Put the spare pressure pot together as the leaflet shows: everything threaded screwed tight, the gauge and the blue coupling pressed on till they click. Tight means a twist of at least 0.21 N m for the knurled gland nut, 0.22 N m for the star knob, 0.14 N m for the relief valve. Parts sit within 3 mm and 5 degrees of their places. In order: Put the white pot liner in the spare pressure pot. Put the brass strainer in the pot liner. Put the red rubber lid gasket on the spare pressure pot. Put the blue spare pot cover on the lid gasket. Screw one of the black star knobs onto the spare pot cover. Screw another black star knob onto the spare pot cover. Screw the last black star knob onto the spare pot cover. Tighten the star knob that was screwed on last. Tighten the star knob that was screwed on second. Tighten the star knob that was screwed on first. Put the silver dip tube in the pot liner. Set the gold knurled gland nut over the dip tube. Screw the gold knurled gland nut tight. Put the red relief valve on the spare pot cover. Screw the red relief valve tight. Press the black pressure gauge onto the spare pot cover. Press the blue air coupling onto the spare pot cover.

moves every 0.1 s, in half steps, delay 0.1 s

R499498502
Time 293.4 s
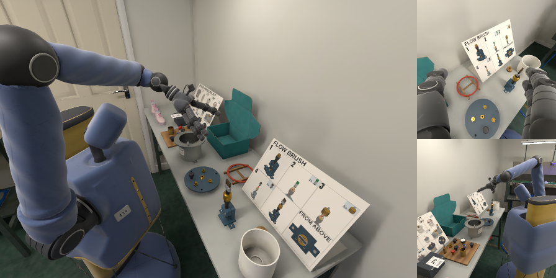C532 R501594433579557476467506406152t500408677i515590678m485590678e409518352

R503496490502500501500e490498485
R512494472507500504500e475494464
R520496447520500514500e497502410
R530506420533500526500e545522343
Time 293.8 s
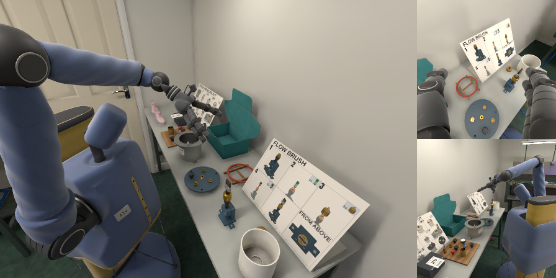C532 R503594430578559477467508406152t500408677i515590678m485590678e407517348

R540516408543498537500e562542311
R542520409546498543500e563558310
R537520413545500542500e551568326
R539526409537506536500e540568352
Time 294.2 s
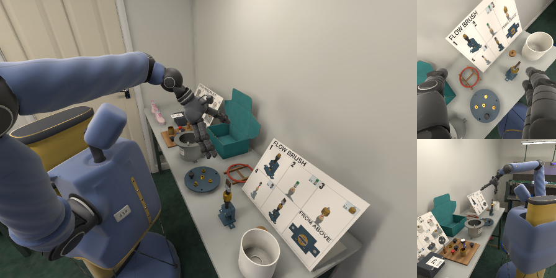C532 R511598410558582501462528412152t500408677i515590678m485590678e417525313

R540530403528512528500e534566379
R541534401518518517500e520552407
R540536403508522507500
R539536405502522501500
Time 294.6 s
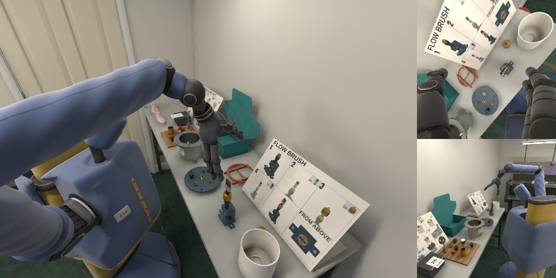C532 R520606388544589512448536423152t500408677i515590678m485590678e423538287

R539538405499524497500
R540544403500524500500
R539544405499524506500e504526465
R540548408498522520500e503502499
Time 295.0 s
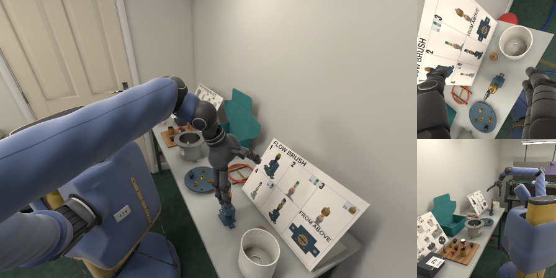C532 R527613369545589507437537432152t500408677i515590678m485590678e424545275

R541550410497522533500e512486530
R541556418497520545500e531476558
R539562425499518548500e546476576
R531562439500514539500e547484569
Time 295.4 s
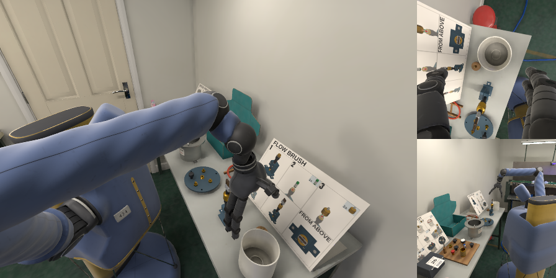C532 R537628347519598501419516444152t500408677i515590678m485590678e428543280

R521560457498512527500e549504543
R510550476498508515500e542516515
R503538490499506506500
R500520500
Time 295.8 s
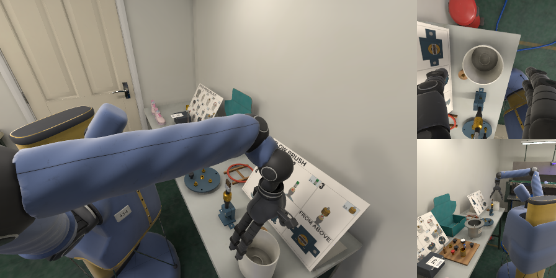C532 R540640338501600500413501451152t500408677i515590678m485590678e437543289

hold
hold
hold
hold
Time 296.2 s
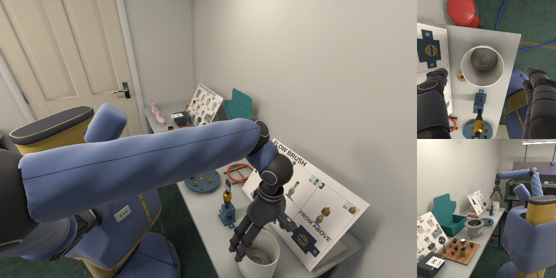C532 R540642338501600500412500452152t500408677i515590678m485590678e438544289

hold
R498496503
hold
R498496503
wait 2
R505516512t500505500i500495500m500495500
R510538518
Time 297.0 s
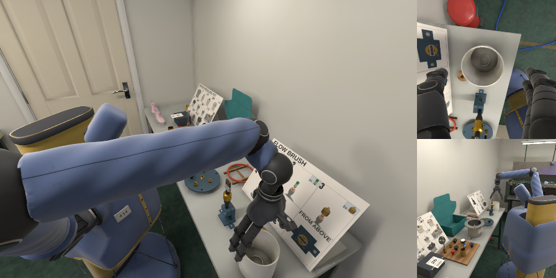C532 R540642339501600500412501452152t500408677i515590678m485590678e438544289

R511554516
R507556511t500504500i500496500m500496500
R500550507500500500500t500504500i500496500m500496500
R498540503i500496500m500496500
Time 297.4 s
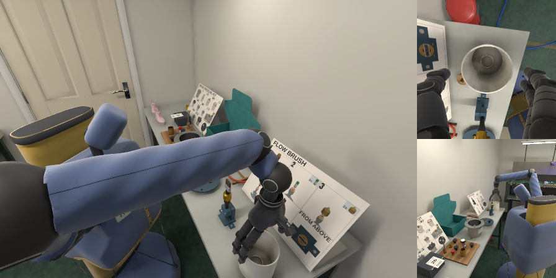C532 R542652341500600500412500452148t500414677i515584678m485584678e444549287

R498520503t500503500i500496500m500496500
Rt500503500i500496500m500496500
Ri500496500m500496500
R499498502t500503499i500497499m500497499
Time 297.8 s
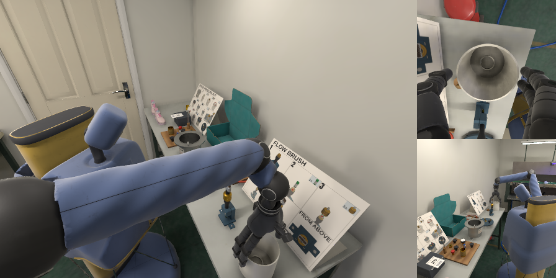C532 R542658342500600500412500452137t500419677i515579679m485579679e446551285

Rt500503499i500497499m500497499
Rt500503500i500496500m500496500
Rt500503500i500495500m500495500
Rt500504500i500495500m500495500
Rt500504500i500495500m500495500
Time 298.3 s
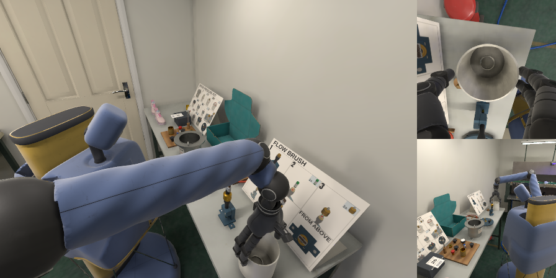C532 R542658342500600500412500452127t500423677i515573678m485573678e446552285

Rt500504500i500495500m500495500
Rt500503500i500495500m500495500
Rt500503500i500495500m500495500
Rt500499500i500499500m500495500
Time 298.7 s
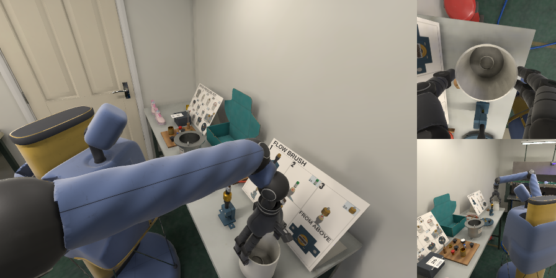C532 R542658341500600500412500452117t500428677i515568678m485567678e446552285

Rt500503501i500497501m500498501
Rt500509501i500493501m500494501
Rt500516502i500489501m500491501
Rt500516501i500489500m500489500
R499492502t500516501i500487500m500487500e502492504
R499484502e501484503
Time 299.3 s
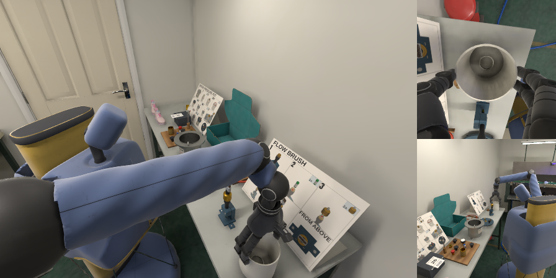C532 R542658342500600500412500452113t500429677i515566678m485565678e446552285

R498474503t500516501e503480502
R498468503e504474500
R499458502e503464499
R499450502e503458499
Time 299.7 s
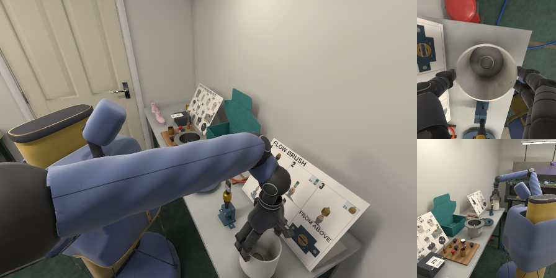C532 R542652341500600500412500452113t500429677i515565678m485564678e446546285

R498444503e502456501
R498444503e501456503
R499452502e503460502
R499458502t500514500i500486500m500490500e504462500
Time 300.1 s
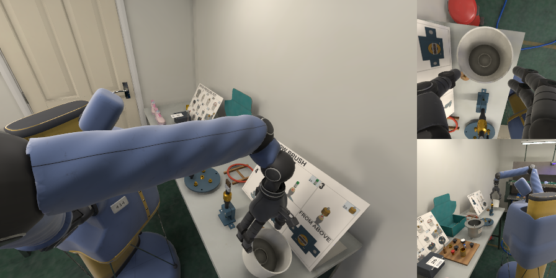C532 R542641341500600500412500452094t500440678i515558678m485555678e445536286

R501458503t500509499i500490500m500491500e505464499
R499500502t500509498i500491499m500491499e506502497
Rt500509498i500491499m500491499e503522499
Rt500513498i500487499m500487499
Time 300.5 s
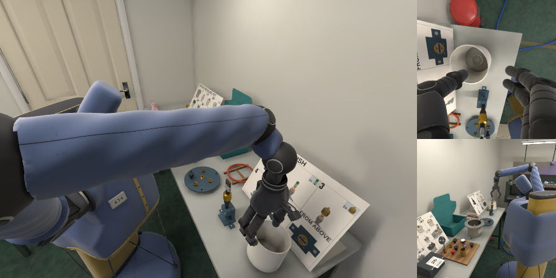C532 R542638341500600500412500452071t500452676i515546678m485545678e446530286

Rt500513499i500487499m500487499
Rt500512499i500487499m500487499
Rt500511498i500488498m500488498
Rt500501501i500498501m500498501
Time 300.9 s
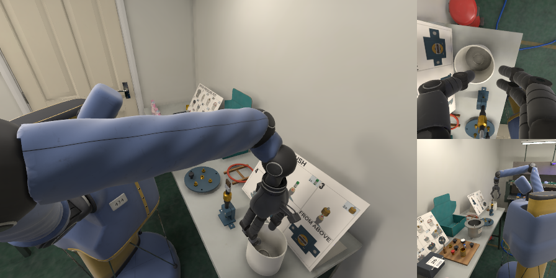C532 R542638341500600500412500452042t500467675i515532677m485531677e445532286

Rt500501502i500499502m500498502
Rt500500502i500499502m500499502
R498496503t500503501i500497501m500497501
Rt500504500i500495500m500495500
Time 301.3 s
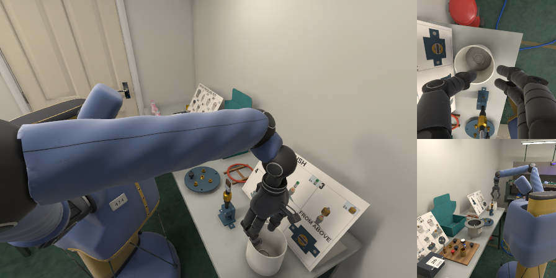C532 R542638341500600500412500452036t500469676i515529678m485527678e445532286

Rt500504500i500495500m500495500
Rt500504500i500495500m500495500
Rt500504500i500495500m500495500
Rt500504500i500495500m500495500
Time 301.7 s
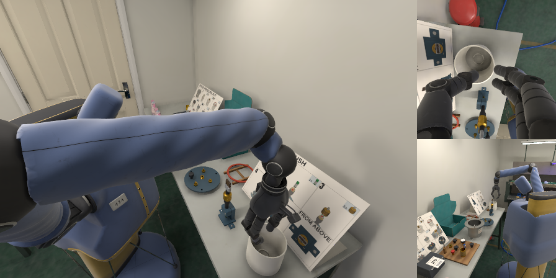C532 R542638341500600500412500452027t500473676i515524678m485523678e445532286

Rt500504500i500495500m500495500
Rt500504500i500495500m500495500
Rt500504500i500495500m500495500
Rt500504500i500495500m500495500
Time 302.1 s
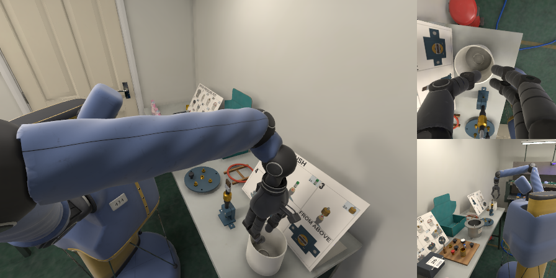C532 R542638341500600500412500452016t500479676i515518678m485516678e445532286

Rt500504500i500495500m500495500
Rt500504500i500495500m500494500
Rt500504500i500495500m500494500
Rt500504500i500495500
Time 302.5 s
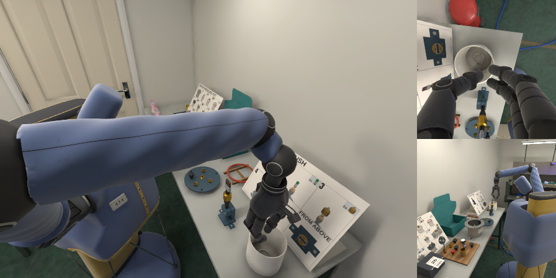C532 R542638341500600500412500452005t500483676i515512678m485510678e445532286

Rt500504501i500495500
Rt500494501i500510500m500512500
Rt500486500i500517500m500515499
Rt500483500i500524500m500522500
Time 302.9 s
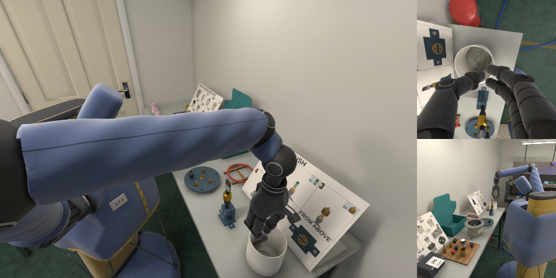C532 R542638341500600500412500452006t500484677i515512678m485512678e445532286

Rt500479500i500527500m500524500
Rt500475500i500530500m500529501
Rt500469500i500524501m500533500
Rt500472500i500530500m500527501
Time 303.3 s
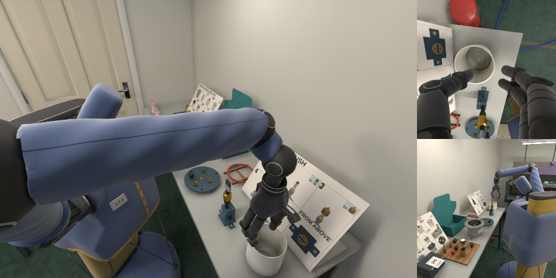C532 R542638341500600500412500452063t500457677i515544679m485541679e445532286

Rt500470499i500529499m500530499
Rt500469499i500532499m500531499
Rt500474499i500525499m500527499
hold
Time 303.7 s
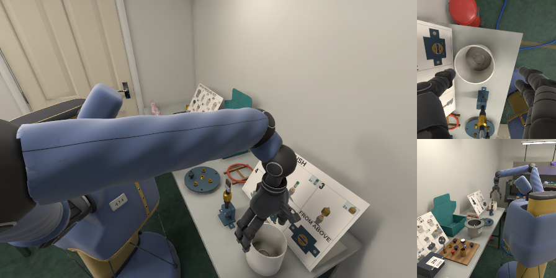C532 R542638341500600500412500452139t500419677i515580679m485580679e445532286

R503500506
R511508513m500501500
R519516518
R523520520
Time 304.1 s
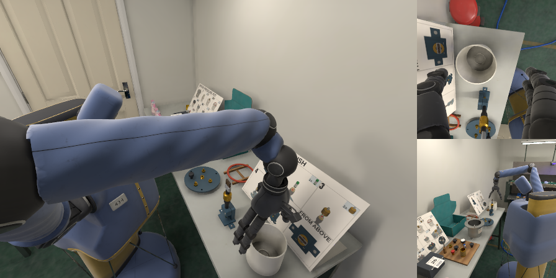C532 R544639343500600500412500452152t500408676i515590678m485591678e447532287

R523518520
R521516519
R515512514
R507504509
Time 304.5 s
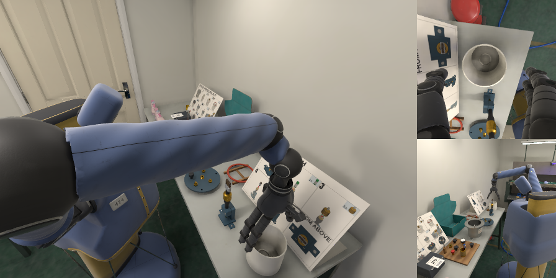C532 R549644346500600500412500452152t500408676i515590678m485591678e452535290

hold
R498496503
hold
R501506503t500506500i500495500m500495500
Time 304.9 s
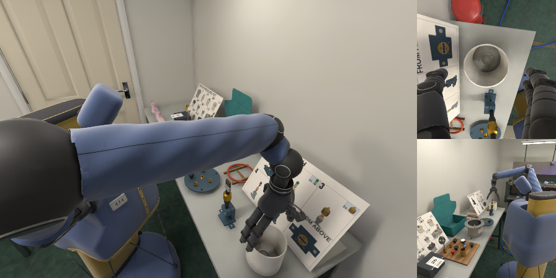C532 R549644347500600500412500452152t500408676i515590678m485591678e453536290

R499522502
R499536502t500505500i500496500
R499544502t500504500i500496500m500496500
R499546502i500496500m500496500
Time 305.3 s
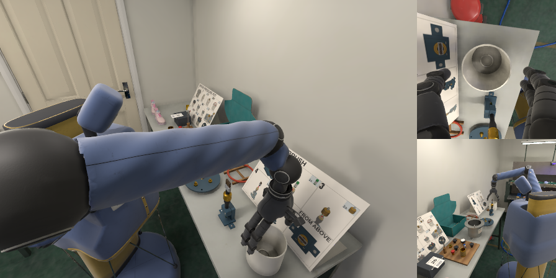C532 R549649347500600500412500452148t500414677i515585678m485585678e455538289

R498540503t500503500i500496500m500496500
R498526503t500503500i500496500m500497500
R498512503i500496500m500497500
R499500502t500503500m500497500
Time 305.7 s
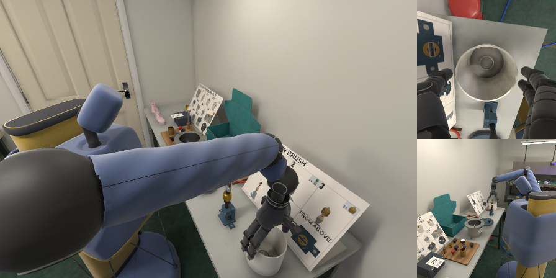C532 R549658347500600500412500452138t500419677i515579679m485580679e459542286

Ri500497499m500497499
Rt500503499i500497499m500497499
Rt500503500i500496500m500497500
Rt500503500i500495500m500495500
Rt500503500i500495500m500495500
Rt500503500i500495500
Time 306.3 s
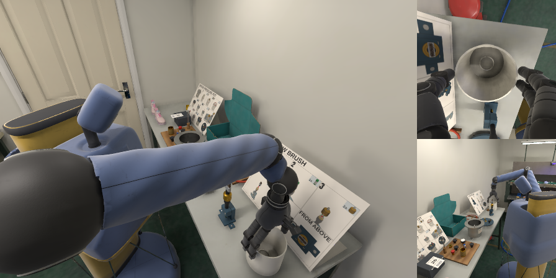C532 R549658347500600500412500452128t500423677i515573678m485575678e459542286

Rt500503500i500495500m500495500
Rt500503500i500495500m500495500
Rt500503500i500495500m500495500
Rt500504500i500501500m500495500
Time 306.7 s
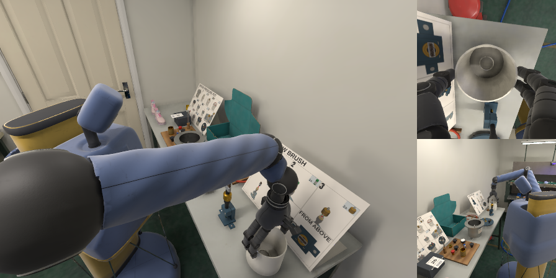C532 R549658347500600500412500452120t500427677i515568678m485569678e459542286

Rt500499500i500501500m500495500
Rt500505501i500495501
Rt500513502i500488501m500490501
Rt500522501i500483500m500486501
Rt500520501i500485500m500485501
Rt500521500i500484500m500484500
hold
R499490502e503492506
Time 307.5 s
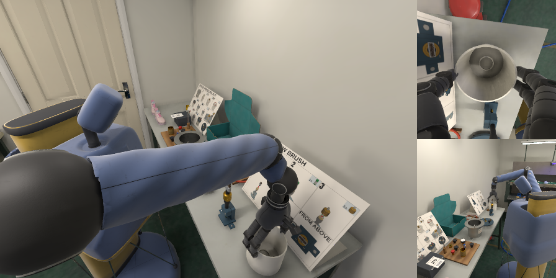C532 R549658347501600500412501452113t500430677i515565678m485565678e459542286

R499480502e503482506
R498470503e505474503
R498462503e504468500
R498454503e503462502
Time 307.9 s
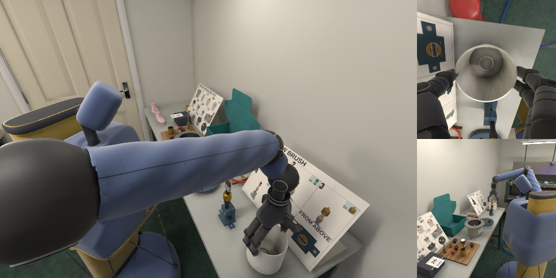C532 R549655347500600500412500452113t500430676i515565678m485565678e458538287

R499446502e501458503
R499446502e501458503
R498452503e504462500
R498456503e507464500
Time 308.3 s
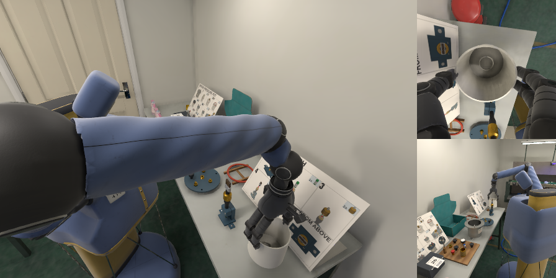C532 R549644347500600500412500452113t500430676i515565678m485565678e458529287

R499458502e507464500
R499456502e504462500
R498454503e503460502
R498454503e504462500
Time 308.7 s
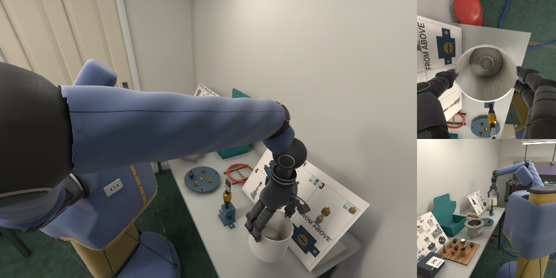C532 R549635347500600500412500452113t500430676i515565678m485565678e458520287

R500454504e504462500
R501456503e506464501
R499458502e504464500
R498458503e504464500
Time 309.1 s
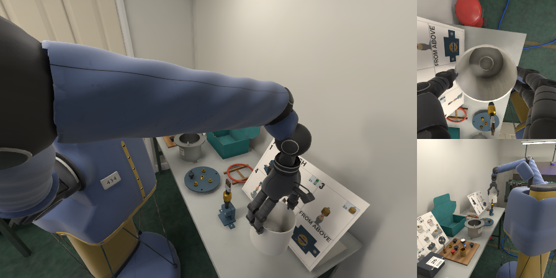C532 R549627347500600500412500452113t500430676i515565678m485565678e458511287

R498458503e504464500
R498456503e504464500
R499458502e505464499
R499454502e504462500
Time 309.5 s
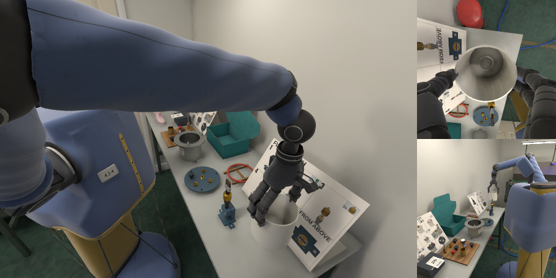C532 R549617347500600500412500452113t500430676i515565678m485565678e458502287

R498454503e504462500
R498458503e504464500
R498458503e504464500
R499458502e504464500
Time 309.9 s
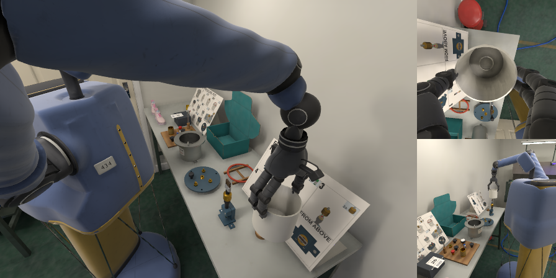C532 R549608347500600500412500452113t500430676i515565678m485565678e458493287

R498458503e507464500
R498458503e507464500
R498460503e507464500
R499468502e508470498
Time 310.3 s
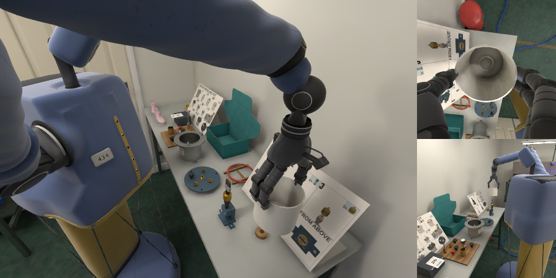C532 R549601347500600500412500452113t500430676i515565678m485565678e458485287

R499478502e507480500
R498488503e506494501
hold
hold
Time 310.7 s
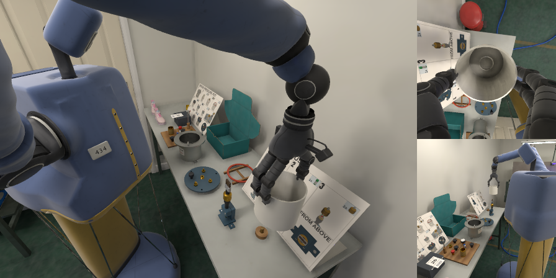C532 R549596347500600500412500452113t500430676i515565678m485565678e458479287

hold
hold
hold
B498502501
B493506504
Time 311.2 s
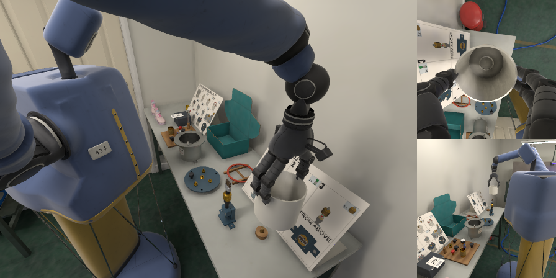C532 R549596347500600500412500452113t500430676i515565678m485565678e458479287

B488511507
R498494508 B482517511
B475523514
B470528517
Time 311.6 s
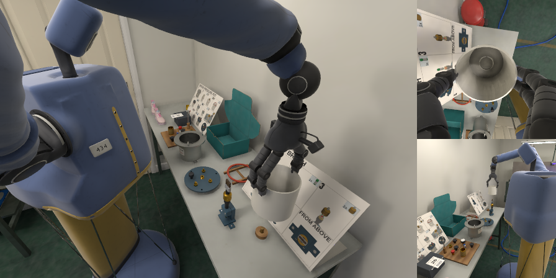C532 R548596356500600500413500450113t500430676i515565678m485565678e458479295

B465532520
B460535523
B456539526
B453542527
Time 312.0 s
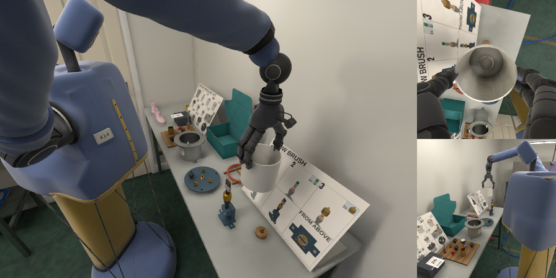C532 R543596380500600500416500446113t500430676i515565678m485565678e456479318

B451544528
B449546530
B447548531
B446548531
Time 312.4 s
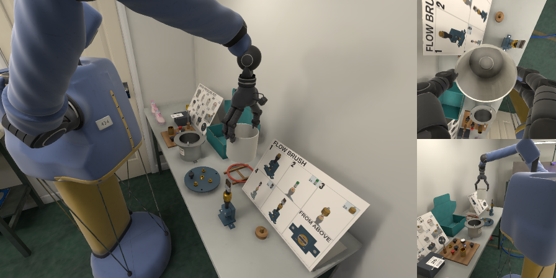C532 R531596424500600500422500438113t500430676i515565678m485565678e451479350

B447547530
B448546530
B450544529
B452543527
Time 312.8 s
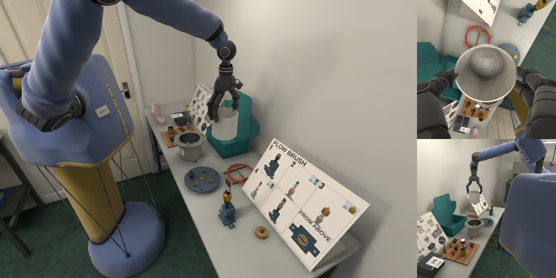C532 R518595460500600500427500432113t500430676i515565678m485565678e443479384

B456540525
B460536523
B464532521
B469528518
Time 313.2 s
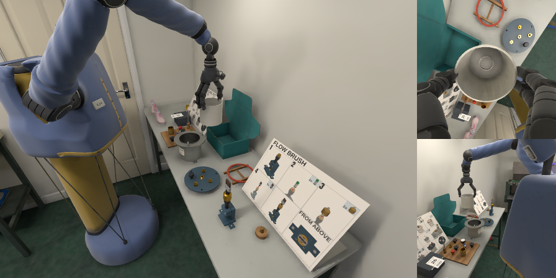C532 R499595499500600500433500426113t500430676i515565678m485565678e433479412

B474523515
B480518512
B486513508
B492507504
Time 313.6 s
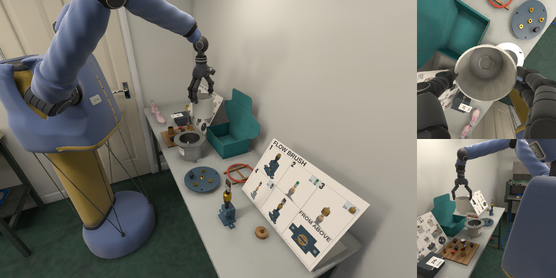C532 R488595518500600500437500423113t500430676i515565678m485565678e426480428

hold
hold
hold
hold
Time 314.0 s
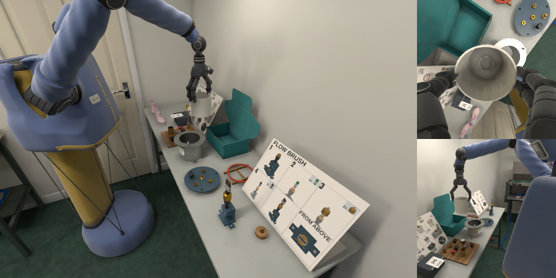C532 R487596521500600500437500422113t500430676i515565678m485565678e425480431

hold
hold
hold
hold
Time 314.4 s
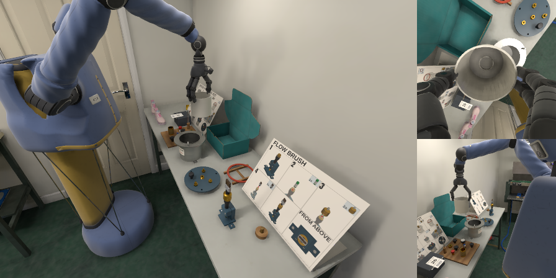C532 R487595521500600500437500422113t500430676i515565678m485565678e425479431

R485504486
R467514469
R451530448500498500500
R442546436500496500500
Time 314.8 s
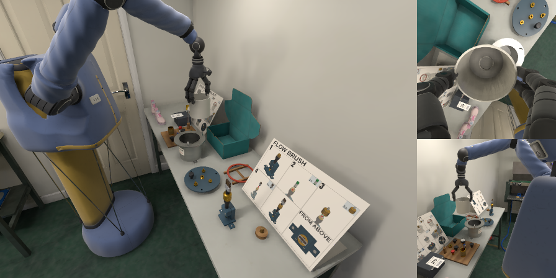C532 R484597518500600500437500422113t500430676i515565678m485565678e424480427

R443560434
R447570444498498499500e501528443
R464570463497498501500e509528468
R480562483e520530486
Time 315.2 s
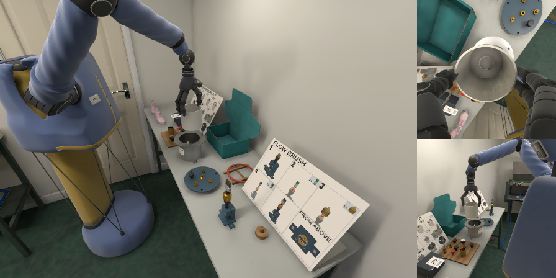C532 R473608505501600500439501421113t500430676i515565678m485565678e423485411

R491550495
R496536500
R495518501
hold
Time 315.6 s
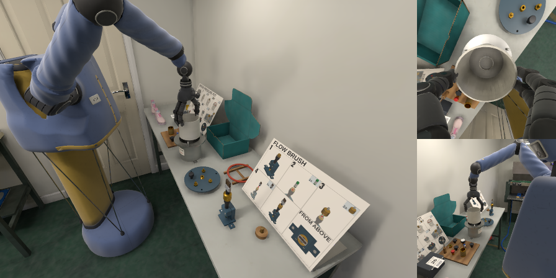C532 R470621501501600499439500421113t500430676i515565678m485565678e427490410

hold
R499496502
R499498502
R499502502
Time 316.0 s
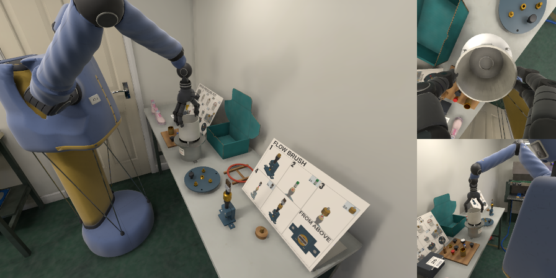C532 R469623501501600499439500421113t500430676i515565678m485565678e427490410

R496504502501498498500
R496506502
R496508502
R496508502
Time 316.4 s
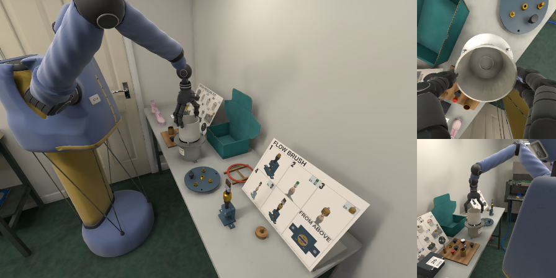C532 R469624501501600500440501420113t500430676i515565678m485565678e427491409

R499508502
R499506502
R498506503
R499496502
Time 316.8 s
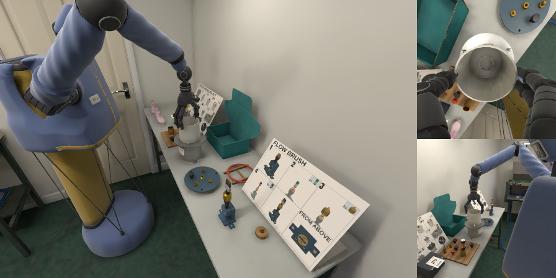C532 R469626501501600500440501420113t500430676i515565678m485566678e428493409

R499492502
R496492502
hold
hold
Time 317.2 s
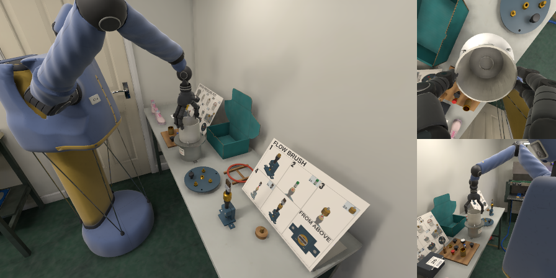C532 R469626501501600500440501420113t500430676i515565678m485566678e428493409

hold
R501498503
R502498501
R501498503
R497498505
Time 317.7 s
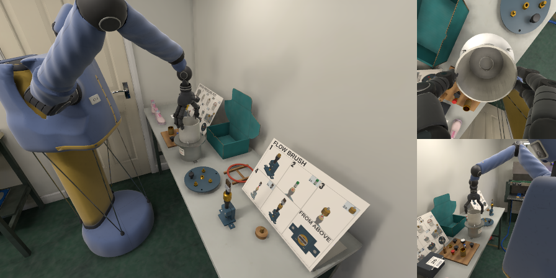C532 R470626501501600500440501420113t500430676i515565678m485566678e429493409

R496498507
R494498506
R494496503
R495496501
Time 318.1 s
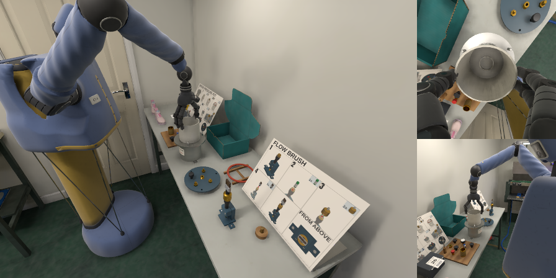C532 R469627501501600500440500420113t500430676i515565678m485566678e429493410

R497496498
R498496496
R499496497
R500498500
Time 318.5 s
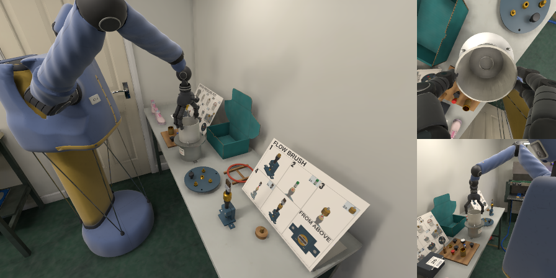C532 R469626501501600500440501420113t500430676i515565678m485566678e428493409

R502498504
hold
hold
R495496504
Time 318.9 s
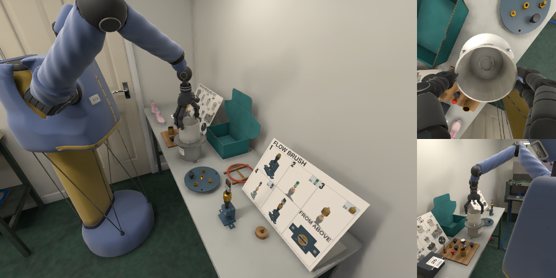C532 R470627501501600500440501420113t500430676i515565678m485566678e429493409

hold
hold
hold
R498500503
R498502503
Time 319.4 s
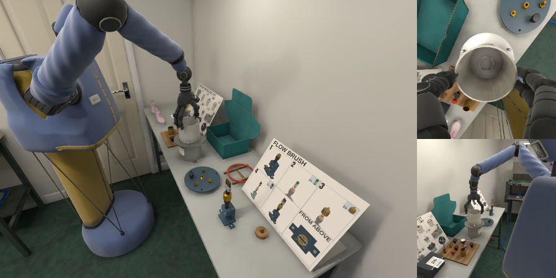C532 R469626501501600500440501420113t500430676i515565678m485566678e429493409

R497504501
R497506501
hold
R498500503
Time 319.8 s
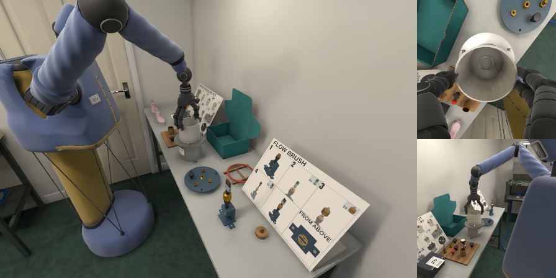C532 R469628501501600500440501420113t500430676i515565678m485566678e429494409

hold
hold
hold
R497514501
R497532501
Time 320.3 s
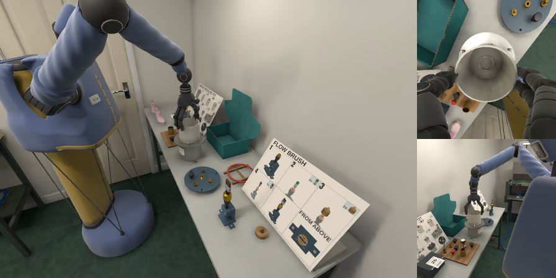C532 R469628501501600500440501420113t500430676i515565678m485566678e430494409

R499546502e522528506
R499550502m500483501e522528506
R498550503
R496548502
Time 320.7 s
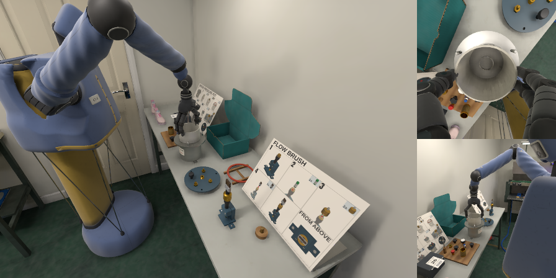C532 R469638501501600500440501420113t500430676i515565678m485566678e434499411

R499540502
R497532501
R499522502
R496516502
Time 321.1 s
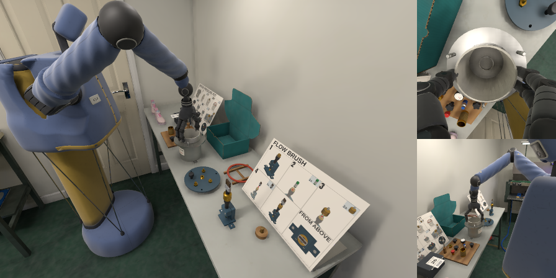C532 R469647501501600500440501420113t500430676i515565678m485566678e438505412

hold
hold
R499500502
hold
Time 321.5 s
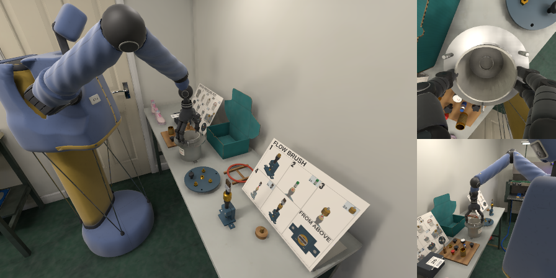C532 R469650501501600500440500420113t500430676i515565678m485566678e439507412

Rt500515501i500488500m500487501
Rt500505501i500496501m500496501
Rt500499500i500501500m500501500
R499498502t500498500i500502500m500502500
R497494501t500497500i500503500m500503500
R497482501t500496500i500504500m500504500
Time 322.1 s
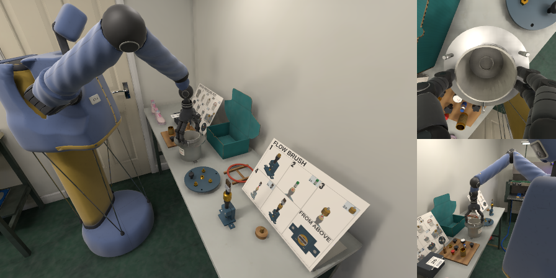C532 R469650501501600499440500420117t500428676i515567678m485567678e439507412

R496468502t500492500i500511500m500511500e487482495
R496456502t500494500i500509500m500509500e482474494
R498450503t500497500e481474493
R499456502
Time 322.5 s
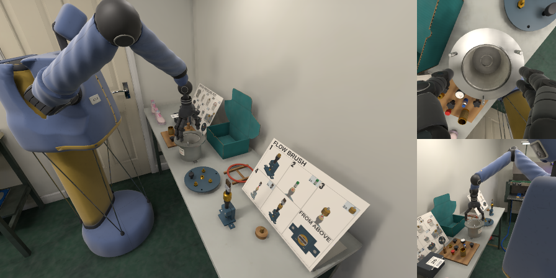C532 R469644501501600500440501420133t500421676i515576678m485576678e436503411

R498470503
R498484503
hold
hold
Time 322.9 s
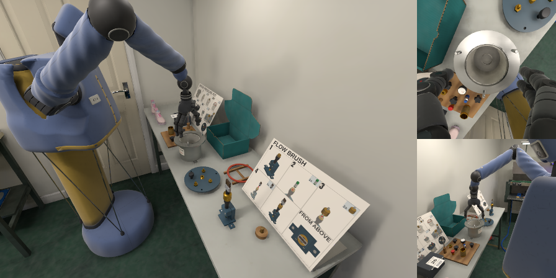C532 R469637501501600500440501420134t500421676i515577678m485578678e433499410

Rt500501501m500500501
Rt500518507i500493504m500493504
Rt500553511i500471510m500472510
Rt500584503i500446510m500447511
Rt500601482i500441507m500445508
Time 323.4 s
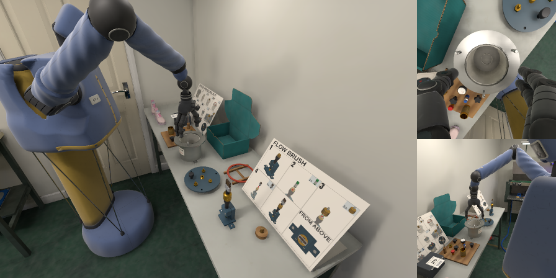C532 R469638501501600500440501420123t500429680i515575680m485575680e434499410

Rt500584469i500459502
Rt500547476m500482500
Rt500523485m500492499
Rt500518489i500486498m500492499
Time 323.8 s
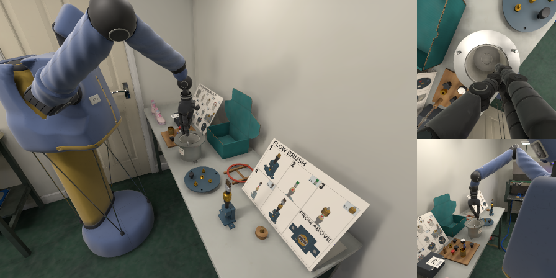C532 R469638501501600500440501420000t500523675i515528691m485530692e433499411

Rt500520486i500506500m500506500
hold
Ri500506500m500506500
Ri500506499m500506499
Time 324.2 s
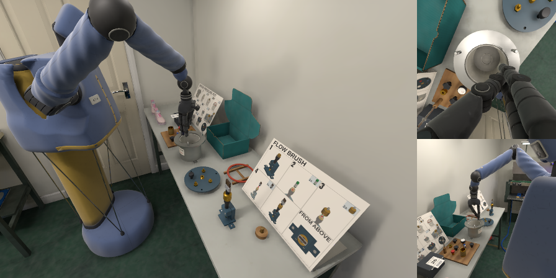C532 R469638501501600500440501420000t500530672i515537691m485538692e433499411

Ri500506499m500506499
Ri500506499m500506499
Rt500510493i500506499m500506499
Ri500506499m500506499
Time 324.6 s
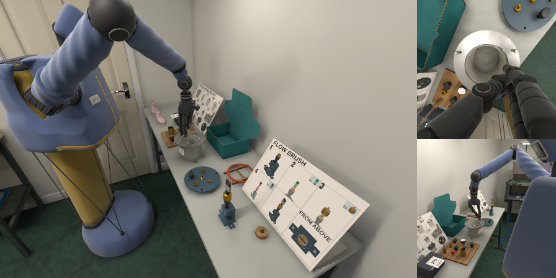C532 R469638501501600500440501420000t500536668i515544690m485545691e433499411

Ri500506499m500506499
Ri500506499m500506499
Ri500506498m500506498
Ri500505498m500506498
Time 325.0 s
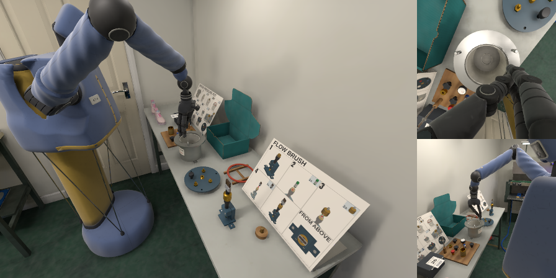C532 R469638501501600500440501420000t500541664i515553689m485554689e433499411

Ri500505498m500505498
R498494503i500509497m500509497
R493478512501500498500i500509496m500509496
R484464528502500492500i500510496m500509496
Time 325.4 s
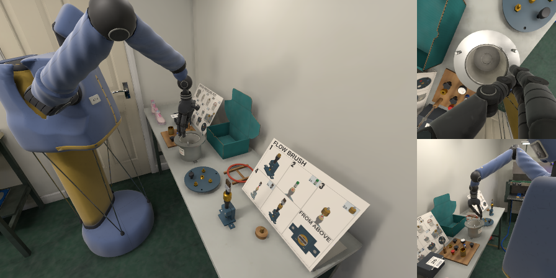C532 R469637502501600500440501420000t500543662i515560686m485561686e433499411

R467464557508500479500i500513496m500510496
R450470585514498469500i500516495m500513495e491476520
R442482598521496461500i500516495m500515495e499482530
R439492604524496459500e511494541
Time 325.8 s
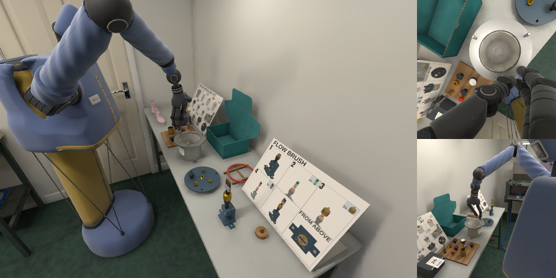C532 R462630515519598507442517420008t500544662i515575681m485573681e431494414

R440502606526496467500e520504556
R442506607524496479500i500502499e526508571
R445510607516496493500e529512582
R445518607510494503500e530518587
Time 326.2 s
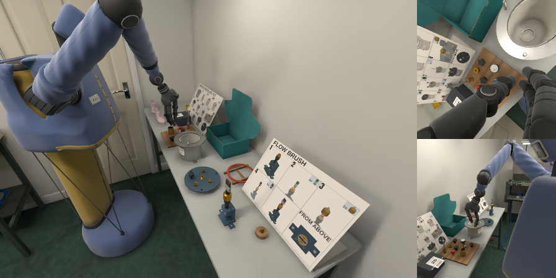C532 R450631538538590524450541424016t500544662i515583678m485582679e434492428

R446526608504494514500e532526588
R449536602497494521500e534536589
R455554592491494527500e536550593
R463568578487496527500
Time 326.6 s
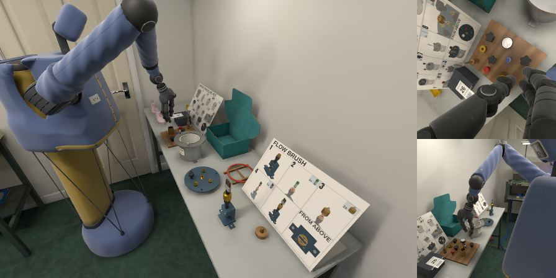C532 R439638560526593525449535422016t500544662i515583678m485582679e441496450

R475574555487496522500
R484572535491496516500
R492558518495498509500
R494542506e513532521
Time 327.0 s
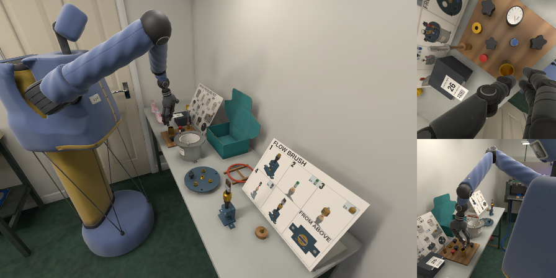C532 R434654571511598517446520418016t500544662i515583678m485582678e448508467

R497522501
R497504501500500500500
hold
hold
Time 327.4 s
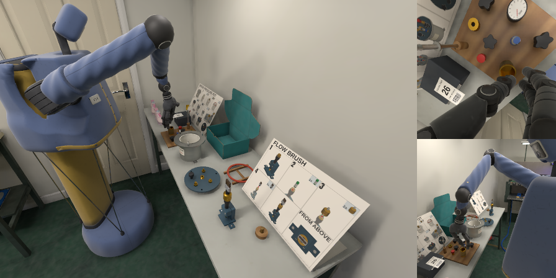C532 R434658571511598516446519418016t500544662i515583678m485582678e449512471

R496514500
R492528498
R494534499
R496532502
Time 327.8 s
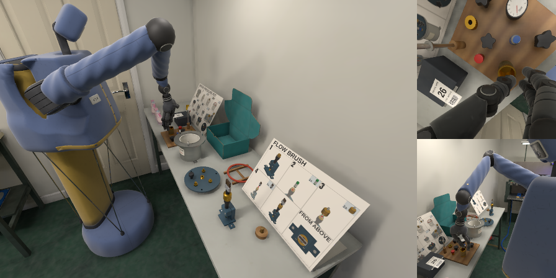C532 R433662571510598516446519418016t500544662i515583678m485582678e450515471

R498532503
R498530503
R499526502
R499522502e505516507
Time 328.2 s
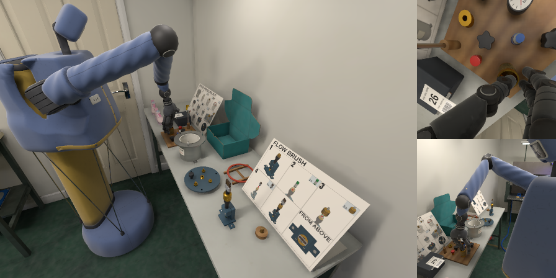C532 R433669571510598516446519418016t500544662i515583678m485582678e453520473

R499512502
hold
hold
hold
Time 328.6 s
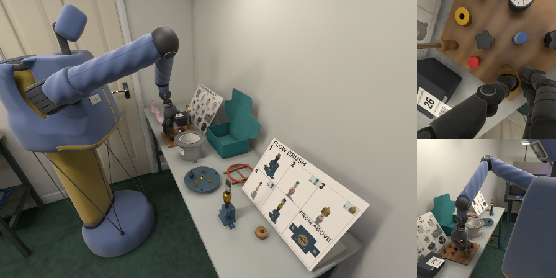C532 R433671571511598516446519418016t500544662i515583678m485582678e453522474

Ri500495501m500497501
Ri500493502m500493502
Ri500493502
Ri500493502m500493502
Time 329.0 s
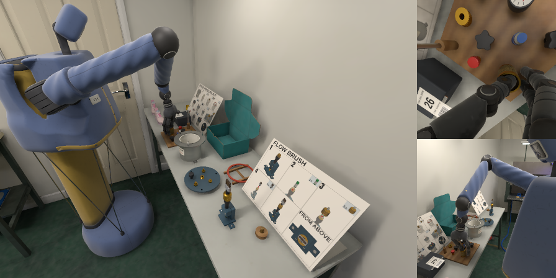C532 R433671571511598516446519418011t500544662i515578679m485578680e453522474

Ri500493501m500493502
Ri500493501m500493501
Ri500493501m500493501
Ri500493501m500493501
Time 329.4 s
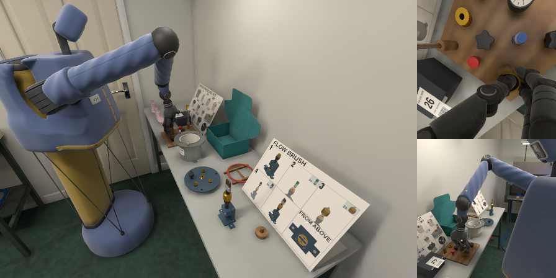C532 R433671571511598516446519418005t500544662i515571680m485571681e453522474

Ri500493501m500493501
Ri500493501m500493501
Ri500493501m500493501
Ri500493501m500493501
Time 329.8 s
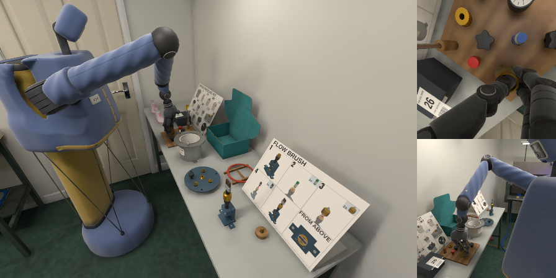C532 R433671571511598516446519418000t500543662i515564682m485564682e453522474

R499496502m500493501
R499476502i500496500m500495500
R497450501t500502498i500498500m500497500
R501426494m500498500
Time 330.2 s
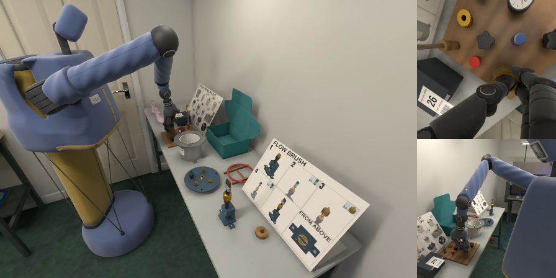C532 R433668571511598516446519418000t500542663i515561682m485560683e453521474

R507412483497500501500e477438456
R521412468e475438439
R533422452e478448422
R540434440498500503500e482460413
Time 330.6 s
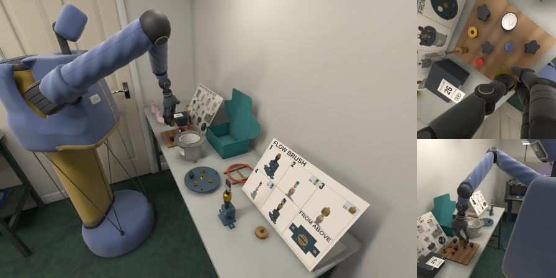C532 R436653567511598515446519418000t500541664i515561682m485561683e448508465

R543442435
R547450432496500502500
R549454429
R547460428e476482419
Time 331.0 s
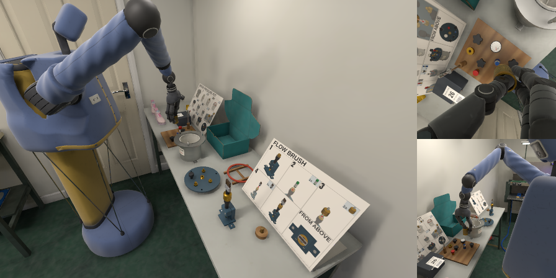C532 R447639550509599514446517418000t500541664i515561682m485561683e443500446

R548462426497500501500e474482422
R551466425496500502500e476488426
R552470424e477492429
R553476422497500501500
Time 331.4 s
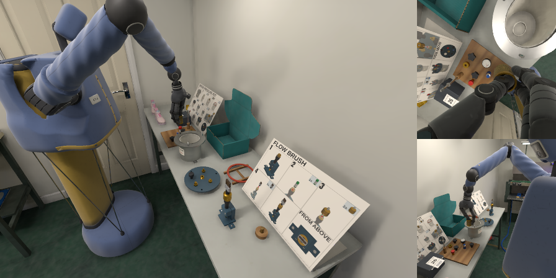C532 R458631534508599513446515417000t500541664i515561682m485561683e437496428

R552482424496500500500
R551492425
R547504432497500501500
R536522447e499518467
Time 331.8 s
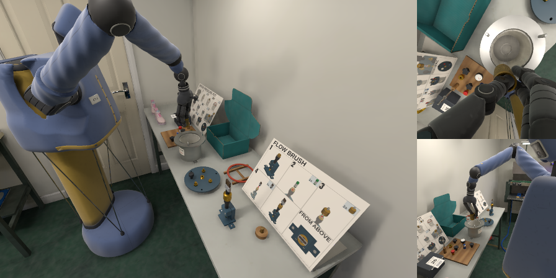C532 R469629517507599512446514417000t500541664i515561682m485561683e433496413

R524536463497500501500
R514538480
R504534493
R498520499
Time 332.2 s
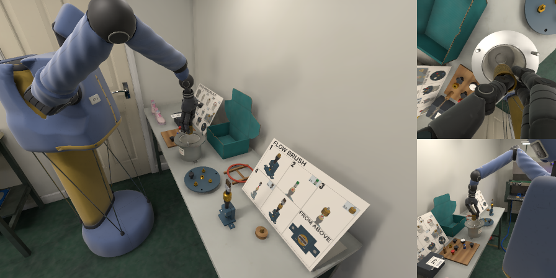C532 R474637509506599511446512417000t500541664i515561682m485561683e434500408

R497504501
hold
hold
R499516502497500501500
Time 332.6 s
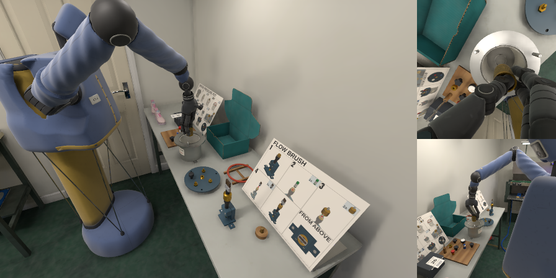C532 R474638509506599511446512417000t500541664i515561682m485561683e435502408

R499536502496500502500
R499554502496500502500
R499562502496500502500e527534521
R499566502
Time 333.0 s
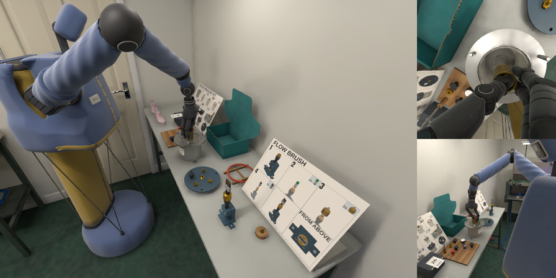C532 R475648509505600508446509416000t500541664i515561682m485561683e438506411

R499566502
R496566502
R497562501
R497550501e519534511
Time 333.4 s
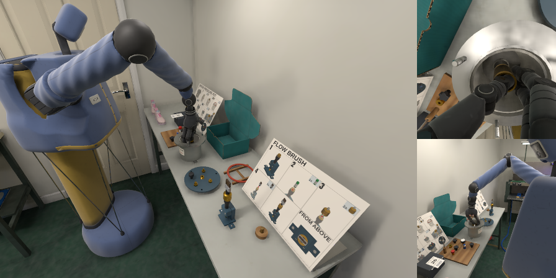C532 R474663509504600508446508416000t500541664i515561682m485561683e444515414

R496534502
R498514503
hold
hold
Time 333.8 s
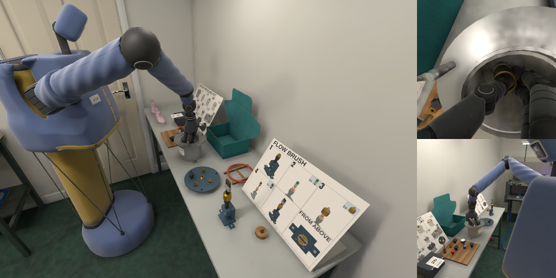C532 R474669509504600508446509416000t500541664i515561682m485561683e447520416

hold
R498500503
R498504503
R497506501
R497508501
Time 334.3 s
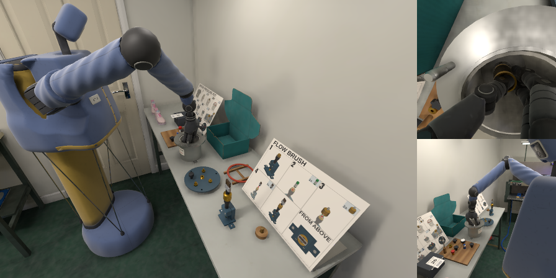C532 R475670509504600508446509416000t500541664i515561682m485561683e447520416

R497508501
R499508502
R499504502
hold
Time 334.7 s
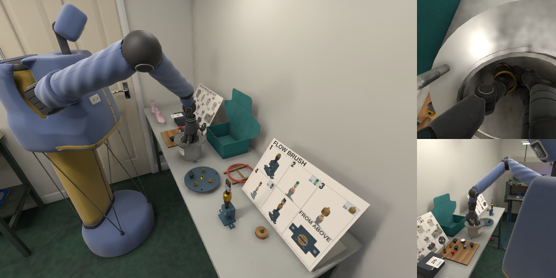C532 R474672509504600508446509416000t500541663i515561682m485561683e448522416

hold
Rt500501500i500506499m500506499
Ri500507499m500507499
Ri500507499m500507499
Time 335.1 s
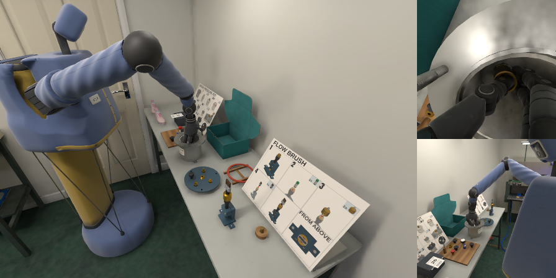C532 R474672509504600508446509416000t500541664i515562682m485562683e448522416

Ri500505499m500506499
Rt500499501i500503500m500503500
Rm500502500
hold
Ri500501500m500501500
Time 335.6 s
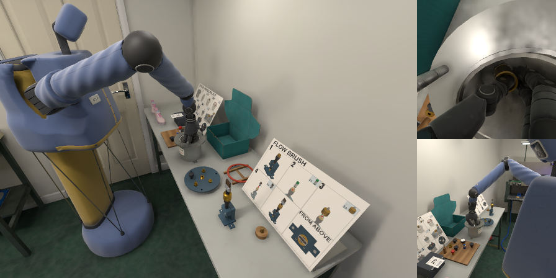C532 R474672509504600508446509416006t500541664i515570681m485570682e448522416

Ri500502500
Rm500501500
Rm500501500
Ri500502500m500501500
R498496503m500501500
R500484504m500501500
R501466505m500501500
R500442504i500501499m500502499
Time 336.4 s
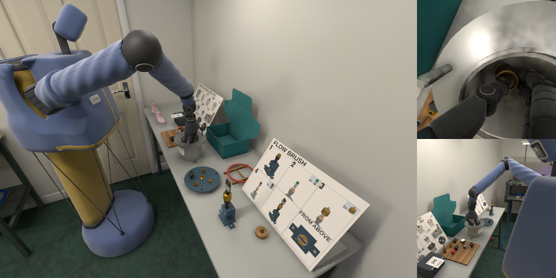C532 R475670509504600508446509416009t500541664i515573681m485572682e448522416

R497424505i500502498m500502499e476454493
R498410503m500502499e470444492
R496406502i500502498m500502498e468448491
R498410503m500502498e469452489
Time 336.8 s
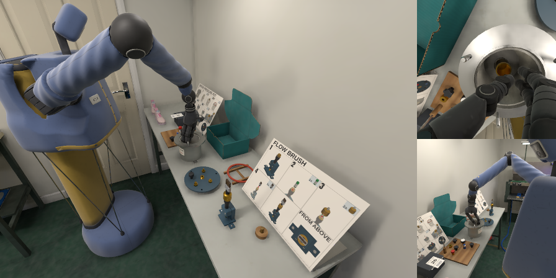C532 R475656509505600508446509416010t500541664i515574680m485574681e443512414

R498422503m500502498
R499440502i500499499m500502498
R499460502m500501499
R499478502m500499499
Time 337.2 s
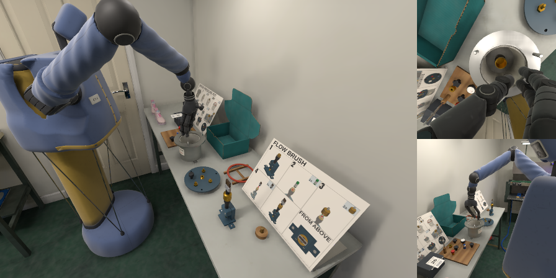C532 R475639509505600508446509416011t500541664i515575678m485576679e436502412

hold
hold
hold
Rt500494504i500501500m500501500
Rt500463520i500505501m500505501
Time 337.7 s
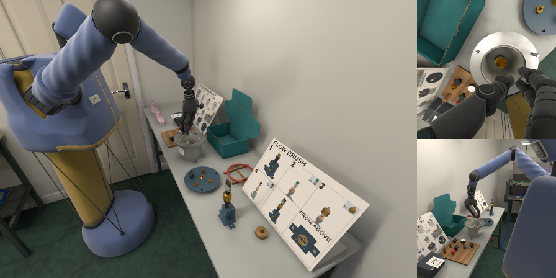C532 R475637509504600508446509416010t500541664i515574678m485575678e435501412

Rt500423526i500511501m500510501
Rt500390513i500512500m500512500
Rt500406498i500511500m500511500
hold
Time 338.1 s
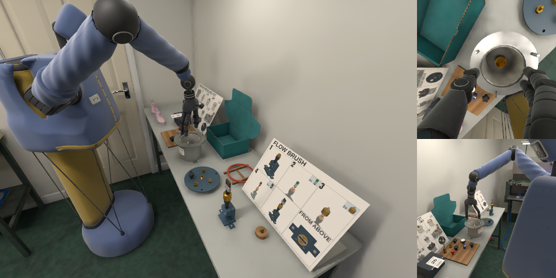C532 R475637509504600508446509416109t500454690i515586678m485586678e435501412

Rt500469489i500503500
hold
Rm500499500
R500486500t500506499i500491500m500491500
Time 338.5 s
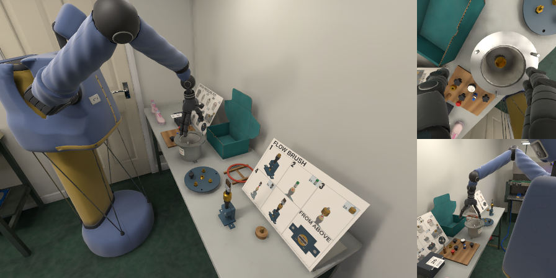C532 R475637509504600508446509416152t500410677i515591678m485591678e435501412

R502466497499502497500t500511500i500488500m500488500
R515456479503506488500t500511499i500489499m500490499
R535460451505510475500t500509499i500490499m500491499e460482442
R553476429505512464500t500507499i500489499m500490499
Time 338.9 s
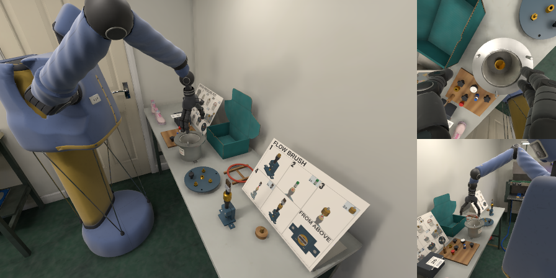C532 R478631506511599509444513418135t500420677i515578678m485579678e432498408

R561498420503512455500t500506500i500488500m500489500
R565520417503514455500t500506500i500488500m500488500
R566530418502516462500t500507500i500487500m500488500e491538439
R566536418500516472500t500507500i500488500m500488500e498542452
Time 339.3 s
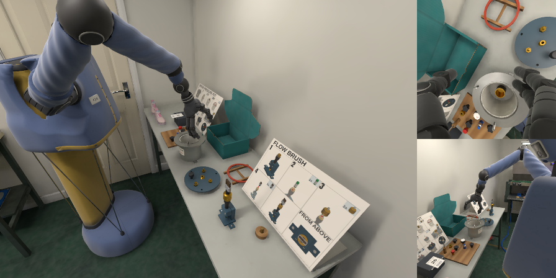C532 R492632488540591509443533425114t500428677i515564678m485565678e425500393

R566540423500516484500t500508500i500488500m500488500e502546457
R566544423500516493500t500508500i500488500m500488500
R567546421498516499500t500509500i500488500m500488500
R566550423498514511500t500509500i500488500m500488500
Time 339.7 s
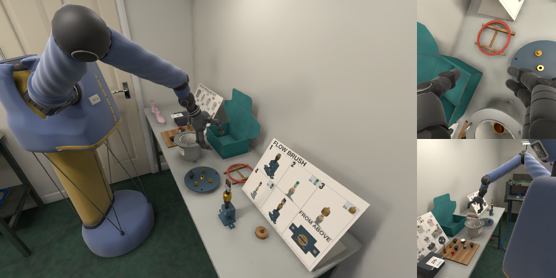C532 R506640473549587505439538431093t500436677i515551678m485553678e425508384

R565552425500514528500t500510500i500488500m500488500e523540500
R565558429500514544500t500510500i500488500m500488500
R562564437499512553500t500512500i500488500m500488500
R551566449501510549500t500512500i500488500m500488500e567570556
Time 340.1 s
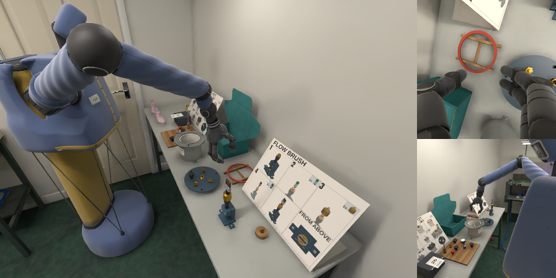C532 R521654454526596500424521439064t500449677i515536678m485537678e430517384

R537564464501508538500t500512500i500490500m500488500e559590537
R521556475500506523500t500512500i500495500m500495500e545594517
R507546488500504512500t500512500i500496500m500495500e530582504
R500528496498504503500t500512500i500498500e517558498
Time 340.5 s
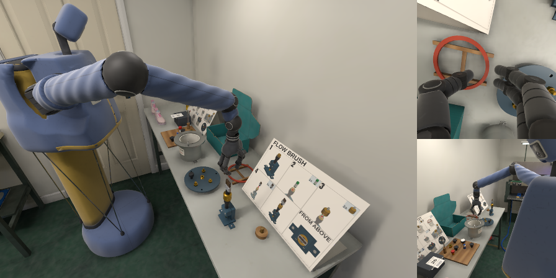C532 R528668446501600501418501443039t500464677i515525678m485526678e441533391

R497510501t500501500i500497500m500497500
R498498503498500499500t500503499i500496499m500495499
Rt500501500i500499500m500499500
Rt500506499i500499499m500498499
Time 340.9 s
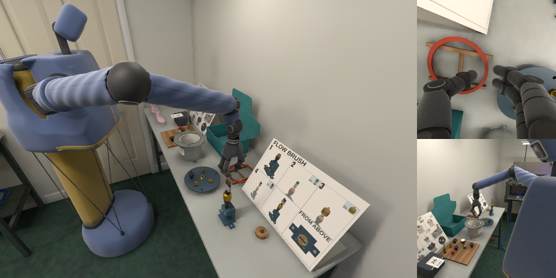C532 R528671446500600500417500444029t500470676i515522678m485522678e443539391

Rt500507499i500497499m500497499
Rt500499500i500502500m500502500
Rt500500501
Ri500503501
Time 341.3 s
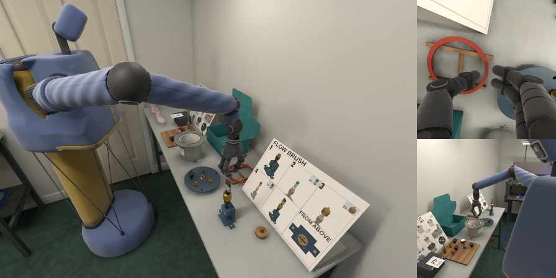C532 R528671446500600500417500444024t500475676i515521677m485521677e443539391

hold
hold
hold
R497516505t500506499i500496500m500496500e506532497
R496534507t500506500e512556495
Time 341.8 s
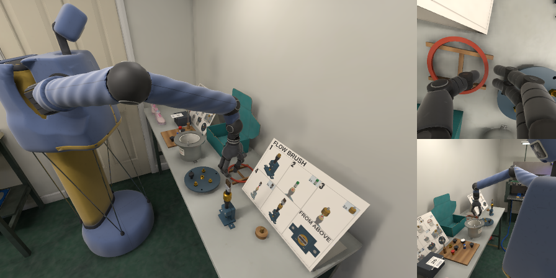C532 R528671446500600500417500444026t500475677i515523678m485523678e443539391

R497542505i500495500e511552497
R498534503t500504500i500495500m500496500
R498518503t500505500i500495500m500496500
Rt500505500i500495500
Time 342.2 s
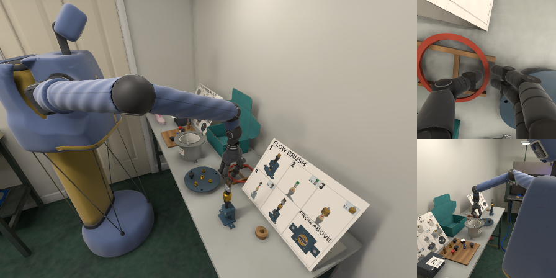C532 R528680447500600500417500444014t500481677i515518678m485519678e445548390

Rt500505500i500495500m500496500
Rt500505500i500495500m500496500
Rt500505500i500495500m500496500
Rt500499500i500500499m500496501
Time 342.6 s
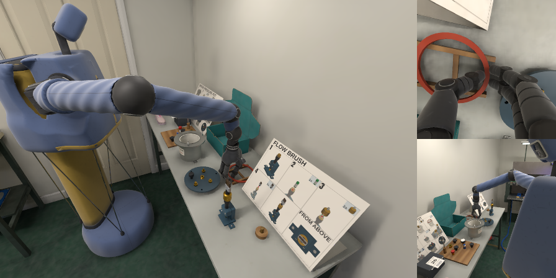C532 R528680447500600500417500444005t500487677i515513679m485514678e445548390

Rt500503498i500497498m500499499
Rt500509496i500493497m500495498
Rt500515494i500489496m500492496
Rt500511495i500492497m500494497
R497492501t500510496i500492497m500493497
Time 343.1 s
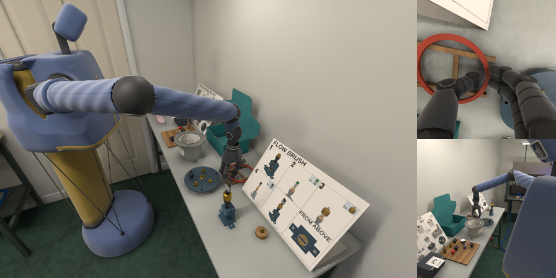C532 R528680447500600500417500444002t500488676i515513678m485513678e445548390

R497474501
R495450504
R487422511
R474402517
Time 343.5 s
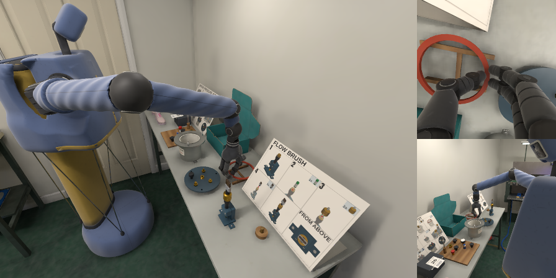C532 R528673447500600500417500444003t500488676i515513678m485514678e444546389

R454398527m500492497e478448487
R439404536t500512495i500490497m500491497e475446488
R427416545501498503500t500513494i500489496m500490496e477452489
R420426550t500514494
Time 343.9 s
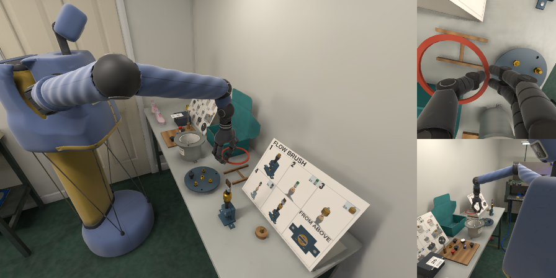C532 R518652453501600500417501444002t500488676i515513678m485513678e438534386

R411436552m500490496
R407442557501498503500
R403448559e484472495
R402456561e487474499
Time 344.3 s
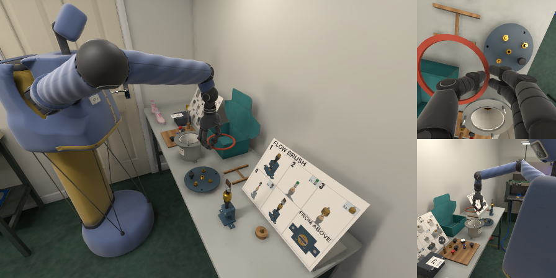C532 R501640463501600500418501443002t500488676i515512678m485513678e433525382

R401460562e489474503
R401466562501498503500e491472507
R400470564e488450521
R398478563e490454524
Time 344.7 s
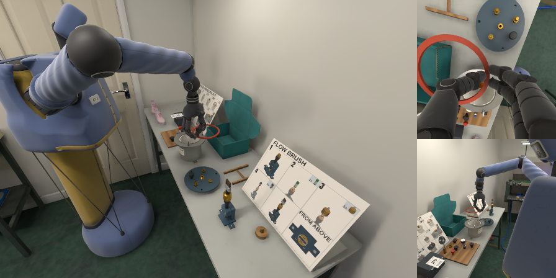C532 R478631477501600500419501442002t500488676i515512678m485513678e430518383

R402494561e502480520
R410512554e513502517
R436534539501498503500e520518517
R463546524e523530509
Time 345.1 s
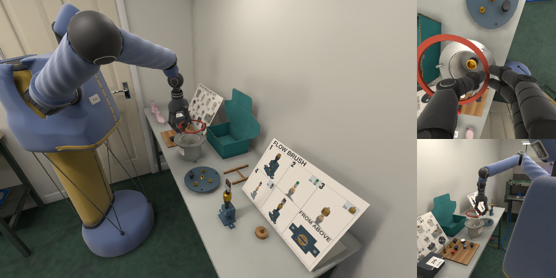C532 R459632489501600500419501441002t500488676i515512678m485513678e430511389

R480544514e520532502
R490536506e514528499
R496520502e506518497
hold
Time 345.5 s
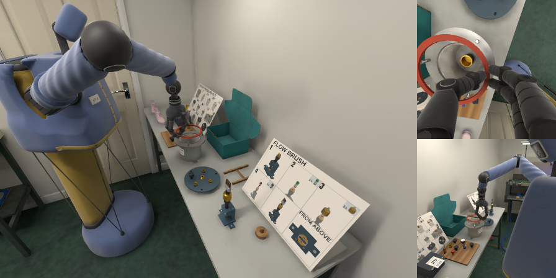C532 R455641491500600500419500441002t500488676i515512678m485513678e434516391

R496498502
hold
hold
hold
R501508503496500502500
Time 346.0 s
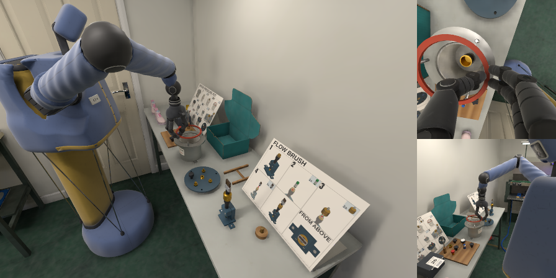C532 R455641491500600500419500441002t500488676i515512678m485513678e434516391

R502520504493500505500
R504524505494500503500
R502522504
R499518502
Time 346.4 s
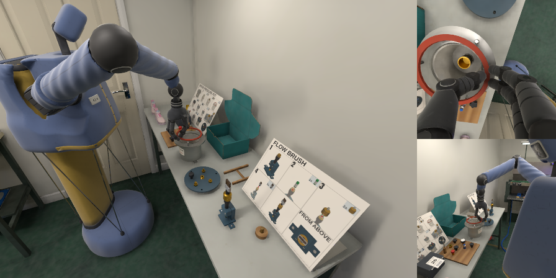C532 R456645491498600497419496441002t500488676i515512678m485513678e437518395

R497516501
R496510502
R496506502
R496502500
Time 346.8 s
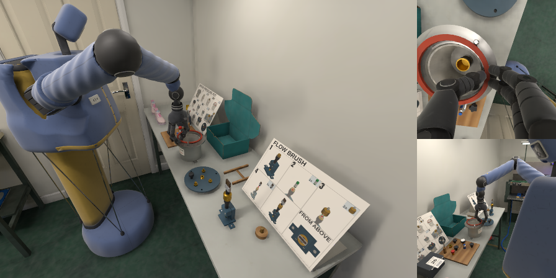C532 R456649491498600497419496441002t500488676i515512678m485513678e439521396

R494498499
hold
hold
hold
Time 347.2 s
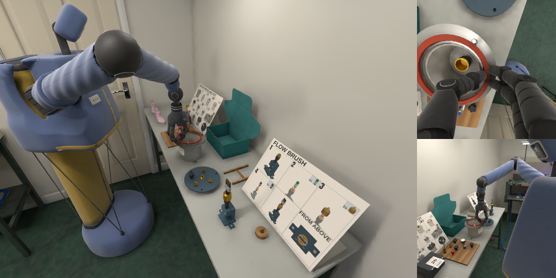C532 R455649491498600497419496441002t500488676i515512678m485513678e438521395

Rt500507497i500494498m500494498
Rt500499500i500499500m500499500
R497498501t500498500i500502500m500502500
Rt500498500i500503500m500503500
Rt500497500i500504500m500504500
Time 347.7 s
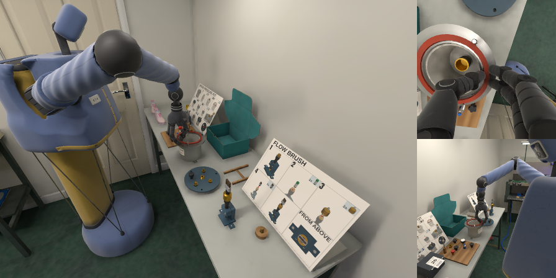C532 R455649490498600497419496441005t500486677i515513678m485514678e438521395

Rt500492499i500508500m500508500
Rt500490499i500508500
Rt500493500i500506500
hold
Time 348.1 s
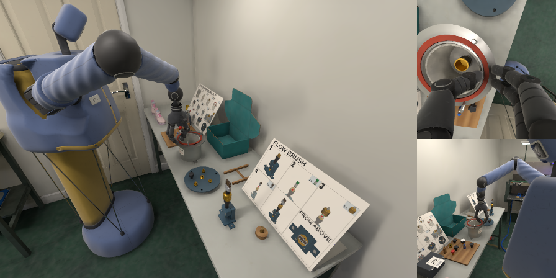C532 R455649490498600497419496441019t500479676i515520678m485521678e438521395

hold
R498488503
R498470503
R498454503500486500500e484470495
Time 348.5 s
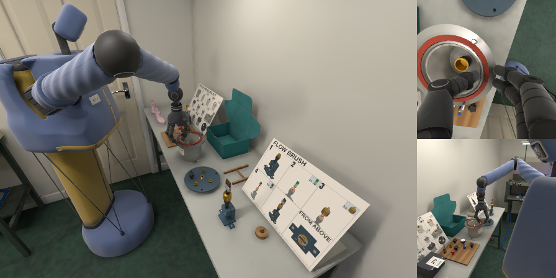C532 R455649490498600497419496441024t500476677i515523678m485523678e438521395

R496450507502460501500e480464498
R498454515502434501500e486468501
R498464524503418499500e491476507
R501472531503416499500e496478514
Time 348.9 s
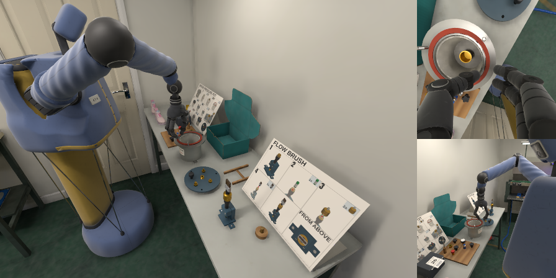C532 R455639492498600498439497421024t500476677i515523678m485523678e435513395

R500482532503424499500e499484513
R500486528503440499500e500490512
R497490521503460499500e500494507
R496492514501476498500
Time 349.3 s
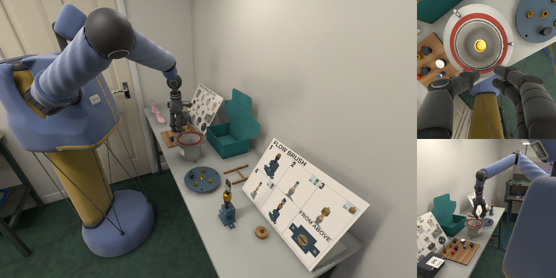C532 R456635498500600499490499401024t500476677i515523678m485523678e434509399

R498496508500490500500
hold
hold
hold
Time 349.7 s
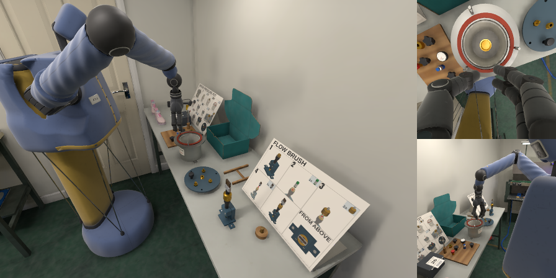C532 R456634499500600500501500400024t500476677i515523678m485523678e435508401

R501480491502500497500t500492500i500508500m500508500
R505466475502500492500t500485500i500515500m500515500
R513472445505502480500
R523492421506502466500
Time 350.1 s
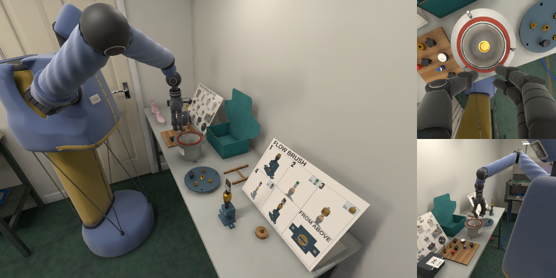C532 R456632498502600501501501400031t500472677i515526678m485526678e431506396

R529508403506500455500e437524389
R529522399503500451500e441536396
R530528402498502460500e452548407
R533534401495504474500e458554417
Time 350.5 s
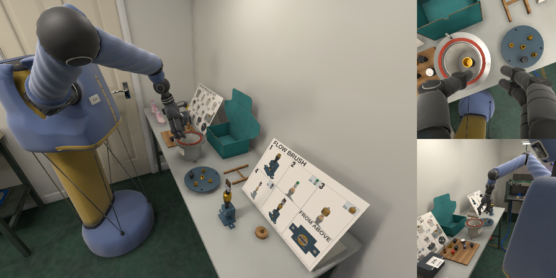C532 R463632477531595505501505400054t500461677i515537678m485537678e419510375

R535540405491502499500e464552430
R536546407491502523500e475548448
R536556415495502541500e491544467
R534562427497502549500e514538492
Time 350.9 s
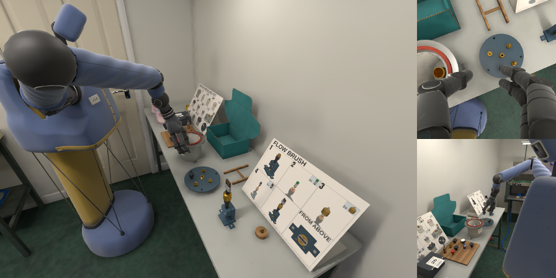C532 R471641456533594500500501400054t500461677i515538678m485538678e412521361

R525566445498502543500
R517562466501500531500
R507552481500500516500
R500536493499500506500
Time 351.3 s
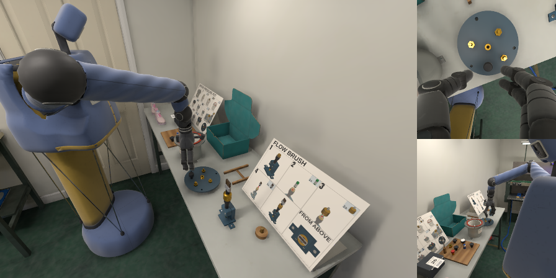C532 R476656443503600500499500400054t500461677i515538678m485538678e416529361

R498518499
hold
hold
hold
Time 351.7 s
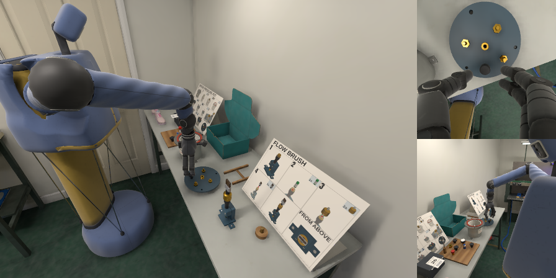C532 R476661442500600500499500400054t500461677i515538678m485538678e418532361

hold
R497514501t500504500i500495500m500496500
R497532501500498500500t500505500e509518501
R497544501t500505500i500494500m500496500e512524503
R499544502t500505500i500494500m500496500
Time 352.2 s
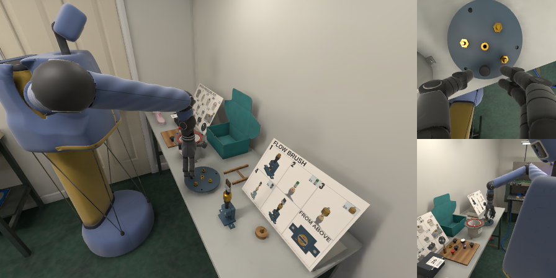C532 R476665442500600500500500400049t500463677i515535678m485535678e419533362

R499540502t500505500i500494500m500496500e508546491
R498528503t500505500i500494500m500496501e503552483
R497516501t500505500i500494500m500496501e501540487
Rt500505500i500495500m500495500e500518493
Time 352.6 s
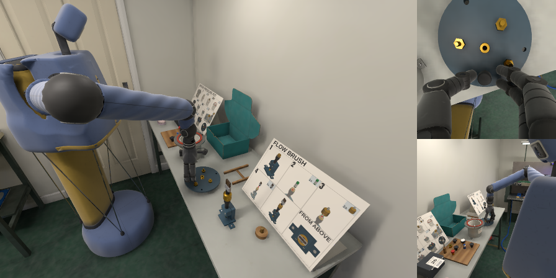C532 R477674442500600500500500400037t500469677i515527678m485531678e421541361

Rt500505500i500495500m500494500
Rt500501500i500495500m500494500
Rt500499500i500495500m500494500
Ri500495500m500494500
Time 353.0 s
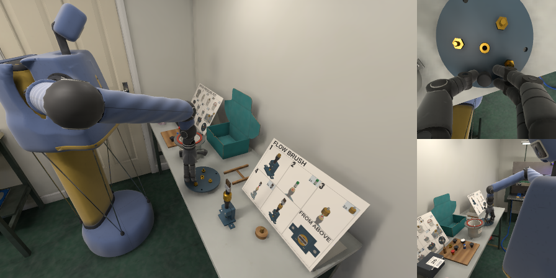C532 R477675442500600500500500400027t500473677i515521678m485525678e422543360

Ri500495500m500494500
Ri500495500m500494500
Ri500495500m500494500
Ri500495500m500494500
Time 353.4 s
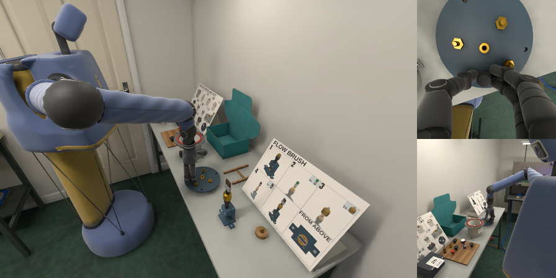C532 R477675442500600500500500400023t500471677i515515678m485518679e421543360

Ri500495500m500494500
Ri500495500m500494500
Ri500495500m500494500
Rt500508498i500496498m500495498
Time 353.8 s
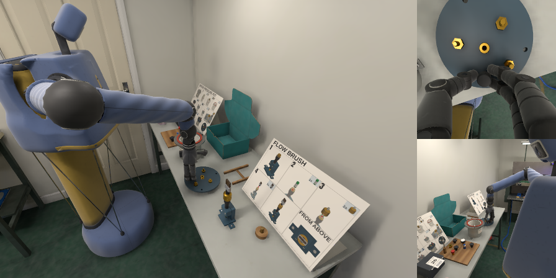C532 R477675442500600500500500400017t500471677i515510678m485512679e421543360

Rt500519494i500488494m500488494
Rt500529488i500481489m500480489
Rt500529487i500479489m500478488
Rt500528487i500478489m500477488
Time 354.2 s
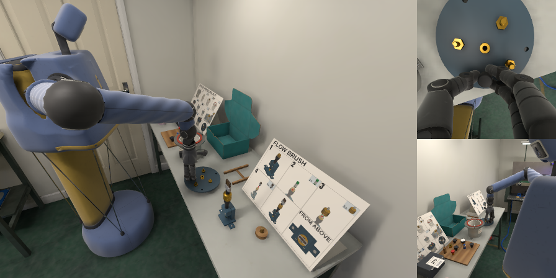C532 R477675442500600500500500400008t500477676i515507677m485508678e421543360

hold
Rm500478489
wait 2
R497492501
R497490501
hold
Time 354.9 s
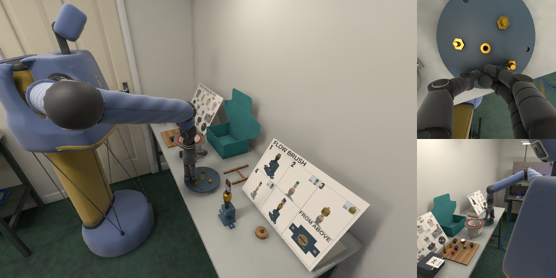C532 R476675442499600500500500400006t500478675i515505677m485508677e421543360

R498492503
Rm500479490
hold
R499484502
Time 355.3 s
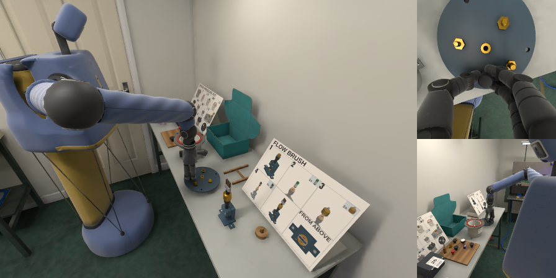C532 R476675442499600500500500400006t500478675i515505677m485508677e421543360

R499470502
R498456503
R496442502
R499442502
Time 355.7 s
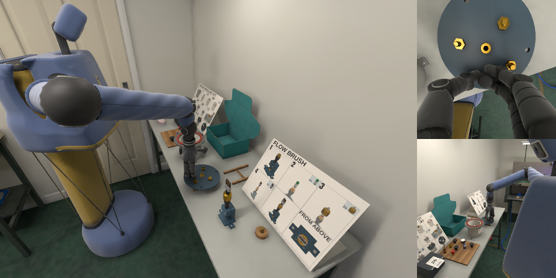C532 R476669442499600500500500400006t500478675i515505677m485507677e421541360

R499456502e487478495
R498472503
R498484503
hold
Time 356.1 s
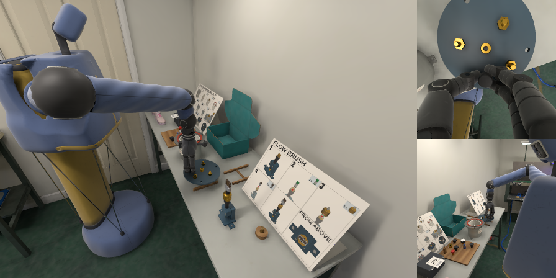C532 R476662442499600500500500400005t500478675i515505677m485507677e418536360

hold
R497492501500500496500
R498488503
R497468505
R498444508m500480491
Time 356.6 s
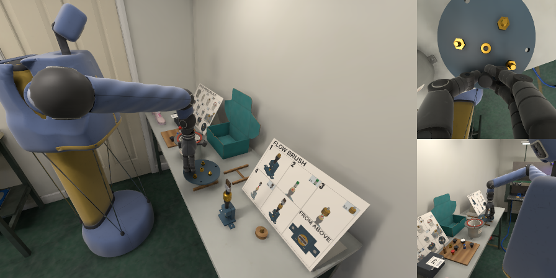C532 R476661442500600500500500400005t500478675i515505677m485507677e418536359

R493420519
R487408534e491458511
R480410551500500496500e497454521
R475420566e504458525
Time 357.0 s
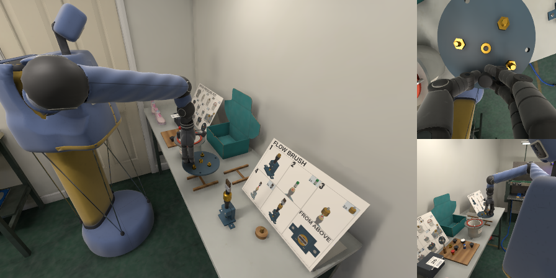C532 R475648445500600500500500400005t500478675i515505677m485507677e416529360

R471436581e512446542
R467448587e514434555
R467458592501500498500e519448558
R463468594e526468555
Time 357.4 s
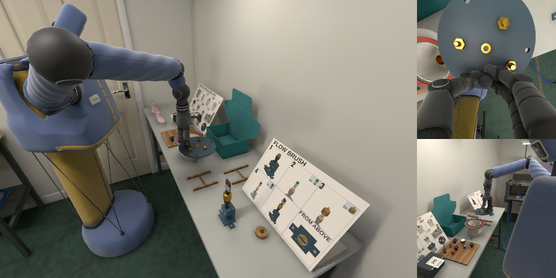C532 R470634461501600500500500400005t500478675i515505677m485507677e419516370

R465476595502500497500e530480555
R464482597e534486557
R466488594e534490557
R468494586e532492556
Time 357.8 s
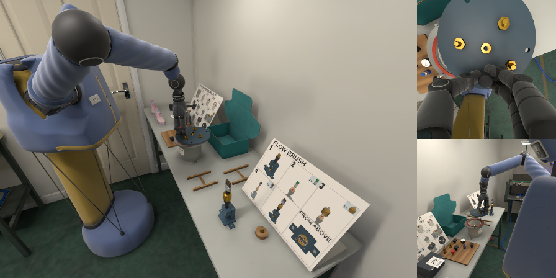C532 R462630481502600500500500400005t500478675i515505677m485507677e426510384

R471502573e529500549
R476512560e528508539
R484522539e523516525
R490524522502500497500e516518512
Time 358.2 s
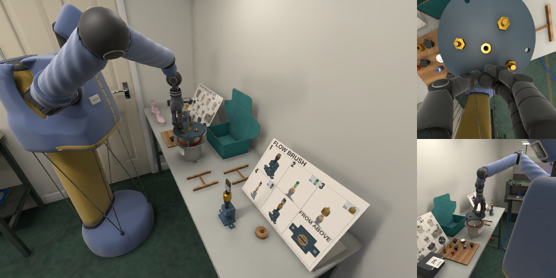C532 R457632497502600500500500400005t500478675i515505677m485507677e433509397

R494514510e507512500
Re502506497
hold
hold
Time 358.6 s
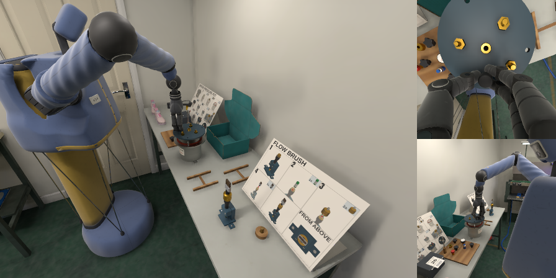C532 R456636500502600501500501400005t500478675i515505677m485507677e436511399

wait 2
R499496502
hold
R497496501i500479488m500481492
hold
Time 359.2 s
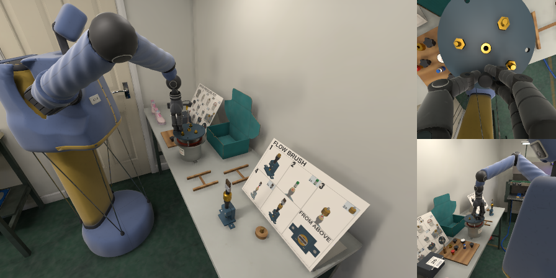C532 R456636500502600501500501400005t500478675i515505677m485507677e436512399

hold
R498492503
R498494503
R498500503501498498500
R498504503
R498504503
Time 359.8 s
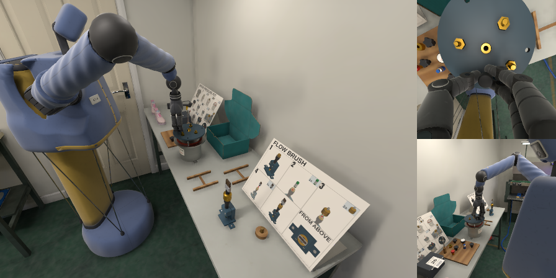C532 R456637500502600501500501400005t500478675i515505677m485507677e436512399

R498502503
R498502503e501504498
R498504503e501504498
R499504502e502506497
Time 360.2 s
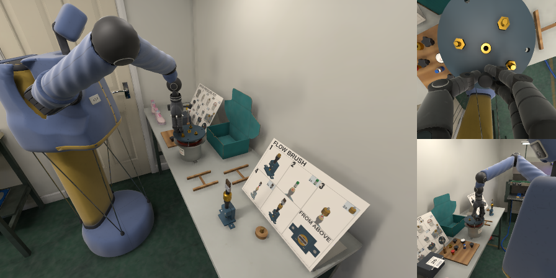C532 R456639500501600502501502400005t500478675i515505677m485507677e437513399

R497504501e502508497
R497504501e502508497
R496504502e502508497
R498502503e502508497
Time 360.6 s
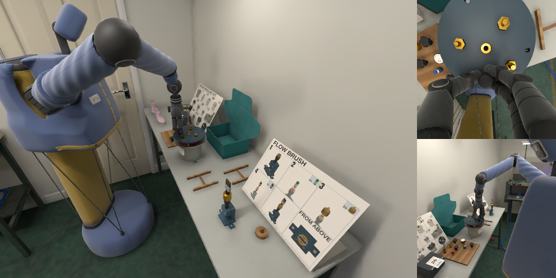C532 R456642500501600502501502400005t500478675i515505677m485507677e438515400

R498504503e502508497
R499504502e501508498
R497502501e500508496
R497502501e501508498
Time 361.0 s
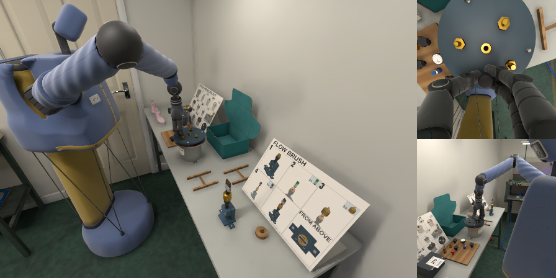C532 R456644500501600502501502400005t500478675i515505677m485507677e439516400

R499504502e502508497
R498504503e502508497
R496502502e501506498
Re499504497
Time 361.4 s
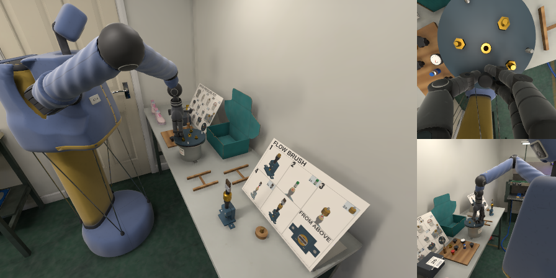C532 R456646500501600502501502400005t500478675i515505677m485507677e440517400

R497494501
hold
hold
hold
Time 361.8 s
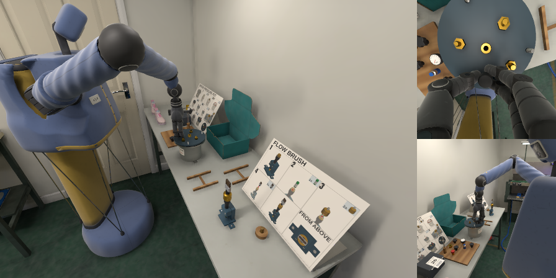C532 R456646500501600502501502400005t500478675i515505677m485507677e440518400

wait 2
R499492502t500522490i500482490m500486494
R499496502500500500500t500509497i500493497m500494498
R498494503t500499500i500501500m500501500
Rt500498500i500502500m500502500
R496494502t500497500i500503500m500503500
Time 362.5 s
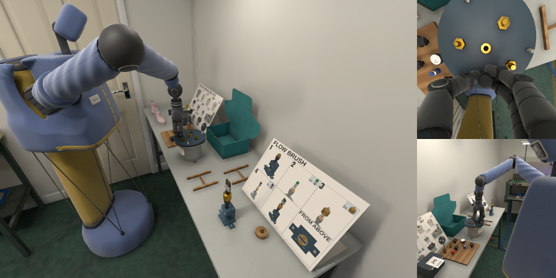C532 R456646500501600502501502400008t500476676i515506677m485508677e440518400

R497492501t500496500i500504500m500504500
R497480501t500487500i500521500m500520501
R498466503t500488501i500525500m500523501
R498454503i500524499m500521499
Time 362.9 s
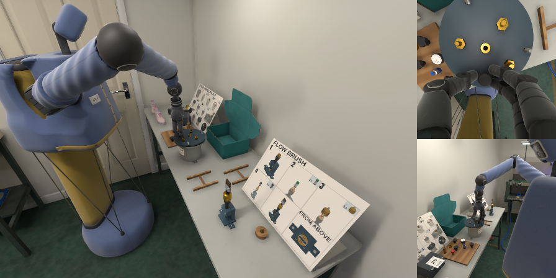C532 R456644500501600502501502400028t500468676i515518677m485519678e439517399

R498452503t500499500i500509500m500508500
R498458503t500504500i500499500m500499500
R499470502t500506500i500495501m500495501
R497484501t500506501
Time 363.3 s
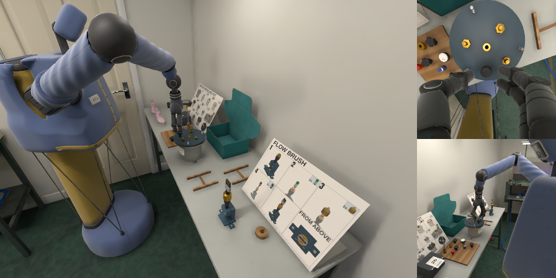C532 R456635500501600502501502400043t500465676i515531677m485531678e436512398

Rt500504500
Rt500502500
hold
R497496505t500496500i500504500m500504500
R490488517500494496500t500492500i500508500m500508500
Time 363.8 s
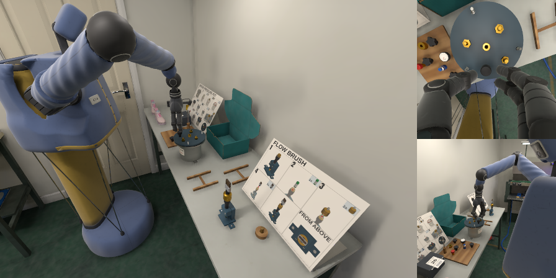C532 R456634500501600502501502400036t500470677i515529678m485528678e435511398

R479482532503488490500i500507500e496482514
R462490557506478478500
R448504576510466467500
R441518588512458460500
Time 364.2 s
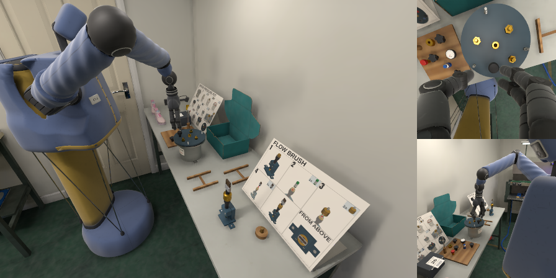C532 R452632507509599504510503401051t500463677i515536678m485536678e435507403

R443528589511452462500e530506571
R446542589501448478500
R453556581489450498500
R465574568479452520500
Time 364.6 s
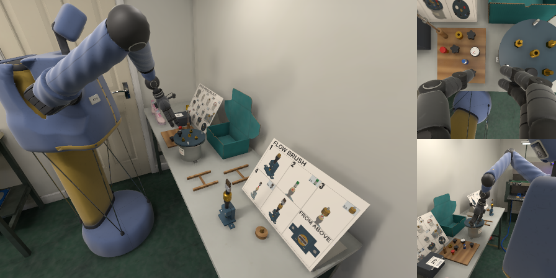C532 R442637523529594516540503408052t500462677i515536678m485536678e442507420

R475584550472456532500
R486580531476464530500e536556572
R492568518482472522500
R495552509489480515500
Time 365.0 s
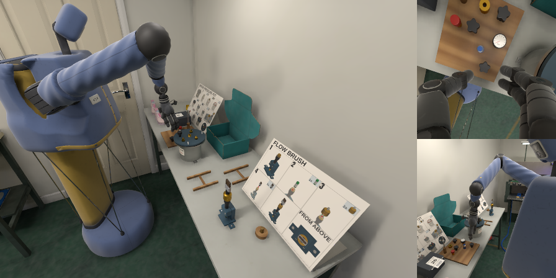C532 R435653536510599507569498427052t500462677i515536678m485536678e452519440

R495538504493488508500
R499518502
hold
hold
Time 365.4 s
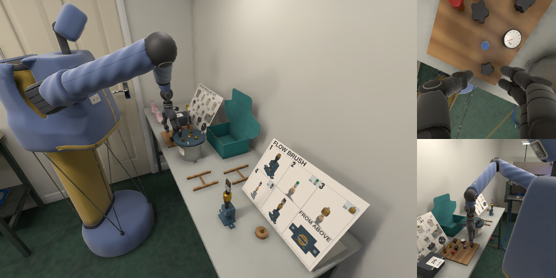C532 R434664538500600500578500437052t500462677i515536678m485536678e455525446

R496498502
hold
hold
R497512501500498500500t500505500i500495500m500495500
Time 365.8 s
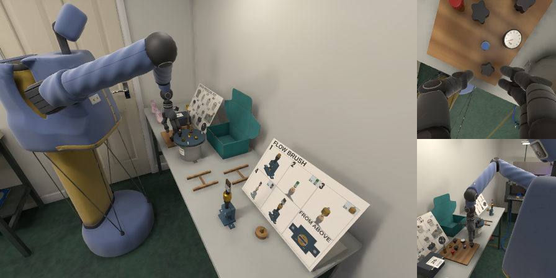C532 R434664538500600500578500437052t500462677i515536678m485536678e455525446

R497524501
R497534501500498500500t500505500i500495500m500495500
R499534502t500505500i500495500m500495500
R497530501t500505500i500495500m500495500
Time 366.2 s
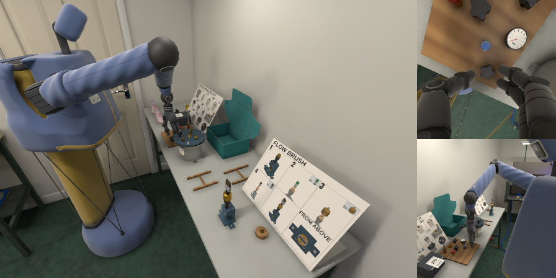C532 R434670537500600500578500438042t500467677i515531678m485532678e456529447

R497522501t500505500i500495500m500495500
R499510502t500505500i500495500m500495500
R499502502t500505500i500495500m500495500
Rt500505500i500495500m500495500
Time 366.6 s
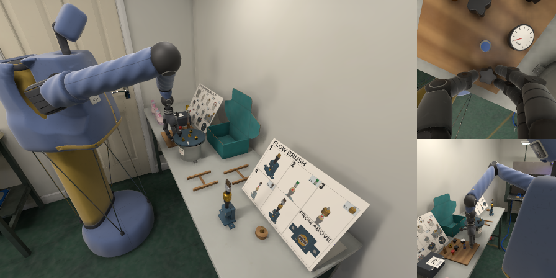C532 R434674537500600500578500438030t500473677i515526678m485526678e458533448

Rt500505500i500495500m500495500
Rt500500499i500500499m500495500
Rt500499500m500498500
Rt500505499i500496499m500497499
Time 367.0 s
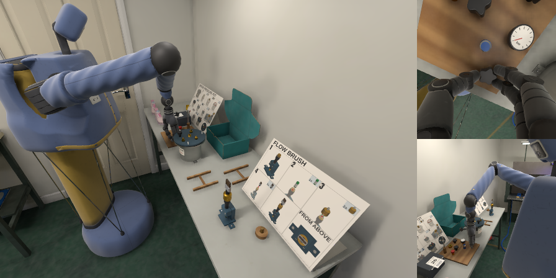C532 R434674537500600500578500438025t500475677i515524678m485521679e458533447

Rt500510498i500493499m500496498
Rt500508498i500495500m500497499
Rt500507497i500494498m500496498
R499494502t500507497m500495498
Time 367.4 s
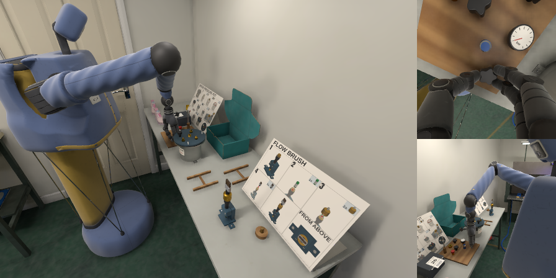C532 R434674537500600500578500438023t500477677i515523678m485521678e458533447

R497476501i500493498
R497450501t500507498e486462487
R502422497e477440475
R505402491e471432462
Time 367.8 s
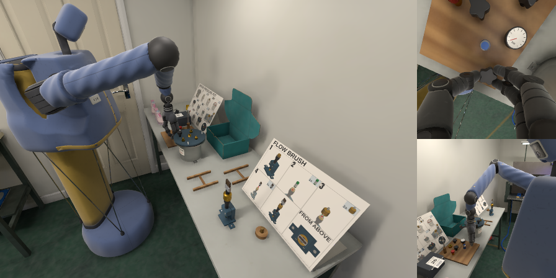C532 R434667537500600500578500438023t500477676i515523678m485521678e456529446

R512394479e465430445
R520394465t500509497i500493498m500494498e460430430
R531400451t500510497i500492497
R538410439m500493498
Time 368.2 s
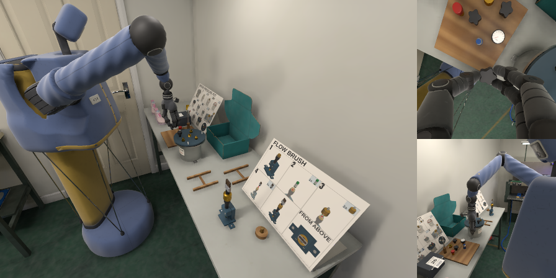C532 R438645531500600500578500438023t500477676i515523678m485521678e449513435

R548426426i500491497
R553440417
R554452411e456482405
R558462409500502500500e457488412
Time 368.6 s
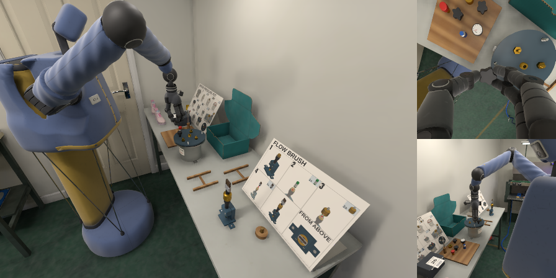C532 R449630514500600501578500438022t500477677i515523678m485521678e439505415

R558474409e461498417
R559484407e464506423
R556500412
R550514418
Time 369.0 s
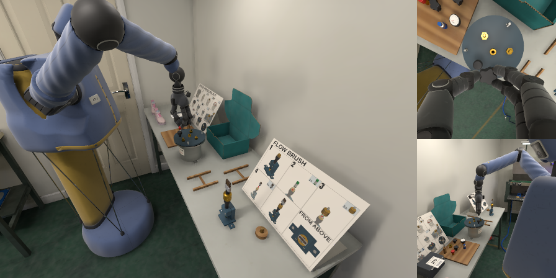C532 R462626493499600501578501437022t500477677i515523678m485521678e429503396

R537530441
R523540465
R509542484
R502534497
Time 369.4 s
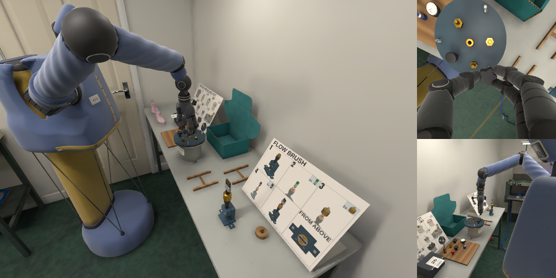C532 R469633481499600501578501437022t500477677i515523678m485521678e427509387

R497518501
R497504501
hold
hold
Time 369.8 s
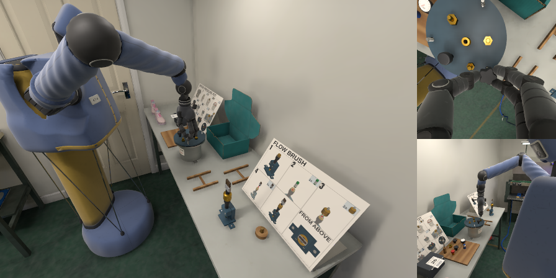C532 R469637481500600501578501437022t500477677i515523678m485521678e429512387

R498498503
R498502503
R496504502e502502501
R496506502
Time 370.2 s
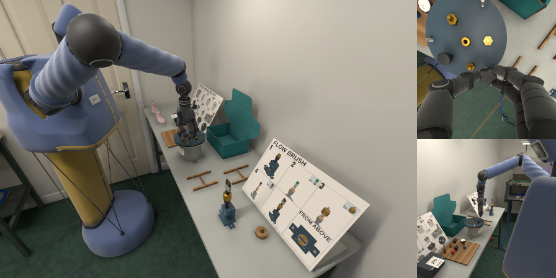C532 R469638481500600501578501437022t500477677i515523678m485521678e429512387

R496506502
R497508501
R499506502
R499506502
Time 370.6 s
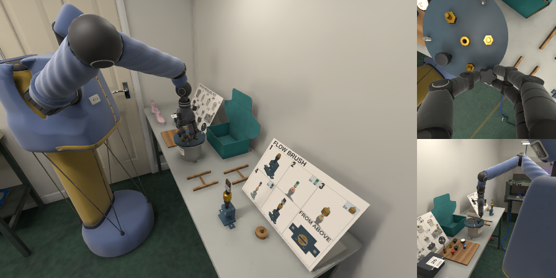C532 R469640481500600501578501437022t500477677i515523678m485521678e430513387

R498506503
R496506502
R496506502
hold
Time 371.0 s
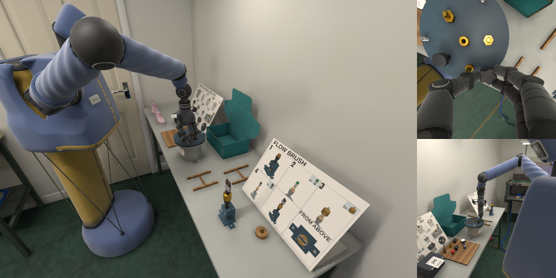C532 R469642481500600501578500437022t500477677i515523678m485521678e430514387

hold
hold
hold
R498498503500540500500
R498498503500582500500e504518493
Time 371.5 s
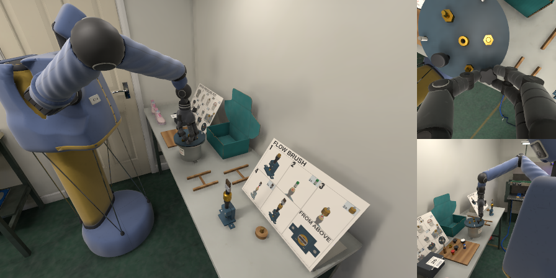C532 R469642481500600501578500437022t500477677i515523678m485521678e431514387

R501498503500596500500
R501498503500596500500e505520491
R499498502500598500500
R500498500500598500500e504520489
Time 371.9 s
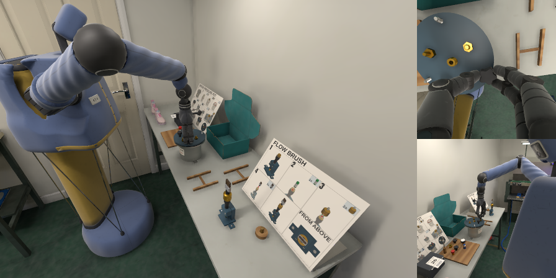C532 R469642481500600500515500401022t500477677i515522678m485521678e431517386

R500498500500588500500
R500498500500552500500
hold
hold
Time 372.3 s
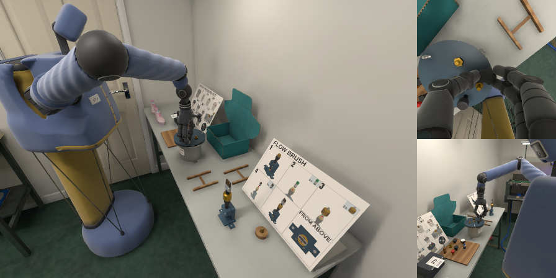C532 R470642481500600500464501407022t500476677i515522678m485521678e432521385

Rm500495499
Rt500505499i500496499m500498500
R497496501500500500500t500499500i500501500m500501500
Rt500498500i500502500m500502500
R499496502t500497500i500503500m500503500
R499496502t500497500i500504500m500504500
R499498497t500492499i500509500m500509500
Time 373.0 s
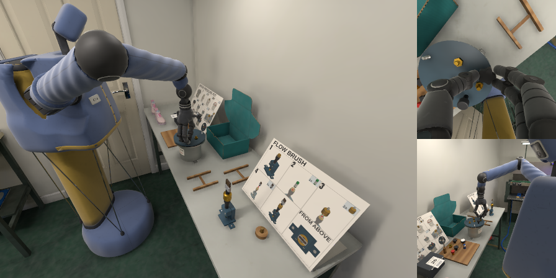C532 R470642481500600501464501407027t500473677i515524678m485522678e432521385

R502498476t500490499i500510500m500512500
R508498454e477500468
R510498448t500496500i500505500e475502464
R504498454
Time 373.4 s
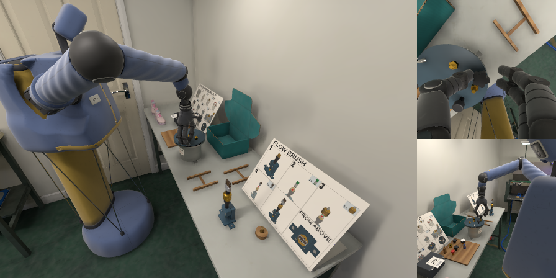C532 R471642476500600501464501407050t500460677i515533678m485533678e430520381

R486500461t500507499
R470498468t500508499
R456498484497498501500t500509499
R444498500t500509499
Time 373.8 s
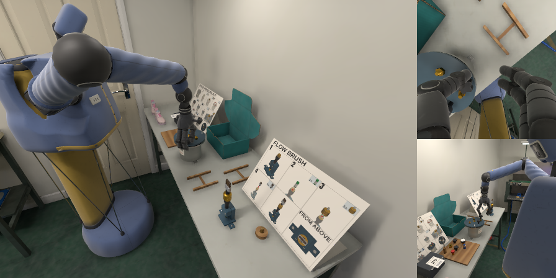C532 R471642467501600501463501407054t500459677i515535678m485535678e424521374

R448498521
R461500531t500498500
R478502541t500496501
R493500544t500494501e523496532
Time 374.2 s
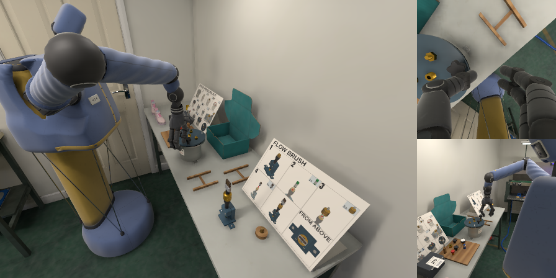C532 R462642468501600500463500407043t500470676i515535678m485535678e424521373

R511500541t500492502e524496535
R526500534t500491502e522500529
R537498519t500490502
R549498503t500488502
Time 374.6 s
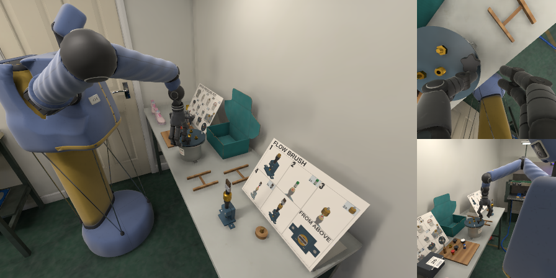C532 R461642476500600500465500406043t500470675i515535678m485535678e428520380

R548500486
R532500477
R516496468t500504499
R505494464t500506499
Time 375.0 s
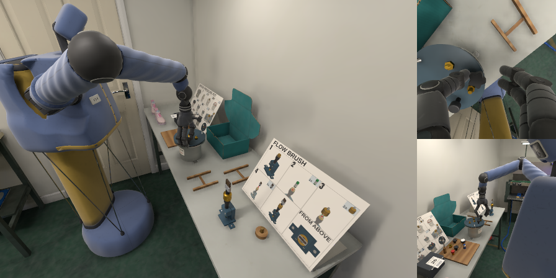C532 R471643475499600500465500406058t500455678i515535678m485535678e430521380

R488494465t500508499
R472496469t500510499e475502467
R456498484t500512498e480500474
R444498500t500513498e487500483
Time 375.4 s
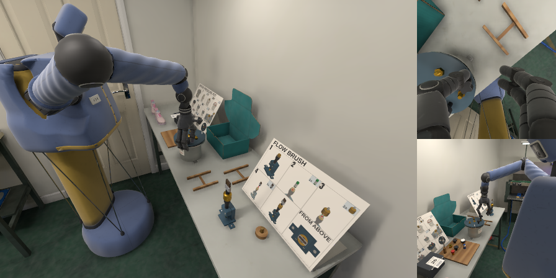C532 R471642467501600500463500407058t500455677i515535678m485535678e425522374

R445498519
R460498532
R477500542t500497501
R494502545t500494502
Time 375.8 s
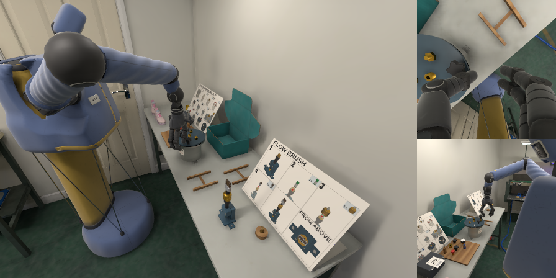C532 R461642469501600500463500407042t500471675i515535678m485535678e424521373

R512500542t500491502
R529500533t500489503
R539500516t500489502
R544500500t500490502e507502509
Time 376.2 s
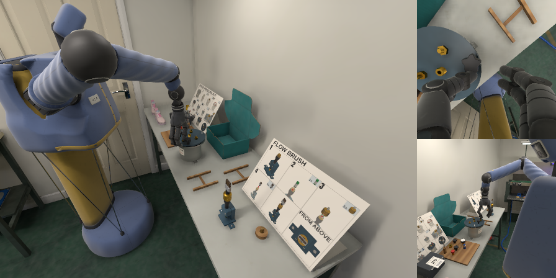C532 R462642477500600500465500406044t500469675i515535678m485535678e429521380

R541502485t500496501e499502497
R532498477t500501500
R518496469t500504500
R505494464t500507499
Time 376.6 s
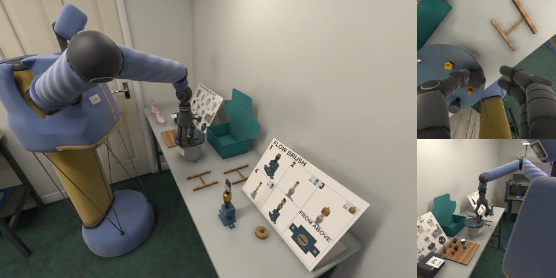C532 R471643475500600500465500406058t500455678i515535678m485535678e429521380

R488496465t500509499
R472498469t500511498
R455498483t500512498
R443498499t500512498e487500483
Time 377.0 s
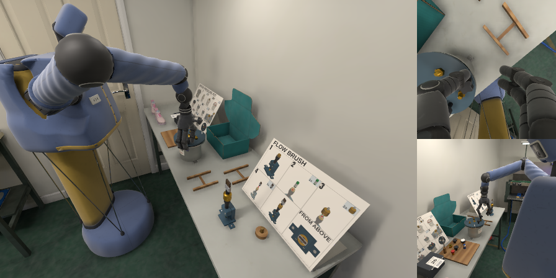C532 R471643467501600500463500407057t500456678i515535678m485535678e425522374

R447498520t500504499e498496499
R460498532t500499500
R478500541t500497501
R495502544t500494501
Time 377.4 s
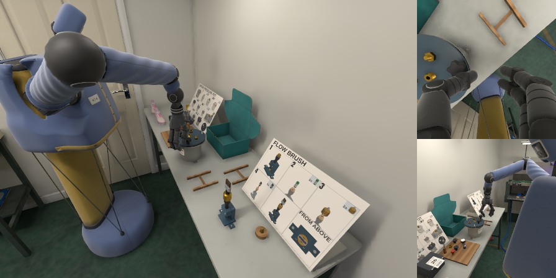C532 R462642468501600500463501407042t500470675i515536678m485535678e424521373

R512500542t500492502
R526498534t500491502
R537496517t500491502
R547498500t500490502e504502505
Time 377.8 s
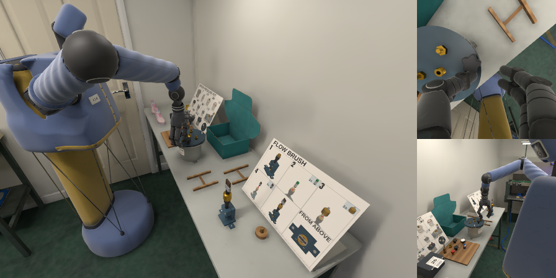C532 R462643477500600500465500406043t500469675i515536678m485535678e429521380

R544500484t500496500
R532498477t500502500
R518496469t500505499
R505496464t500507499
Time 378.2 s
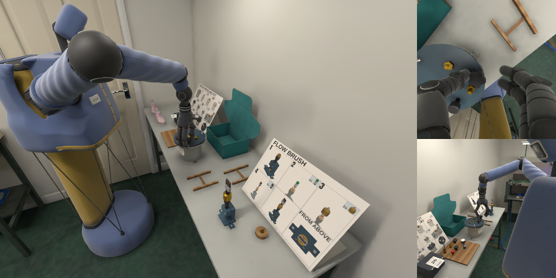C532 R471643475499600500465500406058t500455677i515536678m485535678e430521381

R488496465t500509499
R472496469t500511499
R456498481t500512498
R444498497t500513498e485500482
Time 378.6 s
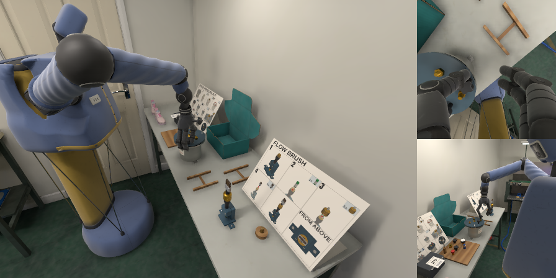C532 R471643467501600500463500407057t500456678i515536678m485535678e425522374

R445498519e497496498
R458498531
R477500542t500497501
R494502545t500494501
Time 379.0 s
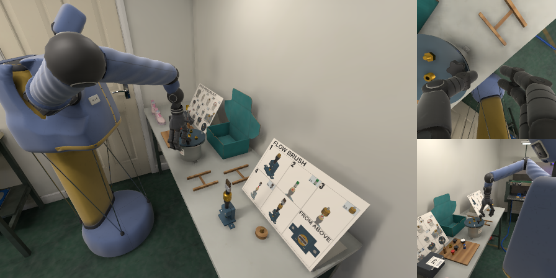C532 R461643469501600500464500407042t500471675i515536678m485535678e424521373

R512500539t500493501
R524494530t500492502
R521480519t500491502
R517466507t500491502
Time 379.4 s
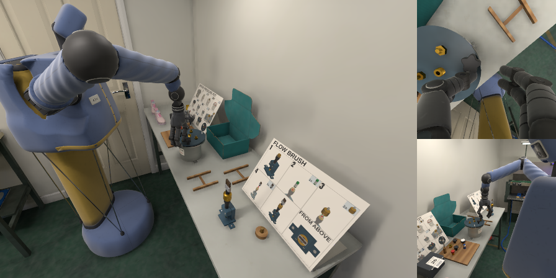C532 R461643476500600500465500406044t500469675i515536678m485535678e429521380

R507464500t500495500e487480495
R498470499t500499500
R495480501t500502500
hold
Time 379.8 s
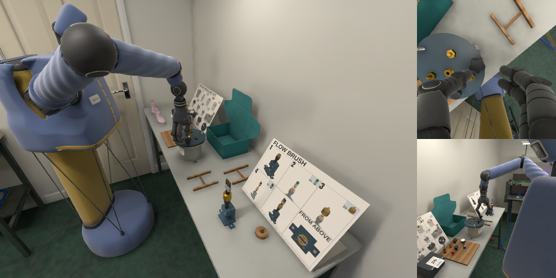C532 R464638477500600500465500406053t500460677i515536678m485535678e427517381

Rt500503499
hold
R498494503t500500499i500501500m500501499
R498476508501506498500m500501500
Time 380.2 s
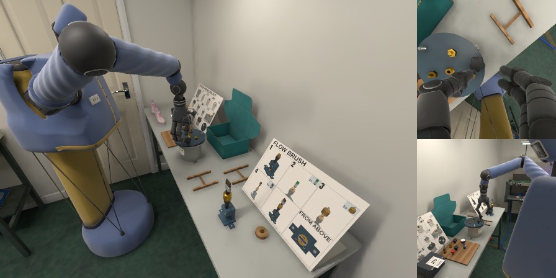C532 R464636477500600500464500407050t500462677i515536678m485535678e427516381

R497458517501512494500t500499500
R497448545506522482500
R499452576511532469500e500474521
R501472598519538460500e513484533
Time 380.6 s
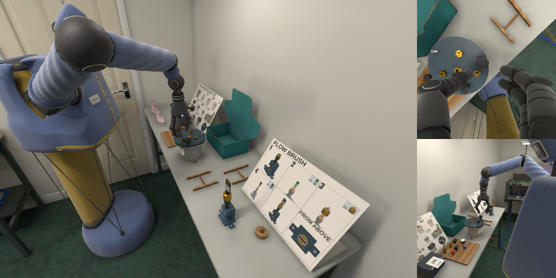C532 R464631480504600501458502409052t500462676i515536678m485537678e426513381

R501494609527542458500e528500544
R501510614534546466500
R501518614536548477500
R504524611536548491500e555530572
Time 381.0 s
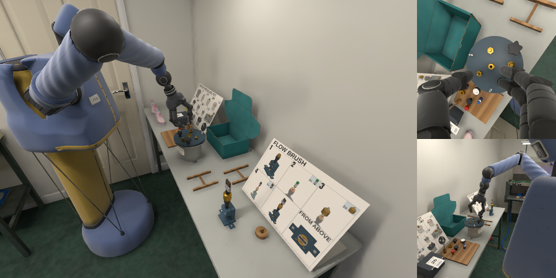C532 R466626504535593512435533432052t500462676i515536678m485536678e432510393

R504532611536548502500e554534578
R505536610532546512500e553542580
R506542608527546518500e553548584
R508552605515546530500e552550598
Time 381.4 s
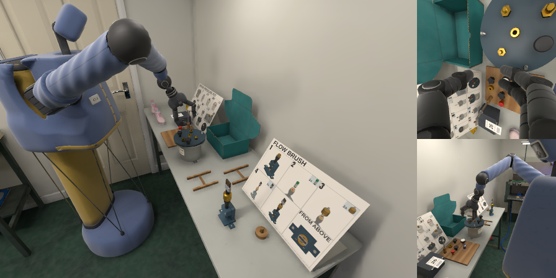C532 R467633527541589520417545469052t500462676i515536678m485536678e444516412

R508562597504546541500e549554610
R508568586493544547500e545560617
R507576571486540547500e541570619
R506576550485532538500e531566597
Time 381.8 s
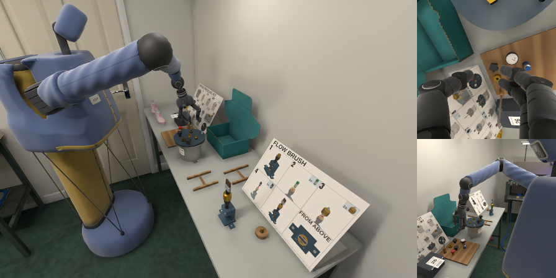C532 R469644546524596514403525499052t500462676i515536678m485536678e454527436

R503568530489526523500
R499554513493518512500
R499538506495512504500
R498520503
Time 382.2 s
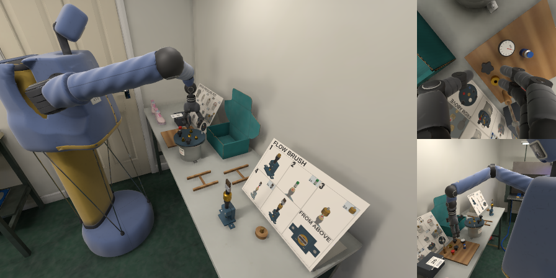C532 R470662555500600501402500522052t500462676i515536678m485536678e460539452

hold
hold
hold
R499510502500498500500t500504500i500496500m500495500
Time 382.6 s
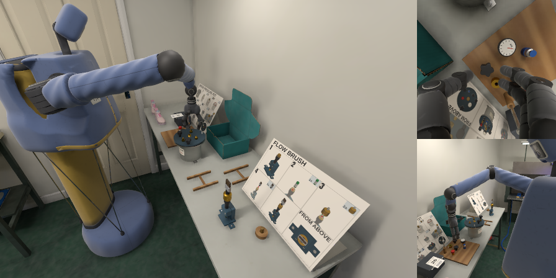C532 R470664555500600500403500524052t500462676i515536678m485536678e460541454

R501524503i500495500
R501534503500498500500t500504500m500495500
R501536503t500504500i500495500m500495500
R498530503t500504500i500496500m500495500
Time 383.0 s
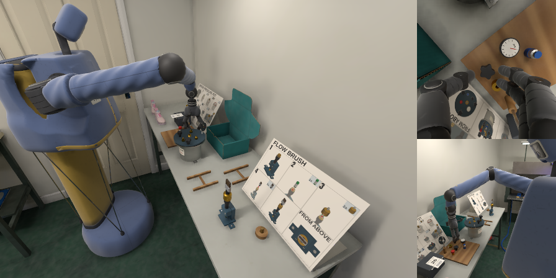C532 R470669555500600500403500523044t500465676i515532678m485532678e461544455

R496522502t500504500i500496500m500495500
R497510501t500504500i500496500m500495500
Rt500504500i500496500m500495500
Rt500504500i500496500m500495500
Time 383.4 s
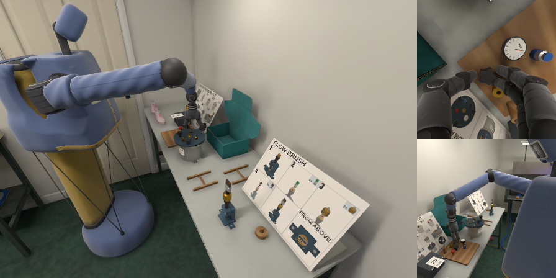C532 R470675556500600500403500523034t500470676i515528678m485527678e462548455

Rt500504500i500496500m500495500
Rt500504500i500496500m500495500
Rt500504500i500496500m500495500
Rt500499500i500496500m500500499
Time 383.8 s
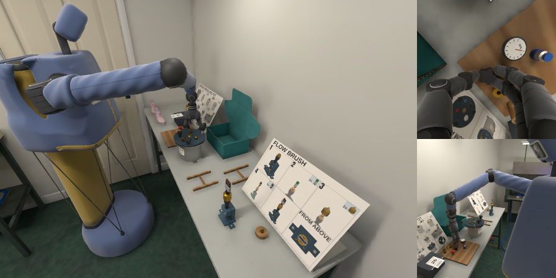C532 R470674556500600500403500523025t500474676i515523678m485522679e462548455

Rt500501500i500499500m500498499
Rt500505498i500498499m500495498
Rt500509497i500496498m500493498
R499494502
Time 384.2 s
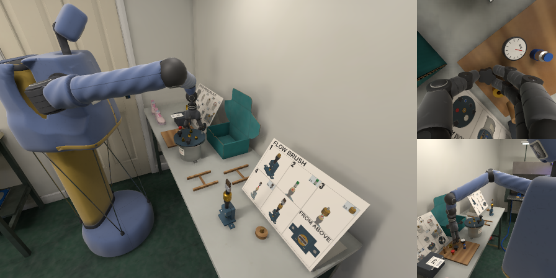C532 R470674555500600500403500523024t500475676i515522678m485521678e462548455

R499474502t500507498i500496499e497482498
R497448501e492462493
R497416498
R499394495500498500500
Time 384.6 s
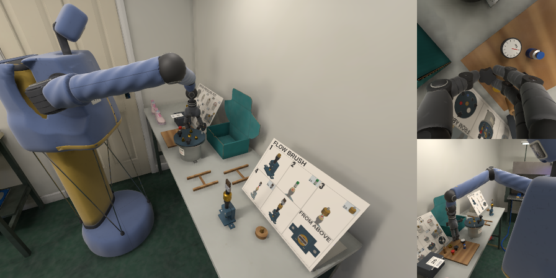C532 R470669555500600500403500523023t500475676i515522678m485521678e461543455

R505384487
R510382476t500508498i500495498m500493498
R515390458499498502500i500494498m500492498e474434453
R525404438t500509497e470432441
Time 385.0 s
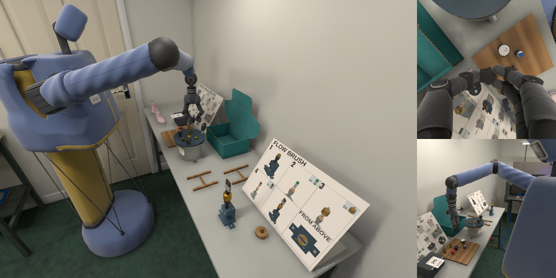C532 R471646552501600500402501522023t500476676i515522678m485521678e457529448

R533438415e457414435
R541472399499498502500e452416435
R542496393e466458427
R541510399t500507498i500495499m500493498e483498423
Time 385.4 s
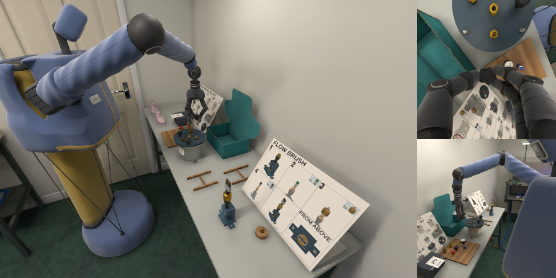C532 R480632531500600500402500520022t500476676i515521678m485521678e448511434

R533516415500500500500t500506498i500496499m500494498e492514435
R527516435e494514450
R518512453e496512467
R512510468
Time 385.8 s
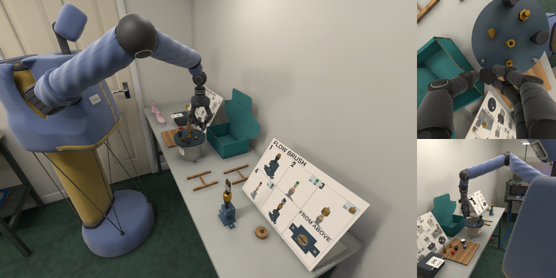C532 R487636514499600501402499520023t500476676i515522678m485521678e444512420

R505504484
R500500496
hold
hold
hold
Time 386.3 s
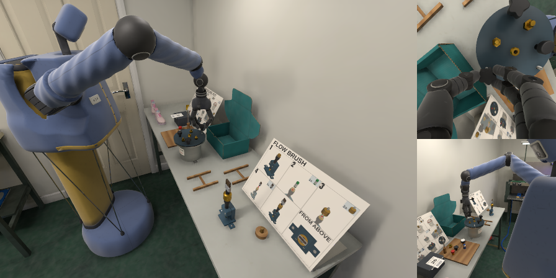C532 R488637510500600500402499520023t500476676i515522678m485521678e444513416

R498500503
R500504504
R500508504
R498508503
R499508502
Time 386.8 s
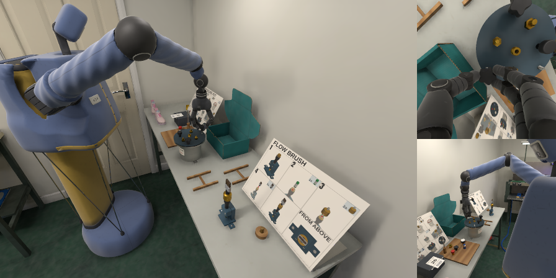C532 R488638510500600500402499520023t500476676i515522678m485521678e444514417

R499506502
R498508503
R498508503
R499508502
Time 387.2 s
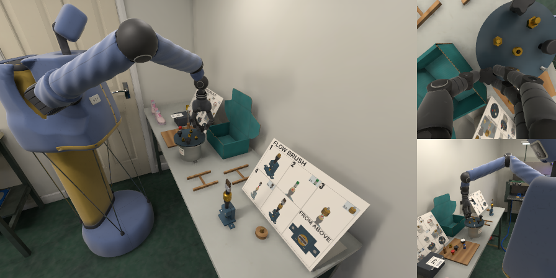C532 R488640510500600500402499520023t500476676i515522678m485521678e445515417

R497508501
hold
R499496502t500507498i500494498m500493498
Rt500508498
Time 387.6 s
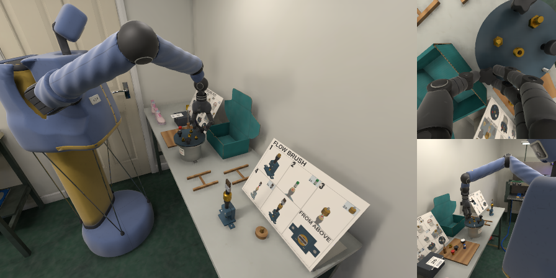C532 R488642510500600500402499520023t500476676i515522678m485521678e446516417

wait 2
R498498503
hold
R498498503500504500500t500508497i500493498m500492497
R498498503500536500500
R499498502500574500500
R499498502500594500500e510530487
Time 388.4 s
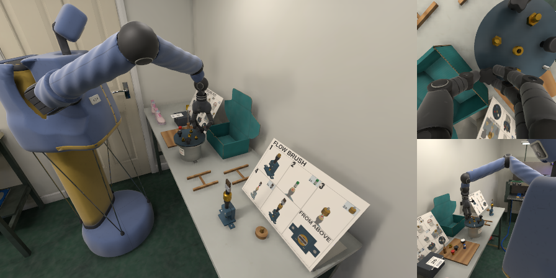C532 R488642510499600500403499524022t500476676i515522678m485521678e446517417

R499498502500598500500
R499498502500598500500e508528491
R499498502500598500500
R499498502500590500500
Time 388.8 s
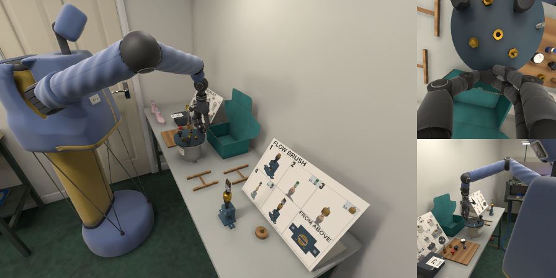C532 R488642510500600501448499585022t500476676i515521678m485520678e447523414

R499498502500558500500
hold
hold
hold
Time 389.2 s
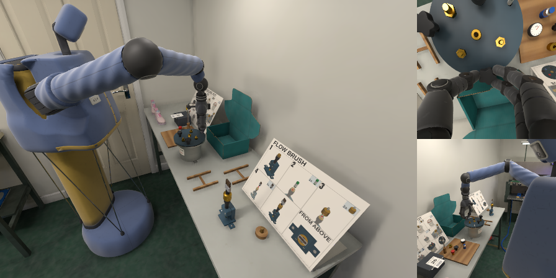C532 R488642510500600501488499599022t500476676i515521678m485520678e448527412

R499496502t500504499i500497499m500496499e497488505
Rt500501500i500499500m500499500e493476508
R499494502t500498500i500502500m500502500e493476508
Rt500497500i500503500m500503500e494482506
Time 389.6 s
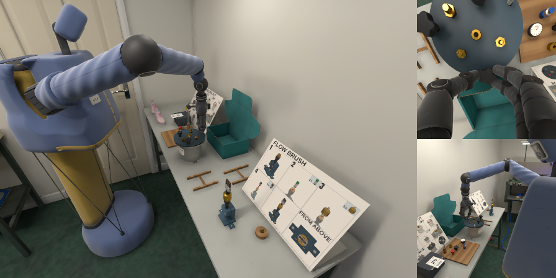C532 R488642510500600501488499599023t500475676i515521678m485520678e448524413

R499496502t500497500i500504500m500504500
R494498506t500492500i500509500m500510500
R480500523t500491500i500512500m500512500
R463502539498500499500i500509500
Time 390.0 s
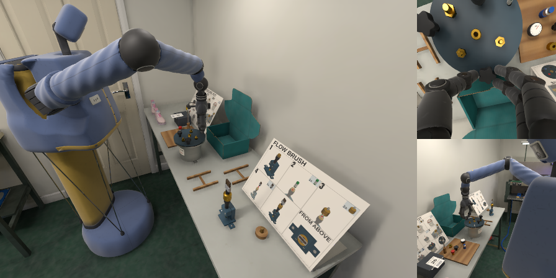C532 R488642510500600501488499599032t500471677i515526678m485525678e447521414

R461500542t500496500m500506500
R469498542
R488498544t500505499e511502532
R506498545t500507499e512502539
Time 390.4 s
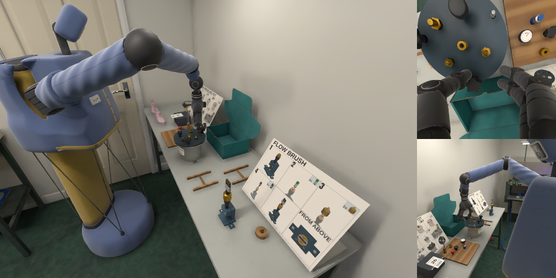C532 R481642517500600500489500599055t500458677i515535678m485535678e449521420

R526498538t500508499e510504534
R544498528t500510499e509506528
R552500510
R546502492t500498501
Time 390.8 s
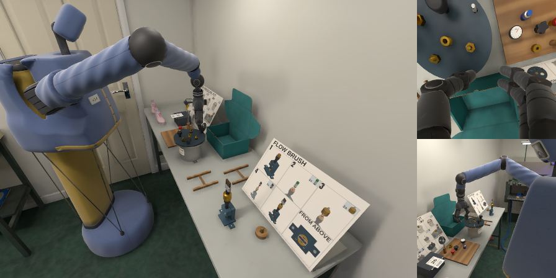C532 R484642525500600500490500600044t500468675i515535678m485535678e451521428

R535500476t500495501
R521498464t500494501
R503498460t500492501
R484498460t500491502
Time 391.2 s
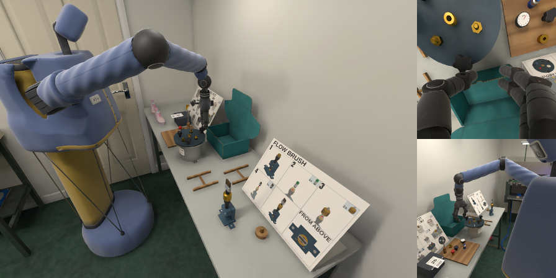C532 R493642521500600500488500599043t500470675i515535678m485535678e451522426

R469500470t500491502e490498469
R454500480t500492501
R454498496
R458498508t500502499
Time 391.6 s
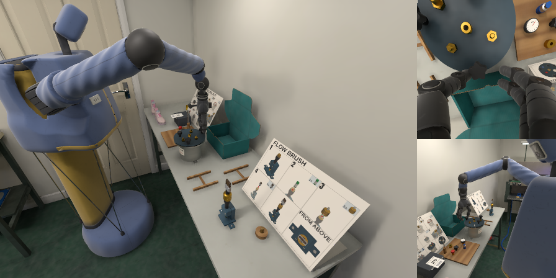C532 R489643514501600500488500599055t500458678i515535678m485535678e448521419

R466500522t500505499
R475500531t500506499
R490498541t500508499
R506498545t500509499
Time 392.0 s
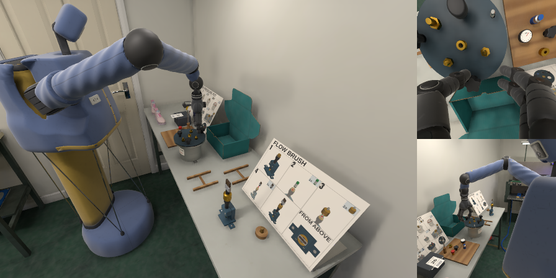C532 R481643517500600500488500599057t500456677i515535678m485535678e449521420

R525498540t500511499e511504537
R545498531t500513499e508502530
R556500512t500507499e506504517
R548504493e503506502
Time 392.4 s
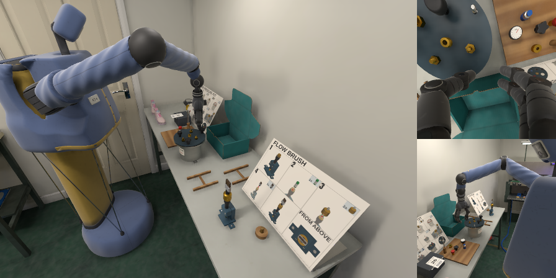C532 R484642525500600500491500600044t500468676i515535678m485535678e451521428

R533498475t500497501
R521496464t500495501
R503496460t500493502
R486498461t500491502
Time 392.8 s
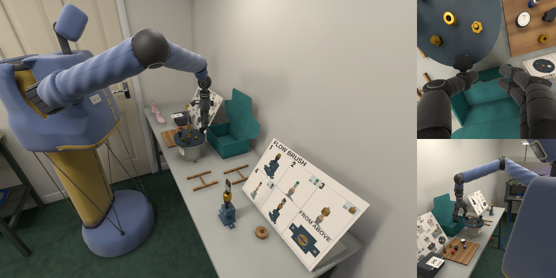C532 R493643522500600500489500599041t500472675i515535678m485535678e451522426

R470500468t500490502
R454500480t500490502
R449498496t500496500
R456498509e498500496
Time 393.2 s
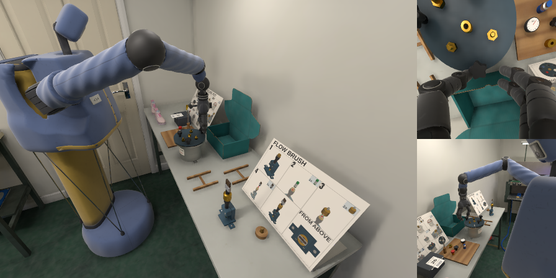C532 R489643515501600500488500599054t500459678i515535678m485535678e449521419

R465500521t500504499
R474500533t500506499
R490498541t500507499
R507498543t500509499
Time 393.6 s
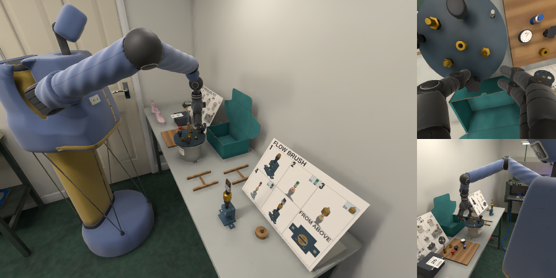C532 R482643517501600500488500599057t500456677i515535678m485535678e449521420

R526498538t500510499
R545498531t500512498
R556500512t500506499e505500519
R546502492t500499500
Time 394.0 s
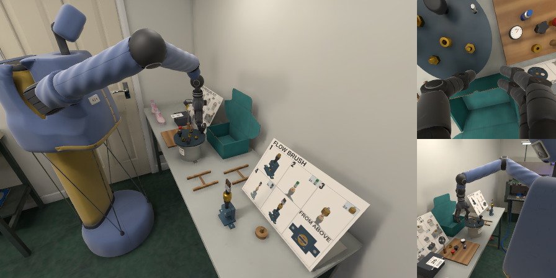C532 R483642524500600500491500600046t500467676i515535678m485535678e451522428

R533498475t500496501
R521498464t500494502
R504498458t500493502
R485498459t500491502
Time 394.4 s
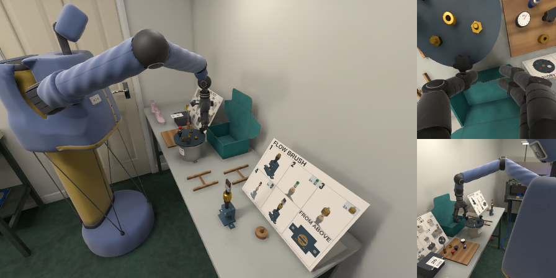C532 R493643522500600500488500599042t500471675i515535678m485535678e451522426

R469500470t500491502
R453500482t500491501
R454498496e496500486
R458498508t500502499e499498497
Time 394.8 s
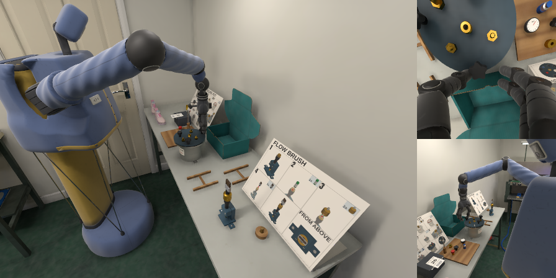C532 R489643514501600500488500599054t500458678i515535678m485535678e449522419

R466500522t500504499
R474500533t500506499
R490498541t500508499
R504498544t500510499
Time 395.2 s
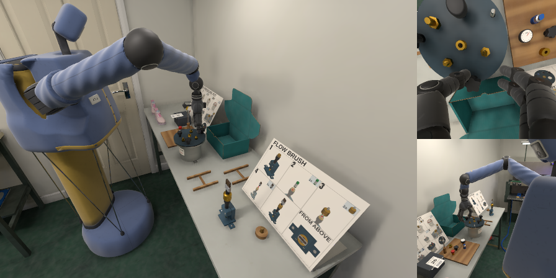C532 R482643517501600500488500599057t500456677i515535678m485535678e449521420

R525498540t500512499
R545498531t500513499
R556500512t500506499e505502519
R546502492t500499500e501502503
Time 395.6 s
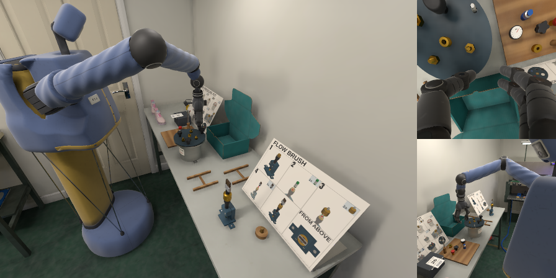C532 R484643525500600500490500600044t500469676i515535678m485535678e451522428

R533498475t500496501e498504487
R521496464t500494501e496504475
R503496460t500492502
R488496461t500491502
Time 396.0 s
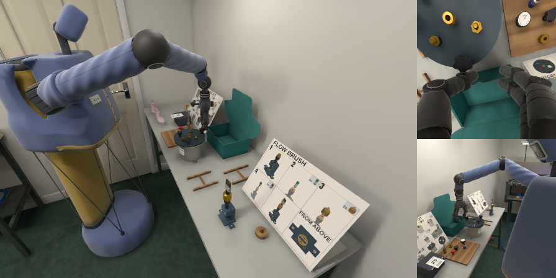C532 R493643522500600500488500599041t500471675i515535678m485535678e451522426

R486484473t500491502
R484470488t500491501
R491464499t500495500
R495468504t500498500
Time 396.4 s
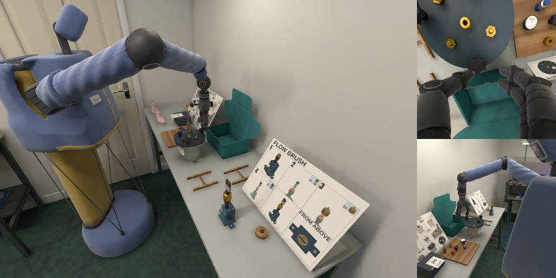C532 R492640516500600500488500599052t500461677i515535678m485535678e449520420

R498482503t500502500
Rt500504500
R500500500
hold
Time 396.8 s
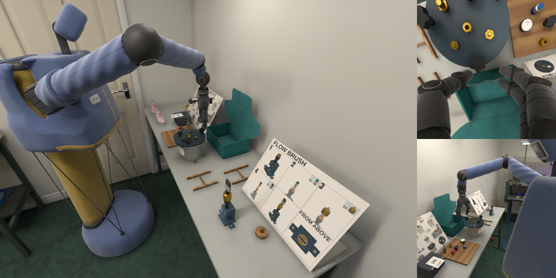C532 R491636516500600500488500599052t500461677i515535678m485535678e448518420

R496494502t500500499i500501500m500501500
R488480512501494498500
R479468525502484492500e488476500
R455476545507470476500i500501500e485474494
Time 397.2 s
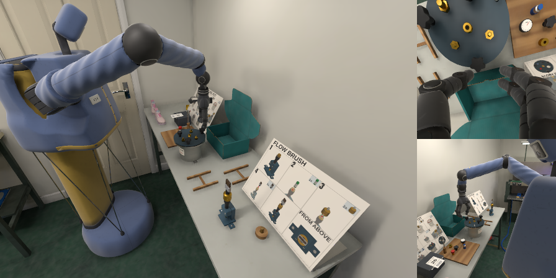C532 R491636516500600500488500599050t500463677i515535678m485536678e447517420

R432492569511456462500e488482488
R420510581512446452500e495494493
R418522584512438447500e503506506
R418532584506434455500e513514529
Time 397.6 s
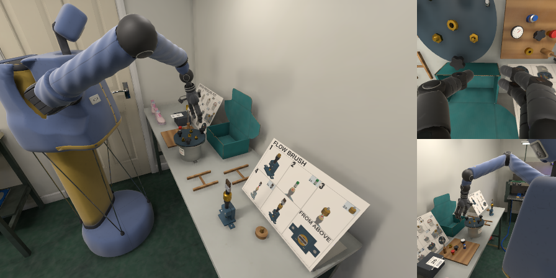C532 R481633527520598508463500593051t500462676i515536678m485536678e445512420

R421536584495434469500e523516553
R427542585482434492500e524516577
R432548585469434514500e524514602
R440556579462438529500e523520615
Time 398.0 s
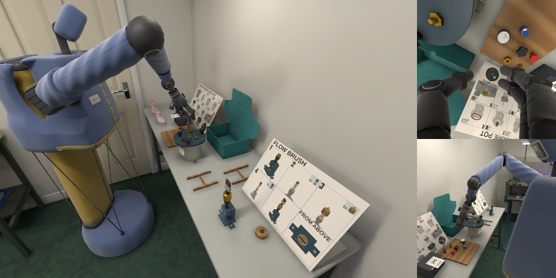C532 R463641548536590523421516559051t500462676i515536678m485536678e448513434

R448560569461444535500e521530626
R460566553467454532500e517536614
R471566538476462525500
R483556520486474515500
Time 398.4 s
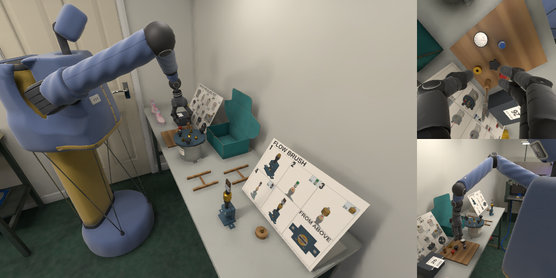C532 R452653561511599508403509522052t500462676i515536678m485536678e452518460

R490542508493484508500
R495522501499492502500
hold
R500498500
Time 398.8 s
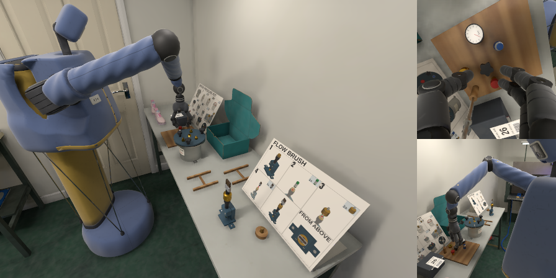C532 R449664564500600500400500504052t500462676i515536678m485536678e454524469

R499498502500500500500
R499500502t500503500i500497500m500496500
R499510502t500504500i500495500m500495500
R499522502500498500500t500504500m500495500
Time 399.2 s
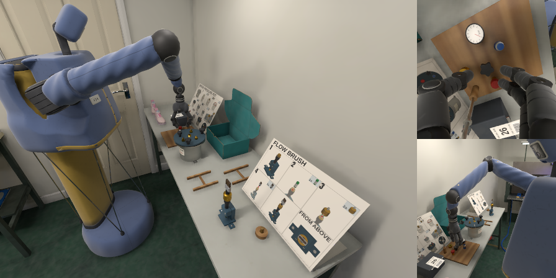C532 R449664564500600500400500503052t500462676i515536678m485536678e454524469

R499532502t500504500i500495500m500495500
R499536502t500504500i500495500m500495500e507524511
R499532502t500504500i500495500m500495500
R499522502t500504500i500495500m500495500
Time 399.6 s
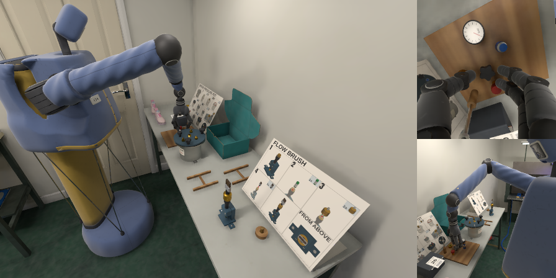C532 R449671564500600500400500502040t500468676i515530678m485529678e456529471

R497512501t500504500i500495500m500495500
Rt500504500i500495500m500495500
Rt500504500i500495500m500495500
Rt500504500i500495500m500495500
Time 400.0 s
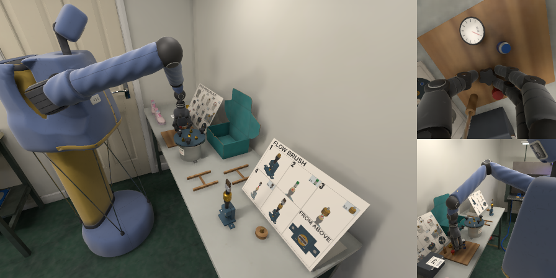C532 R449675564500600500400500502029t500472676i515524678m485524678e457531471

Rt500504500i500495500m500494500
Rt500499500i500499500m500499499
Rt500503499i500498499m500497499
Rt500507497i500495498m500494497
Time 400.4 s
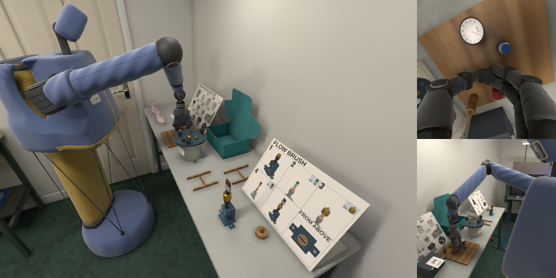C532 R449675564500600500400500502025t500473677i515521678m485521679e457531471

Rt500511496i500494497m500493497
Rt500510497i500494498
Ri500494498m500493498
hold
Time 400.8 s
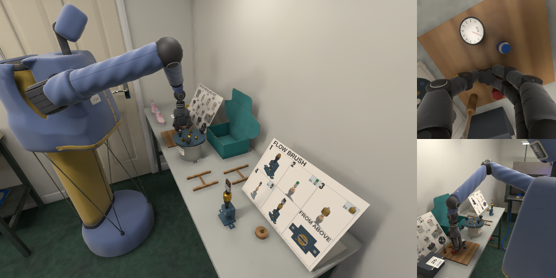C532 R449675564500600500400500502023t500475676i515520678m485520678e457531471

R499496502
R499480502m500492498
R498458499
R498434487
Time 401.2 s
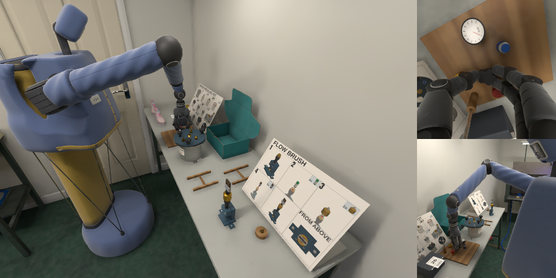C532 R450672564500600500400500502022t500475676i515520678m485520678e456530471

R500418472
R501412454e479438441
R503416435e476438426
R505426420499502502500e476448410
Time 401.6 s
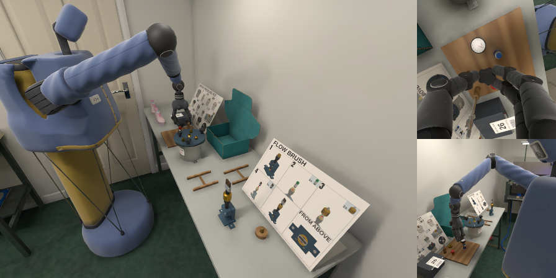C532 R450655556501600501400501502022t500475676i515520678m485520678e453518462

R508438412
R508446407499502502500
R507452405
R506460411497502501500e471474411
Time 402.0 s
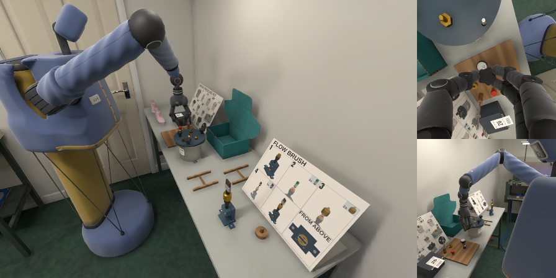C532 R452642537500600501400500504022t500475676i515520678m485520678e447508440

R505468420497502501500e469476422
R504476433e475486432
R505484445e481494445
R504496458
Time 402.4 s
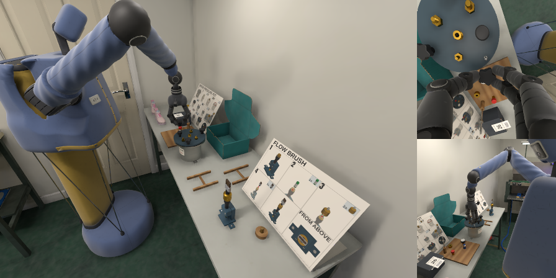C532 R453636520500600501400500505022t500475676i515520678m485520678e440503422

R500506472
R499506486
hold
hold
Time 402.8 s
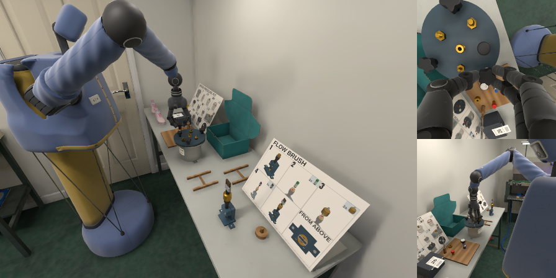C532 R454637514500600500400500505022t500475676i515520678m485520678e439504416

hold
R498500503
R498504503
R499508506
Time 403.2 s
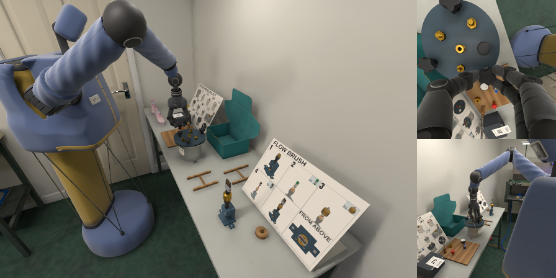C532 R454637514500600500400500505022t500475676i515520678m485520678e439504416

R500508504
R498508503
R497506501
R497508501
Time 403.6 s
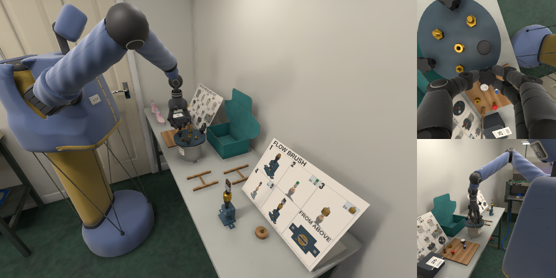C532 R454639515500600500400500505022t500475676i515520677m485520678e440505417

R497498501
hold
hold
hold
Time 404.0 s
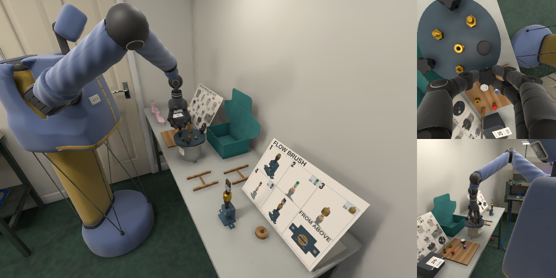C532 R454640514500600500400500505022t500475676i515520677m485520678e440506417

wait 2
R499498502
R502500501
R501500503
R500498504
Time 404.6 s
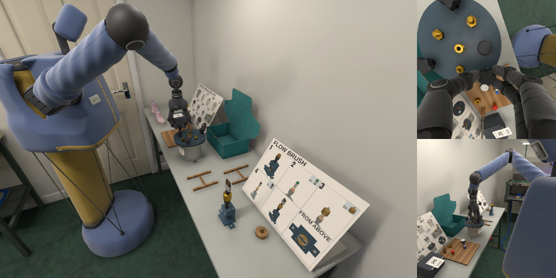C532 R454640514500600500400500505022t500475676i515520677m485520678e440506417

R497498505
R494500506
R492500502
hold
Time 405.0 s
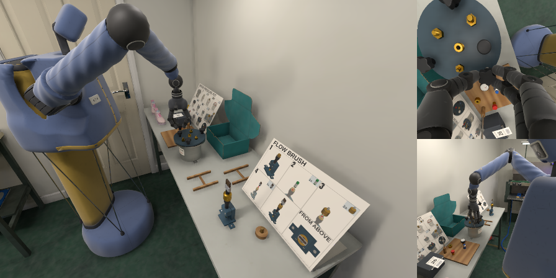C532 R454640515500600500400500505022t500475676i515520677m485520678e440506417

R495498497
hold
R501500498
R503498499
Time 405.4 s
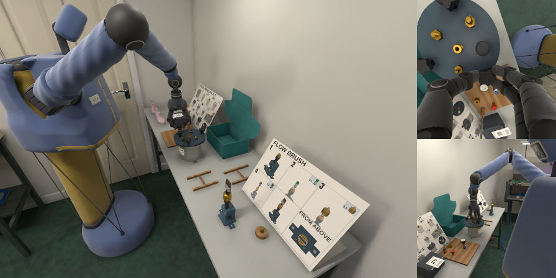C532 R453640514500600500400500505022t500475676i515520678m485520678e440506417

R503498502
hold
R500498504
R497498505
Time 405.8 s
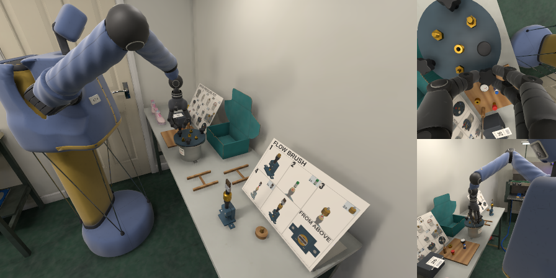C532 R454640514500600500400500505022t500476676i515520678m485521678e440506417

hold
hold
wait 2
R496502502
R496506502
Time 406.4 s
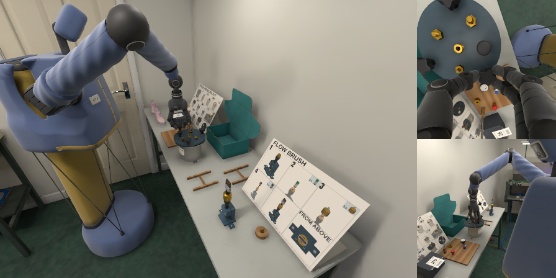C532 R454640514500600500400500505022t500476676i515520678m485520678e440506417

R499506502
R499506502
R499506502
R498504503
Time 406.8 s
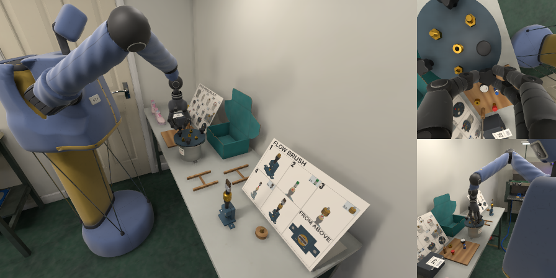C532 R454641514500600500400500505022t500476676i515520678m485520678e441507417

R498502503
R498498503
hold
hold
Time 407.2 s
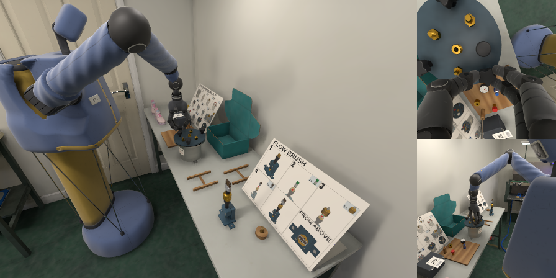C532 R454642514500600500400500505022t500476676i515521678m485520678e441508417

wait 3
R498498503500542500500
R499498502500582500500e508522486
R499498502501598498500
R498498503501598498500e507520488
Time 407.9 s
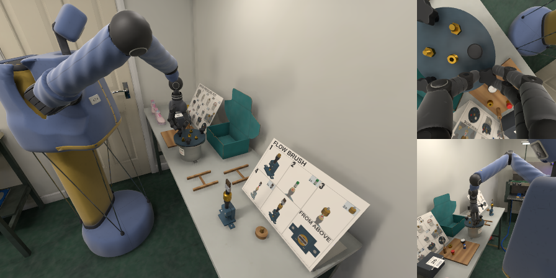C532 R454642514500600500409500542022t500476676i515521678m485521678e442510416

R499498502500598500500
R501498503500598500500e507520492
R499498502500598500500
R499498502500598500500e506522490
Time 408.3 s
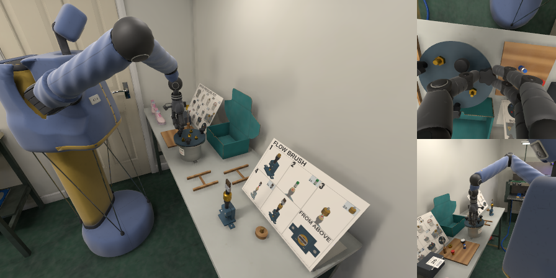C532 R454642514500600500460500592022t500476676i515521678m485520678e443514414

R499498502500598500500
R499498502500598500500e506520490
R499498502500598500500
R499498502500598500500e506518494
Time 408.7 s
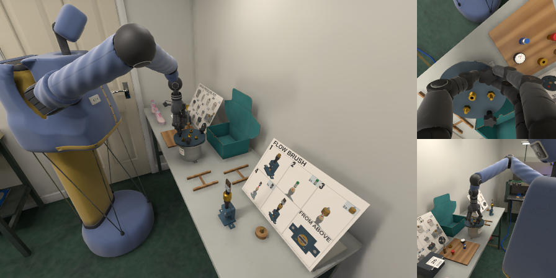C532 R454642514500600500532500595022t500476676i515521678m485520678e445518412

R499498502500580500500
R499498502500542500500
R500498500500512500500
hold
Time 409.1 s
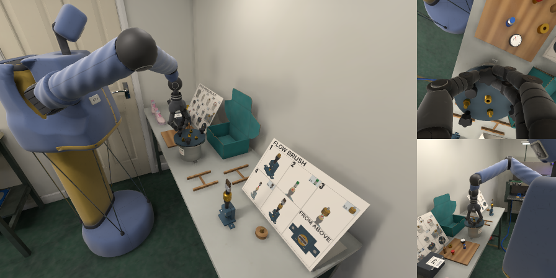C532 R453642514500600500570500571022t500475676i515520678m485520678e446521412

hold
R500496500t500505498i500497499m500496498
Rt500501500i500499500m500499500
R499494502t500499500i500501500m500501500
Rt500497500i500503500m500503500
R499496502t500496500i500504500m500504500
R499498506t500493500i500509500m500510500
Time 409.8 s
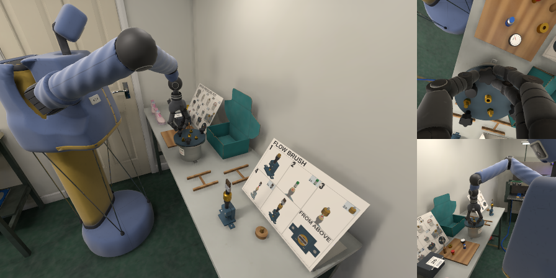C532 R454642514500600500571500571026t500473676i515522678m485522678e446520411

R502498529t500490500i500513500m500513500
R505498551t500493500i500510500
R506498557t500496500e515498550
R510498550
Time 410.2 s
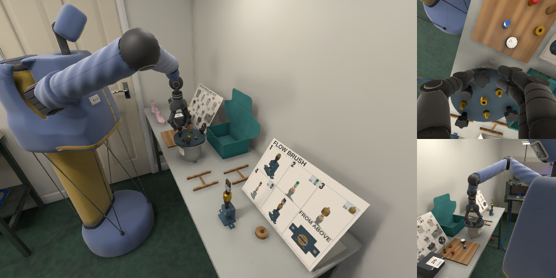C532 R454642519500600500570500571050t500461677i515534678m485533678e448521417

R524498535t500506499
R537498519t500507499
R544498500t500508499
R546498481t500508499
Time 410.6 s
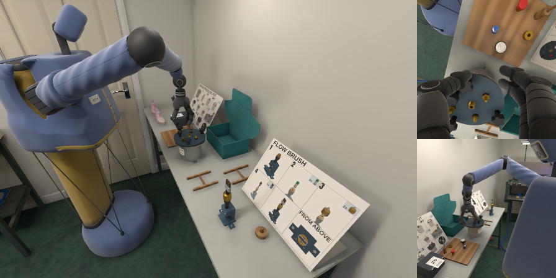C532 R458642527499600500571500570054t500459677i515535678m485536678e450521424

R536500466
R519500460t500497501
R502498457t500495501e488498461
R484500460t500493502
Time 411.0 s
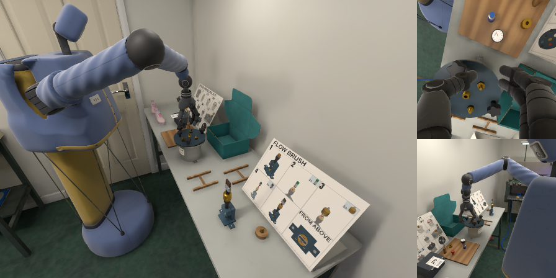C532 R466642522500600500571500570043t500470675i515535678m485536678e449521420

R468500472t500492502
R457500486t500490502
R456498504t500490502
R454498524t500491501
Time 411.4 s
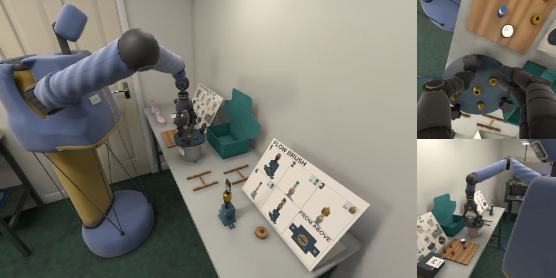C532 R462642514500600500570500571046t500467676i515535678m485536678e446521413

R465498533t500497500
R479500536t500501500e507498527
R493500540t500504499
R505498540t500506499
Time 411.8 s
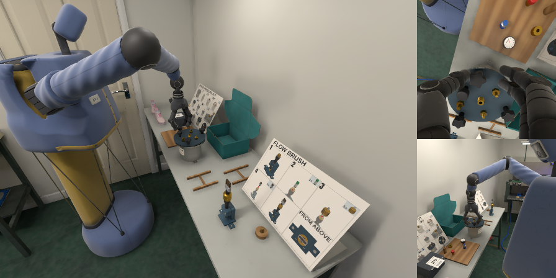C532 R455642520500600500570500571058t500455678i515535678m485536678e448520418

R520498533t500508499
R536498521t500509499
R543498502t500511499
R548498482t500512498
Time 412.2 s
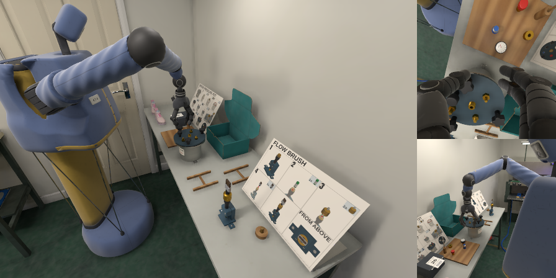C532 R458642527499600500571500570057t500456677i515535678m485536678e450521425

R539500465t500504499
R522500459t500499500e490498466
R502500457t500496501
R484498460t500494502
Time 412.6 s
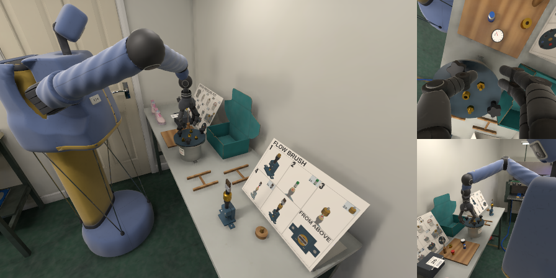C532 R466642522500600500571500570042t500471675i515535678m485536678e449521420

R468498472t500493502
R457500486t500491502
R456500504t500490502
R454498524t500490502
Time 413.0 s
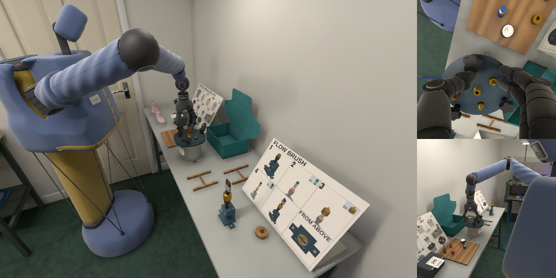C532 R462642514501600500570500571044t500469675i515535678m485536678e446521413

R464498534
R478500538e508498530
R493500540t500504499
R506498541t500506499
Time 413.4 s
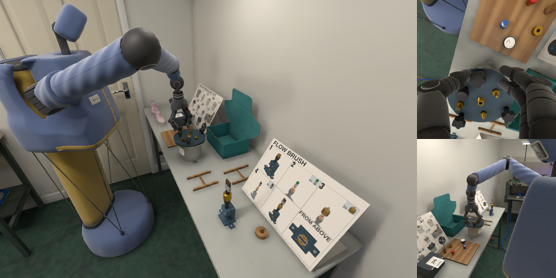C532 R455643520500600500570500571057t500456678i515535678m485536678e448520418

R523498532t500508499
R536498521t500509499
R543498502t500511498
R548498482t500511498
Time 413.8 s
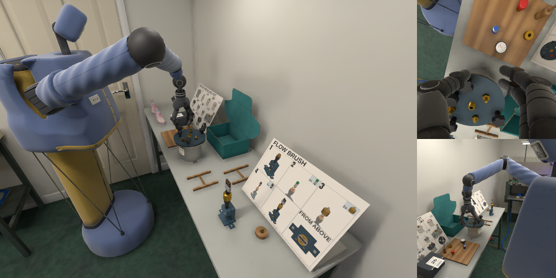C532 R458643527500600500571500570057t500456678i515535678m485536678e450521425

R537500464t500504499
R520500458t500499501e490498466
R502498457t500496501
R486498461t500493502
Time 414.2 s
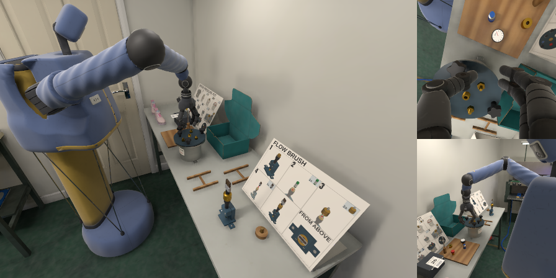C532 R466643522500600500571500570042t500471675i515535678m485536678e449521420

R468500472t500492502
R457500486t500490502
R456498504t500490502
R454498524t500490502
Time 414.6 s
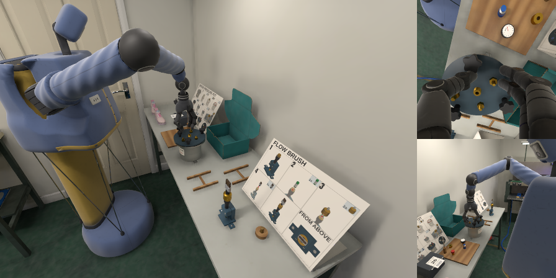C532 R462643514500600500570500571044t500469676i515535678m485536678e446521413

R464498534t500497500
R478500538e508498530
R493500540t500504499
R506498541t500506499
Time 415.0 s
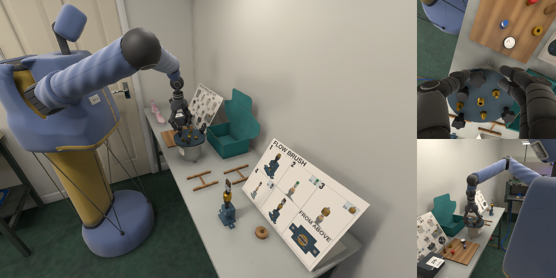C532 R455643520500600500570500571057t500455678i515535678m485536678e448520418

R521498531t500508499
R535498520t500509499
R543498502t500511499
R550498483t500512498
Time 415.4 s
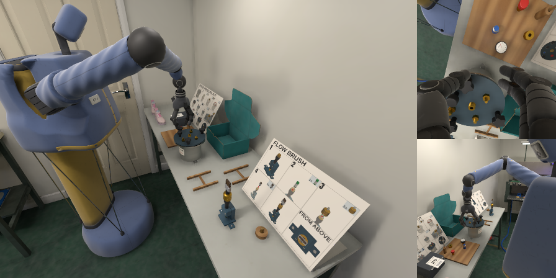C532 R457643526499600500571500571058t500455677i515535678m485536678e450521425

R539500465t500505499
R520502458t500499500e490498466
R502500457t500496501
R487494462t500494502
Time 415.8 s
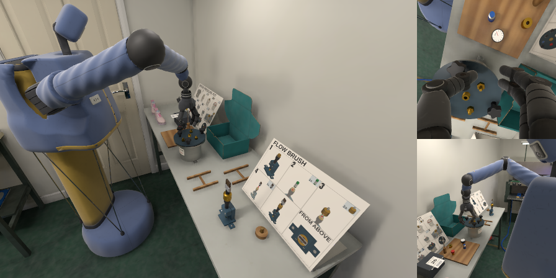C532 R466643522500600500571500570042t500471675i515535678m485536678e449521420

R486482476t500492502
R491470492t500491502
R495466501t500492502
R496470502t500494501
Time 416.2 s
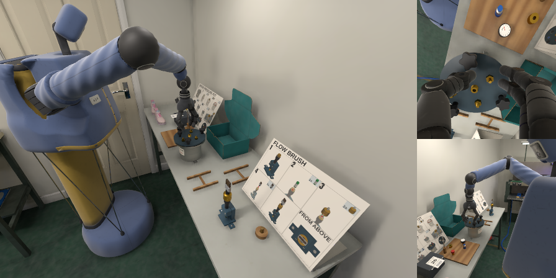C532 R465640516500600501570499571047t500466676i515535678m485536678e446519414

R499482502t500499500
Rt500501499
Rt500502499
hold
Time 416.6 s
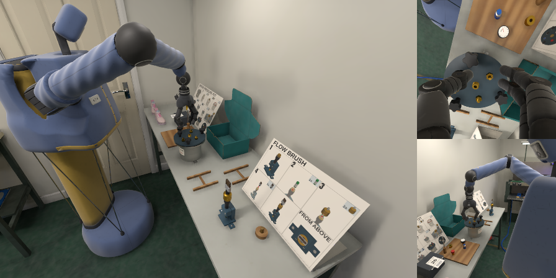C532 R465636516500600500570500571052t500461677i515535678m485536678e445517414

R497496501500498500500
R495492501500482500500
R495488501498460499500e494484503
R490488501498434499500e491476504
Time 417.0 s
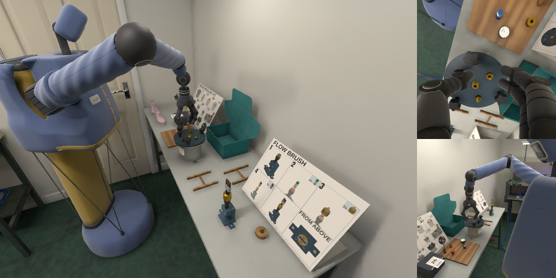C532 R465636516500600500567500575050t500463676i515535678m485536678e445517414

R486488501500412500500e488476500
R481490501500402500500e489480498
R482492499498400499500e488480500
R484494500500400500500e490482501
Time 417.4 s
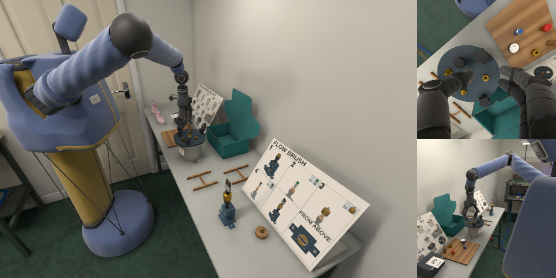C532 R463634516500600500522500598050t500463676i515535678m485536678e442511415

R484496500500402500500e490482501
R484496500500400500500e489480503
R482498499498400499500
R484496500498400499500
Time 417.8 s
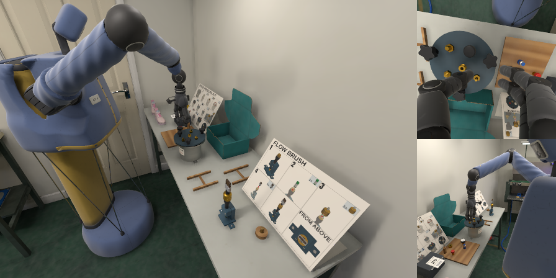C532 R459633515500600500441500581050t500463676i515535678m485536678e440506415

R481498501500400500500e490484501
R482500499499402502500e489482503
R482502499498406499500e493486505
R486506501500418500500e496492502
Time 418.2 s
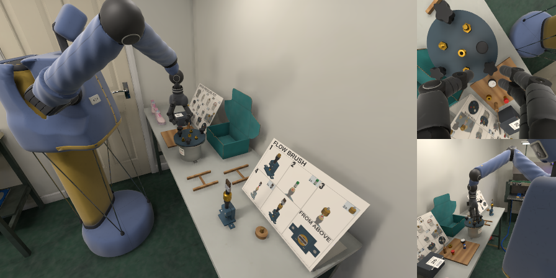C532 R456633514500600500402500519050t500463676i515535678m485536678e437501416

R491508499500438500500
R495506501500460500500
R496500502500482500500
hold
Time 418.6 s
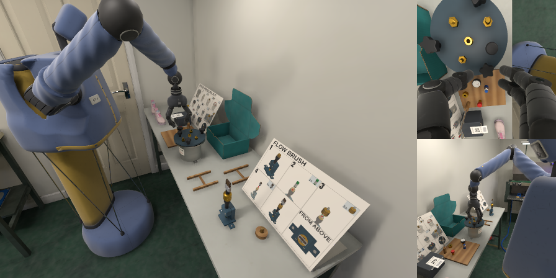C532 R454635514500600500404500471050t500463676i515535678m485536678e437500418

hold
hold
R499502502500470500500t500504500i500495500m500495500
R499506502500438500500e497494505
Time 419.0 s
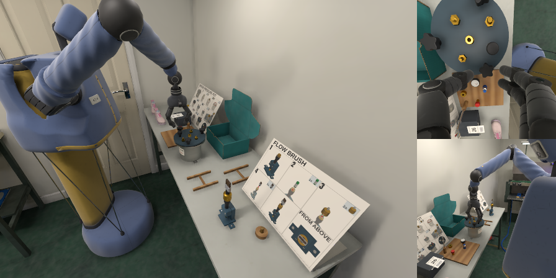C532 R454635514500600500406500467050t500463676i515535678m485536678e436500417

R499508502498426499500t500505500i500495500m500495500
R498510503498432499500t500504500i500495500m500494500
R498516503500458500500t500504500i500495500m500495500
R497524501t500504500i500495500m500495500
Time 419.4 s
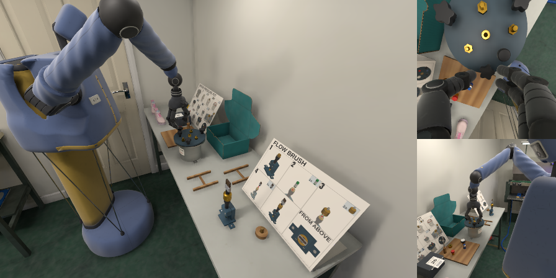C532 R454638514500600500433500425038t500468676i515529678m485529678e436498420

R497522501t500504500i500495500m500495500
R499514502t500504500i500495500m500495500
R498506503t500504500i500495500m500495500
Rt500504500i500495500m500495500
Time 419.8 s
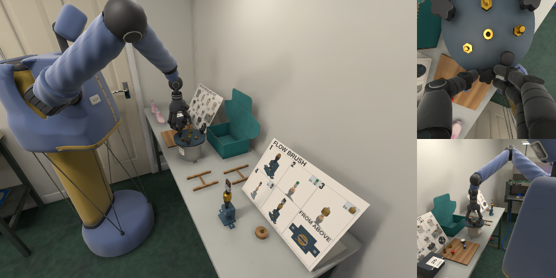C532 R454642514500600500435500424028t500473676i515523678m485523678e438501420

Rt500499500i500495500m500499500
Rt500501500i500499500m500498500
Rt500512496i500492497m500490497
Rt500523491i500484493m500482493
hold
Rt500522491i500483494m500482493
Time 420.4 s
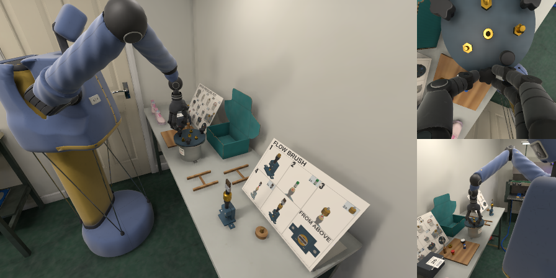C532 R454642514500600500435500424023t500475676i515520678m485521678e438501420

Rt500522491i500483494m500482493
Rt500523491m500481493
Ri500482493
Rt500524490
Ri500481493m500480492
R497496501500504500500t500525489i500481492
R497496501500532500500t500526489i500480492m500479491e500504496
R497496501500562500500
R497496501500576500500t500529487i500478491m500476490
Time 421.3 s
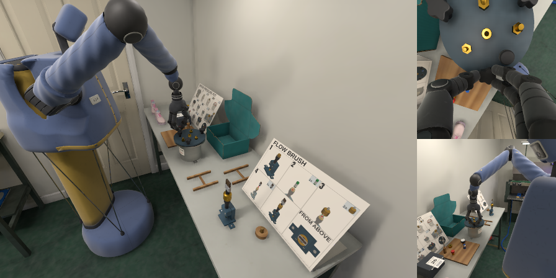C532 R454642514500600500428500430021t500476676i515519678m485520678e438501420

R497496501500580500500e509518489
R496496502500580500500
R498496503500578500500
R498496503500578500500e505516491
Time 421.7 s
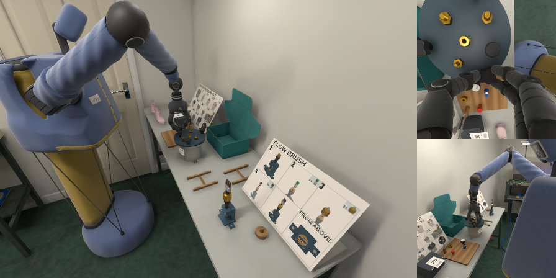C532 R454642514500600500402500482020t500476676i515519678m485520678e440505418

R498496503498580499500
R498496503498580499500
R498496503501578498500e505518487
R498496503501578498500
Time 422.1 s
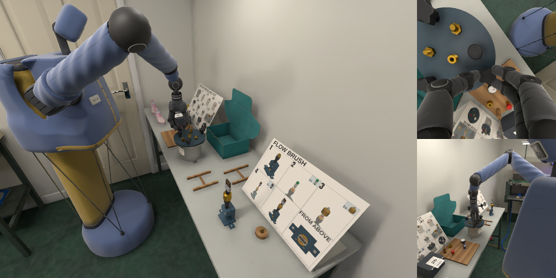C532 R454642514500600499408500540020t500476676i515519678m485520678e441508417

R499498502500496500500
R499498502
hold
hold
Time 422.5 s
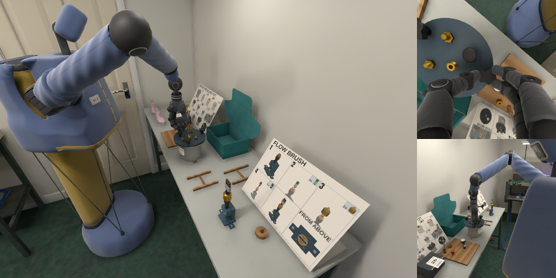C532 R454642514500600500414500552020t500477676i515519678m485520678e442510416

hold
hold
R498496503t500522491i500483493m500482493
Rt500508497i500494498m500494498
R498494503t500499500i500501500m500501500
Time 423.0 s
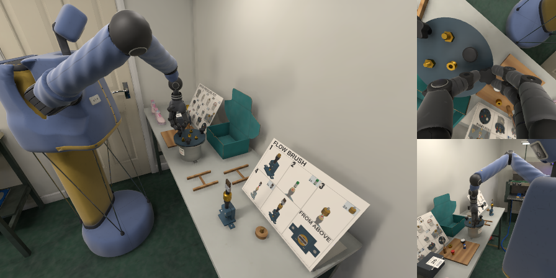C532 R454642514500600500414500551021t500476676i515519678m485520678e442510416

R498492503t500498500i500502500m500502500
R496480502t500497500i500503500m500503500e492486498
R497468501t500497500i500504500m500504500
R497466501t500491500i500511500m500511500
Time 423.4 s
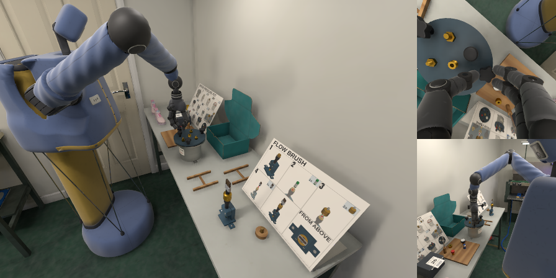C532 R454641514500600500414500551026t500474676i515522678m485523678e441508416

R499474502t500494500i500510500m500509500
R499484502
Rt500499500
hold
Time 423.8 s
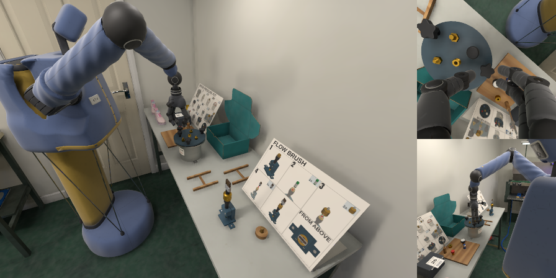C532 R454635514500600500414500551043t500467676i515532678m485532678e439505415

hold
R503488502500482500500t500497500i500503500m500503500
R511478502500462500500
R523478500498440499500e488480500
R532482498498422499500e489478507
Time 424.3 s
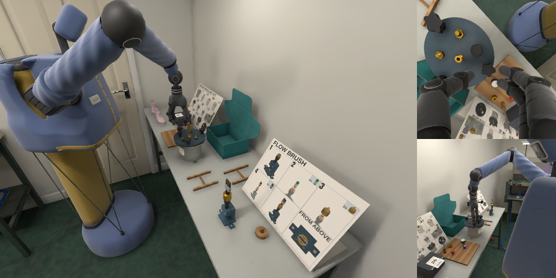C532 R455633514500600500408500538047t500465676i515534678m485534678e438504415

R538486499500414500500t500499500e489480507
R535490500500412500500e492484509
R533492499498412499500e494486510
R533494499498412499500e494486510
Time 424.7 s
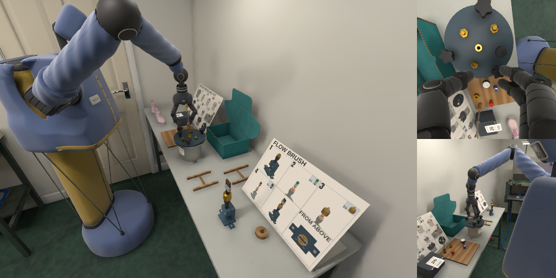C532 R463631513500600500402500478049t500463676i515535678m485535678e436499417

R533496499500412500500e494486510
R532496498500412500500e495484513
R531496499501412498500e494484515
R531498499501410498500e494486518
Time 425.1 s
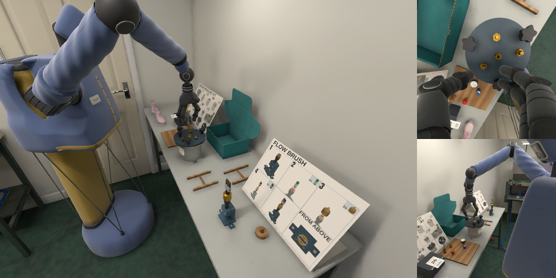C532 R470630512499600500437499423050t500463676i515535678m485535678e434495420

R533498499500408500500
R533498499498408499500e491474532
R536500498499408497500e488470537
R535502500501408498500e491478534
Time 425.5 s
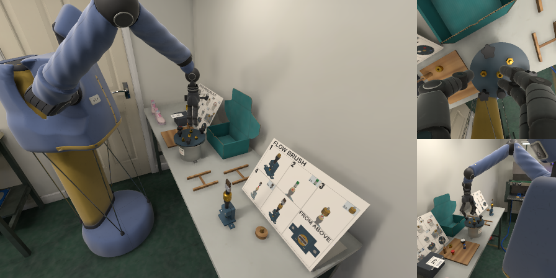C532 R477631512499600500491500400050t500463676i515535678m485535678e432490426

R536508498500414500500e499490530
R534514497500422500500e506502525
R524516498501440498500e515518506
R512514500501462498500e520530489
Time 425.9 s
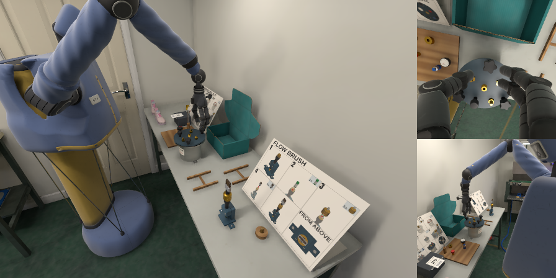C532 R485632511499600500555500416050t500463676i515536678m485535678e431486433

R502508501501482498500e516524489
Re508512498
R496496502498500499500
R498496503
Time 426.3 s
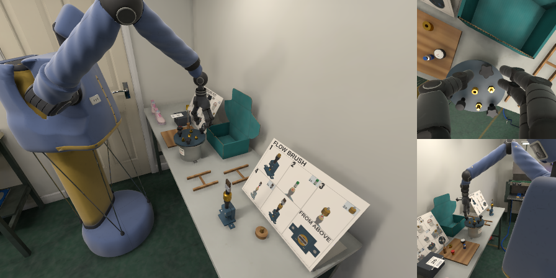C532 R488635510500600500574500433050t500463676i515536678m485535678e433490431

R498498503500504500500t500504500i500495500m500495500
R496502502500518500500e518532478
R497506501500530500500t500504500i500495500m500494500e527548465
R497512498500536500500t500504500i500495500m500495500
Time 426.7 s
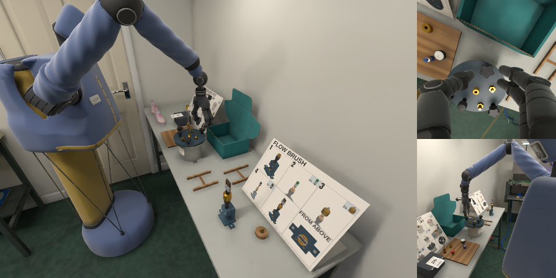C532 R488635511500600500572500430046t500465676i515534678m485533678e434492430

R495514501500534500500t500504500i500495500m500495500
R495518504500520500500t500504500i500495500m500495500
R498522503t500504500i500495500m500495500
R499520502t500504500i500495500m500495500
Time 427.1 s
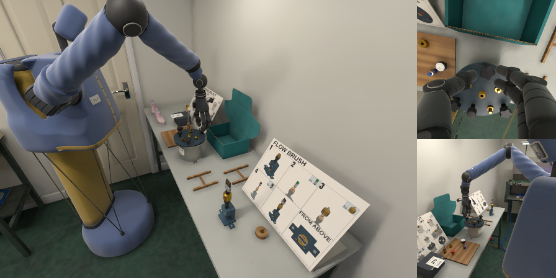C532 R487638510500600500553500415035t500470676i515528678m485527678e438498426

R497514501t500504500i500495500m500495500
Rt500504501i500495500m500495500
Rt500501501i500499500m500494500
Ri500499500m500499500
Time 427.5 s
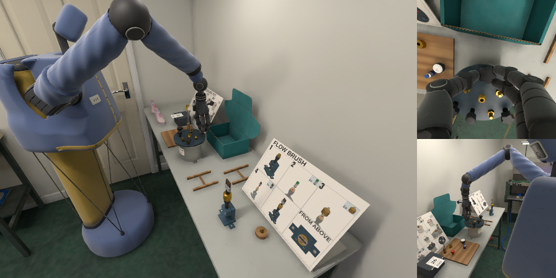C532 R487642510500600500552500415025t500474676i515522678m485521678e439500426

Rt500512495i500490496m500491496
Rt500524490i500481493m500482493
Rt500523490i500481493m500482493
R498496503498508499500t500521492m500484494
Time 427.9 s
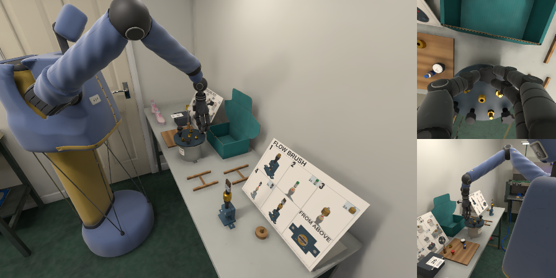C532 R487643510500600500552500415021t500476676i515521678m485519678e439500426

R498496503498536499500i500483494
R498498503500562500500
R499498502502574501500t500522490i500482493m500483493
R499498502500574500500t500520492i500483494m500484494e510526483
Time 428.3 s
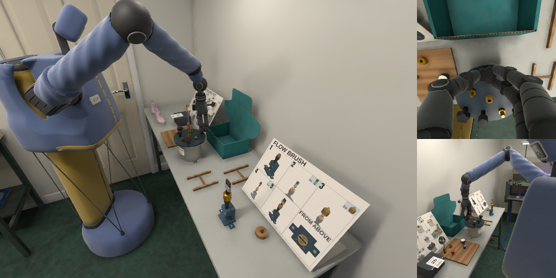C532 R487643510500600500530500405021t500476676i515521678m485519678e441503425

R497498501500576500500
R497498501500576500500t500524490i500481493m500482493
R497498501500576500500t500521491i500483494m500484494e512524488
R497498501500576500500t500524490i500481493m500482493
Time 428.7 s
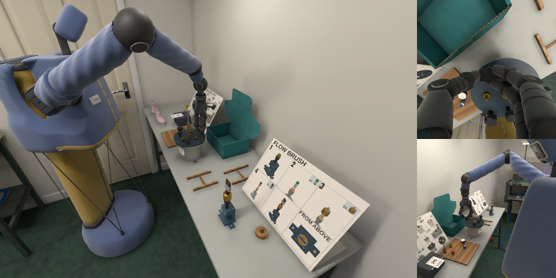C532 R488643511500600500474500403021t500476676i515521678m485519678e443508421

R497498501500576500500t500522491i500483494m500483494
R497498501500576500500t500525489i500480493m500481493
R497498501500576500500t500528487i500479492m500479492e510526492
R496498500500576500500t500530486i500477491m500478491
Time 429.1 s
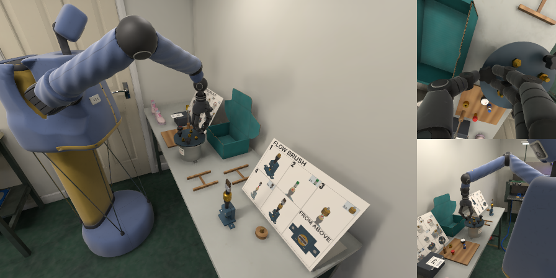C532 R488643511500600500422500437020t500476676i515520678m485518678e445513419

R496498500500576500500i500478491
R496498500500572500500
R496498500500556500500e506516497
R496498500500538500500
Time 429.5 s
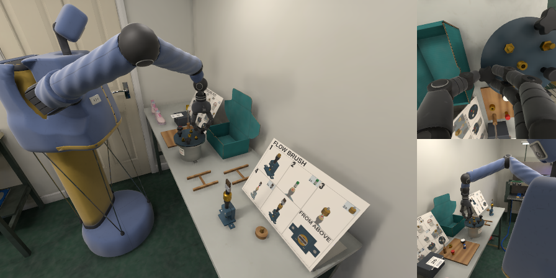C532 R488643511500600500401500485020t500476676i515519677m485518678e446518416

R496496502500500500500
hold
hold
hold
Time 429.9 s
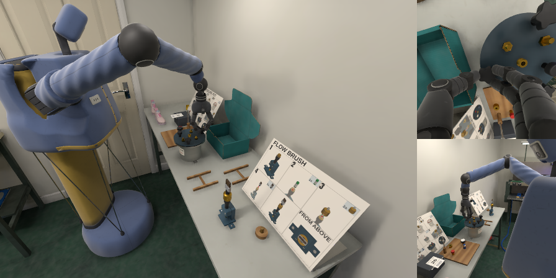C532 R488643511500600500401500488020t500476676i515520678m485518678e446518416

hold
Rt500528487i500479492m500480492
Rt500514495i500490497m500490497
Rt500499500i500500501m500500501
R496494502t500498500i500502500m500502500
R496492502t500498500i500503500m500503500
R499480502t500498499i500504499m500504499
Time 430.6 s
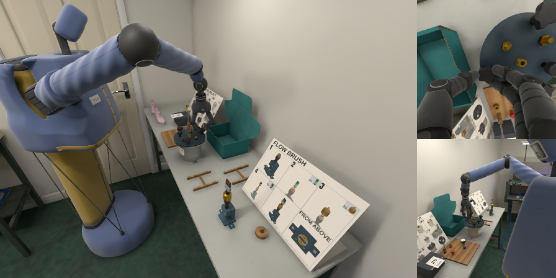C532 R488642511500600500401500488024t500473677i515521678m485519679e446518416

R499468502t500493500i500510500m500512500
R498466503t500492500i500510500
R496474502t500495500m500509500
R498484503t500499500
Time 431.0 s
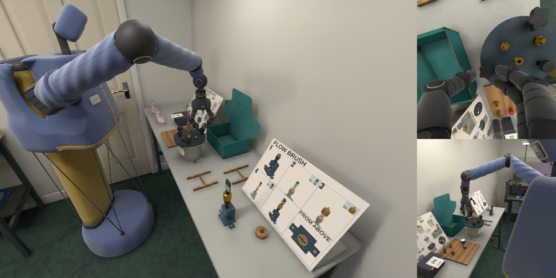C532 R488637511500600500401500488039t500467677i515529678m485528678e445515416

hold
hold
hold
R492486493500484500500t500497500i500503500m500503500
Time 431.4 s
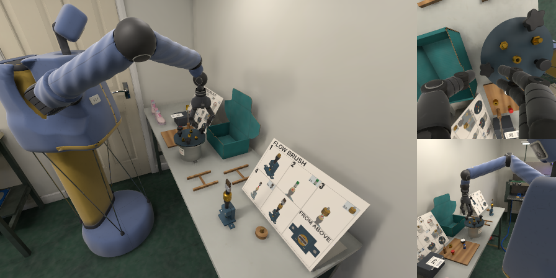C532 R488636511500600500401500488044t500466676i515532678m485532678e444514416

R487474483498466499500
R478474471498446499500
R469480461500426500500e471470467
R469486454500412500500e468470460
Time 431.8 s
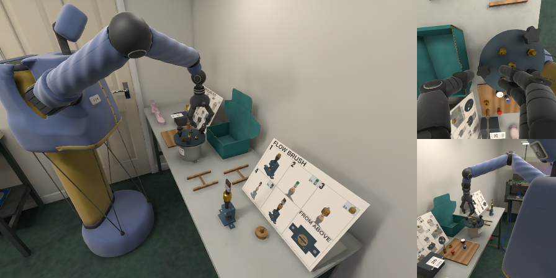C532 R485632507501600500406501465049t500463676i515535678m485535678e441510413

R468492451497406501500e468474460
R468496451497404501500e468478463
R467496453499402502500e468478463
R467498453499402502500e469480461
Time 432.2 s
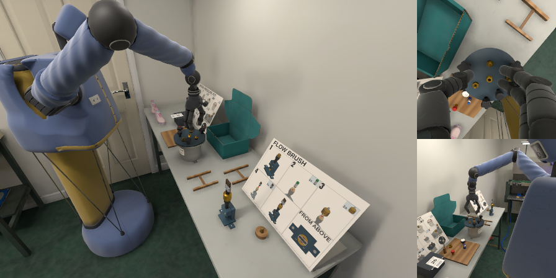C532 R480631498501600500442500419049t500463676i515535678m485535678e433504404

R467502450498404499500e469484461
R469508454500414500500e473492463
R471512458499428502500
R479516472499446502500
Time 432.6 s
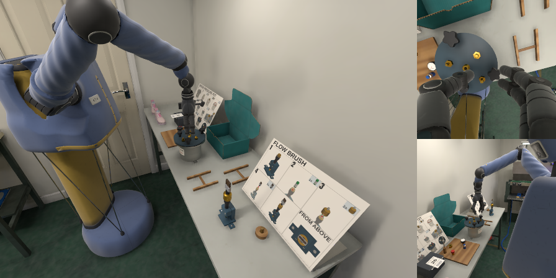C532 R473631487501600500510500401049t500463676i515535678m485535678e426499396

R487518486500464500500
R493510496498484499500
R496502500
hold
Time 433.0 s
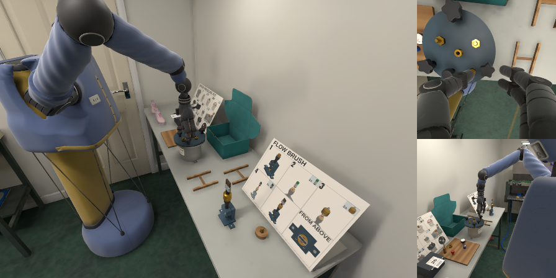C532 R469635481500600500545500411049t500463676i515535678m485535678e425500393

R499498502500500500500
hold
hold
R496500502500488500500t500504500i500496500m500496500
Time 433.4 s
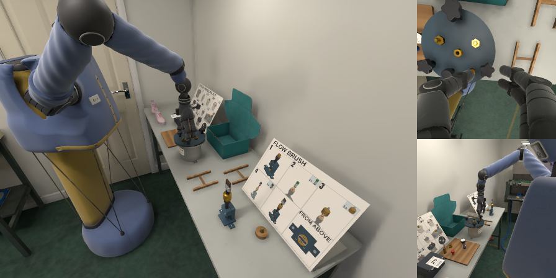C532 R469635481500600500545500411049t500463676i515535678m485535678e425500393

R496504502500476500500t500505500i500495500m500495500
R496508502500472500500i500495500m500495500
R496510502500474500500t500505500i500495500m500495500
R496518502500484500500t500505500i500495500m500495500e514524496
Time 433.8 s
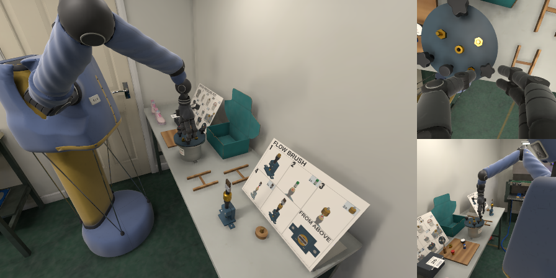C532 R469636481500600500555500416042t500467676i515532678m485532678e425500393

R498524503i500495500m500495500e521544487
R499522502t500505500i500495500m500495500e518542485
R498514499t500505500i500495500m500495500e510524494
Ri500495500m500495500e505510499
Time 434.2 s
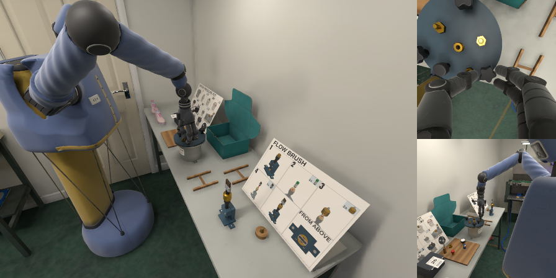C532 R469641481500600500563500422032t500472676i515526678m485526678e428506392

Rt500499500i500495500m500495500
R498498503i500500499m500495500
Rt500501500i500498500m500499500
Rt500513496i500490497m500492497
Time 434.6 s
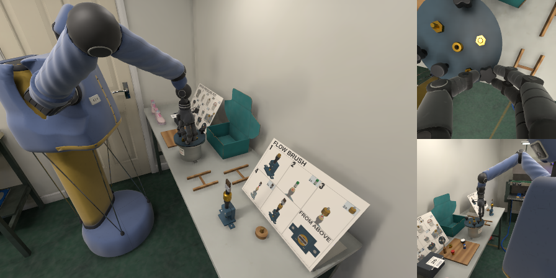C532 R469642481500600500563500422026t500474677i515523679m485521678e429507391

Rt500524491i500482494m500484494
Rt500524490i500481493m500482493
Rt500521492i500482494m500484494
R499496502500518500500
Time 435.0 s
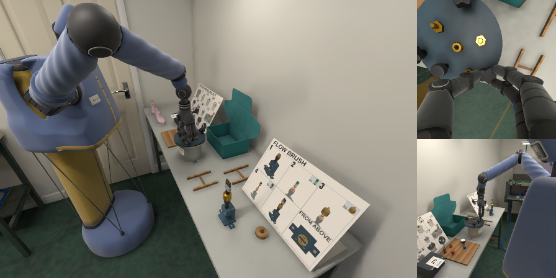C532 R469642481500600500563500422021t500477676i515522678m485520678e429507392

R499496502500550500500m500484494
R499496502500570500500
R499496502500578500500t500522491i500482493m500483493
R498496503500578500500t500526489i500480492m500481492e504516493
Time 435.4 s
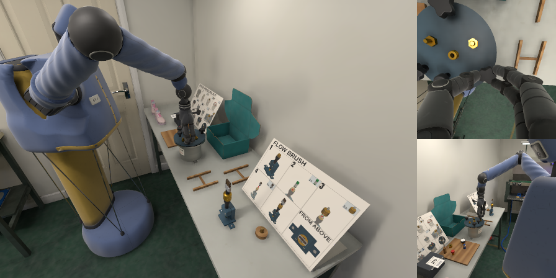C532 R469642481500600500536500407021t500477676i515521678m485519678e429509390

R497496501500578500500t500528487i500477491m500479491
R497496501500578500500t500530486i500476490m500478491
R497496501500578500500e505516491
R497496501500578500500
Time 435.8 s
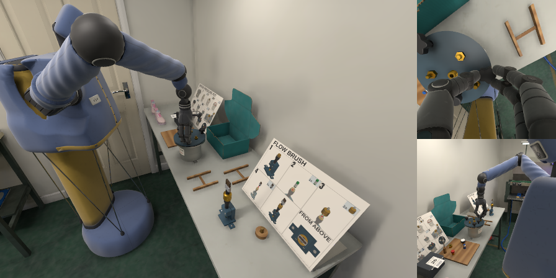C532 R469642481500600500485500401020t500477676i515521678m485519677e430513389

R497496501500578500500
R496496500500578500500e502516489
R496496500500580500500
R496496500500578500500
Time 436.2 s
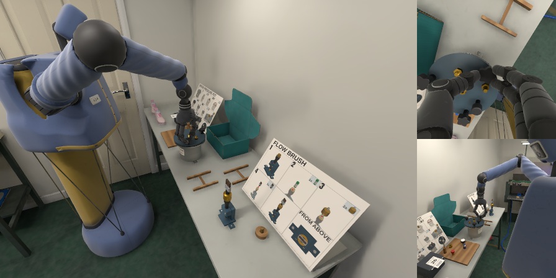C532 R470642481500600500433500426020t500477676i515521678m485518677e431515387

R496496500500578500500e504516493
R496496500500578500500
R494496499500578500500
R494496499500578500500e502516492
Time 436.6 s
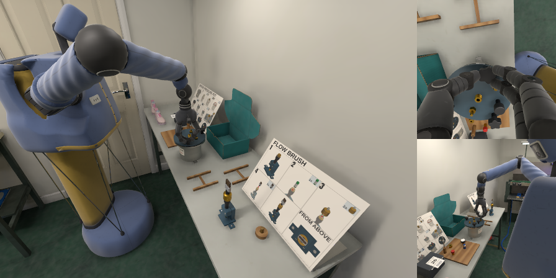C532 R470642481501600500401501483020t500476676i515520678m485518677e432518386

R494496499499578502500
R493496500499580502500e502512492
R493496500500580500500
R491496499500578500500
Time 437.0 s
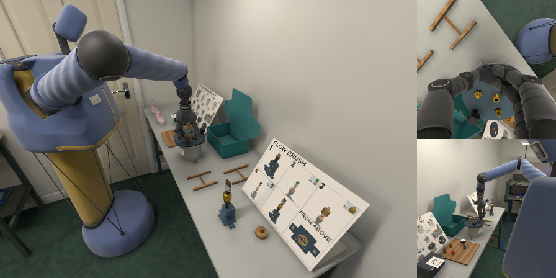C532 R470642481500600500406500534020t500476676i515520678m485518677e433521385

R491496499500578500500e501510494
R491496499500578500500e494480506
R492496502500578500500e494480506
R492496502502578501500
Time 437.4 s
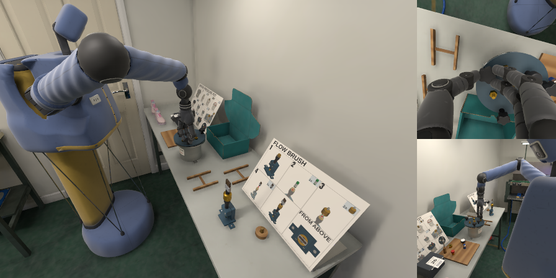C532 R470642481501600500441501581020t500476676i515520678m485518678e432520385

R492496502502578501500e501514491
R492496502500578500500
R491496504499578502500e504514493
R491496504502578501500e501512494
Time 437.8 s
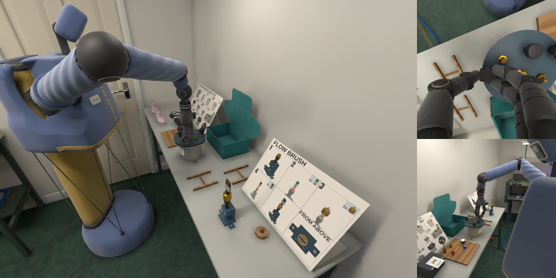C532 R470642480501600500503500600020t500477676i515520678m485519678e432521385

R491498504500578500500e496486502
R491496504500568500500e495480509
R493496505500550500500e497494501
R494496506502534501500e500506496
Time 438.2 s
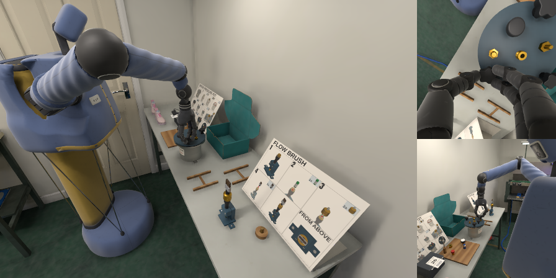C532 R470642480501600499554500584020t500477676i515520678m485520678e432519386

R499498502500496500500
hold
hold
hold
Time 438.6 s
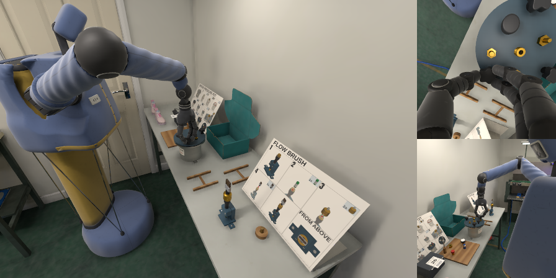C532 R470643480501600500558500581020t500477676i515520678m485520678e432519386

hold
Rt500524490i500482493m500481493
R499496502t500509497i500493498m500493498
R499494502t500499500i500501500m500501500
R497492501t500498500i500502500m500502500
R496480502t500497500i500503500m500503500
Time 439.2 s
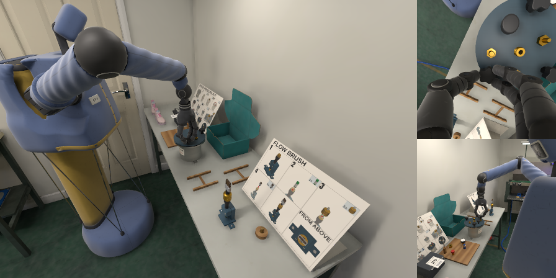C532 R470642480501600500559500581024t500475677i515522678m485521678e432519386

R498468503t500497500i500503500m500503500
R498466503t500491500i500510500m500511500
R497472501t500493500i500509500m500510500
R497482501m500507500
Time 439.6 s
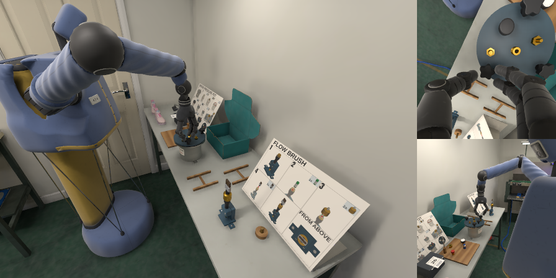C532 R470637480501600500559500581036t500469677i515528678m485528678e430517385

Ri500502500
hold
hold
R493486512500484500500t500497500i500503500m500503500
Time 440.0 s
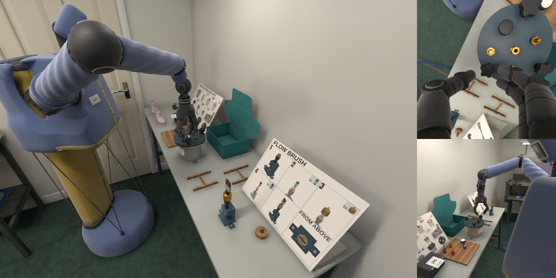C532 R470635480501600500559500581043t500466677i515532678m485532678e430516385

R489474523500464500500e498482515
R479474539498442499500e502474529
R474482552497424501500e510476538
R473488558499410502500e512478542
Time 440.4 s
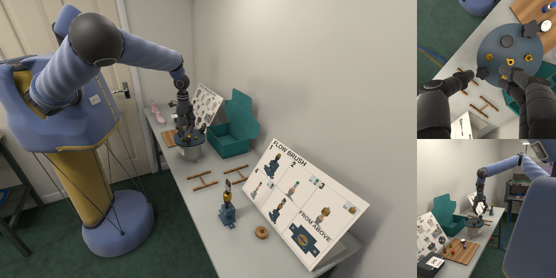C532 R467632486501600499530500595049t500463677i515535678m485535679e430512389

R472492560499402502500e512478542
R469494556500400500500e511480541
R471496557500400500500e512482542
R471498557500400500500e512484547
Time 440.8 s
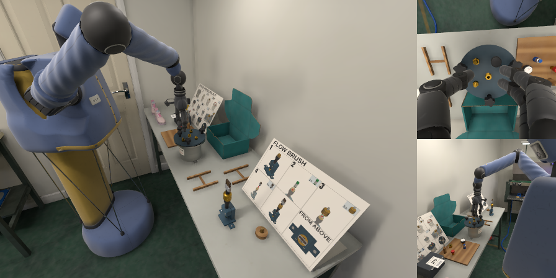C532 R461630498501600499458501591049t500463677i515535678m485535679e432506399

R470502559501402503500e513486549
R471508557501412503500e514490548
R474512552500422500500
R481518537500442500500
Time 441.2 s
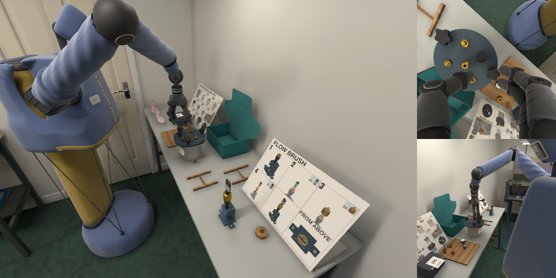C532 R456631509500600500413500549049t500463677i515535678m485535679e435502411

R490518522502464501500
R495512509503484499500
R496502502501496498500
hold
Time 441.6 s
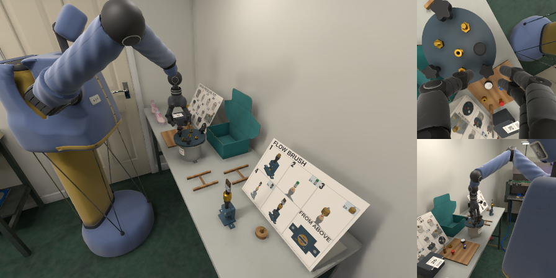C532 R454635514500600500402500520049t500463677i515535678m485535679e438503416

R498496503500500500500
hold
hold
R499502502500516500500t500504500i500495500m500495500
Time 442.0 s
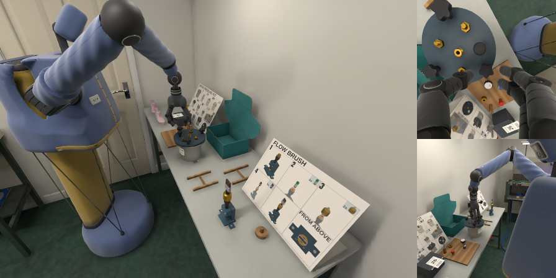C532 R454635514500600500402500520049t500463677i515535678m485535679e438503416

R499506502500532500500t500505500m500494500
R501508503500536500500t500505500i500494500e507512500
R501510503500534500500t500505500i500494500m500494500
R499518502500522500500t500505500i500494500m500494500
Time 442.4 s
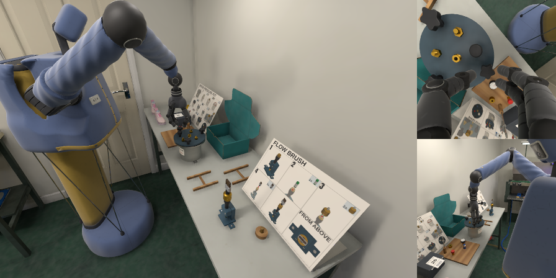C532 R454637514500600500409500541039t500468677i515530678m485530678e439504416

R497524501t500505500i500494500m500494500
R497520501t500505500i500494500m500494500
R498514503t500505500i500494500m500494500
Rt500505500i500494500m500494500
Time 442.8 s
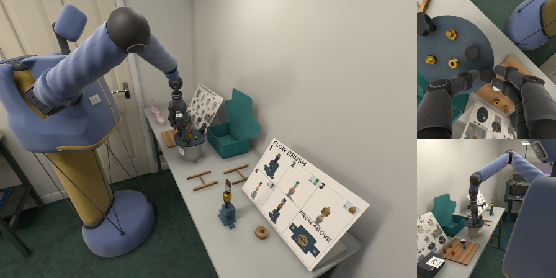C532 R454642514500600500412500547026t500474677i515523678m485523679e441508416

Rt500501500i500499499m500498499
Rt500511496i500491497m500491497
Rt500522491i500482493m500483493
Rt500530486i500476490m500476490
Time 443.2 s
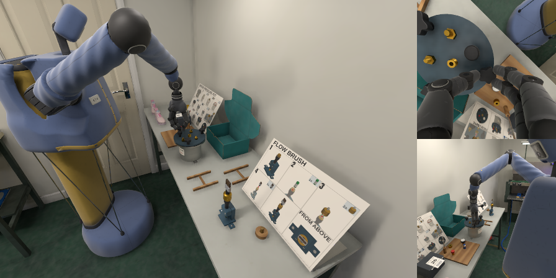C532 R454642514500600500412500547023t500476676i515522678m485521678e441508416

R497498501t500524489i500480492m500481492
Rt500521492i500482494m500483494
hold
R497498501498516499500t500521491
R497498501498544499500e504508498
R499498502500564500500t500524490i500480493m500481493
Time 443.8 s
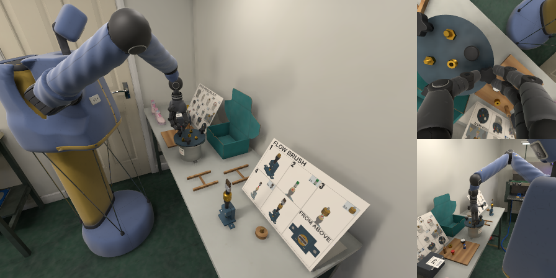C532 R454642514500600500414500551021t500477676i515521678m485520678e442509416

R497498501500574500500t500527488i500479491m500478491e506516490
R497498501500564500500t500529486i500477490m500476490
R498498503500544500500
R498498503500498500500
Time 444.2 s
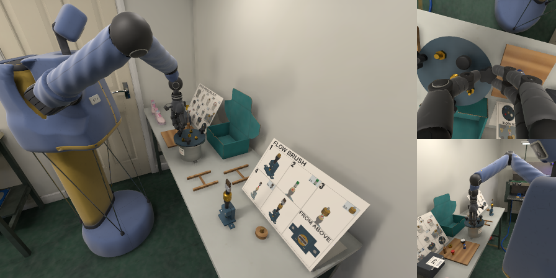C532 R454642514500600500446500584020t500477676i515520678m485521678e442511415

hold
hold
hold
hold
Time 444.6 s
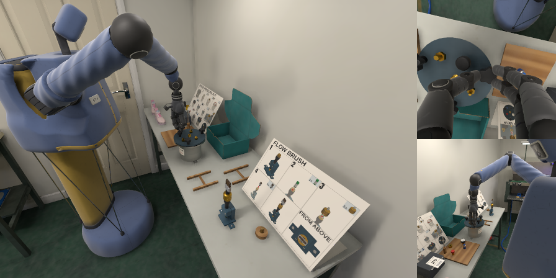C532 R454642514500600500445500583020t500477676i515520678m485520678e443512415

Rt500526488i500479492m500479491
R498496503t500512496i500490497m500490497
R498494503t500499500i500501500m500501500
R499492502t500498500i500502500m500502500
R499480502t500498500i500503500m500503500
R496468502t500497500i500503500m500503500
R496466502t500491500i500510500m500510500e487480495
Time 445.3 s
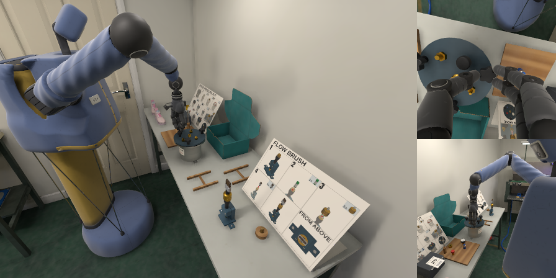C532 R454642514500600500445500583025t500475676i515523678m485523678e442511415

R497472501t500492500i500509500
R499484502
R499494502
hold
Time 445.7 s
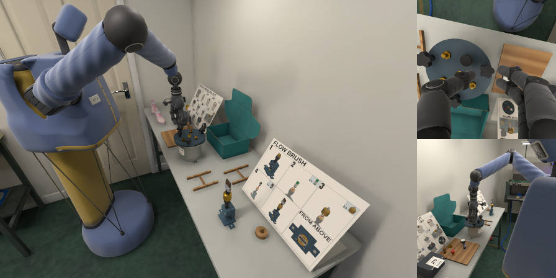C532 R454635514500600500445500584042t500467676i515532678m485532678e440507414

hold
R497480512499500497500t500504500i500496500m500496500
R498462527502500492500t500507498i500494498m500494498
R499458557509498480500t500503500i500496500m500496500
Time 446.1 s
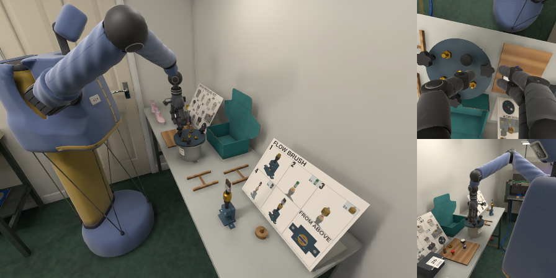C532 R454634515500600500445500584043t500467676i515532678m485532678e439506415

R500464583516498468500t500508498i500493498m500493498e497480526
R500476602524498459500t500516496i500488497m500487497e503486534
R502486612531496455500t500499501i500501500m500501500e512498539
R502492615527496465500
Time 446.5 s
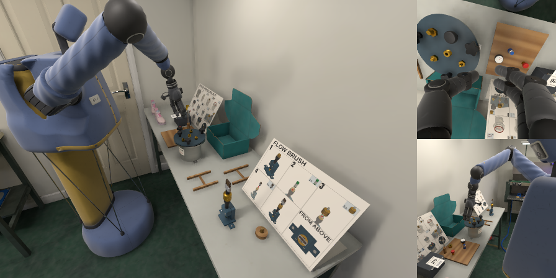C532 R455627531521597511444503583024t500477674i515524676m485524677e439501421

R505496614521496480500m500508502
R508500616508494507500t500495501i500504501e528524574
R511504615493494531500e528526591
R512508614483494545500e528532611
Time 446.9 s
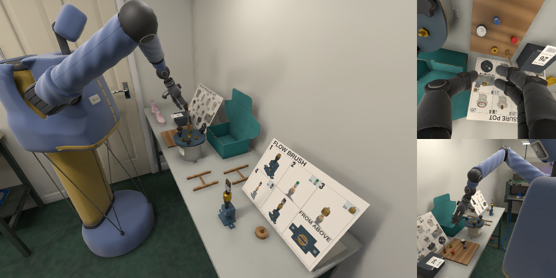C532 R457626552535590524443500582033t500471676i515527677m485527678e444503437

R512514607478494550500e525538628
R510518594478496545500
R506526577483496534500
R502532552488498521500
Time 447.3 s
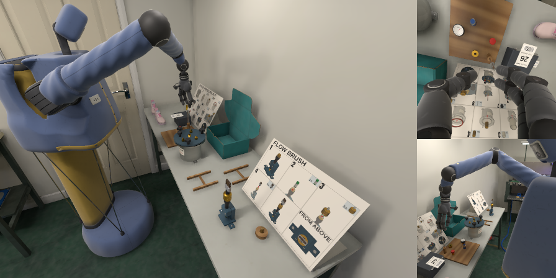C532 R459629575502599512441492580036t500470677i515528678m485528678e448510464

R500532528495500509500
R499522509499500502500
hold
hold
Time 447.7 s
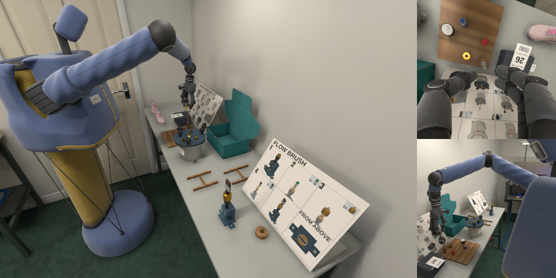C532 R460636585488599504441489580036t500470677i515529678m485528678e450516477

hold
R498514499t500503500i500498500m500498500
R499530497t500505500i500496500m500496500
R498542499t500505500e511526504
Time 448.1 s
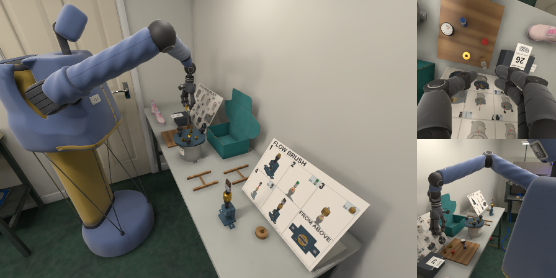C532 R459637584488599505441489580035t500470677i515528678m485528678e451517477

R497542501t500505500i500496500m500496500e510526506
R497538501t500505500i500496500m500496500e509524505
R497530501t500505500i500496500m500496500
R497514501t500505500i500496500m500496500
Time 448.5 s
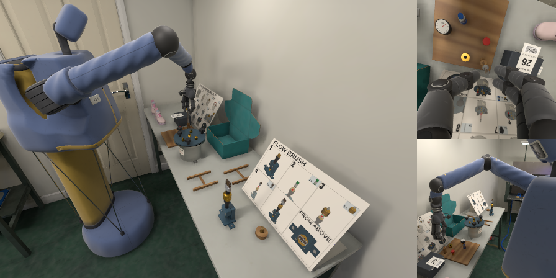C532 R460645584488599504441489580025t500476677i515524678m485524678e453522478

Rt500505500i500496500m500496500
Rt500505500i500496500m500496500
Rt500505500i500496500m500496500
Rt500505500i500496500m500496500
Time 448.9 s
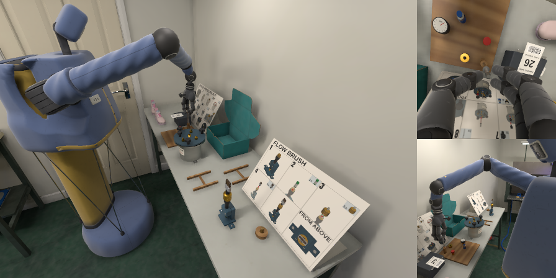C532 R459649584488599505441489580015t500482677i515520678m485519678e453523478

Rt500505500i500496500m500496500
Rt500505500i500496500m500496500
Rt500505500i500496500m500496500
Ri500496500m500496500
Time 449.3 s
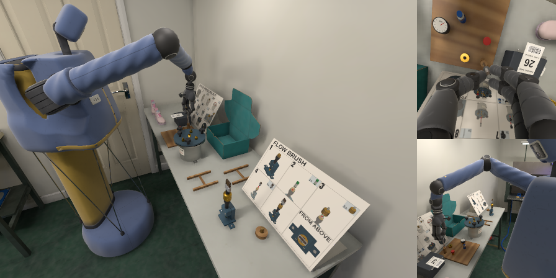C532 R460649584488599505441489580003t500489677i515515678m485514678e453523478

Rt500499500i500501500m500496500
Rt500499500m500495500
Rt500502499i500498499m500501500
Rt500509497i500492498m500496498
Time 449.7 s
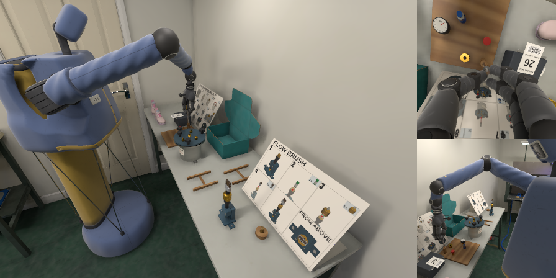C532 R460648584488599505441489580000t500489677i515515678m485510678e453523478

Rt500516493i500487496m500492496
Rt500519490i500484493m500487494
Rt500517491i500483493m500490495
Ri500482493m500491496
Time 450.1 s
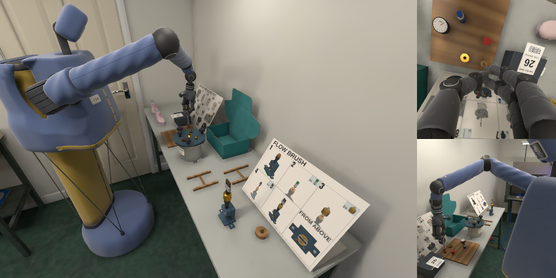C532 R460649584488599505441489580000t500494676i515514678m485506676e453523478

Rt500513494i500484494m500493497
Rt500508497i500488496m500497499
Rt500505498i500490496m500499500
hold
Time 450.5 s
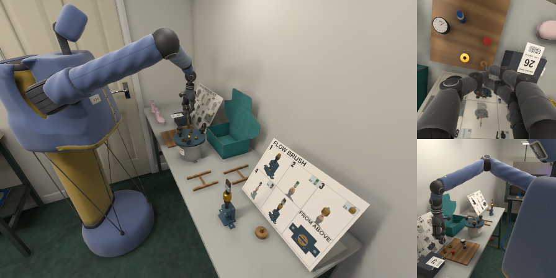C532 R459649584488599505441489580000t500494676i515513678m485505676e453523478

R497494501
R497476501t500507497
R497454501
R498430499
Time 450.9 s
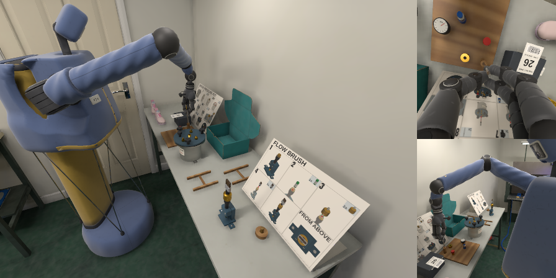C532 R460647584488599505441489580000t500493676i515513678m485506676e453522477

R499416495
R502418473e481450468
R505428447m500498499e485454447
R508442426t500509495i500488495m500496498e488462430
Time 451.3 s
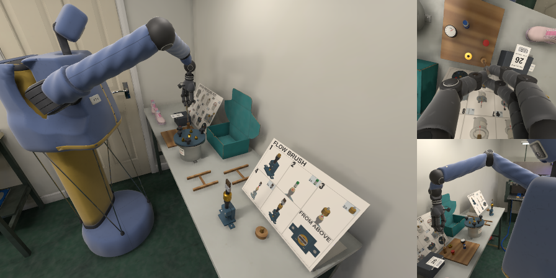C532 R460631581489599505441489580000t500493676i515513678m485506676e449512473

R511452418t500508497i500490496m500498499e489470424
R510460416t500506497e488474421
R510464416499498502500t500508497i500489496m500497499
R511466414t500510495i500487495m500496498
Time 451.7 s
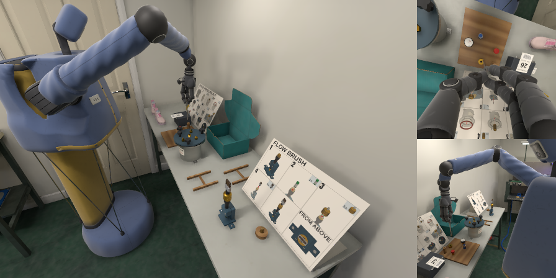C532 R462620564489599505441489580000t500493676i515513678m485506676e446504456

R511468414t500512494i500486494m500494497
R511470414t500514493i500484493m500493496e480482428
R511472414t500515492i500483492m500492496e477480429
R511474414t500514493i500484493m500493497e477484429
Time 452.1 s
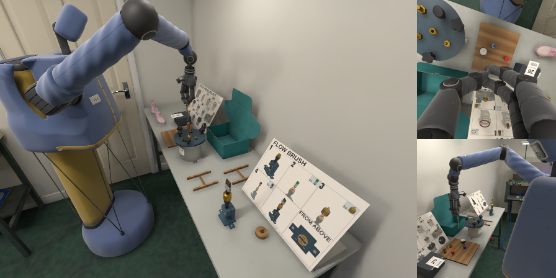C532 R465613545488599505440489579000t500494676i515513678m485505676e442500438

R513476415t500515493i500483493m500492497e476488430
R512478412t500513494i500484493m500494497e474492429
R512480412t500511495i500486494m500495498e473494431
R511484418t500509496i500487495m500497499e475494436
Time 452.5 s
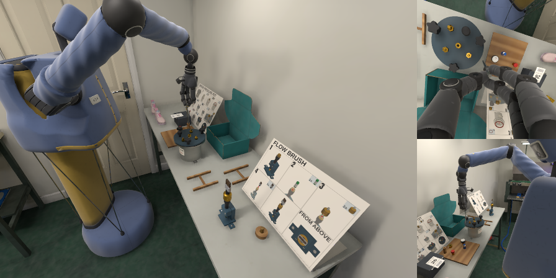C532 R468609525488599505440489579000t500494676i515513678m485504676e436497421

R508492426t500511495i500486494m500495498e478498446
R507500437497498501500t500509496i500487495m500497499
R505508447t500506498i500490496m500499500
R504518465
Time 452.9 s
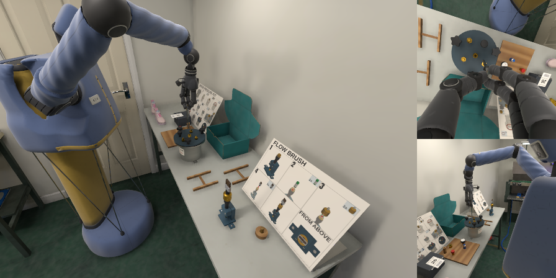C532 R470607510488599505440489579000t500494676i515513678m485505676e431497408

R502522480m500499499
R500514493
hold
hold
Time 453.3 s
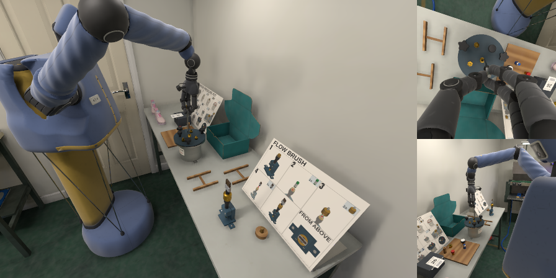C532 R471611503487599504440489579000t500493677i515513678m485505676e430499404

hold
hold
R502500501
R507504500
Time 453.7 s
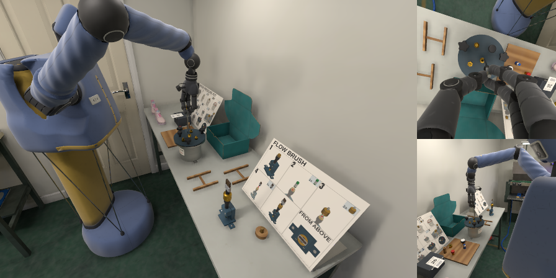C532 R471611503488599504440489579000t500493677i515513678m485506676e430499404

R510506499
R507504500
R503500502
hold
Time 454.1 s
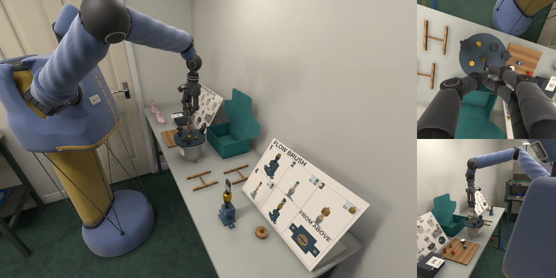C532 R473613502487599504440489579000t500493677i515513678m485506676e431500405

hold
hold
R497498501
R497502501
R498506503
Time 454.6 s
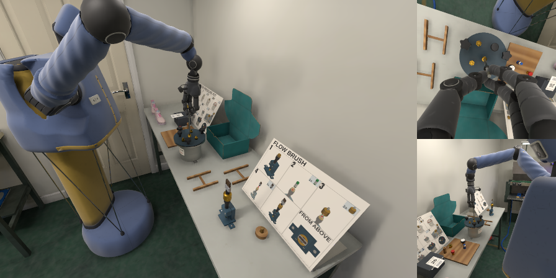C532 R474613502488599504440489579000t500493677i515513678m485506676e431500405

R498506503
R498506503
R497506501
R497506501e503504499
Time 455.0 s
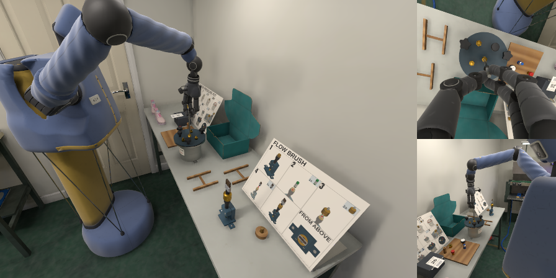C532 R474615502488599504440489579000t500493677i515513678m485506676e432501405

R497506501e503504499
R498504503e503504499
R498500503
hold
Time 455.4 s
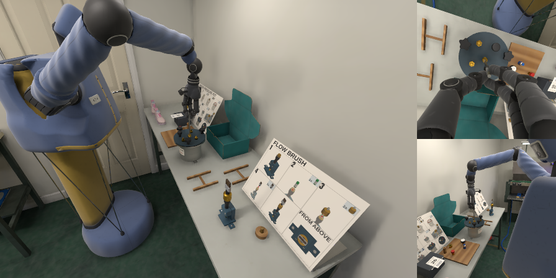C532 R474617502488599504440489579000t500493677i515513678m485506676e432501405

hold
hold
R496514502
R495532501
R495542501
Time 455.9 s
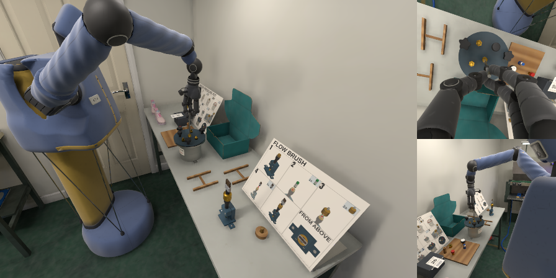C532 R474617502488599504440489579000t500493677i515513678m485506676e433502405

R496544502
R496544502
R495544501e515528497
R495544501e514526496
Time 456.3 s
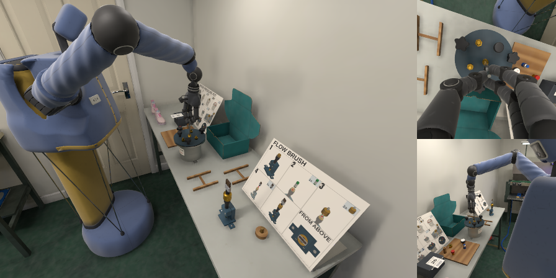C532 R473628502487599504440489579000t500493677i515513678m485506676e436508404

R495544501e514528499
R496538502e513526498
R496530502e511522497
R496522502e508516498
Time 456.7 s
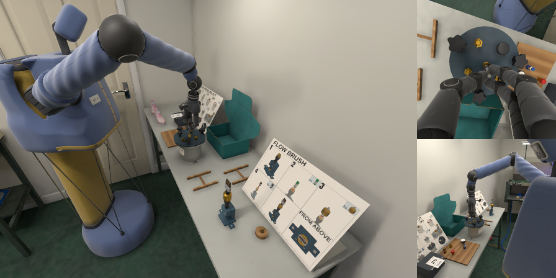C532 R472637502487599504440489579000t500493677i515513678m485506676e439513405

R496518502
hold
hold
Rt500507497i500488495m500497499
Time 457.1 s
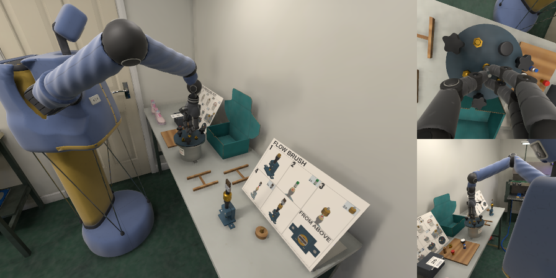C532 R472641502487599504440489579000t500493677i515513678m485506676e440515405

R499500502t500509495i500486494m500496498
Rt500508496i500489495
Rt500502499i500496499m500499500
R497498501t500499500i500501500m500501500
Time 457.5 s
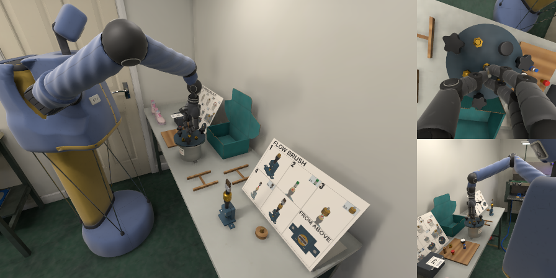C532 R472641502488599504440489579000t500494676i515513678m485505676e440515405

R497496501t500497500i500502500m500503500
R499492502t500496500i500503500m500504500
R498472503t500495500i500504499m500505500
R496452502t500485500i500511499m500514501
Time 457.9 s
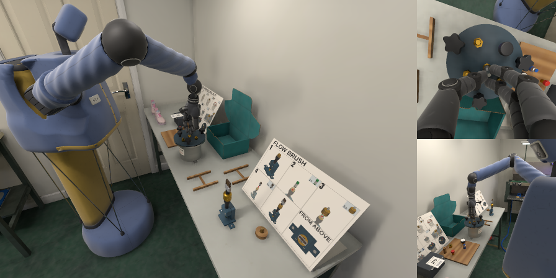C532 R472641502488599504440489579000t500491676i515516678m485507676e440515405

R496446502i500510500m500512502
R496454502i500505500m500510501
R498472503i500499500m500505501
hold
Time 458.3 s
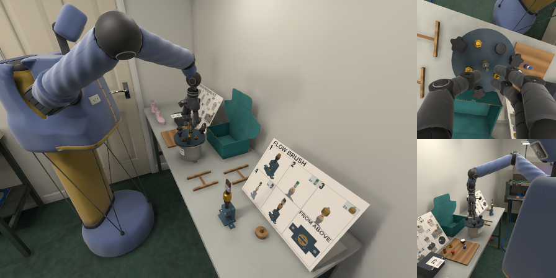C532 R472631502488599504440489579023t500477676i515525678m485520677e437510404

Ri500498500
R499498502
R497496505500498500500t500495500i500505500m500506500
R494492522502490497500t500488500i500512500m500513500e500492512
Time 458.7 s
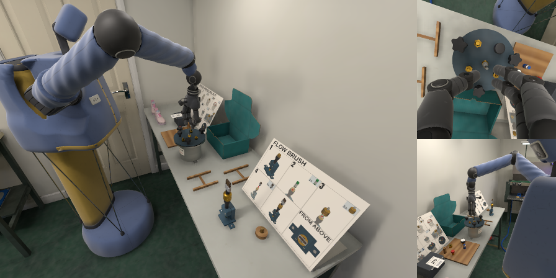C532 R472630502488599504440489579024t500476676i515523678m485522678e437510404

R492492546504478489500e503486523
R486502575507460469500e505486531
R483518597510444450500e508490535
R480528602510434439500e511494544
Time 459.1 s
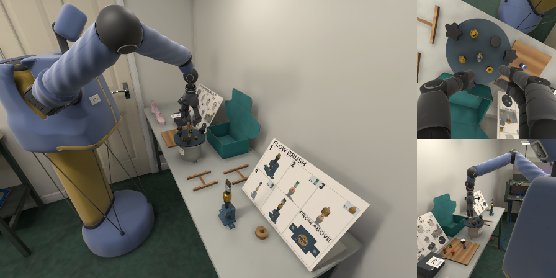C532 R471630511497600506426494567046t500465676i515534678m485534678e438506409

R480530602506428434500e511482560
R481534604500422440500e518488580
R480540609492416451500e528506591
R485546609477414475500e533520598
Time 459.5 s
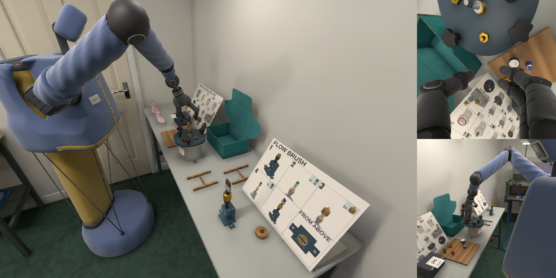C532 R469637533534592518407530521048t500464676i515535678m485535678e441502425

R490550608463414499500e530524615
R494554598459420518500e526526622
R493556587461430528500
R494560573467438529500e524554621
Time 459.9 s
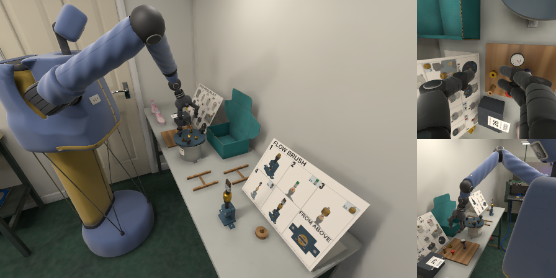C532 R466648556525595517416530455048t500464676i515535678m485535678e447506451

R496566558473446526500e522562608
R498564538482456519500
R497552521489470510500
R497534510495482504500
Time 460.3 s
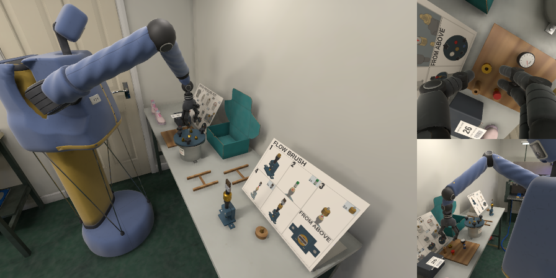C532 R465663568502600501439502421048t500464676i515535678m485535678e451516475

hold
R498502499
hold
hold
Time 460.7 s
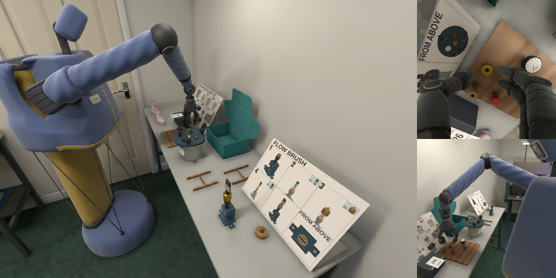C532 R465668569500600499445499416048t500464676i515535678m485535678e451519479

R498518503t500504500i500496500m500496500
R496540502
R496546502t500504500i500496500m500496500
R499538502t500504500i500496500m500496500
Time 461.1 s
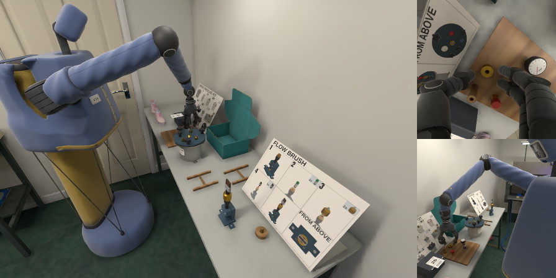C532 R465672569500600499445499416043t500467676i515532678m485532678e452522480

R497522501t500504500i500496500m500496500
Rt500504500i500496500m500496500
Rt500504500i500496500m500496500
Rt500504500i500496500m500496500
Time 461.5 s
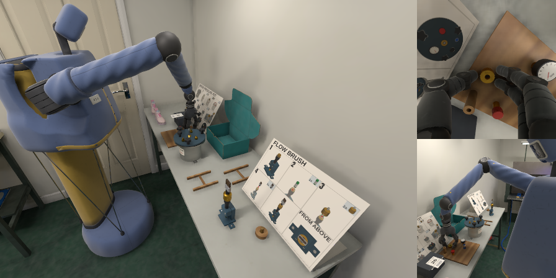C532 R465678569500600499445499416034t500471676i515528678m485528678e454526481

Rt500504500i500496500m500496500
Rt500504500i500496500m500496500
Rt500504500i500496500m500496500
Rt500504500i500496500m500496500
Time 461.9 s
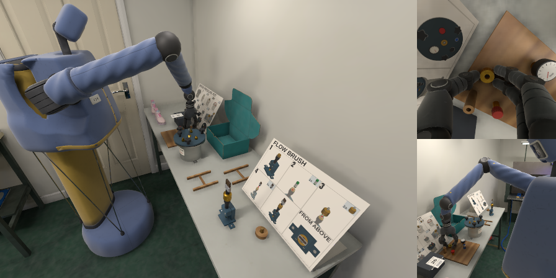C532 R465678569500600499445500416025t500476676i515523678m485523678e454526481

Rt500504500i500496500m500496500
Rt500499500i500499500m500496500
Rt500502500m500499500
Rt500505498i500496499m500497499
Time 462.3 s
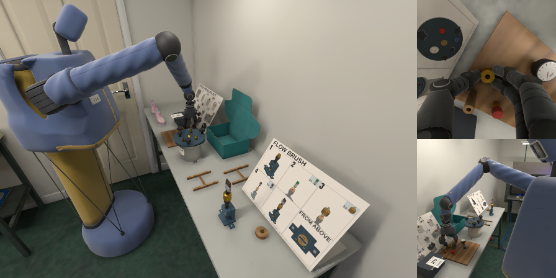C532 R465677569500600499445500416020t500477677i515521678m485520678e454526481

Rt500510497i500494498m500495498
Ri500493498m500494498
R499494502t500510497i500493498m500493498
R498474499500496500500i500492498e493482496
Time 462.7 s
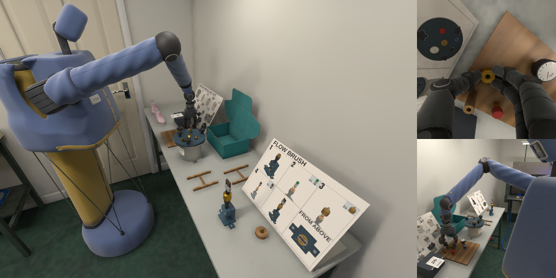C532 R465677569500600499445500416018t500480676i515520678m485520678e454526481

R499450495500490500500e485458489
R499424478500478500500m500492497
R500408461500466500500
R501404438500454500500
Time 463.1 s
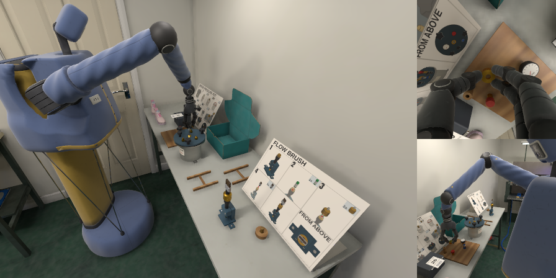C532 R465666566500600500455500410017t500480676i515519678m485520678e451518478

R504408421500446500500
R504418410499442502500
R504426405497440501500e456424425
R505432401497438501500e451428425
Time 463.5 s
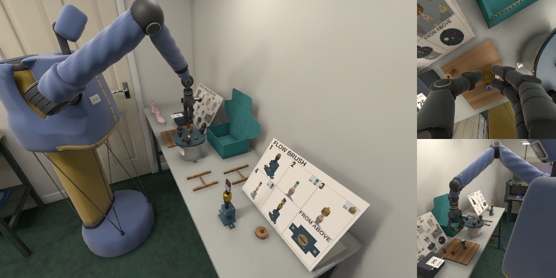C532 R466649551501600500489500401016t500480676i515519678m485520678e443499462

R506436399497438501500e450434422
R505440396499440502500e450442420
R506444395499442502500e451454418
R504454403497450501500e474490401
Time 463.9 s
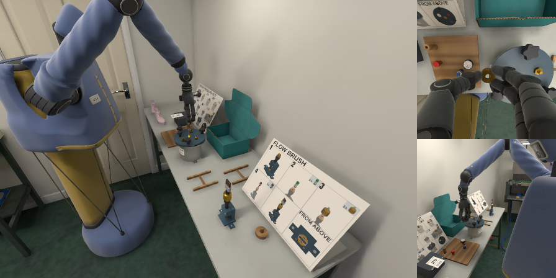C532 R467634525501600500540500408016t500480676i515519678m485520678e431484444

R504464410497458501500e496524389
R506478422497468501500e498524408
R504492438497476501500e498526432
R500508461497482501500e512538452
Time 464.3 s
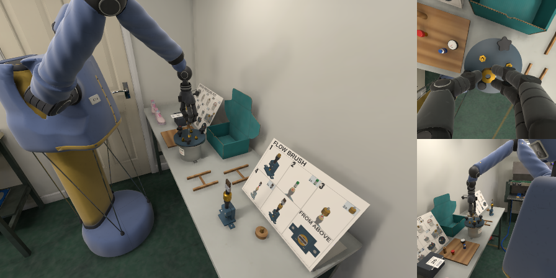C532 R469627507501600501565500424016t500480676i515519678m485520678e426484422

R499520478497488501500e519536472
R501514491497494501500
R498504499
hold
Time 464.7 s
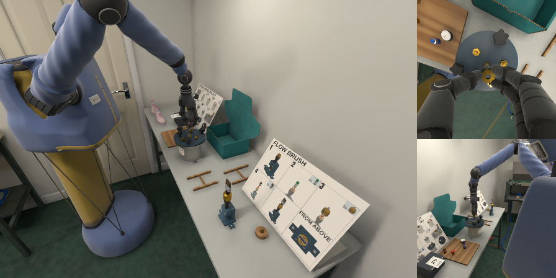C532 R469631502500600500570500429016t500480676i515519678m485520678e428489415

hold
hold
R498502503
R497506505
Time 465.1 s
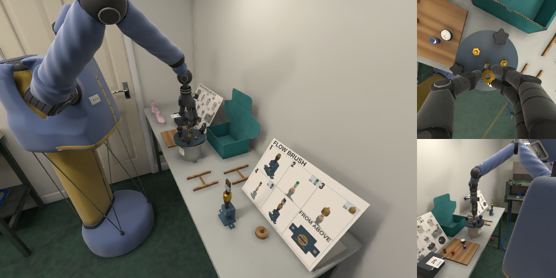C532 R469630502500600499570499429016t500480676i515519678m485520678e428489415

R497508505
R497508505
R496508502
R497508501
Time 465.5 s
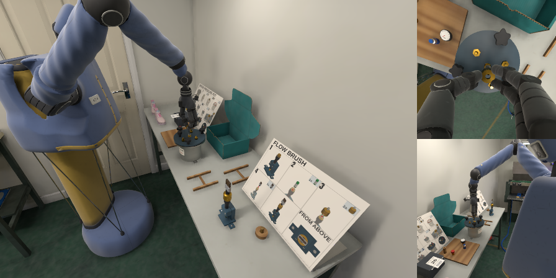C532 R469633502500600499570499429016t500480676i515519678m485520678e429490416

R497508501
R498508503
R498508503
R498508503
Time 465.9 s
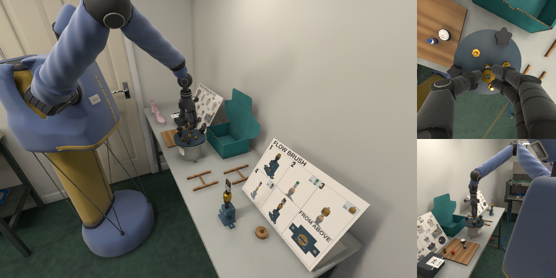C532 R469635502500600499570499429016t500480676i515519678m485520678e430491416

R497510501
R497510501
R499508502
R498506503
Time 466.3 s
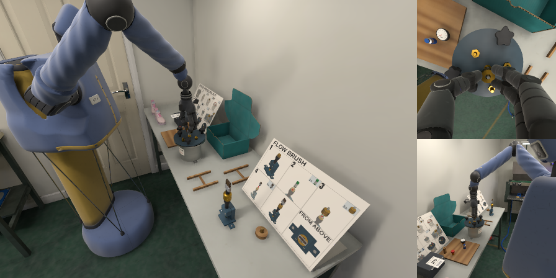C532 R469638502500600499570499429016t500480676i515519678m485520678e431493416

R498508503
R497508501
R497508501
R497508501
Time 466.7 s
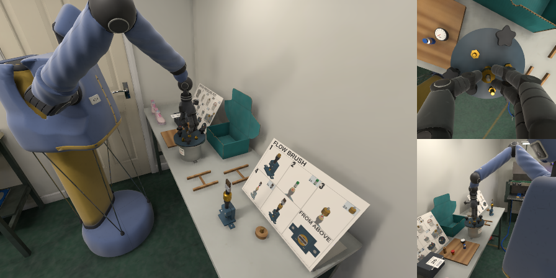C532 R469640502500600499570499429016t500480676i515519678m485520678e432494416

R499510502
R499510502
R498508503
R496508502
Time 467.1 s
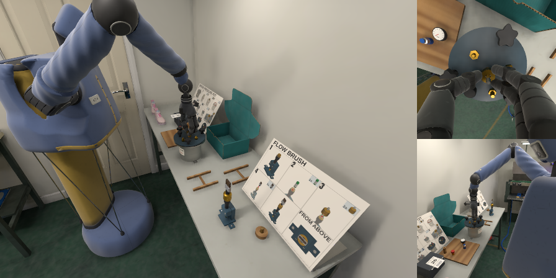C532 R469643502500600499570499429016t500480676i515519678m485520678e434496416

R497508501
R499496502
R499494502
hold
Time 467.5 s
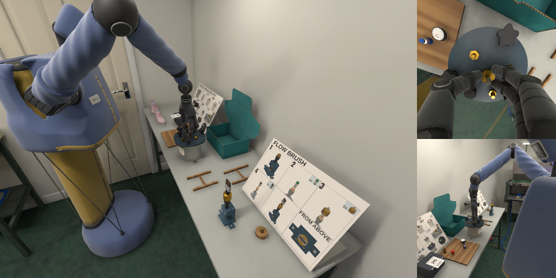C532 R469643502500600499570499429016t500480676i515519678m485519677e434497416

hold
hold
hold
hold
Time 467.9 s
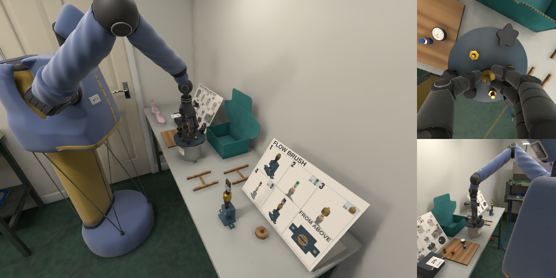C532 R469643502500600499570499429016t500480676i515518678m485519677e434497416

R497502501
R497506501
R499508502
R499496502
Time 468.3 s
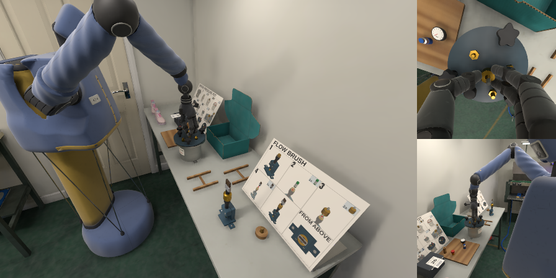C532 R469643502500600499570499429016t500480676i515518677m485519677e434497416

Ri500495498
hold
hold
hold
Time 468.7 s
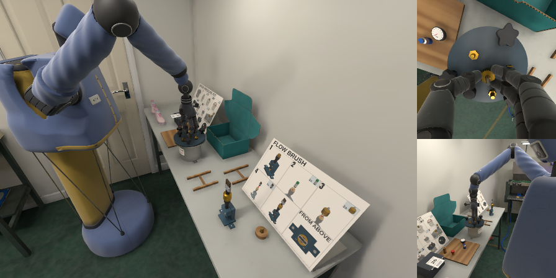C532 R469643502500600499570499429017t500480677i515518677m485519677e434497416

hold
R497498505
R496500507
R494500506
R493498500
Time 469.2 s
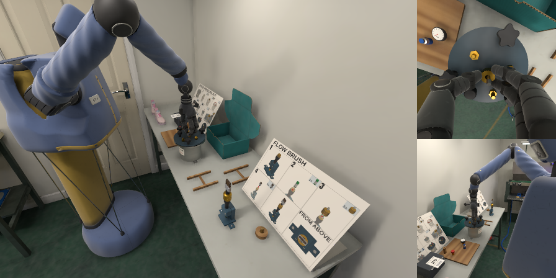C532 R469643502500600499570499429017t500480676i515519677m485519677e434497417

R495498497
R498498496
R501500498
R503500499
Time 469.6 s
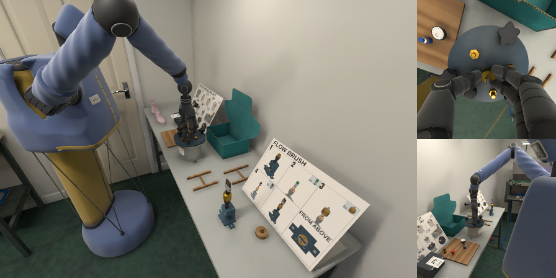C532 R468643502500600499570499429016t500480676i515519677m485520677e434497416

R503498502
R504498505
R503500506
R499500509
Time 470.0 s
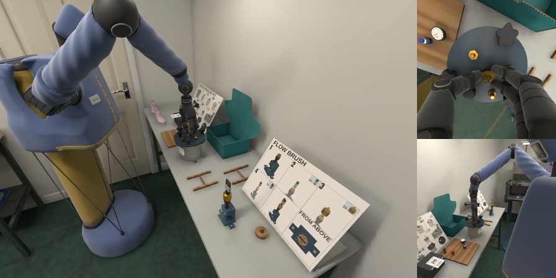C532 R469643502500600499570500429016t500480676i515519677m485520677e434497416

R496498507
R493496505
R494496503
R497496501
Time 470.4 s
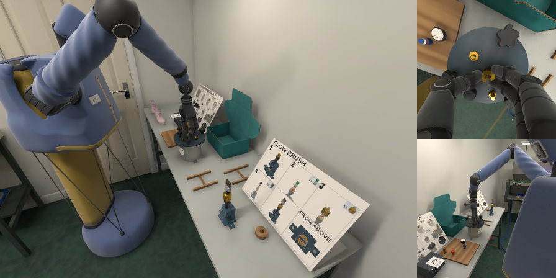C532 R469644502500600499570499429016t500481676i515518677m485520678e435497417

R498496499
hold
R497498501
hold
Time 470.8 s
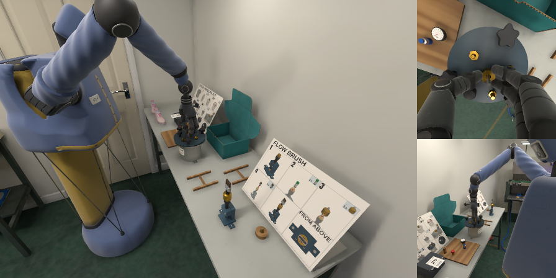C532 R469644502500600499570499429016t500481676i515519677m485520678e434497416

hold
R497502501
R497506501
hold
R497498501
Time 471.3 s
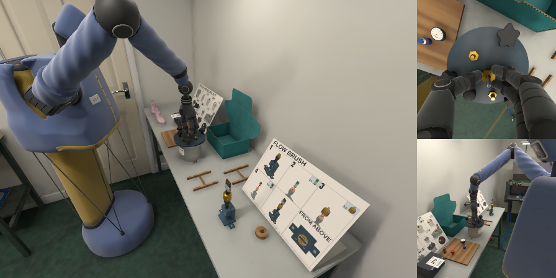C532 R469644502500600499570499429016t500481676i515518677m485520678e435498416

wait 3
Ri500496499
hold
R497498501500506500500
R497498501500536500500
R497498501500570500500
R498498499500586500500e512526484
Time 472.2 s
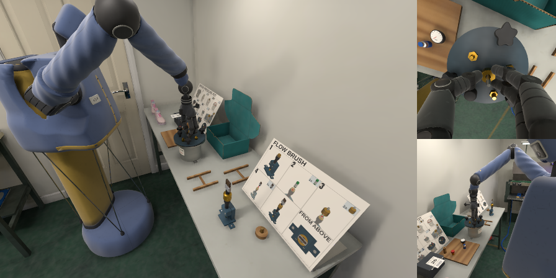C532 R469644502500600499567499426016t500481676i515519677m485520678e435499415

R498500499500590500500
R498498499500590500500e509524484
R498498499500590500500
R497500498500590500500
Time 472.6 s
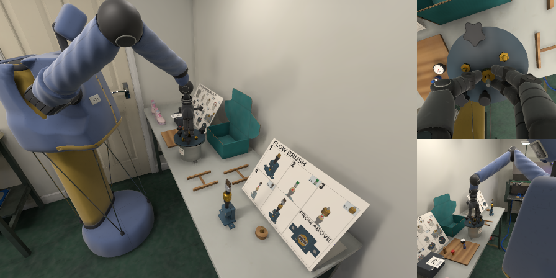C532 R469644502500600500502500400016t500480677i515518677m485519677e437503412

R497500498500584500500e508524486
R496500500500552500500
hold
hold
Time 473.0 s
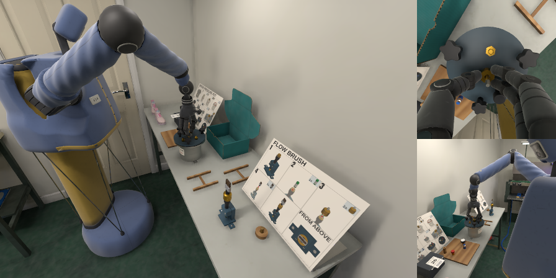C532 R470644502500600500449500414016t500479677i515517677m485519677e438507409

hold
R496498500t500505498i500499500m500497499
R496496500t500499500i500499500m500499500
R495496501500502500500t500499500i500502500m500502500
R496494502t500498500i500503500m500503500
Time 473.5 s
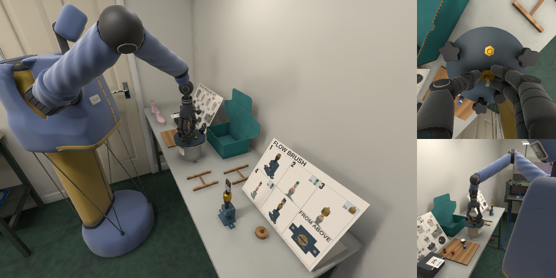C532 R470644502500600500449500414017t500478677i515517677m485519677e438507409

R496486502t500498500i500504500m500504500
R496476502m500502500
R499474502
R499478502i500502500m500501500
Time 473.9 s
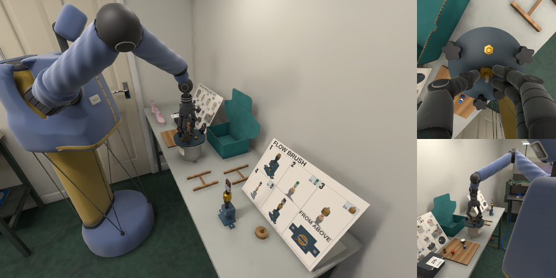C532 R469641502500600500448500415024t500475677i515521677m485522677e437506409

Ri500502501
Ri500502501m500502501
hold
Ri500501500
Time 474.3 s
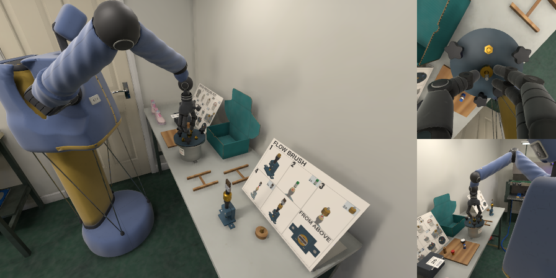C532 R469639502500600500448500415026t500475677i515523678m485523678e436505408

Rt500506499i500496500m500496500
Ri500495500m500495500
Rt500506500m500495500
Rt500505500i500495500m500495500
Rt500504500i500495500m500495500
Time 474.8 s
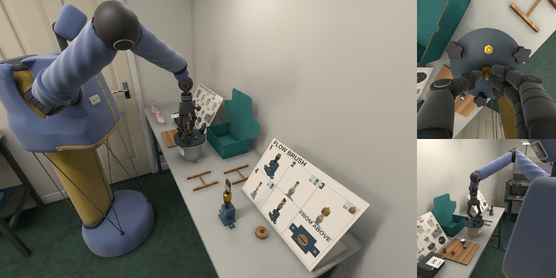C532 R469639502500600500448500415017t500480676i515519678m485520678e436505408

Rt500501500i500499500m500499500
Rt500504499i500497499m500496499
Rt500502499m500498499
Rt500505498i500496499m500495499
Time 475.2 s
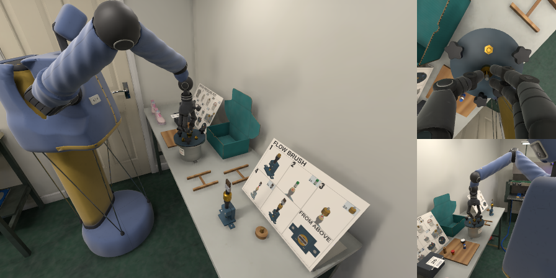C532 R469639502500600500448500415010t500484676i515516678m485516678e436505408

Rt500500501i500499500m500499500
Rt500502500m500499500
Rt500505499i500497499m500497499
Rt500499501i500500501m500501501
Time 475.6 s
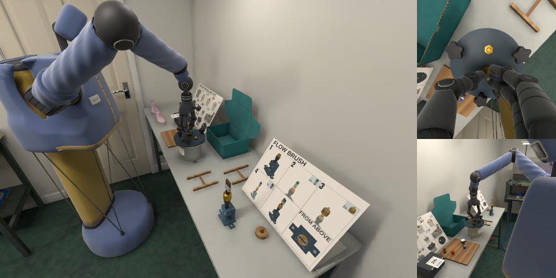C532 R469639502500600500448500415004t500486676i515513677m485513677e436505408

Rt500497501
Rt500494501i500503501m500504501
R497502501
R497508501t500498500
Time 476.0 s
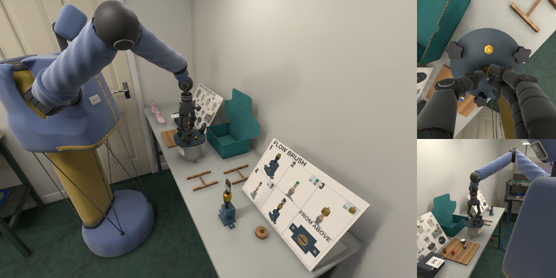C532 R469639502500600500448500415006t500485677i515514678m485514678e436505408

R497516501
R499518502500514500500
R499510502500552500500e509518496
R497506501500586500500e510522492
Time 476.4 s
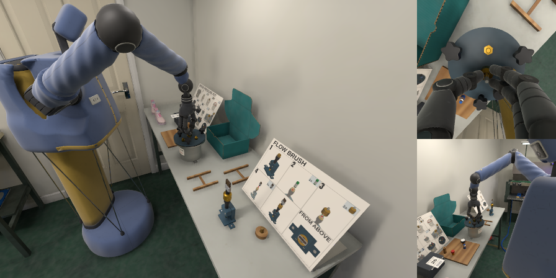C532 R469642502500600500445500417009t500484676i515515678m485516678e437507408

R497506501500598500500
R498506499499600502500
R497506498499600502500e511528493
R496506500499600502500t500498501
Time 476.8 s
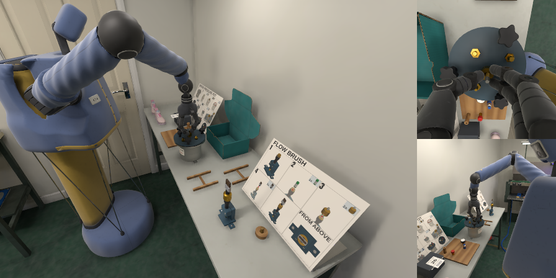C532 R470642502501600500408501461009t500484676i515515678m485516678e439511406

R496506500500600500500m500499500e510526492
R496506500500600500500
R496506500499600502500t500498502
R496506500499600502500i500501500e510528492
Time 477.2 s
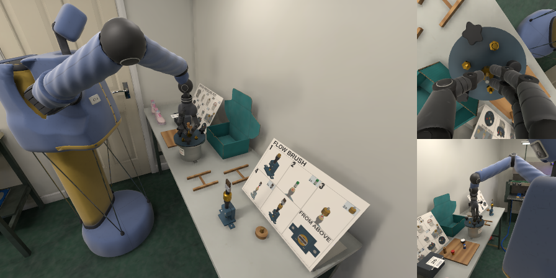C532 R470642501501600500409501542009t500484676i515515678m485516678e440515404

R496506500500598500500
R496506500502598501500t500497502e506526490
R495506501502598501500
R495506501501596503500t500496502i500499500m500499499
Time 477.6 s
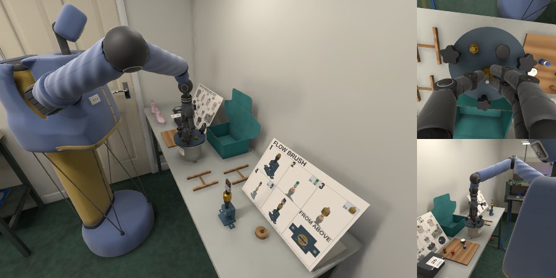C532 R470642501501600500461500592009t500485676i515516678m485516678e441520402

R495506501499596502500e509526493
R495506501500596500500t500496502m500499499
R495506501500596500500t500496502e506524490
R495506501502594501500
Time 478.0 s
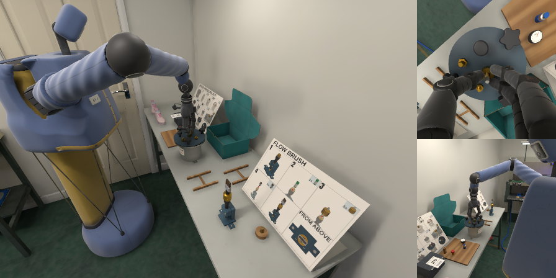C532 R469642501501600499531500595010t500484677i515516678m485516678e443524401

R496506502500596500500i500499500m500498500e507524492
R496504502500596500500
R496500502500584500500t500501499e503512495
R497488501500548500500t500502498e491476499
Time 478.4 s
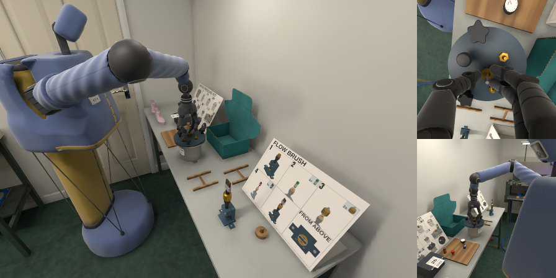C532 R469642501500600500585500552014t500479679i515516678m485516678e444528400

R497478501500504500500t500503498e484456507
R496482502500454500500t500503499i500499500m500499500e487464506
R496490502500420500500m500501500e492478502
R499496502500406500500e495486504
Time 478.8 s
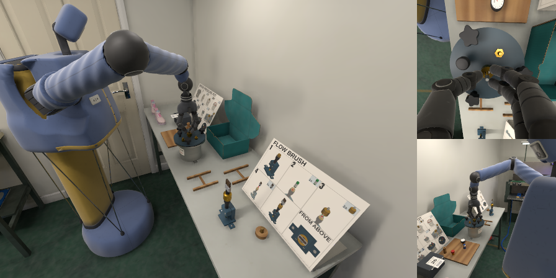C532 R469639501500600500588500547011t500482677i515516678m485514678e441521401

R500498500498404499500
R499498502498404499500e495486504
R498498503500402500500
R498496503500404500500i500501500e494484506
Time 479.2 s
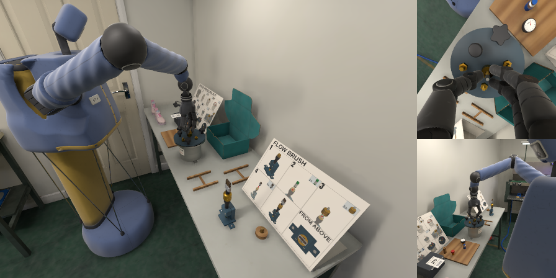C532 R469639501500600500536500593010t500483677i515515678m485515678e440517403

R499496502498404499500
R499498502498404499500e495482509
R499498502499406502500
R499498502500408500500e499502497
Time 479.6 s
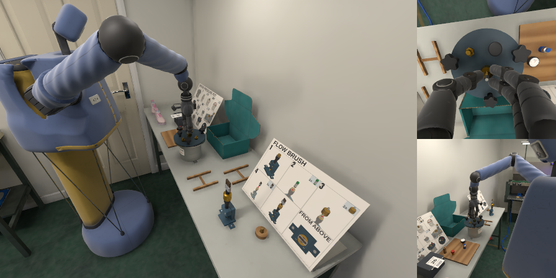C532 R469639501501600500465500594010t500483677i515516678m485516678e439512405

R499498502500410500500
R497498501500408500500
R498496503498406499500e495484509
R497496505498404499500
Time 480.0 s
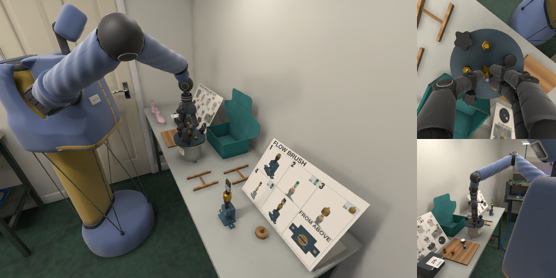C532 R469639501500600500413500549010t500483677i515516678m485516678e438511405

R497498505500404500500e494482510
R498498503500404500500
R499496502500404500500
R497498501500404500500e493482512
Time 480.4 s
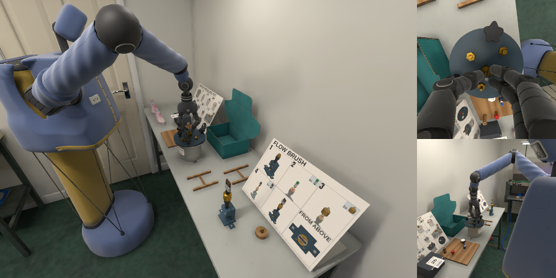C532 R469639501500600500402500479010t500483677i515516678m485516678e437506408

R499498502498404499500
R498496503498404499500
R496498502500404500500e492484509
R496498502500404500500
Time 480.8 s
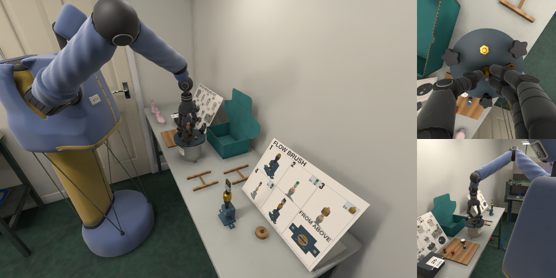C532 R469639501500600499440500420010t500483677i515516678m485516678e435502411

R497496501500404500500
R497496501500404500500e491480511
R499498502500404500500
R498496503500404500500
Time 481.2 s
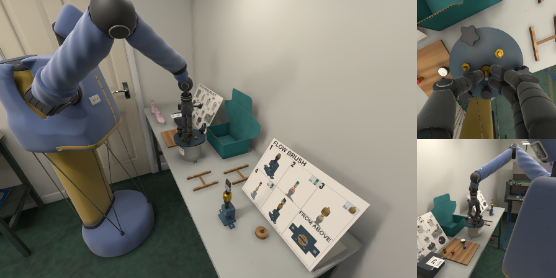C532 R469639501500600500508500400010t500483677i515516678m485516678e433497413

R496498502500404500500e491480516
R496498502500404500500
R497496501498404499500
R497498501498406499500
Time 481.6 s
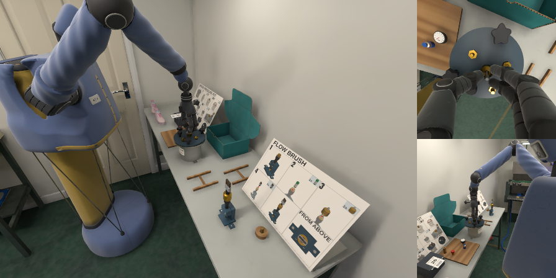C532 R469639502500600500572500431010t500483677i515516678m485516678e431492417

R498508503500436500500e499494513
R499520502
R499518502500528500500
R499508502500572500500
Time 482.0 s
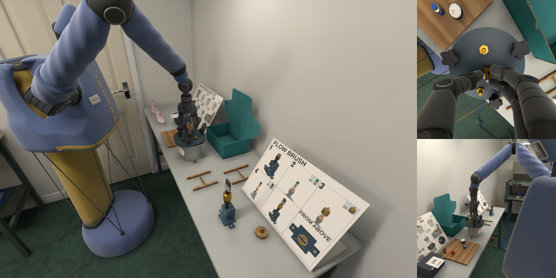C532 R469641501500600500596500470010t500483677i515516678m485516678e430490420

R499506502500594500500e516530481
R499504502500598500500i500499500
R499504502500598500500
R500504500501600498500t500501500e515530483
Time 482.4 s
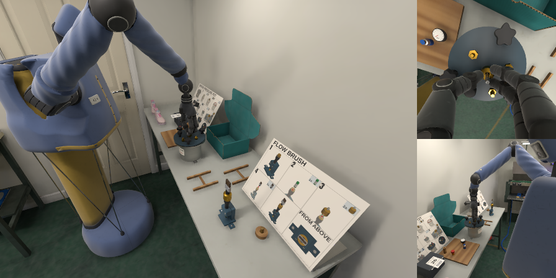C532 R469642502500600500562500421010t500483677i515516678m485516678e433495417

R498504499498600499500
R497504501498598499500
R500506500500598500500e514530485
R498504499500598500500
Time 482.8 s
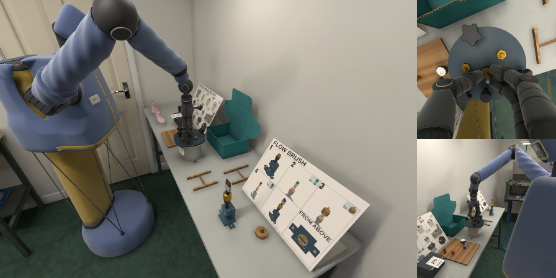C532 R469642502500600500494500400011t500482677i515515678m485516678e435500413

R498504499500598500500
R498506499500600500500e513530486
R498506499499600502500t500502500
R498504499499598502500
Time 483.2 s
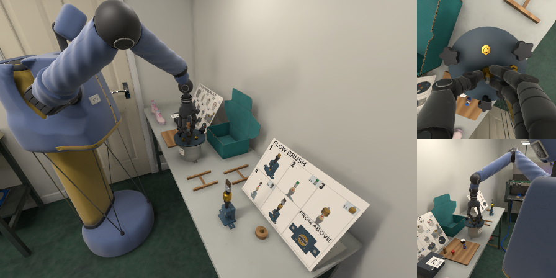C532 R469642502501600501430501429011t500482677i515515678m485516678e437505409

R497504498499598502500e511528490
R497506498500600500500t500502500
R496506500498598499500
R496506500499598502500e512528491
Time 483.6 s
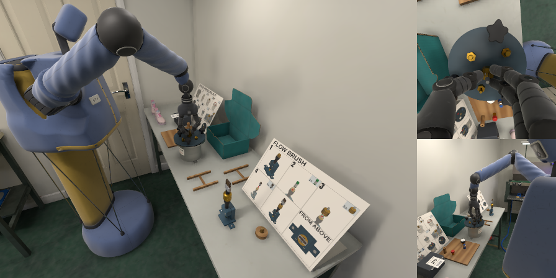C532 R470642501501600501400501494010t500483677i515516678m485516678e438509407

R496506500499598502500
R494506499499596502500e511528490
R494506499500594500500m500499500
R495506501500592500500e505512496
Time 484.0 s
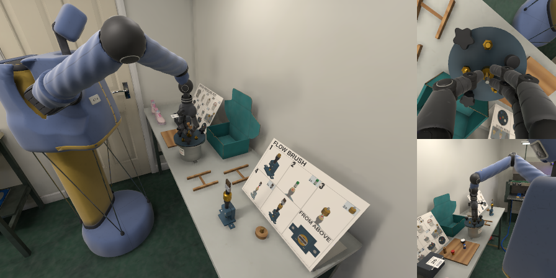C532 R470642501501600500416501554010t500483677i515516678m485516678e440514405

R495504501501594503500e503506499
R495504501501596503500
R495506501502572501500
R495506501500534500500t500502499
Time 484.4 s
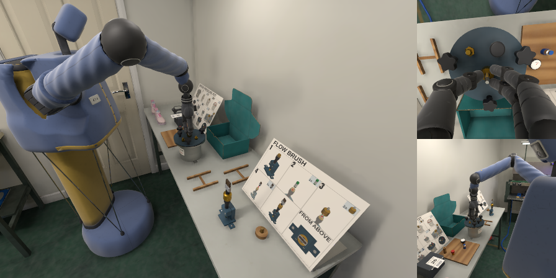C532 R469642501500600500478500598010t500483677i515516678m485516678e440516404

hold
Ri500499499
R496504502m500498500
R496504502500526500500t500502500e502508497
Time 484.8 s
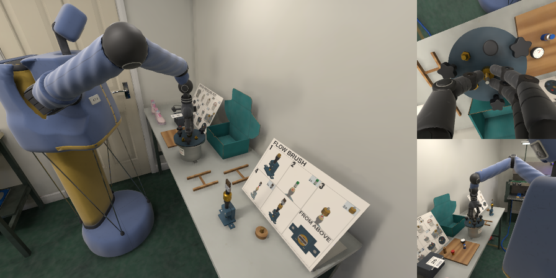C532 R469642501501600499492501600010t500483676i515516678m485516678e441517404

R495504501502566501500
R495504501502590501500e506524490
R496506502500596500500t500502500
R495504504500600500500i500498500m500498499e509526493
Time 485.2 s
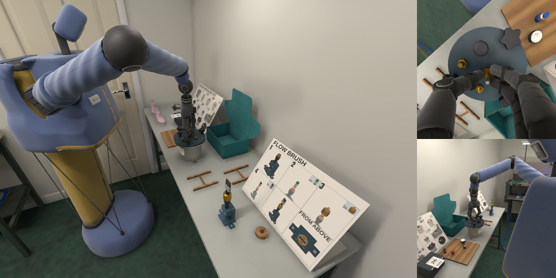C532 R469642501500600500531500595010t500483676i515516678m485516679e441519403

R496504502500600500500
R496506502500598500500e507526488
R498498503500580500500t500501500e501508494
R498486503501544498500e490476501
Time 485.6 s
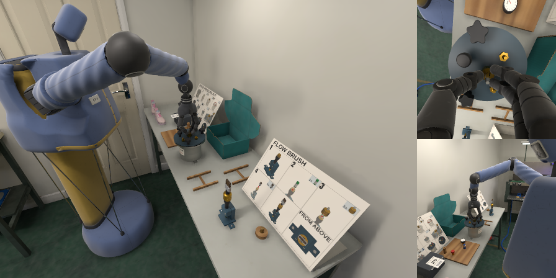C532 R469642501500600499586500551010t500483676i515516678m485516678e443523402

R499480502501496498500e484458504
R497484501500446500500m500499500e486466504
R497492501500414500500t500499500i500501500m500501500e491480507
R499498502500404500500i500501500e494484506
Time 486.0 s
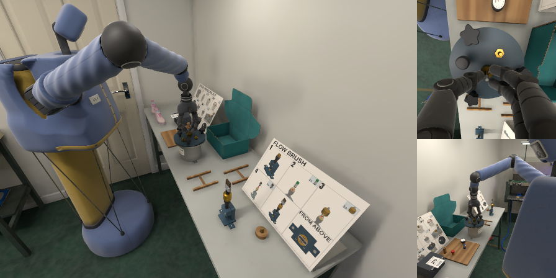C532 R469640501500600500587500550008t500484677i515515678m485514678e440516403

R499496502500404500500
R497498501498406499500
R497498501498408499500e501504498
R499496502500410500500
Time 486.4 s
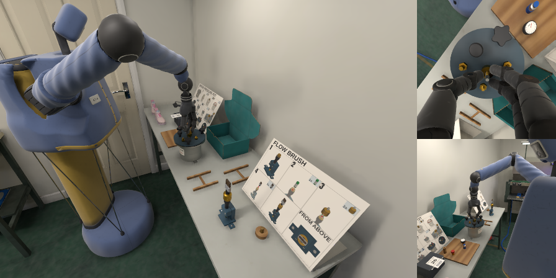C532 R469640501500600500533500595010t500483677i515515678m485515678e439512404

R501498503500408500500e497492505
R499498502498406499500
R498496503498406499500e494482510
R498498503499404502500
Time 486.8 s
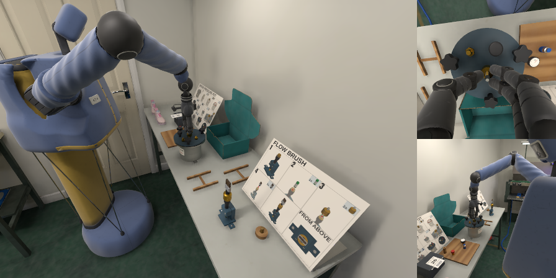C532 R469640501501600500465500593010t500483677i515515678m485515678e438510405

R498498503499404502500e494482510
R499498502500404500500
R498496503499404497500
R498496503498404499500e493480512
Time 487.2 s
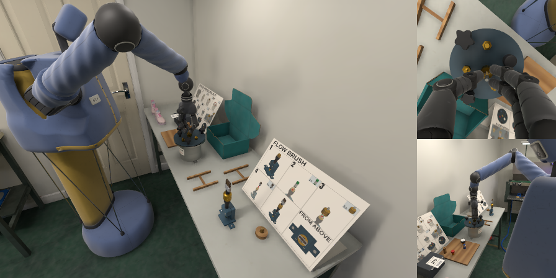C532 R469640501500600500416500554010t500483677i515515678m485515678e436506408

R499498502500404500500
R499498502500404500500e491480511
R496498502500404500500
R498496503498404499500
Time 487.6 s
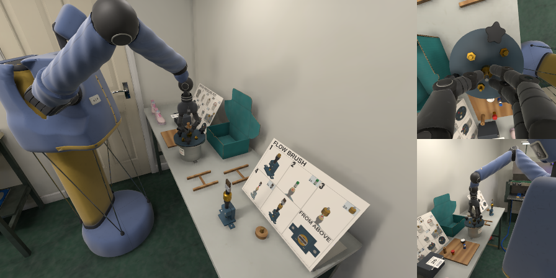C532 R469640501500600500401500485010t500483677i515515678m485515678e435501411

R498498503498404499500e494480515
R496498502500404500500
R496496502500404500500e490480513
R497496501500404500500
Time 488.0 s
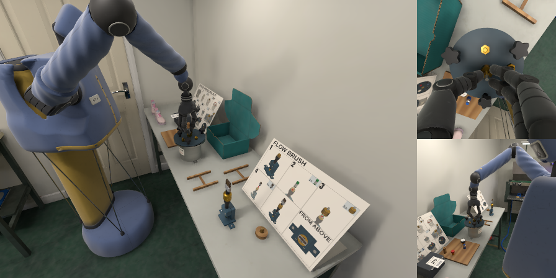C532 R469640501500600500443500418010t500483677i515516678m485515678e433496414

R498496503500404500500e492480518
R499498502500404500500
R497498501498404499500
R496498502500404500500e491480520
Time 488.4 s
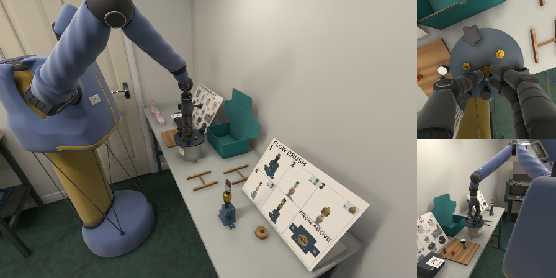C532 R469640501500600500512500401010t500483677i515516678m485515678e430491418

R496496502500404500500
R497496501500404500500
R497498501498404499500e491482520
R499500502498410499500
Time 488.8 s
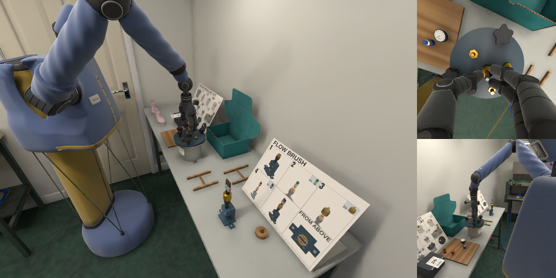C532 R469640501500600500575500433010t500483677i515516678m485515678e428486422

R498510503500444500500e510512499
R497522501500486500500e532548470
R498518499500538500500e537562457
R499506502500578500500e526548464
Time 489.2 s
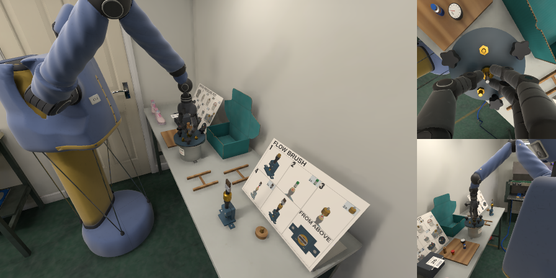C532 R469642501500600500595499469010t500483677i515516678m485515678e429488422

R499504502500594500500
R498504503500598500500
R499504502500598500500e514528485
R499504502500598500500
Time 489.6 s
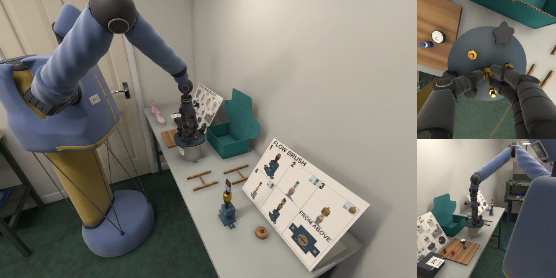C532 R469642502500600500559500419010t500483676i515516678m485516678e433496416

R500504500498600499500
R500504500498600499500e514530487
R500504500500598500500
R500504500500598500500t500501501i500500501e513528486
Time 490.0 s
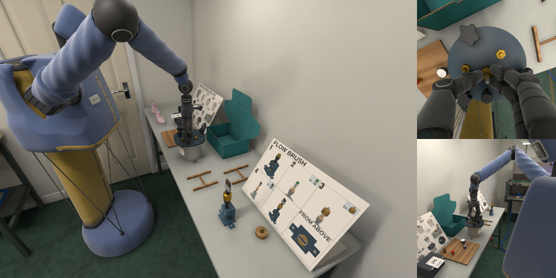C532 R469642502500600500490500400011t500482676i515516678m485516678e435501412

R498504499500598500500
R497504501500600500500t500502500e512526491
R498506499499600502500i500499500
R498506499499598502500t500502500
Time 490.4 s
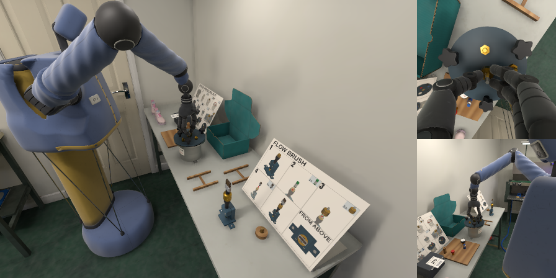C532 R469642502501600501427501432011t500482677i515516679m485516678e437505409

R497506498499598502500e511528490
R496506500499600502500
R496506500499600502500
R496506500499598502500e511526493
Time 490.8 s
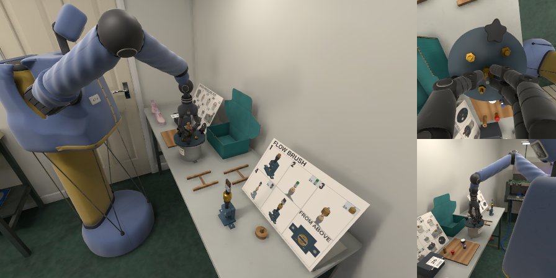C532 R470642501500600501400501498010t500483677i515516679m485516678e439510406

R494506499499598502500
R493506500499596502500i500498499
R495506501500592500500e506518497
R495506501500592500500m500500501e502502501
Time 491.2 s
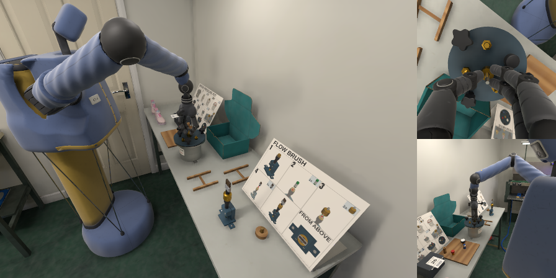C532 R470642501501600500423500564010t500483677i515516679m485516678e440515404

R495506501499594502500t500501500
R495506501501594503500i500498499e508524491
R495506501502566501500m500499500
R495506501500528500500
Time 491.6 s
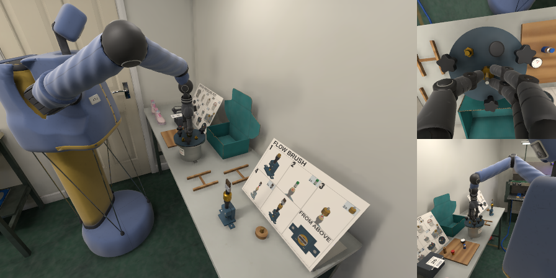C532 R470642501500600500481500598010t500483677i515516678m485516679e441516404

hold
hold
R496504502502540501500m500498499
R496506502502580501500i500497499e506524490
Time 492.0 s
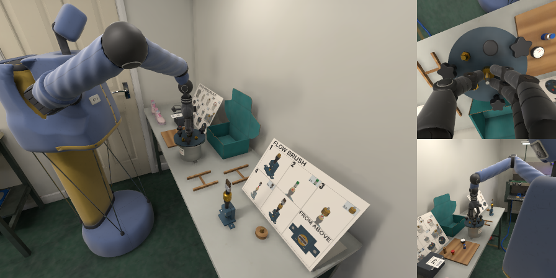C532 R469643501501600499493501600010t500484677i515516678m485516679e441517404

R496506502500596500500
R495506504500598500500
R495506504500600500500t500500499e508526491
R496506502500598500500t500500499
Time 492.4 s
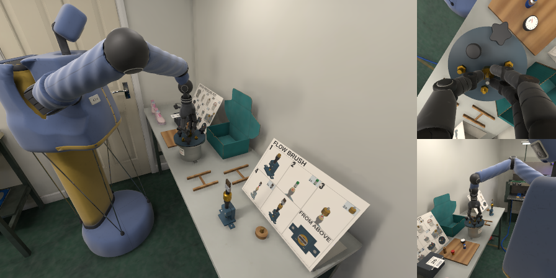C532 R469643501500600500554500584010t500483677i515516678m485516678e442521402

R496504502500596500500t500500501e507524492
R496494502500566500500t500500501m500498499e496494495
R497480501t500501500e485460505
R496480502500474500500t500503498i500496499m500496499e484456507
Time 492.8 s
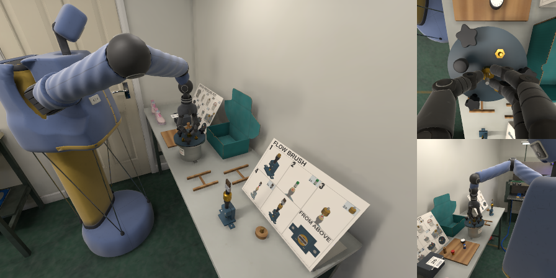C532 R469643501500600500592500539010t500483676i515516678m485516678e442522402

R496486502500430500500t500500499i500499500m500501501e488470505
R499496502500408500500t500499501i500501501e494482503
R500498500500404500500i500502501
R499496502500404500500t500499501m500501500e494484506
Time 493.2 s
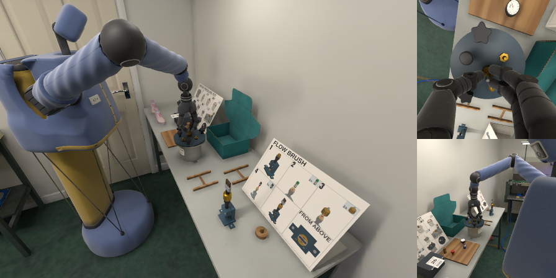C532 R469640501500600500572500570008t500484676i515514678m485514678e440515404

R499498502500408500500e497496501
R498498503500410500500
R499498502500408500500
R499496502498406499500
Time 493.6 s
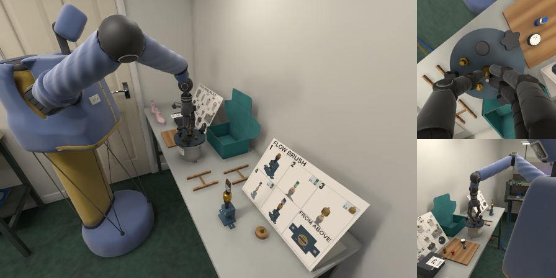C532 R469640501500600500510500600009t500483677i515515678m485515678e439512404

R499496502498406499500e496486507
R498498503500406500500
R498498503500404500500e493482508
R499498502498402499500
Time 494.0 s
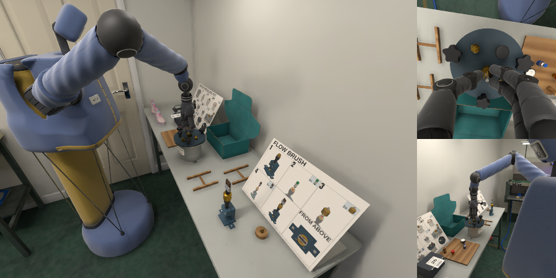C532 R469640501500600500450500587009t500483677i515515678m485515678e438509406

R498496503498404499500e493480512
R498498503500404500500
R499498502500404500500e492482509
R499498502500404500500
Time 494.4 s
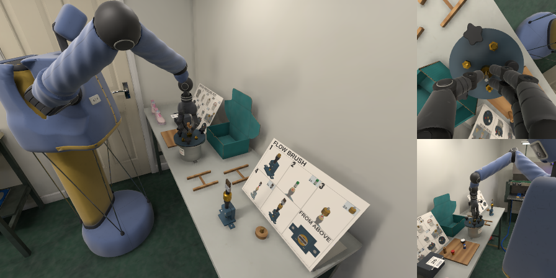C532 R469640501500600500405500532009t500483677i515515678m485515678e436505409

R498496503500404500500e492480514
R498498503500404500500
R498496503498404499500
R496498502498404499500e494480515
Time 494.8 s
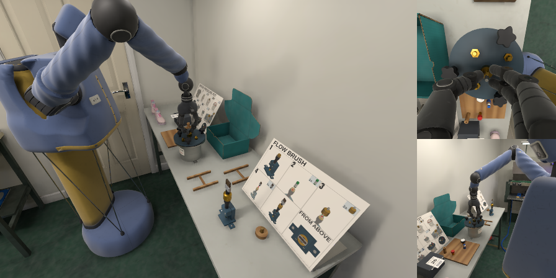C532 R469640501500600500408500461009t500483677i515515678m485515678e434499412

R496496502500404500500
R498496503500404500500e490478513
R499498502500404500500
R497498501500404500500e491480516
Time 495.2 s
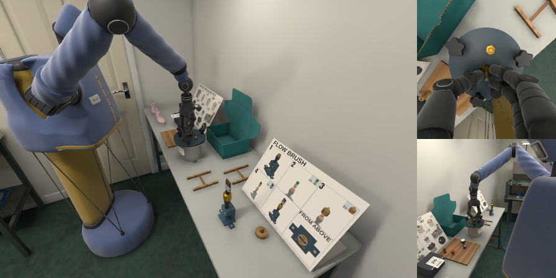C532 R469640501500600500465500406009t500483677i515515678m485515678e432494416

R496496502500404500500
R496496502498404499500
R496498502500404500500e492482518
R497498501500404500500
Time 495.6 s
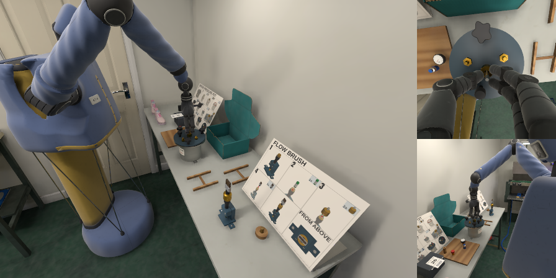C532 R469640501500600500536499407009t500483677i515515678m485515678e430489420

R497498501500404500500
R497498501500404500500e490480522
R499502502498422499500e498492515
R498516503498460499500e519526491
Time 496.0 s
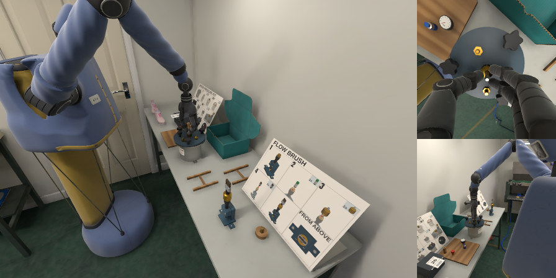C532 R469640501500600500589500454009t500483677i515515678m485515678e427484424

R499522502500506500500e535560460
R498514499502556501500e531558455
R497506501500586500500
R499506502500598500500i500501500
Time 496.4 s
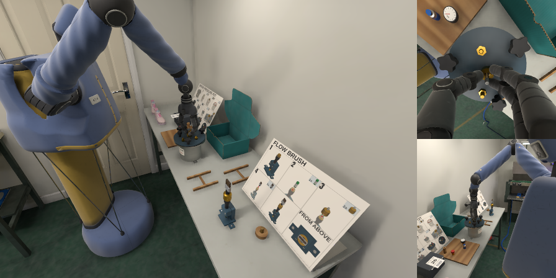C532 R469643501500600500589500454010t500482677i515515678m485515678e431492419

R498504503500602500500t500501500
R499504502500602500500e515530483
R500504500500602500500t500501500
R500504500498602499500
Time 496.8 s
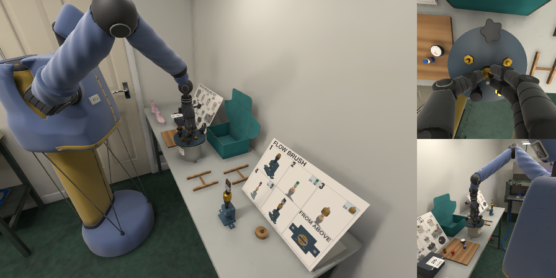C532 R469643502500600500536500407010t500483676i515516678m485515678e434498414

R498504499498602499500e513528486
R498504499500602500500
R498504499500600500500t500502500e513528486
R498504499499598502500
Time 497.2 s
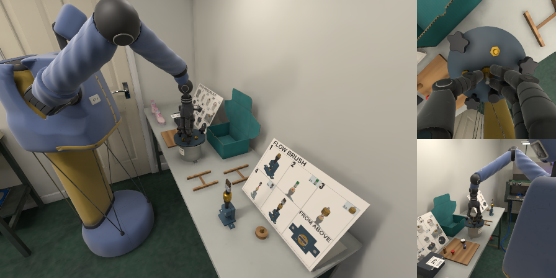C532 R469643502500600500463501407011t500482677i515516678m485515678e436503411

R498504499499598502500e511526493
R498506499500598500500
R497504498498598499500
R497504498499598502500t500502500e511526493
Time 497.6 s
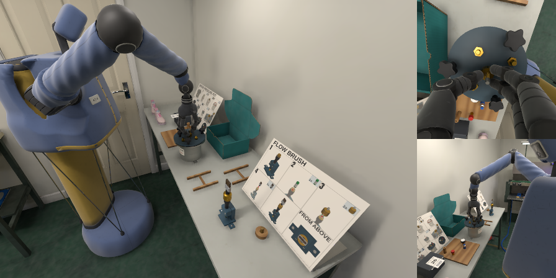C532 R470643502501600501411501455010t500483677i515516678m485515678e438508408

R496506500499598502500
R496504500499598502500t500503500
R496504500499598502500i500499500e511528490
R496506500500598500500
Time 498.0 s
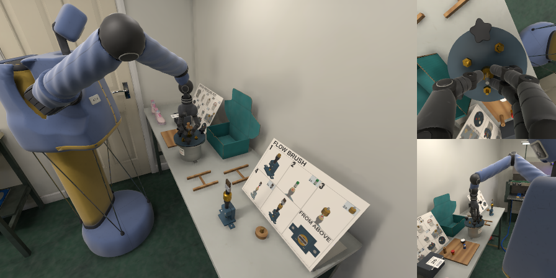C532 R470643501501600500401501516011t500483677i515516678m485516678e439513405

R493506500500598500500e510526492
R493504500499588502500
R495496501499554502500t500502499e500500500
R496488502m500497499e492482502
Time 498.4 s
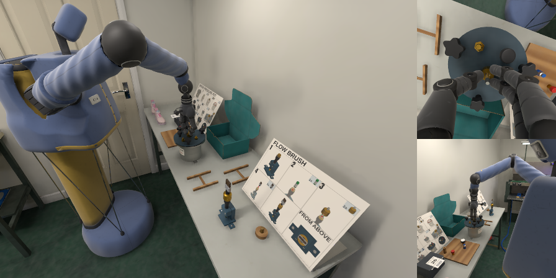C532 R469643501501600500441501581011t500483677i515515678m485517679e441516404

R498488503e495486501
Rt500500499e498498499
Rt500499500m500499500
Rm500501500
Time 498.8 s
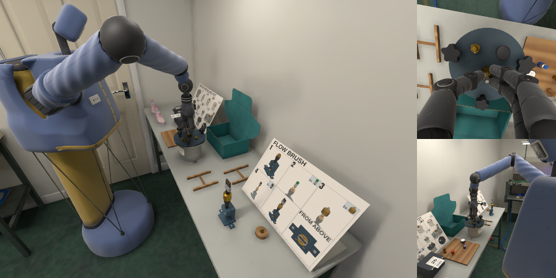C532 R469641501500600499448501585008t500485676i515515678m485515678e440513405

Rt500494501i500505500m500506500
R496496502t500489500i500510500m500510500
hold
Rt500494500
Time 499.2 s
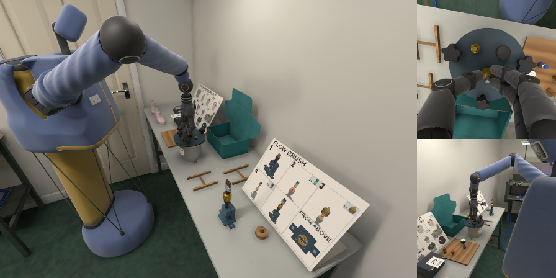C532 R469641501500600499448501586017t500479677i515519678m485519678e439513405

hold
hold
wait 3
R499508502
R499516502
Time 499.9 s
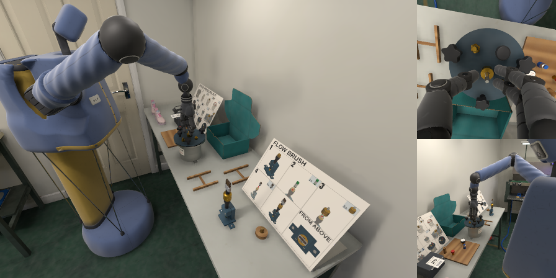C532 R469641501500600499448501586029t500473677i515525678m485525678e439513405

R499520502
R499516502
R497508501
hold
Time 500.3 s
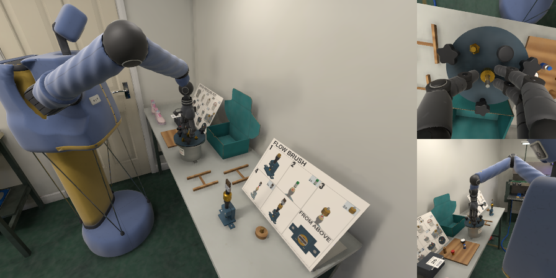C532 R470645501500600499448501586029t500473677i515525678m485525678e441516405

hold
hold
Rt500505500i500495500m500495500
hold
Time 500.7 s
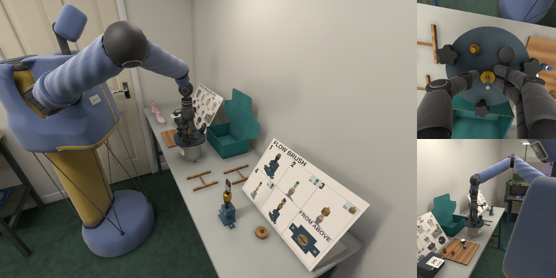C532 R469645501500600500448501586029t500473677i515525678m485525678e441516405

Rt500505500i500495500
Rt500505500i500495500m500501500
Rt500499500i500495500m500501500
Rt500501500i500499500m500499500
Rt500512495i500491496m500489496
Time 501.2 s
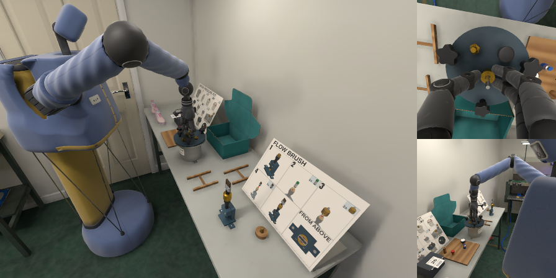C532 R469645501500600500448501586020t500478677i515520678m485523678e441516405

Rt500522491i500485493m500483494
Rt500515494i500489496m500489496
Rt500516494i500488496m500487496
Rt500519492i500486495m500485495
Rt500521491i500484494m500483494
hold
R498496503500504500500t500522490i500483493m500482493
R498496503500518500500t500523490
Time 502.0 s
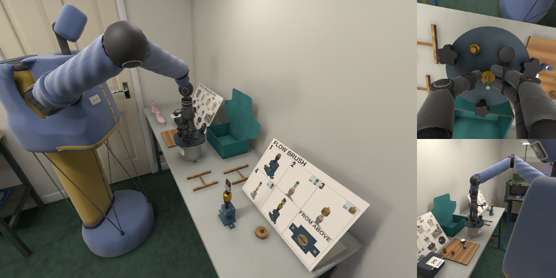C532 R469646501500600499448501586016t500480676i515518678m485521678e441516405

R498498503500530500500t500523489m500481493e501506494
R496498502500536500500t500524489i500482493
R496498502500538500500t500526487i500480491m500480492
R498498503500538500500t500528487i500479491m500477491
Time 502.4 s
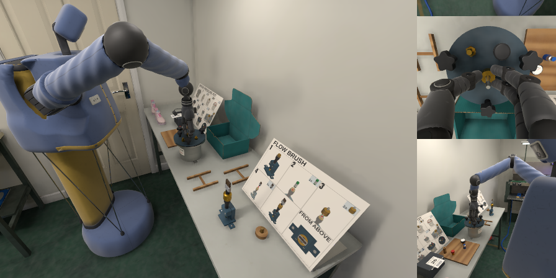C532 R469645501500600499465501594015t500481676i515517677m485520678e441517405

R499498502500538500500t500528486
R499498502501538498500i500481491e502510492
R499498502501536498500
R499498502500526500500
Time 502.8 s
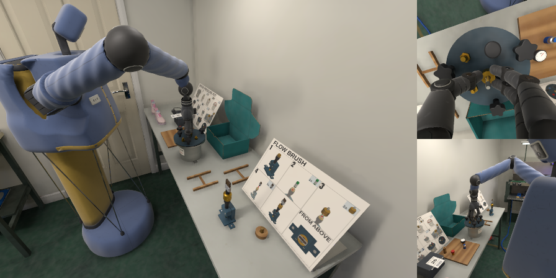C532 R469645501500600500492500600014t500482675i515515677m485520678e442519404

R501498503500518500500
R501498503500514500500
R501498503500514500500
R501500503500514500500
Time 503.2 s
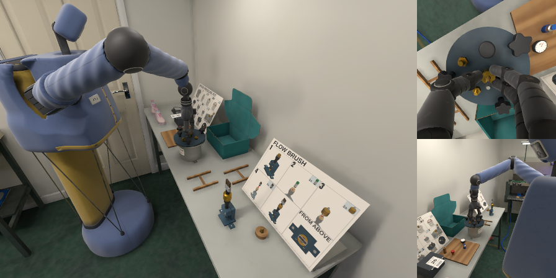C532 R469645501500600500507500600014t500482675i515515677m485521678e442520403

R501500503500514500500
R499498502500500500500
hold
hold
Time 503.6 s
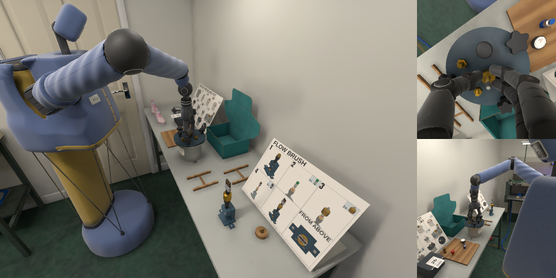C532 R469645501500600500512499599013t500482675i515515677m485521678e442521402

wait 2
Rt500523489i500485493m500479491
R499496502t500510496i500493498m500491497
Rt500499500i500501500m500501500
R499494502t500498500i500502500m500502500
R499494502t500497500i500503500m500503500
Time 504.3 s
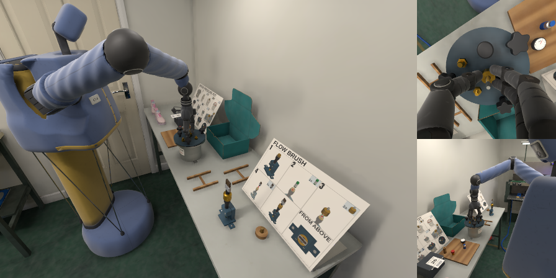C532 R469645501500600501511499599015t500480676i515516677m485522678e442521402

R499492502t500497500i500503500m500503500
R499482502
R496470502i500502499m500501500
R496458502i500503500
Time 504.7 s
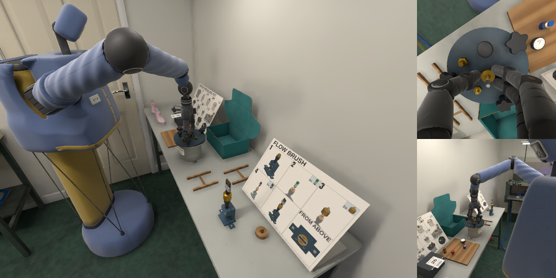C532 R469644501500600500511500599022t500477676i515519677m485525678e441520402

R498450503t500498500i500504500e486472496
R498458503i500504501
R499470502
Rt500499501i500502501
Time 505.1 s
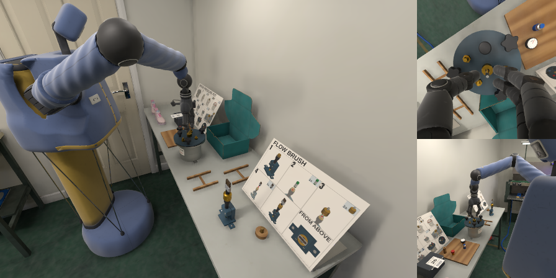C532 R469634501501600500511500599026t500475676i515523677m485525678e439514401

R499494502
hold
hold
R491482516499492497500t500496500i500504500m500503500
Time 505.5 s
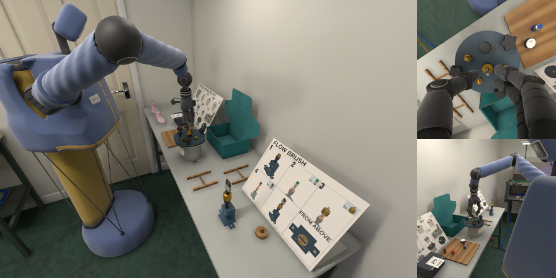C532 R469633501500600500511500599028t500474677i515524678m485525678e438513401

R485470533502482492500t500492500i500508500m500507500
R474476564505468480500m500507500
R462492589508456467500e505482535
R455508604509446457500e512488547
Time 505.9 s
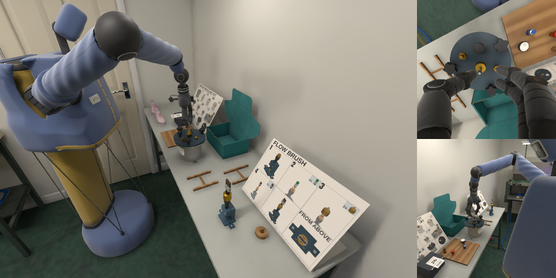C532 R467629505505600502502498600037t500469677i515529678m485529678e438510404

R455520608510438450500e520502549
R456528606507434456500e529514561
R456532606501432463500e534520573
R461534607491432476500
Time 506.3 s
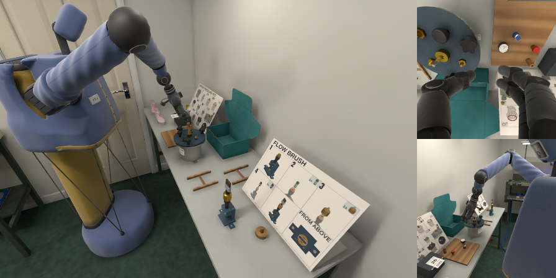C532 R458633530534592517454500589044t500466677i515532678m485532678e442508419

R461538607482430487500
R463542606474432501500e530526603
R468548602466434515500e524522618
R469554596463438524500e519526627
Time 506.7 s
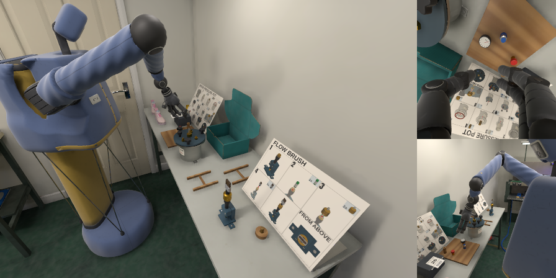C532 R450641553532592524417515554044t500466677i515532678m485532678e449512441

R474558584462446529500
R481560568469454526500
R486562552476462521500
R490554529486472513500
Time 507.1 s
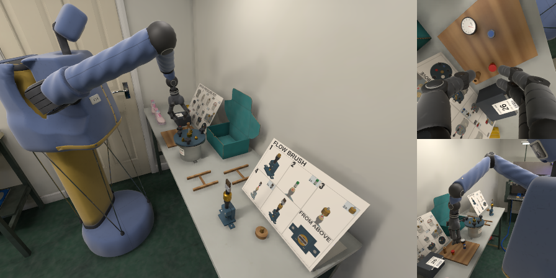C532 R445652569509599508402508516044t500466677i515532678m485532678e452518470

R494544515494482506500
R495524504499492502500
R498508499
hold
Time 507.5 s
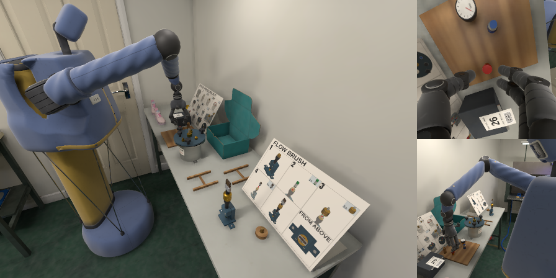C532 R443664575500600499400500497044t500466677i515532678m485532678e453525480

hold
R499518502t500503500i500497500m500497500
R499538502t500506500i500495500m500495500e508526510
R499546502i500495500m500495500e507526511
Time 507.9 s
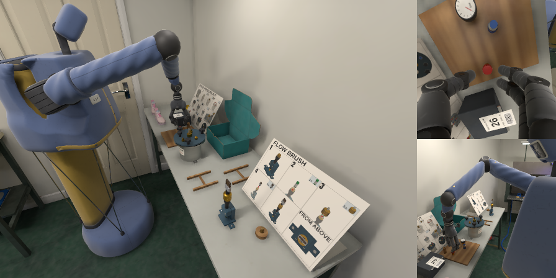C532 R443666575500600499400500497043t500466677i515532678m485532678e454526480

R499536502t500506500i500495500m500495500e507526509
R497520501t500506500i500495500m500495500
Rt500506500i500495500m500495500
Rt500506500i500495500m500495500
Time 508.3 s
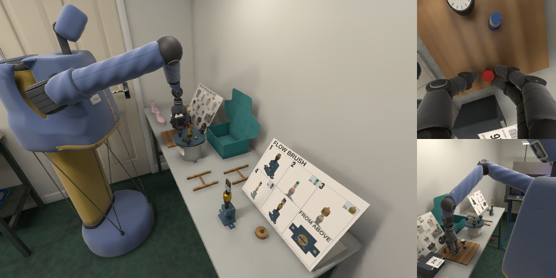C532 R443674575500600499400500497029t500474677i515526678m485526678e455531482

Rt500506500i500495500m500495500
Rt500506500i500495500m500495500
Rt500506500i500495500m500495500
Rt500501500i500499500m500495500
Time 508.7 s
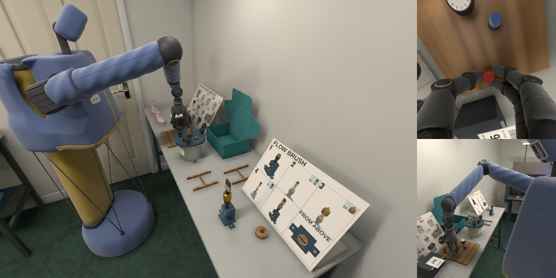C532 R443674575500600500400500497018t500480677i515521678m485521678e455531482

Rt500502499i500498499m500499499
R497500501t500506497i500496498m500497498
Rt500510496i500493498m500495498
Rt500509497i500494498
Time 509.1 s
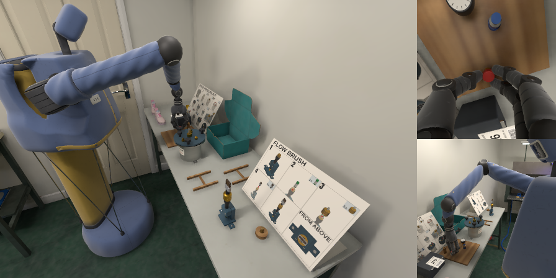C532 R443674575500600500400500497015t500482677i515520678m485519678e455531482

hold
Ri500493498
hold
R499494502500498500500
R500476500500496500500
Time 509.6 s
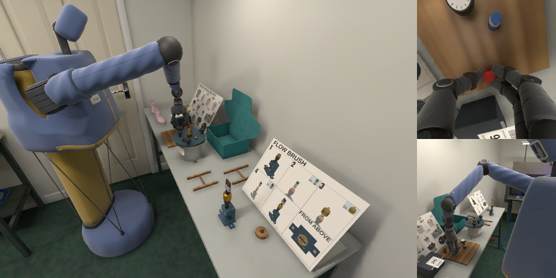C532 R443674575500600500400500497013t500483677i515520678m485518678e455531482

R499452497500492500500
R504426486500480500500
R511408474500468500500e478424459
R520402454500458500500t500508497m500494498
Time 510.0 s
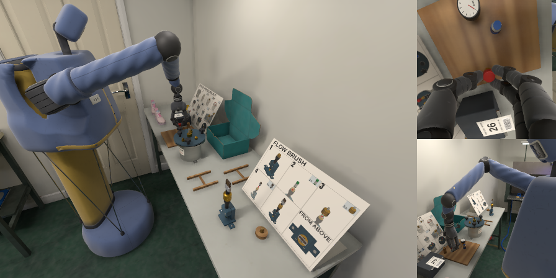C532 R444665573500600500401500489013t500483677i515520678m485518678e453524479

R527408437499452502500t500509496i500492497
R534422422499448502500i500491497m500493497
R539432414499446502500
R542440409497442501500e468440416
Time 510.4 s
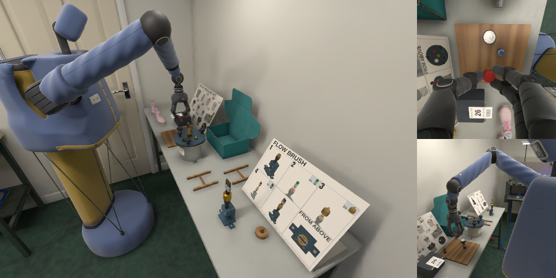C532 R449647563500600500408500461013t500483676i515520678m485518678e447507463

R541446406497440501500m500494498e464444419
R541452406497440501500e464452419
R543460402500440500500e464460419
R546464402500440500500
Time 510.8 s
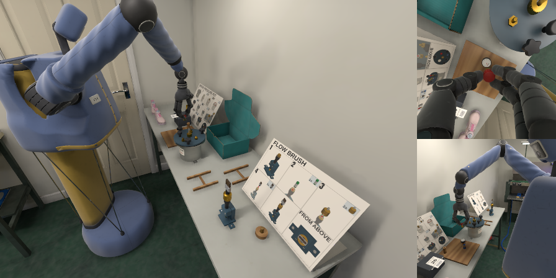C532 R459634540500600500438500422013t500483676i515520678m485518678e439495445

R547466400497440501500
R545472399497442501500
R544480401498446499500e467480437
R542492404498454499500e477494440
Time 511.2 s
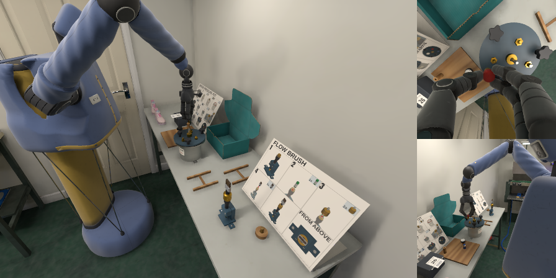C532 R468628520500600500473500404013t500483676i515520678m485518678e431488428

R539504414498460499500e498526432
R529522434498468499500e516550437
R520536454498476499500e526562448
R510538478498484499500e525550473
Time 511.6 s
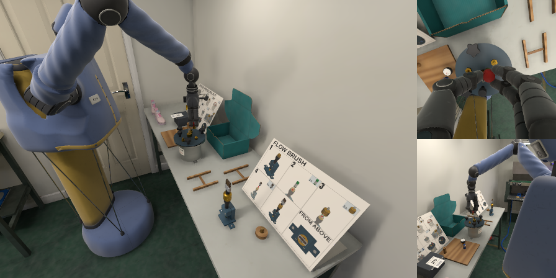C532 R477628500500600500506500400013t500483676i515520678m485518678e429491413

R501532494497490501500
R497516501498494499500
hold
hold
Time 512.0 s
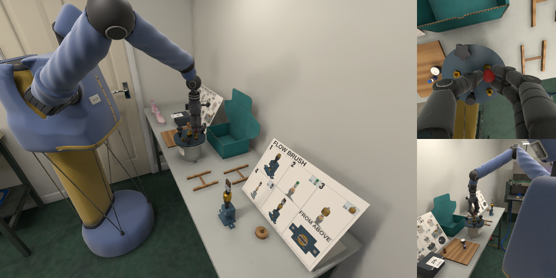C532 R480636495499600499518499402013t500483676i515520678m485518678e433498410

hold
hold
R499502506497500498500
R498504508493500496500
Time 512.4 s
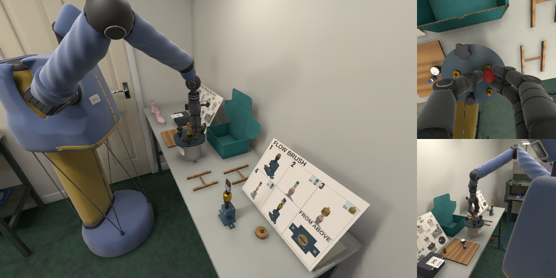C532 R480636495500600499518499402013t500483676i515520678m485518678e432498409

R496506507
R497506505
R497508501
R497508501
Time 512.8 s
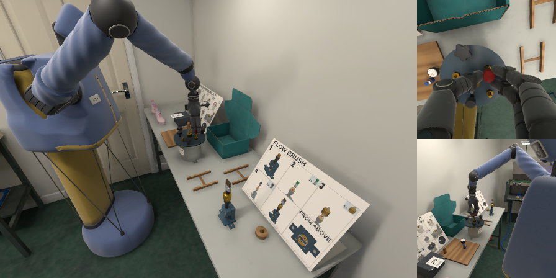C532 R480638496502600496518496402013t500483676i515520678m485518678e434498413

R497508501
R498506503
R498504503
R499498502
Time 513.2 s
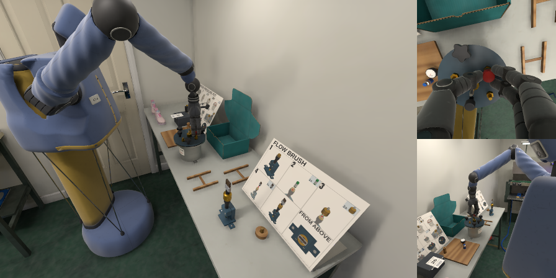C532 R479640496502600496518496402013t500483676i515519678m485517677e435499413

hold
hold
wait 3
R499498502500542500500
R502498501500582500500
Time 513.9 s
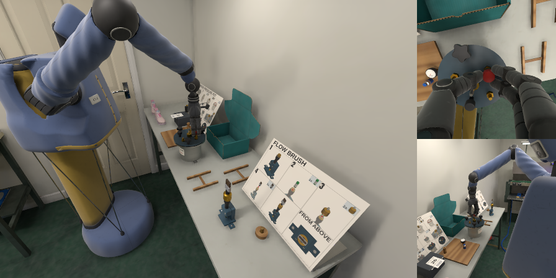C532 R479640496502600496514496401013t500483676i515519678m485517677e435499413

R502498501500596500500e513528489
R502498501500598500500
R501498498500598500500
R501498498500598500500e512532484
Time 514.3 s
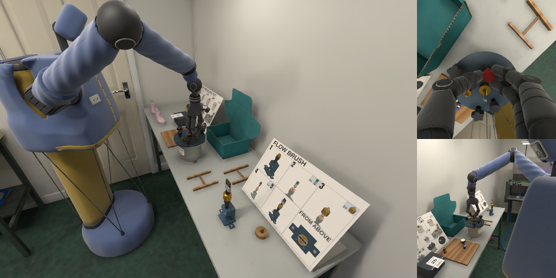C532 R480640496499600496445496416013t500483676i515519678m485517677e437505410

R499498497500598500500
R499498497498592499500
R498498499498556499500
R497498501500520500500
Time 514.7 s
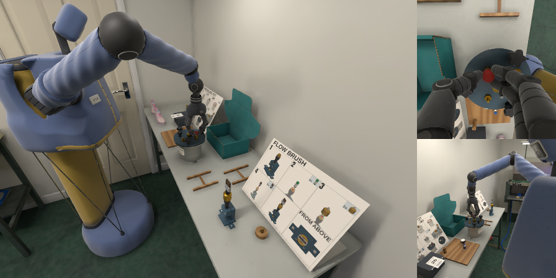C532 R481640495497600498405496469013t500482676i515519678m485517677e439511406

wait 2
Rt500505498i500496498m500498499
R496496500t500501500i500499500m500499500
Rt500498500i500502500m500502500
R497492501t500498500i500503500m500503500
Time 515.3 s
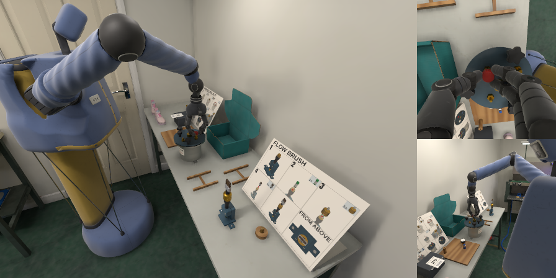C532 R481640495497600498404496473014t500481677i515519678m485517677e439512405

R497482501t500498499i500504500m500504500
R499472502i500502500e494486503
R498472503i500501500m500501500e493482505
R498476503t500498500i500499500
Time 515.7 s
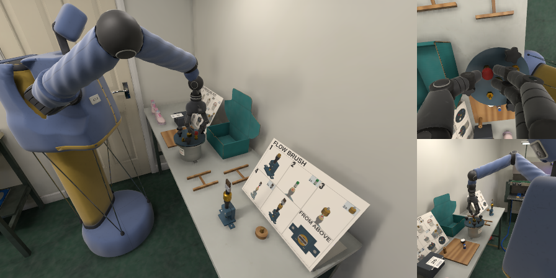C532 R481636495497600498404496473020t500479676i515522678m485521678e438510405

hold
R497494501m500501500
hold
hold
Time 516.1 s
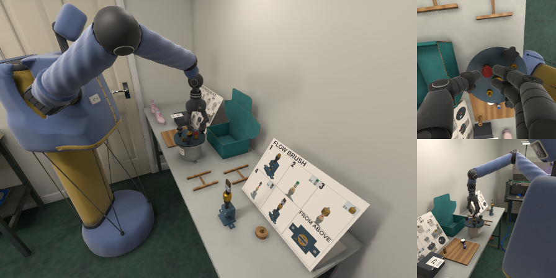C532 R481634495497600498404496472021t500477676i515521678m485521678e437508405

R498496503t500503500i500496500m500497500
Rt500504500
Ri500496500m500496500
Rt500504500i500496500m500496500
Rt500504500i500496500m500496500
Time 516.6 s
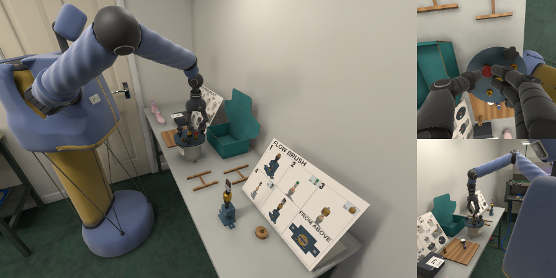C532 R481634495497600498404496472015t500480676i515518678m485519678e437508405

Rt500504500i500496500m500496500
Rt500504500i500495500m500496500
Rt500504500i500495500m500496500
Rt500504500i500495500m500496500
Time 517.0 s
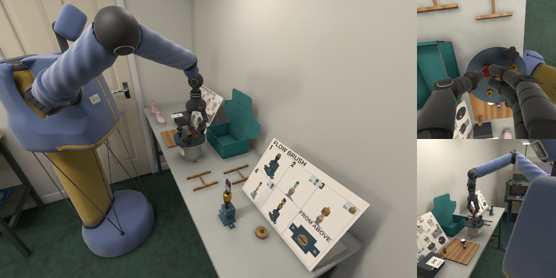C532 R481634495497600498404496472006t500485676i515513678m485514678e437508405

Rt500504500i500495500m500496500
Rt500504500m500496500
Rt500504500m500496500
Rt500501500m500499500
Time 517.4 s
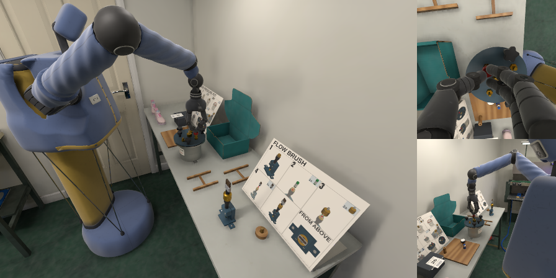C532 R481634495497600498404496472000t500490676i515508678m485510678e437508405

Rt500504498i500496498m500497499
Rt500508496i500493497m500494497
Ri500492497
R496502500502500497500t500504499i500497499m500498499
R493506500504500493500t500496500i500504500m500504500
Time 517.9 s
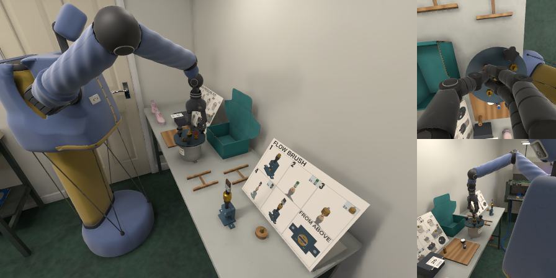C532 R481634495497600498404497472000t500493675i515505677m485506677e437508405

R494512499t500492502i500508501m500507502
R496516502501506498500t500492501
R499516502500542500500t500492502i500507501m500505501
R499514502500578500500t500491503i500508502m500506502e511530490
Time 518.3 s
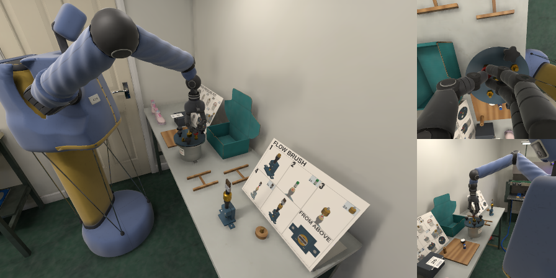C532 R480635495500600500403500478000t500491674i515508676m485508676e436509402

R499514502500596500500t500490504i500509503m500507503e512532491
R497514501500600500500t500489504i500509503m500508503e512534491
R497514501500600500500t500488505i500509504m500509504e512534491
R497514501500600500500t500487505i500507503m500510504e512534491
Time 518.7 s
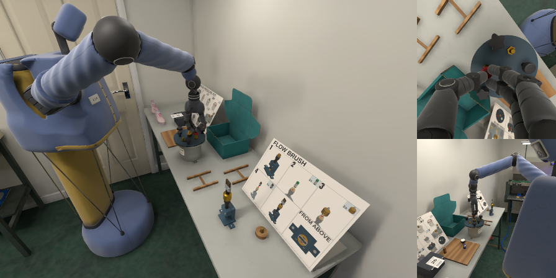C532 R480635495501600500411501546000t500491674i515514678m485510676e438513400

R498514499499600502500t500486506i500499500m500505502e512534491
R497514498501600503500t500485507i500496499m500498500e511534490
R497514498502598501500t500484507m500496499e509532489
R496514500500598500500t500483507e511532490
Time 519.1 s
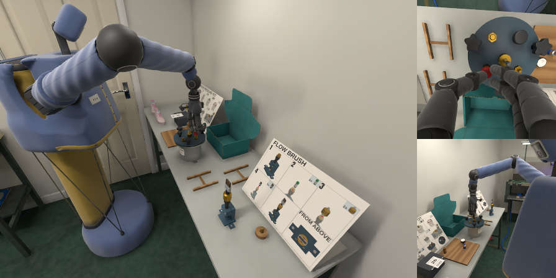C532 R480635495501600500465500594003t500490674i515515679m485516679e439518399

R495514497499598502500t500482507m500498499e511534490
R496514500502596501500t500481507e509534489
R496512500502596501500t500490504e507530488
R496500500500594500500t500506498e505522491
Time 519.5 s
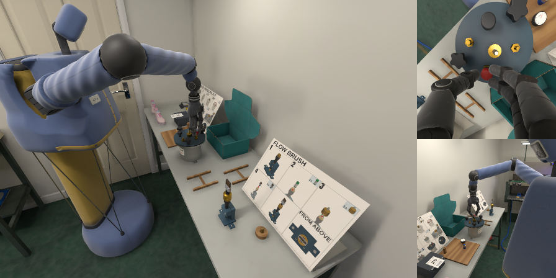C532 R480637494500600500536500593019t500473681i515514679m485515678e441523397

R495498501500594500500t500511496
R496498502500596500500t500511496i500498499m500498499e506522494
R497496501500594500500m500497499
R498486503500562500500t500507498m500496499e497492501
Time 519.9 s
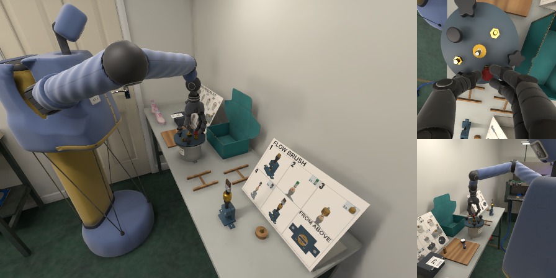C532 R480637494500600500588500548013t500480678i515515679m485516679e442527396

R499474502t500507498i500497499m500495499e488458509
R498474503498472499500t500508497e487454511
R496488502498430499500t500503499i500499500m500499500e491472507
R499498502500408500500t500499500m500501500e494484503
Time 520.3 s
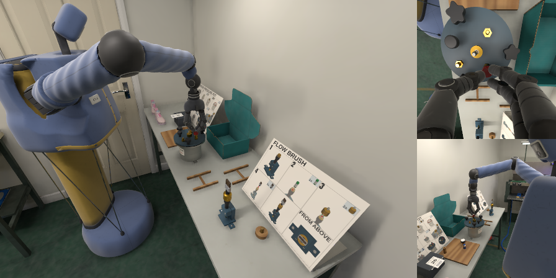C532 R480634494500600499589500545003t500487676i515513678m485512678e440521397

R500498500500402500500i500501500
R499496502500404500500
R499496502500404500500e495482509
R499498502500404500500
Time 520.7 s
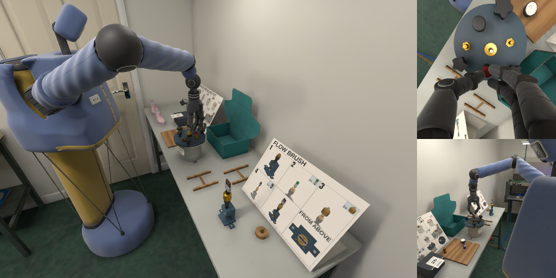C532 R480634494500600500537500593005t500486676i515513678m485513678e439518398

R498496503500404500500
R496498502498404499500e496482511
R498498503498404499500
R498496503500404500500e494480510
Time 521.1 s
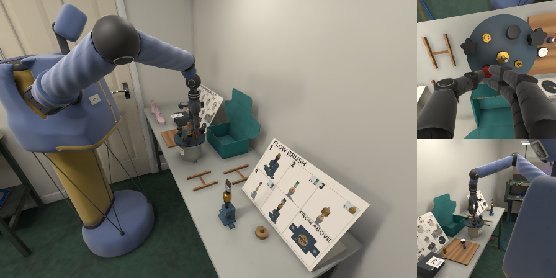C532 R480634494500600500466500594005t500486676i515514678m485513678e437513400

R499496502500404500500
R499496502500408500500e499498502
R499498502500410500500
R501498503500410500500
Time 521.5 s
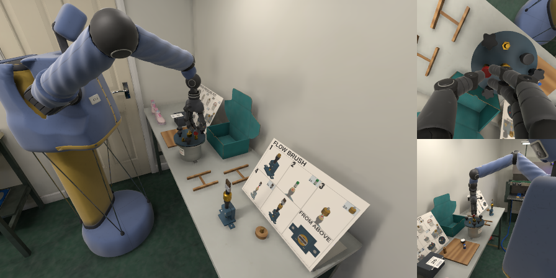C532 R480634494500600500413500550005t500486676i515514678m485513678e436509402

R498498503498406499500
R497496505498404499500e495480513
R496496502500404500500
R498496503500404500500e492480509
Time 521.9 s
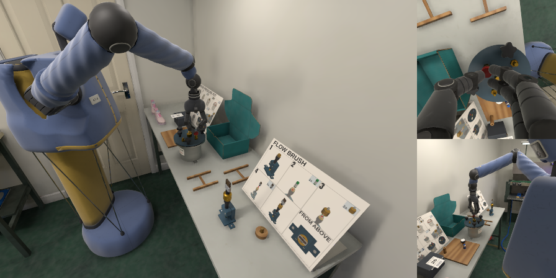C532 R480634495500600499402500481005t500486676i515514678m485513678e435506404

R497498501500404500500
R498498503500404500500e492478514
R497498501500404500500
R498496503500404500500
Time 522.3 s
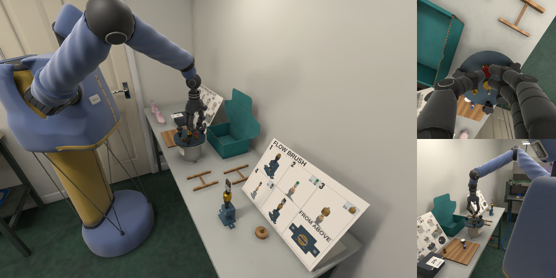C532 R480634495500600500439500421005t500486676i515514678m485513678e433501407

R496498502500404500500e494480515
R498496503500404500500
R496496502500404500500
R497498501500404500500e490478517
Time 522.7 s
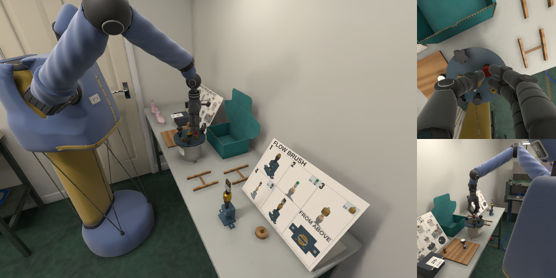C532 R480634495500600500507500400005t500485676i515514678m485513678e431495410

R497498501500404500500
R496496502500402500500
R496498502500404500500e488472525
R499506502500432500500e490474529
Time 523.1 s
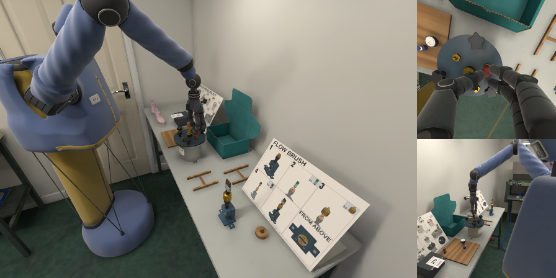C532 R480634495500600500572500430005t500485676i515514678m485513678e429490414

R499518502
R499518502501524498500
R499510502501570498500
R497506501500594500500e517532480
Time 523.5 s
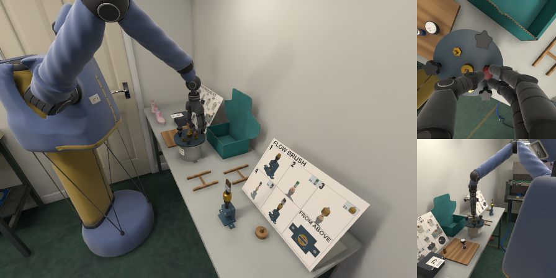C532 R480637495500600500580500440005t500486676i515514678m485513678e428488418

R499506502500600500500t500499501
R499504502498600499500
R500504500498600499500e517532482
R500506500500598500500
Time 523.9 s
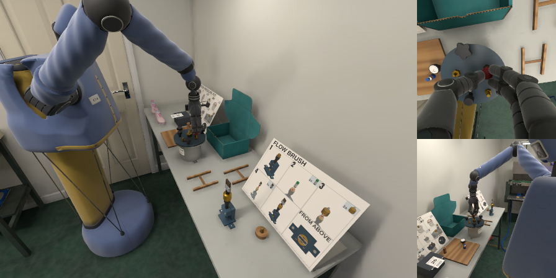C532 R480637495500600500522500402005t500486676i515514678m485513678e431494413

R498506499500598500500e516532481
R498506499500598500500
R497506501498600499500
R497506501498600499500t500498502i500499501e514530487
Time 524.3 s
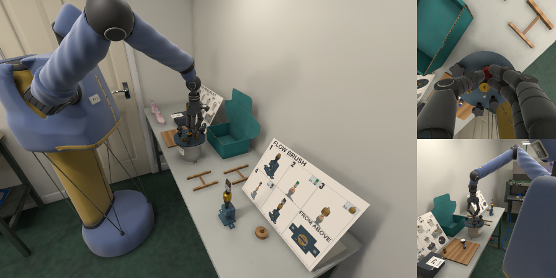C532 R480637495500600500444500417005t500486676i515514678m485513678e433499409

R498506499499600502500
R497506501499598502500e514532487
R496506500500598500500
R496506500500598500500e513530486
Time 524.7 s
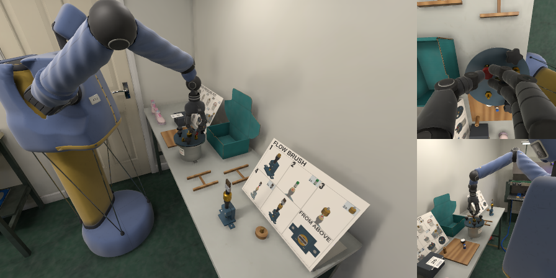C532 R480637495500600500403500475005t500486677i515513679m485513678e435504406

R496506500499600502500i500500499
R497508501499600502500t500498501e513532489
R497508501500598500500e512532488
R496506500500598500500e510530487
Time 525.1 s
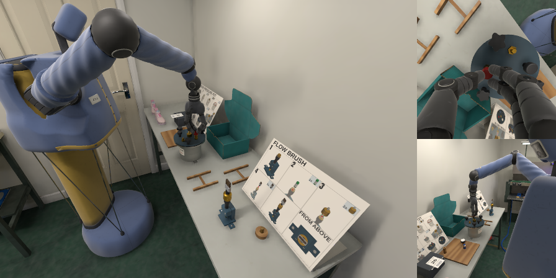C532 R480637495501600500411501546005t500486677i515513678m485513678e436509403

R495506501501600503500
R495506501501600503500e512532488
R496506500500598500500t500498501
R495506501500598500500e509530489
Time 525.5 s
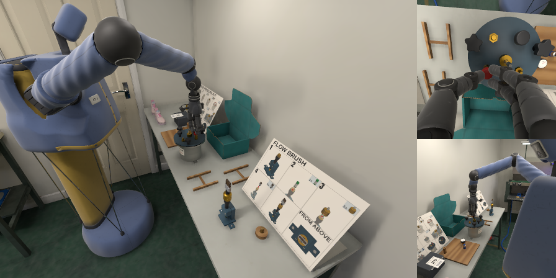C532 R480637494500600500464501593006t500485677i515513678m485513678e438514401

R496506502502598501500
R496506502502598501500e509530489
R496506502500578500500
R496506502500538500500
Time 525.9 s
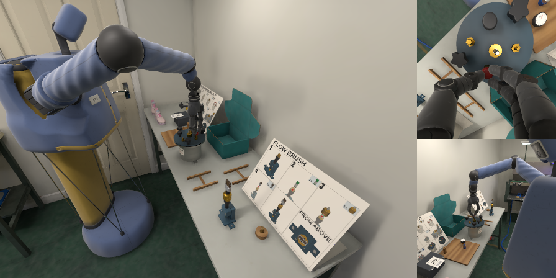C532 R480637494500600500533500594006t500485676i515514678m485513678e439518399

hold
hold
R496506502500542500500
R496506502500582500500e508526491
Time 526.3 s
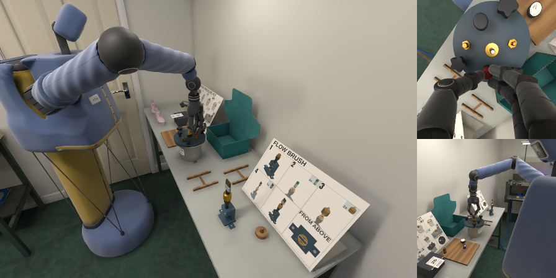C532 R480637494500600499545500590006t500485676i515514678m485513678e440519399

R496506502502596501500
R496506502501598498500e506528490
R496500502501582498500e500508496
R498486503500544500500i500500501e492476502
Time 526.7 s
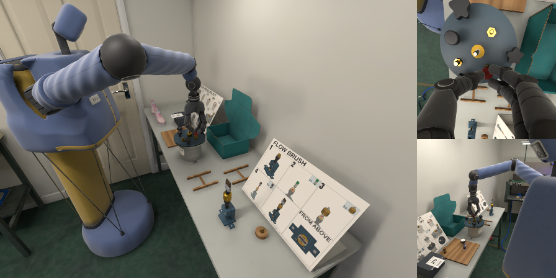C532 R480637494500600499591500541006t500485676i515514678m485513678e441523397

R498480503500496500500e487462506
R497484501500446500500e488470505
R497492501500414500500t500501499e491478504
R497498501500404500500i500500499e493482505
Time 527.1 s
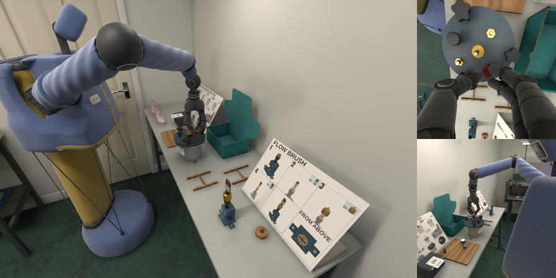C532 R480634494500600499584501555008t500483678i515514679m485513678e439517399

R499498502500404500500t500502499
R499498502500404500500e494484506
R499496502500404500500
R499496502500406500500
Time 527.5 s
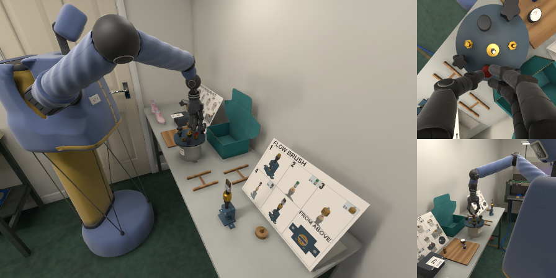C532 R480635494500600500535500594006t500485677i515514678m485513678e437512400

R498498503500408500500
R499498502498410499500
R499498502498408499500
R499496502500406500500
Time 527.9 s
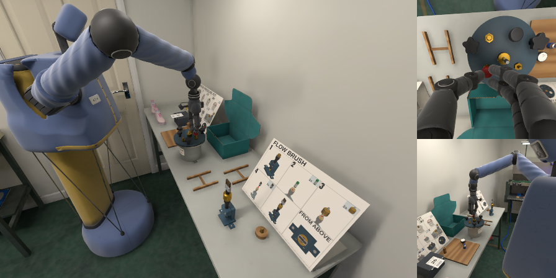C532 R480634494500600499459501591006t500485677i515514678m485513678e436509402

R498496503500404500500
R498498503500404500500e495480513
R498498503500404500500
R498496503500404500500
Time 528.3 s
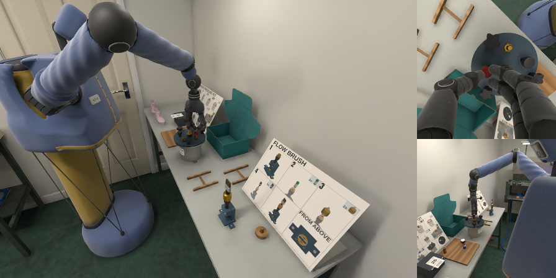C532 R480634494500600500409500541006t500485677i515514678m485513678e435506404

R499496502498404499500e493480512
R499498502498404499500
R498498503500404500500e491478516
R498498503500404500500
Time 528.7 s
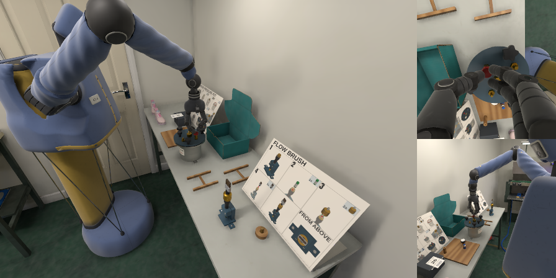C532 R480634495500600499404500471006t500485677i515514678m485513678e433500407

R496496502500402500500
R496496502500404500500e491478516
R496498502500404500500
R496498502500402500500
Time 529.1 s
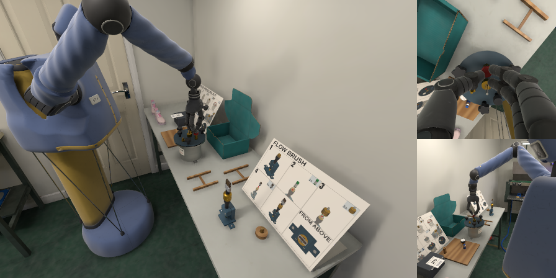C532 R480634495500600500440500420006t500485677i515514678m485513678e431495411

R498496503500402500500e492476518
R497498501500400500500
R496496502498398499500
R497496501500398500500e489478523
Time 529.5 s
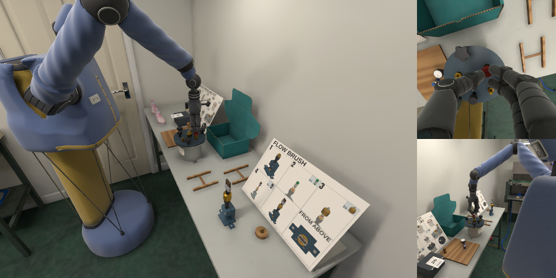C532 R480634495500600500520500402006t500485677i515514678m485513678e428489415

R497496501500400500500
R499496502500400500500
R496506502500426500500
R499520502500468500500e521528487
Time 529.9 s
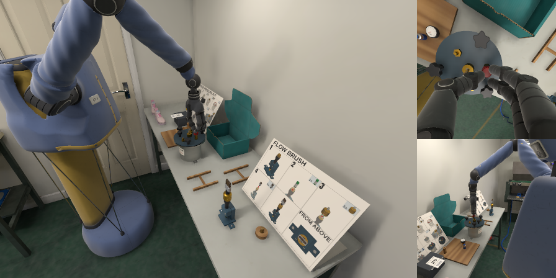C532 R480634495500600500576500435006t500485677i515514678m485513678e425484420

R499520502500518500500e529548471
R500510500500568500500e523544469
R499506502500594500500e519536476
R499506502498600499500
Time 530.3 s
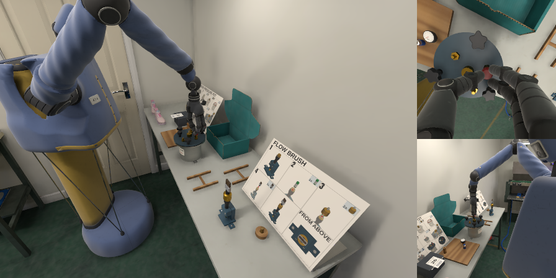C532 R480637495500600500571500429006t500485676i515514678m485513678e429489416

R499504502498598499500
R499506502500598500500e515532479
R498504499500598500500t500500501
R498504499498600499500i500499500
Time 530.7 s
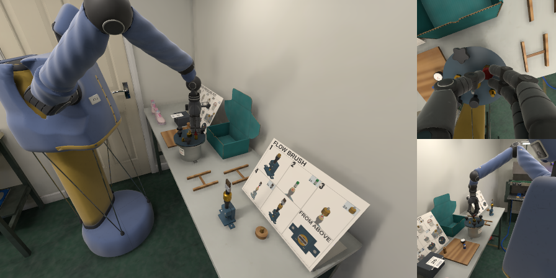C532 R480637495500600500497500400006t500485676i515514678m485514678e431495412

R497506501498598499500t500500501e515532486
R497506501498600499500
R498506499500598500500
R498506499499598502500e514530487
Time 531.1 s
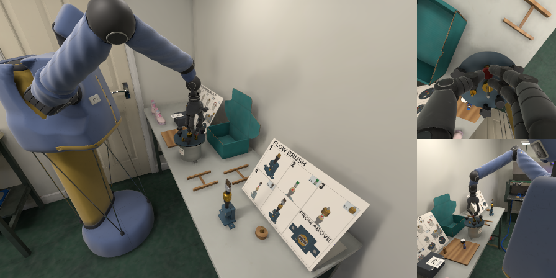C532 R480637495501600500431501427006t500485676i515514678m485514678e434501408

R497506498499600502500t500499501i500499500
R496506500499598502500
R496506500499598502500e513530489
R496506500500598500500
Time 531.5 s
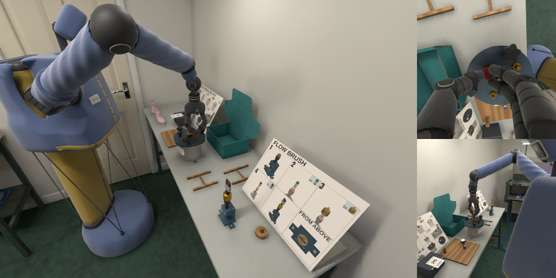C532 R480637495500600500400500491006t500485677i515514678m485514678e435507404

R496506500498600499500i500499500e512528491
R495506501499598502500
R495506501499598502500e511528493
R496506502499598502500
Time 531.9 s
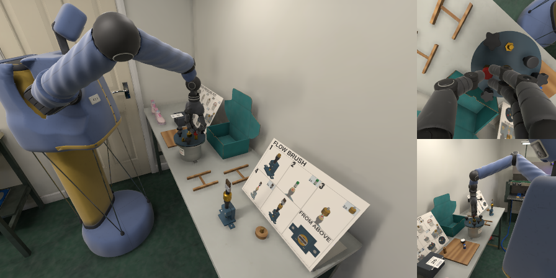C532 R480637494501600500420501560006t500485677i515513678m485513678e437511402

R495506501500598500500e511530490
R495506501502598501500
R495506501502600501500e509530489
R496506502502600501500
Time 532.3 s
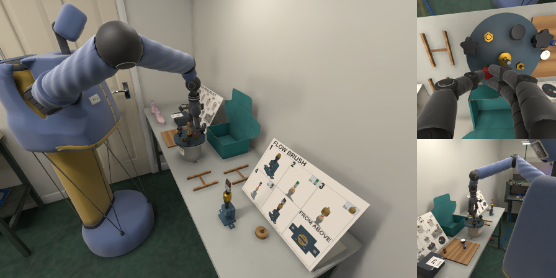C532 R480637494501600500470501595006t500485677i515513678m485514678e439516400

R496506502500598500500e510528492
R496506502500580500500
R498506503500542500500
hold
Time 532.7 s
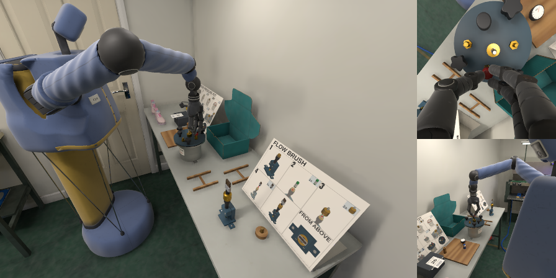C532 R480637494500600499540500592005t500485677i515514678m485514678e440520398

hold
R496506502500542500500e503514495
R496506502500582500500
R498506503500596500500t500498500e508526491
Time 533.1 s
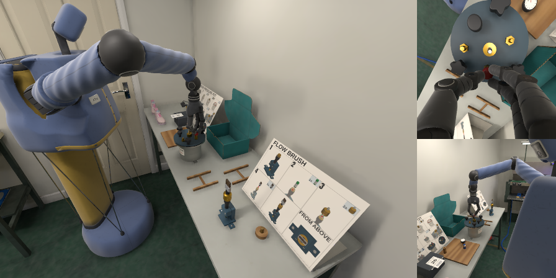C532 R480637494500600499559501581005t500486677i515514678m485514678e440521398

R498506503501598498500
R498500503501580498500e501510494
R496486502500544500500t500499501e490476501
R496480502500496500500e484458507
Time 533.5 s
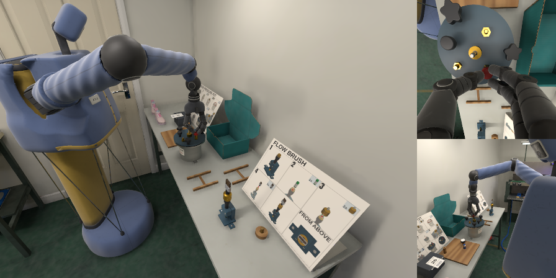C532 R480637494500600500595500532007t500484676i515513678m485513678e441524397

R496484502500446500500t500501501e487464506
R496492502500416500500t500501500e493478505
R499496502500406500500i500501500e495484504
R501498503500404500500
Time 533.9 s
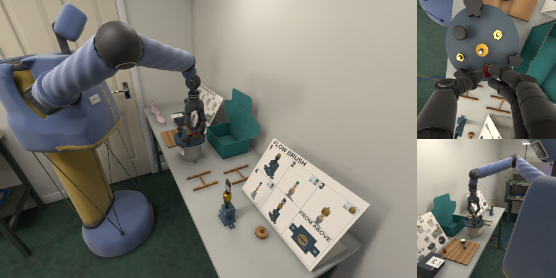C532 R479635494500600500573500569006t500484677i515513678m485513678e438516399

R499498502500402500500e494484506
R499498502500404500500
R499496502500406500500e493480508
R499496502500408500500
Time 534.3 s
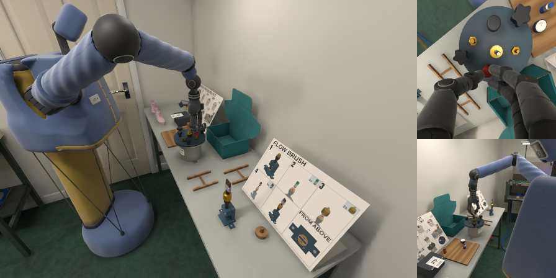C532 R480635494500600500518500598006t500485677i515514678m485513678e437512401

R499496502498410499500e500500500
R499498502498408499500
R499498502500406500500e497490505
R498498503500404500500
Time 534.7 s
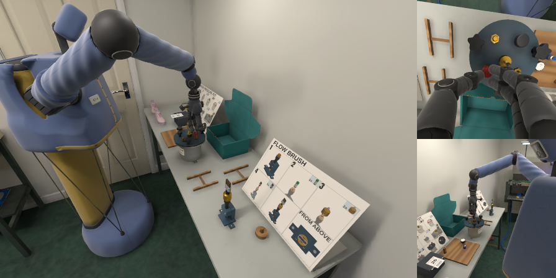C532 R480635494500600499443500582006t500485677i515514678m485513678e436510402

R497496505500404500500e494480510
R498498503500404500500
R498496503500404500500e493480512
R497498501498404499500
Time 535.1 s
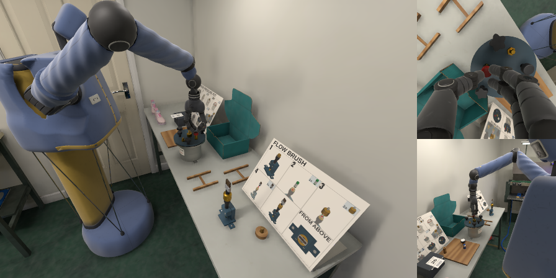C532 R480635495500600500403500524006t500485677i515514678m485513678e435505404

R498496503500404500500
R498498503500404500500e492480514
R498496503500402500500
R496496502498402499500
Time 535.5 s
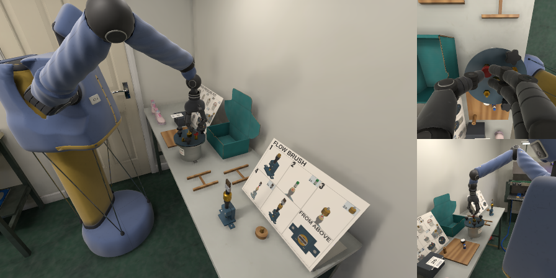C532 R480635495500600500411500454006t500485677i515514678m485513678e433500408

R497498501500404500500e492478514
R497498501500404500500
R496496502500404500500
R498496503500402500500e489478519
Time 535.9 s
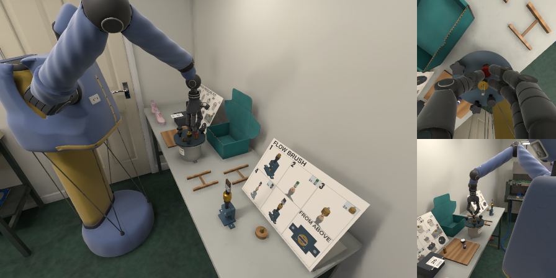C532 R480635495500600499465499406006t500485677i515514678m485513678e431494411

R499498502500400500500
R496498502500400500500
R496496502500400500500e490476522
R497496501500400500500
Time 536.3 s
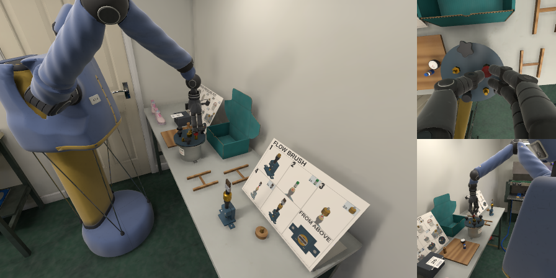C532 R480635495500600500538500407006t500485677i515514678m485513678e428489416

R497496501500400500500
R497506501500426500500
R498520503500466500500e520530489
R499522502500516500500e542574448
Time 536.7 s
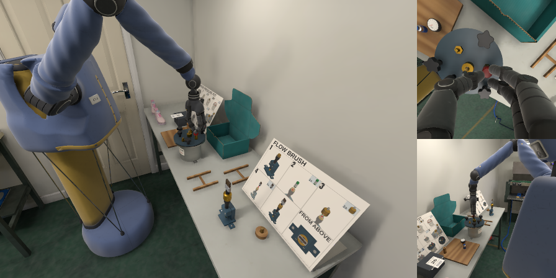C532 R479636495500600500584500446006t500485677i515514678m485513678e426484420

R500510500500564500500e542588432
R500506500500590500500
R499506502498598499500t500501500
R498504503498598499500
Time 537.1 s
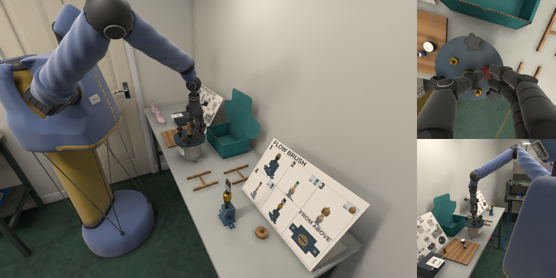C532 R480637495499600500551501414007t500484677i515514678m485513678e432498410

R499506502498598499500t500502500i500499500e514532485
R500504500498600499500i500499500
R498504499498598499500
R498506499500598500500e513528486
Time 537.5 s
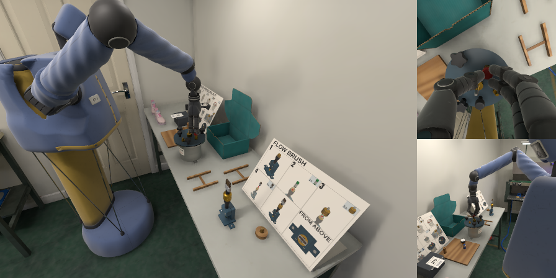C532 R480637495500600500490500400007t500485677i515514678m485514678e435504406

R498506499500598500500i500499500
R498506499500598500500
R498506499499600502500t500502500e512530491
R498504499497598501500
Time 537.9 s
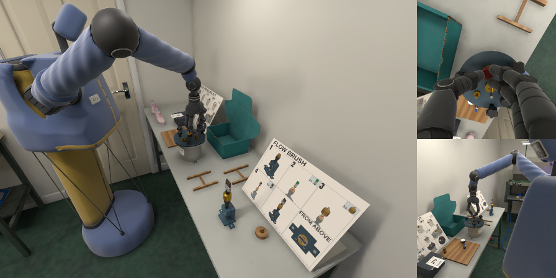C532 R480637495500600501421501439006t500484677i515514678m485514678e436509403

R496506500497596501500
R496506500500594500500i500498499e505514496
R497506498500592500500
R496506500499594502500e508518498
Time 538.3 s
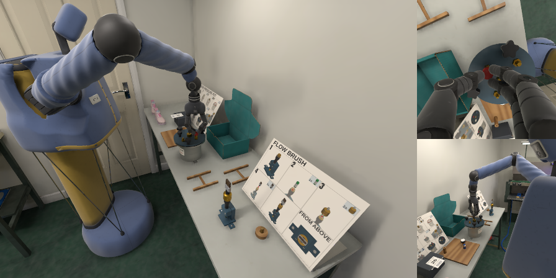C532 R480637495501600500400501495006t500485677i515514678m485514678e437512401

R496506500499598502500
R495506501499598502500
R495506501500598500500e510528492
R495506501500598500500
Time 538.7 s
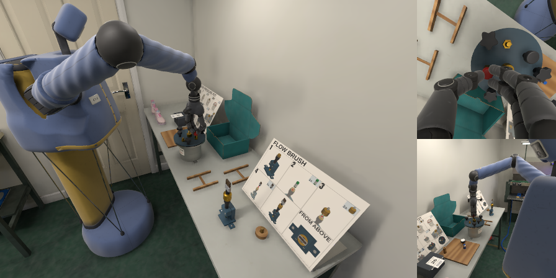C532 R480637494500600500427501568006t500485677i515514678m485514678e439516400

R495506501500598500500e508528491
R495502501502580501500e504516493
R495492504502542501500e497494501
R495486504t500502499m500499500e494484503
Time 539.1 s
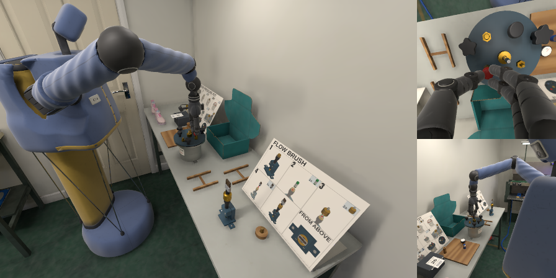C532 R480637494501600500476501597006t500485677i515514678m485514678e439519398

Rt500502499
Rt500500499i500500501
Rt500499500i500501500
hold
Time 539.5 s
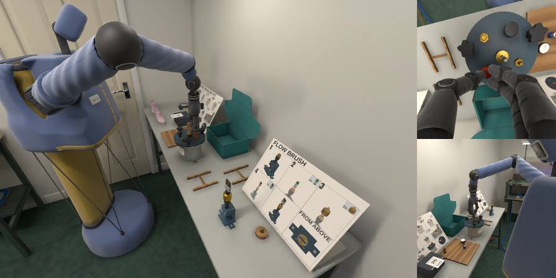C532 R480636494500600500481500598004t500486676i515513678m485513678e438516399

Rt500492501i500508500m500508500
R499496502t500490501i500510500m500510500
hold
hold
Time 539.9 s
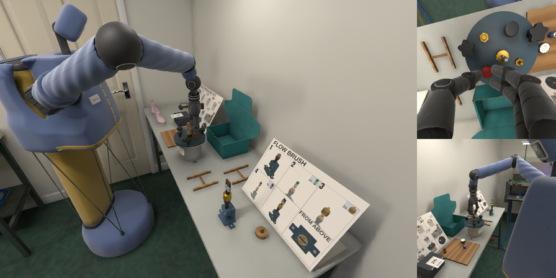C532 R480636494500600500482500598019t500479677i515520678m485520678e438516399

R496500502
R497510501
R499520502
R499522502
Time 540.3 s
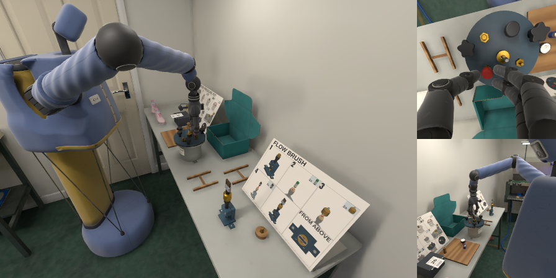C532 R480637494500600500482500598024t500476677i515523678m485523678e439517399

R499516502
hold
hold
hold
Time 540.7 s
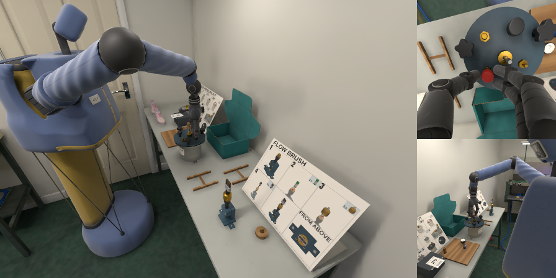C532 R480641494500600500482500598024t500476677i515523678m485523678e440520399

hold
Rt500504500i500497500m500497500
Rt500506500i500495500m500495500
Rt500506500m500495500
Rt500503500i500495500m500495500
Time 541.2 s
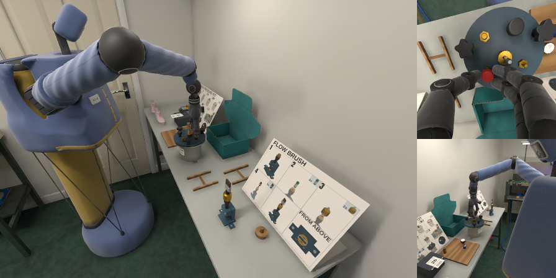C532 R480640494500600500482500598019t500479677i515521678m485521678e440519399

Rt500500499i500495500m500495500
Rt500506498i500497499m500497499
Rt500518493i500490496m500489496
Rt500529487i500482492m500482492
Rt500532483i500478490m500478490
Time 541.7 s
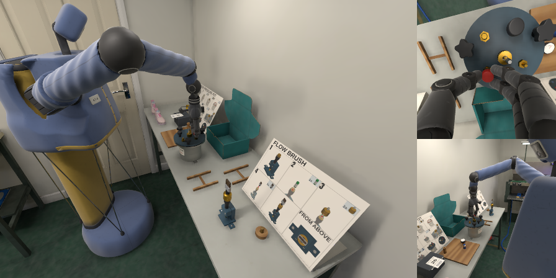C532 R480640494500600500482500598012t500482677i515517678m485517678e440519399

Rt500530484
Rt500530484i500477490m500477490
hold
Rm500478490
R497496505500502500500
R495496504500514500500
R495496504500528500500
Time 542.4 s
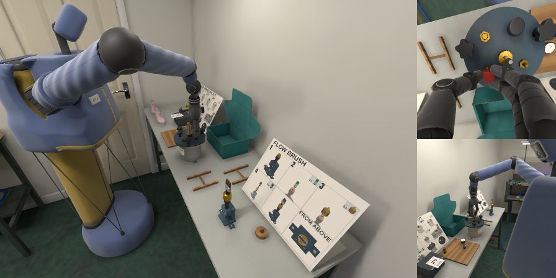C532 R480641494500600500482500598010t500483676i515517677m485516678e440520399

R495496504500536500500
R495496504500538500500e503506502
R497496505500538500500
R497496505500536500500e498492503
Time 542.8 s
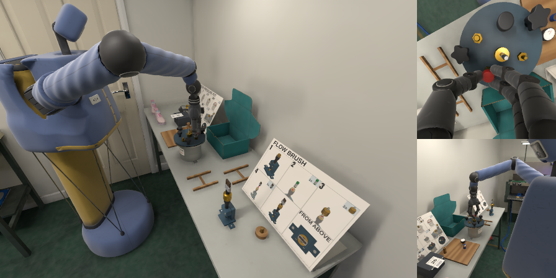C532 R480641494500600500506500600010t500483676i515516677m485516678e440521398

R498496503500538500500e494478510
R498496503500538500500
R498496503500538500500e502502501
R498496503500538500500
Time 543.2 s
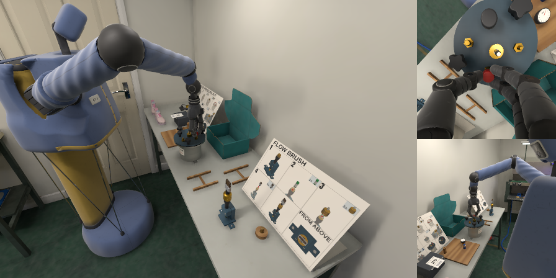C532 R480641494500600500533500595010t500483676i515516677m485516677e439518399

R498496503500530500500
R498496503500520500500
R498496503500516500500
R499498502500494500500
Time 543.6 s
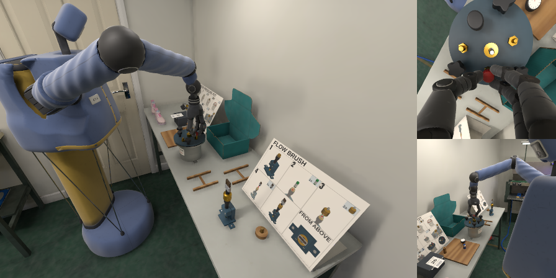C532 R480641494500600500551500586010t500483676i515516677m485516677e440519399

hold
hold
hold
hold
R499496502t500516494i500489496m500489496
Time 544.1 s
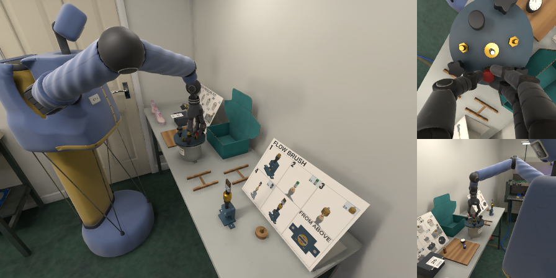C532 R480641494500600500548500587010t500483676i515516677m485516677e440519399

Rt500499500i500499500m500499500
R499494502t500498500i500501500m500501500
Rt500498500i500502500m500503500
R496494502t500497499i500503499m500504499
R496492502t500496500i500504500m500505500
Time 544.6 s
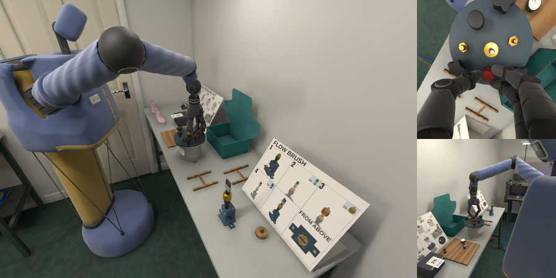C532 R480640494500600500549500587016t500480677i515519678m485518678e440519399

R496482502t500496500i500504500m500505500
R497470501i500502500m500503500
R497468501m500501500
R496474502e493486500
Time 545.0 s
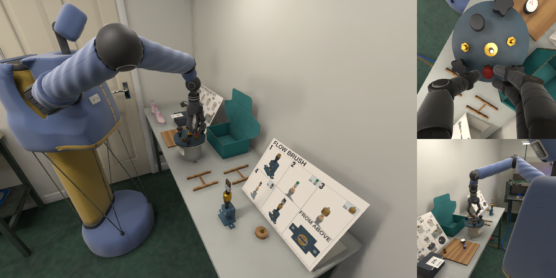C532 R480637494500600500549500587024t500476677i515523678m485523678e439517398

R498484503
hold
hold
hold
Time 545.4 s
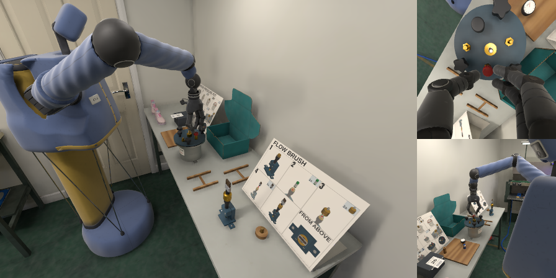C532 R480633494500600500549500587024t500476677i515523678m485523678e437515399

R495476504499484497500t500491500i500509501m500509501
R492450509501466491500t500483500i500517501m500517501
R483428525500444479500t500483499i500518500m500518500e468450491
R474418540500424468500t500489500e459440487
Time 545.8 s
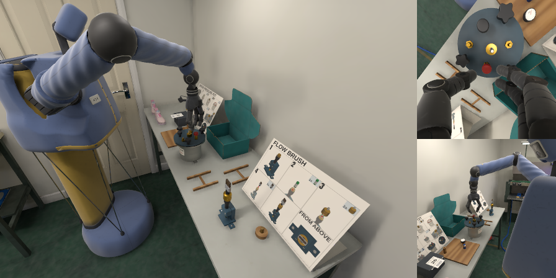C532 R479627495504600501533498594045t500465677i515533679m485533678e435512398

R469422554496412459500t500495500e458442489
R465434560492406454500m500502500e463452492
R462444568487404455500e471458502
R461450570482406459500e480464511
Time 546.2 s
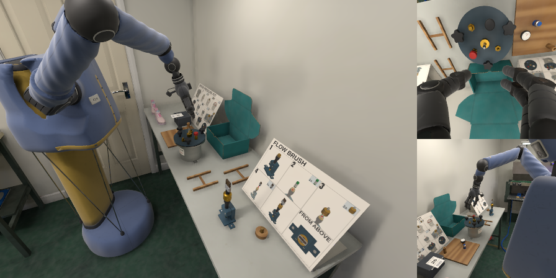C532 R473612507532594509466502594061t500457677i515542678m485541678e427498398

R463458571474404469500e487468522
R462464573468402476500e494470534
R463480576464402479500e503476543
R463496576463404481500e510484550
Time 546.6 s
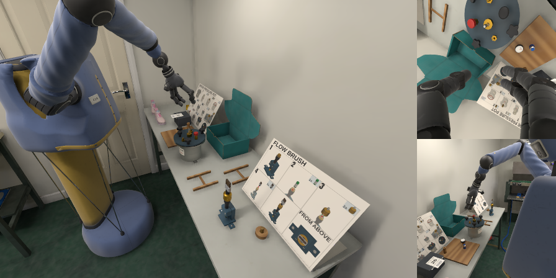C532 R467604520542589518420527553062t500457677i515542678m485542678e424489404

R467522569463404481500e519498551
R470542559461402479500e528510551
R475560546461404479500e534520548
R482568536462408478500e535526544
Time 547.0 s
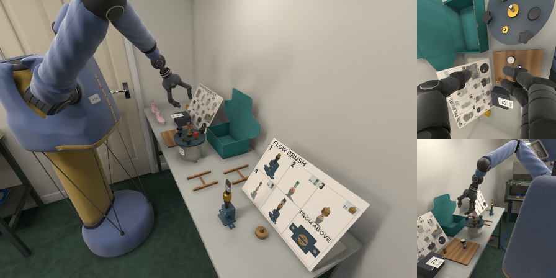C532 R460608535541589522414545478062t500457677i515542678m485542678e427486418

R486570529465410477500e533532538
R488574521464412479500
R490574517465414480500
R492576514469416482500e536548514
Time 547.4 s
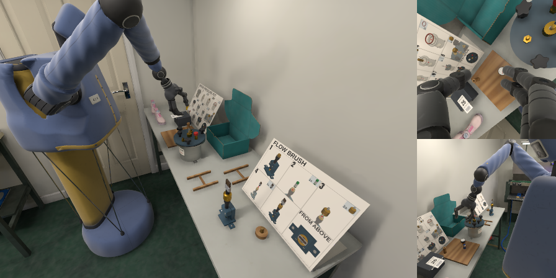C532 R457626541539589524465539415062t500457677i515542678m485542678e434492428

R494576510472418484500e526532515
R496576507475420483500e525536508
R496576507477422484500e531552499
R497578505480428486500e535562492
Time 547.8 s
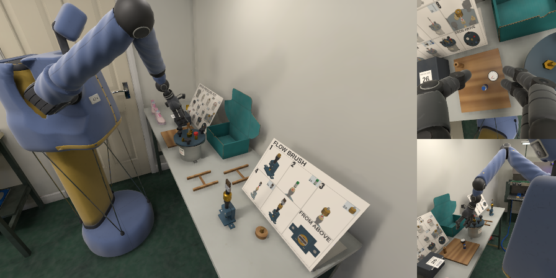C532 R455643543534590528526520406062t500457677i515542678m485542678e441499433

R499574502482434487500e532560493
R499562502485448489500e526550495
R498546503492464490500e520540498
R498536503493472491500
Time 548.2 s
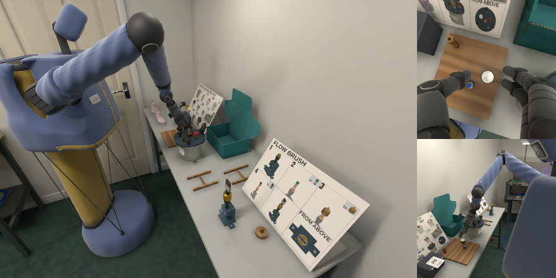C532 R455657544529591531563506423062t500457677i515542678m485542678e447510434

R497534501492476493500
R498526499498484496500
hold
Rm500501500
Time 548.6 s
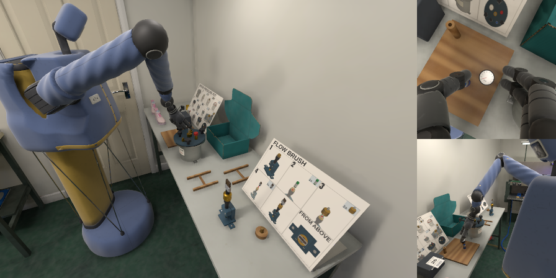C532 R455665544528591532576500435061t500457677i515542678m485541678e450516435

Rm500502500
R497500501t500504500i500497500m500497500
R496516500500500500500t500505500i500495500m500495500
R497534498500498500500t500505500
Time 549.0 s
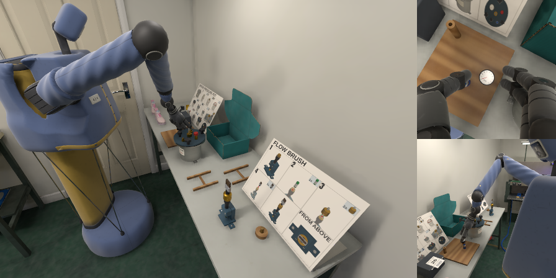C532 R455665544528590532576500435059t500459677i515541678m485540678e450516434

R496544500t500505500i500495500m500495500
R497540501t500505500i500495500m500495500e514536508
R499524502t500506500i500495500m500495500e508520507
R498506503t500506500i500495500m500495500e503510499
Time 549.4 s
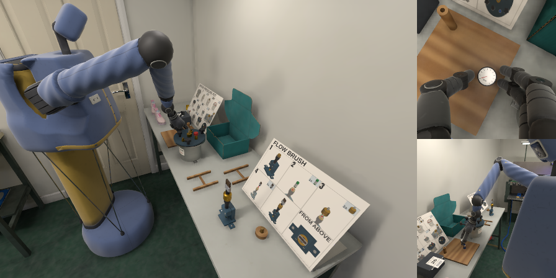C532 R455674544527591533577500436047t500465677i515535678m485533678e453523435

Rt500505500i500495500m500495500e501506498
Rt500505500i500495500m500495500
Rt500505500i500495500m500495500
Rt500505500i500495500m500495500
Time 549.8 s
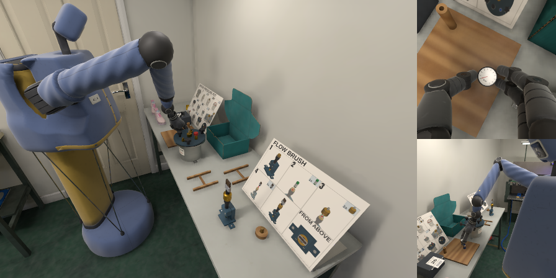C532 R455674544527591533577500436036t500471677i515530678m485529678e454524436

Rt500500499i500495500m500500499
Rt500500499i500499500m500500499
Rt500508497i500496498m500494498
Rt500517495i500492497m500488497
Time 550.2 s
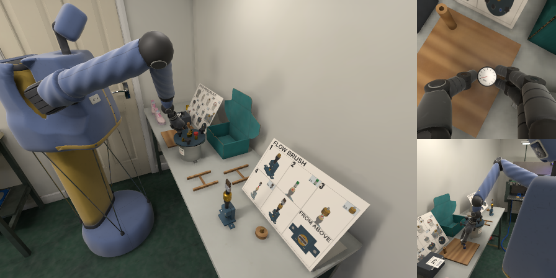C532 R455674544527591533577500436034t500471677i515526678m485528678e454524436

Ri500491497
Ri500490497m500488497
hold
hold
R497470501
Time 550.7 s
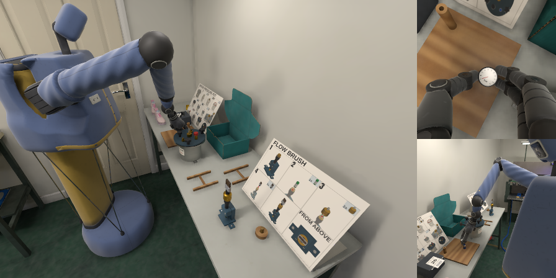C532 R455674544527591533577500436030t500474676i515526678m485527678e454524436

R497440501
R497412501498498499500m500487496
R497398501e460424474
R500384500t500515495i500489497m500486496e450414466
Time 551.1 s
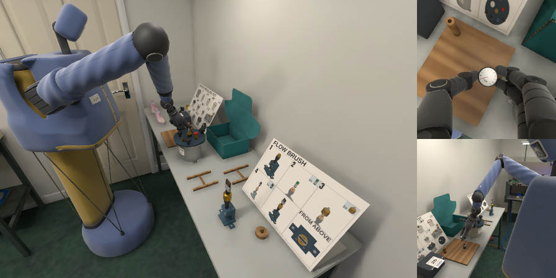C532 R455663543527590533577500436030t500474676i515526678m485527678e450515433

R501376498t500517494i500487496m500485496e444414460
R501376494499500502500t500519493i500486496m500483495e439420453
R503376490e436428446
R508376482e434436438
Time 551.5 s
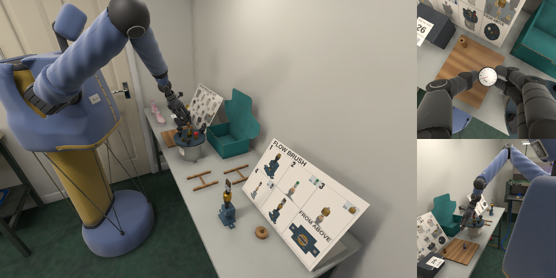C532 R455638542527591532577499437030t500474676i515526677m485527678e437496426

R515388470e436448430
R527436446499498502500e457484419
R539492425e480520412
R542542420e503548420
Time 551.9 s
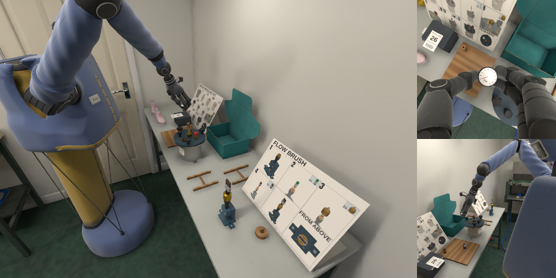C532 R459617535527591532578499437029t500474676i515525677m485527678e424486412

R537568429e514560436
R528568444e517556452
R520554458e513544461
R513540470e510534471
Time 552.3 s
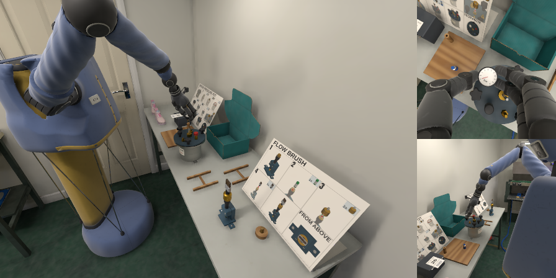C532 R467629519526591533578500437029t500474676i515525677m485527678e426497398

R508530479e508528479
R504516489
hold
R497498501
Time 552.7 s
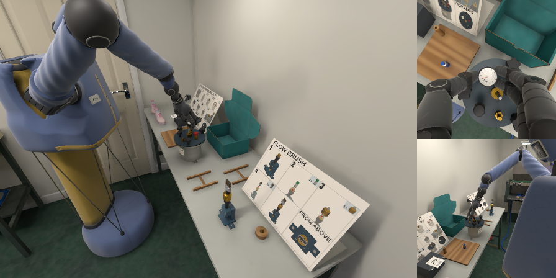C532 R470636514526591533578500437029t500474676i515525677m485527678e427502394

hold
hold
R498502503
R498506503
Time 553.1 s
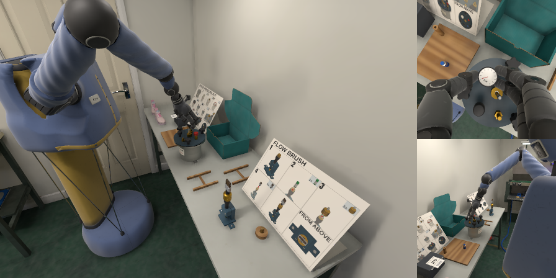C532 R470636514526591532578500437029t500474676i515525677m485527678e427502394

R498508503
R498508503
R498508503
R496508502
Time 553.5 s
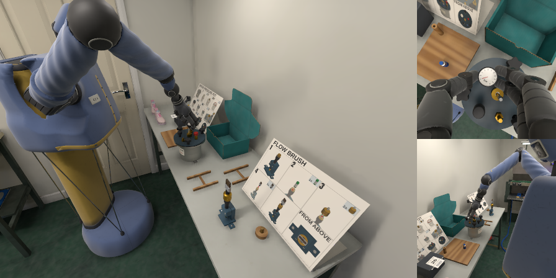C532 R470638514526591532578500437029t500474676i515525677m485527678e428503395

R496508502
R499508502
R499508502
R498506503
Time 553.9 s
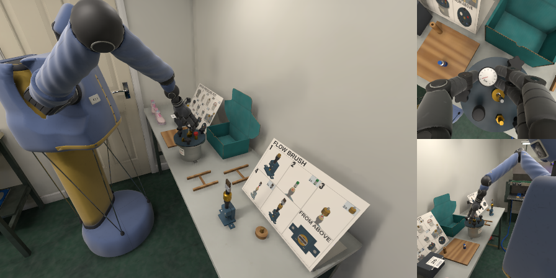C532 R470640514526591532578500437029t500474676i515525677m485527678e430505395

R496504502
hold
R497504501500502500500
hold
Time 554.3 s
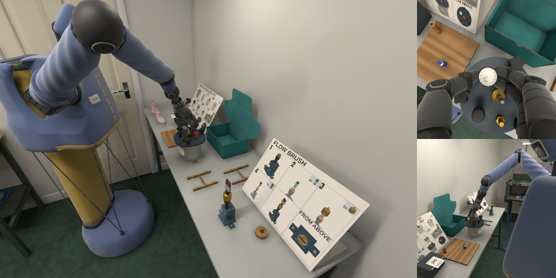C532 R470641514527591532578500437029t500474676i515525677m485527678e430505395

R499498502500500500500
hold
hold
R496498502
hold
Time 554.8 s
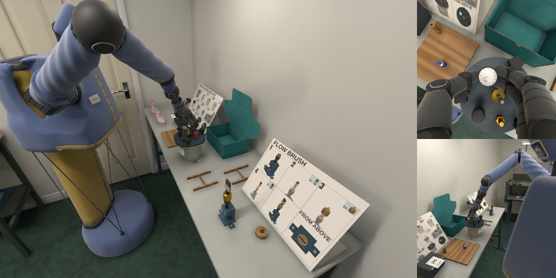C532 R470641514527591532578500437029t500474676i515525677m485527678e430505395

hold
R498506503
R498512503
R497518501
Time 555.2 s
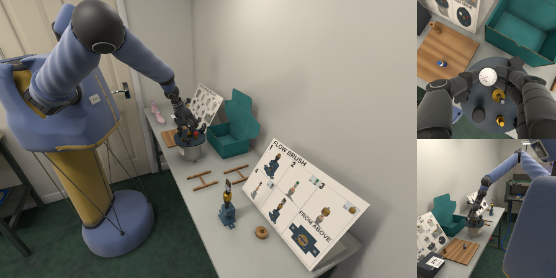C532 R470641514527591532578500437029t500474676i515526677m485527678e430505395

R497524501
hold
hold
hold
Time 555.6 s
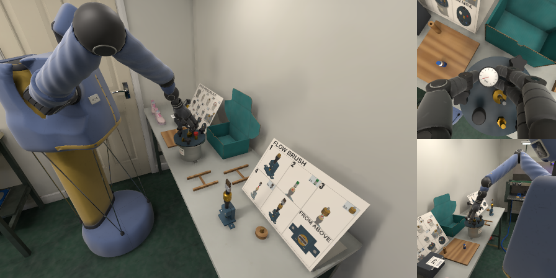C532 R469643514527591533578500437027t500475675i515526677m485524677e431507395

R498506499
R498498499
R500494500
R499490502
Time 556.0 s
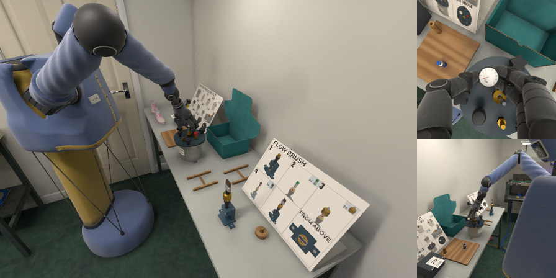C532 R469642514526591533578500437027t500475675i515526678m485524677e431507394

R497488501
hold
hold
Rt500509497i500493498m500493498
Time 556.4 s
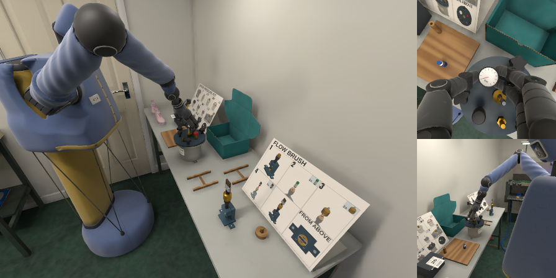C532 R469642514526591533578501437028t500475676i515526678m485524678e431507394

R499488502t500499500i500499500m500499500
Rt500498500i500501500m500501500
R499484502t500497500i500503500m500503500
R497468501t500497500i500504500m500503499
R496456502t500496500i500505500m500504499e480474495
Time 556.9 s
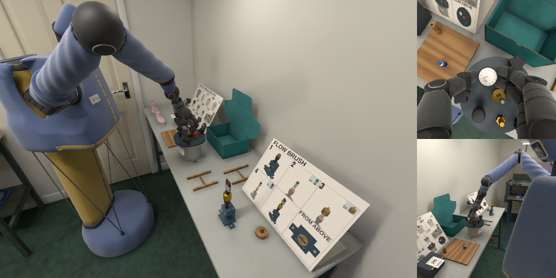C532 R470640514527591533578500437035t500472676i515529678m485529679e430506394

R498454503t500495500i500503500m500504499
R498460503
R499476502
hold
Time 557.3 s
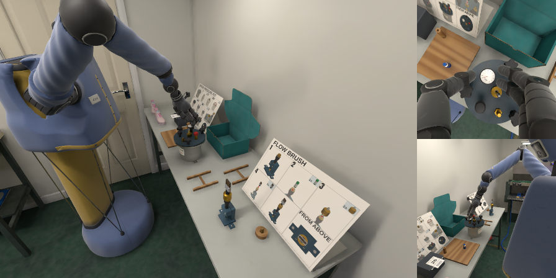C532 R469631514527591532578500437043t500467676i515532678m485532678e426500393

hold
hold
R485490517498502499500t500503501i500497500m500496501
R473484535497504498500t500502500i500497499m500498500
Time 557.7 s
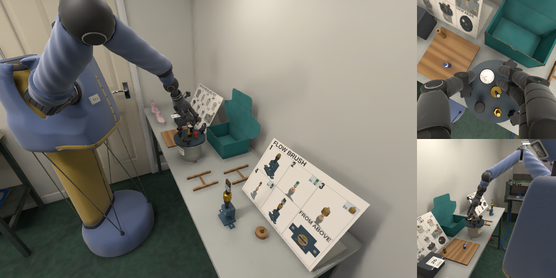C532 R469631514527591532577500437043t500466676i515532678m485533678e425500393

R453492561493508496500t500508498i500492498m500494499e529484573
R440508579490512494500t500503499i500497499m500497499e555510600
R432524588491514492500t500509498i500494499m500493499e576542612
R432532588493516496500t500498501i500502501m500501500e585572612
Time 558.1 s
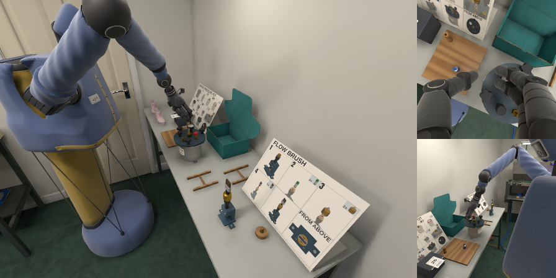C532 R459631527532591525573494432033t500472675i515527677m485528677e432497409

R435542583495514504500m500502501e573570610
R441556577495514516500t500495502m500503501e555554604
R452572567487514530500e545550605
R465584556477512542500e542560603
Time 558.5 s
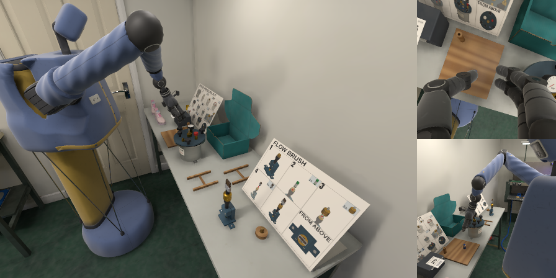C532 R448640542530594519566495425035t500471676i515528678m485529678e447509433

R479584539477510540500
R490576522480508530500
R493560508487506518500
R495542504495504509500
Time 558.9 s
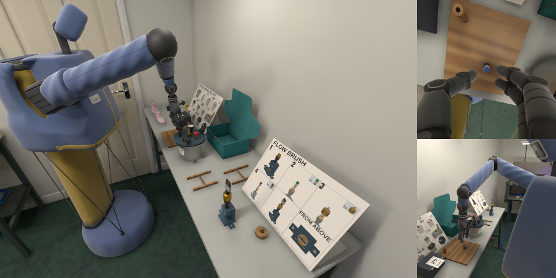C532 R442658550504600502561499420036t500470677i515528678m485529678e454522453

R496522502
hold
hold
hold
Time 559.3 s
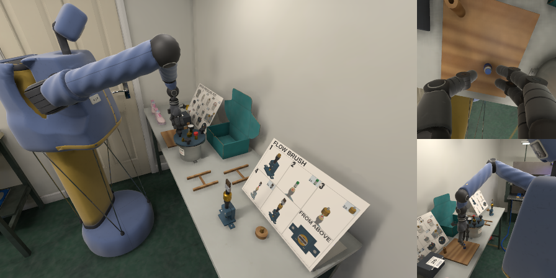C532 R442664551500600500559500419036t500470677i515528678m485529678e456527456

R497512501t500504500i500497500m500497500
R497528501t500506500i500495500m500495500
R497538501m500495500
R497540501t500506500i500495500m500495500
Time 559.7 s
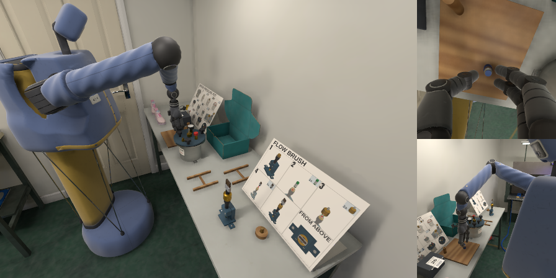C532 R441669551500600500559500419029t500474677i515525678m485526678e457530456

R497534501t500506500i500496500m500495500e507522509
R499526502t500506500i500496500m500495500
R498512503t500506500i500495500m500495500
Rt500506500m500495500
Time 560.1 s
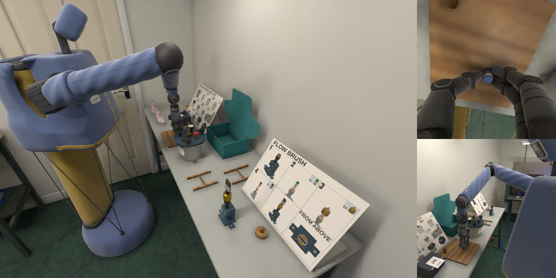C532 R441676550500600500559500419017t500481677i515521678m485520678e459534458

Rt500506500i500495500m500495500
Rt500501500i500499500m500499500
Rt500507497i500495498m500495498
Rt500514493i500489496m500490496
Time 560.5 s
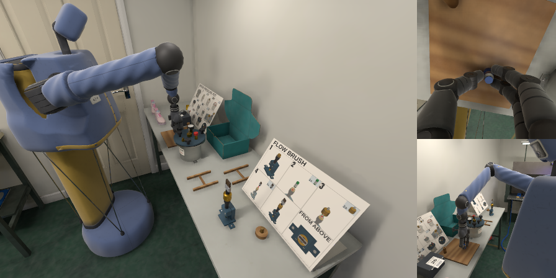C532 R441676551500600500559500419012t500483678i515518678m485518679e459535458

Rt500520490i500485494m500486494
hold
Rt500517492i500487495m500486494
Rm500486495
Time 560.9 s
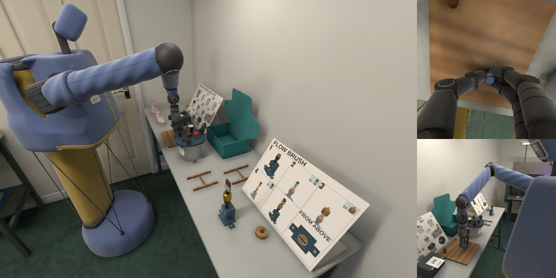C532 R441676551500600500559500419006t500487675i515516677m485515677e459535458

hold
hold
R497476501498504499500
R498450499498510499500
R499422497499522502500
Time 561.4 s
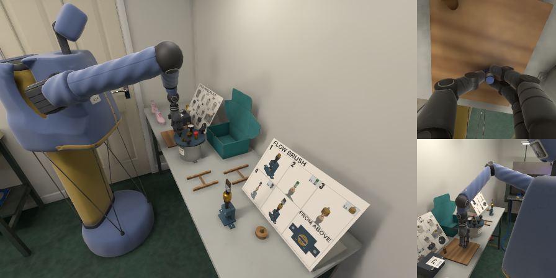C532 R441672550501600500557499418006t500487675i515515677m485515678e458533458

R502404489499534502500
R507392476499546502500
R512392463498554503500e475442436
R517400447498558503500
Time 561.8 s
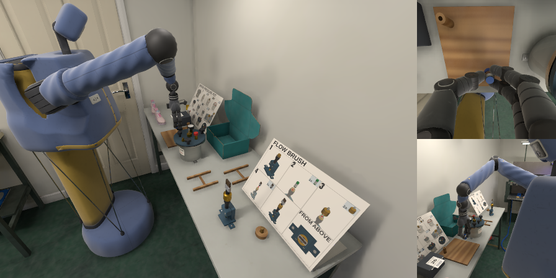C532 R443652546500600500532500405006t500487675i515515677m485515678e455523450

R523410433496562502500
R529424419496566502500
R532438410496566502500
R534450402495566501500e467484402
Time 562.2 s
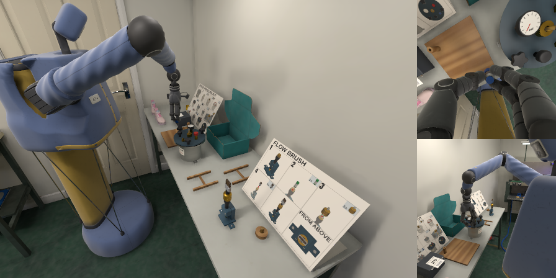C532 R447636533498600499492499400006t500487675i515515677m485515678e448513431

R533460396494566503500e462482406
R534470395494564503500e452464416
R535482397495560501500e445452428
R534496402494554499500e451462437
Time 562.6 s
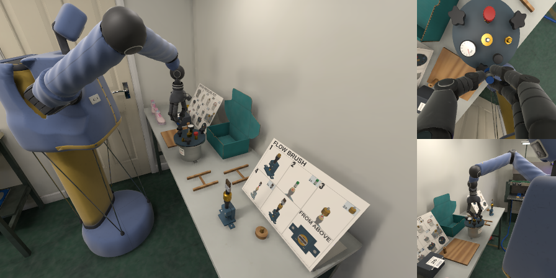C532 R455627511495600498446496416006t500487675i515515677m485515678e439508411

R530512409496546500500e468496440
R522530434496536500500
R515542458496526500500t500516493m500486494
R508542482496518500500
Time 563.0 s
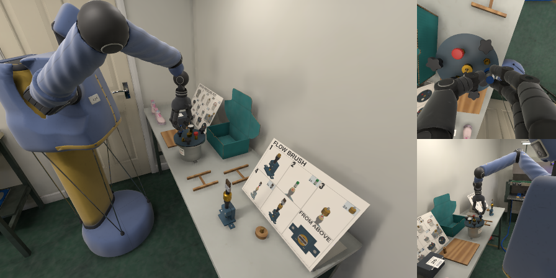C532 R462631490494600497419493441006t500487675i515515677m485515678e432505398

R501534494498512499500
R497518501498506499500
hold
hold
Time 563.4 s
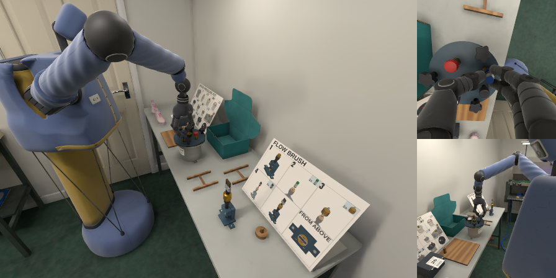C532 R463638489493600496415492448006t500487676i515515677m485515677e434510397

hold
R499498502501500498500
R501500503502500497500
R502502504506500494500
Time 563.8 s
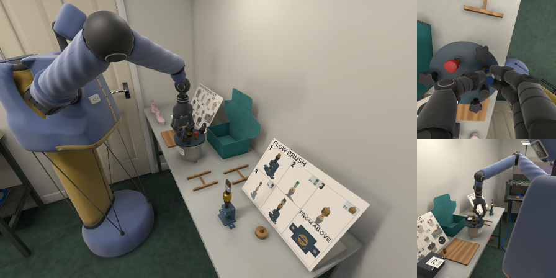C532 R463638489494600496415493448006t500487676i515515677m485515677e434510396

R500504504
R498506503
R498508503
R498508503
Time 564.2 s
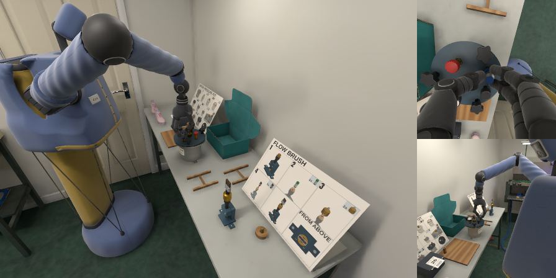C532 R463639489496600499415496448006t500487676i515515677m485515677e434512394

R498508503
R499508502
R499510502e503504499
R497512501
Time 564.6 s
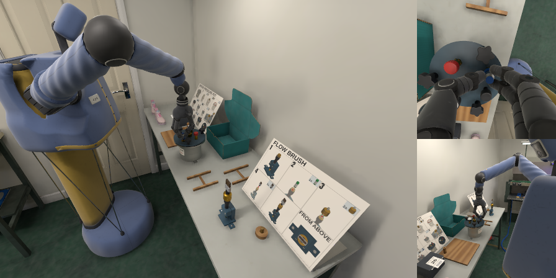C532 R463641489496600499415496448005t500487676i515515677m485515677e435513395

R499496502
R499496502
hold
hold
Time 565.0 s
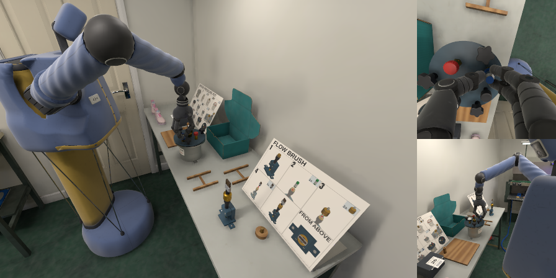C532 R463641489496600499415496448005t500487676i515515677m485515677e435513395

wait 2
R499502502
R499508502
R497514501
R497518501
R499522502
R499524502
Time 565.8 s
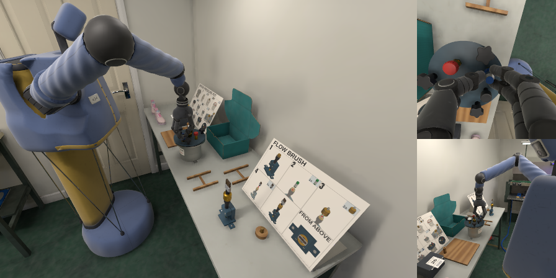C532 R463642489496600499415496448005t500487675i515515677m485515677e435513395

hold
hold
R497510501
R497502501
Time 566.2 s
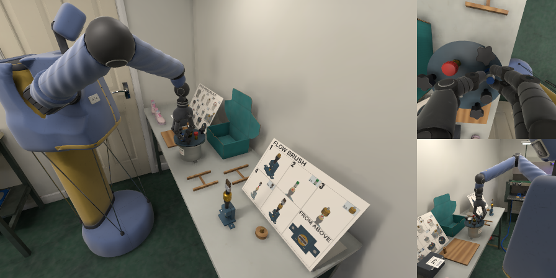C532 R463643489496600498415496448005t500488675i515515677m485515677e436514395

R497496501
R497490501
hold
hold
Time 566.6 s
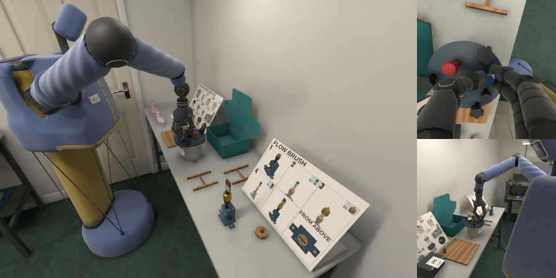C532 R463642489496600499415496448005t500487675i515515677m485515677e435514395

hold
R499490502t500509497i500494498m500493498
Rt500501500i500501500m500501500
R499490502t500499500i500502500m500502500
R497486501t500497499i500503499m500502499
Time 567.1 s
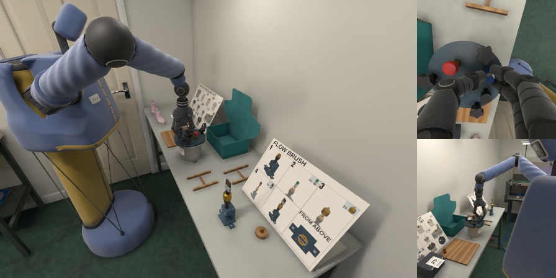C532 R463642489496600499415496448007t500487676i515516678m485516678e435514395

R496472502t500497499i500502499m500502499
R498458503
R498454503t500496500
R496462502t500496501i500500501
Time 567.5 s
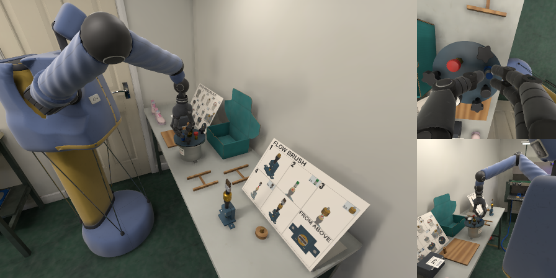C532 R463637489497600499415496448013t500483675i515519677m485519677e433511394

R499476502i500500501m500500501
Rt500498501
hold
Rt500499500i500501500
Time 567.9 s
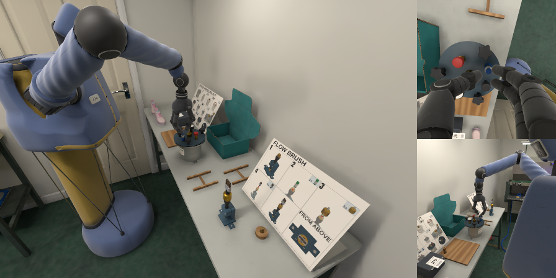C532 R463631489497600499415496448017t500480676i515519678m485520678e431508394

R495496501499500497500t500495500i500504500m500504500
R486482501502500489500t500487500i500513500m500512500
R476464498505500480500t500480500i500520500m500520500
R464444495508500470500e447470448
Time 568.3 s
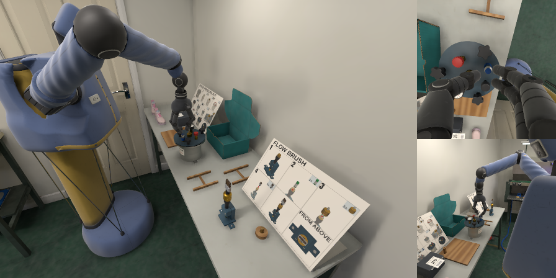C532 R463631489498600499415498448022t500477677i515521678m485521678e430507392

R456432493509500461500t500490500m500511500e435462445
R453428493510500459500e432464446
R456432495509500461500e438470452
R469448498507500469500e455478467
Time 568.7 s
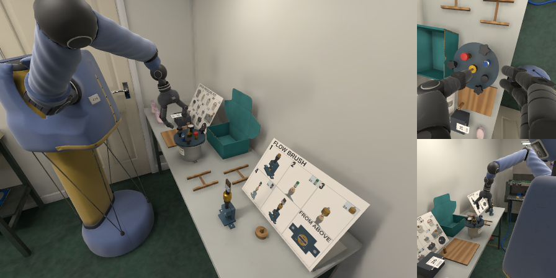C532 R456619487522597504417521448058t500459677i515539678m485539678e417499382

R479466500505500480500e469488477
R490484501
hold
R497498501500500500500
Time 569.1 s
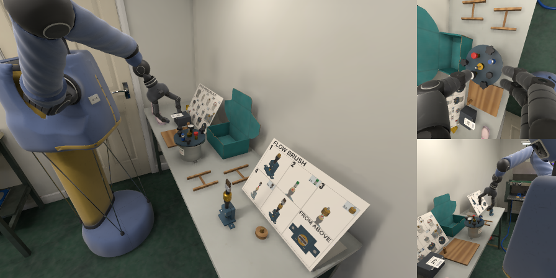C532 R451609487542590509423540450059t500458677i515540678m485540678e410495378

hold
hold
hold
R498498503
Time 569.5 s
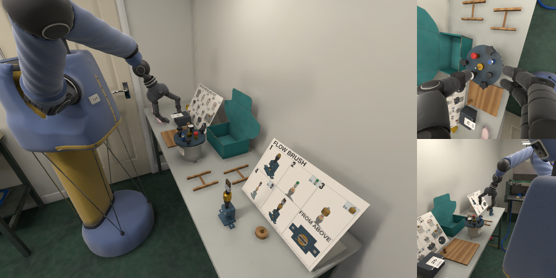C532 R451609486542590509423540450059t500458677i515540678m485540678e410495378

hold
hold
hold
hold
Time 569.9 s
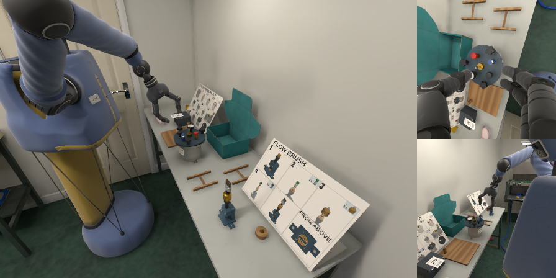C532 R451609486542591509423540450059t500458677i515540678m485540678e410495378

hold
hold
hold
hold
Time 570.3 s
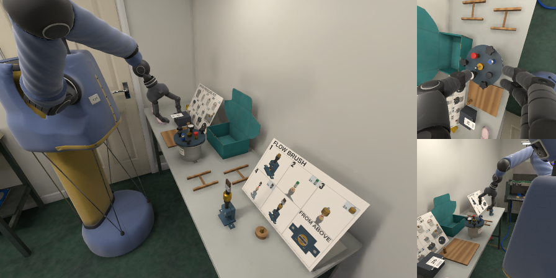C532 R451609486542591509423540450059t500458677i515540678m485540678e410495378

hold
hold
hold
hold
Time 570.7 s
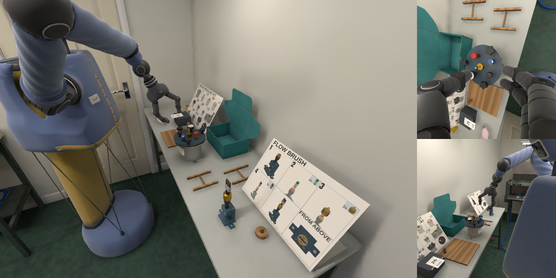C532 R451609486542591509423540450059t500458677i515540678m485540678e410495378

done
